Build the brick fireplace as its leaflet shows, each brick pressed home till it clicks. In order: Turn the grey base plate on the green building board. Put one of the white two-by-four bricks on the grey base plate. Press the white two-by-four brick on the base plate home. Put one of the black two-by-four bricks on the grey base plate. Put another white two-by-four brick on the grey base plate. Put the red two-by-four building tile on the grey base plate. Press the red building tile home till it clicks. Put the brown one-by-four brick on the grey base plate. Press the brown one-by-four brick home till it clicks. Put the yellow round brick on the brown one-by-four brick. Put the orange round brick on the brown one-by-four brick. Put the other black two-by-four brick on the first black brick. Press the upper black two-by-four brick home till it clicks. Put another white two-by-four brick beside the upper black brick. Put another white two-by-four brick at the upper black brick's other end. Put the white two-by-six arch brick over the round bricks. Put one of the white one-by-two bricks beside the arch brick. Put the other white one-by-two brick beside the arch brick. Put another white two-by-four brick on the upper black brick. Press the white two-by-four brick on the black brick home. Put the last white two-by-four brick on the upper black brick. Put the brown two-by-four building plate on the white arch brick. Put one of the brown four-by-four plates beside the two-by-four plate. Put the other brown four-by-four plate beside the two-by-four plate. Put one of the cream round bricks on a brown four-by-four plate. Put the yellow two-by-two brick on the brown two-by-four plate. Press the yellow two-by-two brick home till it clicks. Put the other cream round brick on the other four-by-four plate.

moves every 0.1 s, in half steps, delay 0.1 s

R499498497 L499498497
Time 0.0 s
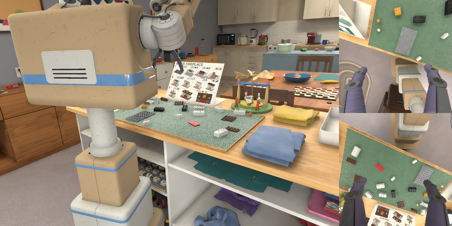C519 R495543536500600500405500532126t500426646i500574647e526457492 L431552572500600500595500468126t500575646i500426647e384468547

B500501498
B498502494
B497505488
L496496495 B495508481
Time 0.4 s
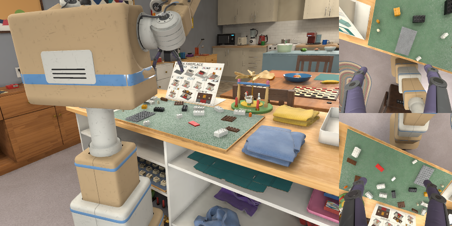C519 R496543535500600500405500533126t500426646i500574647e526457491 L432552572500600500595500467126t500575646i500426647e384468547

B494510475
B493512468
B492515463
B490518456
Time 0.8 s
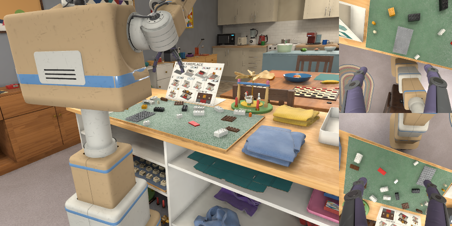C519 R496543528500600500408500540126t500426646i500574647e524457483 L436552571500600500592500460126t500575646i500426647e386468549

B488520451
B487522446
B487524441
B486526436
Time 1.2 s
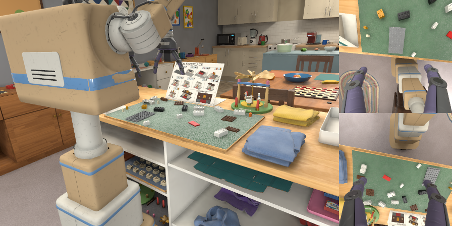C519 R496543516500600500416500554126t500426646i500574647e517457468 L443552567500600500584500446126t500575646i500426647e390468553

B485527433
B484529429
B483531424
B483532422
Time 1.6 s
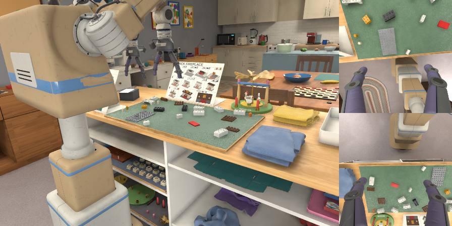C519 R494543499500600500428500570126t500426646i500574647e505457449 L452552560500600500572500430126t500575646i500426647e397468557

B482534418
B482534418
B482535415
B482535414
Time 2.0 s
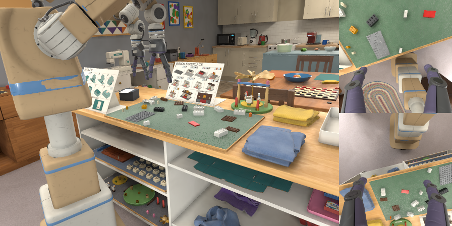C519 R486543481500600500447500585126t500426646i500574647e485457430 L460552550500600500553500415126t500575646i500426647e407468560

B481536414
B481536413
B482535414
B482535414
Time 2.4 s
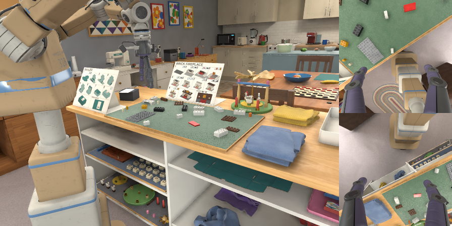C519 R474543464500600500471500596126t500426646i500574647e460457415 L466552538500600500529500404126t500575646i500426647e417468561

B481535415
B481535416
B483533420
B484532423
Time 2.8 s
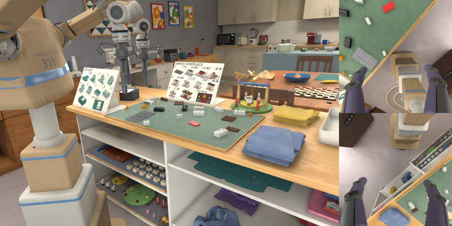C519 R458543451500600500496500600126t500426646i500574647e431457407 L469552524500600500504500400126t500575646i500426647e427468559

B484531426
B484529429
B484528431
B486525437
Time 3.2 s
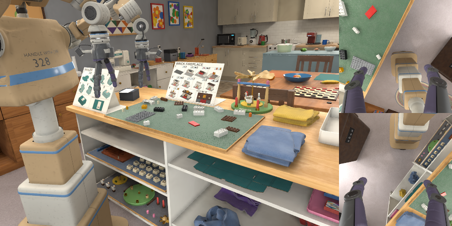C519 R442543444500600500518500598126t500426646i500574647e406457407 L469552513500600500482500402126t500575646i500426647e436468555

B487524441
B488522447
B488520451
B490518456
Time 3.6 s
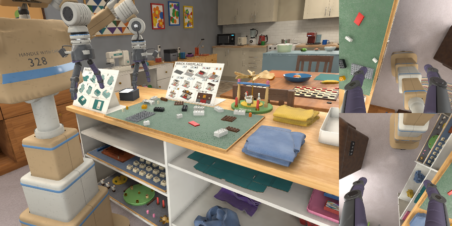C519 R428543440500600500534500594126t500426646i500574647e386457410 L467552503500600500466500406126t500575646i500426647e441468551

B491515462
B493513468
B494510475
B495508480
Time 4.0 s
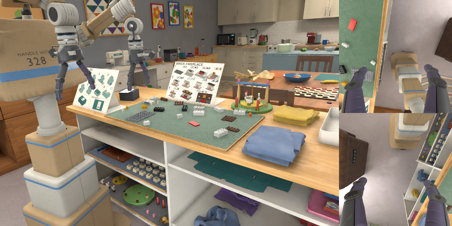C519 R419543439500600500544500590126t500426646i500574647e373457414 L464552498500600500456500410126t500575646i500426647e445468548

B497506486
B499503493
hold
hold
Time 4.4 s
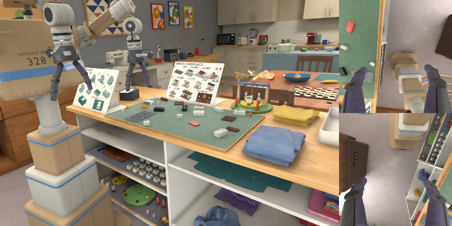C519 R417543439500600500547500588126t500426646i500574647e369457416 L464552497500600500453500412126t500575646i500426647e446468547

hold
hold
L497498505500498500500t500499500i500501500
L496504514500488500500t500488500i500512500
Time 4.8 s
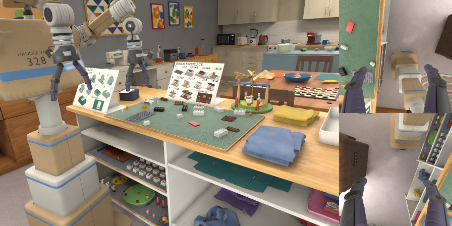C519 R417543439500600500547500588126t500426646i500574647e368457416 L464552496500600500453500412126t500575646i500426647e446468547

L493510526500476500500i500512500e509498520
L491518540500464500500t500489500i500511500e515502533
L490520546500456500500t500493500i500511500
L489522550500452500500t500494500i500511500
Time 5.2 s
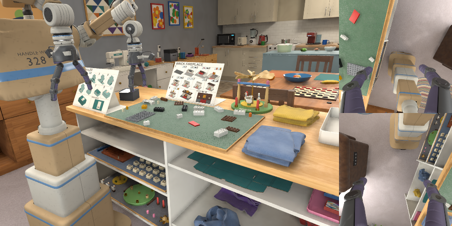C519 R417543439500600500547500588126t500426646i500574647e369457416 L463555502500600500472500404106t500561646i500439647e448468552

L489522550500452500500t500495500i500511500
L488522549500454500500t500494500i500511500
L489522547500454500500t500493500i500511500
L490522546500454500500t500492500i500511500e510508537
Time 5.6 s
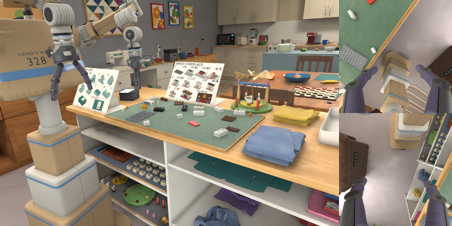C519 R417543439500600500547500588126t500426646i500574647e368457416 L461560513500600500507500400085t500554646i500453647e453472562

L490522546500454500500t500492500i500511500e505502534
L489520547500454500500t500492500i500512500e507508538
L489520547502452501500t500492500i500512500
L491522548502452501500t500493500i500512500
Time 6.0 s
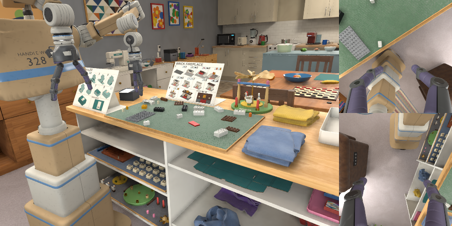C519 R417543439500600500547500588126t500426646i500574647e368457416 L459565522500600500540499408061t500544646i500466647e455474571

L491522548500452500500t500489500i500513500
L489520547500454500500t500488500i500512500
L489522547500454500500t500488500i500506500
L489522547500454500500t500487499i500505499
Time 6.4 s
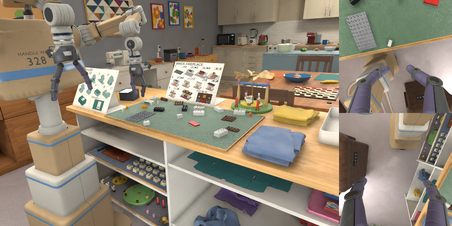C519 R417543439500600500547500588126t500426646i500574647e369457416 L458571533500600500569500428034t500531647i500480647e456478581

L490522546500454500500t500496499i500503499
L490520546500454500500t500494498i500513496
L489520547500452500500t500495500i500501500e494512539
L490520546502454501500t500496501e495514535
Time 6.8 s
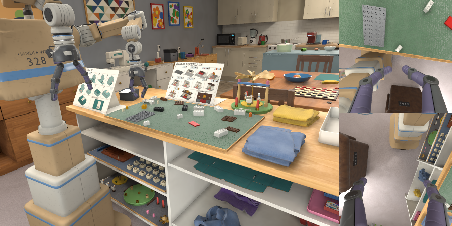C519 R417543439500600500547500588126t500426646i500574647e369457416 L456576543500600499590500456018t500522645i500488645e456483590

L490522546502454501500t500497501e495522535
L489522547500452500500e491522540
L489522547500452500500e489524543
L490520546500454500500e487528539
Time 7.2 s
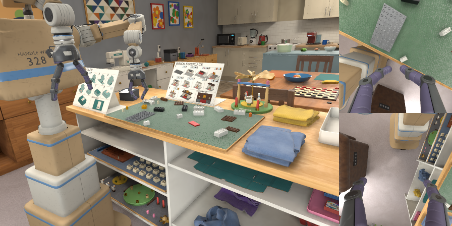C519 R417543439500600500547500588126t500426646i500574647e369457416 L454581553500600500600500490017t500518646i500484646e454486599

L489520543501454498500
L488522545501454498500
L488524545500454500500
L491526544500454500500
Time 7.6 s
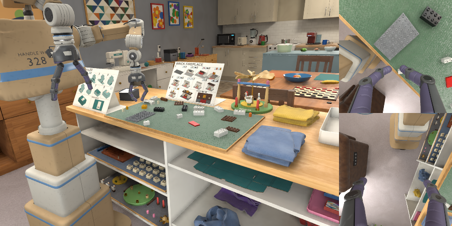C519 R417543440500600500547500588126t500426646i500574647e368457416 L453586563500600500597500525017t500518646i500484646e451492609

L492526542500454500500
L490528541500454500500
L490532539500454500500
L492536535500452500500
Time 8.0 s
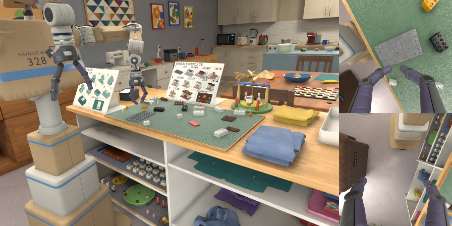C519 R417543440500600500547500588126t500426646i500574647e368457416 L451593572500600499583500556017t500518646i500484646e446497618

L492538531500454500500
L494540520501466498500
L495538511501478498500
L496530502
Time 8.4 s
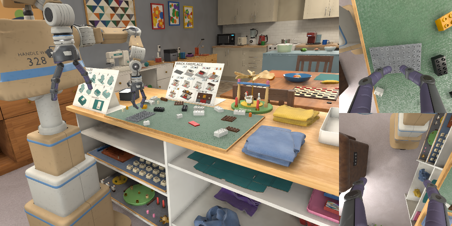C519 R417543440500600500547500588126t500426646i500574647e368457416 L450602578500600500563500577017t500518646i500484646e443501622

L496522500500496500500
L497510501
hold
hold
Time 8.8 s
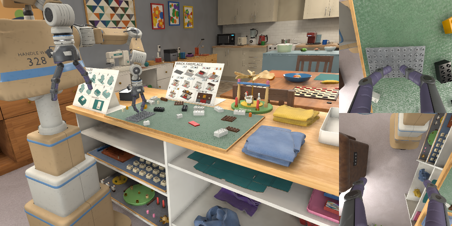C519 R417543439500600500547500588126t500426646i500574647e368457416 L450607578500600500561500580017t500518646i500484646e444504620

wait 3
L497496498
L495494497
hold
hold
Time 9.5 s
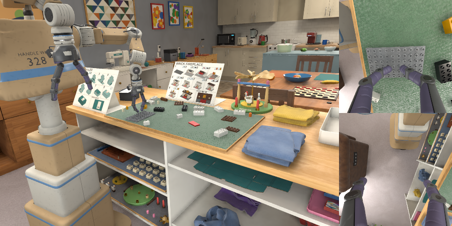C519 R417543440500600500547500588126t500426646i500574647e369457416 L450606578500600500561500579017t500518646i500484646e444504621

hold
L498518499
L501536498500502500500
L501532498e506524487
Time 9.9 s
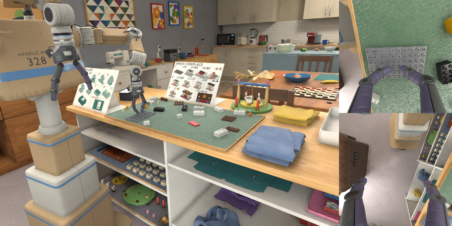C519 R417543440500600500547500588126t500426646i500574647e369457416 L450609578500600500561500579017t500518646i500484646e444504620

L500518500e498520499
L497506501
Li500498501
hold
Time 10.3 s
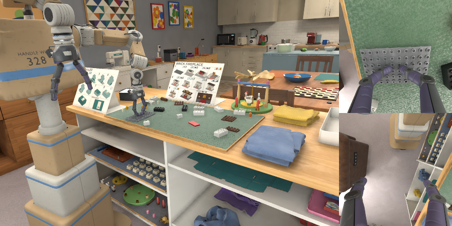C519 R417543440500600500547500588126t500426646i500574647e369457416 L450613578500600500561500579015t500516646i500485646e444508619

Lt500496500i500503501
hold
Lt500496500i500504500
Lt500495500i500505500
Li500505500
Lt500495500i500505500
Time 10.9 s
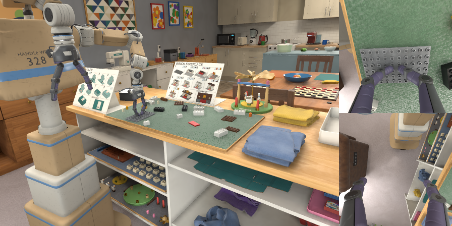C519 R417543440500600500547500588126t500426646i500574647e369457416 L451613578500600500561500579009t500514646i500488647e444508619

Lt500494500i500506500
Lt500494499i500507499
Lt500493499i500502499
Lt500489494i500516492
Lt500480489i500529483
Lt500473484i500539475
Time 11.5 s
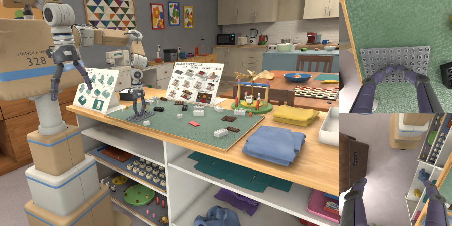C519 R417543440500600500547500588126t500426646i500574647e369457416 L451612578500600500561500579006t500511647i500488648e444508619

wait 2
L498490499500488500500
L498480499500474500500
L501476503500458500500
L502478504500444500500
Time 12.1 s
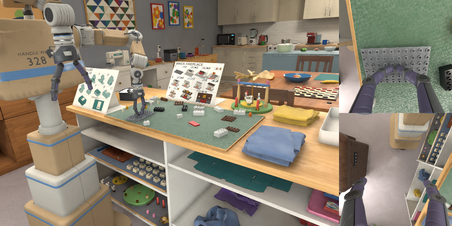C519 R417543440500600500547500588126t500426646i500574647e369457416 L451611578500600500554500584006t500511647i500488648e444507620

L506482506500438500500
L509488508500438500500
L512492510500438500500
L511494512500438500500
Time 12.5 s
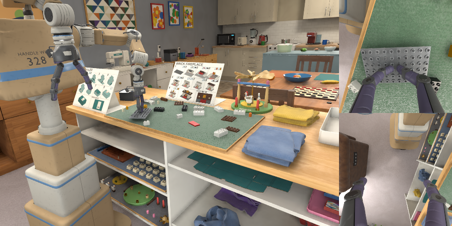C519 R417543440500600500547500588126t500426646i500574647e369457416 L452608579500600500513500599006t500510647i500488648e442506622

L511494512500438500500
L511496509500438500500
L511498509500440500500
L512500510501438498500e503494499
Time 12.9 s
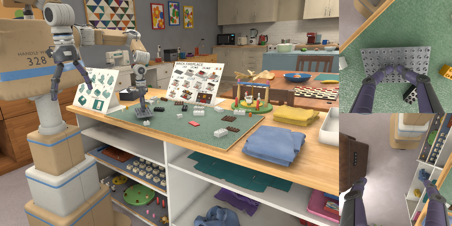C519 R417543440500600500547500588126t500426646i500574647e369457416 L455607582500600499468500595006t500510647i500488648e441506623

L511502509501438498500
L509504508500442500500
L504514505500458500500
L502520501500478500500
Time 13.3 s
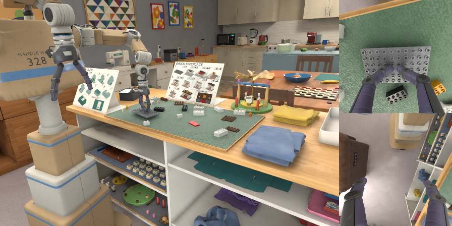C519 R417543439500600500547500588126t500426646i500574647e368457416 L458609584500600500430500571006t500510647i500488648e441506624

L498514499
hold
hold
hold
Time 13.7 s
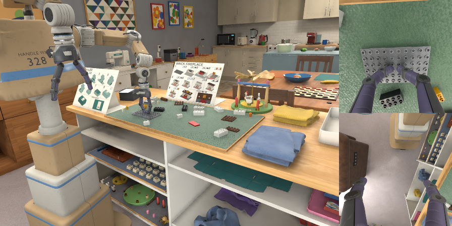C519 R417543440500600500547500588126t500426646i500574647e368457416 L459612584500600500423500564006t500510647i500488648e442507623

L497498501t500476486i500536477
Lt500488493i500521489
L497496501500498500500t500501498i500502497
Lt500506500i500495499
Lt500507500i500494499
Li500493501
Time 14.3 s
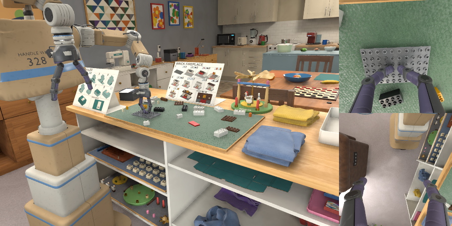C519 R417543440500600500547500588126t500426646i500574647e368457416 L459612584500600500423500563008t500513645i500489646e442507623

Lt500502500i500497500
hold
Lt500499500
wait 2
L498476511
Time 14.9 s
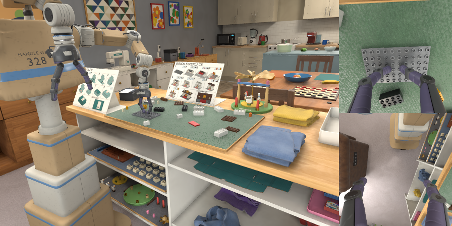C519 R417543440500600500547500588126t500426646i500574647e368457416 L459612584500600500423500563018t500517646i500483646e442507623

L499456528500498500500t500507500i500494500
L501456562500494500500t500513500i500488500
L504468595500490500500
L506482613501490498500
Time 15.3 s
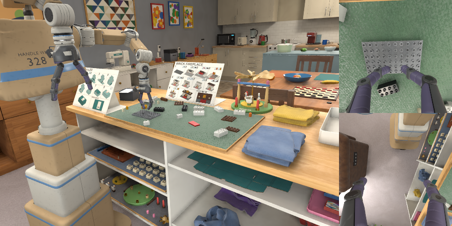C519 R417543439500600500547500588126t500426646i500574647e368457416 L459606591500600500421500562029t500523646i500478646e436505629

L506492617501490498500
L506496617500492500500
L508496614500492500500
L509496617503490499500
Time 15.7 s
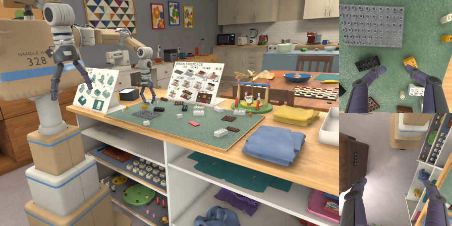C519 R417543440500600500547500588126t500426646i500574647e368457416 L461604616500600499417501556042t500530646i500471646e423503639

L506498617503490499500
L505498615501490498500
L506498617501490498500
L506500617503492499500
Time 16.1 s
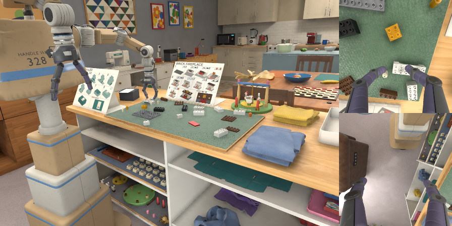C519 R417543440500600500547500588126t500426646i500574647e368457416 L463604641500600499413501550042t500530646i500471646e418502641

L508506611502492501500
L506512587503492499500
L504516564504494498500
L499510532
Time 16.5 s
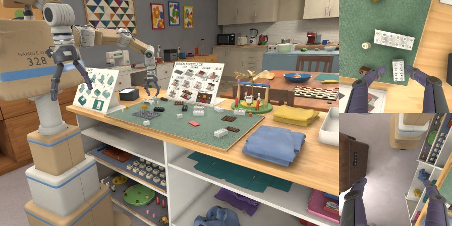C519 R417543440500600500547500588126t500426646i500574647e368457416 L464606664500600499411500545042t500530646i500471646e425505637

hold
hold
L497496498500500500500
hold
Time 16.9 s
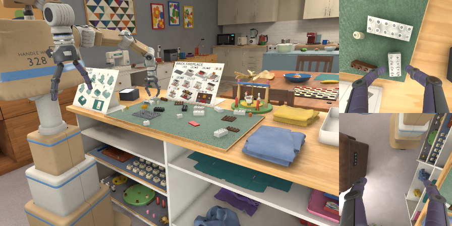C519 R417543440500600500547500588126t500426646i500574647e368457416 L465608668500600500410500544042t500530646i500471646e427507636

hold
hold
L499510497
L501522498t500495500i500504500
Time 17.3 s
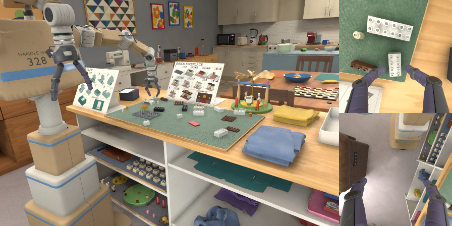C519 R417543440500600500547500588126t500426646i500574647e368457416 L465608668500600500410500544042t500530646i500471646e428507635

L499522497
L498514496t500495500i500504500
Lt500496500i500504500
Lt500494498i500509498
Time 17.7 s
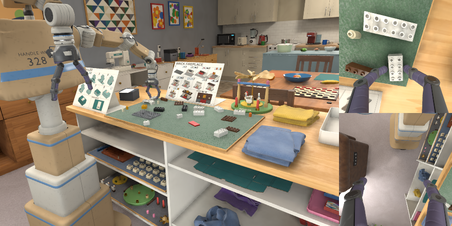C519 R417543440500600500547500588126t500426646i500574647e368457416 L465613668500600500410500544034t500525646i500475646e429510633

Lt500499500i500502500
Lt500492498i500511497
Lt500482494i500524491
Lt500475489i500535483
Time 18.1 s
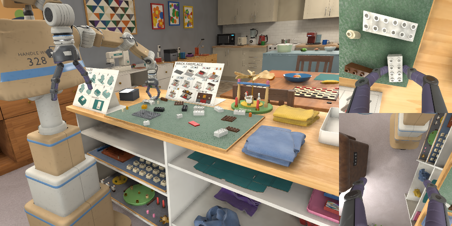C519 R417543440500600500547500588126t500426646i500574647e368457416 L465613668500600500410500544027t500522646i500478646e429510633

hold
L496496500t500475489i500536482
hold
hold
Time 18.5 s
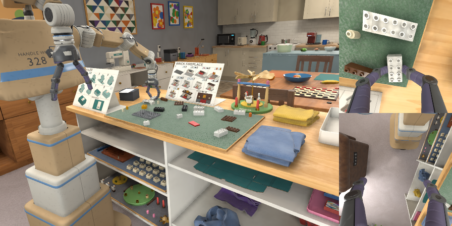C519 R417543440500600500547500588126t500426646i500574647e368457416 L465613668500600500410500544025t500520645i500479646e429510633

L498472492
L494450480501502498500
L485446445500506500500
L477456410499508502500
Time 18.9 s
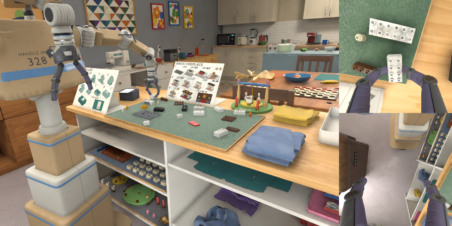C519 R417543440500600500547500588126t500426646i500574647e368457416 L465607665501600500410500545025t500520645i500479646e427506636

L476470392499510502500
L476482385500510500500
L479494385500510500500
L476498381497510501500
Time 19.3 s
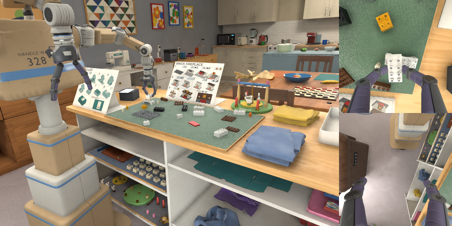C519 R417543439500600500547500588126t500426646i500574647e368457416 L460602642501600501414500551025t500520645i500479646e416501642

L474498384497510501500
L474496384497510501500
L476498385497510501500
L476500385497510501500
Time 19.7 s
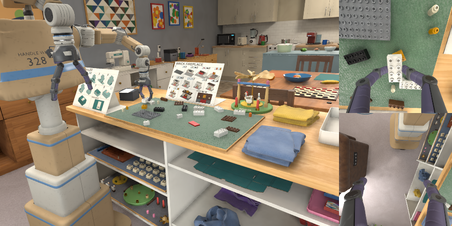C519 R417543440500600500547500588126t500426646i500574647e369457416 L456602618501600500418500557025t500520645i500479646e417501642

L476508392499510502500
L477516405499508502500
L485526438
L494528475498502499500
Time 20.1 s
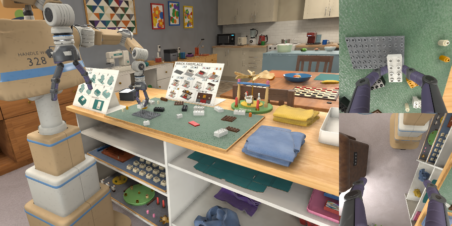C519 R417543439500600500547500588126t500426646i500574647e369457416 L452605596500600500422500563025t500520645i500479646e428504635

L496518495
L496504500
hold
hold
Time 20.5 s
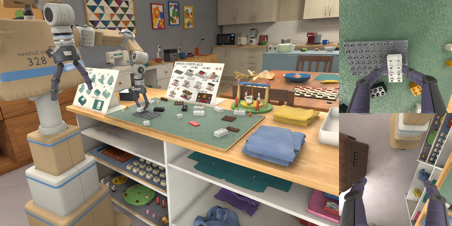C519 R417543440500600500547500588126t500426646i500574647e368457416 L452609595500600500422501563025t500520645i500479646e431506633

hold
hold
hold
L496500502
L496504502500502500500
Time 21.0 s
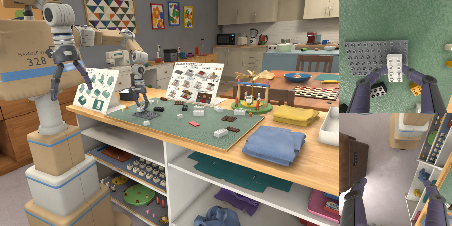C519 R417543440500600500547500588126t500426646i500574647e368457416 L452609595500600499422501563025t500520645i500479646e431506633

L497506501
L498506499
L501504498
L503500499
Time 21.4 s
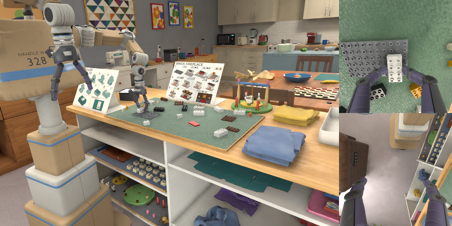C519 R417543440500600500547500588126t500426646i500574647e368457416 L452611595500600499423500564025t500520645i500479646e431506633

L500498496
L494498494
L489500498
L488500504
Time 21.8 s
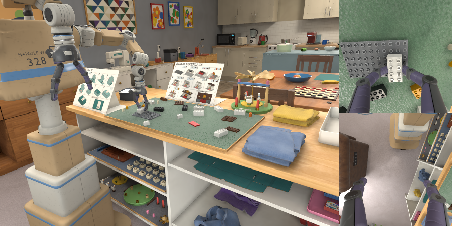C519 R417543440500600500547500588126t500426646i500574647e369457416 L452611595500600499423501564025t500520645i500479646e432507632

L492500509
L499502509
L501508503
L499516497
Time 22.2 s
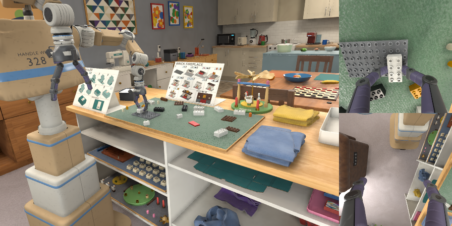C519 R417543439500600500547500588126t500426646i500574647e369457416 L451611596500600499423501564025t500520645i500479646e431506633

L499520497
L501520498e517506485
hold
hold
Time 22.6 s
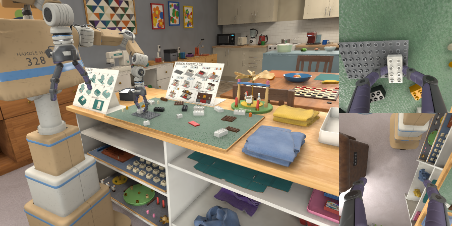C519 R417543439500600500547500588126t500426646i500574647e369457416 L451612595500600500423500564025t500520645i500479645e432507632

L498518499
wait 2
L498522499
L498524499
hold
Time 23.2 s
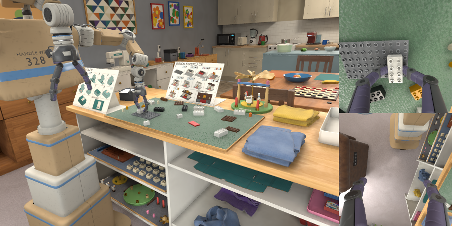C519 R417543439500600500547500588126t500426646i500574647e369457416 L451612595500600500423500564025t500520644i500479645e432506632

L498524499
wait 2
L498510499t500487496i500519494
L498498499t500500501i500501500
L498496499t500502500i500498501
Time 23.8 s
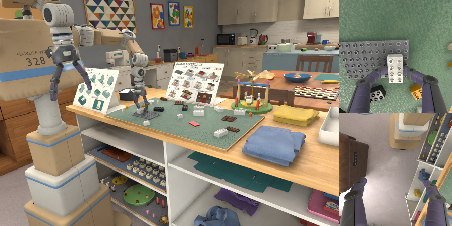C519 R417543439500600500547500588126t500426646i500574647e369457416 L451612595500600500423500564026t500521645i500479645e432506632

Lt500503499i500496500
hold
L496496500
hold
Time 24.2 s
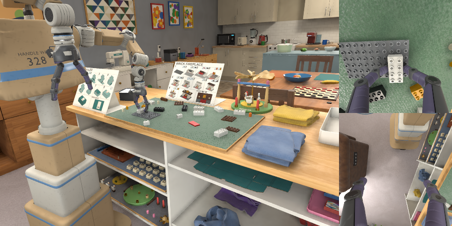C519 R417543440500600500547500588126t500426646i500574647e369457416 L451612595500600499423500564032t500525644i500476645e432506632

Lt500501501i500498501
L498492499t500502501i500497501
L498472499t500503501
L497452501t500502501
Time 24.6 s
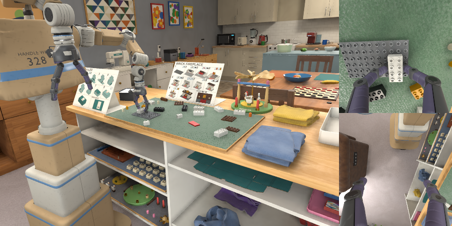C519 R417543440500600500547500588126t500426646i500574647e369457416 L451611595500600499423501564036t500526645i500474646e432506632

L496462500
L496484500502500501500t500501501
hold
hold
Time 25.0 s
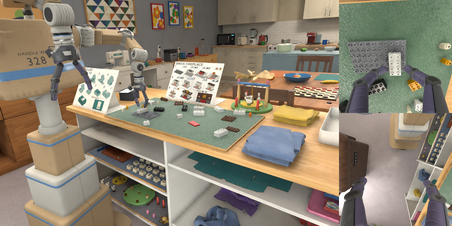C519 R417543440500600500547500588126t500426646i500574647e369457416 L451605595500600500423500564039t500528646i500473646e429504634

hold
Lt500494500i500504501
hold
Lt500494500i500505500
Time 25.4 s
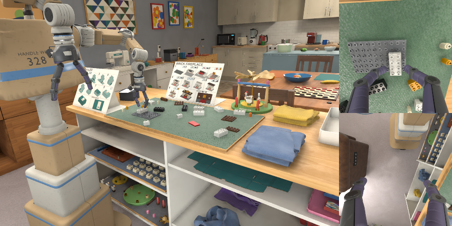C519 R417543440500600500547500588126t500426646i500574647e369457416 L451605595500600500423500564035t500526646i500474647e430504634

Lt500494500i500506500
Lt500494500i500506500
Lt500494500i500505500
Lt500494500i500506500
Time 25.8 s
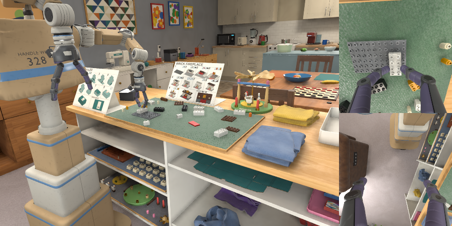C519 R417543440500600500547500588126t500426646i500574647e369457416 L451605595500600500423500564021t500518646i500480647e430504634

Lt500495500i500506500
Lt500494500i500506500
Lt500494500i500506500
Lt500494500i500506500
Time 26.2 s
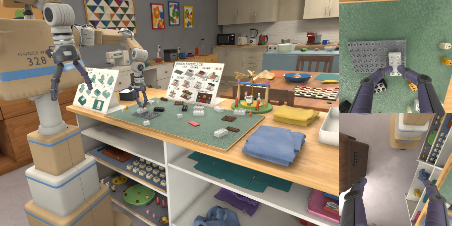C519 R417543440500600500547500588126t500426646i500574647e369457416 L451605595500600500423500564008t500511646i500487647e430504634

Lt500495500i500506500
Li500506500
L498502499t500496499i500505498
L498508499t500488494i500517491
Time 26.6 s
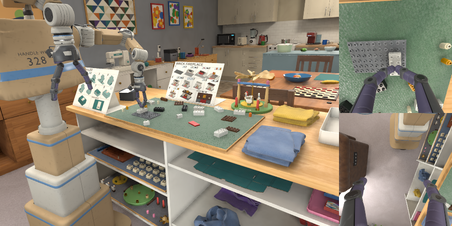C519 R417543440500600500547500588126t500426646i500574647e369457416 L451605595500600500423500564000t500506647i500492648e430504634

L498512499t500493497i500509496
L496514500t500496498i500506498
L496516500t500493497i500511495
L496518500t500484492i500524487
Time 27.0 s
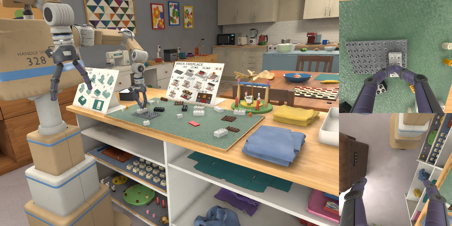C519 R417543439500600500547500588126t500426646i500574647e369457416 L452607595501600500423500564000t500505645i500493646e430505633

L496518500t500476486i500535477
L496518500t500476486
Li500535477
hold
Lt500478487
L499508497t500485492i500526485
L498500499t500500499i500508496
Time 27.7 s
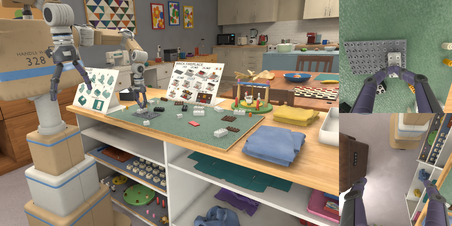C519 R417543439500600500547500588126t500426646i500574647e369457416 L451607596500600501423500564000t500503644i500493646e431505633

L498498499t500511502i500494501
L496498500t500511502i500492501
L494492498
L494484498t500507501i500493501
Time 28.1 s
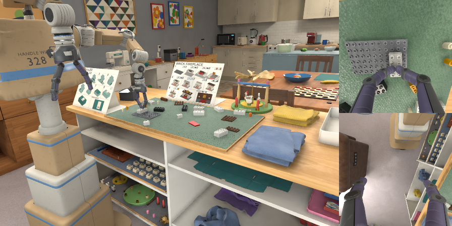C519 R417543440500600500547500588126t500426646i500574647e369457416 L452607595500600500423500564001t500509645i500491645e430505633

Lt500503500
Li500499500
Lt500499500
Lt500499500
L500496500500504500500t500506500i500493500
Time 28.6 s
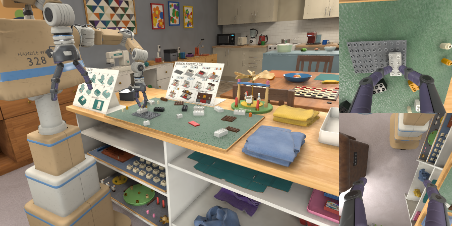C519 R417543440500600500547500588126t500426646i500574647e369457416 L451605595500600500423500564014t500515646i500485646e430504634

L512488503500522500500t500515500i500485500
L527482505501542498500
L536484506501552498500i500491500
L542490508500556500500
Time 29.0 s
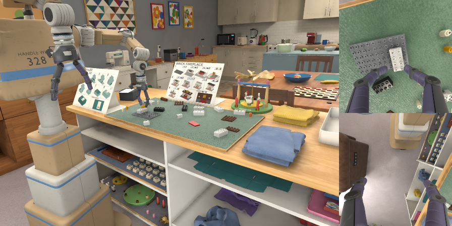C519 R417543440500600500547500588126t500426646i500574647e369457416 L456603596500600500438500578039t500529646i500473646e430504634

L544494509500558500500
L542496508500556500500
L542498508501558498500
L542500508501558498500
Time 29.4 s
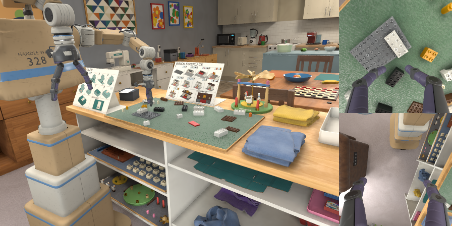C519 R417543440500600500547500588126t500426646i500574647e369457416 L465603598500600500475500597043t500530646i500471647e433504631

L544502509501556498500
L542506508500556500500e525500476
L533516507500554500500e526504474
L525520506501550498500e522506476
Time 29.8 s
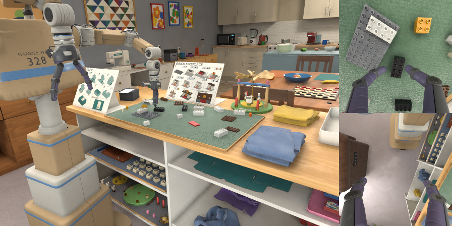C519 R417543440500600500547500588126t500426646i500574647e368457416 L475605600500600499517501599043t500530646i500471647e437505627

L511514502501530498500
hold
hold
hold
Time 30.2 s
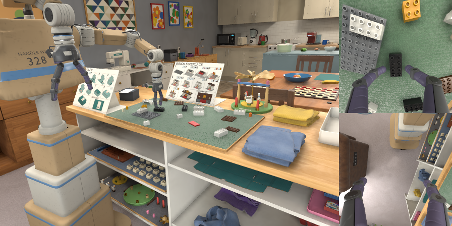C519 R417543440500600500547500588126t500426646i500574647e369457416 L477608601500600500534500594043t500530646i500471647e440506624

hold
L498510499500502500500
L498524499500504500500t500495500i500505500
L498524499
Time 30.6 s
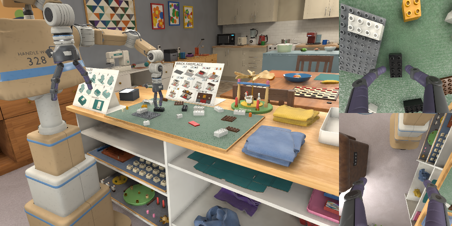C519 R417543440500600500547500588126t500426646i500574647e369457416 L478610601500600500535500594043t500530646i500471647e440506624

L497514501t500495500i500505500
L497504501
Lt500490497i500515495
Lt500496499i500506498
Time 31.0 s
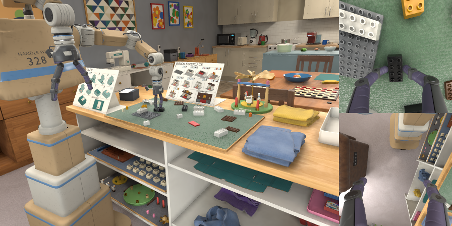C519 R417543440500600500547500588126t500426646i500574647e369457416 L478613601500600500536500593031t500524646i500476646e441508623

Lt500489496i500517494
Lt500480492i500528488
Lt500475489i500534483
hold
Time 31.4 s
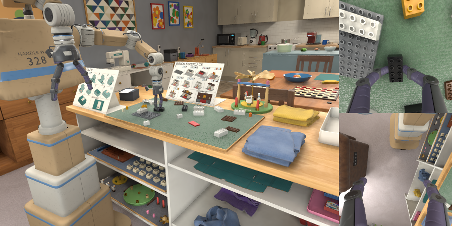C519 R417543440500600500547500588126t500426646i500574647e369457416 L478613601500600500536500593025t500521645i500480645e441508623

Li500534484
hold
Li500534483
L497494498
L495476497500506500500
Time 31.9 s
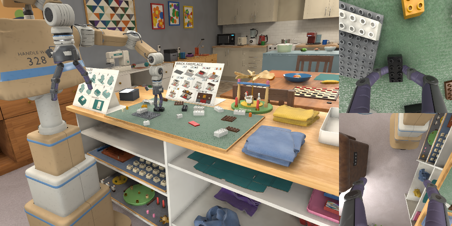C519 R417543440500600500547500588126t500426646i500574647e369457416 L478613601500600500536500593025t500521645i500480645e441508623

L490458494500514500500
L469452478500524500500
L445458460500534500500
L434480451501538498500
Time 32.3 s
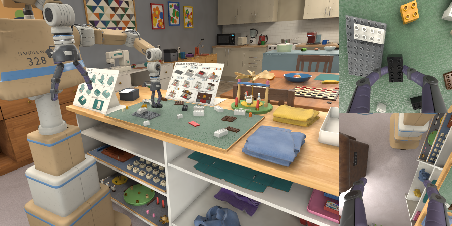C519 R417543440500600500547500588126t500426646i500574647e369457416 L474605598500600500547500588025t500521645i500480645e439505626

L439504454500536500500
L462522471499522502500
L485526490499508502500
L496516500500502500500
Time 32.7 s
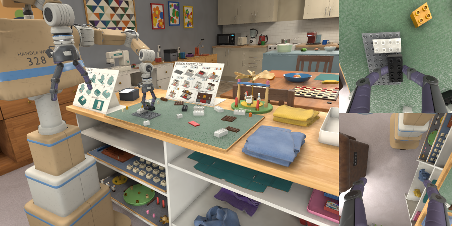C519 R417543439500600500547500588126t500426646i500574647e369457416 L464607590500600500565500576025t500521645i500480645e438506626

hold
hold
hold
hold
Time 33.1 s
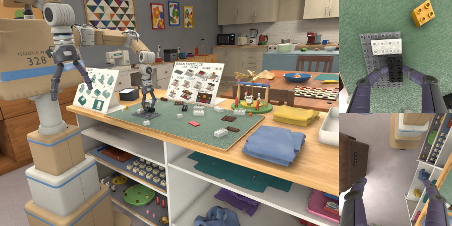C519 R417543440500600500547500588126t500426646i500574647e369457416 L464609590500600500565500576025t500521645i500480645e439506626

L498498499
hold
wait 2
L494498501
L493500503
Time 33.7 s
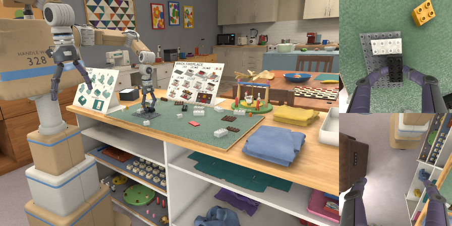C519 R417543440500600500547500588126t500426646i500574647e369457416 L464609590500600500565500576025t500521645i500480645e439507626

L493504503
L496506500
L498504496
L497500493
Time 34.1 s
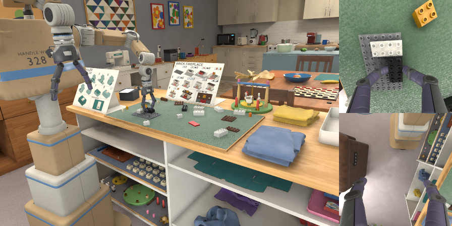C519 R417543440500600500547500588126t500426646i500574647e369457416 L463611591500600500565500576025t500521645i500480645e439507626

L495498497
L492498502
L495498508
L501500510
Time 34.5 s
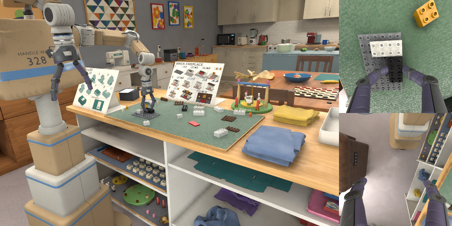C519 R417543439500600500547500588126t500426646i500574647e369457416 L463611590500600500565500576025t500521645i500479645e439507626

L505500503
L507502497
L503508495
L496514495
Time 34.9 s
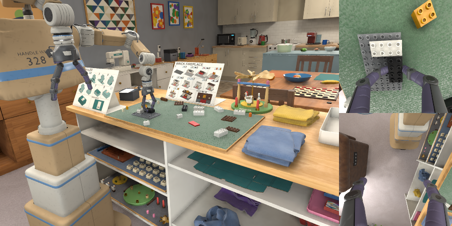C519 R417543440500600500547500588126t500426646i500574647e369457416 L463611591500600500565500576025t500521644i500479645e439507626

L496518495
L498520496
L498516496
hold
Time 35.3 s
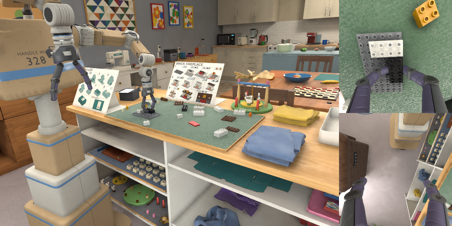C519 R417543439500600500547500588126t500426646i500574647e369457416 L463612591501600500565499576025t500522644i500480644e439508625

hold
L498502496t500481493i500525490
L498494496t500494498i500509498
L499494497t500501500i500499500
L498496499500500500500t500503500i500498500
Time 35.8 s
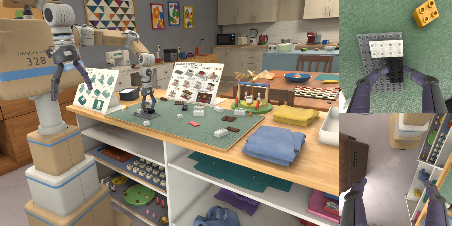C519 R417543440500600500547500588126t500426646i500574647e369457416 L463612591500600500565499576026t500522645i500480645e439508625

L496496500i500498500
hold
hold
hold
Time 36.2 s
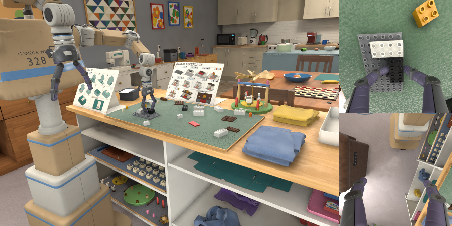C519 R417543439500600500547500588126t500426646i500574647e369457416 L463612591500600500565500576031t500526645i500478645e439508625

L499478497
L503458495500502500500t500505500i500494500
L520444487500506500500t500519501i500480501
L539442475500508500500i500479501e524480477
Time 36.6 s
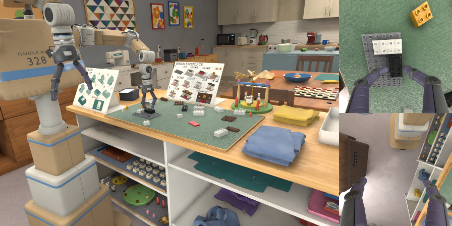C519 R417543440500600500547500588126t500426646i500574647e369457416 L464606590500600500566500575037t500528645i500475645e438506626

L561460463500508500500i500484501
L576482456500508500500t500505500
L579494453500510500500
L579496453501510498500i500498500
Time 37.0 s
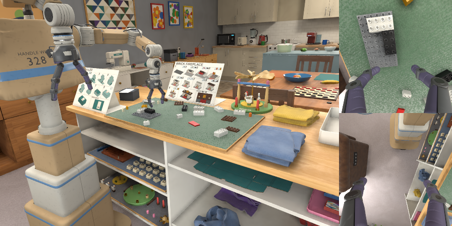C519 R417543439500600500547500588126t500426646i500574647e369457416 L478600582500600500570500571072t500545646i500456646e445504619

L578496455501508498500t500501500
L577498454501508498500
L574506455501508498500
L568514460501508498500
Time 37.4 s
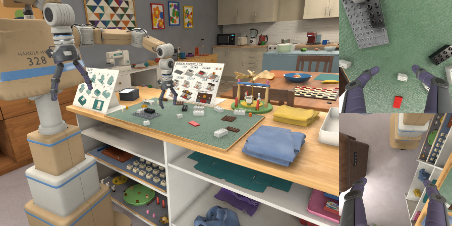C519 R417543440500600500547500588126t500426646i500574647e368457416 L496600573499600500575501566074t500546646i500455646e455505601

L549522472499506497500
L522528488499504497500
L507518497
hold
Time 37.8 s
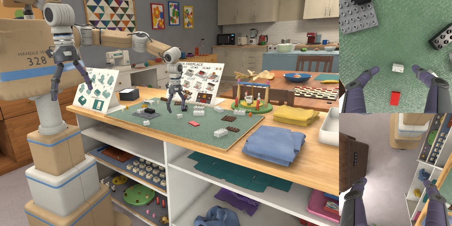C519 R417543439500600500547500588126t500426646i500574647e368457416 L505606568499600500578501563074t500546646i500455646e458510584

hold
hold
hold
hold
L492498502
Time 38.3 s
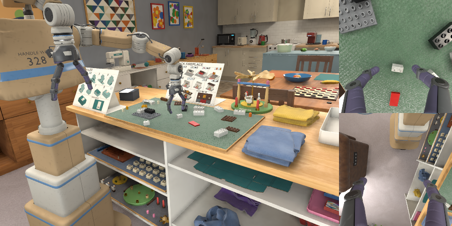C519 R417543439500600500547500588126t500426646i500574647e368457416 L505606568500600500578500563074t500546646i500455646e458511583

hold
hold
hold
B501500500
B505498500
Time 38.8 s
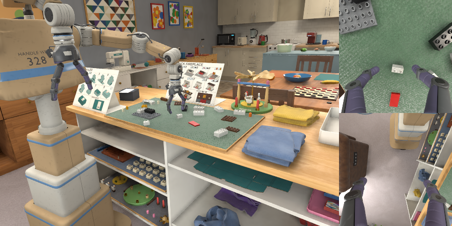C519 R417543440500600500547500588126t500426646i500574647e368457416 L505606568500600500578500563074t500546646i500455646e458511583

B510496500
B515493499
B519491499
B525489499
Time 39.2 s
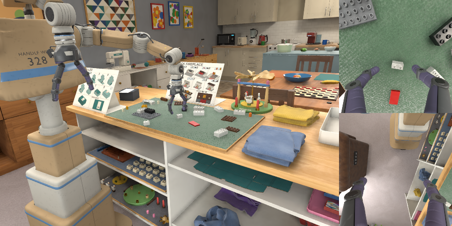C519 R419543436500600500547500588126t500426646i500574647e371457413 L508606565500600499578500563074t500546646i500455646e461511579

B529488499
B533486499
B536484499
B538483499
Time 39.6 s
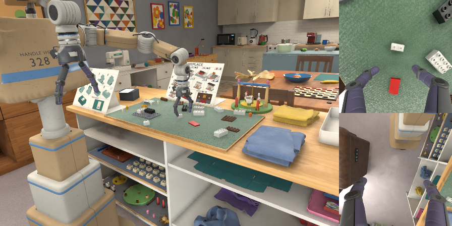C519 R427543426500600500547500588126t500426646i500574647e379457402 L516606554500600500578500563074t500546646i500455646e469511569

B540482499
B542481499
B542481499
B544481499
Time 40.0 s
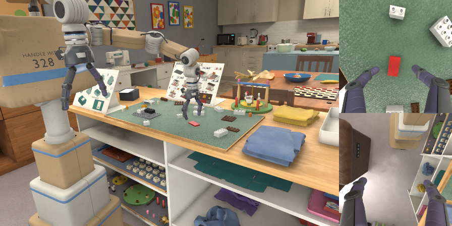C519 R438543411500600500548500588126t500426646i500574647e390457388 L527606539500600500578500563074t500546646i500455646e481511554

B542482499
B541482498
B540482498
B537484499
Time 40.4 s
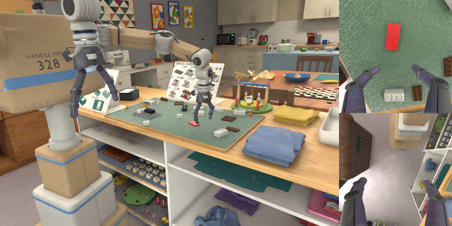C519 R450543395500600500548500588126t500426646i500574647e402457372 L540606522500600500578500562074t500546646i500455646e493511538

B534485499
B530487499
B527488500
B522490500
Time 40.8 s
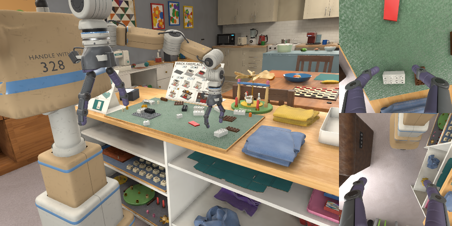C519 R460543382500600500548500588126t500426646i500574647e411457359 L550606509500600500578500562074t500546646i500455646e503511525

B517492499
B512495499
B507497500
hold
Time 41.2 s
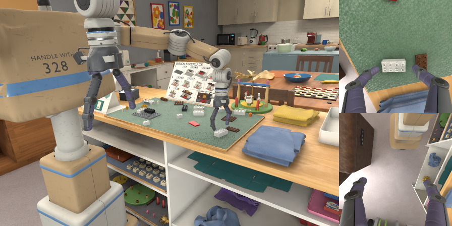C519 R465543375500600500548500588126t500426646i500574647e416457352 L555606502500600500579500562074t500546646i500455646e509511518

hold
hold
L494496498
hold
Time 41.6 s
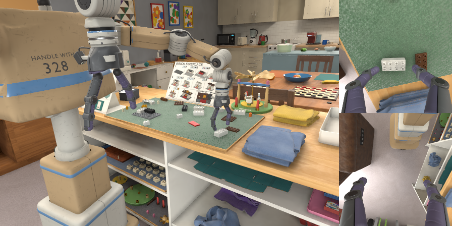C519 R465543375500600500548500588126t500426646i500574647e417457352 L555606502500600500579500562074t500546646i500455646e509511518

hold
hold
hold
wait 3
L492502495
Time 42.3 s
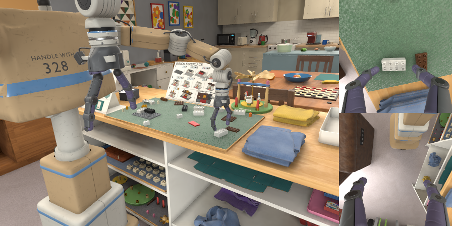C519 R465543374500600500548500588126t500426646i500574647e417457352 L555606501500600500579500562074t500546646i500455646e509511518

L491508492500502500500
L492518495
L494524498t500495500i500506500
L494520498
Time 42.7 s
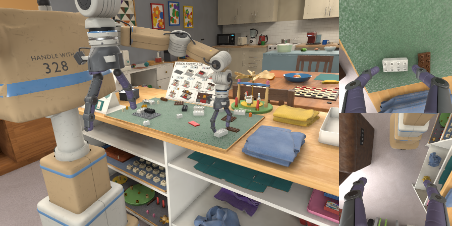C519 R465543374500600500548500588126t500426646i500574647e417457352 L555609500500600500579500561074t500546646i500455646e509513516

L496512500t500495500
L496504500t500497500i500505500
Lt500489499i500516498
Lt500497500i500505500
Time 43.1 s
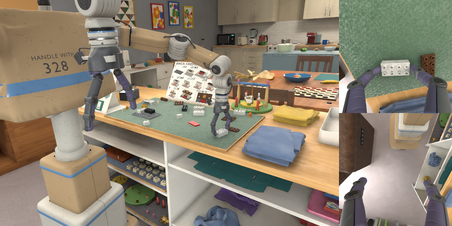C519 R466543374500600500548500588126t500426646i500574647e417457352 L555613500500600500579500561063t500540646i500461646e508516514

Lt500491499i500512499
Lt500482497i500525495
Lt500473493i500538488
Li500538487
Lt500471492i500540486
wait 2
L489470507
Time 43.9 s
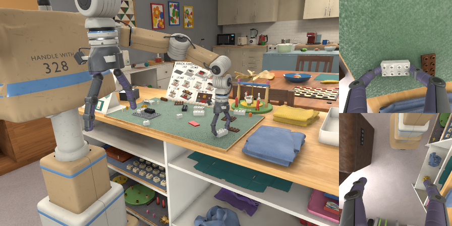C519 R465543374500600500548500588126t500426646i500574647e417457352 L555613500500600500579500561057t500537646i500464646e508516514

L478448517500498500500
L453446541500496500500
L427456563502494501500
L413472577500494500500
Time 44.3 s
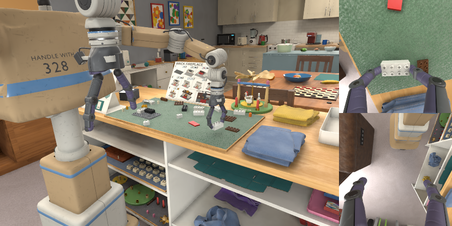C519 R466543374500600500548500588126t500426646i500574647e417457352 L549604506500600500578500563057t500537646i500464646e508509527

L409486580500494500500
L408494581499494502500
L411496581501494503500
L410498582501494503500
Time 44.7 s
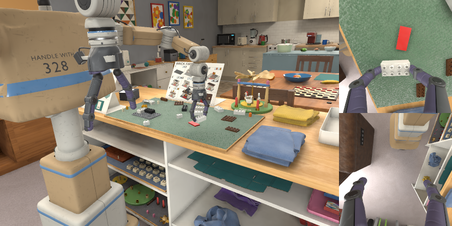C519 R465543374500600500548500588126t500426646i500574647e417457352 L530602523501600500575499566057t500537646i500464646e497506552

L408496581499494502500
L411496581499494502500
L411496581500494500500
L412498579500494500500
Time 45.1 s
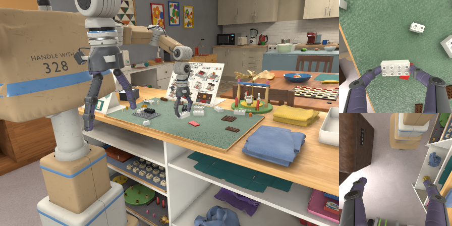C519 R465543374500600500548500588126t500426646i500574647e417457351 L511602541500600500572500570057t500537646i500464646e480503570

Re503502502 L411498581501494503500e406484547
L413498582501494503500
L412498579500494500500
L410498582500494500500
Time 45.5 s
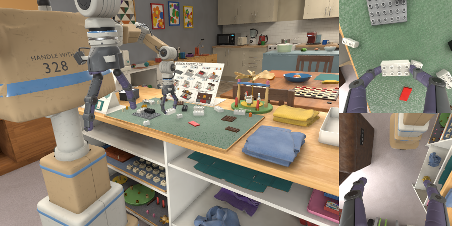C519 R465543374500600500548500588126t500426646i500574647e417457351 L493602558500600500568500573057t500537646i500464646e460499580

L411498581500494500500e406480514
L416506577500494500500e415486507
L427514567500494500500e440492502
L452524545e471500501
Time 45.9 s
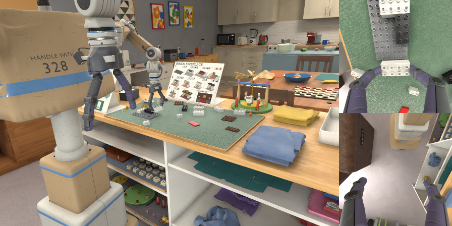C519 R465543374500600500548500588126t500426646i500574647e417457351 L475604575500600500565500576057t500537646i500464646e439494583

L478530519e497514501
L493520503
hold
hold
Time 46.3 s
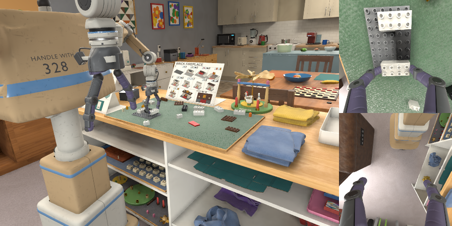C519 R466543374500600500548500588126t500426646i500574647e417458352 L470609579500600500564500576057t500537646i500464646e435496583

hold
hold
hold
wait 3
L501498498
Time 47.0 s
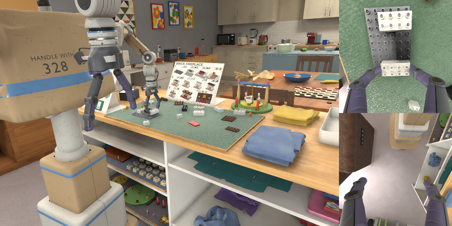C519 R465543374500600500548500588126t500426646i500574647e417457352 L470609579500600500564500576057t500537646i500464646e436496583

L502498497
hold
hold
hold
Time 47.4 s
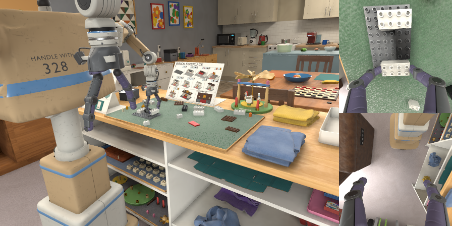C519 R465543374500600500548500588126t500426646i500574647e417457352 L471609579500600500564500576057t500537646i500464646e436496583

L495498504
L496502507
L497506505
L497508501
L498504496
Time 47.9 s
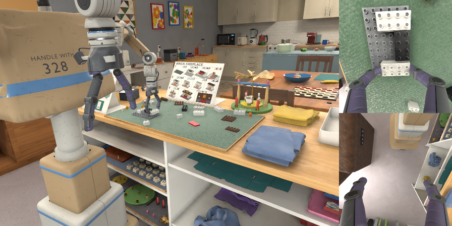C519 R465543374500600500548500588126t500426646i500574647e417457352 L470610580500600500564500577057t500537646i500464646e436496584

L497500493
L495500497
L492500502
L494502506
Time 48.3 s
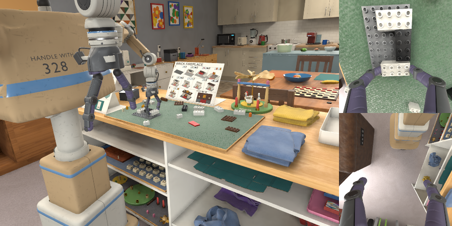C519 R465543374500600500548500588126t500426646i500574647e417457352 L470610580500600500564500576057t500537646i500464646e437497584

L499502509
L504502505
L507504497
L502510497
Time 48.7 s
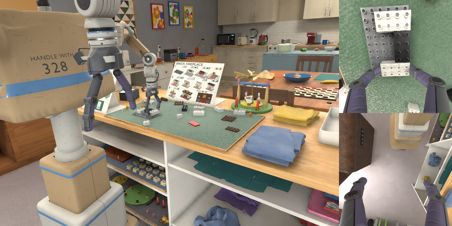C519 R465543374500600500548500588126t500426646i500574647e417457352 L470611580500600500564500576057t500537646i500463646e437497584

L498516496
L497518498
L497520498
hold
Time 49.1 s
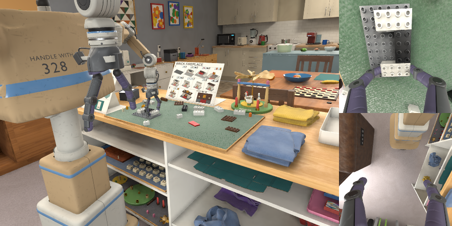C519 R465543374500600500548500588126t500426646i500574647e417457352 L470612580500600501564500577057t500537645i500464645e438497584

hold
hold
L499504497t500485497i500521496
L499496497t500501500i500501501
L499496497t500502500i500498500
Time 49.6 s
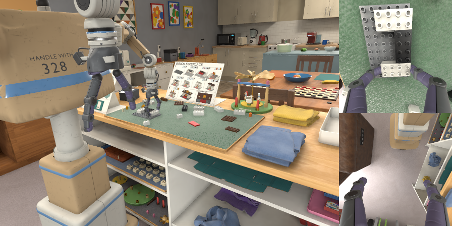C519 R465543374500600500548500588126t500426646i500574647e417458352 L470612580500600501564500576057t500538645i500465645e438497584

L499496497t500504500i500497500
Lt500506500i500494500
L498496499i500493501
L498494499t500502501i500495501
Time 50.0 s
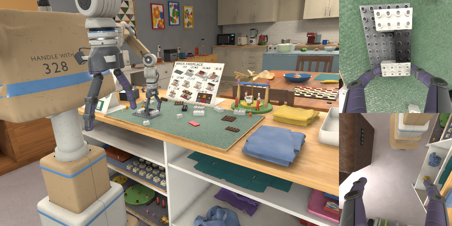C519 R465543374500600500548500588126t500426646i500574647e417458352 L471612580500600500564500576066t500543645i500461645e438497584

L498470499
L497446498e472474499
L496456500e479480499
hold
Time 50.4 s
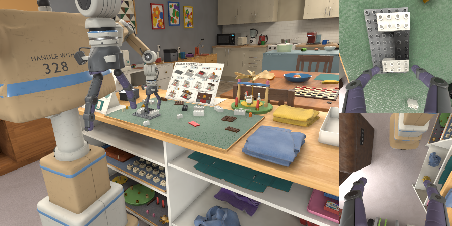C519 R466543374500600500548500588126t500426646i500574647e417457352 L471606580500600500564500576073t500545646i500456646e435494583

hold
hold
hold
Lt500504501i500497501
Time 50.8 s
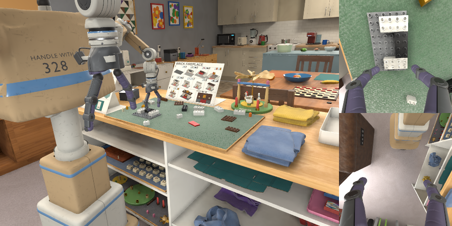C519 R466543374500600500548500588126t500426646i500574647e417457352 L471604580500600500564500576072t500545646i500456646e434493583

Lt500512502i500487502
Lt500522501i500478501
Lt500523499i500475499
Lt500514499i500482498
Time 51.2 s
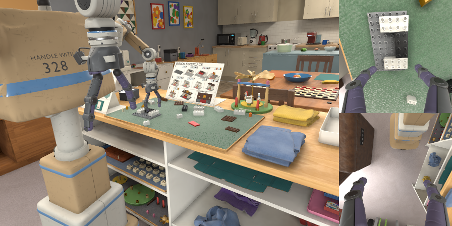C519 R465543374500600500548500588126t500426646i500574647e417457352 L471604580500600500564500576097t500557648i500444648e434493583

Lt500509498
Lt500505499
hold
Lt500496500i500505500
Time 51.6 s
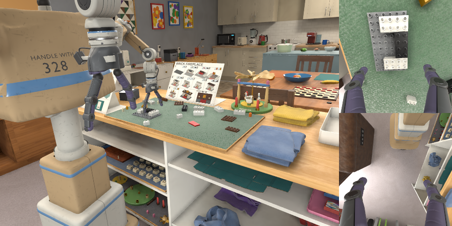C519 R465543374500600500548500588126t500426646i500574647e417457352 L471604580500600500564500576126t500574646i500426647e434493583

L503496495t500487500i500512500
L509496489500502500500i500512500
L517498485500504500500t500490499i500511499
L523498479500504500500t500493500i500511500
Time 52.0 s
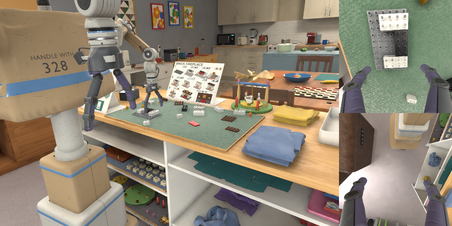C519 R465543374500600500548500588126t500426646i500574647e417457352 L472604579500600500565500576111t500564646i500437647e435493583

L530498474500506500500t500494500i500512500
L533496471500506500500t500495500i500512500
L535496470500508500500t500494500i500512497
L536496469500508500500t500493500i500512492
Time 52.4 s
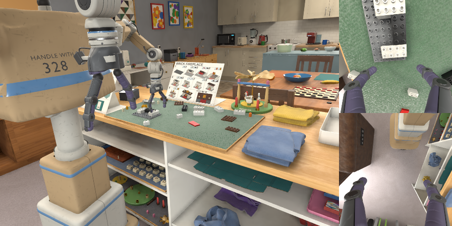C519 R465543374500600500548500588126t500426646i500574647e417457352 L478604574500600500568500574089t500556646i500450647e442494583

L536498469501506498500t500492500i500513485e535516496
L538498467499508497500t500491499i500512487
L536496469498508499500t500491495i500503493
L536496469500508500500t500492492i500503497
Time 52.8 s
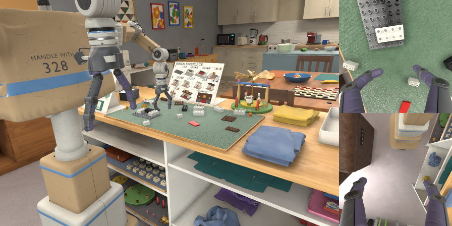C519 R465543374500600500548500588126t500426646i500574647e417457351 L487604567500600500572500570063t500547646i500467634e450497582

L535498470500506500500t500491489i500502499
L538498470500506500500t500489491i500501499
L536496469500508500500t500490498i500510496
L536496469500508500500t500501501i500501500
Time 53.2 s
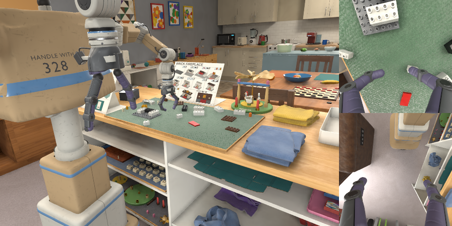C519 R465543374500600500548500588126t500426646i500574647e417457351 L496604561500600500575500566048t500534635i500470631e459499580

L535496470501506498500t500501496
L535496470501506498500t500500495
L536496469500508500500t500497495
L536498469500508500500t500498500i500506498
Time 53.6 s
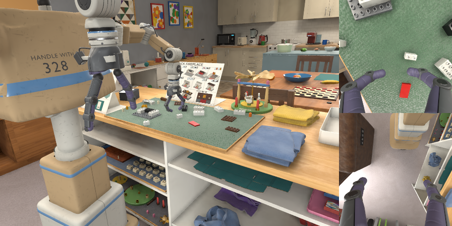C519 R465543374500600500548500588126t500426646i500574647e417457351 L504604555500600500579500562043t500532632i500472631e467501577

L536498469500508500500t500501500i500499500
L536498469500508500500t500499500i500499500
L536500469501508498500t500499499
L536502469501508498500
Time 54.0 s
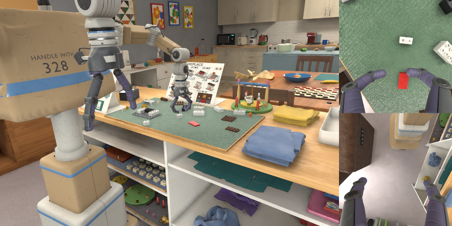C519 R465543374500600500548500588126t500426646i500574647e417457351 L512604548500600500582500557042t500531631i500472630e476502572

L535506470500506500500
L535508470498506499500
L533514474499508497500
L529520476501508498500
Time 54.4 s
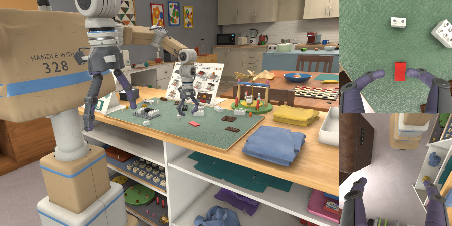C519 R466543374500600500548500588126t500426646i500574647e417457351 L521606542500600500585500552041t500529630i500472630e484505566

L519522481500506500500
L510522488500504500500
L506518494
L501514498501502498500
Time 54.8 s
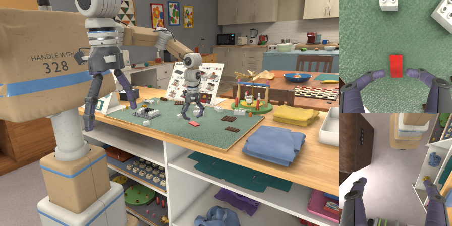C519 R466543374500600500548500588126t500426646i500574647e417457351 L526612538500600500588500548041t500529630i500472630e490508560

hold
hold
L498496499
hold
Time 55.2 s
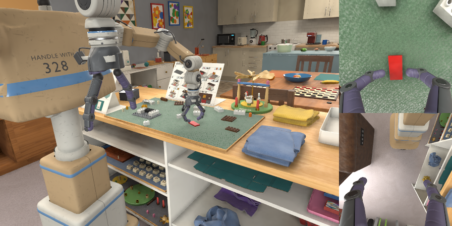C519 R465543374500600500548500588126t500426646i500574647e417457351 L527614537500600500588500547041t500529630i500472630e491509559

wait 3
L498512499e510502488
L498528499498500499500
L499526497
L497514498
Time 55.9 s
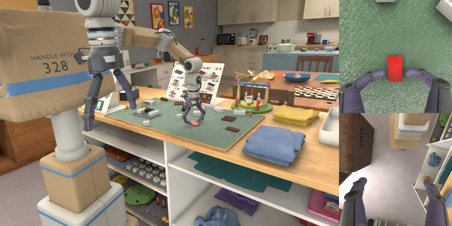C519 R465543374500600500548500588126t500426646i500574647e417457351 L527617537500600500588500548041t500529630i500472630e492509558

L497504498
Lt500494501i500504502
hold
Li500504501
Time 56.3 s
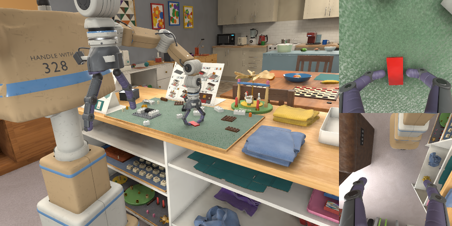C519 R465543374500600500548500588126t500426646i500574647e417457352 L527619537501600500588500548041t500529629i500471629e492510557

Li500504501
Li500505501
hold
Lt500500499i500503500
Lt500496498i500508497
Lt500493497i500514495
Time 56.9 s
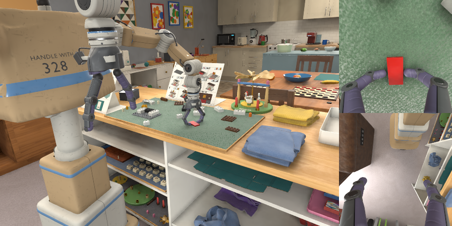C519 R465543374500600500548500588126t500426646i500574647e417457352 L527619537500600500588500548035t500525629i500473629e492510557

Lt500492497i500513495
Lt500492498i500510497
hold
Li500510497
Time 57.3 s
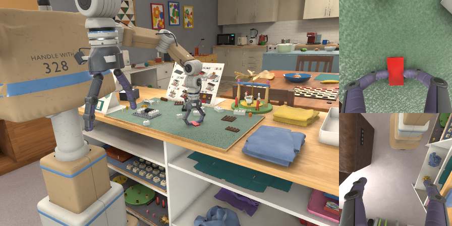C519 R465543374500600500548500588126t500426646i500574647e417457352 L527619537501600500588499548027t500523628i500480628e492510557

Lt500492498
L494502498
L494498498
L490474501499498502500
L482446505499496502500
L456432522500490500500t500491497i500513495
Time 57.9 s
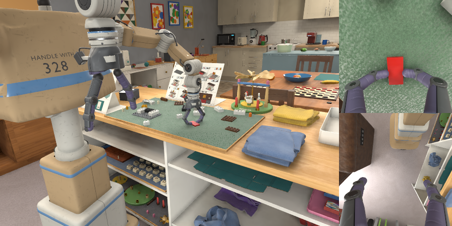C519 R466543374500600500548500588126t500426646i500574647e417457351 L527617537500600499588500548026t500522629i500479629e492509558

L423438539500486500500
L402460554500486500500
L391484559500486500500
L388496561502484501500
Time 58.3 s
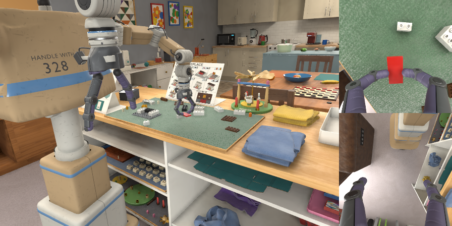C519 R465543374500600500548500588126t500426646i500574647e417457351 L513606545501600499583499555025t500521630i500479630e478503571

L391498559499486502500e406480544
L390498561499486502500t500490495i500514494e398480537
L391496559500486500500e397476527
L389496560500484500500e398468518
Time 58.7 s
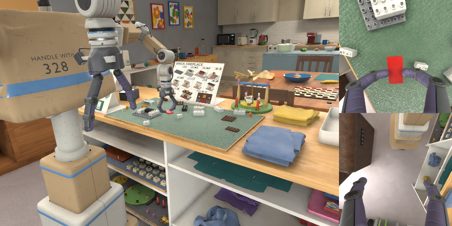C519 R465543374500600500548500588126t500426646i500574647e417457352 L490606558501600500577500564025t500521630i500479630e456498581

L391498559500486500500e405472508
L389500562500486500500e400474501
L391502559500486500500e404478494
L414510545500488500500e429492493
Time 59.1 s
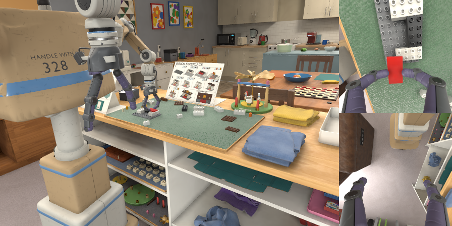C519 R465543374500600500548500588126t500426646i500574647e417457352 L467606571501600500569499572025t500521630i500479630e434492583

L443522530500492500500
L471532515
L492532505
L500518500
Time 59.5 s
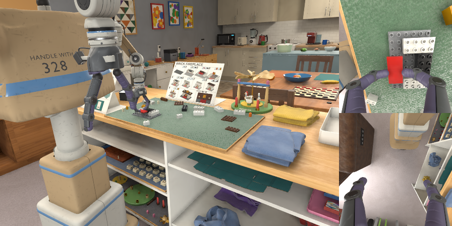C519 R465543374500600500548500588126t500426646i500574647e417457352 L453611578501600500565500576025t500521630i500479630e424493582

L498504499
hold
hold
hold
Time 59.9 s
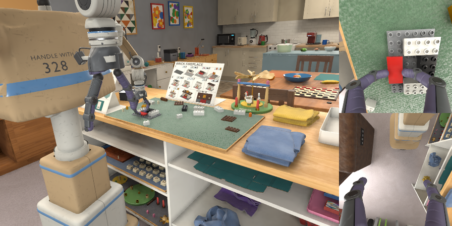C519 R465543374500600500548500588126t500426646i500574647e417457352 L454614578501600500565499576025t500521630i500479630e425495582

hold
hold
L497500501514498490500
L494504501523496482500
L494506498519498486500
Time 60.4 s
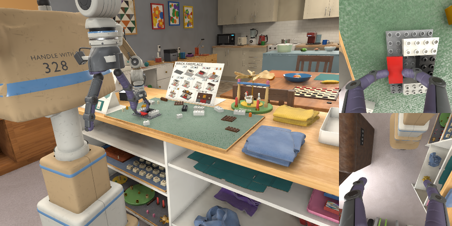C519 R466543374500600500548500588126t500426646i500574647e417457352 L454614579505600506564492577025t500521630i500479630e423495582

L497506498
L499504497501500498500
L499502494
L497502498
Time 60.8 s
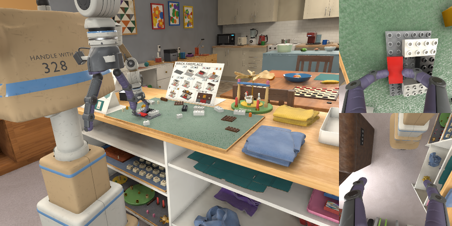C519 R465543374500600500548500588126t500426646i500574647e417457352 L453615579510599512563485576025t500521630i500479630e419498581

L493502503
L494502506
L497502508
L502502504
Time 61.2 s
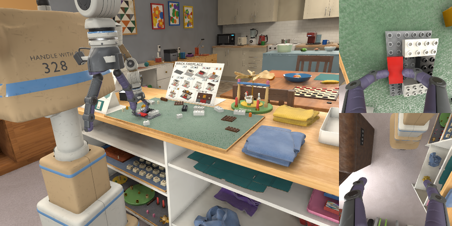C519 R465543374500600500548500588126t500426646i500574647e417457352 L453615579510599511563485576025t500521630i500479629e418498581

L504502500
L503502499
L500502500t500493496i500510496
Lt500497499i500504499
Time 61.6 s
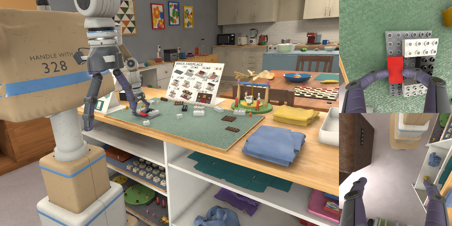C519 R465543374500600500548500588126t500426646i500574647e417457352 L453615579509599512563485576025t500521630i500479629e419498581

Lt500501500i500499500
Lt500503500i500497501
hold
L498500499
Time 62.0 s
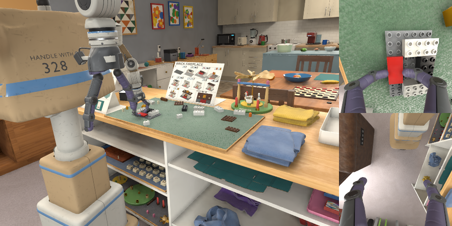C519 R465543374500600500548500588126t500426646i500574647e417457352 L454616579510599512563485576029t500523630i500478629e419498581

L498496499497500501500i500499500
L497486501486500510500t500501500i500501500
L498478503478500519500t500494500i500504501
L497482501483500515500t500494500
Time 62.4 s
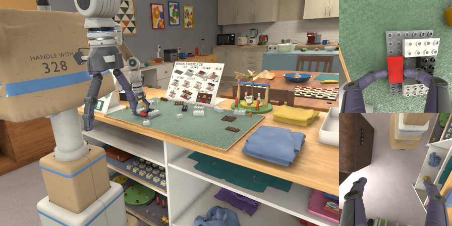C519 R465543374500600500548500588126t500426646i500574647e417457352 L454614579505600505563493577031t500524630i500477630e421497582

L498492499i500504501
Lt500498500i500505500
Lt500498500i500505500
Lt500498500i500504500
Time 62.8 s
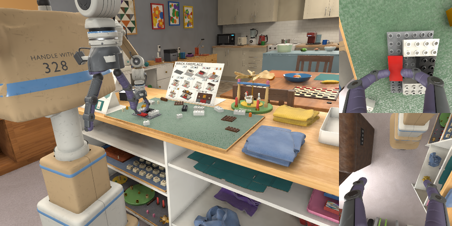C519 R465543374500600500548500588126t500426646i500574647e417457352 L453613579500600500563500577020t500518630i500482631e426494583

Lt500499500i500501500
Lt500499499i500504498
Lt500498500i500501500
L497504498t500498499i500505498
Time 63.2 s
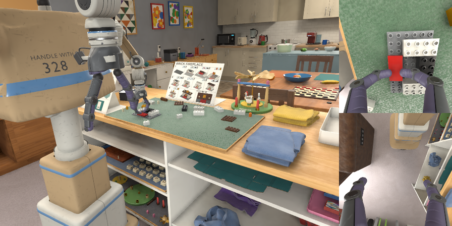C519 R465543374500600500548500588126t500426646i500574647e417457352 L454613579500600500564500577014t500516630i500486630e426494583

L497512498t500501500i500500501e502516501
L498516499t500500501e502522501
L497518501t500500501i500498501
L497520501i500497502
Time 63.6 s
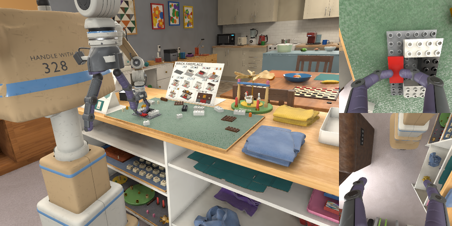C519 R465543374500600500548500588126t500426646i500574647e417457352 L453615579500600500564499577011t500515628i500488629e426496583

L497522501t500501502i500498502
L497518501t500499501i500502501
Lt500497501i500506500
Lt500494500i500510498
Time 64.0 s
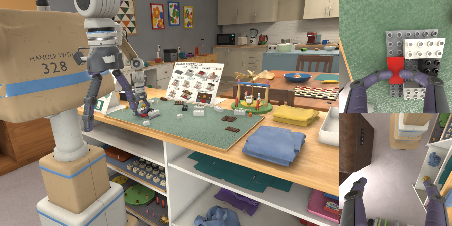C519 R465543374500600500548500588126t500426646i500574647e417457352 L454616579501600501564499577010t500514626i500488626e426498583

Lt500495500i500509498
L497510498
L495496497t500501504i500499503
L495480497t500505505i500492505
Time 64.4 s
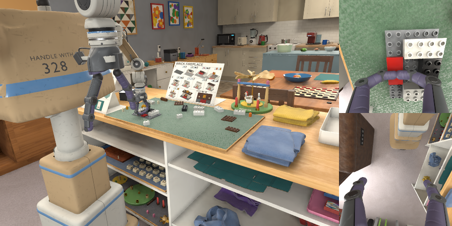C519 R465543374500600500548500588126t500426646i500574647e417457352 L454617579501600501564499577000t500509624i500496624e426498583

L496464500t500508505i500488505
L497452498t500507503i500489504
L497448498
L496452500
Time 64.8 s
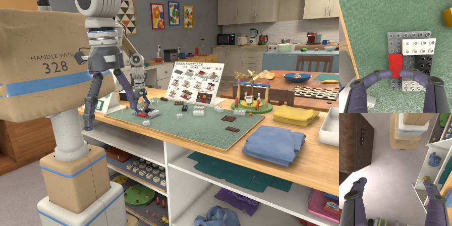C519 R465543374500600500548500588126t500426646i500574647e417457352 L453610579500600500564500577015t500517629i500485630e425493582

L498468499
hold
hold
hold
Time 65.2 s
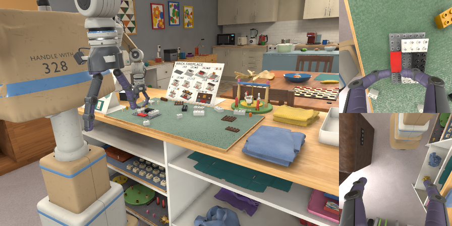C519 R465543374500600500548500588126t500426646i500574647e417457352 L453604579500600500564500577018t500518630i500483630e424487581

hold
Lt500506507i500494507
Lt500522515i500476516
L497498501t500541517i500456517
Lt500546509i500452508
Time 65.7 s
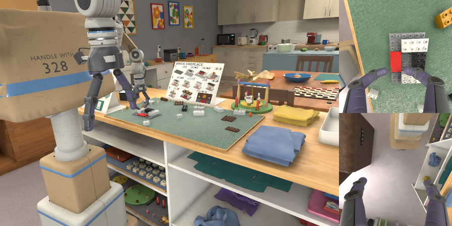C519 R465543374500600500548500588126t500426646i500574647e417457352 L453604579500600500564500577046t500531641i500469642e424487581

Lt500533502i500466501
Lt500518498i500483498
hold
Lt500503499
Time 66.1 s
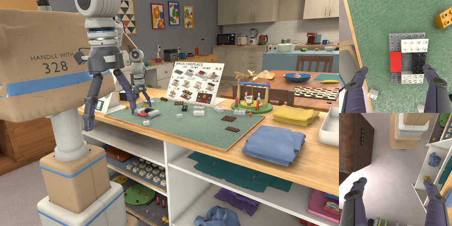C519 R465543374500600500548500588126t500426646i500574647e417457352 L453605579500600500564500577126t500573647i500427647e424487581

Lt500495500i500505500
L502498501t500488500i500512500
L508498503t500488500
L516496505500502500500t500491499i500510499
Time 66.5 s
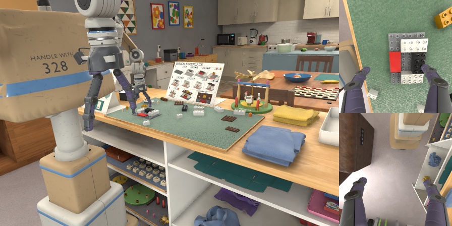C519 R465543374500600500548500588126t500426646i500574647e417457352 L454605579500600500564500577114t500566647i500435647e424487581

L519496507t500494499i500510499e512508503
L521498511500502500500t500495500i500511500
L526498512t500494500i500512500
L529496514500502500500t500493500i500512500
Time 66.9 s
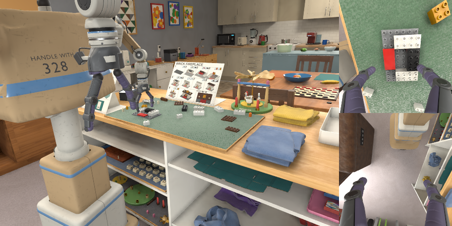C519 R465543374500600500548500588126t500426646i500574647e417457352 L459605581500600500565500576093t500557646i500447647e427488582

L532496513t500493500i500512500
L534498514500502500500t500492500i500512500
L534498514500504500500t500492500i500512500
L532496513t500492500i500512500
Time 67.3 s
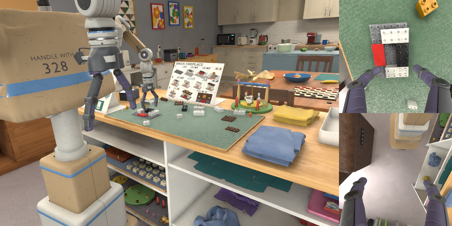C519 R465543374500600500548500588126t500426646i500574647e417457352 L466605584500600500566500575070t500548646i500461647e433490583

L534496514501502498500t500492500i500512500
L534496514501502498500t500492500i500512500
L534498514t500488500i500505500
L534498514500504500500t500488500i500505500
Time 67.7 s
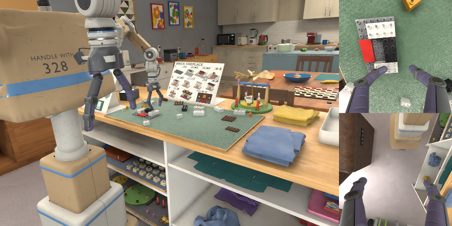C519 R465543374500600500548500588126t500426646i500574647e417457352 L474604588500600500567500574046t500538646i500475647e438491583

L534496514t500488500
L533496516t500499499i500505499
L534496514501502498500t500495498i500512497
L532496513t500497499i500503499
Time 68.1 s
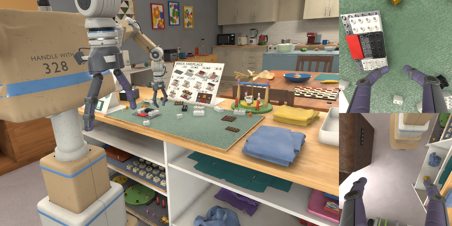C519 R465543374500600500548500588126t500426646i500574647e417457352 L482605591500600500568500573031t500527646i500480646e445492583

L534496514501502498500t500490498i500509497
L534496514500504500500t500498501i500494501
L531498515t500499500i500501500
L533498516t500502501i500493502
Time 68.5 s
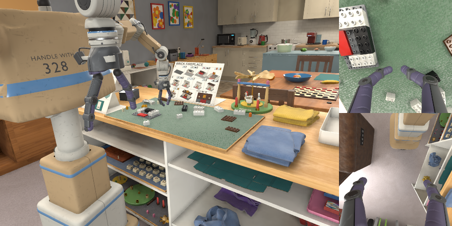C519 R465543374500600500548500588126t500426646i500574647e417457352 L489604594500600499570500571020t500521645i500484645e451494582

L534496514501502498500t500501501
L534496514503504499500
L532496513
L532496513500502500500
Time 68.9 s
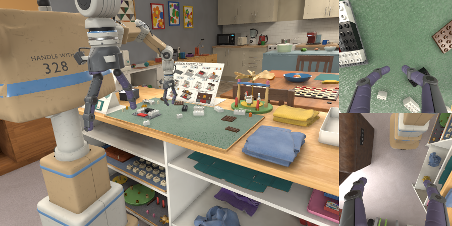C519 R465543374500600500548500588126t500426646i500574647e417457351 L497605597500600500572500570026t500522646i500480646e458496580

L534496514
L534498514501502498500
L534498514501504498500
L532496513
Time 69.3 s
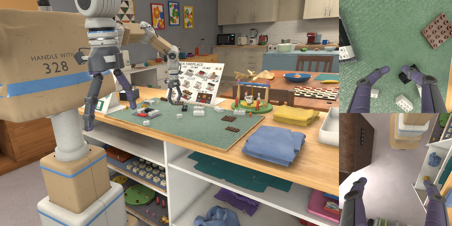C519 R465543374500600500548500588126t500426646i500574647e417457351 L505605601500600500573500569026t500522646i500479646e465499578

L532496513
L530498512500502500500
L526498512
L521498511503502499500
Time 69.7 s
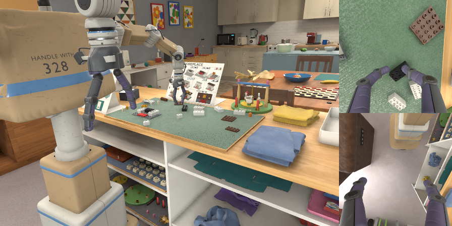C519 R465543374500600500548500588126t500426646i500574647e417457351 L512605604500600499574500568026t500522646i500479646e473503574

L516500508503502499500
L511500505
L508500503
hold
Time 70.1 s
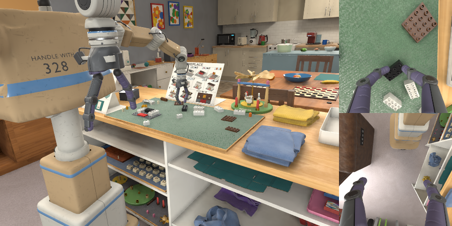C519 R465543374500600500548500588126t500426646i500574647e417457351 L516605606500600500574500567026t500522646i500479646e479507570

L498496499
hold
hold
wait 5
B498501500
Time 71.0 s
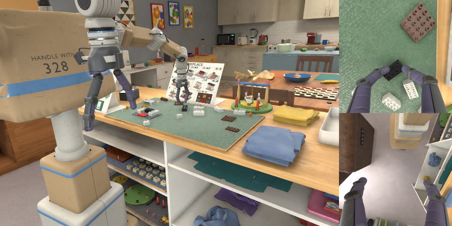C519 R465543374500600500548500588126t500426646i500574647e417457351 L516606606500600500574500567026t500522646i500479646e479508570

B492505500
B483510499
B474515499
B467519499
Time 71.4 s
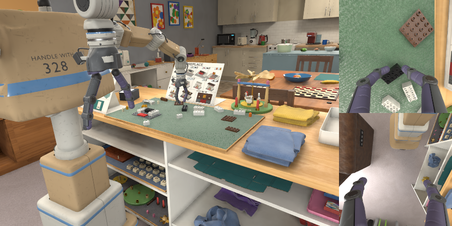C519 R463543379500600500549500587126t500426646i500574647e414457355 L514605610500600501575500567026t500522646i500479646e477508573

B460524499
B454527499
B452528499
B451529498
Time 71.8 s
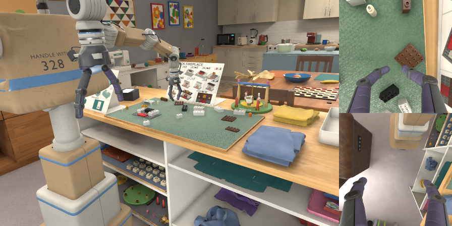C519 R452543397500600500549500587126t500426646i500574647e404457371 L503606628500600500575500567026t500522646i500479646e468508589

B451529498
B453527499
B457525499
B464522499
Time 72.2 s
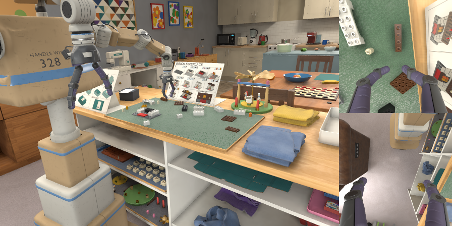C519 R439543417500600500549500587126t500426646i500574647e392457392 L492606648500600500575500566026t500522646i500479646e456508609

B470518499
B478513499
B487507500
hold
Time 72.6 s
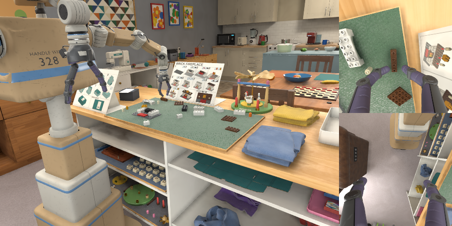C519 R432543428500600500549500587126t500426646i500574647e384458405 L486606659500600500575500566026t500522646i500479646e449508622

hold
hold
hold
hold
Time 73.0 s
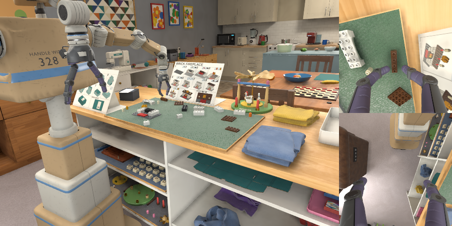C519 R433543428500600500549500587126t500426646i500574647e383458406 L486605659500600500575500566026t500522646i500479646e449508623

hold
hold
hold
hold
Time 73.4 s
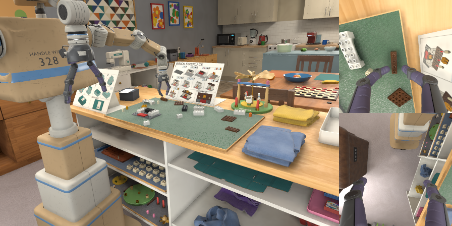C519 R432543429500600500549500587126t500426646i500574647e383457406 L486606660500600500575500566026t500522646i500479646e448508624

hold
hold
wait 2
L491504499
L487514499
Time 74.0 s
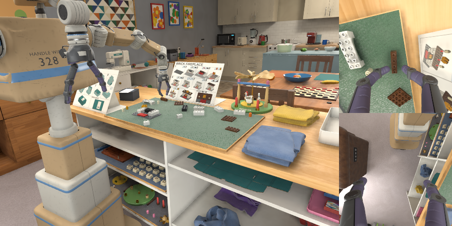C519 R432543428500600500549500587126t500426646i500574647e383457406 L486606659500600500575500566026t500522646i500479646e449508623

L488522500
L494524498t500495500i500504500
L497518498
L497512498t500495500i500504500
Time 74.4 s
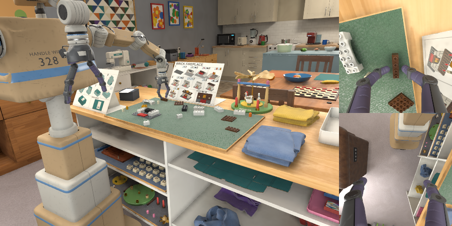C519 R432543428500600500549500587126t500426646i500574647e383457406 L484611660500600500575500566025t500521646i500480646e449510623

Lt500498500
Lt500494498i500509497
Lt500498500i500503500
Lt500494498i500509497
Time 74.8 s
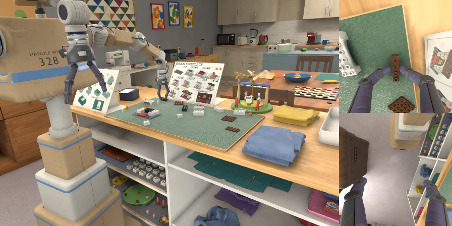C519 R432543428500600500549500587126t500426646i500574647e383457406 L484613659500600500575500566015t500516646i500485646e449511623

Lt500485494i500520491
Lt500477488i500532482
Lt500477488i500532481
Lt500477488i500533481
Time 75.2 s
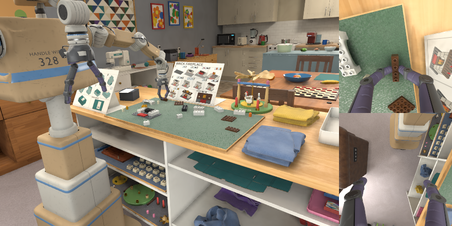C519 R432543428500600500549500587126t500426646i500574647e383457406 L484613659500600500575500566010t500513645i500487645e449511623

hold
hold
L496468495500498500500
L492440483
L477434447497496501500
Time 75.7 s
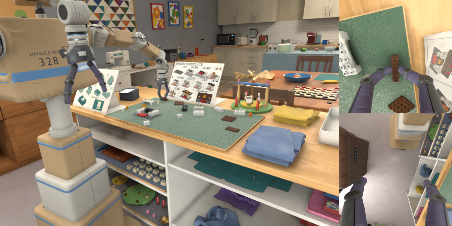C519 R432543428500600500549500587126t500426646i500574647e383457406 L484610659500600501575500567009t500513645i500487645e448509623

L464440411499494502500
L456458389499494502500
L455478384499494502500
L456492379499494502500
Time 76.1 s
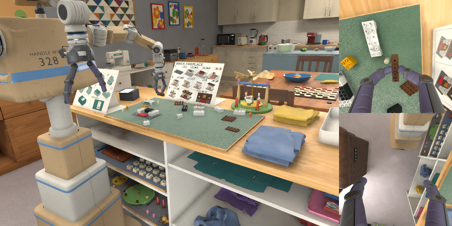C519 R432543428500600500549500587126t500426646i500574647e383457406 L478599643500600501572500569009t500513645i500487645e434498632

L455496377497494501500e482500505
L455496377497494501500e493506503
L452498377497492501500e509510496
L452500377497492501500
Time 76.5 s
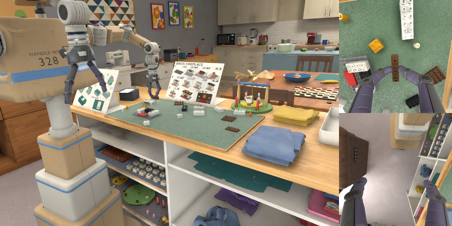C519 R432543428500600500549500587126t500426646i500574647e383457406 L470598618500600501569499572009t500513645i500487645e428497634

L454500378497494501500
L455506384498494503500
L459514396498494503500
L470526431
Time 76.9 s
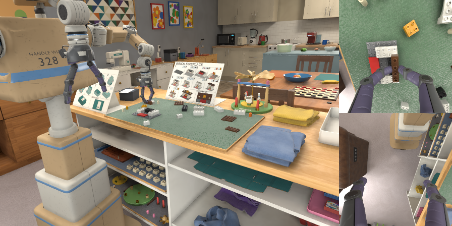C519 R432543428500600500549500587126t500426646i500574647e384457406 L461599593500600500566500575009t500513645i500487645e437500631

L484532469
L494522491
hold
hold
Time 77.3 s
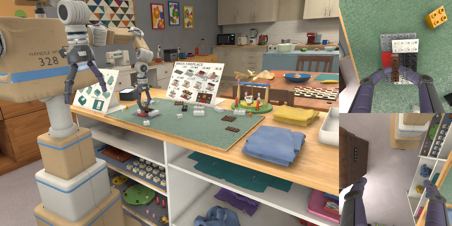C519 R432543428500600500549500587126t500426646i500574647e383457406 L457605584499600500564501577009t500513645i500487645e446503626

hold
hold
hold
hold
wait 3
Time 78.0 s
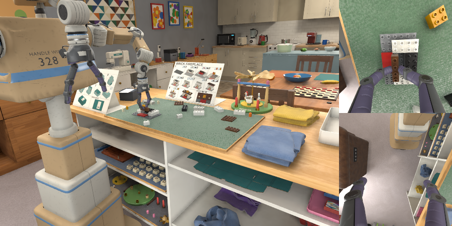C519 R432543428500600500549500587126t500426646i500574647e383457406 L457605584499600499564501576009t500513645i500487645e445503626

L498498499
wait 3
L499502502500498500500
L502506501
L502506501
L497504501
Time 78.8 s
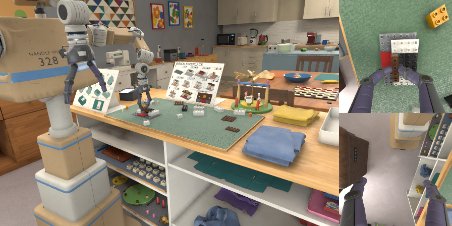C519 R432543428500600500549500587126t500426646i500574647e383457406 L458606584499600499564501577009t500513645i500487645e446504626

hold
L494498501
L492498505
L492498505
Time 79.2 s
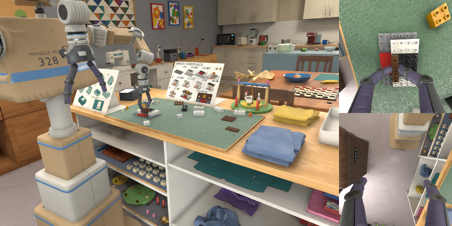C519 R432543428500600500549500587126t500426646i500574647e383457406 L458607584499600499564501577009t500513645i500487645e446504626

L493502503
L496506500
L498506499
L498506499
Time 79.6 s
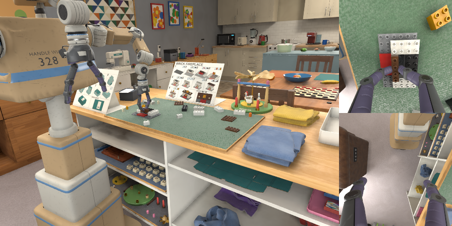C519 R432543428500600500549500587126t500426646i500574647e383457406 L457608585499600499564501577009t500513645i500487645e446504626

hold
hold
hold
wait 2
L498500499
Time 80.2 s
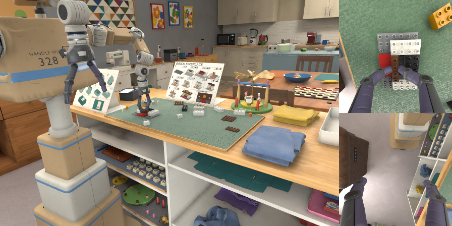C519 R432543428500600500549500587126t500426646i500574647e383457406 L457609585499600499564501577009t500513645i500487645e446504626

L500502500
L498504499
L498504499
L495502497
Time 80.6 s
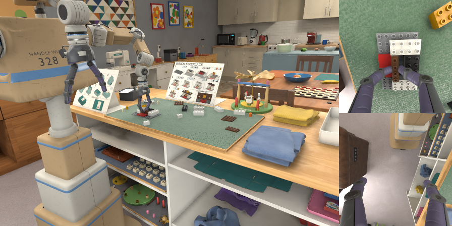C519 R432543428500600500549500587126t500426646i500574647e383457406 L457610585499600499564501577009t500513645i500487645e447505625

L492502495
L493502496
L497502501
L497506501
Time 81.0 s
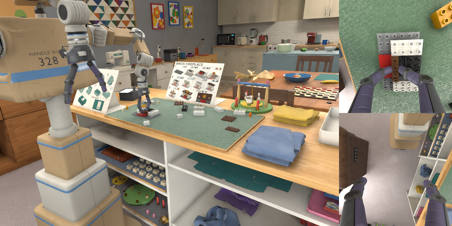C519 R432543428500600500549500587126t500426646i500574647e383457406 L457611584499600499564501577009t500513645i500487645e447505625

L497512501
L498516499
L497514501
hold
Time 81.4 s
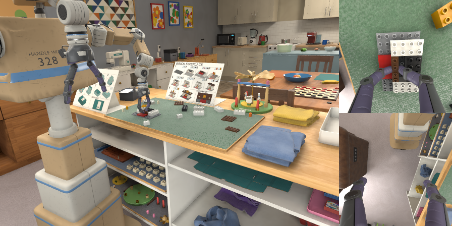C519 R432543428500600500549500587126t500426646i500574647e384457406 L457612584499600499564501577009t500513645i500487645e447505625

L497514501500500500500
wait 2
L499520502
L499526502
hold
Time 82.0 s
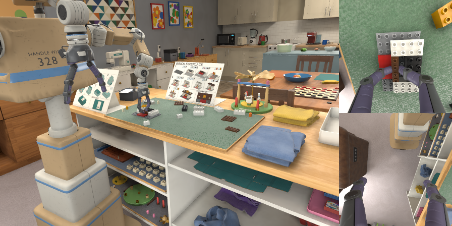C519 R432543428500600500549500587126t500426646i500574647e384457406 L457612584500600499564501577009t500512644i500487644e447505625

hold
hold
L497510501t500483492i500525488
L497498498t500494498i500509497
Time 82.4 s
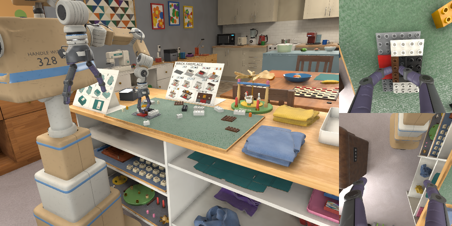C519 R432543428500600500549500587126t500426646i500574647e384457406 L457612584500600500564500577009t500512644i500487644e448506624

L493494496t500501500i500499500
L492492495t500503500i500498500
hold
hold
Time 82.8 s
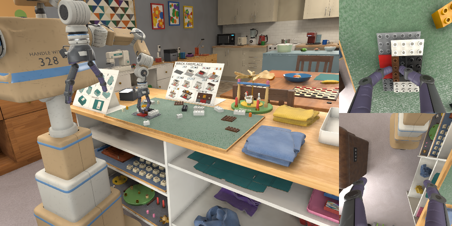C519 R433543429500600500549500587126t500426646i500574647e384457406 L456611584499600500564501577013t500515645i500486645e447505625

L497496498
Lt500498499
Li500501500
hold
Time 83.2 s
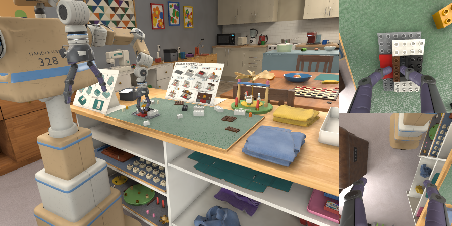C519 R432543428500600500549500587126t500426646i500574647e383457406 L456611583499600499564501577015t500517645i500485644e447505625

L498494499
L498476499
L497460501
L499470502501502498500
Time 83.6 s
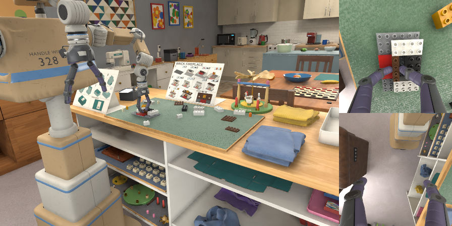C519 R432543428500600500549500587126t500426646i500574647e383457406 L456609583499600499564501577014t500516644i500486645e447505625

L499488502t500503501i500497501
L499496502501502498500t500504501i500496501
Lt500504502i500495502
L497498501t500503501
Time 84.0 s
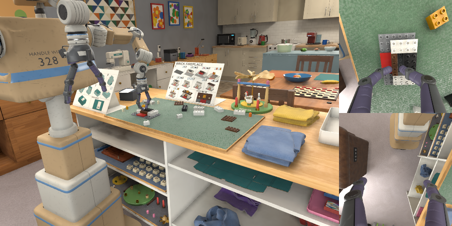C519 R432543428500600500549500587126t500426646i500574647e383457406 L457606584500600500565500576017t500517645i500484645e445503626

Lt500497501i500503501
hold
Lt500496500i500505500
Lt500495500i500505500
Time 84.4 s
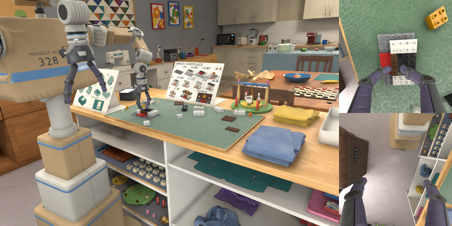C519 R432543428500600500549500587126t500426646i500574647e383457406 L457606584500600500565500576017t500517646i500484647e445503626

Lt500495500i500505500
Lt500495500i500505500
Lt500495500i500505500
Lt500495500i500505500
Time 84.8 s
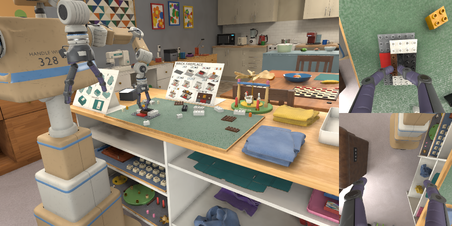C519 R432543428500600500549500587126t500426646i500574647e383457406 L457606584500600500565500576006t500511646i500489647e445503626

Lt500495500i500505500
L498502499t500497499i500505498
L498508499t500489495i500517492
L497514501t500487493i500521489
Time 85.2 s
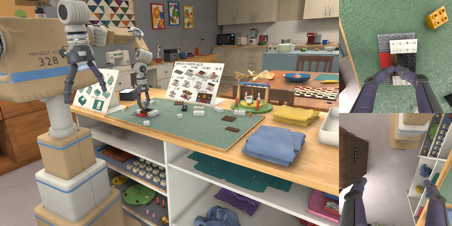C519 R432543428500600500549500587126t500426646i500574647e383457406 L457606584500600500565500576000t500507646i500493647e445504626

L497516501t500494497i500510495
L497514501t500497499i500504499
Lt500497498i500502500
hold
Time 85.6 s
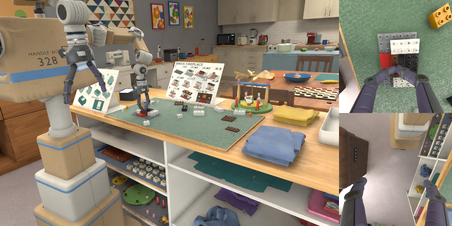C519 R432543428500600500549500587126t500426646i500574647e384457406 L456608584500600500565500576000t500508646i500496644e446504626

Lt500497498i500501501
hold
L501504503t500500499i500497502
L501500503t500505500i500491503
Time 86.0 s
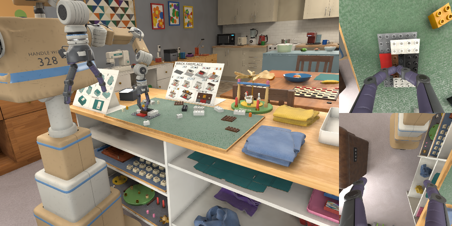C519 R432543428500600500549500587126t500426646i500574647e384457406 L456608584500600500565500576000t500509645i500496643e446504626

L499500502t500508500i500488503
L497500501t500508501i500488503
L496492500t500504501i500488504
L495486497i500488504
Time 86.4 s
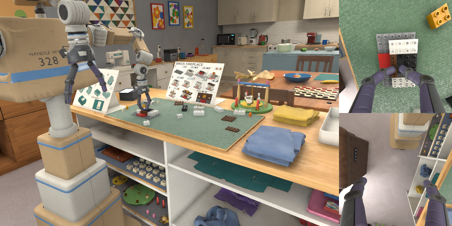C519 R432543429500600500549500587126t500426646i500574647e384457406 L457608584500600500565500576009t500517646i500491644e446504626

L497488498t500499500i500495502
Li500501500
hold
hold
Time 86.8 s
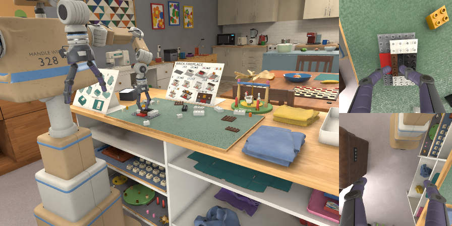C519 R432543428500600500549500587126t500426646i500574647e383457406 L457606584500600500565500576017t500516646i500483647e445504626

L483488515500522500500t500506500i500495499
L466480531500544500500
L453482544500556500500e439478532
L449490551500562500500i500498500e434478534
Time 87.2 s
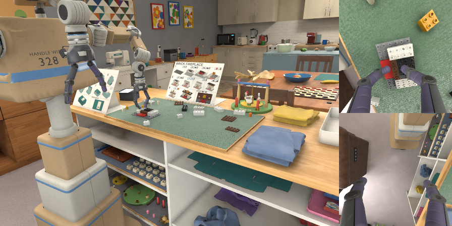C519 R432543428500600500549500587126t500426646i500574647e383457406 L452604588500600500579500561025t500521646i500480646e441501629

L449496551500562500500e432478528
L451498552500562500500
L448498552500562500500
L448498552500564500500
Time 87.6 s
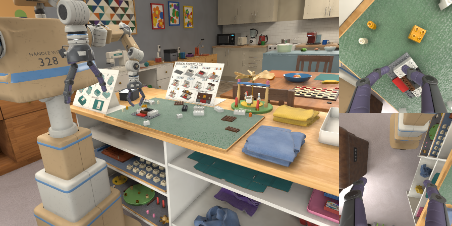C519 R432543428500600500549500587126t500426646i500574647e383457406 L442604600500600500598500519027t500522646i500479646e426496635

L449498551501564498500e430476510
L448498552501564498500
L448500552500564500500
L452502550500562500500
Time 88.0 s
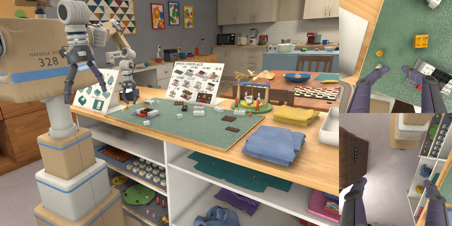C519 R432543428500600500549500587126t500426646i500574647e383458406 L431604611500600500596500473027t500522646i500479646e411490637

L459514543500558500500
L468524532500552500500e477508502
L480518516500530500500
L492506505500512500500
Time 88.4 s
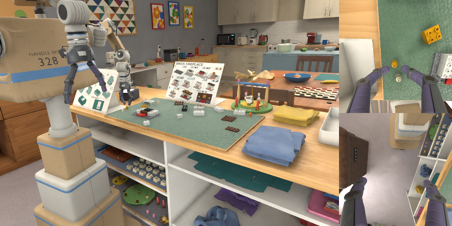C519 R432543428500600500549500587126t500426646i500574647e384457406 L423608619500600500579500439027t500522646i500479646e403488637

L498498499
hold
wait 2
L498496499
L499498497501500498500
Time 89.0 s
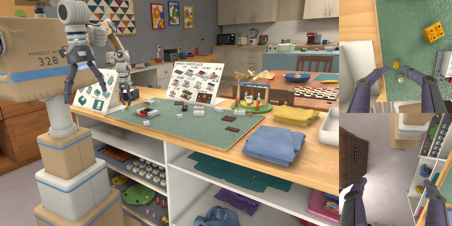C519 R432543428500600500549500587126t500426646i500574647e384457406 L423608619500600500577500437027t500522646i500479646e402489637

L499514497
L499530497t500495500i500504500
L497528498
L498516499t500495500i500504500
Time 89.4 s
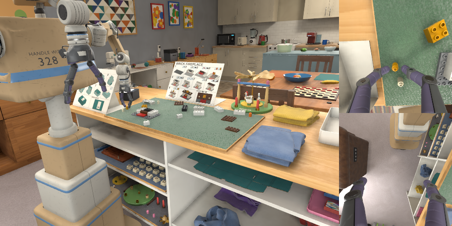C519 R432543428500600500549500587126t500426646i500574647e384457406 L424612619500600500578500437023t500520646i500480646e404492638

Lt500496500i500504500
L496500500t500494498i500508497
L496498500t500496500i500504500
Lt500499500i500501500
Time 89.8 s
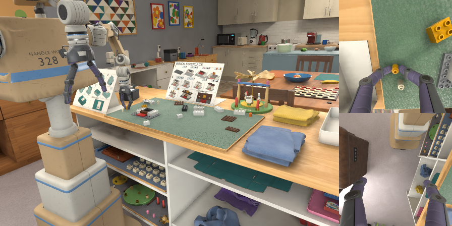C519 R432543428500600500549500587126t500426646i500574647e384457406 L423614619500600500577500437013t500514646i500485646e405494638

Lt500491496i500513495
Lt500481491i500527486
Lt500476487i500534480
hold
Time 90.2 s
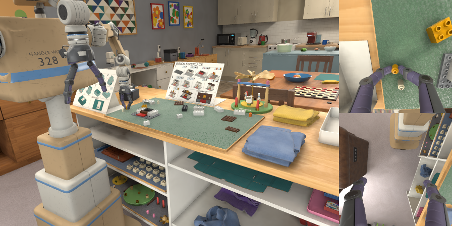C519 R432543428500600500549500587126t500426646i500574647e384457406 L423614619500600500577500437010t500513645i500486645e405494638

Li500534481
Li500534480
hold
L498492499500498500500
L500470496500492500500
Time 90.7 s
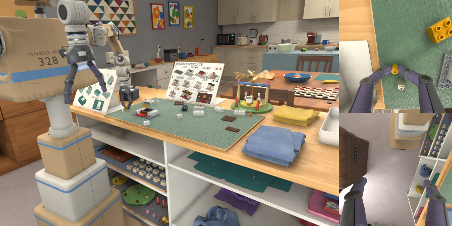C519 R432543428500600500549500587126t500426646i500574647e384457406 L423614619500600500578500437009t500512645i500486645e405494638

L506446490500482500500
L529434466500470500500e508464495
L554436442500460500500e541486495
L572456425500456500500e581512495
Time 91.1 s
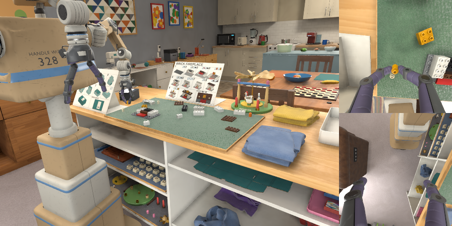C519 R432543428500600500549500587126t500426646i500574647e384457406 L428603614500600500587500451009t500512645i500486645e404487637

L581478414500454500500e612532491
L583492410500452500500e626550481
L580498411500454500500e625558468
L579506413500454500500
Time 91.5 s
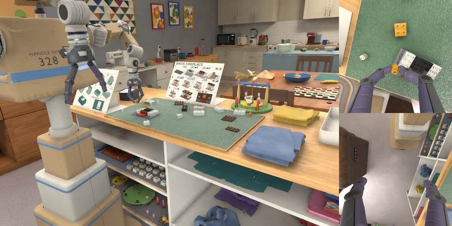C519 R433543428500600500549500587126t500426646i500574647e384457406 L445599597500600500598500482009t500512645i500486645e424493635

L572514420500458500500
L544524450500470500500
L517530477500484500500
L500522496
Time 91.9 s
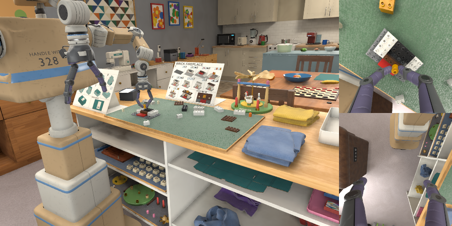C519 R433543428500600500549500587126t500426646i500574647e383457406 L458603583499600500600501507009t500512645i500486645e445503626

hold
hold
L498496499
hold
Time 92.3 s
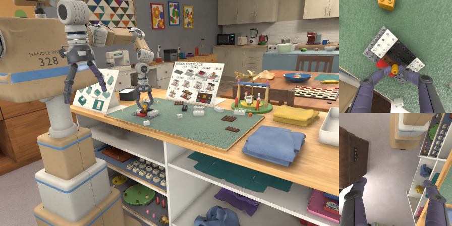C519 R432543428500600500549500587126t500426646i500574647e383457406 L458606583499600500600501508009t500512645i500486645e447504625

hold
hold
L497498498
L496500495
L496504495
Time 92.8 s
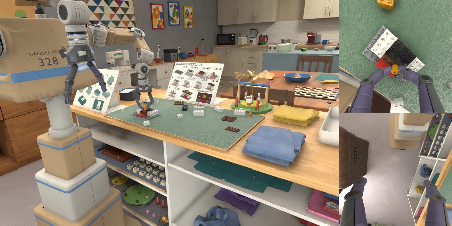C519 R432543428500600500549500587126t500426646i500574647e383457406 L458606582499600500600501508009t500512645i500486645e447504625

L497506498
L495504497
L492500495
L493500500
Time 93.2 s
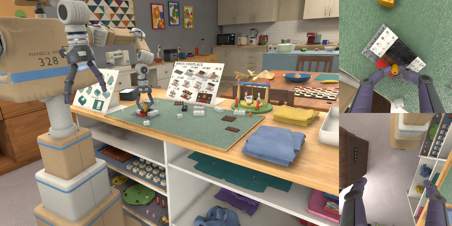C519 R432543428500600500549500587126t500426646i500574647e383457406 L458607582499600500600501508009t500512645i500487645e448505624

L496500507
L500502507
L505502503
L505500496
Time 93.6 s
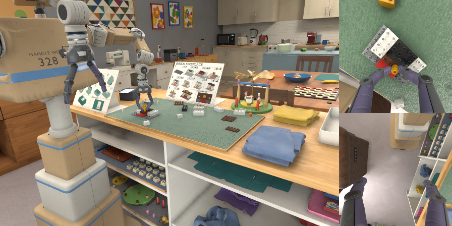C519 R432543428500600500549500587126t500426646i500574647e383457406 L458607583499600500600501508009t500512645i500486645e447505625

L501498491
L494498491
L489498495
L493500500
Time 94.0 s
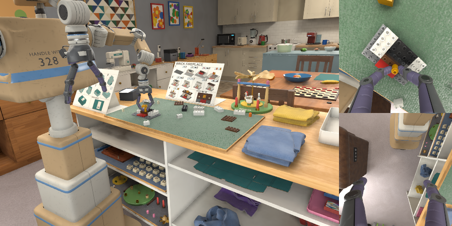C519 R432543428500600500549500587126t500426646i500574647e383457406 L458607581499600500600501508009t500512645i500486645e448506624

L498502503
hold
hold
hold
L499502502
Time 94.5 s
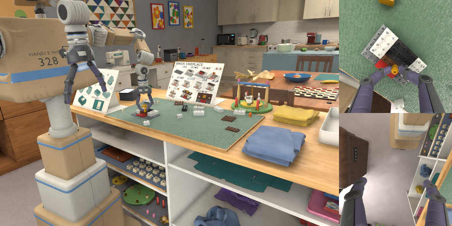C519 R432543428500600500549500587126t500426646i500574647e383457406 L458608582499600500600501508009t500512645i500486645e448506624

L498506503
L498506503
hold
hold
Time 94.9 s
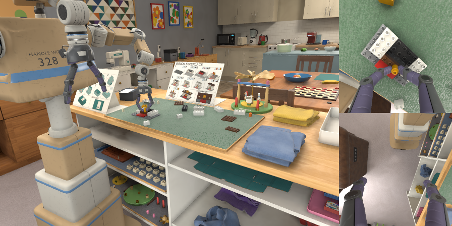C519 R432543428500600500549500587126t500426646i500574647e384457406 L458608582499600500600501508009t500512645i500486645e448506624

L498502503t500483492i500527487
L498498503t500494498i500510497
Lt500501500i500499500
Lt500503500i500497500
Lt500503500i500497500
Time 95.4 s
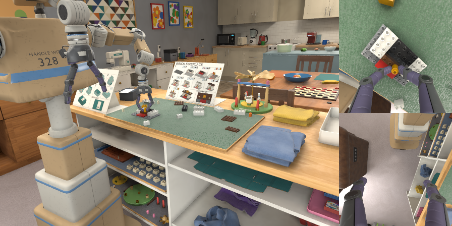C519 R432543428500600500549500587126t500426646i500574647e384457406 L458608582499600500600501508011t500513645i500485646e448505624

hold
L498492499
L498466499i500498500
L501440506501496498500t500504500i500498500
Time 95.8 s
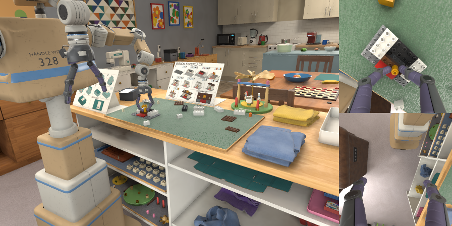C519 R432543428500600500549500587126t500426646i500574647e383457406 L458608582499600500600501508016t500516645i500483646e448505624

L515432536501484498500t500505500i500497500
L534442569500472500500i500497501
L549466595500468500500t500503501
L556486609500466500500e458488521
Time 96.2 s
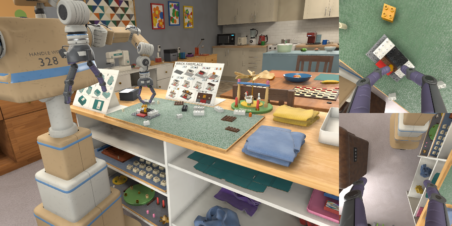C519 R432543428500600500549500587126t500426646i500574647e383457406 L462596590500600500598500519024t500520645i500480646e440499630

L556496609500466500500
L557496612500466500500
L557496612501466498500
L557498612502466497500
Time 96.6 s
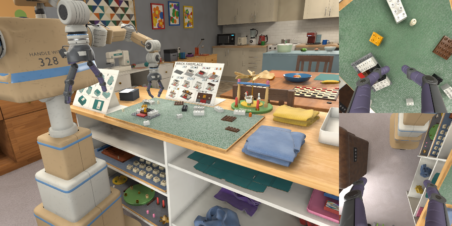C519 R432543429500600500549500587126t500426646i500574647e383457406 L475594613499600499590501543026t500522646i500479646e433497633

L557498612503466499500
L556500609503466499500
L548512592503470499500
L538526574503474499500
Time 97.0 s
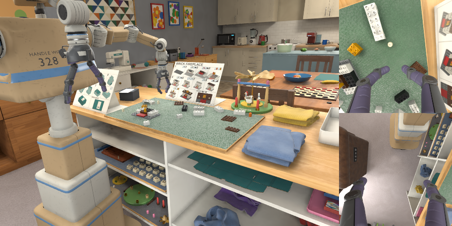C519 R432543428500600500549500587126t500426646i500574647e383457406 L487595637499600499576502564026t500522646i500479646e440499629

L528534556504478498500
L516542531504484498500e549544456
L504542512503492499500e529532469
L499524502503496499500e512520484
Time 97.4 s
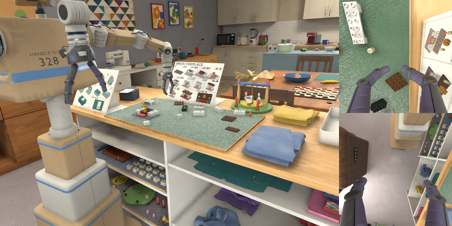C519 R432543428500600500549500587126t500426646i500574647e383457406 L494602650500600499565501576026t500522646i500479646e453509620

hold
hold
hold
hold
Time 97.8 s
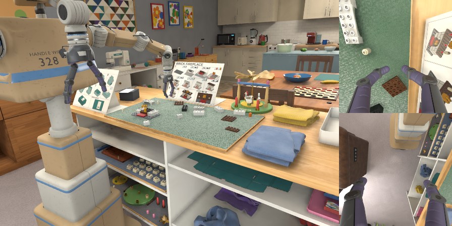C519 R432543428500600500549500587126t500426646i500574647e383457406 L494606650500600500564500577026t500522646i500479646e454511619

hold
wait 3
L495496497 B502500500
B506499500
B510498500
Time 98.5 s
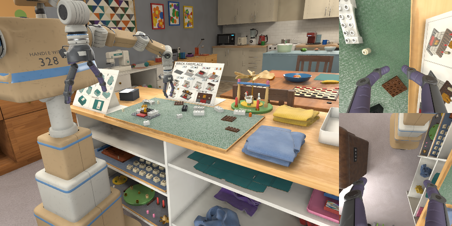C519 R432543428500600500549500587126t500426646i500574647e383457406 L494606650500600500564500577026t500522646i500479646e454510619

B513497500
B516497500
B520497500
B523496500
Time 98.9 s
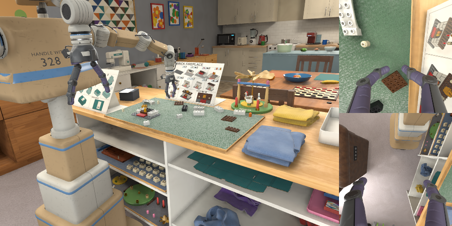C519 R437543425500600500549500587126t500426646i500574647e388458402 L498606646500600500564500577026t500522646i500479646e458510615

B527495500
B530495500
B533494500
B535493500
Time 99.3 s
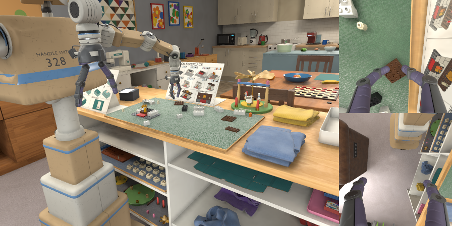C519 R445543418500600500549500587126t500426646i500574647e396457395 L507606639500600500564500577026t500522646i500479646e467510608

B537493500
B540493500
B543493500
B544492500
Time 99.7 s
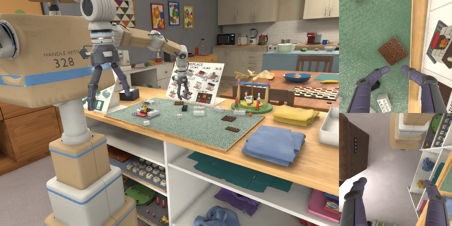C519 R458543407500600500549500587126t500426646i500574647e409457385 L519605629500600500564500577026t500522646i500479646e479510597

B546491500
B547491500
L494494498 B548492499
B549491499
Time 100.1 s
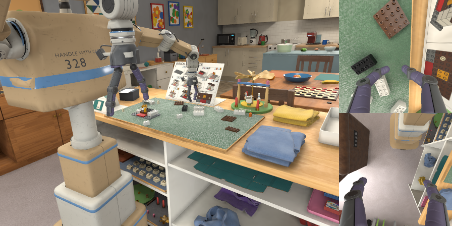C519 R473543394500600500549500587126t500426646i500574647e424457372 L535606616500600500564500577026t500522646i500479646e494510585

B549491500
B551491500
B551491500
B550491500
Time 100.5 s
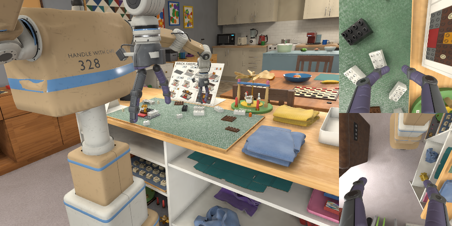C519 R490543381500600500549500587126t500426646i500574647e441457358 L551605602500600500564500577026t500522646i500479646e511510571

L494496498 B550491500
B550491500
B548492500
B546492500
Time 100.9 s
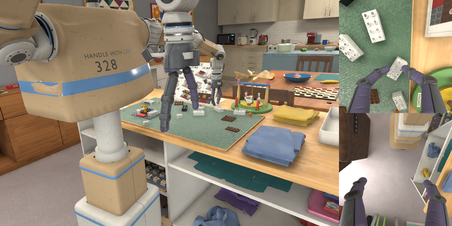C519 R506543367500600500549500587126t500426646i500574647e457457344 L568605588500600500564500577026t500522646i500479646e528510557

B545492500
B543492500
B541492500
B540493500
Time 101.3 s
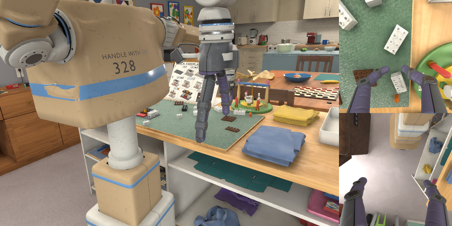C519 R522543354500600500549500587126t500426646i500574647e472457332 L583606576500600500564500577026t500522646i500479646e543510545

B536494500
B533494500
B531494500
B529495500
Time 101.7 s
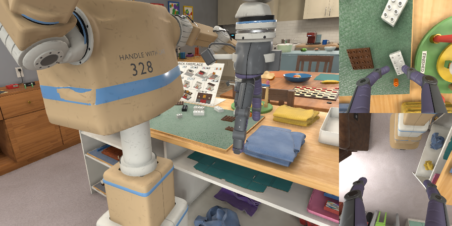C519 R534543344500600500549500587126t500426646i500574647e485457321 L596606565500600500564500577026t500522646i500479646e555510534

B525496500
B521496500
B518496500
B515497500
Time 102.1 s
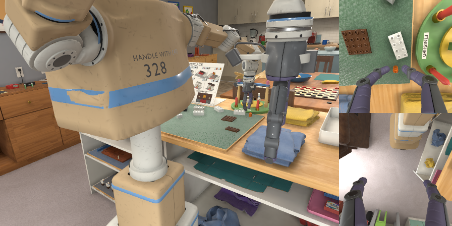C519 R543543336500600500549500587126t500426646i500574647e493457314 L605606558500600500564500577026t500522646i500479646e564510527

B512498500
B508499499
hold
hold
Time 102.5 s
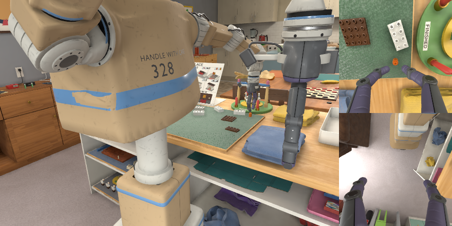C519 R547543333500600500550500587126t500426646i500574647e497457311 L609605554500600500564500577026t500522646i500479646e568510524

hold
hold
hold
hold
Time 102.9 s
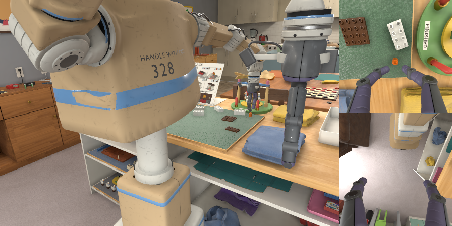C519 R546543333500600500550500587126t500426646i500574647e497457311 L609605555500600500564500577026t500522646i500479646e568510523

hold
hold
hold
hold
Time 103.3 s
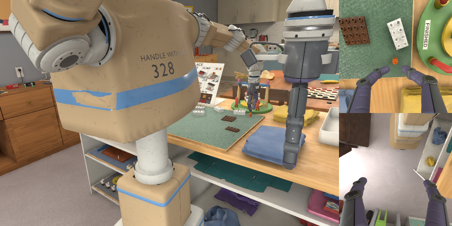C519 R547543333500600500550500587126t500426646i500574647e498457311 L609606554500600500564500577026t500522646i500479646e569510523

hold
L492506502
L485516505
L488526504
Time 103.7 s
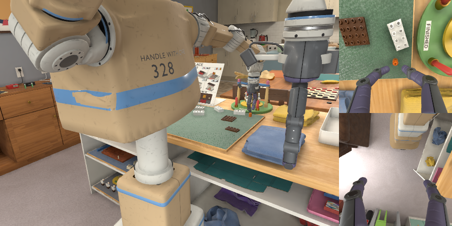C519 R547543333500600500550500587126t500426646i500574647e498457311 L608607555500600500564500577026t500522646i500479646e569511523

L493532500t500495500i500505500
L497528498
L497516498t500495500i500505500
Lt500497499i500504499
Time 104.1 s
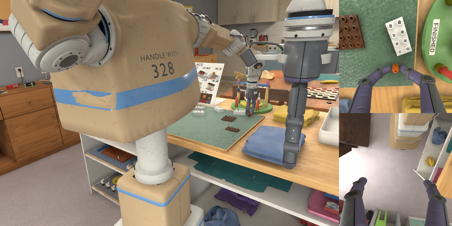C519 R547543333500600500550500587126t500426646i500574647e498457311 L608614555500600500564500577018t500518646i500483647e569515521

Lt500490496i500514494
Lt500496498i500506498
Lt500491497i500513495
L495496497500498500500t500483493i500524489
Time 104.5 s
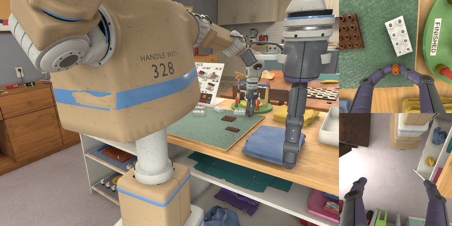C519 R547543333500600500550500587126t500426646i500574647e498457311 L608614555500600500564500577012t500515645i500486645e569516521

Lt500477488i500532481
Lt500477488i500532481
L496496500i500532481
hold
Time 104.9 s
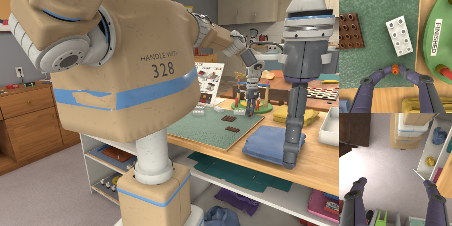C519 R547543333500600500550500587126t500426646i500574647e498457311 L607614555500600500563500578009t500513645i500487645e569516521

hold
L493468496
L485438498
L458418499
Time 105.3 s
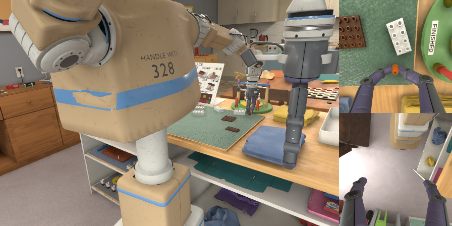C519 R547543333500600500550500587126t500426646i500574647e498457311 L607610556500600500563500578009t500513645i500487645e569514522

L426414498
L397434498
L382462496498502499500
L375484496e393460534
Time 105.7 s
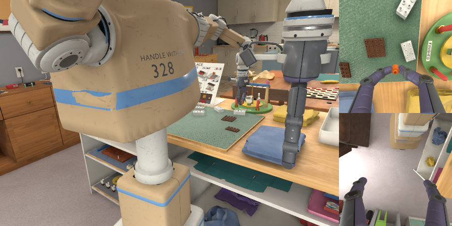C519 R546543333500600500550500587126t500426646i500574647e497457311 L591596556500600501563499577009t500513645i500487645e550497536

L372494497e398470523
L369500497e402472513
L373498498499500502500e407474505
L372498500
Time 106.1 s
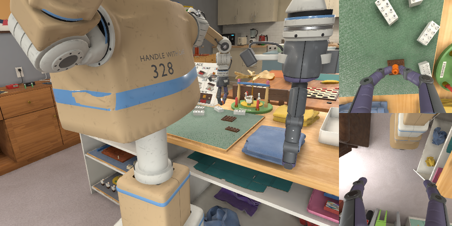C519 R547543333500600500550500587126t500426646i500574647e498458311 L564595555501600501564499577009t500513645i500487645e527489541

L373498498
L373500498
L378504498e435472483
L401514499e473474487
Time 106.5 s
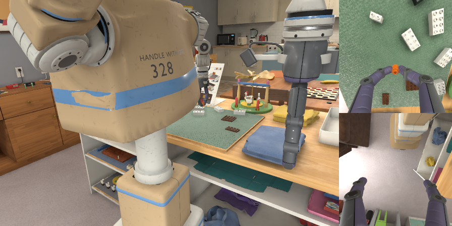C519 R547543333500600500550500587126t500426646i500574647e498458311 L538596554500600501564499577009t500513645i500487645e507483539

L429518500e494484494
L462512500e501494498
L486502500
hold
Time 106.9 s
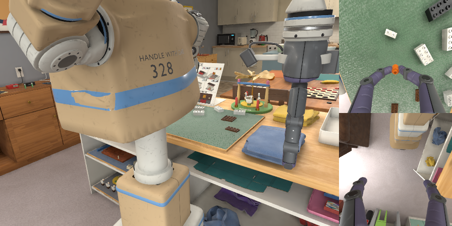C519 R547543333500600500550500587126t500426646i500574647e498458311 L525599554500600500564500577009t500513645i500487645e503480538

hold
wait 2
L500498500
hold
hold
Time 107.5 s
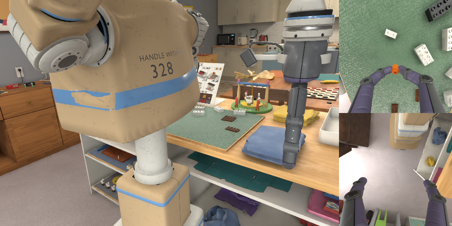C519 R547543333500600500550500587126t500426646i500574647e498458311 L526599555500600500564500577009t500513645i500487645e503480538

hold
B497500500
B490499500
B479497500
B467496500
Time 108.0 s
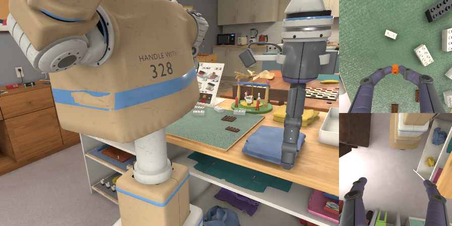C519 R546543333499600500550500587126t500426646i500574647e496458312 L525599555500600500564500577009t500513645i500487645e502480538

B456495500
B448494501
B441493501
L501498498500502500500 B436493501
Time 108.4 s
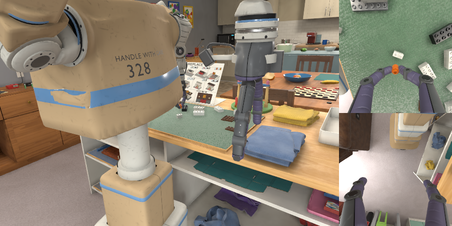C519 R529542341500600500549500587126t500426646i500574647e480457318 L508599562500600500564500577009t500513645i500487645e485480545

B434492500
B434492500
B436493501
B440493501
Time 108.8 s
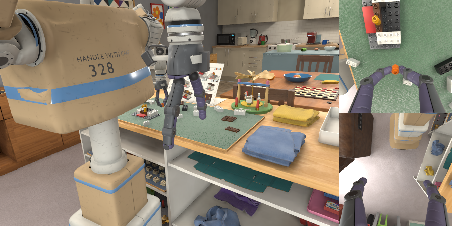C519 R503543352500600500549500587126t500426646i500574647e454458329 L482599573500600500564500577009t500513645i500487645e460480556

B447494500
B454494500
B464496500
B475497500
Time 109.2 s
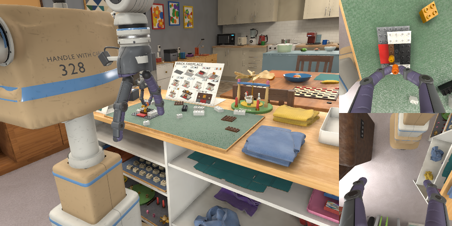C519 R481542361500600500549500587126t500426646i500574647e433458339 L460599583500600500564500577009t500513645i500487645e438480565

B487498500
hold
hold
hold
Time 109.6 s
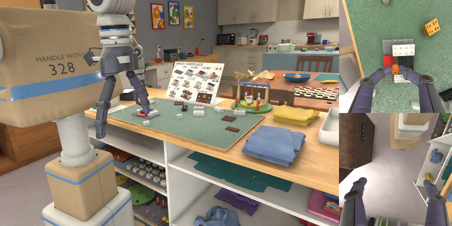C519 R475543364500600500549500587126t500426646i500574647e427458341 L454599585500600500564500577009t500513645i500487645e432480568

hold
hold
L497512501500500500500
L500526500499500502500
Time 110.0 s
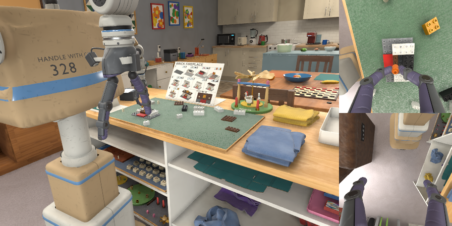C519 R476543363500600500549500587126t500426646i500574647e427458341 L454599585500600500564500577009t500513645i500487645e432480568

L501530498
L500524500
L497512498
L496502500
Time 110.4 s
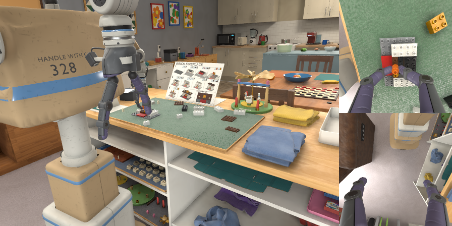C519 R476543363500600500549500587126t500426646i500574647e427458341 L455605585499600500564501577009t500513645i500487645e434485570

hold
hold
hold
hold
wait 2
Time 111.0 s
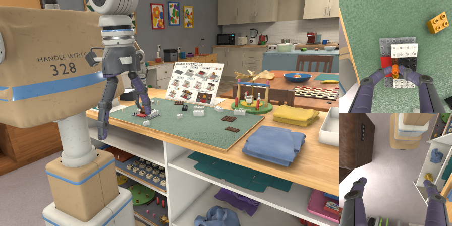C519 R476543363500600500549500587126t500426646i500574647e427458341 L454606585499600500564501577009t500513645i500487645e434485570

hold
L494498498
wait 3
L499498497
L502502494
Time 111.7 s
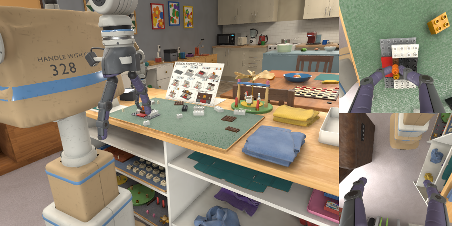C519 R476543363500600500549500587126t500426646i500574647e427458341 L454606585499600500564501577009t500513645i500487645e434485570

L500504496
L499506497
L498504496
L497500493
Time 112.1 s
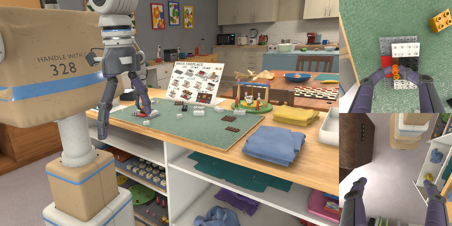C519 R476543363500600500549500587126t500426646i500574647e427458341 L455607584499600500564501577009t500513645i500487645e434487570

L493500496
L491500504
L495500508
L501500510
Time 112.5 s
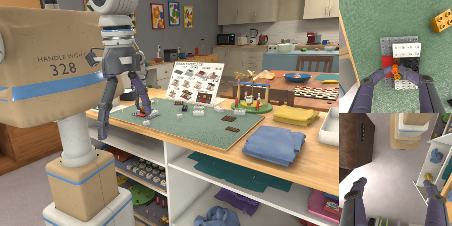C519 R476543363500600500549500587126t500426646i500574647e427458341 L454607584499600500564501577009t500513645i500487645e434487570

L505500503
L507500497
L501500491
L495500490
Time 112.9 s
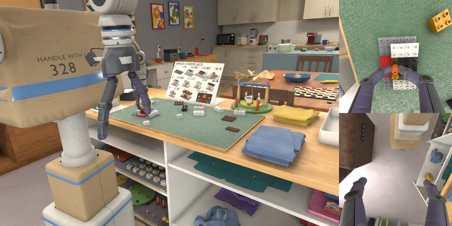C519 R476543363500600500549500587126t500426646i500574647e427458341 L455607584499600500564501577009t500513644i500487645e435487570

L493502496
L494502501
L496500502
hold
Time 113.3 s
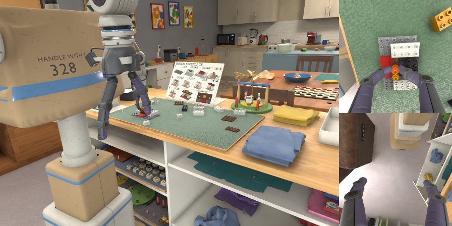C519 R476543363500600500549500587126t500426646i500574647e427458341 L455608584499600500564501577009t500513645i500487645e434487570

hold
hold
L497504501
L497508501
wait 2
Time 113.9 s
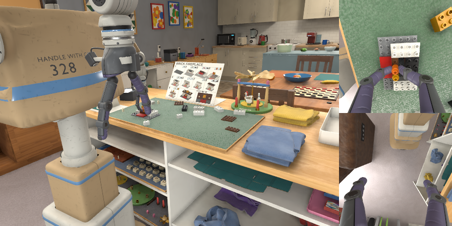C519 R476543363500600500549500587126t500426646i500574647e427458341 L455608584499600500564501577009t500513644i500487645e435488570

hold
L497500501t500489495i500518492
L497498501t500501500i500501500
L497498501t500502500i500498500
Lt500503500i500497500
hold
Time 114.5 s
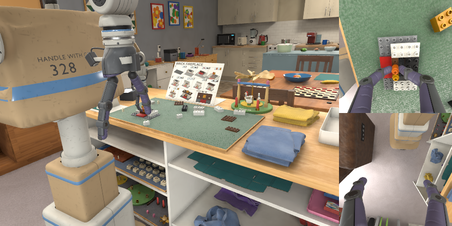C519 R476543363500600500549500587126t500426646i500574647e427458341 L455608584499600500564501577013t500515645i500485645e435488570

hold
L498476499
L500454500500498500500t500506500i500494500
L506434502500492500500t500519501i500481501
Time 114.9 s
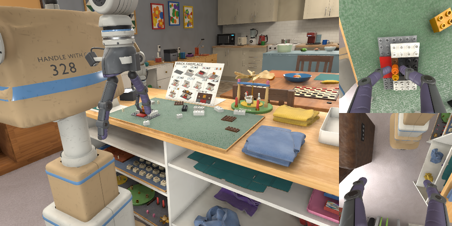C519 R476543363500600500549500587126t500426646i500574647e427458341 L455607584499600500564501577017t500516645i500483645e434486570

L518422505500488500500t500527501i500473501e494448484
L546434510500484500500t500522501e513464491
L572460517500484500500
L588482522500484500500i500494500
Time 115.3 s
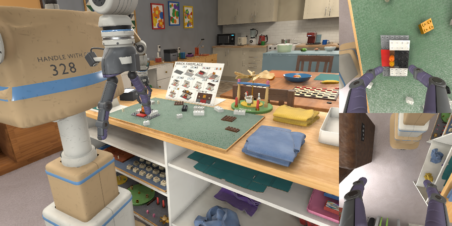C519 R475543363500600500549500587126t500426646i500574647e427458341 L460593585499600500558500582064t500541646i500461647e435476567

L592492523500484500500
L590496522501482498500t500501500
L590496522501482498500
L590496522501484498500
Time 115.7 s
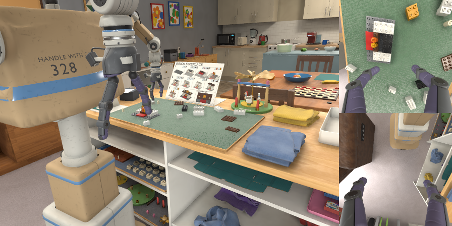C519 R476543363500600500549500587126t500426646i500574647e427458341 L479591591499600500547501588073t500545646i500455647e448479570

L590498522501484498500
L592498523501484498500
L592500523501484498500
L586510521501484498500
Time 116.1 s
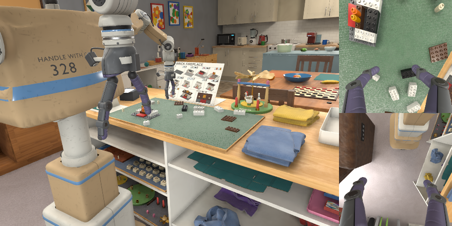C519 R476543363500600500549500587126t500426646i500574647e427458341 L500591596499600500536500593074t500546646i500455647e463486570

L578524519501484498500
L558550513501484498500
L534568510503484499500
L515562507504488498500
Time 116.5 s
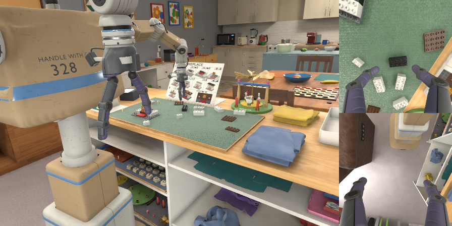C519 R476543363500600500549500587126t500426646i500574647e427457341 L516597599499600499524501597074t500546646i500455647e481498565

L502544504502492497500
L496520500501496498500
hold
hold
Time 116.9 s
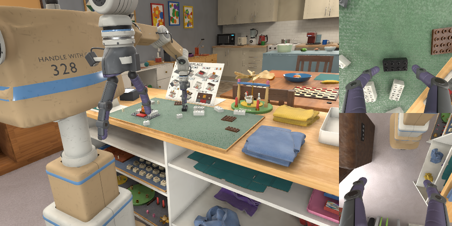C519 R476543363500600500549500587126t500426646i500574647e426457341 L519608600500600500518500598074t500546646i500455647e486505562

hold
hold
L498510499
L498522499t500495500i500505500
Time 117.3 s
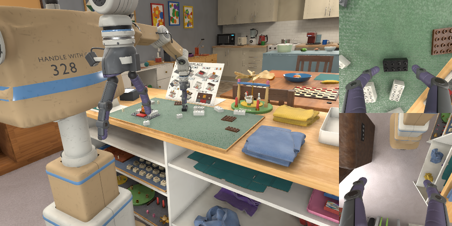C519 R476543363500600500549500587126t500426646i500574647e427457341 L519608600500600500518500598074t500546646i500455647e486505562

L498522499
L498514499t500495500i500505500
Li500504500
Lt500489499i500516498
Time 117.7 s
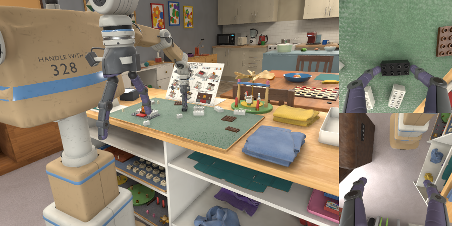C519 R476543363500600500549500587126t500426646i500574647e427457341 L519613600500600500518500598065t500541646i500460647e488509561

Lt500495499i500507499
L497496498t500490499i500515498
Lt500481496i500527493
Lt500473493i500538488
hold
Lt500471492i500540486
hold
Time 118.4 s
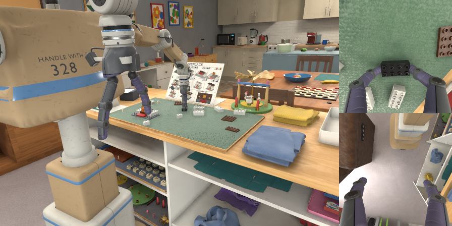C519 R476543363500600500549500587126t500426646i500574647e427457341 L519613600500600500518500598057t500537646i500463646e488509561

hold
hold
hold
L497494498
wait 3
L497472498500492500500
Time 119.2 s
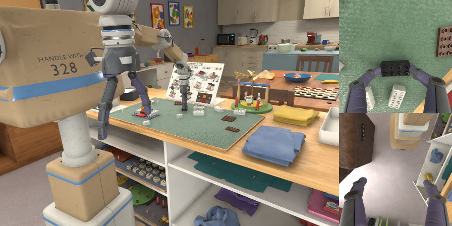C519 R476543363500600500549500587126t500426646i500574647e427457341 L519613600500600500518500598057t500537646i500463646e488508561

L488446497500482500500
L458430492500466500500
L426432486500454500500
L402450483500448500500e405438534
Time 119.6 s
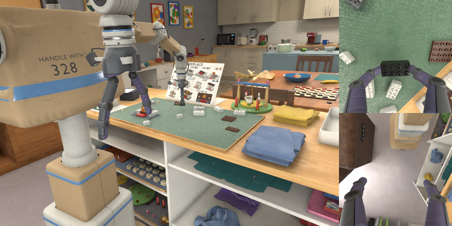C519 R476543363500600500549500587126t500426646i500574647e427457341 L513602599500600501500499600057t500537646i500463646e481500565

L391472481499446502500e400458527
L385488479499446502500
L385496479497446501500
L386500478497446501500
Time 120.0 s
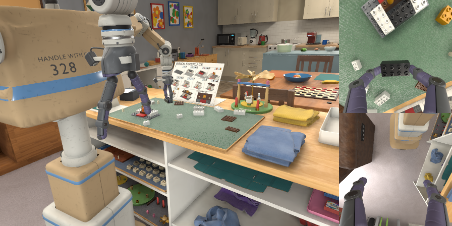C519 R475543363500600500549500587126t500426646i500574647e427457341 L491597595500600501462499592057t500537646i500463646e459489571

L385500479500446500500
L391506481500448500500
L402516483497454501500
L441526489497470501500
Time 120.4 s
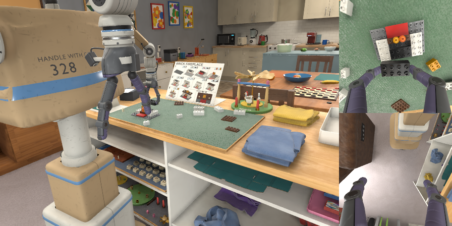C519 R475543363500600500549500587126t500426646i500574647e427457341 L468599591500600501429499571057t500537646i500463646e439486571

L474530496499486502500
L496518500500496500500
L497504501
hold
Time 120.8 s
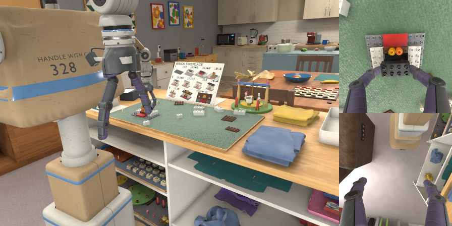C519 R476543363500600500549500587126t500426646i500574647e427458341 L462604590500600500422500563057t500537646i500463646e434490571

hold
hold
L498498499
hold
hold
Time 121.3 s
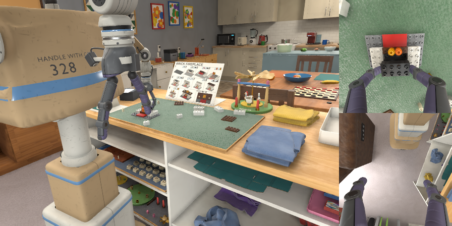C519 R476543363500600500549500587126t500426646i500574647e427458341 L462604590500600500422500563057t500537646i500463646e434490571

hold
L499498502502500501500
L499502502
L499506502
L500508500
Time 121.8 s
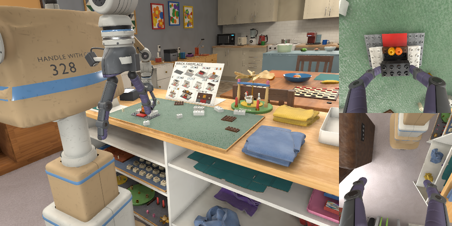C519 R476543363500600500549500587126t500426646i500574647e427458341 L462605590499600501422499563057t500537646i500463646e435490571

L500504500
L503500499
L500500496
L495500492
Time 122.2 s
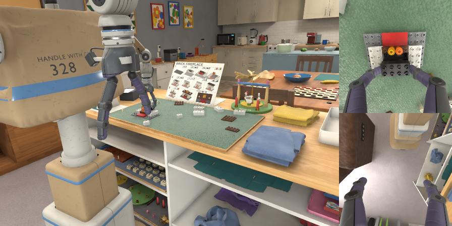C519 R475543363500600500549500587126t500426646i500574647e427458341 L463606591499600501422499563057t500537646i500464646e436491571

L489500495
L487502501
L491502506
L497504508
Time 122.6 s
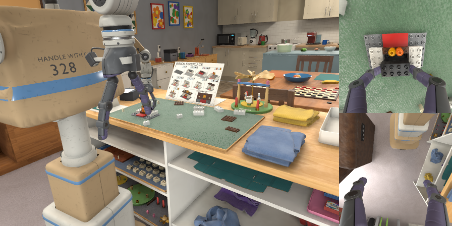C519 R476543363500600500549500587126t500426646i500574647e427458341 L462606590499600501422499563057t500536646i500463646e435491571

L501510503
L501516498
L502520497
L499522497
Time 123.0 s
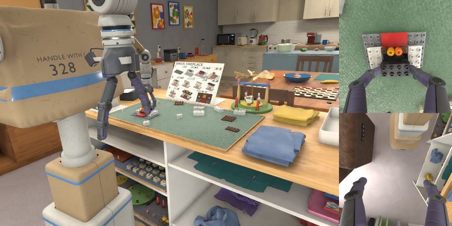C519 R475543363500600500549500587126t500426646i500574647e427457341 L462607591499600501422499563057t500537645i500464646e435492571

hold
hold
hold
L501524498
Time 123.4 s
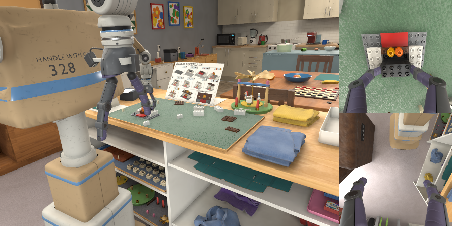C519 R475543363500600500549500587126t500426646i500574647e427457341 L462607591499600501422498563057t500537645i500464645e436493571

L501528498
hold
hold
L500526500496500500500
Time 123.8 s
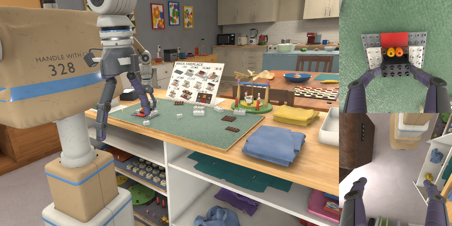C519 R475543362500600500549500587126t500426646i500574647e427457341 L462608591499600502422498563057t500538645i500465644e436493571

hold
hold
L500510500t500478496i500530494
L500496500t500492499i500511499
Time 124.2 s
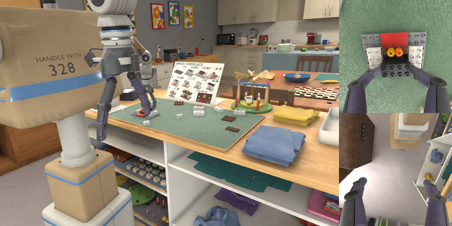C519 R475543363500600500549500587126t500426646i500574647e427457341 L462607591498600501422498563057t500538645i500465644e437493571

L500494500t500501500i500499500
Lt500503500i500498500
Lt500505500i500496500
L498496496t500506500i500493501
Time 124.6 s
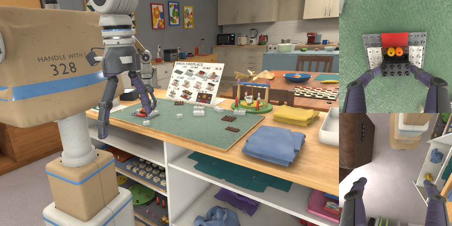C519 R476543363500600500549500587126t500426646i500574647e427457341 L462607591499600500422499563062t500541645i500462645e436492571

hold
Lt500501501i500496501
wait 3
L497500501
hold
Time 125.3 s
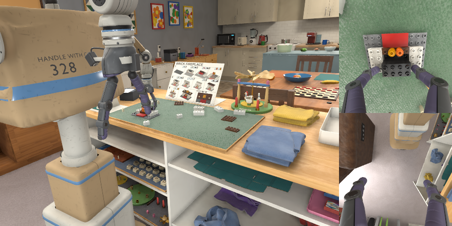C519 R476543363500600500549500587126t500426646i500574647e427457341 L462607591499600500422499563072t500544646i500456646e436492571

L498498499
hold
hold
L496472500
L496450500
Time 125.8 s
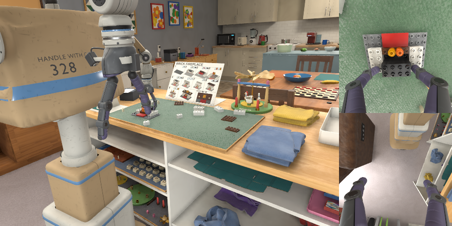C519 R476543363500600500549500587126t500426646i500574647e427457341 L463607591499600500422499563072t500544646i500456646e436492571

L496460500501500498500e487478494
L497484501499502497500
hold
hold
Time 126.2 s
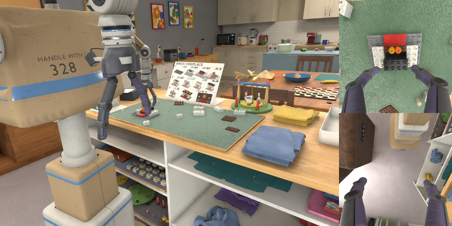C519 R476543363500600500549500587126t500426646i500574647e427457341 L462600591500600500423499563072t500544646i500456646e433487570

L497498501
Lt500494500i500506501
Lt500488500i500512501
Lt500488500i500512500
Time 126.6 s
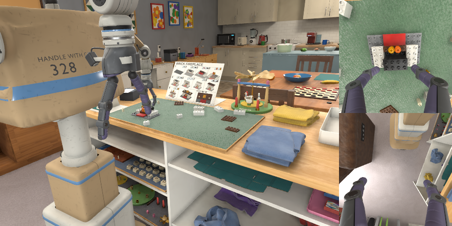C519 R476543363500600500549500587126t500426646i500574647e427458341 L462600591500600500423500564070t500543646i500456646e433487570

Lt500488500i500512500
Lt500496500
Lt500493498i500511498
Lt500495500i500504500
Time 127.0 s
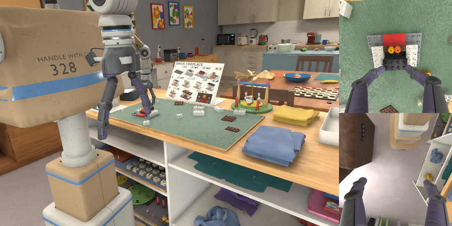C519 R476543363500600500549500587126t500426646i500574647e427458341 L462600591500600500423500564042t500529646i500470647e433487570

Lt500493499i500509498
Lt500484496i500522493
Lt500496499i500507499
L498498499t500504501i500494502
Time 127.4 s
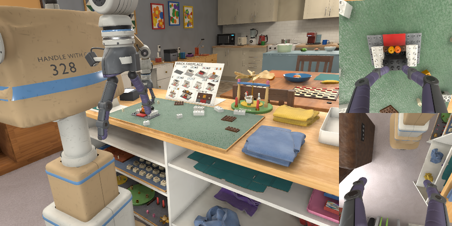C519 R476543363500600500549500587126t500426646i500574647e427458341 L462600591500600500423500564022t500520645i500482644e433487570

L498502499t500509503
L498508499
L498514499
L497516501
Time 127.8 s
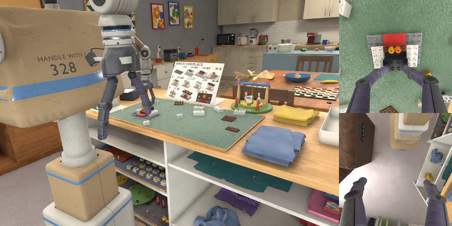C519 R476543363500600500549500587126t500426646i500574647e427458341 L462602591500600500423500564030t500524646i500477646e434488570

L497518501i500499501
L497520501
Li500499501
L498520499t500497500i500505500
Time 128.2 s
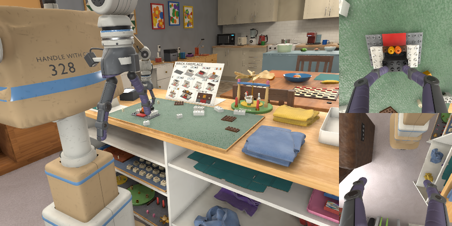C519 R475543362500600500549500587126t500426646i500574647e427457341 L462602591500600501423499564031t500523645i500476645e434489571

Lt500492498i500511498
Lt500488496i500518495
L500514496497500498500t500489497i500516495
L503498495t500506503i500494502
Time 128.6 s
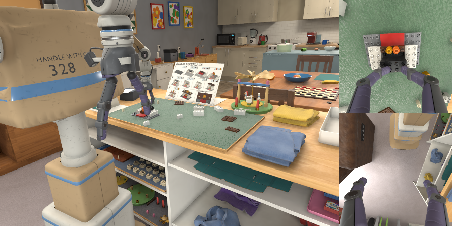C519 R475543363500600500549500587126t500426646i500574647e427457341 L461603592499600502423498564021t500519643i500482644e434489571

L503484495t500507504i500492503
L499482497i500489504
Li500495501
Lt500500499i500500499
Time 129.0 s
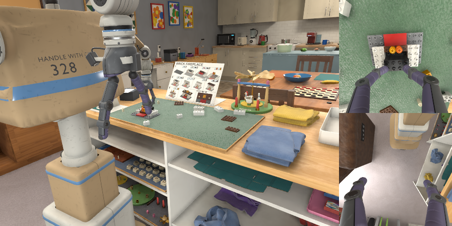C519 R476543363500600500549500587126t500426646i500574647e427458341 L462601591500600500423500564034t500526647i500475647e434488570

Lt500499499i500501499
hold
L507496497500498500500t500508500i500491500
L531488492500492500500t500520500i500479500
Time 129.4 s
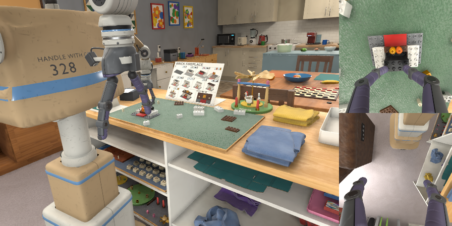C519 R476543363500600500549500587126t500426646i500574647e427457341 L462601591500600500423500563033t500525646i500476646e433488570

L562482485500486500500t500519500
L592486478500480500500
L611492474500478500500
L621494470500476500500
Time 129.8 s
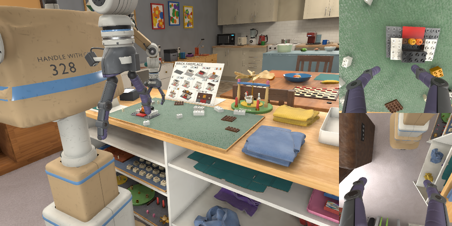C519 R476543363500600500549500587126t500426646i500574647e427458341 L478599588500600500416500554072t500545646i500456646e441488571

L618496471500474500500
L617498472500474500500
L619498473501476498500
L620498472501476498500
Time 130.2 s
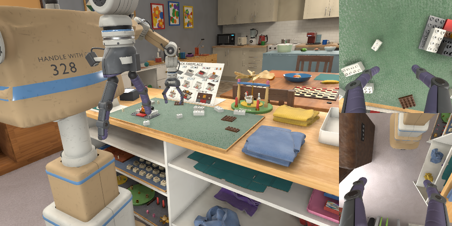C519 R476543363500600500549500587126t500426646i500574647e427457341 L504599582499600500407499537074t500545646i500455646e460493572

L618502471501476498500
L614512473500476500500
L602526474500476500500
L571540481501480498500
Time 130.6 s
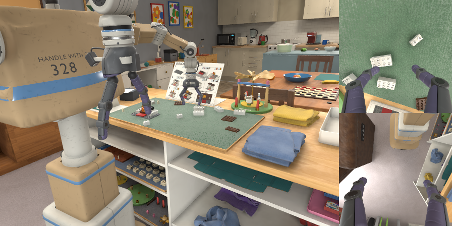C519 R476543363500600500549500587126t500426646i500574647e427457341 L530601576499600499402499520074t500545646i500455646e483501564

L539542491502486497500
L513524499
hold
L496496500
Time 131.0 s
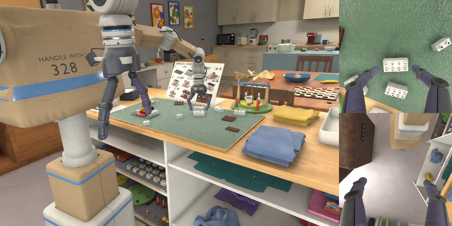C519 R476543363500600500549500587126t500426646i500574647e426457341 L538608574500600500401500512074t500545646i500455646e494507556

hold
hold
hold
hold
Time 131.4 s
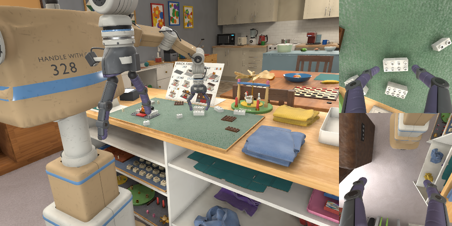C519 R476543363500600500549500587126t500426646i500574647e427457341 L538608574500600500401500512074t500545646i500455646e494507556

L496512500502500501500
L497528498t500495500i500505500
L497526498
L497516498t500495500i500505500
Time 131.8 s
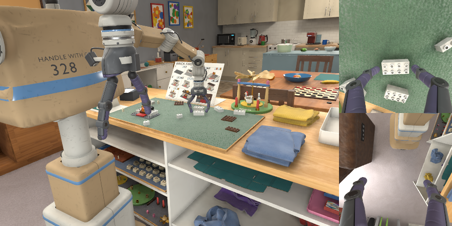C519 R476543363500600500549500587126t500426646i500574647e427457341 L538612574500600500401500512069t500543646i500457646e496509555

L497504501500500500500t500497500i500505500
Lt500489499i500516498
Lt500496500i500506500
Lt500491499i500513498
Lt500482496i500525494
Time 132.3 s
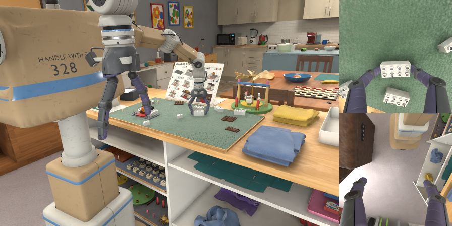C519 R476543363500600500549500587126t500426646i500574647e427457341 L538614575499600500401499512058t500538646i500463646e497511554

Lt500473493i500538488
Lt500473493i500538488
Lt500472492i500540486
hold
Lt500472492
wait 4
L497496498
hold
hold
L491466499500490500500
L479436499500480500500
L444428502500468500500
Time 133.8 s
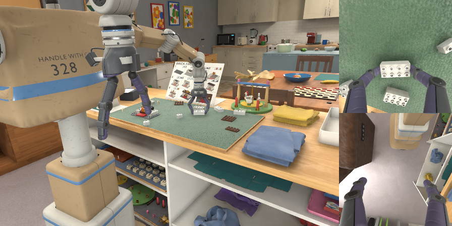C519 R476543363500600500549500587126t500426646i500574647e427457341 L538612575499600500400499509057t500537646i500463646e496509555

L406434507500458500500e404452562
L382456510500452500500e389462560
L371480508498450499500e383476546
L366492510497450501500e387480533
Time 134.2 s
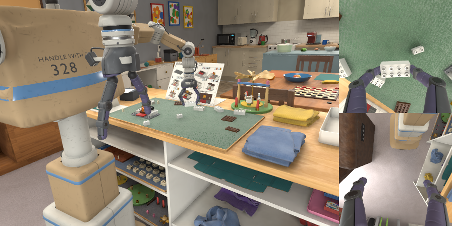C519 R475543363500600500549500587126t500426646i500574647e427457341 L521599576500600501402500481057t500537646i500463646e476499567

L367496508497450501500e390484520
L370498510499452502500e394488511
L370498510499452502500e387492502
L376504509498454499500
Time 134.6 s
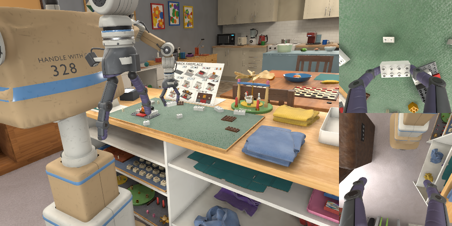C519 R476543363500600500549500587126t500426646i500574647e427458341 L493599578500600501415500447057t500537646i500463646e450495573

L383514509498456499500
L424526504499472502500
L464532501499486502500
L490522501
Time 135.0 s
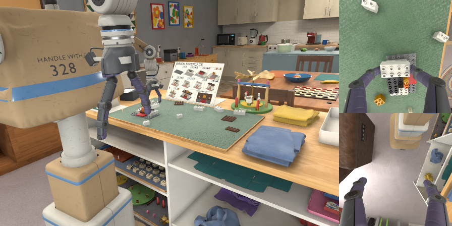C519 R475543363500600500549500587126t500426646i500574647e427458341 L471602579500600500435500424057t500537646i500463646e431495570

L497506501500498500500
hold
hold
hold
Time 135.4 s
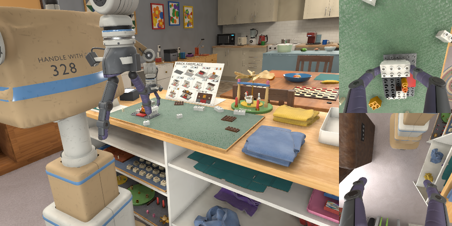C519 R476543363500600500549500587126t500426646i500574647e427458341 L470605580500600499437500422057t500537646i500463646e431497571

hold
hold
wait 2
L500498500
hold
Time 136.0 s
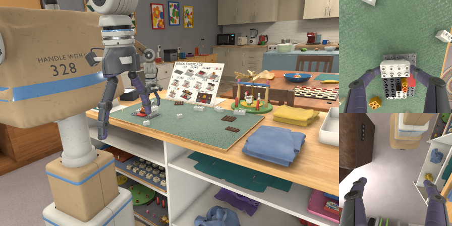C519 R476543363500600500549500587126t500426646i500574647e427458341 L470605580500600500437500423057t500537646i500463646e431497571

hold
hold
L491498506500498500500
L488500511
L490502508
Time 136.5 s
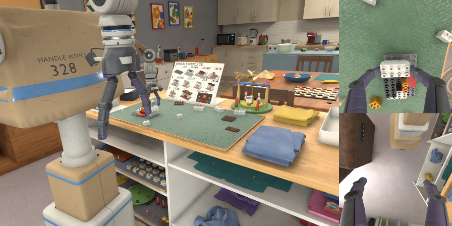C519 R476543363500600500549500587126t500426646i500574647e427458341 L470605580500600499437499422057t500537646i500463646e431498571

L496502502
L498502499
L498502499
L496502502
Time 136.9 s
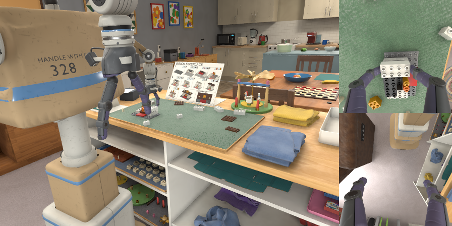C519 R476543363500600500549500587126t500426646i500574647e427458341 L469606581500600499437499422057t500537646i500463646e431498571

L497500505
L501500503
L505502496
L501502491
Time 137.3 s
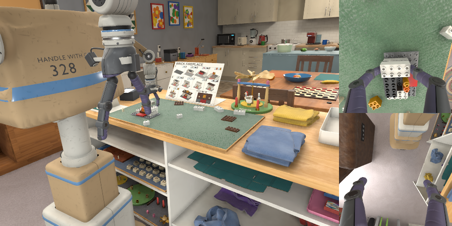C519 R476543363500600500549500587126t500426646i500574647e427458341 L469607582500600499437499422057t500537645i500463646e432498571

L496502488
L490502494
L488504500
L493510503
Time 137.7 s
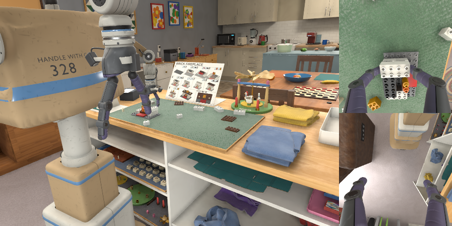C519 R476543363500600500549500587126t500426646i500574647e427458341 L469607581500600500437500422057t500536645i500463646e431498571

L501516503
L501520503
L499520502
L499518502
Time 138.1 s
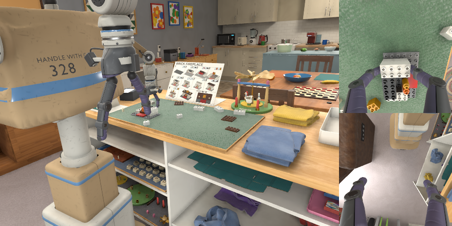C519 R475543363500600500549500587126t500426646i500574647e427458341 L469608581500600499437499422057t500537645i500464645e432500571

hold
hold
L499504502t500478496i500530493
L499494502t500493499i500511499
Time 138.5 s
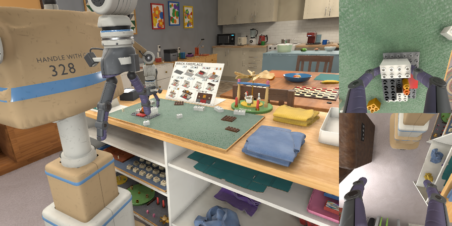C519 R475543363500600500549500587126t500426646i500574647e427458341 L469608581500600500437500422057t500537645i500464645e432500571

Lt500501500i500499500
L497496501t500502500i500497500
Lt500504500i500495500
Lt500505500i500493501
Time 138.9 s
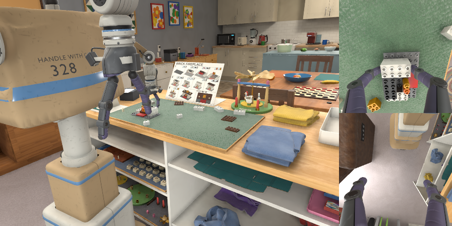C519 R476543363500600500549500587126t500426646i500574647e427458341 L469608581500600499437499422062t500540645i500461645e432499571

L498494499t500505500
L498472499500506500500i500496501
L501446498500514500500
L512416500500530500500
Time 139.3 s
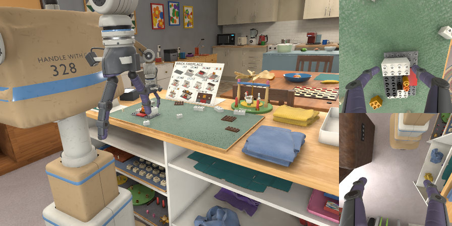C519 R476543363500600500549500587126t500426646i500574647e427458341 L469604581500600500435499424073t500545645i500455646e431497571

L528404504501542498500
L560426510500550500500
L593462514500552500500
L614488518500552500500
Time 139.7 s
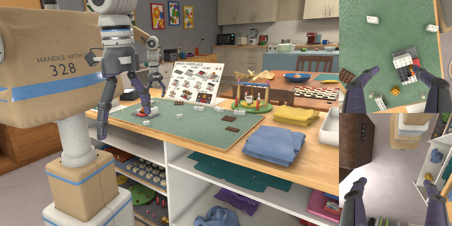C519 R475543363500600500549500587126t500426646i500574647e427458341 L478588583500600500415500447074t500546645i500455647e435485570

L619496518500552500500
L615496516500550500500
L611496516501550498500
L614496518501552498500
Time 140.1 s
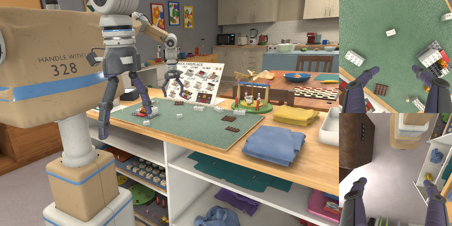C519 R476543363500600500549500587126t500426646i500574647e427458341 L504588587499600499401499483074t500546645i500455647e458487571

L610498518503548499500
L582506512501538498500
L546512506501524498500
L529512507501518498500
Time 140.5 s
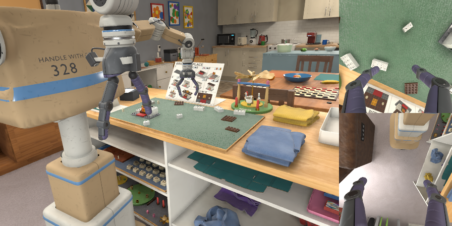C519 R476543363500600500549500587126t500426646i500574647e427458341 L525589590499600499401499514074t500546645i500455647e480495565

L526514504503516499500
L523520505503516499500
L523522505501516498500e571564443
L519534500501518498500e564562436
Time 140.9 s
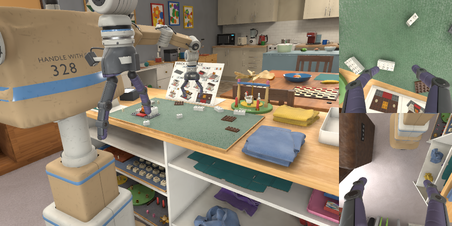C519 R476543363500600500549500587126t500426646i500574647e426458341 L531593592500600500404500526074t500546645i500455647e490504560

L509550496502520501500e539550454
L500550500502514501500e512540477
L494538498500506500500e504532486
L493520500
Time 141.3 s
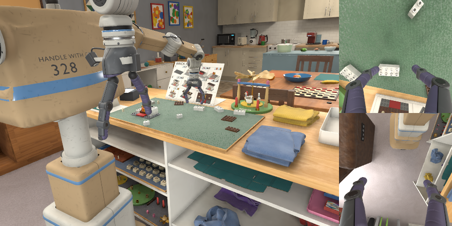C519 R476543363500600500549500587126t500426646i500574647e427457341 L533604591499600500407500537074t500546645i500455647e499515551

hold
hold
hold
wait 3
L493494496
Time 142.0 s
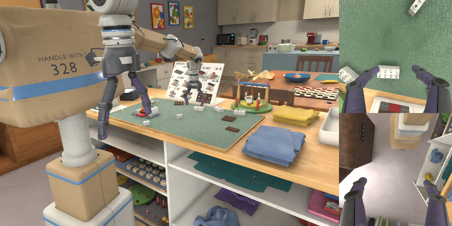C519 R476543363500600500549500587126t500426646i500574647e427457341 L533606592500600500407500537074t500546645i500455647e499517550

hold
hold
hold
B501500500
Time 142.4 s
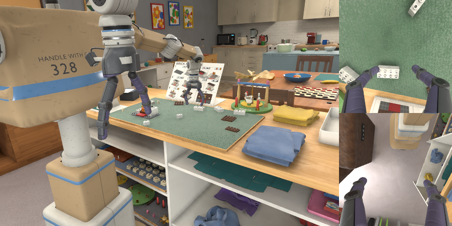C519 R476543363500600500549500587126t500426646i500574647e427457341 L533605592500600500407500537074t500546645i500455647e499517550

B505501500
B512502500
B519503500
B525504500
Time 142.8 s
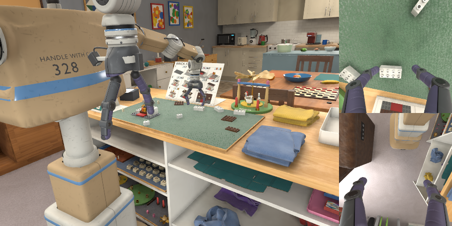C519 R478542362500600500549500587126t500426646i500574647e429457340 L536605591500600500407500537074t500546645i500455647e501517549

B531505500
B535506500
B540506500
B543506500
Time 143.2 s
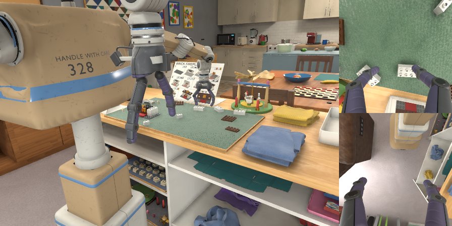C519 R492543357500600500549500587126t500426646i500574647e441457336 L549605586500600500407500537074t500546645i500455647e513517545

B546507500
B545508500
B546508500
B545507500
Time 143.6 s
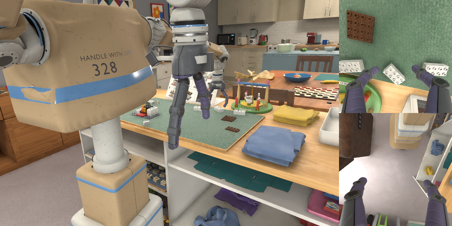C519 R511543350500600500549500587126t500426646i500574647e459457329 L568605579500600500407500537074t500546645i500455647e531517538

B544507501
B539506501
B536506500
B532505500
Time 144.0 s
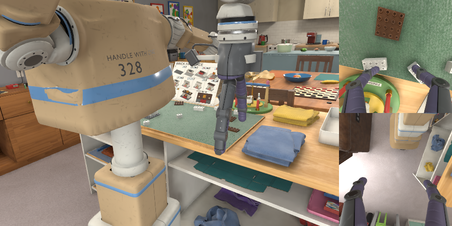C519 R528543344500600500549500587126t500426646i500574647e476457322 L584605573500600500407500537074t500546645i500455647e548517532

B526504500
B520503500
B513502500
B507501500
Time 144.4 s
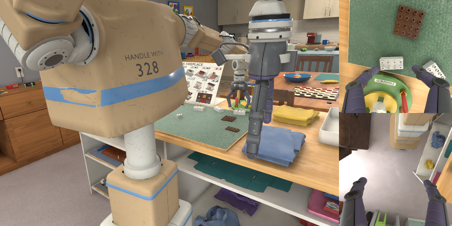C519 R537543340500600500549500587126t500426646i500574647e487457318 L594605569500600500407500537074t500546645i500455647e559517528

hold
hold
hold
hold
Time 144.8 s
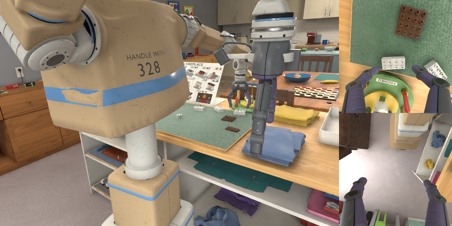C519 R538543340500600500549500587126t500426646i500574647e489457317 L595605569500600500407500537074t500546645i500455647e561517527

hold
hold
hold
hold
hold
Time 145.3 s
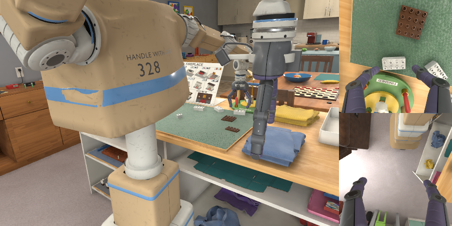C519 R538543340500600500549500587126t500426646i500574647e489457318 L595605569500600500407500537074t500546645i500455647e561517527

hold
hold
hold
L494496494
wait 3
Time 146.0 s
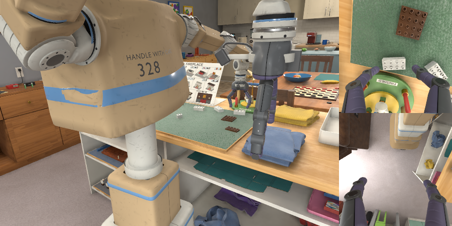C519 R538543340500600500549500587126t500426646i500574647e489457318 L595605568500600500407500537074t500546645i500455647e561517527

L499506497
L503518495
L502528494
L498532496t500494501i500505500
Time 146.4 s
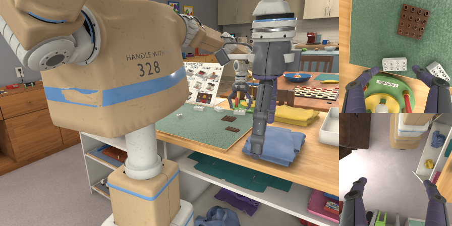C519 R538543340500600500549500587126t500426646i500574647e489457318 L596608568500600500407500537074t500546645i500455647e562518526

L495524497
L495514497i500505500
Lt500497500i500504500
Lt500490498i500515498
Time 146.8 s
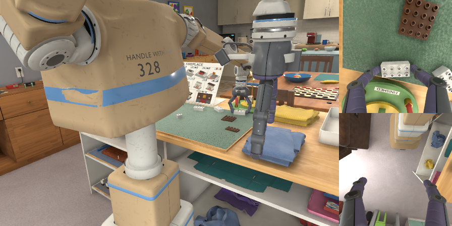C519 R538543340500600500549500587126t500426646i500574647e489457318 L596614568499600500407500537064t500540646i500459647e561523524

Lt500497499i500505499
L495496497t500490498i500515497
Lt500480496i500528493
Lt500472493i500538488
hold
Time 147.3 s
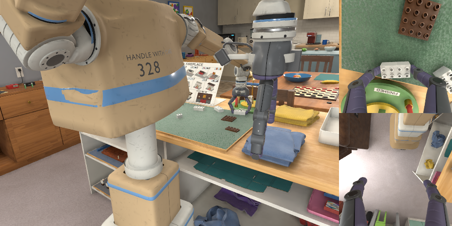C519 R538543340500600500549500587126t500426646i500574647e489457318 L596614568500600500407500537058t500537646i500463646e561523524

Lt500472492i500540487
Lt500472492
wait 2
L495472497501512498500
L490450496500528500500
L481440488499544502500e471422553
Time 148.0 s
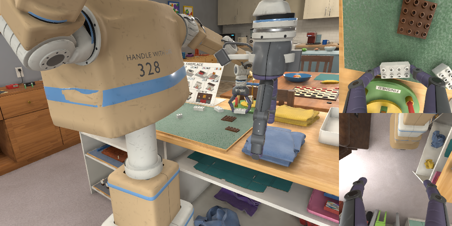C519 R538543340500600500549500587126t500426646i500574647e489457318 L596611568500600500410500543057t500536646i500463646e561522525

L474436481500554500500e442408572
L465440473500560500500e435410561
L457450463500562500500e442424543
L451466455497560501500
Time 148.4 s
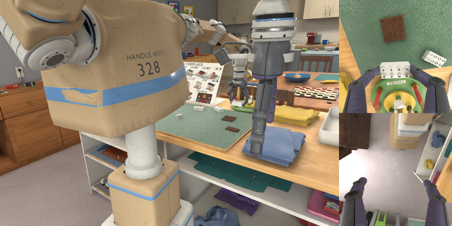C519 R538543340500600500549500587126t500426646i500574647e489457317 L591599565500600502434499575057t500536646i500463646e551503538

L446478451497558501500
L443488455499558502500
L442492454497560501500
L443496455497560501500
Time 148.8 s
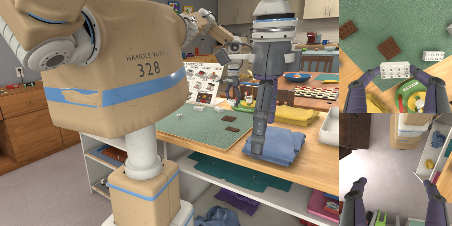C519 R538543340500600500549500587126t500426646i500574647e489458318 L581595555500600502472499596057t500536646i500463646e539490543

L443496455499560502500
L445498456499558502500
L443500455499560502500e476482504
L445502456498560499500
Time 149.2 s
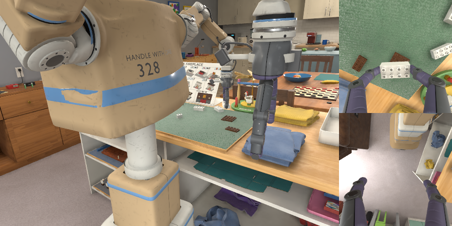C519 R538543340500600500549500587126t500426646i500574647e489458318 L569595546500600501516499599057t500536646i500463646e533483544

L447504457498560499500
L451512462500554500500
L462516471500546500500
L476512482499530502500
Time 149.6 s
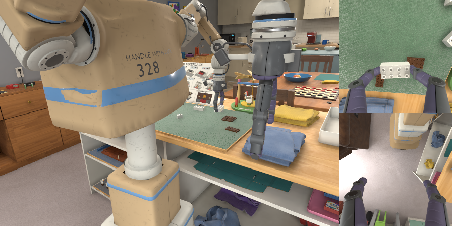C519 R538543340500600500549500587126t500426646i500574647e489457318 L559597537501600501555499584057t500536646i500463646e529480544

hold
hold
hold
hold
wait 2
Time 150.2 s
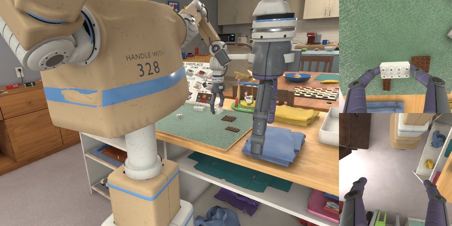C519 R538543340500600500549500587126t500426646i500574647e489457318 L557599536500600500562500579057t500536646i500463646e530480544

L501498503
hold
hold
hold
B499500500
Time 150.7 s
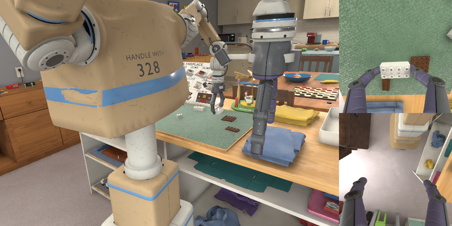C519 R538543340500600500549500587126t500426646i500574647e489457318 L558599536500600500562500579057t500536646i500463646e530480544

B493500500
B485500500
B477500500
B469500500
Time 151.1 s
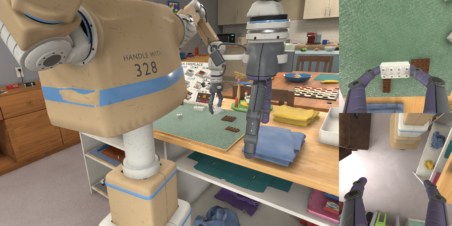C519 R535543342500600500549500587126t500426646i500574647e487457319 L554599538500600500562500579057t500536646i500463646e527480546

B460500500
B453501500
B448501500
B441501500
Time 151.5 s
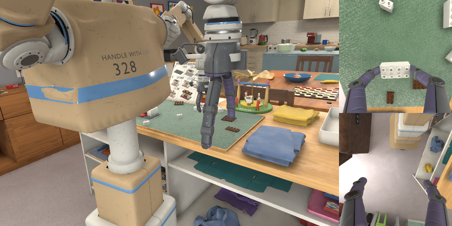C519 R519543351500600500549500587126t500426646i500574647e473457327 L539599547500600500562500579057t500536646i500463646e513480554

B436500500
B433500500
B430500500
B430501500
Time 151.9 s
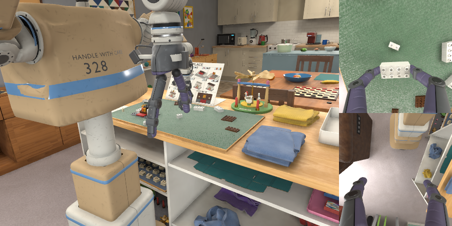C519 R495543365500600500549500587126t500426646i500574647e449457340 L515599561500600500562500579057t500536646i500463646e490480567

B428501500
B427501500
B431500500
B433500500
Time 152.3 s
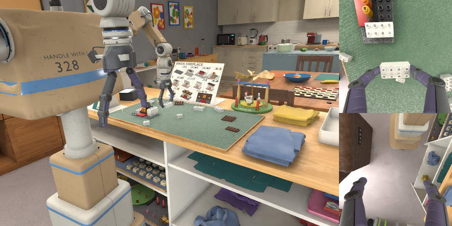C519 R468543380500600500549500587126t500426646i500574647e423457356 L488599576500600500562500579057t500536646i500463646e464480582

B436501500
B441501500
B446500500
B452500500
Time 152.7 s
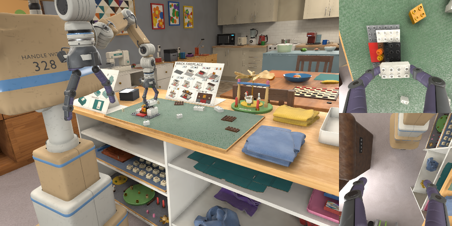C519 R445543393500600500549500587126t500426646i500574647e399458370 L465599589500600500562500579057t500536646i500463646e440481596

B458500500
B465500500
B474500500
B481501500
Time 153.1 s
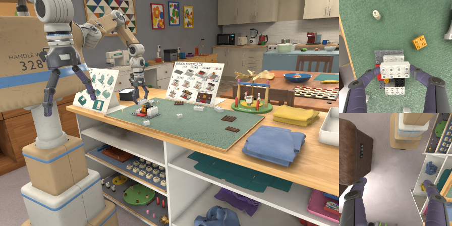C519 R430543402500600500549500587126t500426646i500574647e383458379 L450599598500600500562500579057t500536646i500463646e424481605

B490501500
hold
hold
hold
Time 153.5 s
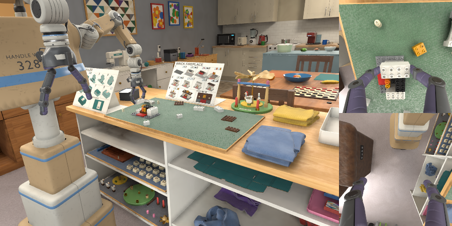C519 R428543404500600500549500587126t500426646i500574647e379458381 L447599600500600500562500579057t500536646i500463646e420481608

hold
hold
hold
hold
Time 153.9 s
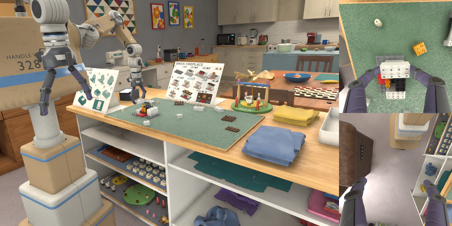C519 R427543404500600500549500587126t500426646i500574647e379457381 L447599600500600500562500579057t500536646i500463646e419480608

hold
hold
hold
L504508490
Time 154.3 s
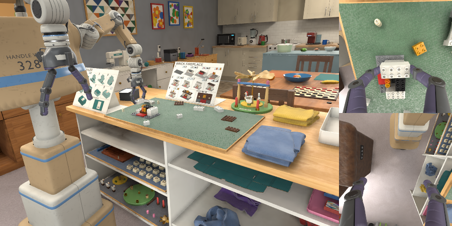C519 R428543404500600500549500587126t500426646i500574647e379457381 L447599600500600500562500579057t500536646i500463646e420480608

L511520483500502500500
L509528486
L502530494
L498518499
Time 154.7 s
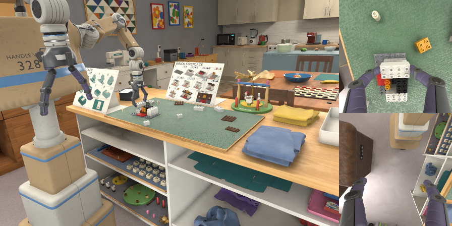C519 R428543404500600500549500587126t500426646i500574647e379457381 L449604597500600500563500578057t500536646i500463646e423484608

hold
hold
hold
hold
hold
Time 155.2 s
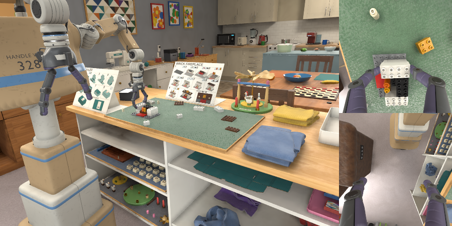C519 R428543404500600500549500587126t500426646i500574647e379457381 L449605597500600500563500578057t500536646i500463646e425486608

hold
L499498497
L502500494
L502504494
L499506497
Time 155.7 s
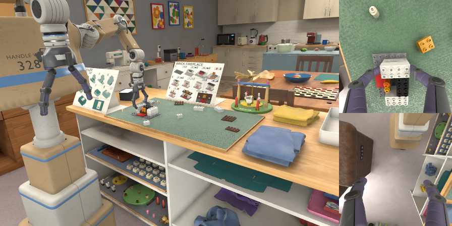C519 R428543404500600500549500587126t500426646i500574647e379457381 L450606597500600500563500578057t500536646i500463646e425486608

L498504496
hold
L495500497
L492500502
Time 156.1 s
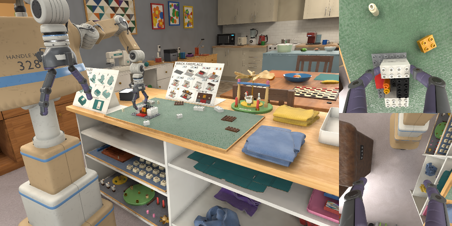C519 R428543404500600500549500587126t500426646i500574647e379457381 L450607596500600500562500578057t500536646i500463646e426487607

L494500506
L497500508
L504500505
L506502499
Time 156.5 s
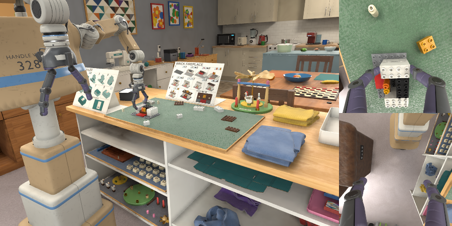C519 R428543403500600500549500587126t500426646i500574647e379457381 L450607597500600500563500578057t500536646i500463646e426487608

L502508497
L498516496
L495520497
L495520497
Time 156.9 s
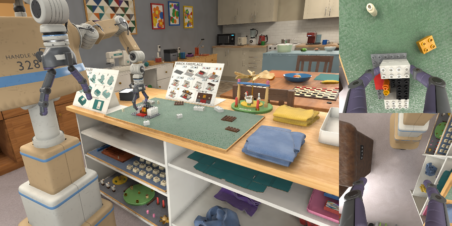C519 R427543403500600500549500587126t500426646i500574647e379457381 L450608597500600501563499578057t500536645i500463646e427488607

hold
L497516498
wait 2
L497504498t500485497i500521496
L497496498t500501500i500501500
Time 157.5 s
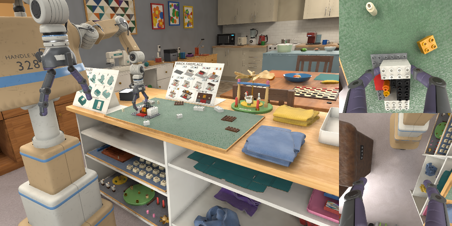C519 R427543403500600500549500587126t500426646i500574647e379457382 L450609597500600501563499578057t500537645i500464645e427489607

L497496498t500502500i500498500
L497496498t500504500i500496500
Lt500506500i500494500
Lt500506500i500494501
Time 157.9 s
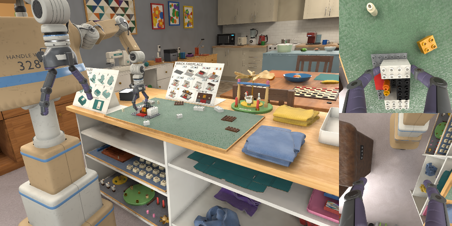C519 R428543404500600500549500587126t500426646i500574647e379457381 L450608597500600500563500578063t500540645i500461645e426488607

Lt500503501i500496501
Li500499501
L498482499t500510500i500490500
L498454499t500516500i500483500
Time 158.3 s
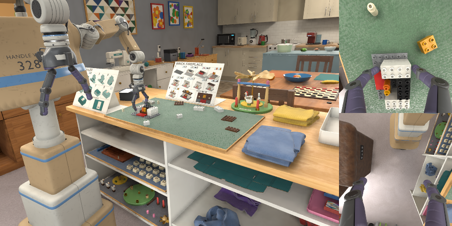C519 R428543404500600500549500587126t500426646i500574647e379457381 L450608597500600500563500578073t500545646i500455646e426488607

L498434511500486500500t500515500
L501424529500462500500i500491500
L506438551498444499500e460470503
L509460575498438499500
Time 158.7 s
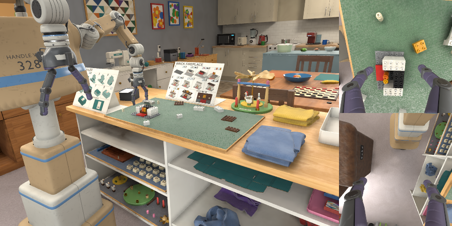C519 R428543403500600500549500587126t500426646i500574647e379457381 L450596599500600500552500585105t500561646i500440647e420480608

L510482589500438500500
L514492594500438500500
L513496591500438500500
L511496590500438500500
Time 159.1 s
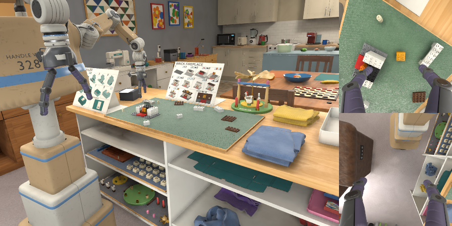C519 R428543404500600500549500587126t500426646i500574647e379457381 L453591617500600500508500600107t500562646i500439647e416479608

L509500594502438501500
L510510592503438499500
L508530581503438499500
L506554565501438498500
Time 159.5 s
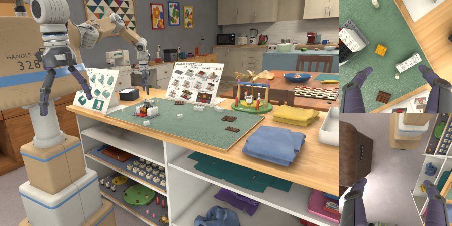C519 R428543404500600500549500587126t500426646i500574647e379457381 L456592637500600499463501593107t500562646i500439647e421486609

L504564545503444499500
L504562524503454499500
L500544507503468499500
L497518501503484499500
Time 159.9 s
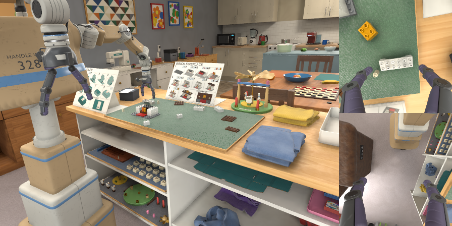C519 R428543404500600500549500587126t500426646i500574647e379457381 L457605647500600499429501570107t500562646i500439647e430500607

hold
L497496498
hold
hold
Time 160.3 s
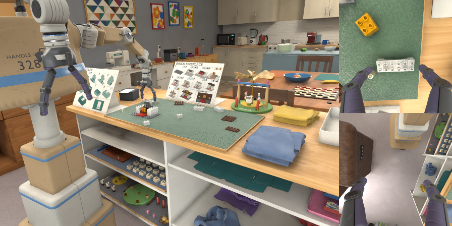C519 R428543404500600500549500587126t500426646i500574647e379457381 L457608648500600500424500565107t500562646i500439647e431502606

hold
hold
hold
L495494497
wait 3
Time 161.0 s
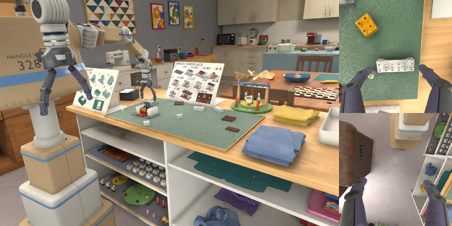C519 R428543404500600500549500587126t500426646i500574647e379457381 L457608647500600500424500565107t500562646i500439647e431502607

L498510499
L500522500t500493500i500505500
L502518501
L495512497i500505500
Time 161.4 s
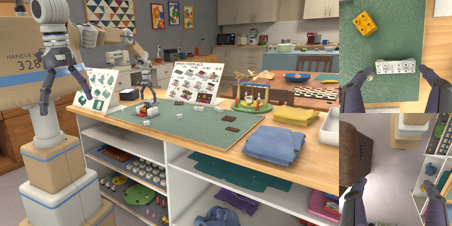C519 R428543404500600500549500587126t500426646i500574647e379457381 L457611648500600500424500565104t500560646i500439647e433504605

L494504494498498499500t500499500i500504500
hold
Li500507501
Lt500487501i500524500
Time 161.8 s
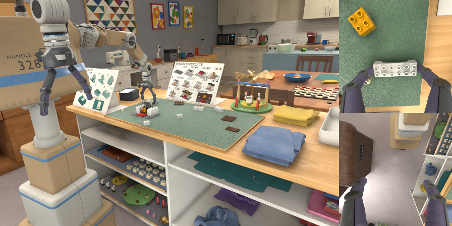C519 R428543404500600500549500587126t500426646i500574647e379457381 L457613648500600500424500564095t500556646i500445646e436507604

L497496498t500475499i500538496
Lt500470498i500541493
Lt500469497i500543492
hold
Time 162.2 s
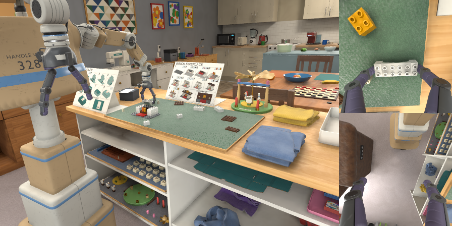C519 R428543404500600500549500587126t500426646i500574647e379457381 L457613648500600500424500565089t500555646i500449647e436507604

hold
hold
L498478499501500498500
L498460496
L496450488
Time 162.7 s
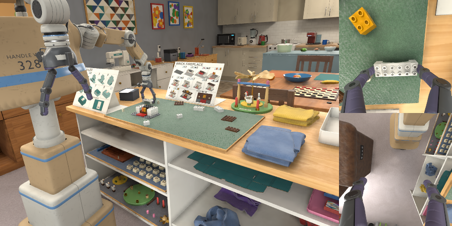C519 R428543404500600500549500587126t500426646i500574647e379457381 L457611648501600500424500564089t500554646i500449647e434505605

L494434465499498502500e459450516
L495418437e450428516
L495424407e449426510
L497452389
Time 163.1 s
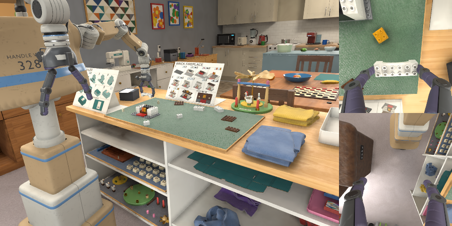C519 R428543404500600500549500587126t500426646i500574647e379457381 L457597639501600500423500564089t500554646i500449647e424492609

L498476376
L499492371
L497500375497498501500
L497500375
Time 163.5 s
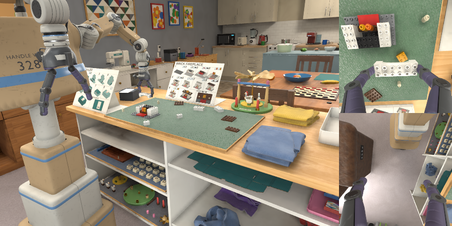C519 R428543404500600500549500587126t500426646i500574647e379457381 L457593613500600501423500564089t500554646i500449647e417483609

L496504379497498501500
L496512384
L498524418
L499532461
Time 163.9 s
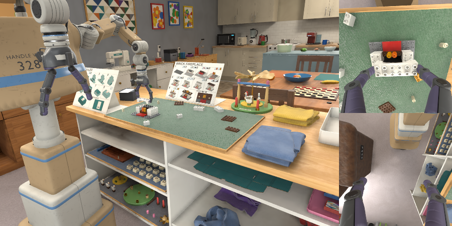C519 R428543403500600500549500587126t500426646i500574647e379457381 L457595588500600500422500563089t500554646i500449647e422486609

L496526488
hold
hold
hold
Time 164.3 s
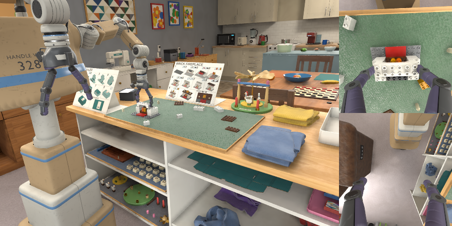C519 R428543404500600500549500587126t500426646i500574647e379457381 L457600585500600500422500563089t500554646i500449647e426490608

hold
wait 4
L498498499
hold
L497498501
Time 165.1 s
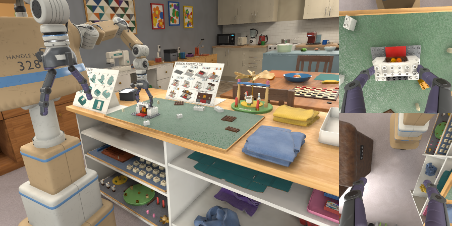C519 R428543404500600500549500587126t500426646i500574647e379457381 L457600585500600499422500563089t500554646i500449647e426490608

hold
hold
L499498502501498498500
L500500504
L498504503
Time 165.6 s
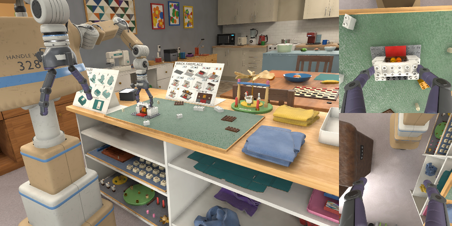C519 R428543404500600500549500587126t500426646i500574647e379457381 L457600586500600500422500562089t500554646i500449647e426490608

L497506501
L500502500
L503500499
L500498496
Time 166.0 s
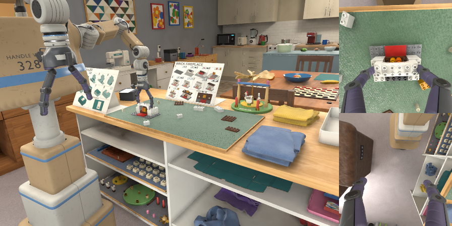C519 R428543404500600500549500587126t500426646i500574647e379457381 L458601586500600500422500562089t500554646i500449647e427490608

L495498492500500500500
L490500496
L487500501
L490500508
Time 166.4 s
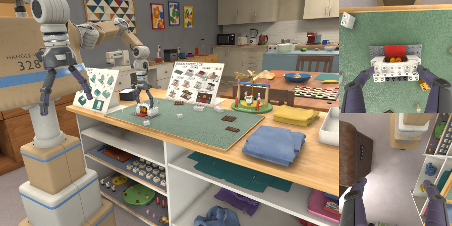C519 R428543404500600500549500587126t500426646i500574647e379457381 L457601586500600500422500562089t500554646i500448647e427490607

L496502510
L500508504
L499514497
L499512497
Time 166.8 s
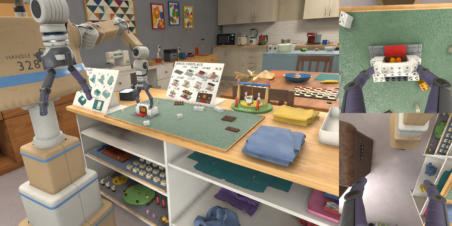C519 R427543403500600500549500587126t500426646i500574647e379457381 L457602586500600500422500562089t500554646i500448647e427490608

hold
hold
L498502499t500485500i500523499
L498498499t500499500i500500501
L498498499t500502500i500498500
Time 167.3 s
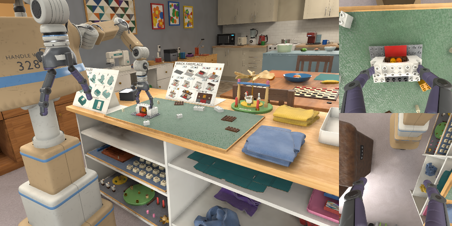C519 R428543404500600500549500587126t500426646i500574647e379458382 L457602586500600500422500562090t500555646i500449647e427491607

Lt500503500i500496500
Lt500507500i500492500
Li500491500
L498494499t500503500i500494500
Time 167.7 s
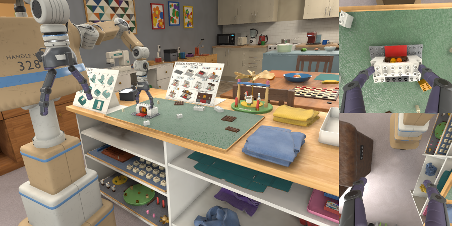C519 R428543404500600500549500587126t500426646i500574647e379457381 L457602586500600500422500562102t500561646i500443647e427491607

L497474501t500499500i500498499
L498454499t500490501i500504500e476486508
L506442494500512500500t500485500i500511500
L518444490500526500500t500488500i500512500
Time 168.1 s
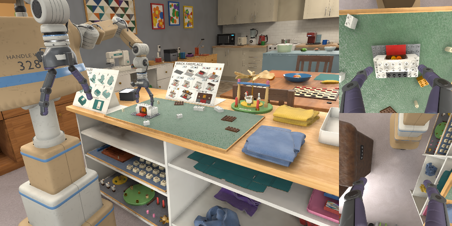C519 R428543404500600500549500587126t500426646i500574647e379457381 L458596586500600500422500563099t500557646i500441647e425489608

L534462484500540500500i500512500
L550484477500548500500t500498500i500512500
L558494475502554501500t500497500i500512500
L558498475502554501500t500495500i500512500
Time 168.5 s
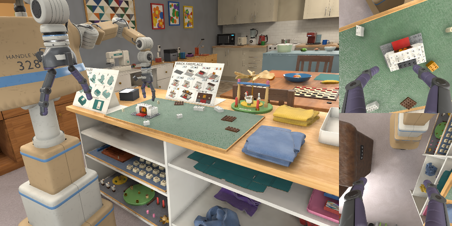C519 R428543404500600500549500587126t500426646i500574647e379457381 L467590582500600500446500584075t500548646i500456647e427489607

L557498474500554500500t500492500i500512500
L557496474501556498500t500492500i500505500
L557496474501554498500t500489500i500505500
L557496474501554498500t500499500
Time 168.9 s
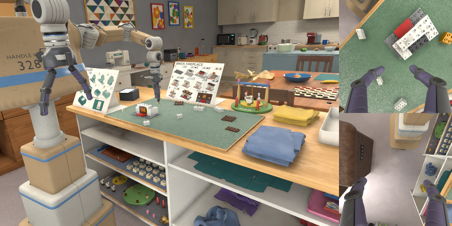C519 R428543404500600500549500587126t500426646i500574647e379457381 L479590577500600500483500599055t500539646i500467647e437497603

L557498474501554498500t500492499i500516497
L557496474501556498500t500495500i500502500
L557496474501556498500t500495500
L557498474501554498500t500498500e549520453
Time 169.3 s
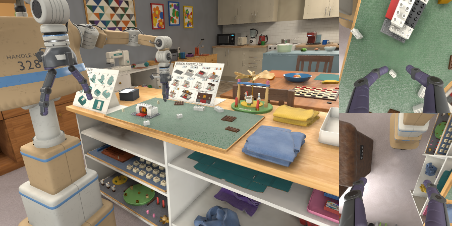C519 R428543404500600500549500587126t500426646i500574647e379457381 L492590572500600500523500597040t500531646i500475646e447505597

L557500474501554498500t500499500e549512448
L555504476501556498500e550508444
L543522480501556498500e545506448
L533540485501556498500e534508453
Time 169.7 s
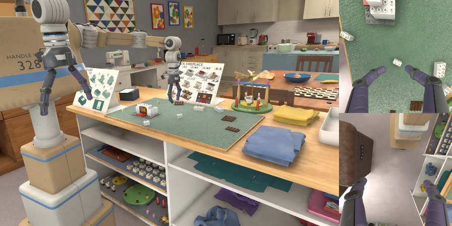C519 R428543404500600500549500587126t500426646i500574647e379457381 L505591567500600499560501580043t500530646i500471647e456508586

L520552491501554498500e525514461
L508556495499552497500
L501552498499540497500
L498542499501526498500
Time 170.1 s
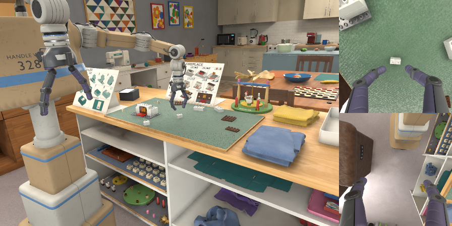C519 R428543404500600500549500587126t500426646i500574647e379457381 L509603565500600500586500552043t500530646i500471647e462510579

L496522500
L496506500
hold
hold
hold
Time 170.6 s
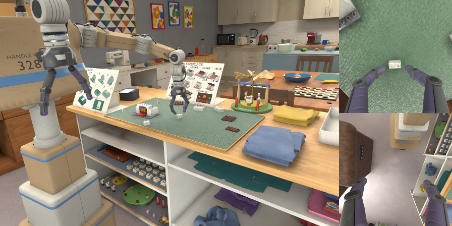C519 R428543404500600500549500587126t500426646i500574647e379457381 L509608565500600500589500545043t500530646i500471647e462513577

hold
L495510497
L495522497t500496500i500505500
L495522497498502499500
L496512500t500496500i500505500
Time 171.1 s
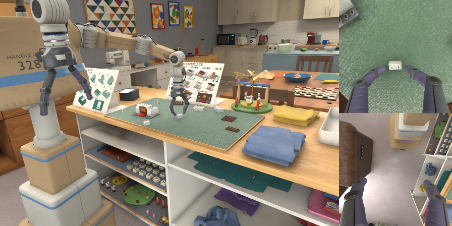C519 R428543404500600500549500587126t500426646i500574647e379457381 L509611565500600500589500545041t500529646i500471647e463515576

L496504500500500500500i500501500
Lt500494498i500510497
Lt500497500i500502500
Lt500494499i500510498
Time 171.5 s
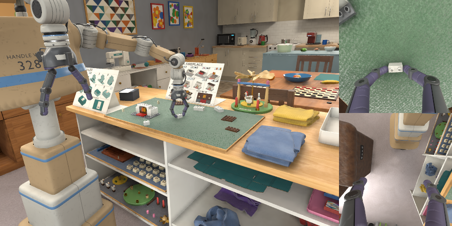C519 R428543404500600500549500587126t500426646i500574647e379457381 L509613565500600500590500545031t500524645i500477646e463516575

Lt500486495i500521492
Lt500477490i500534483
Lt500476489i500534482
Lt500476490i500535482
hold
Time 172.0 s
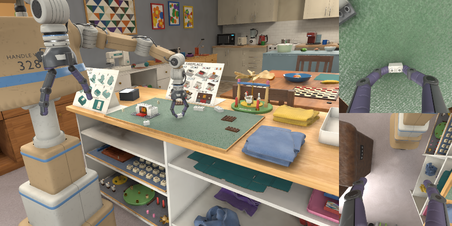C519 R428543404500600500549500587126t500426646i500574647e379457381 L509613565500600500589500545025t500521645i500480645e463516575

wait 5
L494470498500496500500
L488444500500490500500
L470422507500484500500
L446414513500478500500
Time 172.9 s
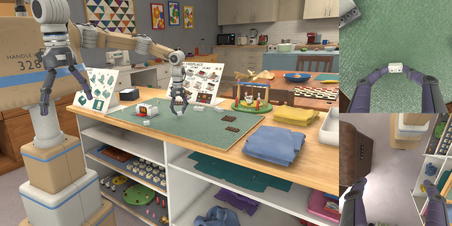C519 R428543404500600500549500587126t500426646i500574647e379457381 L508608565500600500588500548025t500521645i500480646e462513578

L421428521500474500500
L402454528501474503500
L393478531501474503500
L388494531499472502500
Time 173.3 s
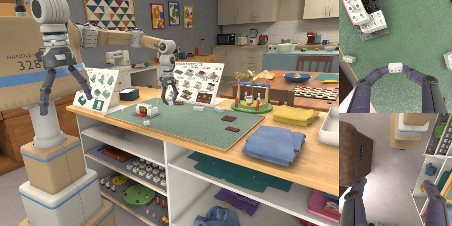C519 R428543404500600500549500587126t500426646i500574647e379457381 L494594569501600500578499562025t500521645i500480646e450505593

L392508529499474502500
L401518525499476502500
L435526516499484502500
L472530506
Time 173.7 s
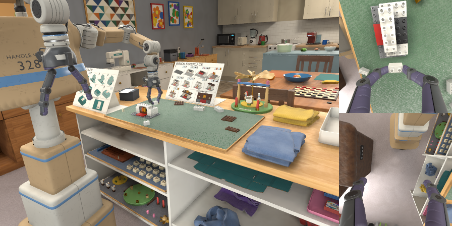C519 R428543404500600500549500587126t500426646i500574647e379457381 L472595575501600501565499576025t500521645i500480646e436499604

L493520500499498502500
hold
hold
hold
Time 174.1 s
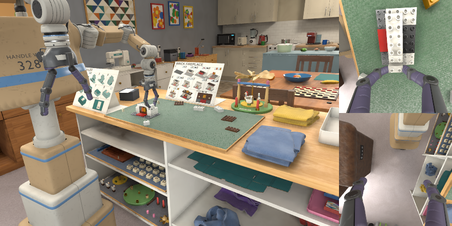C519 R428543404500600500549500587126t500426646i500574647e379457381 L469600576500600500563500578025t500521645i500480646e435499604

hold
hold
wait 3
L498498499
hold
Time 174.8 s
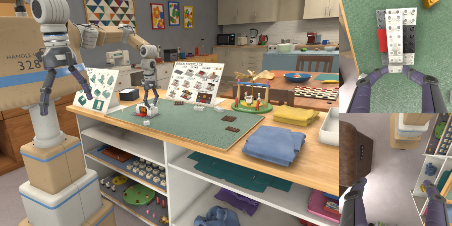C519 R428543404500600500549500587126t500426646i500574647e379457381 L469600576500600500563500578025t500521645i500480646e435499604

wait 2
L496498502
L494500506501502503500
L494504506
L496506500
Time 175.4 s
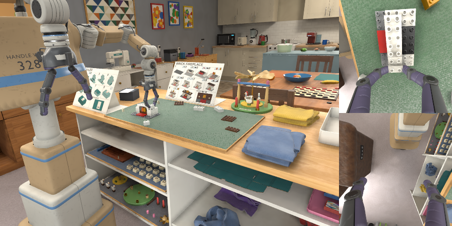C519 R428543404500600500549500587126t500426646i500574647e379457381 L468600577498600500563501577025t500521645i500480646e435499604

L498504496
L497500493
L493498496
L492500502
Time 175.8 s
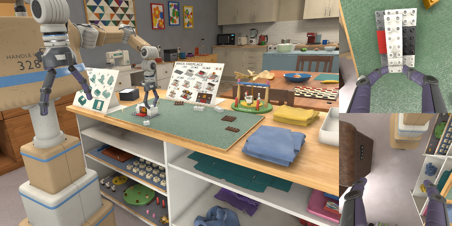C519 R428543404500600500549500587126t500426646i500574647e379457381 L468601577498600501563501577025t500521645i500480645e436499604

L495500508
L499500509
L504500505
L506502499
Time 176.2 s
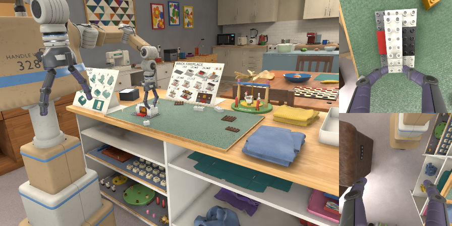C519 R428543403500600500549500587126t500426646i500574647e379457381 L468602577498600500563501577025t500521645i500480645e435499604

L502506497
L495508497
L494506498
hold
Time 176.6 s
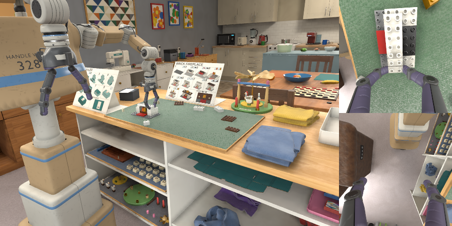C519 R428543404500600500549500587126t500426646i500574647e379457381 L469602577498600501563500577025t500521645i500480645e436499604

hold
L497510498
L497512498
L497514498
hold
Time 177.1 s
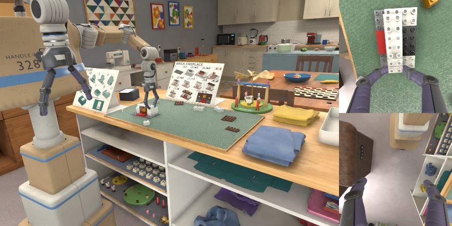C519 R427543403500600500549500587126t500426646i500574647e379457381 L469602577499600501563500577025t500521644i500480645e436499604

hold
L497506498t500488496i500519493
L497500498t500500501i500501500
L497498498t500502500i500498500
Lt500504500i500496500
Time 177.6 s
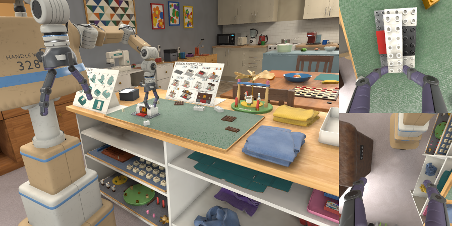C519 R428543404500600500549500587126t500426646i500574647e379457382 L469602577498600501563500577027t500522645i500478646e436499604

hold
hold
L497474498
L496448495500502500500t500504500i500497500
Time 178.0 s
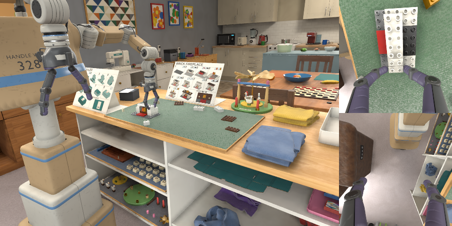C519 R428543404500600500549500587126t500426646i500574647e379457381 L468602577498600501563501577033t500525645i500475646e436499604

L493424477498514499500t500504501i500496501e485492509
L490420456498526499500t500503501e496500502
L484444428500532500500
L481478403500534500500
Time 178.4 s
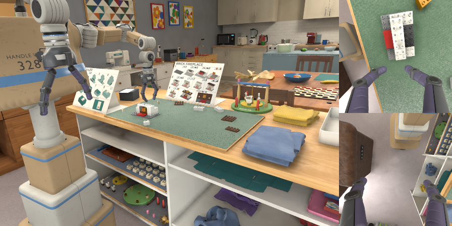C519 R428543404500600500549500587126t500426646i500574647e379457381 L467587571500600500572500569041t500529646i500472646e433497606

L480498390500534500500i500499500
L479510394500534500500
L482542420500534500500
L486574448498532499500
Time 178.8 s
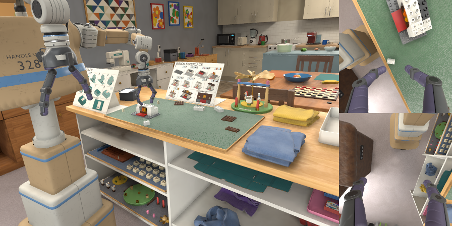C519 R428543403500600500549500587126t500426646i500574647e379457381 L464589549500600500588500548042t500529646i500471647e446503597

L492578476498524499500
L495566492498516499500
L497548501
L497532501
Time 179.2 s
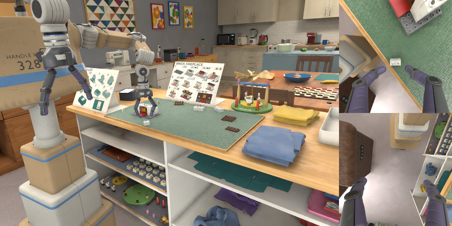C519 R428543404500600500549500587126t500426646i500574647e379457381 L463605544500600500594500534042t500529646i500471647e452510590

L498516499
hold
hold
hold
hold
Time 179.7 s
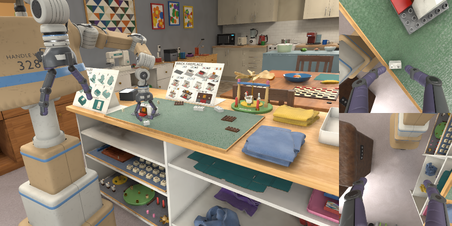C519 R428543404500600500549500587126t500426646i500574647e379457381 L463608544500600500594500534042t500529646i500471647e453512590

L494510501
L494522501t500496500i500505500
L496520500
L497514501t500496500i500505500
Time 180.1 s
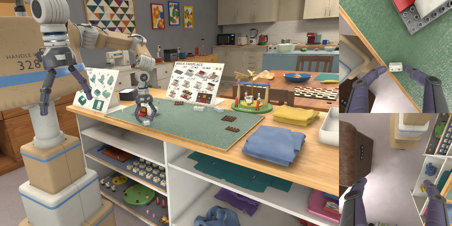C519 R428543404500600500549500587126t500426646i500574647e379457381 L462611544500600500594500534038t500527646i500473647e453513590

Lt500499500i500501500
Lt500493498i500510497
Lt500498500i500502500
Lt500495499i500509498
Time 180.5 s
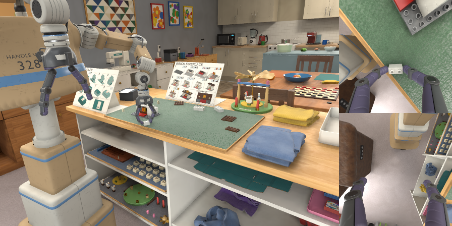C519 R428543404500600500549500587126t500426646i500574647e379457381 L462613545500600500594500534029t500523645i500478646e453514589

Lt500486495i500521492
Lt500477490i500534483
Lt500476490i500534483
Lt500476490i500534483
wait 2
L498468499502498501500
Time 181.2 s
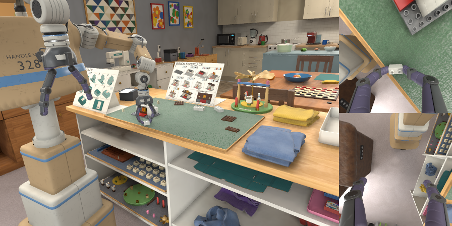C519 R428543404500600500549500587126t500426646i500574647e379457381 L462613545500600500594500534025t500522645i500480645e453514589

L497436501502494501500
L494408510500484500500
L487396527500476500500
L476418560500472500500
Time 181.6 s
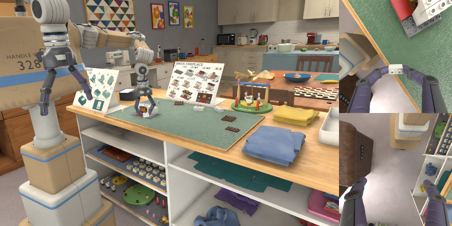C519 R428543403500600500549500587126t500426646i500574647e379457381 L462599546500600500591500541025t500522645i500480645e451509592

L464456593500472500500
L459484609500472500500e400452564
L458492615502472501500e394452551
L458496615500470500500e389452541
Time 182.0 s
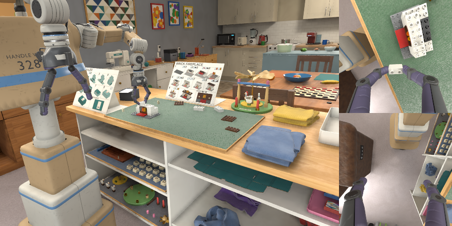C519 R428543404500600500549500587126t500426646i500574647e379457381 L455591566501600500580500560025t500522645i500480645e434498605

L459496614500472500500
L460496612500472500500
L462500604500474500500
L475518565500484500500
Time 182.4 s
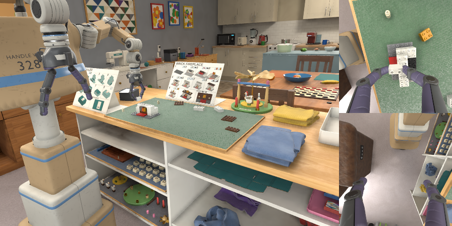C519 R428543404500600500549500587126t500426646i500574647e379457381 L447590590500600500566500575025t500522645i500480645e411488611

L489536524
L499540502
L499532497
L497518498
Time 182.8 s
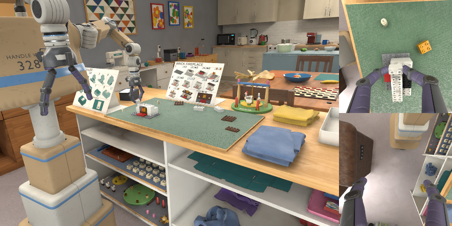C519 R428543404500600500549500587126t500426646i500574647e379458381 L445598596500600499563501578025t500522645i500480645e409488612

L496504500
L496498500501500498500
hold
hold
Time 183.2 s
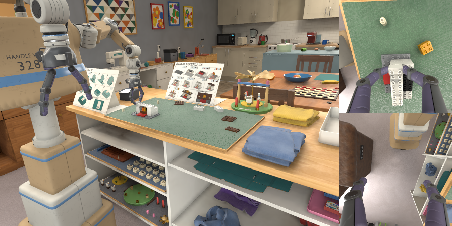C519 R428543404500600500549500587126t500426646i500574647e379457381 L445600596500600500563500578025t500522645i500480645e410489612

L498496499
hold
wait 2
L501500498e502510501
L505502496
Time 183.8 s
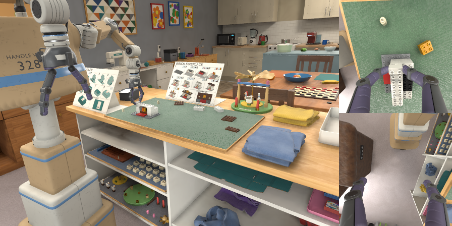C519 R428543404500600500549500587126t500426646i500574647e379457381 L445600596500600500563500578025t500522645i500480645e410489612

L502504497
L499504497
L498502496
L497500493
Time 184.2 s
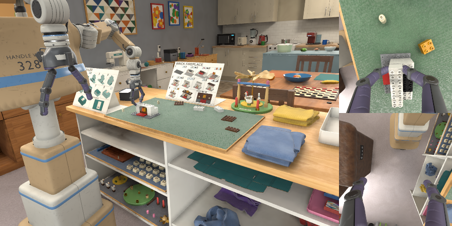C519 R428543404500600500549500587126t500426646i500574647e379458381 L446601595500600500563500578025t500522645i500480645e411491612

L495500497
L492498502
L494498506
L499500509
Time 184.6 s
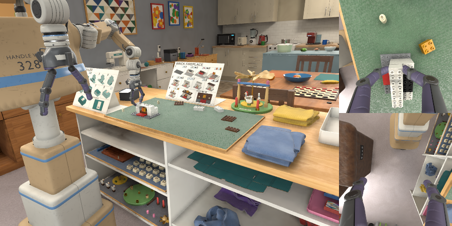C519 R428543404500600500549500587126t500426646i500574647e379458381 L445601595501600500563500578025t500522645i500480645e411491612

L505500503
L507502497
L502506497
L495508497
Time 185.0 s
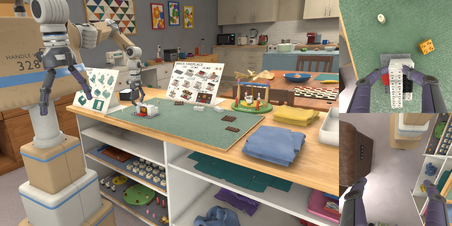C519 R428543404500600500549500587126t500426646i500574647e379458381 L446602596500600500563500578025t500521645i500480645e412491612

hold
L495504497
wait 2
L495500497t500487496i500518494
L495498497t500499500i500501500
Lt500502500i500498500
L497498498t500504500i500496500
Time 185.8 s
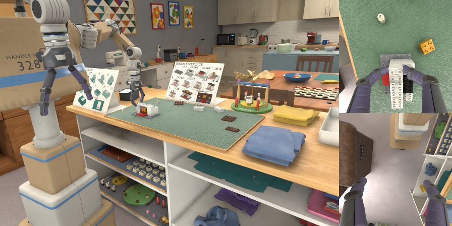C519 R428543404500600500549500587126t500426646i500574647e379458381 L446602596501600500563499578026t500523645i500480645e412491612

hold
hold
L496470500
L499438502500496500500t500506500i500494500
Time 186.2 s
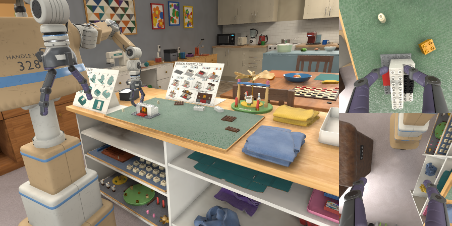C519 R428543404500600500549500587126t500426646i500574647e379458381 L446602596500600500563500578034t500526645i500476645e412491612

L512418515500480500500t500518501i500481501
L529416533500464500500t500517501i500481501e482480498
L553446558500454500500t500512501i500485501e513500499
L574476578500448500500t500505500e544516497
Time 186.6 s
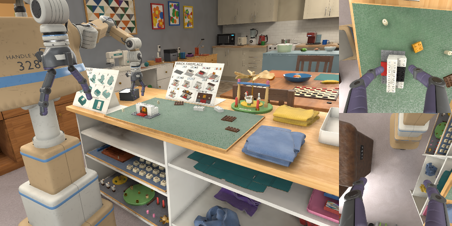C519 R427543403500600500549500587126t500426646i500574647e379457381 L449588599501600500552499585062t500541646i500462647e406486611

L585494587500448500500
L585498587500448500500
L580496584502450501500
L578498583503450499500
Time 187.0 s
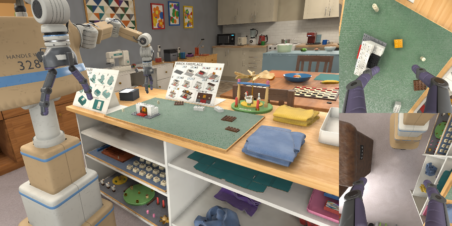C519 R428543404500600500549500587126t500426646i500574647e379457381 L466585616500600499517501599074t500546646i500456647e418490610

L563530566503450499500
L544568547503450499500
L523576527504464498500
L507566511504480498500
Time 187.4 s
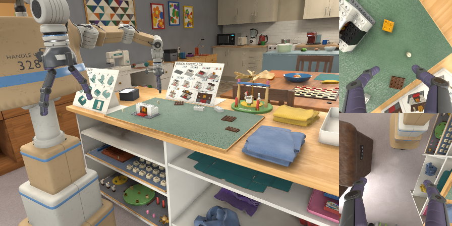C519 R428543404500600500549500587126t500426646i500574647e379457381 L479592630499600499480501598074t500546646i500455647e438500603

L496548502503492499500
L496538500
L498520499501500498500
hold
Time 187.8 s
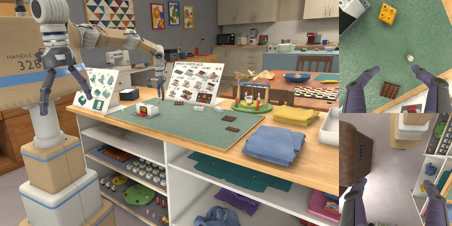C519 R428543404500600500549500587126t500426646i500574647e379457381 L481604632499600500471500596074t500546646i500455647e443507599

L497498498
hold
hold
hold
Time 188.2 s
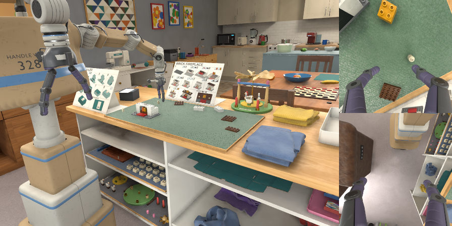C519 R428543404500600500549500587126t500426646i500574647e379457381 L481605632500600500471500596074t500546646i500455647e443508599

hold
B501500500
B504500500
B509500500
B514501500
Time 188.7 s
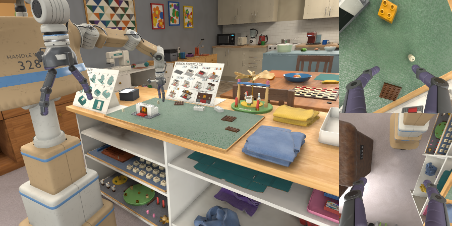C519 R428543403500600500549500587126t500426646i500574647e379457381 L482605632500600500471500596074t500546646i500455647e443508599

B519501500
B524501500
B529502500
B533502500
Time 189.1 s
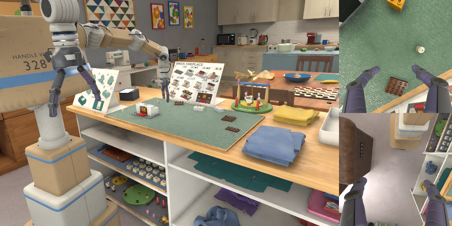C519 R437543399500600500549500587126t500426646i500574647e386457377 L490606627500600500471500596074t500546646i500455647e450508595

B536502500
B539502500
B543502499
B546502499
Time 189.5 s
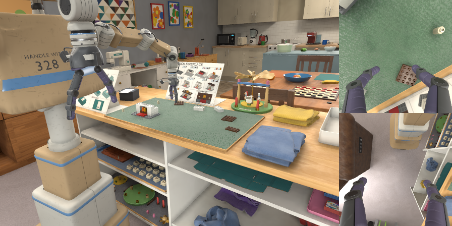C519 R451543392500600500549500587126t500426646i500574647e400457371 L504605621500600500471500596074t500546646i500455647e464508589

B546502500
B548502500
B550503500
B549503500
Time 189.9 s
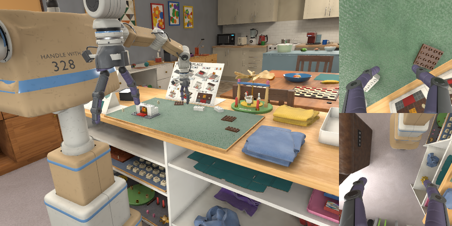C519 R469543383500600500549500587126t500426646i500574647e418457362 L522605611500600500471500596074t500546646i500455647e482508580

B548502500
B549502499
B547503499
B544503500
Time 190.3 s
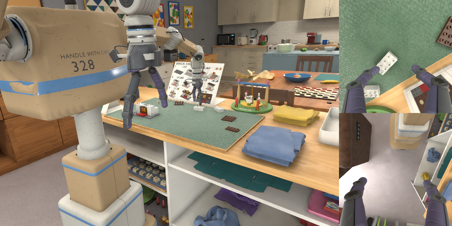C519 R488543373500600500549500587126t500426646i500574647e436457352 L541605602500600500471500596074t500546646i500455647e501508570

B542502500
B540502500
B536502500
B532501500
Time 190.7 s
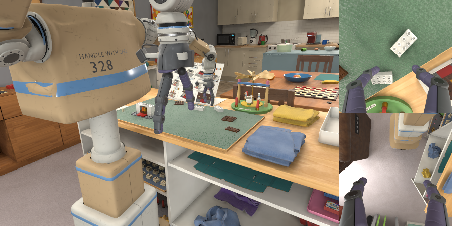C519 R503543366500600500549500587126t500426646i500574647e452457344 L557605594500600500471500596074t500546646i500455647e517507562

B528501500
B524501500
B519501500
B514501500
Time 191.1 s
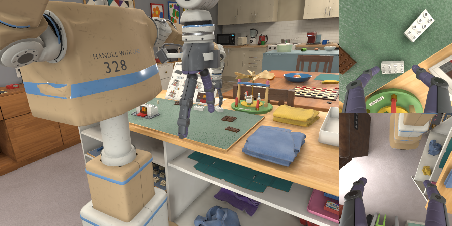C519 R514543360500600500549500587126t500426646i500574647e463457338 L567605589500600500471500596074t500546646i500455647e528507556

B508501500
hold
hold
hold
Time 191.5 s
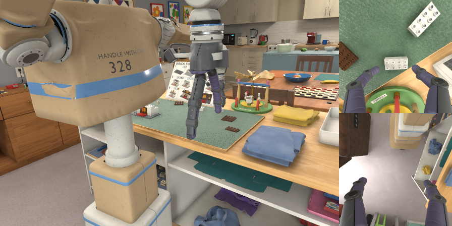C519 R516543359500600500549500587126t500426646i500574647e467457337 L570605587500600500471500596074t500546646i500455647e532507555

hold
hold
hold
hold
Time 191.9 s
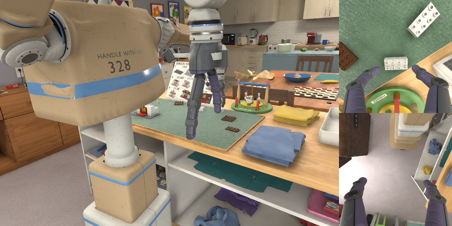C519 R516543359500600500549500587126t500426646i500574647e467457337 L570605587500600500471500596074t500546646i500455647e532508555

hold
hold
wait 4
L495496497
hold
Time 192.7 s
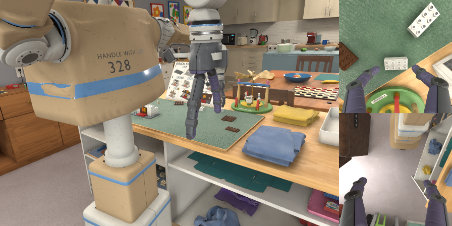C519 R516543359500600500549500587126t500426646i500574647e467457337 L570605587500600500471500596074t500546646i500455647e532508555

hold
hold
L497520501
L497540501t500495500i500505500
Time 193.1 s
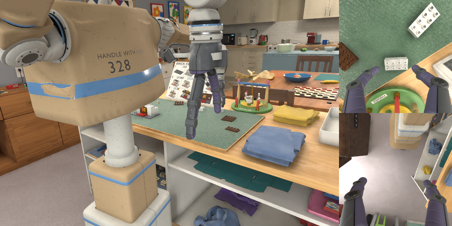C519 R516543359500600500549500587126t500426646i500574647e467457337 L570606587500600500471500596074t500546646i500455647e531507555

L496534500
L496518500t500495500
Li500504500
Lt500489499i500516498
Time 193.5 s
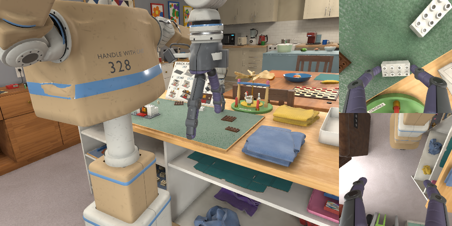C519 R516543359500600500549500587126t500426646i500574647e467457337 L570613588500600500471500596064t500541646i500460647e534513552

L497496498t500495499i500507499
Lt500490498i500514497
Lt500481496i500526493
Lt500473493i500538487
Lt500473493
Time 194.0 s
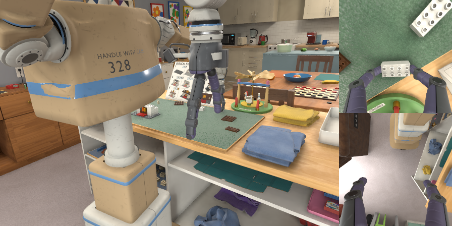C519 R516543359500600500549500587126t500426646i500574647e467457337 L570613588500600500471500596058t500538646i500464646e534513552

Lt500471492i500540486
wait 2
L494466498500494500500
L490434496500490500500
L470410491500486500500
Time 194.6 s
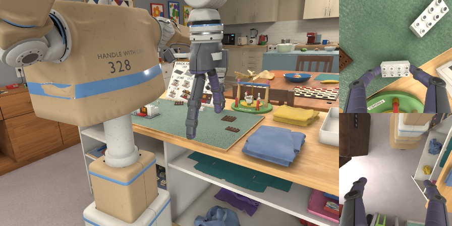C519 R516543359500600500549500587126t500426646i500574647e467457337 L570609588500600500469500595057t500537646i500464646e533511553

L446398485500480500500
L417412478500478500500
L395442471498478499500e394436537
L380470469497476501500
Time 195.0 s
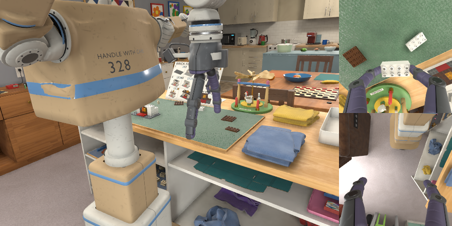C519 R516543359500600500549500587126t500426646i500574647e467457337 L557591584501600501456499590057t500537646i500464646e517493563

L378490468497476501500
L375496466499476502500
L376498464497478501500
L375498466497478501500
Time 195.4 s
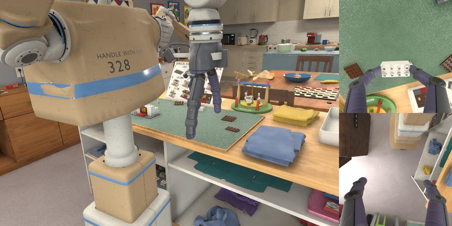C519 R516543359500600500549500587126t500426646i500574647e467457337 L532589577501600501441499581057t500537646i500464646e493483567

L377498467497478501500
L377502467499476502500e420472477
L383506468499478502500e448460474
L401514473497482501500e475462479
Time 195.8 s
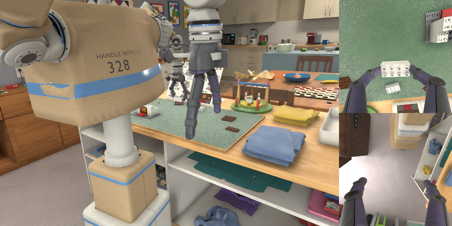C519 R516543359500600500549500587126t500426646i500574647e467457337 L506589570500600501428500569057t500537646i500464646e473478563

L429518481497486501500e496478491
L463512491500492500500e504492498
Le503498499
hold
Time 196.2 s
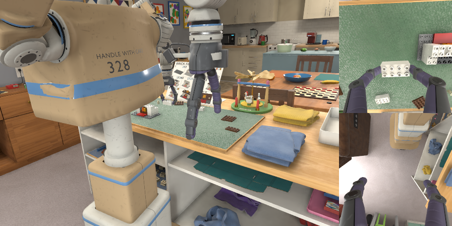C519 R516543359500600500549500587126t500426646i500574647e467457337 L494593567500600500422500563057t500537646i500464646e469472560

hold
hold
hold
L499498502
hold
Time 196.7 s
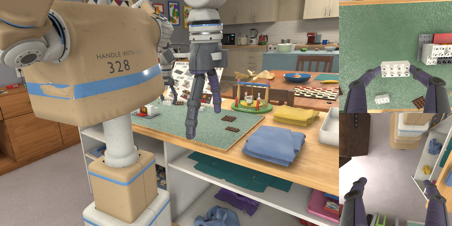C519 R516543359500600500549500587126t500426646i500574647e467458337 L494593567500600500422500563057t500537646i500464646e469472560

hold
hold
L497496501 B497501500
B487502500
B472505500
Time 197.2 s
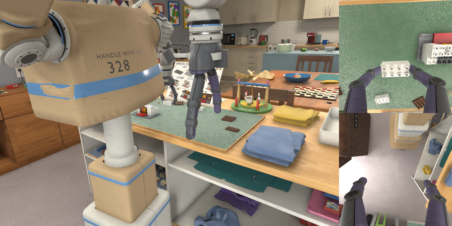C519 R516543359500600500549500587126t500426646i500574647e467458337 L494593567500600500422500563057t500537646i500464646e469472561

B458507500
B449509500
B443510501
B442511501
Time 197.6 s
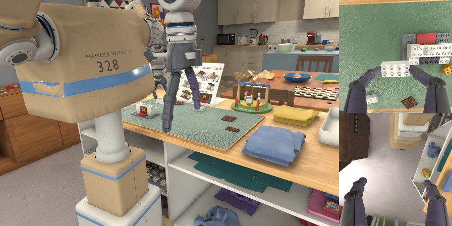C519 R503542370500600500549500587126t500426646i500574647e454457348 L481593578500600500422500563057t500537646i500464646e456472571

B443510500
B450509500
B461507500
B473505500
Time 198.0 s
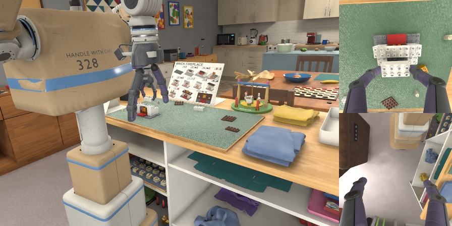C519 R484542386500600500549500587126t500426646i500574647e436458363 L462593594500600500422500563057t500537646i500464646e438472587

B488502500
hold
hold
hold
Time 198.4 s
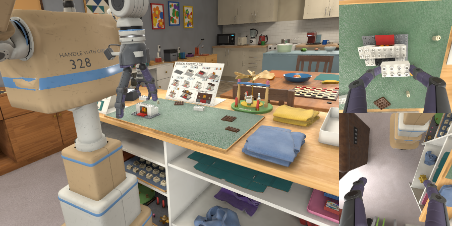C519 R479543390500600500549500587126t500426646i500574647e430458368 L456593598500600500422500563057t500537646i500464646e432472591

hold
hold
L497512501e516510508
L502526501e535514515
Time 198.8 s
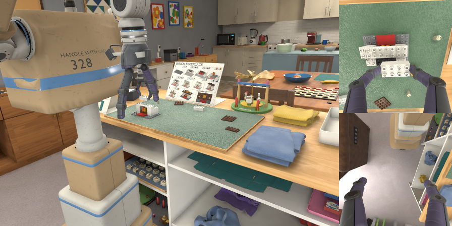C519 R479543390500600500549500587126t500426646i500574647e430457368 L457593598500600500422500563057t500537646i500464646e432472591

L503530499e544518516
L500526500502500501500e539516513
L496514500
hold
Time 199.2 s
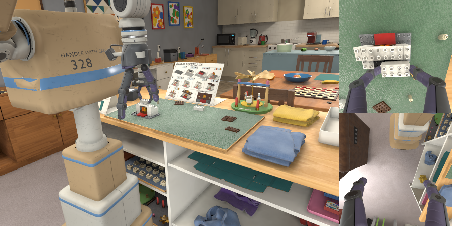C519 R479543390500600500549500587126t500426646i500574647e430458368 L457599598500600500422500563057t500537646i500464646e440475594

hold
hold
hold
hold
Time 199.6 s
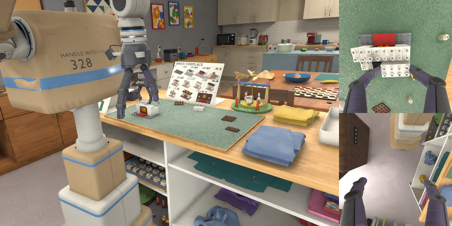C519 R479543390500600500549500587126t500426646i500574647e430457368 L457599598500600501422499563057t500537646i500464646e440476594

hold
hold
L495500497
L490502496500502500500
L492504497
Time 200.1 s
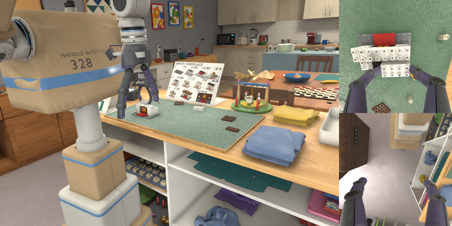C519 R479543390500600500549500587126t500426646i500574647e430458368 L457600598500600501422499563057t500537646i500464646e440476594

L497506498
L501506498
L503502499
L500500496
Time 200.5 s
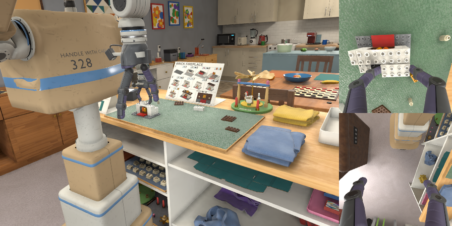C519 R479543390500600500549500587126t500426646i500574647e430458368 L456601598499600501423499564057t500537646i500464646e440477595

L495500492
L490500496
L489500502
L491500506
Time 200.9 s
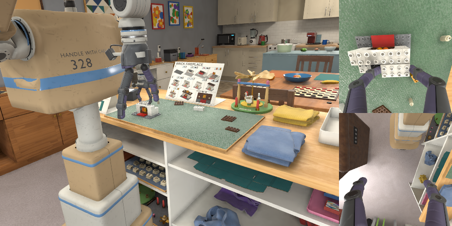C519 R479543390500600500549500587126t500426646i500574647e430458368 L456601597500600501423499564057t500537646i500463646e440477595

L497502508
L501510503
L501516498
L501520498
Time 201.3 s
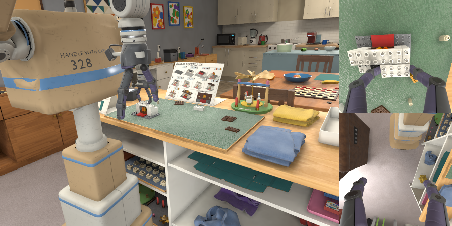C519 R479543390500600500549500587126t500426646i500574647e430457368 L456602598500600501423499564057t500537645i500463646e440478595

L501522498
hold
hold
L500522500
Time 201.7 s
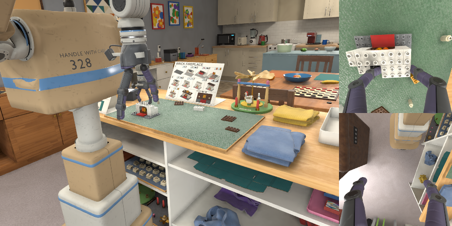C519 R479543389500600500549500587126t500426646i500574647e431457368 L456603598500600501423499564057t500538645i500465645e440479595

L500528500
Li500538489
hold
hold
L500508500t500485498i500520498
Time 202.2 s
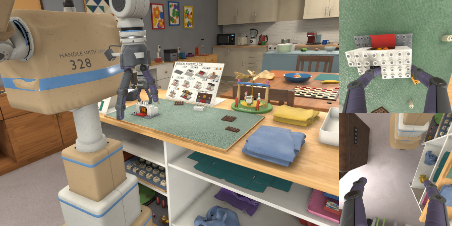C519 R479543389500600500549500587126t500426646i500574647e430457368 L456603598500600501423500564056t500538645i500465643e440479596

L500494500t500501500i500501501
L500492500t500502500i500499500
Lt500503500i500497500
Lt500505500i500493501
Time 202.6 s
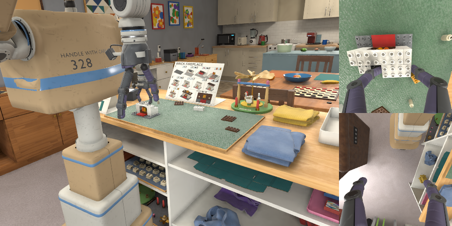C519 R479543390500600500549500587126t500426646i500574647e430458368 L456602598500600500423500564062t500541646i500463644e440478595

Lt500505500i500492502
Lt500502500i500494502
Li500498501
L496494500
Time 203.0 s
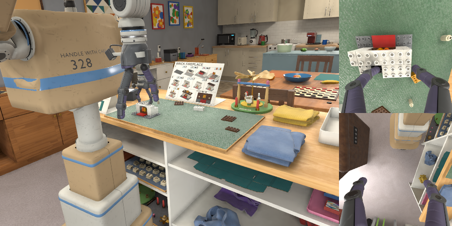C519 R479543390500600500549500587126t500426646i500574647e430457368 L456602598500600501423499564073t500546646i500456646e441478595

L496472500
L498450499e504454483
L497462501498500499500e513462487
L496484502e515484495
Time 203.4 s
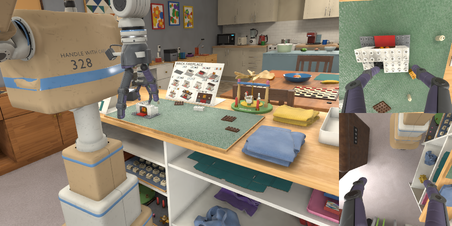C519 R479543390500600500549500587126t500426646i500574647e430458368 L456596598499600501423499564073t500545646i500456646e441473593

L497498505498502499500
hold
hold
Lt500494500i500506500
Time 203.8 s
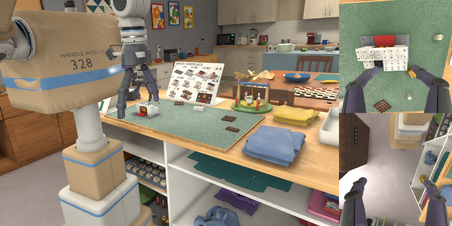C519 R479543390500600500549500587126t500426646i500574647e430458368 L456595599500600500423500564073t500545646i500456646e442471593

Lt500488500i500512500
Lt500488500i500512500
Lt500488500i500512500
hold
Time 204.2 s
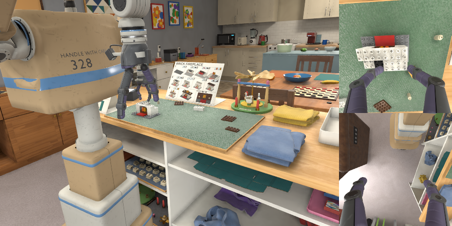C519 R479543390500600500549500587126t500426646i500574647e430458368 L456595598500600500423500564051t500534646i500467646e442471593

Lt500494499i500510499
Lt500496500i500503500
Li500503500
Lt500488497i500516495
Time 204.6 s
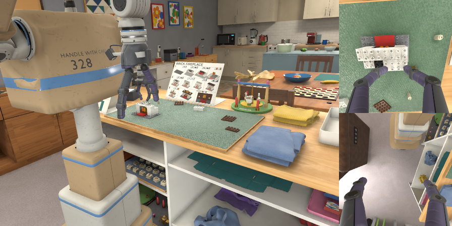C519 R479543390500600500549500587126t500426646i500574647e430458368 L456595598500600500423500564035t500526645i500475646e442471593

Lt500499501i500501501
Lt500493498i500510497
L498502499t500505502i500493503
L498508499
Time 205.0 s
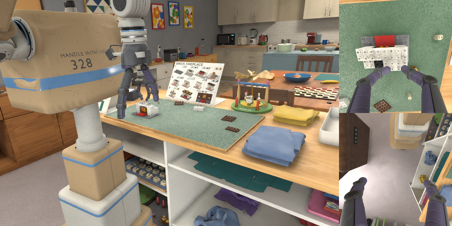C519 R479543390500600500549500587126t500426646i500574647e430458368 L456596598500600500423500564020t500520645i500483644e442471593

L498514499i500493502
L496516500
L496516500
L497518498
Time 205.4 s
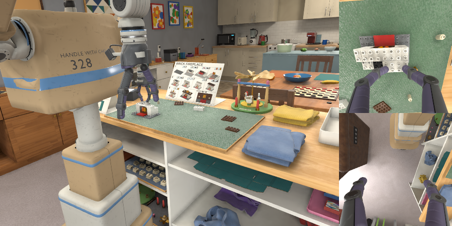C519 R479543390500600500549500587126t500426646i500574647e430458368 L456597599500600500423500564030t500523645i500477646e443473594

L497518498t500502501
Lt500499500i500502500
Lt500495499i500508499
Lt500490498i500515497
L499514497t500485496i500522493
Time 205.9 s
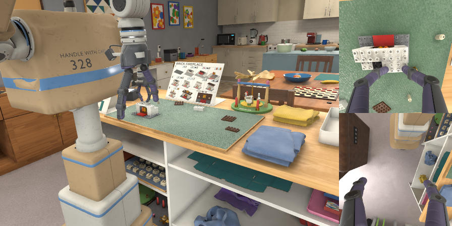C519 R479543390500600500549500587126t500426646i500574647e430458368 L455598599499600501423499564024t500520643i500480645e443473594

L504496493t500506503i500494502
L499480497i500489503
Lt500512504i500485505
L495488497t500504501i500494502
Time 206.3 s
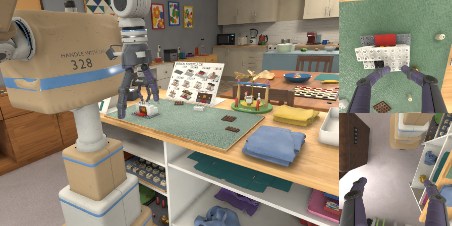C519 R479543390500600500549500587126t500426646i500574647e430458368 L456596599500600500423500564028t500523646i500479646e443472593

Li500499500
Lt500499500
Lt500497500i500503500
L517492499500498500500t500495500i500505500
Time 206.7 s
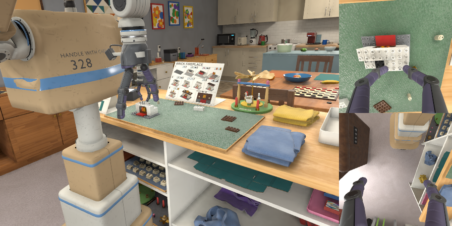C519 R479543390500600500549500587126t500426646i500574647e430458368 L456596598500600500423500564032t500525646i500476647e443471593

L544484497t500495500i500505500
L574484495500496500500t500495500i500506500
L599490497500492500500t500495499i500507498
L614494496500492500500t500499500i500501500
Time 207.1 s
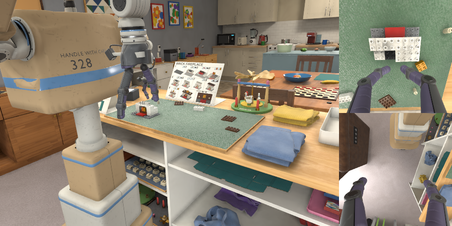C519 R479543390500600500549500587126t500426646i500574647e430458368 L468594598500600500422500562020t500518646i500482647e448470593

L619496495501492498500t500499500i500501500
L617498494501492498500i500499501
L615498495501492498500
L615496495501492498500
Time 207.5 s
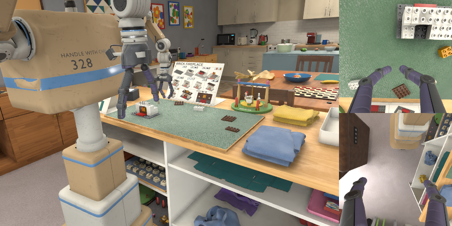C519 R479543390500600500549500587126t500426646i500574647e430458368 L494594597500600500418500557017t500517646i500483647e463475594

L617496494500492500500
L616498496500492500500
L618502497501492498500
L615514497503492499500
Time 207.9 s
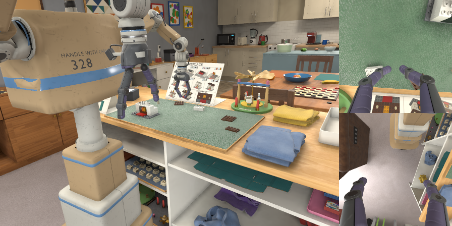C519 R479543390500600500549500587126t500426646i500574647e430457368 L519594597499600499415500552017t500517646i500483647e477484593

L611530497503492499500
L577544494501494498500
L540550497501496498500
L514534500
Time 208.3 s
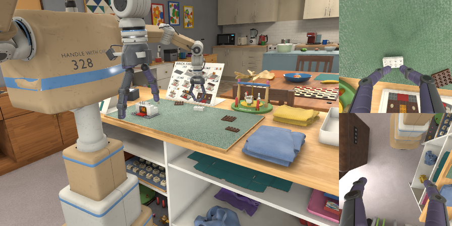C519 R479543390500600500549500587126t500426646i500574647e430457368 L540601596499600499412500548017t500517646i500483647e492502587

L503514499
L497500501
hold
hold
hold
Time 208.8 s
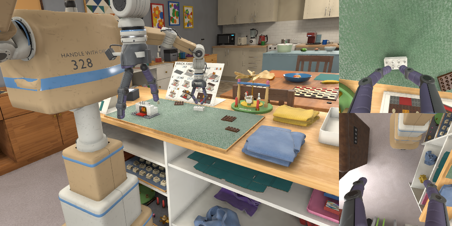C519 R479543390500600500549500587126t500426646i500574647e430457368 L541605596500600500412500547017t500517646i500483647e495507585

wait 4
L494494498
hold
hold
L496510500501498498500
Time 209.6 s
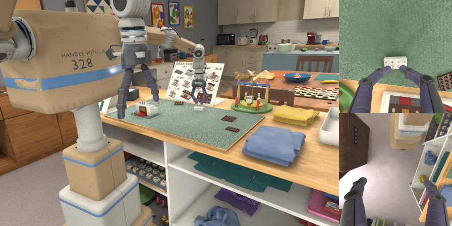C519 R479543390500600500549500587126t500426646i500574647e430457368 L541605596500600500412500547017t500517646i500483647e495506585

L496522500
L496522500
L497514498
hold
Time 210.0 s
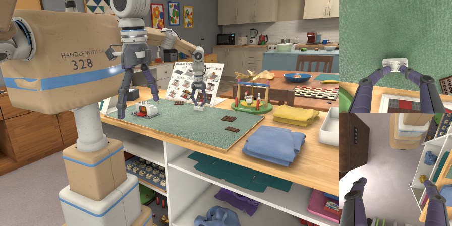C519 R479543390500600500549500587126t500426646i500574647e430457368 L541609596500600500412500547017t500517646i500483647e495508585

L496500500t500501500
hold
Lt500496500i500504500
hold
Li500504500
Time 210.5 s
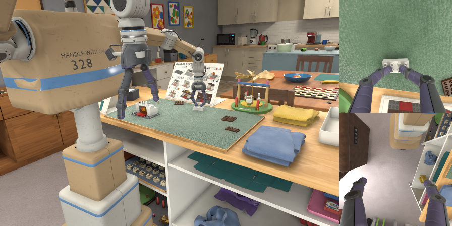C519 R479543390500600500549500587126t500426646i500574647e430457368 L541610596500600500412500547014t500515646i500485646e496509584

Lt500496500i500505500
Lt500495500
Li500505500
Lt500494500i500501500
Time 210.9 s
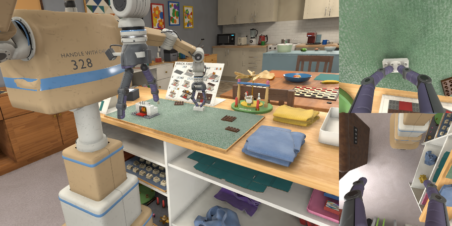C519 R479543390500600500549500587126t500426646i500574647e430457368 L541609596500600500412500547007t500511647i500487647e496509584

Lt500494499
Lt500498499i500504499
Lt500490494i500518492
Lt500481489i500531483
Lt500474485i500538476
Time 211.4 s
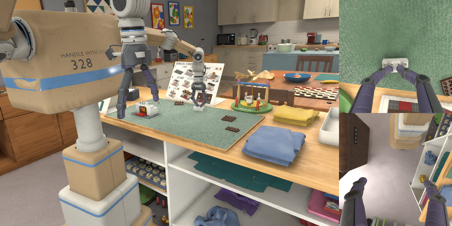C519 R479543390500600500549500587126t500426646i500574647e430457368 L541609596500600500412500547006t500510646i500487647e496509584

hold
hold
L494472498
L489442498500502500500
L467416496500506500500
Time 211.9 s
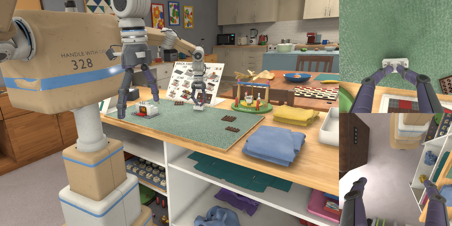C519 R479543390500600500549500587126t500426646i500574647e430457368 L540606596500600500412500547006t500510646i500488647e495508585

L439408492500508500500e441414536
L409426490500510500500
L389454489499510502500
L380478488499508502500
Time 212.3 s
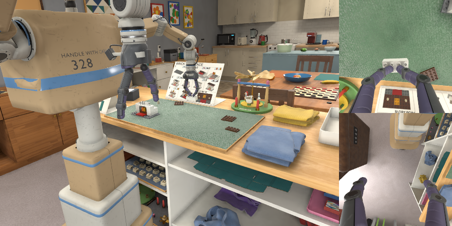C519 R479543390500600500549500587126t500426646i500574647e430457367 L526590595501600501415500552006t500510646i500488647e483490592

L378492487497508501500
L377496486497508501500
L377496486497508501500
L377498486499510502500
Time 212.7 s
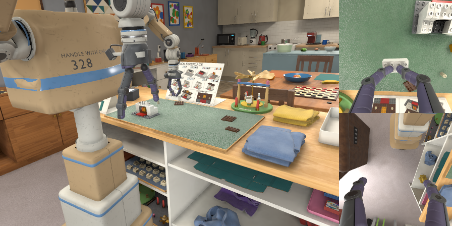C519 R479543390500600500549500587126t500426646i500574647e430458368 L501589592501600501418500557006t500510646i500488647e467477594

L379500485499510502500e433474498
L384506485499508502500
L396516488499506502500
L431526494499506502500
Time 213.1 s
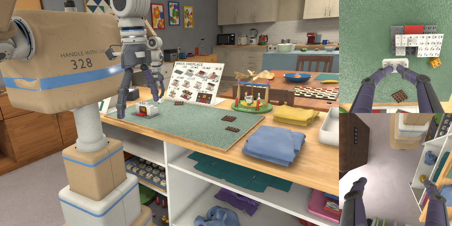C519 R479543390500600500549500587126t500426646i500574647e430457368 L476590589500600501422500563006t500510646i500488647e452470593

L469530497
L491520499
L497506501500500500500
hold
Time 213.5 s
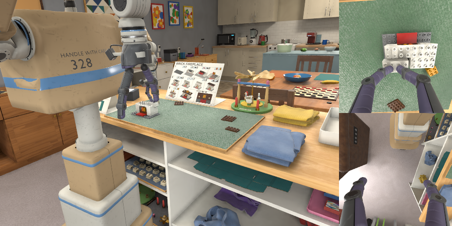C519 R479543390500600500549500587126t500426646i500574647e430458368 L470596588500600500423500564006t500510646i500488647e449473595

hold
hold
hold
hold
hold
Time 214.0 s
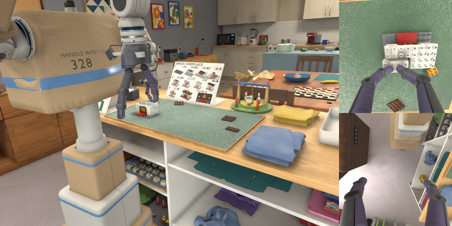C519 R479543390500600500549500587126t500426646i500574647e430457368 L470596588500600500423500564006t500510646i500488647e449474595

hold
L498498499
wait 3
L490500501
L482502503
L485502502
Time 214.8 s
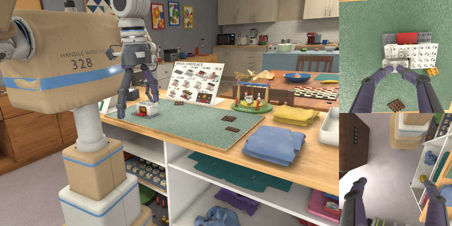C519 R479543390500600500549500587126t500426646i500574647e430457368 L469596588500600500423500564006t500510646i500488647e449474595

L493500500
L497502501
L498504499
L501502498
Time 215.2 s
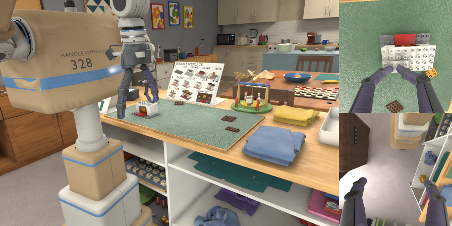C519 R479543390500600500549500587126t500426646i500574647e430457368 L468597589500600500423500564006t500510646i500488647e448474595

L503500499
L502500497
L497502493
L490502496
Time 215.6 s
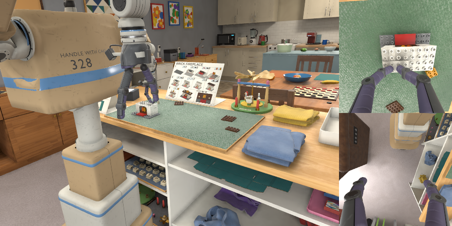C519 R479543390500600500549500587126t500426646i500574647e430457368 L468597589500600500423500564006t500510646i500488647e449475595

L488502500
L492502505
L497504508500498500500
L500510504
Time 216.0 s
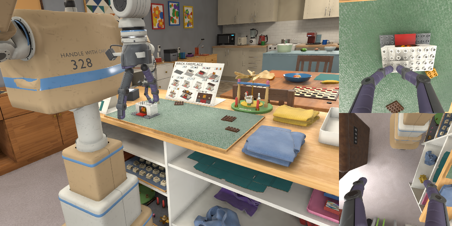C519 R479543390500600500549500587126t500426646i500574647e430457368 L468597588500600500423500564006t500510646i500487647e448475595

L500516500
L498520499
L498520499
L498520499
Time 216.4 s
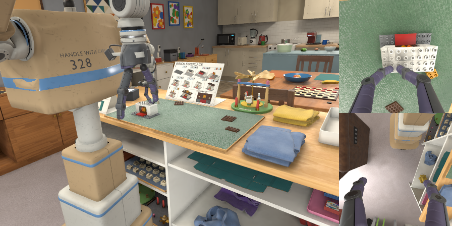C519 R479543390500600500549500587126t500426646i500574647e430457368 L468598589501600500423500564006t500510646i500488647e449476595

hold
hold
L497510501
L497502501t500482490i500529484
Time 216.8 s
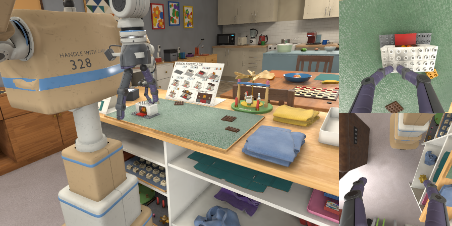C519 R479543389500600500549500587126t500426646i500574647e430457368 L468598589501600501423500564006t500510646i500488647e449476595

L498500499t500496496i500511494
L498500499500500500500t500506500i500498499
Lt500507500i500495500
Lt500507501i500494500
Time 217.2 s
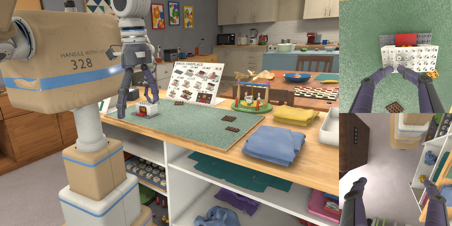C519 R479543390500600500549500587126t500426646i500574647e430457368 L468598589500600500423500564008t500512645i500488646e449475595

L498496499t500506501i500495501e497502501
L508482491t500504501e498492496
L526466478e509482494
L553468458500502500500t500499500
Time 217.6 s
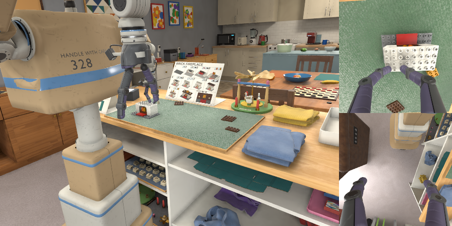C519 R479543390500600500549500587126t500426646i500574647e430458368 L469596587500600500423500564020t500519646i500483647e448475595

L579480439i500501500
L592492430500502500500t500498500
L593496429500502500500
L591498427500502500500
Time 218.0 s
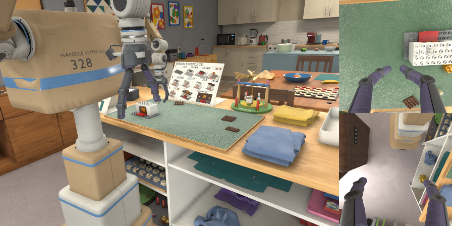C519 R479543390500600500549500587126t500426646i500574647e430457368 L487593575500600500424500565018t500518646i500483647e461476595

L592498426500502500500
L590496429501502498500
L593496429501502498500
L594498427501502498500
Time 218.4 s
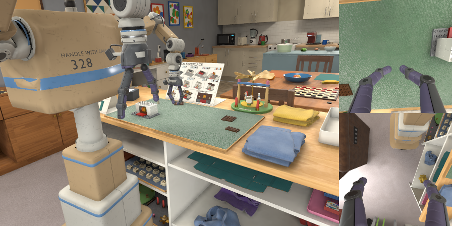C519 R479543390500600500549500587126t500426646i500574647e430457368 L507593560500600500425500566017t500517646i500484647e479487593

L590498429500502500500
L590496429500504500500
L592496430
L590498429501502498500e575548427
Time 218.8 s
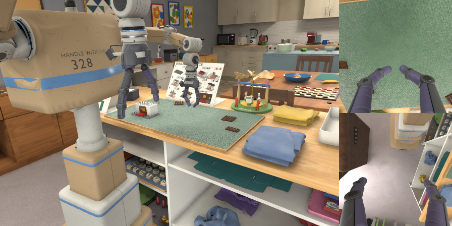C519 R479543390500600500549500587126t500426646i500574647e430457368 L528593544499600500426500568017t500517646i500484647e496504585

L590498429e577516416
L592496430502502497500e571500410
L590498429501504498500e569488399
L589504431e560482391
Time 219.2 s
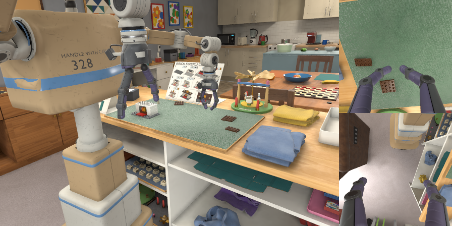C519 R479543390500600500549500587126t500426646i500574647e430457368 L548593529499600500427499568017t500517646i500484647e512509568

L592510430e557480373
L585534438500502496500e542496366
L571554448500504496500e525524360
L545562467e507544384
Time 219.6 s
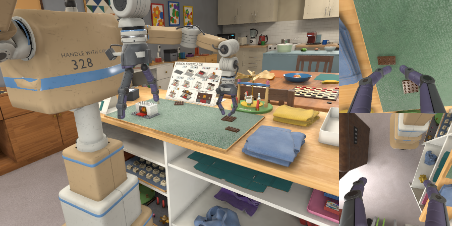C519 R479543390500600500549500587126t500426646i500574647e430457368 L567598515499600500428499570017t500517646i500484647e523506542

L519556486e495548421
L501534498
L496512502
hold
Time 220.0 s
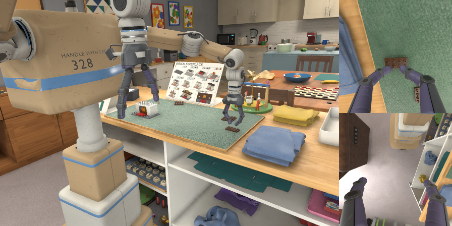C519 R479543390500600500549500587126t500426646i500574647e430457368 L572608512499600500429500570017t500517646i500484647e524514525

L493498500
hold
hold
L493496500
hold
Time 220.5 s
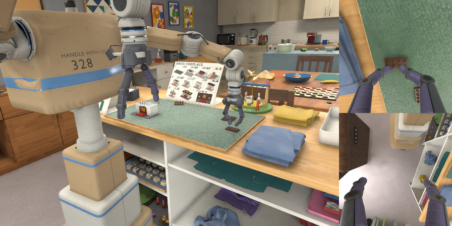C519 R479543390500600500549500587126t500426646i500574647e430457368 L572608512500600500429500570017t500517646i500484647e524514525

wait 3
L490496501
hold
L492494502
hold
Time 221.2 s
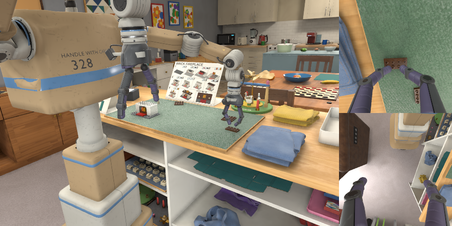C519 R479543390500600500549500587126t500426646i500574647e430457368 L571608512500600500429500570017t500517646i500484647e524514526

hold
L493508500
L492520502501502498500
L493520500
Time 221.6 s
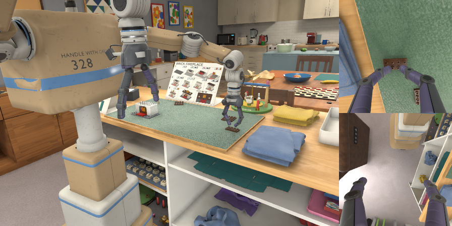C519 R479543390500600500549500587126t500426646i500574647e430457368 L571610512500600500429500571017t500517646i500484647e524515526

L494512501
L493504500
hold
hold
Lt500495500i500504500
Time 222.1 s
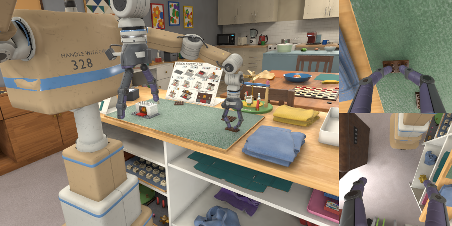C519 R479543390500600500549500587126t500426646i500574647e430457368 L571613512501600500430500571015t500516646i500485646e523517524

hold
Lt500495500i500504500
Lt500495500i500505500
Lt500495500
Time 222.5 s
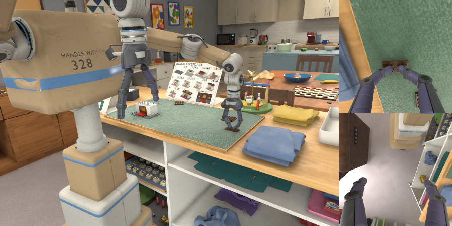C519 R479543390500600500549500587126t500426646i500574647e430457368 L571613512500600500430500571009t500513646i500487647e523517524

Lt500494500i500503500
Lt500493499i500501499
Lt500494497i500509496
Lt500485492i500523489
Lt500477486i500535479
Lt500474484i500538476
hold
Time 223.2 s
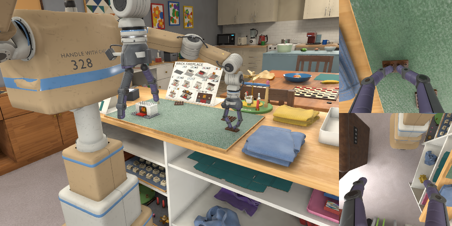C519 R479543390500600500549500587126t500426646i500574647e430457368 L571612512500600500429500571006t500510646i500488647e523517524

Lt500474485
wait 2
L493470500500506500500
L489438502500514500500
L475408513500522500500
L458396525500530500500
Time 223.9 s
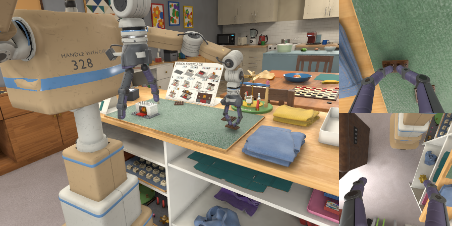C519 R479543390500600500549500587126t500426646i500574647e430457368 L571607512501600500433500574006t500510646i500487647e524512529

L434410544500534500500e484432604
L414434557501534503500e469448606
L401462567500534504500e457474608
L395486573501536503500e446496603
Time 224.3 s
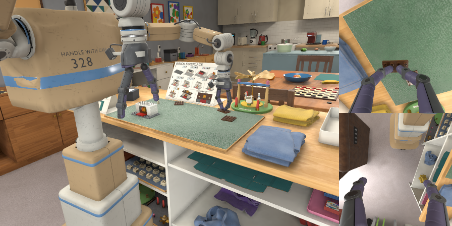C519 R479542390500600500549500587126t500426646i500574647e430457368 L559589521502600500452501588006t500510646i500487647e520498553

L396494571501536503500e442500596
L393498572501534503500
L393500572501534503500
L393498572501536503500
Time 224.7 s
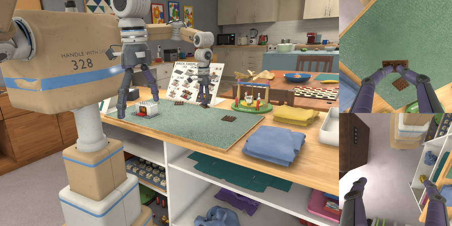C519 R479543390500600500549500587126t500426646i500574647e430457368 L537587536501600500476500597006t500510646i500487647e507499575

L396498571501536503500
L393498572501534503500
Re505502503 L393498572501534503500e388494557
L397498569502534501500e387466544
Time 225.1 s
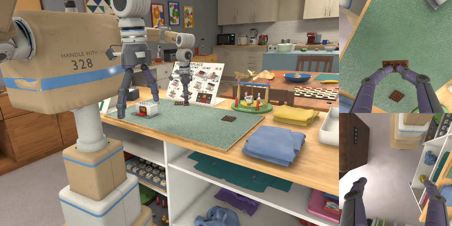C519 R479543390500600500549500587126t500426646i500574647e430458368 L515587551501600500502500600006t500510646i500487647e485503592

L396498571502534501500e385442531
L396496571500534500500e378438517
L397494572500536500500
L397496572500536500500
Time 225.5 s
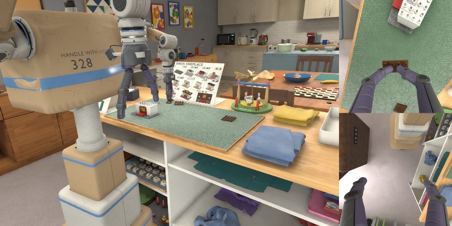C519 R479543390500600500549500587126t500426646i500574647e430458368 L493588566500600500526500596006t500510646i500487647e459493599

L396498571499534502500
L397502569499534502500e386458468
L402508565500534500500e443422464
L412514560502532501500e501408472
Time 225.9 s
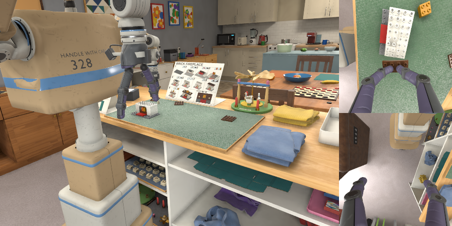C519 R479543390500600500549500587126t500426646i500574647e430458368 L471588582500600499550501587006t500510646i500487647e431485595

L439524544503524499500e528444489
L473530521501512498500e527492505
L491520506e516506508
L496506500e505504503
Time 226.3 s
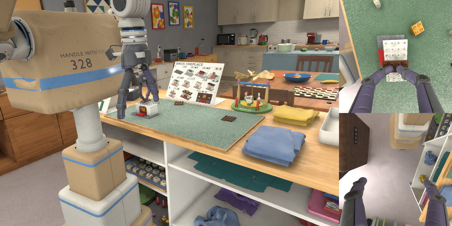C519 R479543390500600500549500587126t500426646i500574647e431458368 L459593591500600500564500577006t500510646i500487647e433473592

Le502500501
hold
hold
hold
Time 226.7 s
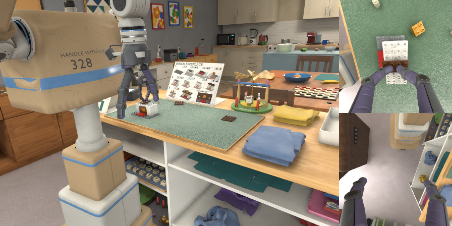C519 R479543390500600500549500587126t500426646i500574647e430458368 L458594591500600500564500577006t500510646i500487647e434474592

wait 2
L498498499
L501498498
L503498499
hold
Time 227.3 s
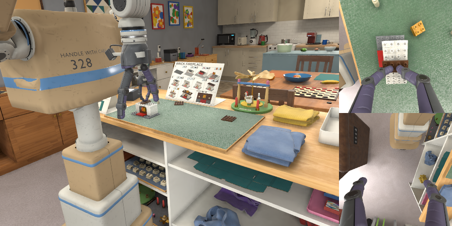C519 R479543390500600500549500587126t500426646i500574647e430458368 L459594591500600500564500577006t500510646i500487647e434474592

hold
L498500499
L499502497e515498502
L499504497e521498504
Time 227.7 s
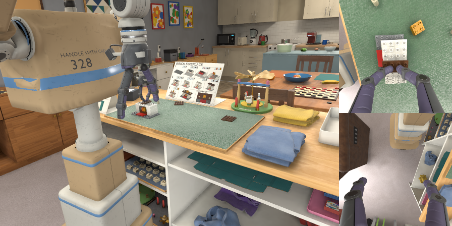C519 R479543390500600500549500587126t500426646i500574647e430458368 L459595591500600500564500577006t500510646i500487647e435474593

L498504499e519498503
L498502496e517498504
L496500495e518496502
L494502498e513496501
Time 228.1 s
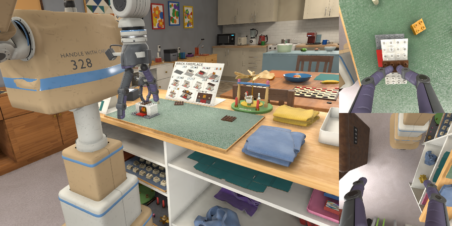C519 R479543390500600500549500587126t500426646i500574647e430458368 L460595590500600500564500577006t500510646i500488647e439473593

L491502504e512496500
L493502507
L499502509
L505502503
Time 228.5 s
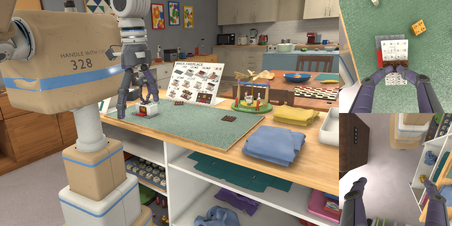C519 R479543390500600500549500587126t500426646i500574647e430458368 L459596591500600500564500577006t500510646i500487647e441472593

L507502497
L503508495
L498516496
L498520496
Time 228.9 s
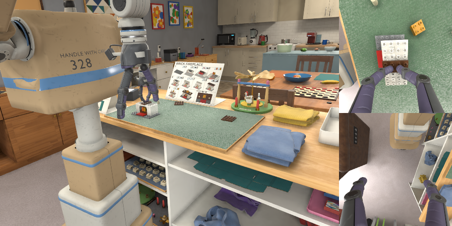C519 R479543390500600500549500587126t500426646i500574647e431458368 L459596591500600500564500577006t500510646i500488647e442472593

L498520496
hold
L499518497
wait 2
L499508497t500477487i500534480
L499500497t500488493i500520490
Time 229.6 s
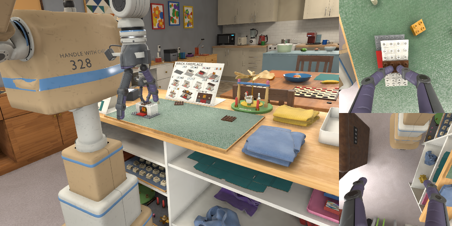C519 R479543390500600500549500587126t500426646i500574647e430458368 L459597591500600501564499577006t500510646i500488647e442473594

L499498497t500502499i500503498
Lt500507500i500496500
Lt500507500i500495500
Lt500507501i500494501
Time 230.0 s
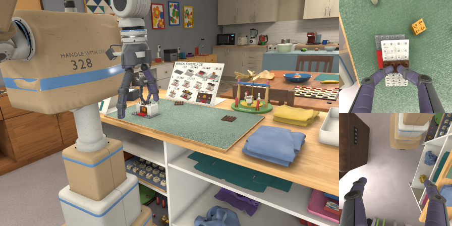C519 R479543390500600500549500587126t500426646i500574647e430458368 L460597591500600500564500577007t500512645i500488646e442473594

L499496502
L511482512500496500500
L528468527500490500500t500508500i500491500
L554472549500482500500t500510500i500491500
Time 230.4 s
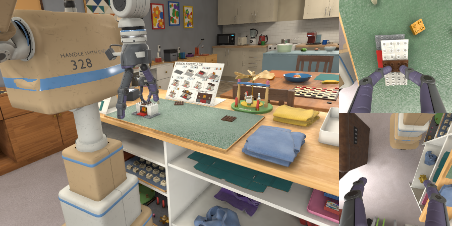C519 R479543390500600500549500587126t500426646i500574647e430458368 L461595592500600500563500578018t500518646i500483647e443472593

L578484568500476500500t500506500i500493500
L590492578500474500500i500497500
L592496582501474498500t500499500e552534514
L591496581501474498500e554542513
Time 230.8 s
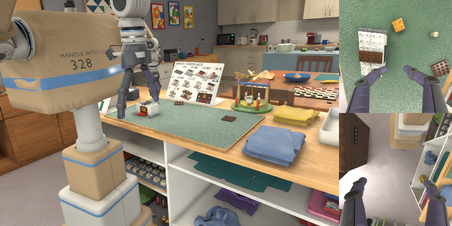C519 R479543390500600500549500587126t500426646i500574647e430458368 L476591605499600500550501587034t500526646i500475647e452472594

L592496582501472498500
L590502578501474498500
L588512577503474499500
L580538575503472499500
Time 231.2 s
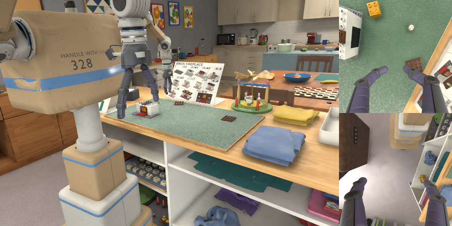C519 R479543390500600500549500587126t500426646i500574647e430458368 L496592623500600499532501595034t500525646i500475647e465481596

L565562562503472499500
L541566540504480498500
L522558521504486498500
L503532507
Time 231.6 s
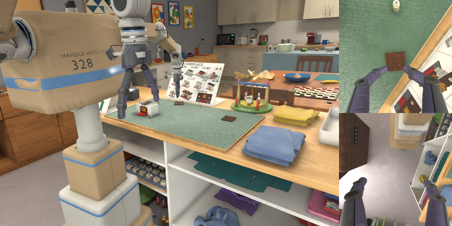C519 R479543390500600500549500587126t500426646i500574647e430458368 L510604635500600499513501599034t500525646i500475647e483501593

hold
hold
hold
hold
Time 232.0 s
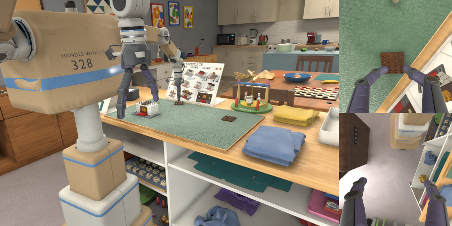C519 R479543390500600500549500587126t500426646i500574647e430458367 L511608636500600500510500599034t500525646i500475647e485505591

hold
hold
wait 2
L495494497
L496492495
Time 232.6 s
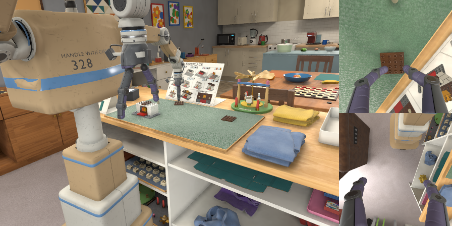C519 R479543390500600500549500587126t500426646i500574647e430458368 L511608637500600500511500599034t500525646i500475647e485505591

hold
hold
L497496498
hold
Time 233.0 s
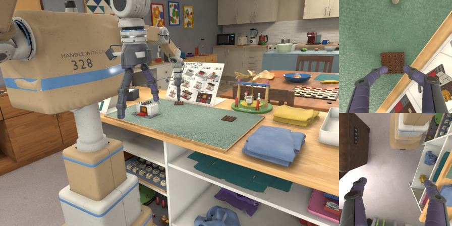C519 R479543390500600500549500587126t500426646i500574647e430458368 L511608636500600500511500599034t500525646i500475647e485504592

L497502501
L498508499
L504508500503500499500e517524487
L499510497500500500500e511536486
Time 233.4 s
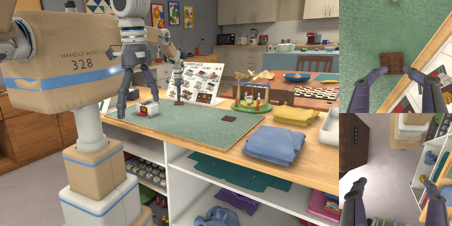C519 R479543390500600500549500587126t500426646i500574647e430458368 L512610637500600501511499599034t500525646i500475647e486506591

L492512490e503536492
L491512492e495526497
hold
hold
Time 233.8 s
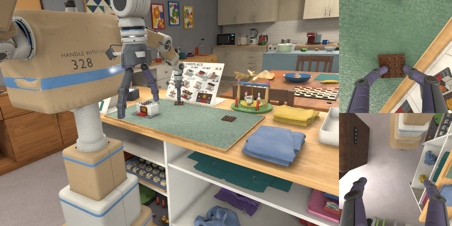C519 R479543390500600500549500587126t500426646i500574647e430457367 L511613636500600500511500599033t500525646i500476646e488512589

L497498498500500500500
L497498498
hold
Lt500497500i500502501
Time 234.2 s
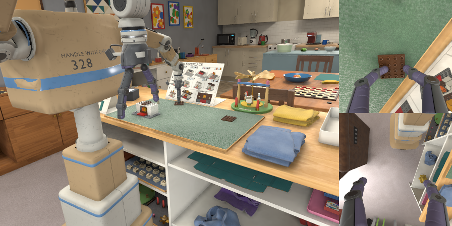C519 R479543390500600500549500587126t500426646i500574647e430458368 L511613636500600500510500599033t500525646i500476646e487513589

Lt500495500i500504500
hold
L497498498t500495500i500505500
Lt500495500i500505500
Lt500495500
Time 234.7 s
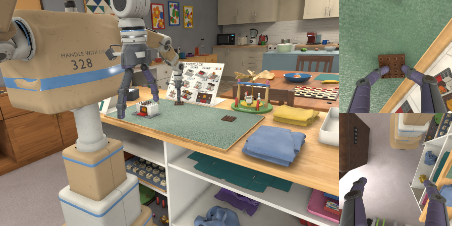C519 R479543390500600500549500587126t500426646i500574647e430458368 L511613636500600500510500599026t500521646i500478646e487513589

Lt500499500i500505500
Lt500496498i500505498
Lt500492497i500510497
Li500511496
Lt500493498i500511496
Lt500492498i500513496
Lt500491497i500514495
L497498498i500515495
L503488499501498498500t500490496i500517494e504484500
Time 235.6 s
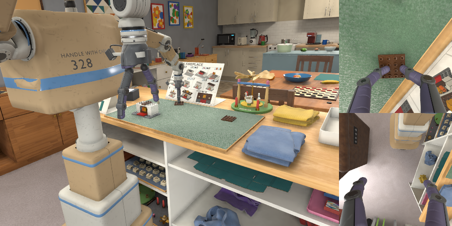C519 R479543390500600500549500587126t500426646i500574647e430458368 L511613636500600500510500599022t500518646i500479647e487513589

L500478500501496498500t500489496i500518493e504462505
L496470500500494500500t500488495i500519492
L490468496499492502500t500487495i500520492
L492466495499492502500t500486494i500522491
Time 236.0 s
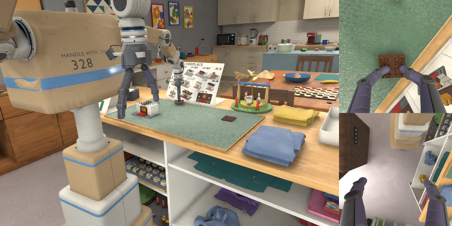C519 R479543390500600500549500587126t500426646i500574647e430458368 L511609637500600500507500600022t500518646i500480647e487506590

L488450485500484500500e473452516
L480424475500474500500t500485494i500524490e455428519
L463412458499466502500t500484493i500525489e436414519
L446422440501462503500t500483493i500526489
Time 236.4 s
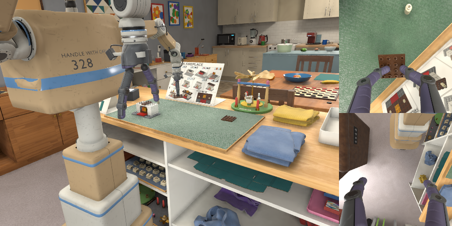C519 R479543390500600500549500587126t500426646i500574647e430458368 L509597633501600500492500600021t500518646i500480647e480494594

L432442421499460502500t500482492i500528487
L424468411499458502500
L422488406498458499500t500480491i500530486
L420498406498458499500
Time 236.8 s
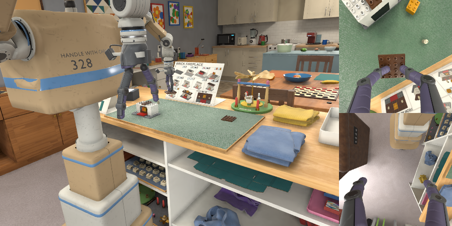C519 R479543390500600500549500587126t500426646i500574647e430458368 L495587616500600501464499593021t500518646i500480647e462478595

L420500406497458501500t500479490i500532484
L421500405497458501500
L422502406497460501500t500477489i500534482
L425510410497460501500
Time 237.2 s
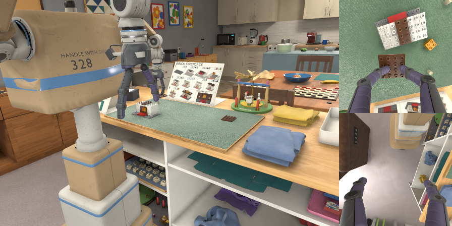C519 R479543390500600500549500587126t500426646i500574647e430458368 L478588596500600501438500578021t500518646i500480647e447472594

L439520428497468501500t500476488i500536481e483506501
L466530460500480500500t500475488i500537480e509516508
L487528487e520520510
L494514498499498502500
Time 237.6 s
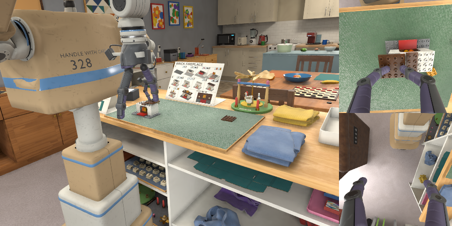C519 R479543390500600500549500587126t500426646i500574647e430458368 L468593583500600501424500564021t500518646i500480647e442474594

hold
L497496498
hold
hold
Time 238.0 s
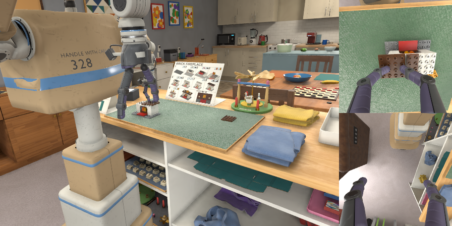C519 R479543390500600500549500587126t500426646i500574647e430458368 L468594583500600500423500564021t500518646i500480647e444475595

hold
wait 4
L497498501
L499500502
hold
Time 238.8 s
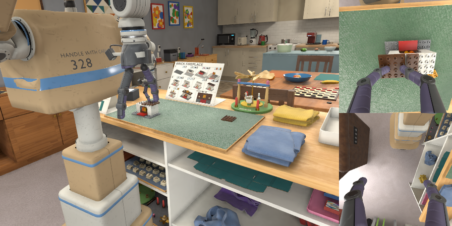C519 R479543390500600500549500587126t500426646i500574647e430458368 L468594583499600500423499564021t500518646i500480647e444475595

hold
hold
L498496503
L497496508
L498496506
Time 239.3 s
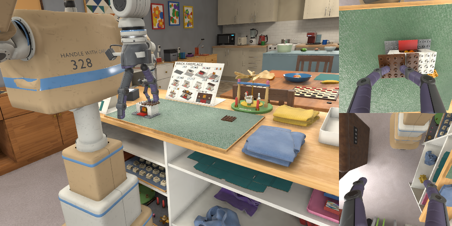C519 R479543390500600500549500587126t500426646i500574647e430458368 L468594584499600500423500564021t500518646i500480647e444475595

hold
hold
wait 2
L494500501
L492502502502498501500
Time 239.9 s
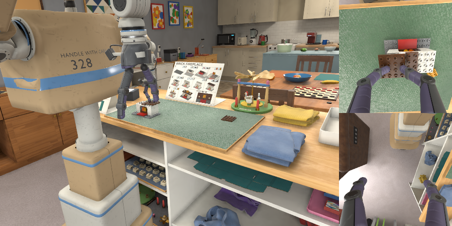C519 R479543390500600500549500587126t500426646i500574647e430458368 L468594585499600500423500564021t500518646i500480647e444475595

L494504501
L498506499
L503504499
L503502499
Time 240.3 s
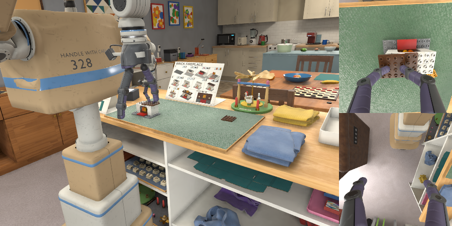C519 R479543390500600500549500587126t500426646i500574647e430458368 L468596585499600501423499564021t500518646i500480647e445476595

L498500496
L495500492
L490502496
L489502502
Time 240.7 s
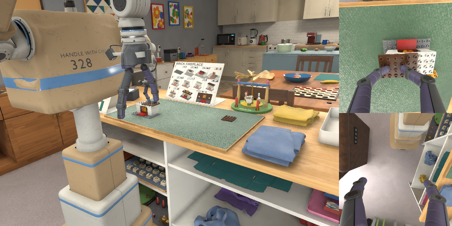C519 R479543390500600500549500587126t500426646i500574647e430458368 L468596585499600501423498564021t500518646i500480647e445476595

L491502506
L497504508
L500512504
L500520500
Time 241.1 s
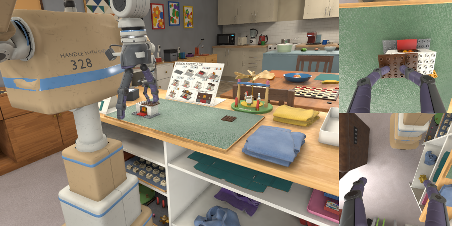C519 R479543390500600500549500587126t500426646i500574647e430458368 L468596585499600500423499564021t500517646i500479647e444476595

L500524500
L500528500
hold
L499524502
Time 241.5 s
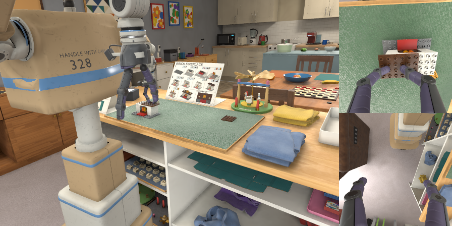C519 R479543389500600500549500587126t500426646i500574647e431458368 L468597585499600501423498564022t500518646i500480646e445477596

hold
hold
L499510502t500477490i500534484
R500496504 L499500502t500489495i500520493
L499498502t500502499i500502499
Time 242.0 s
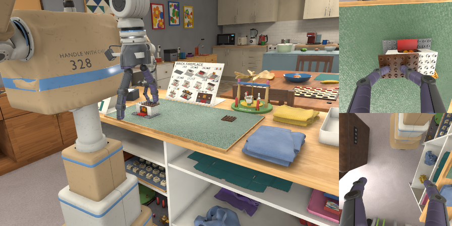C519 R479543390500600500549500587126t500426646i500574647e430458368 L468597585499600501423498564022t500518646i500480646e445477596

Lt500507500i500496500
Lt500508501i500495501
Lt500508501i500493501
L499494497t500504501
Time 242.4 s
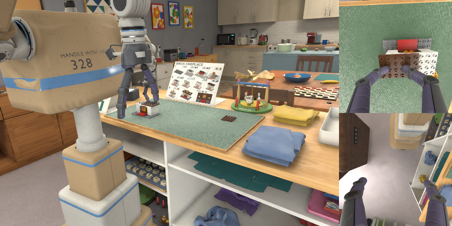C519 R479543390500600500549500587126t500426646i500574647e430458368 L468597585499600501423499564029t500524646i500478646e445477595

L510480495i500495501
L530468490t500501501i500495501
L566470482t500499500i500498501e542496501
L596482476t500498500i500501500
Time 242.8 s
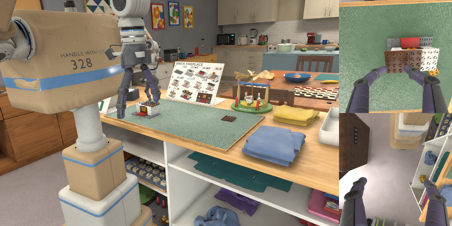C519 R479543390500600500549500587126t500426646i500574647e430458368 L473593584499600501423499564037t500527646i500473647e447474595

L611490474500498500500i500502500
L613496472
L613498472i500502500
L613498472499498497500
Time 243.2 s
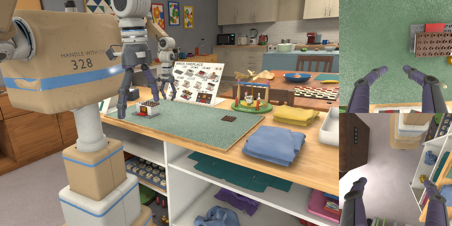C519 R479543390500600500549500587126t500426646i500574647e430458368 L497591578498600501422499563034t500525646i500474647e463479596

L611496471
L611496471
L613498472
L613500472501498498500
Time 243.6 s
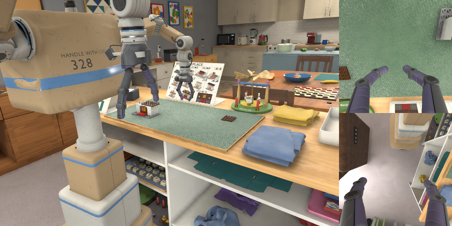C519 R479543390500600500549500587126t500426646i500574647e430458368 L522591572499600500422499562033t500525646i500476647e480489593

L613504472
L610514473
L595540477
L578564481e570562424
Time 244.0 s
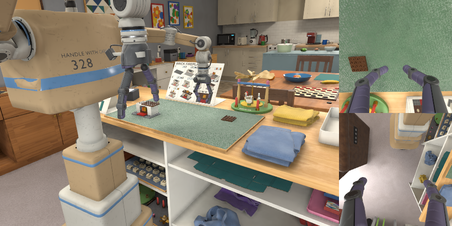C519 R479543390500600500549500587126t500426646i500574647e430458368 L546594567499600499421500561033t500525646i500476647e497504584

L547568490502500497500
L522556500
L504532505
L498508503
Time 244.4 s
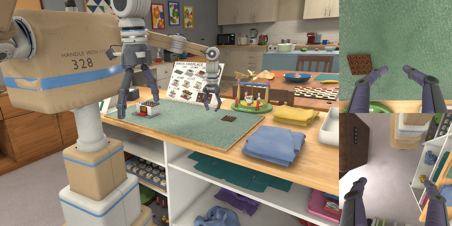C519 R479543390500600500549500587126t500426646i500574647e430457367 L555608565499600499421500561033t500525646i500476647e507515572

L497498501
hold
hold
B505499500
B514498501
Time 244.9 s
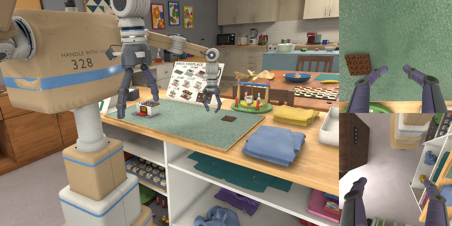C519 R479543390500600500549500587126t500426646i500574647e430457367 L555608565500600500421500561033t500525646i500476647e507516572

B523497501
B531496501
B536495501
B538494501
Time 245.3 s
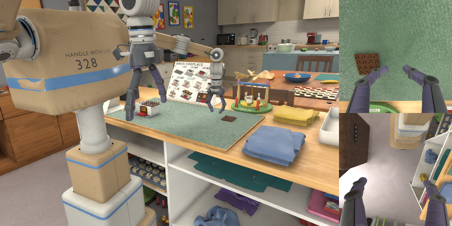C519 R486543385500600500549500587126t500426646i500574647e438458362 L562608560500600500421500561033t500525646i500476647e515516566

B537494501
B533495501
B527496501
B519497501
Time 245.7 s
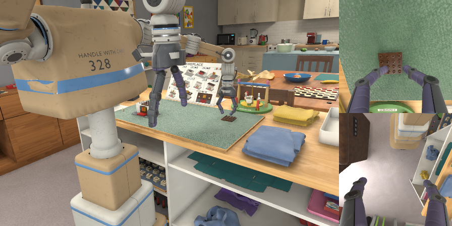C519 R499543375500600500549500587126t500426646i500574647e450457352 L575608550500600500421500561033t500525646i500476647e526516557

B509499501
hold
hold
hold
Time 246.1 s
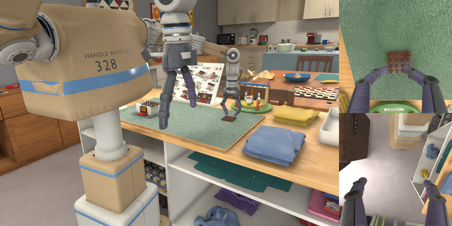C519 R503543372500600500549500587126t500426646i500574647e454457349 L578608548500600500420500561033t500525646i500476647e530515555

hold
hold
hold
hold
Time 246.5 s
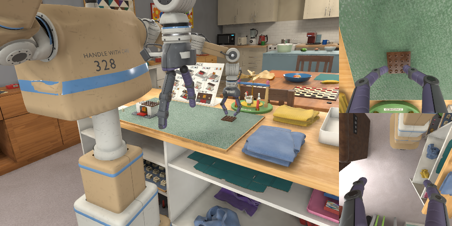C519 R503543372500600500549500587126t500426646i500574647e454457350 L578608548500600500420500561033t500525646i500476647e530516554

hold
hold
hold
hold
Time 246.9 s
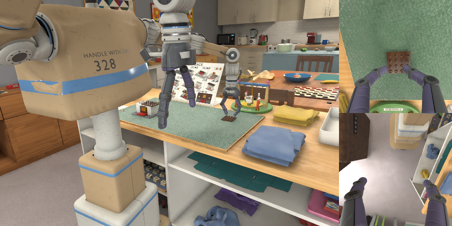C519 R503543372500600500549500587126t500426646i500574647e454457350 L578608548500600500420500561033t500525646i500476647e530516554

hold
L494508498
L494520498
L494522498
L494514498
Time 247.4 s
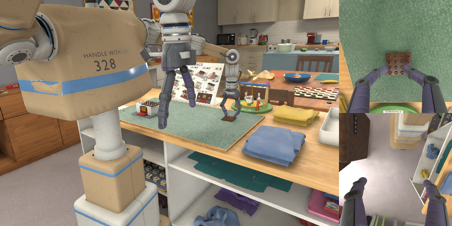C519 R503543372500600500549500587126t500426646i500574647e454457350 L578611548500600500420500561033t500525646i500476647e530517554

L496504500
hold
hold
Lt500495500i500506500
hold
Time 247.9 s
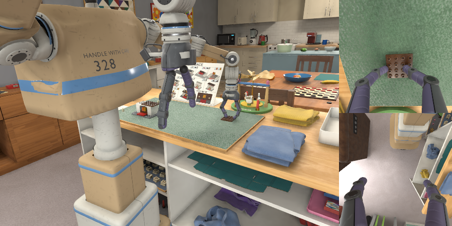C519 R503543372500600500549500587126t500426646i500574647e454457350 L578613548500600500420500561032t500525646i500476647e530518553

Lt500495500i500506500
Lt500494500i500501499
hold
Lt500493499
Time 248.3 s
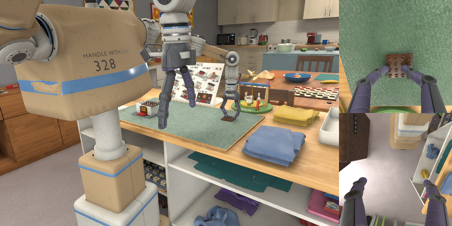C519 R503543372500600500549500587126t500426646i500574647e454457350 L577612548500600500420500561028t500521647i500477647e530518553

Lt500493499
Lt500493499
hold
Lt500494499
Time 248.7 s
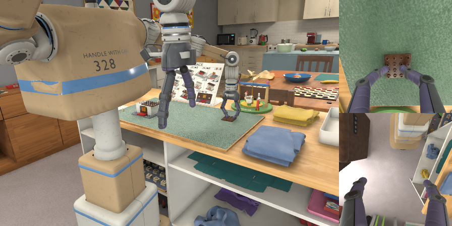C519 R503543372500600500549500587126t500426646i500574647e454457350 L577613548500600500420500561023t500517647i500477647e530518553

Lt500494500i500501500
Lt500494500
Lt500493499i500501500
Lt500492499
Lt500491499
Lt500492496i500509497
Lt500483491i500524491
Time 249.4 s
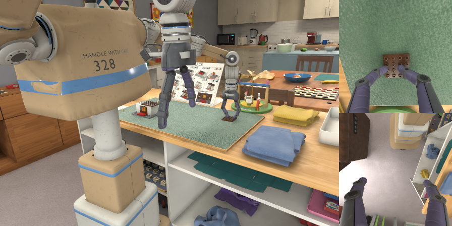C519 R503543372500600500549500587126t500426646i500574647e454457350 L577612548500600500420499561021t500512648i500475647e530518553

Lt500475485i500538482
Lt500472484i500540480
hold
hold
L497474498
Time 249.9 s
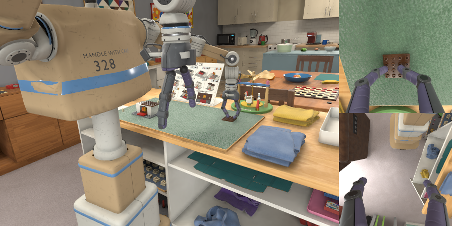C519 R503543372500600500549500587126t500426646i500574647e454457350 L577612548500600500420500561021t500512647i500475647e530518553

L494446498
L482414503
L464396508500502500500
L440406516
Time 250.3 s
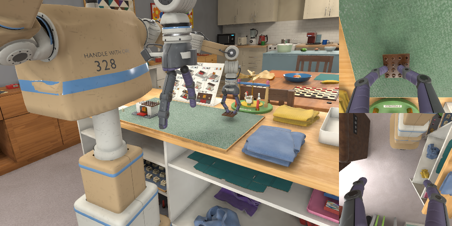C519 R503543372500600500549500587126t500426646i500574647e454457350 L576602548500600500420500561021t500512647i500475647e528512558

L418424524
L401452529499502502500
L390476532
L383494532499502502500e419436538
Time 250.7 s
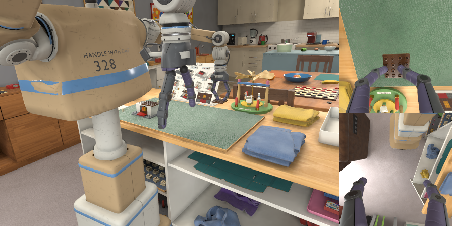C519 R503543372500600500549500587126t500426646i500574647e454457350 L561587553501600501421500562021t500512647i500475647e514499570

L388504531499502502500e426446527
L408512525e445462515
L435518516e466482509
L466512509e486494503
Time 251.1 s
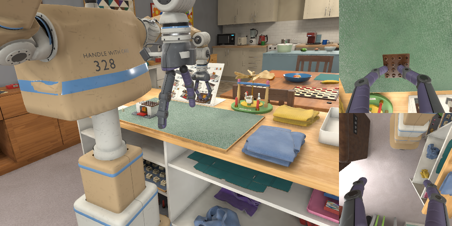C519 R503543372500600500549500587126t500426646i500574647e454457350 L539588559500600501422500563021t500512647i500475647e498486577

hold
hold
hold
hold
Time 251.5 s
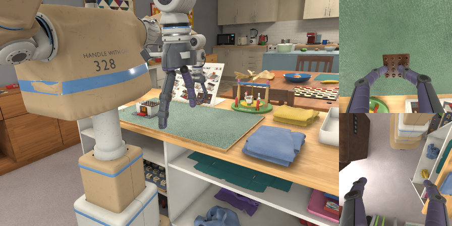C519 R503543372500600500549500587126t500426646i500574647e454458350 L535590561500600500422500563021t500512647i500475647e496485577

B495500500
B486499500
B475498500
B465497500
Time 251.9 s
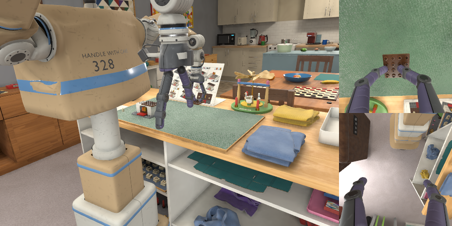C519 R500543374499600500549500587126t500426646i500574647e452457351 L532590562500600500422499563021t500512647i500475647e493485578

B455496499
B448496499
B441496500
L498498499 B437495500
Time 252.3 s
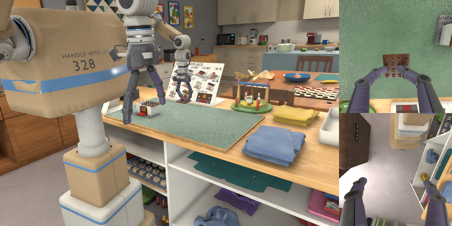C519 R481542382500600500549500587126t500426646i500574647e435457358 L513590570500600500422500563021t500512647i500475647e477485586

B432494500
B433495500
B433495500
B433495499
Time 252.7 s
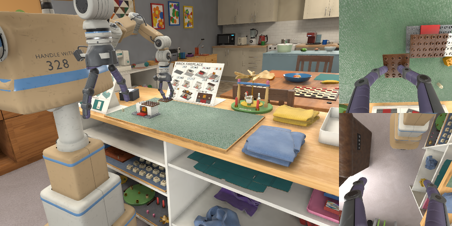C519 R455543394500600500549500587126t500426646i500574647e410457370 L487590582500600500422500563021t500512647i500475647e452485597

B438495499
B442495500
B448496500
B456497500
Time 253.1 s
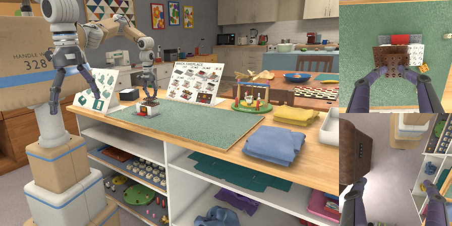C519 R431543405500600500549500587126t500426646i500574647e385458381 L464590593500600500422500563021t500512647i500475647e428486609

B464497500
B475498500
B486499500
hold
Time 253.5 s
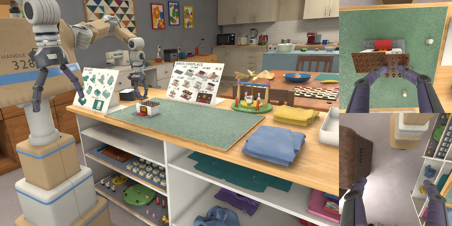C519 R418542411500600500549500587126t500426646i500574647e371458388 L451590599500600500422500563021t500512647i500475647e413486615

hold
hold
hold
hold
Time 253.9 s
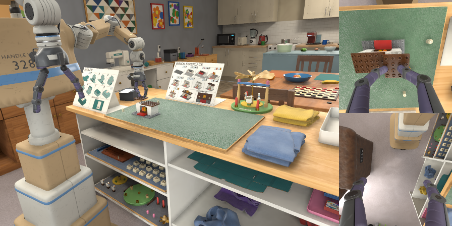C519 R419543411499600500549500587126t500426646i500574647e370458389 L452590599500600500422500563021t500512647i500475647e412486616

hold
hold
hold
hold
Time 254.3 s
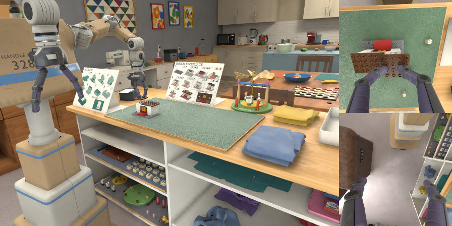C519 R418543411500600500549500587126t500426646i500574647e370457388 L451590599500600500422500563021t500512647i500475647e412485616

hold
L494504501
L492512505
L493516503
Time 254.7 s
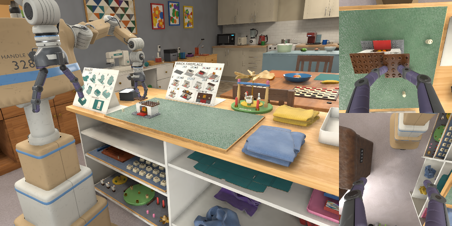C519 R419543411500600500549500587126t500426646i500574647e370457388 L451591599500600500422500563021t500512647i500475647e412486616

L496516500
hold
L497500501
hold
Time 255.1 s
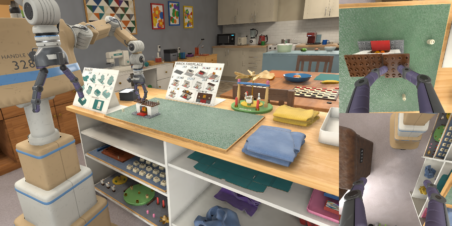C519 R419543411500600500549500587126t500426646i500574647e370457388 L450594599500600500422500563021t500512647i500475647e413487616

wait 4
L500498496500502500500
L502502494
L500504496
L499506497
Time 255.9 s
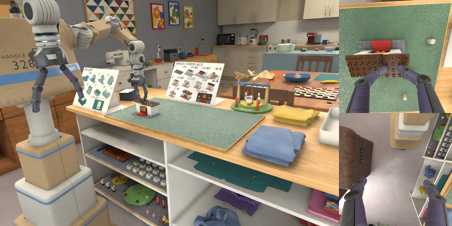C519 R419543411500600500549500587126t500426646i500574647e370457388 L451594599500600500423500564021t500512647i500475647e414487615

L501504498
L503500499
L500500496
L495500492
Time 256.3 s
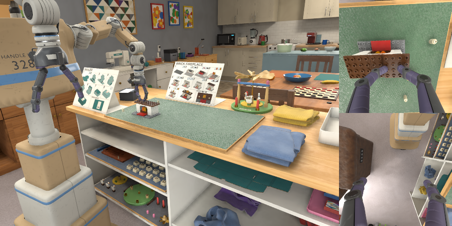C519 R418543411500600500549500587126t500426646i500574647e370457388 L451595599500600500423500564021t500512647i500475647e415488615

L490500496
L489500502
L491502506
L497504508
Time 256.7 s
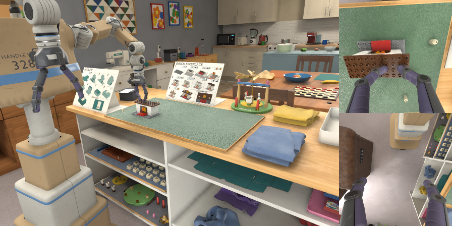C519 R419543411500600500549500587126t500426646i500574647e370458388 L451596598500600500423500564021t500512647i500474647e415488615

L498510506
L499518502
L498524499
L498528499
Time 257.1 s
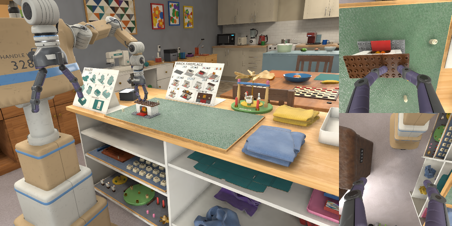C519 R418543411500600500549500587126t500426646i500574647e370457389 L451596599500600500423500564021t500512646i500474647e415488615

hold
hold
hold
L501510498t500477487i500538483
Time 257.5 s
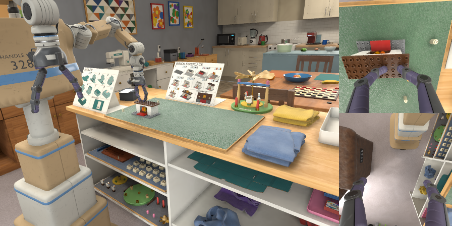C519 R418543410500600500549500587126t500426646i500574647e370458389 L451597599501600500423500564021t500512646i500474647e415488615

L502500497t500491494i500525492
L506496494t500507499i500508498
L504494493t500512500i500500499
L500492496t500512500i500498500
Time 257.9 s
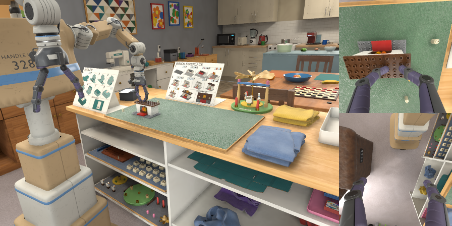C519 R419543411500600500549500587126t500426646i500574647e370458389 L452597598500600500423500564022t500517646i500478646e416489615

Lt500510501
Lt500503500
hold
L494496501t500499500
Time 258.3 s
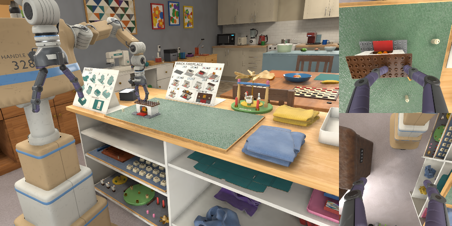C519 R418543411500600500549500587126t500426646i500574647e370457388 L452596598500600500423500564034t500526646i500476646e416489615

L483484504500492500500
L466472509500480500500t500497500i500503500
L436472519500464500500t500495499i500508498
L407482527500452500500t500486496i500521493e427460511
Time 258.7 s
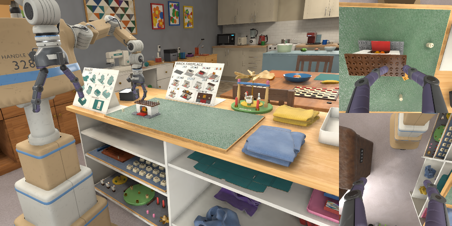C519 R419543411500600500549500587126t500426646i500574647e370457388 L448593599500600500417500556030t500524646i500477646e413486616

L394498532498448499500t500497499i500504499e422468507
L394512532498446499500t500503501i500495502e431480504
L411538529500446500500e456504505
L429564522500448500500
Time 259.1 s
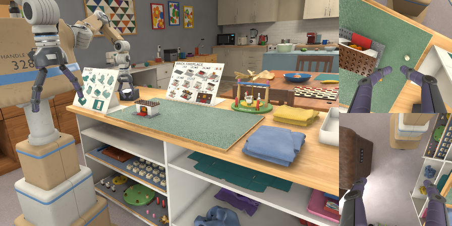C519 R418542411500600500549500587126t500426646i500574647e370457388 L426594606500600500402500520021t500520645i500483645e397479617

L456568513500458500500
L480554506500470500500
L492530502502482501500
hold
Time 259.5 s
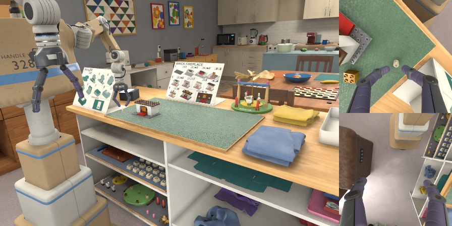C519 R419543411500600500549500587126t500426646i500574647e370458389 L419607609500600500400500491026t500522646i500479646e396486619

hold
L496496500
hold
hold
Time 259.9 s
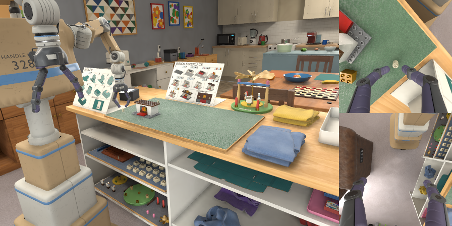C519 R418543411500600500549500587126t500426646i500574647e370458388 L419608609500600500401500490026t500522646i500479646e397487619

L498498499
hold
L498500499
L498512499498500499500
L497526498t500496500i500504500
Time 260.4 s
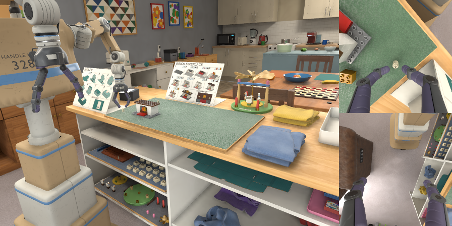C519 R419543411500600500549500587126t500426646i500574647e370458388 L419608608500600500400500490026t500522646i500479646e397487619

L498526499
L498516499t500496500i500504500
Lt500496500i500504500
Lt500496499i500507498
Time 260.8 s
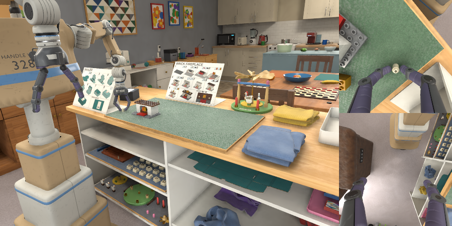C519 R419543411500600500549500587126t500426646i500574647e370458388 L419614608500600500400500490018t500518646i500483646e401491619

Lt500498500i500502500
Lt500495498i500509497
Lt500485494i500521490
Lt500477488i500533481
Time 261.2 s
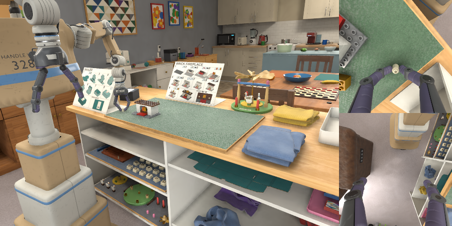C519 R419543411500600500549500587126t500426646i500574647e370458388 L419614608500600500400500490012t500515645i500487646e401491619

Lt500477488i500532481
Lt500477488i500533481
hold
hold
L498476499
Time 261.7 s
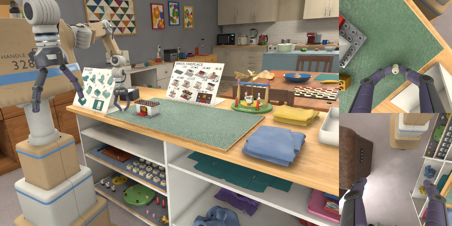C519 R419543411500600500549500587126t500426646i500574647e370458388 L419614608500600500400500490009t500513645i500488645e401491619

L499448497
L505420496
L516404494e459442490
L536406488
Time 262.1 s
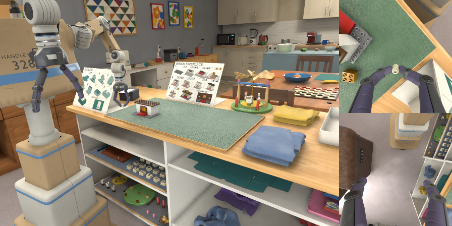C519 R419543411500600500549500587126t500426646i500574647e370458388 L419604608500600500401500490009t500513645i500488645e396484619

L557420482
L577450476
L593478469500502500500
L593502469
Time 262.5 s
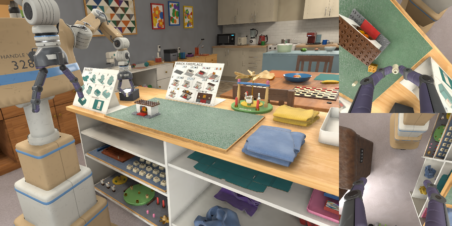C519 R418543411500600500549500587126t500426646i500574647e370458389 L431588605500600500400500490009t500513645i500488645e396477617

L579516472
L547526482
L515528491
L499516497
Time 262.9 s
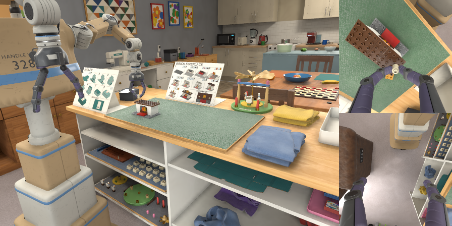C519 R419543411500600500549500587126t500426646i500574647e370457388 L448591599500600500400500491009t500513645i500488645e410484616

L496504500
hold
hold
hold
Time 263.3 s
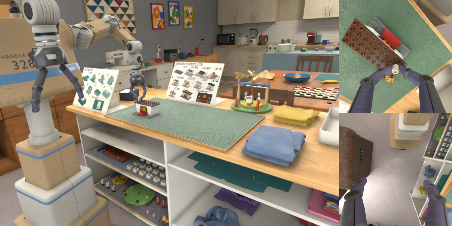C519 R418543411500600500549500587126t500426646i500574647e370457388 L448594599500600500400500491009t500513645i500488645e412486616

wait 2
L498498499
L500502500498500499500
L500506500
L498506499
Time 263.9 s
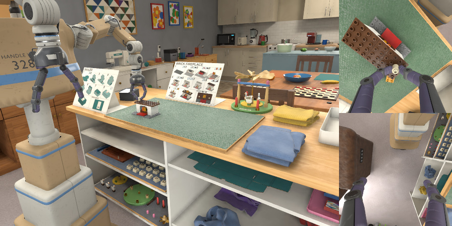C519 R419543411500600500549500587126t500426646i500574647e370457388 L448595599501600499400501491009t500513645i500488645e412486616

L497504501
L501500503
L501500498
L499500494
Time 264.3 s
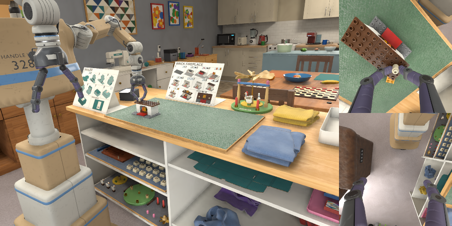C519 R418543411500600500549500587126t500426646i500574647e370457388 L449595599501600499400501491009t500513644i500488645e413486616

L493500493
L489500495
L487500501
L491500506
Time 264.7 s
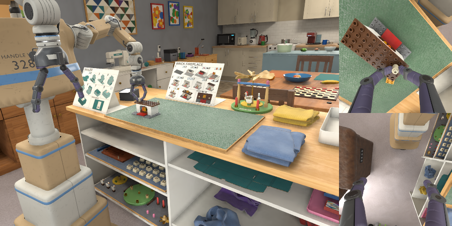C519 R419543411500600500549500587126t500426646i500574647e370457388 L448595599501600499400501491009t500513644i500487645e413486616

L500502507
L504502505
L503502499
L499500494
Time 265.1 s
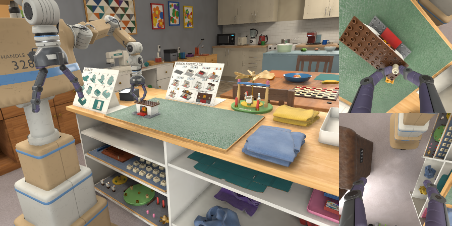C519 R418543411500600500549500587126t500426646i500574647e370457388 L448596600500600499400500491009t500513644i500488645e413486616

hold
L498500496
hold
hold
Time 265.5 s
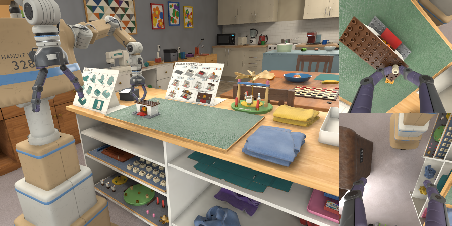C519 R419543411500600500549500587126t500426646i500574647e370457388 L448596599501600499400500491009t500513644i500487645e413486616

L497504498
L497506498
L498506496
hold
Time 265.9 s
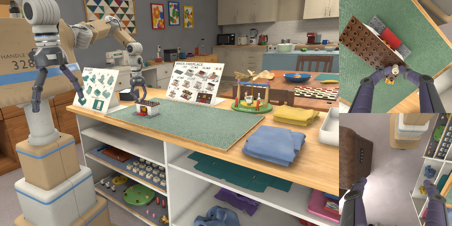C519 R418543411500600500549500587126t500426646i500574647e370457388 L448597600501600499400501491009t500513644i500487645e413487616

hold
L498500496t500489495i500518492
L498498496t500500501i500501500
Lt500502500i500498500
Lt500503500i500497500
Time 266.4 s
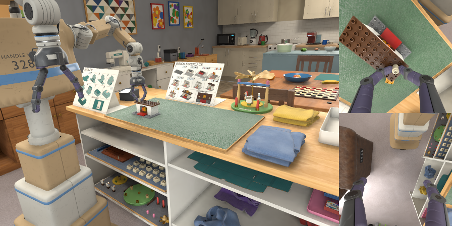C519 R419543411500600500549500587126t500426646i500574647e370458389 L448596599501600499400501491010t500514645i500487645e413487616

hold
Li500498500
L498494499t500503500
L497476501500502500500i500497501
L499456509500506500500t500508501i500492501
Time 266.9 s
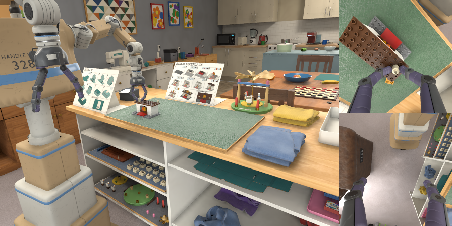C519 R419543411500600500549500587126t500426646i500574647e370457388 L448596599500600499400500491016t500517644i500484645e413486616

L504450538500512500500t500511501i500488501
L511458569500518500500t500510502i500489501e480486502
L515494581500520500500
L515534578502520501500
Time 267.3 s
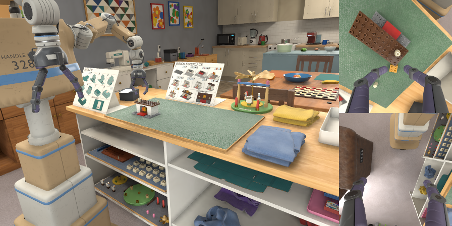C519 R418543411500600500549500587126t500426646i500574647e370457388 L450588609501600499400501501038t500528646i500473646e408482616

L510568556503520499500t500502500i500498500
L504582531501518498500
L499570513501514498500
L498550503503510499500
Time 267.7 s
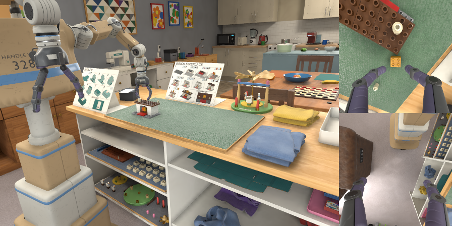C519 R419543411500600500549500587126t500426646i500574647e370458388 L452602620500600499401500515042t500530646i500471647e415489615

L497526501503506499500
hold
L497498498
hold
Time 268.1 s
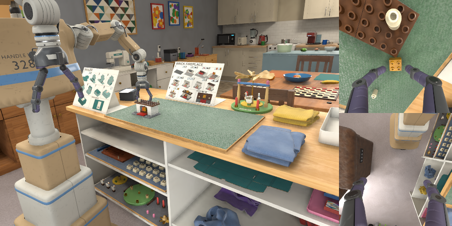C519 R419543411500600500549500587126t500426646i500574647e370458388 L452608620500600500402500519043t500530646i500471646e419493615

hold
hold
L497512498
L497526498t500495500i500505500
L498524499
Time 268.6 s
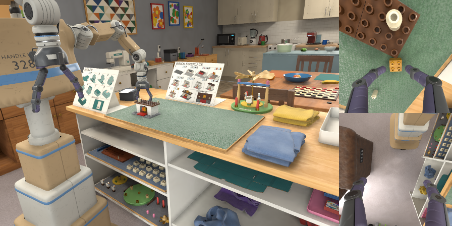C519 R419543411500600500549500587126t500426646i500574647e370458388 L452609620500600500402500518043t500530646i500471646e419493614

L498514499t500495500i500505500
L496506500t500499500i500501500
Lt500493498i500510497
Lt500499500i500501500
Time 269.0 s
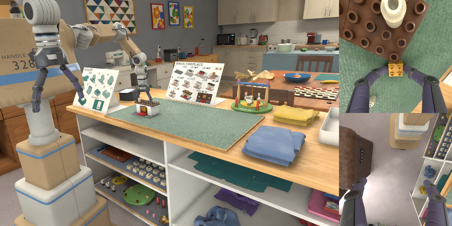C519 R419543411500600500549500587126t500426646i500574647e370458388 L452613620500600500402500518033t500525646i500475646e421496614

L498496499t500493498i500509497
Lt500485495i500521492
Lt500476490i500534484
Lt500476489i500534483
Lt500476489i500534483
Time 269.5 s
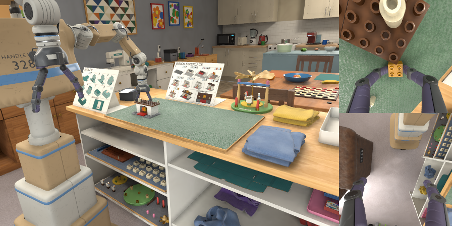C519 R419543411500600500549500587126t500426646i500574647e370458388 L452613620500600500402500518026t500521645i500479645e421496614

Lt500476489
hold
hold
L498472499498506499500
L497446498500512500500
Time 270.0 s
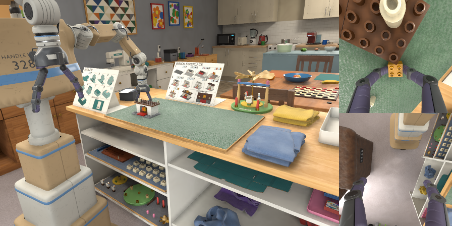C519 R419543411500600500549500587126t500426646i500574647e370458388 L452613620500600500402500519025t500521645i500479645e421496614

L497420493500520500500
L500404486500526500500
L506402468500530500500
L511414445500532500500
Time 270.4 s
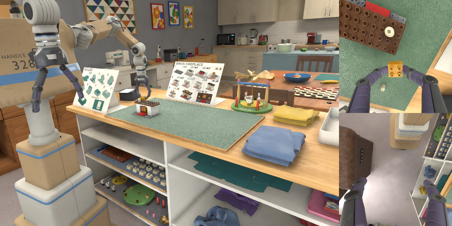C519 R418543411500600500549500587126t500426646i500574647e370458388 L453596618500600500406500534025t500521645i500479645e414487615

L520448420500534500500
L524482406499532502500
L522508405499530502500
L518520416500526500500
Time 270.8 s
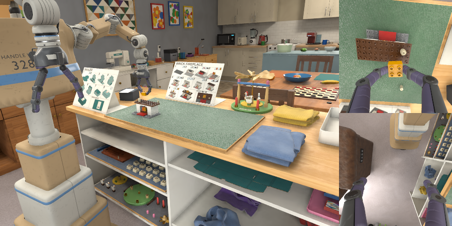C519 R419543411500600500549500587126t500426646i500574647e370458388 L458587601500600500417500555025t500521645i500479645e415484615

L510528447500518500500
L502528482
L497518498500502500500
hold
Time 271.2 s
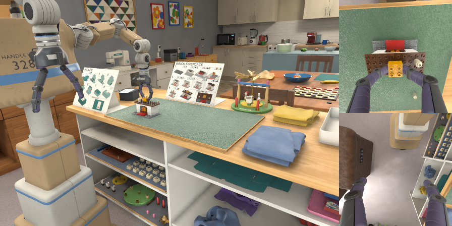C519 R419543411500600500549500587126t500426646i500574647e370457388 L460593592500600500423500564025t500521645i500479645e422490613

L497498498
hold
hold
hold
L497496501
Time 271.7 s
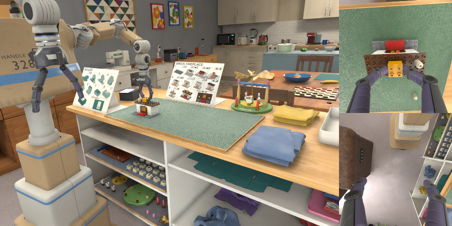C519 R419543411500600500549500587126t500426646i500574647e370458388 L460594592500600500423500564025t500521645i500479645e422491613

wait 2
L497498501
L499500502
L497504501
L498506499
L501504498
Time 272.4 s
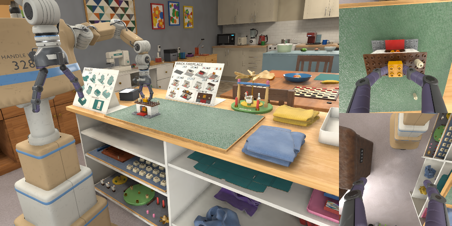C519 R419543411500600500549500587126t500426646i500574647e370458388 L460595592500600500423500564025t500521645i500479645e422491613

L503500499
L500498496
L494498494
L490498496
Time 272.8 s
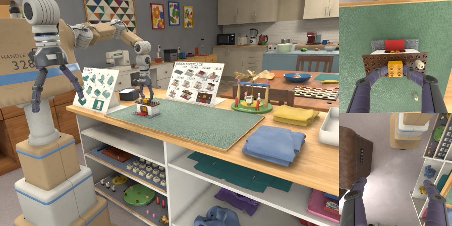C519 R418543411500600500549500587126t500426646i500574647e370458388 L461595592500600500423500564025t500521645i500479645e423492612

L486500503
L491500506
L499502509
L501508506
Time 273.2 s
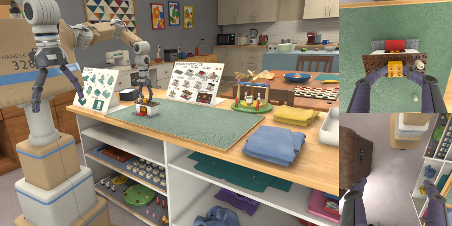C519 R419543411500600500549500587126t500426646i500574647e370458388 L460595592500600500423500564025t500521645i500479645e422491613

L499514497
hold
hold
L499516497
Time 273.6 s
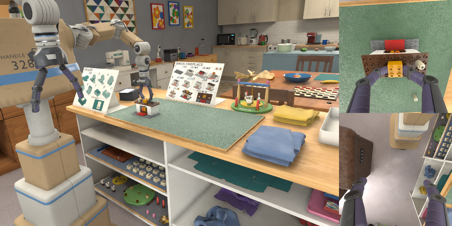C519 R418543411500600500549500587126t500426646i500574647e370457389 L460596592500600501423499564025t500520644i500479645e423492612

L499518497
L499520497
hold
hold
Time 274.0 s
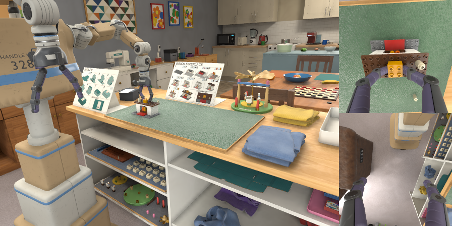C519 R418543410500600500549500587126t500426646i500574647e370458389 L460596592500600501423499564025t500521644i500479645e424492612

L499506497t500482494i500527489
L498496499t500494498i500510497
L498496499t500501500i500499500
L497496498t500502499i500497500
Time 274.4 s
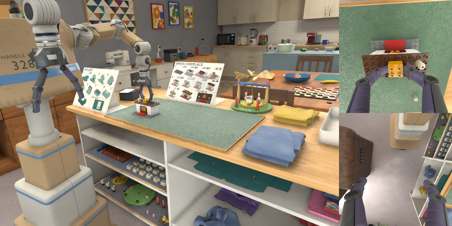C519 R419543411500600500549500587126t500426646i500574647e370458389 L460596592499600501424499564027t500522644i500479645e423492612

Li500497500
hold
hold
hold
L498470499
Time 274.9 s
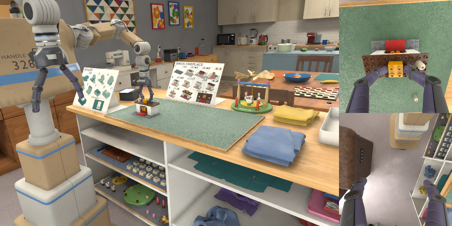C519 R419543411500600500549500587126t500426646i500574647e370458388 L460596592500600500423500564031t500524644i500477645e423492613

L498448499e484488506
L497458501
L497484501498502499500t500502501i500497501
Lt500503502
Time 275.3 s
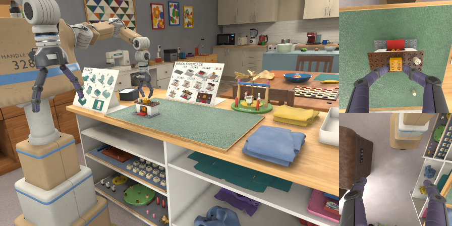C519 R418543411500600500549500587126t500426646i500574647e370457388 L460589592500600500423500564031t500524643i500476645e420489614

L497498501t500504502i500497501
Li500498501
Lt500497501i500504501
hold
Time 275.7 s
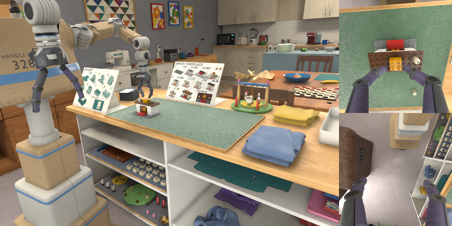C519 R419543411500600500549500587126t500426646i500574647e370457388 L460589592500600500424501565038t500528646i500473646e420489614

Lt500496500i500505500
Lt500495500i500506500
Lt500495500i500506500
Lt500495500i500505500
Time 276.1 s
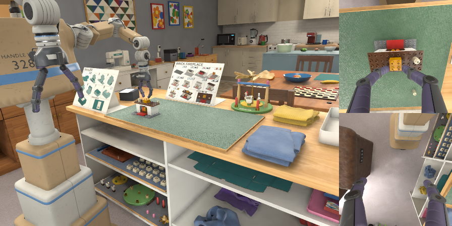C519 R419543411500600500549500587126t500426646i500574647e370457388 L460589592500600500424501565026t500522646i500479647e420489614

Lt500495500i500506500
Lt500495500i500506500
Lt500495500i500506500
Lt500495500i500506500
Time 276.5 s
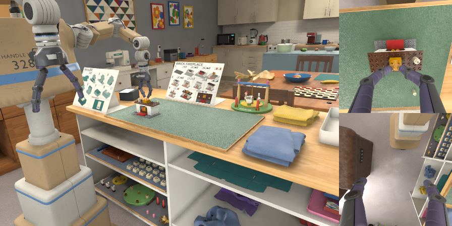C519 R419543411500600500549500587126t500426646i500574647e370457388 L460589592500600500424501565013t500516646i500486647e420489614

Lt500495500i500506500
Lt500495500i500506500
Lt500495500i500506500
Lt500495500
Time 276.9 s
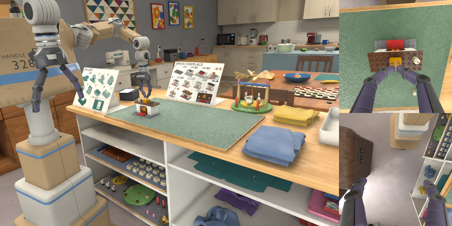C519 R419543411500600500549500587126t500426646i500574647e370457388 L460589592500600500424501565000t500509646i500493647e420489614

L497500498t500497499i500505498
L497504498t500489495i500517491
L497510501t500494497i500510495
L497516501t500496499i500506498
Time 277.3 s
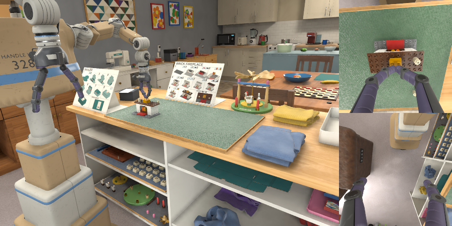C519 R419543411500600500549500587126t500426646i500574647e370457388 L460590592500600500424500565000t500507646i500495647e420489614

L498512499i500506498
L498510499500500500500t500494498i500512495
Lt500485492i500525485
Lt500477486i500536475
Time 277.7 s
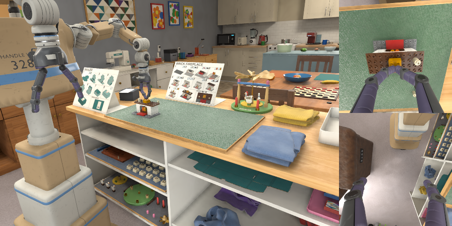C519 R418543411500600500549500587126t500426646i500574647e370457389 L460591592500600500424500565000t500506645i500494647e421490613

L499510497t500477486i500537474
L500506496t500480489i500533478
L500500496t500492495i500518489
L500498496t500506501i500498498
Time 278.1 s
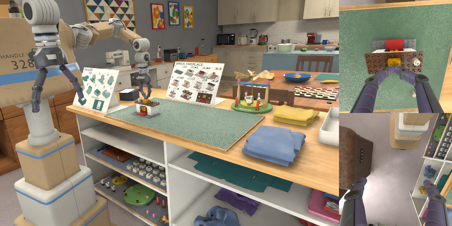C519 R418543411500600500549500587126t500426646i500574647e370457389 L459591593500600500424500565000t500504644i500495647e421490613

Lt500510502i500491500
L498494499t500509502
L498486499
L497484498t500504501i500495501
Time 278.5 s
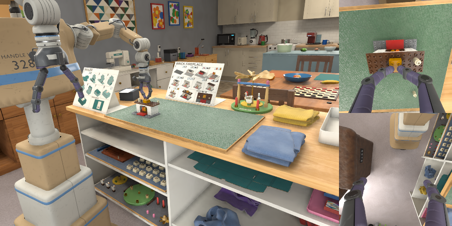C519 R419543411500600500549500587126t500426646i500574647e370457388 L460591592500600500424500565009t500513646i500488646e421490613

Li500498500
Li500499500
hold
hold
L522498514t500506500i500493500
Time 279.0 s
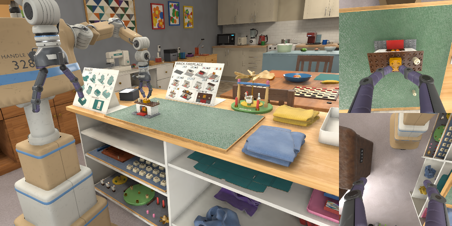C519 R419543411500600500549500587126t500426646i500574647e370457388 L460589592500600500424500565014t500515646i500485646e420489614

L550498529500498500500
L575500543t500505500
L588508551
L578536545501498498500
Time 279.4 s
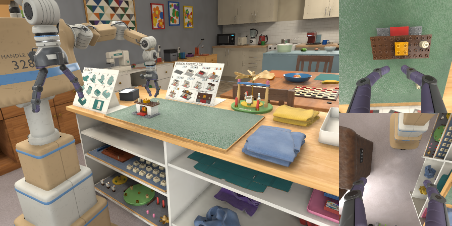C519 R419543411500600500549500587126t500426646i500574647e370457388 L472590599500600499423500564026t500521646i500479646e425493612

L560564533
L535568520
L514556509
L501528503
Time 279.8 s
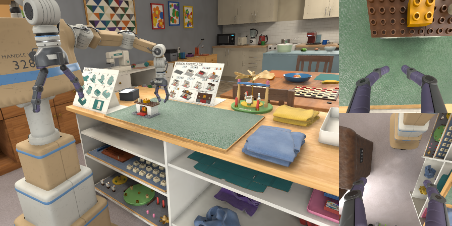C519 R419543411500600500549500587126t500426646i500574647e370457388 L484603606500600499423500563027t500522646i500479646e435507605

L494508501503498499500
L496498500
hold
hold
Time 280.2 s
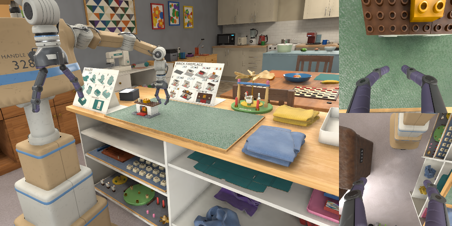C519 R418543411500600500549500587126t500426646i500574647e370457388 L484605606500600500422500563027t500522646i500479646e437509604

B496504500
B488512500
B480521499
B474527499
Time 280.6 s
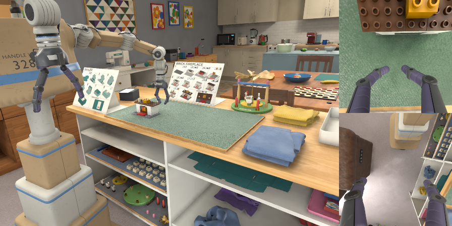C519 R418543414500600500549500587126t500426646i500574647e369457391 L483605610500600500422500563027t500522646i500478646e436509607

B469532499
B467534499
B468533499
B471530499
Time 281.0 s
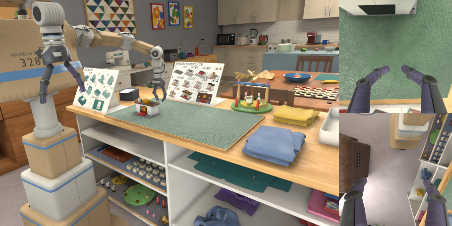C519 R412542434500600500549500587126t500426646i500574647e364457409 L478606629500600500422500563027t500522646i500478646e432509624

B475526499
B482518500
B491509500
hold
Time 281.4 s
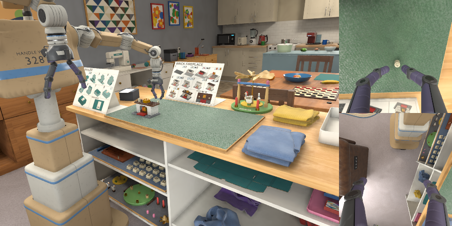C519 R409542447500600500549500587126t500426646i500574647e360457423 L475606641500600500422500563027t500522646i500479646e428509638

hold
hold
hold
hold
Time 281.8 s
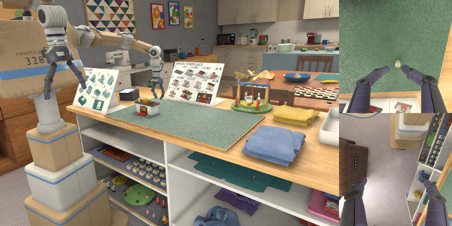C519 R409543446500600500549500587126t500426646i500574647e360457424 L476605640500600500423500563027t500522646i500478646e428509639

hold
hold
hold
hold
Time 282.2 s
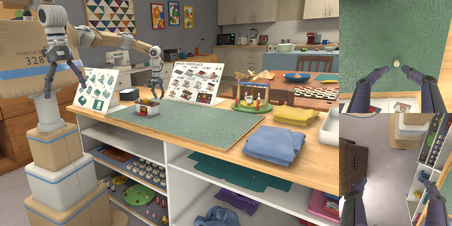C519 R409543446500600500549500587126t500426646i500574647e360457424 L475605641500600500423500563027t500522646i500479646e428509639

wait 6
L496496500
hold
hold
hold
L493504500
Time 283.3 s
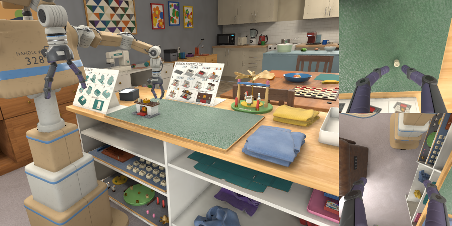C519 R409543446500600500549500587126t500426646i500574647e360457424 L475605641500600500423500563027t500522646i500479646e428509639

L491514504
L492524505
L494530501t500495500i500505500
L497524498
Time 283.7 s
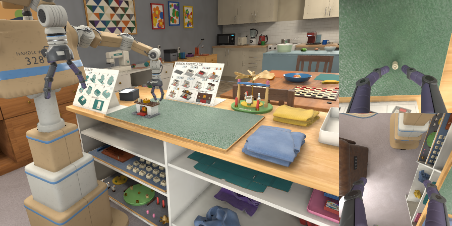C519 R409543446500600500549500587126t500426646i500574647e360457424 L474610642500600500423500563026t500521646i500479646e428511638

L497514498t500495500
L497506501t500499500
Lt500493498i500509497
L497496498t500499500i500503500
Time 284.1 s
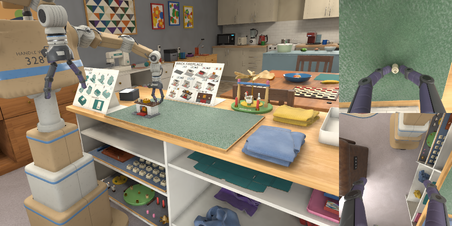C519 R409543446500600500549500587126t500426646i500574647e360457424 L475613642500600500423500563016t500516646i500483646e429513637

Lt500494498i500508497
Lt500486494i500520491
Lt500477488i500532482
Lt500477487i500533481
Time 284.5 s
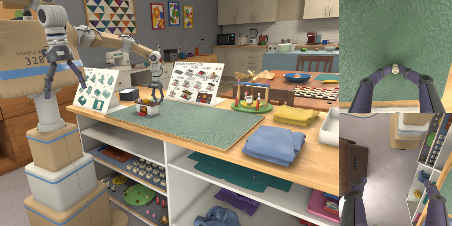C519 R409543446500600500549500587126t500426646i500574647e360457424 L475613642500600500423500563010t500513645i500487645e429513637

Lt500477488
hold
Li500533481
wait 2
L496472500500504500500
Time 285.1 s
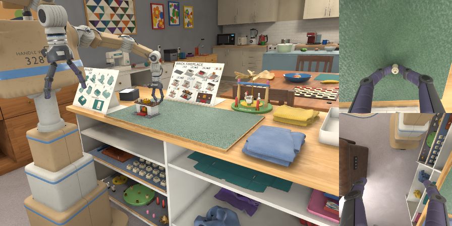C519 R409543446500600500549500587126t500426646i500574647e360457424 L475613642500600500423500563009t500512645i500487645e429513637

L496444495500512500500
L494416484500522500500
L492402469500528500500
L489408446500532500500
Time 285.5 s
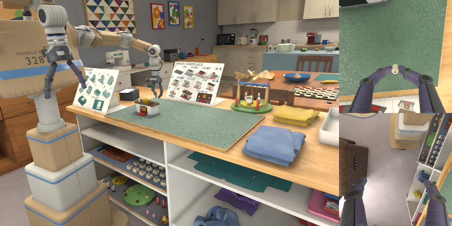C519 R409543446500600500549500587126t500426646i500574647e360457424 L474601639500600500430500572009t500512645i500487645e427507640

L488422421500534500500
L488450403499534502500
L488474393499534502500
L486490384499536502500e534520472
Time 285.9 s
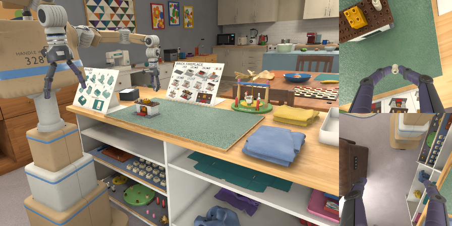C519 R409543446500600500549500587126t500426646i500574647e360457424 L473587622500600500450500586009t500512645i500487645e425502642

L485496386499534502500e541510465
L486498387497534501500e546504458
L487500385498534499500e552502448
L488506393500532500500e551500442
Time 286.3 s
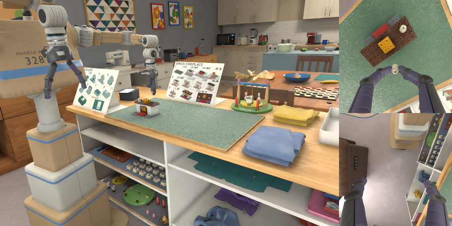C519 R409543446500600500549500587126t500426646i500574647e360457424 L470587598500600500474500596009t500512645i500487645e433505635

L487514404500530500500e546498442
L490524441499520502500e532496457
L495528478e513502480
L497518498e505504492
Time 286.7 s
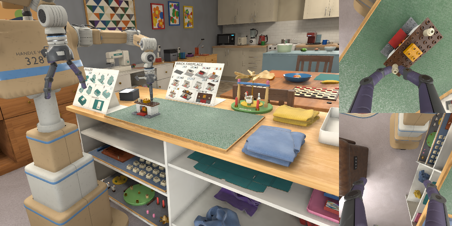C519 R409543446500600500549500587126t500426646i500574647e360457424 L469592582500600500491500600009t500512645i500487645e442504624

L496506500498500499500
hold
hold
hold
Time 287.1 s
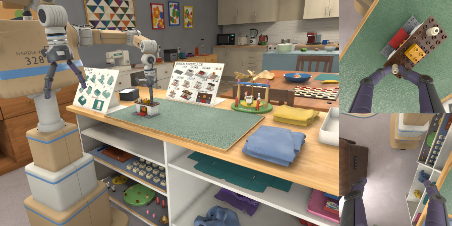C519 R409543446500600500549500587126t500426646i500574647e360457424 L469594582500600499491501600009t500512645i500487645e443504623

hold
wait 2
L499498502
L499500502
L498504499
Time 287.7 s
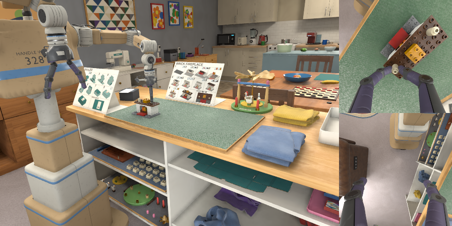C519 R409543446500600500549500587126t500426646i500574647e360457424 L469594582500600499491501600009t500512645i500487645e442505623

L498506499
L502504497
L502500494
L496498495
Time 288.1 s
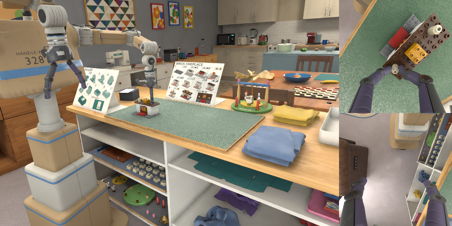C519 R409543446500600500549500587126t500426646i500574647e360457424 L470595582500600499491501600009t500512645i500487645e443505623

L489498498
L490498505
L494498510
L500498507
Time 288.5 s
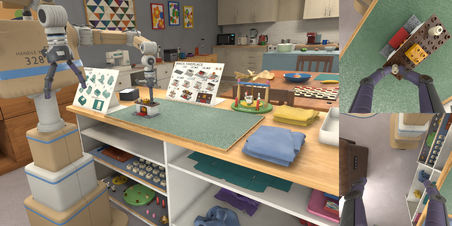C519 R409543446500600500549500587126t500426646i500574647e360457424 L469596581500600499491501600009t500512645i500487645e443505623

L505498503
L505498496
L501498491
L497500493
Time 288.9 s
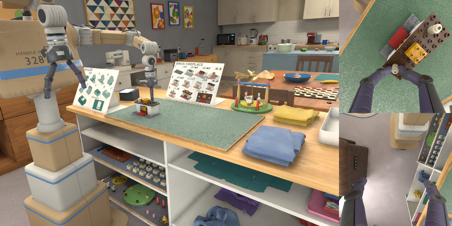C519 R409543446500600500549500587126t500426646i500574647e360457424 L470596582500600499491501600009t500512645i500487645e443505623

L494500498
L493500500
hold
hold
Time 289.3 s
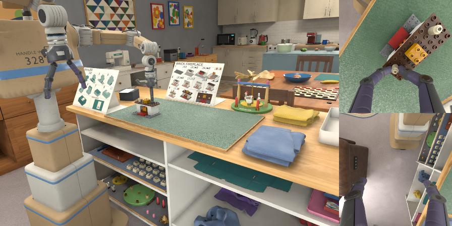C519 R409543446500600500549500587126t500426646i500574647e360457424 L470596582500600499491501600009t500512645i500487645e443505623

L496504500
L496508500
hold
hold
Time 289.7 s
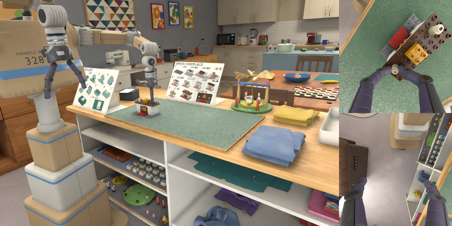C519 R409543446500600500549500587126t500426646i500574647e360457424 L470596582500600499491501600009t500512645i500487645e443506623

L494500498t500483492i500526486
L494498498t500494498i500510497
Lt500501500i500499500
Lt500503500i500497500
Lt500503500i500497500
L496498500i500498500
L496496500i500498500
L496484500t500503500
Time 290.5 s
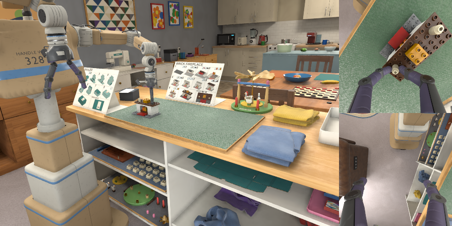C519 R409543446500600500549500587126t500426646i500574647e360457424 L470596582500600499491501600014t500515645i500484645e443506623

L496470500t500508500i500494500
L496452500t500520501i500482501e501472503
L496438500t500520501i500481501e501462503
L491430499i500485501e498460503
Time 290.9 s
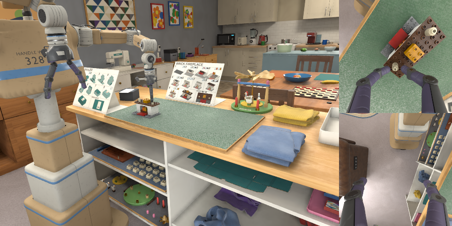C519 R409543446500600500549500587126t500426646i500574647e360457424 L469591582500600499491501600030t500524645i500478646e442503624

Re505498503 L484426499e495460504
L472432499e492460509
L460440500i500498500e488460511
L442456501e484466514
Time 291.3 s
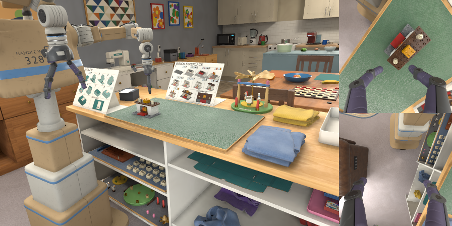C519 R409543446500600500549500587126t500426646i500574647e360457424 L466577582501600499491501600058t500538646i500463647e441494626

L431476501e484480518
L429492500e487490513
L436502500
L452512501
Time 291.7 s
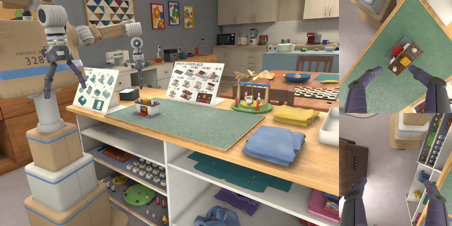C519 R409543446500600500549500587126t500426646i500574647e360457424 L454571582501600499491501600059t500538646i500462647e437489630

L469516500
L484508499
hold
hold
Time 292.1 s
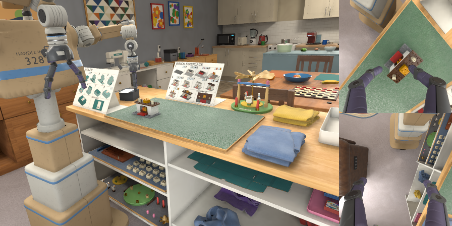C519 R409543446500600500549500587126t500426646i500574647e360457424 L447574582500600499491501600059t500538646i500462647e436491631

L498498499
hold
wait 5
L498498499
hold
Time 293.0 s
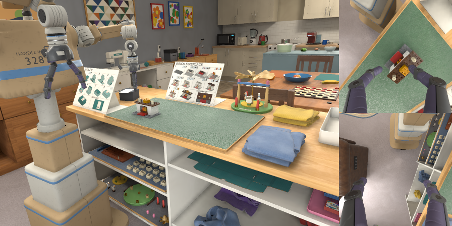C519 R409543446500600500549500587126t500426646i500574647e360457424 L447574582500600499491501600059t500538646i500462647e436491631

hold
L497496501
hold
hold
hold
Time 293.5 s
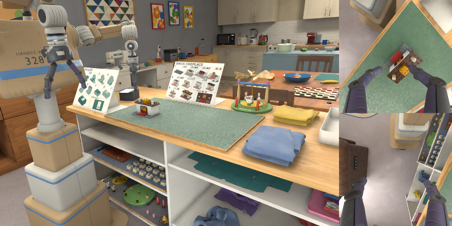C519 R409543446500600500549500587126t500426646i500574647e360457424 L447574582500600499491501600059t500538646i500462647e436491632

hold
hold
hold
hold
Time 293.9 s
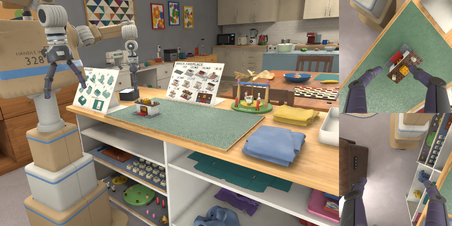C519 R409543446500600500549500587126t500426646i500574647e360457424 L447574582500600499491501600059t500538646i500462647e436491632

hold
hold
hold
hold
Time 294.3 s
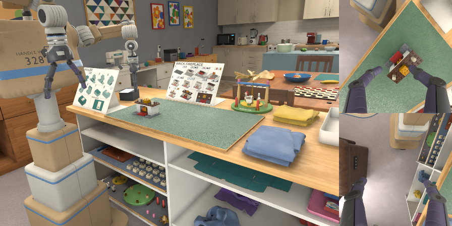C519 R409543446500600500549500587126t500426646i500574647e360457424 L447574582500600499491501600059t500538646i500462647e436491632

done
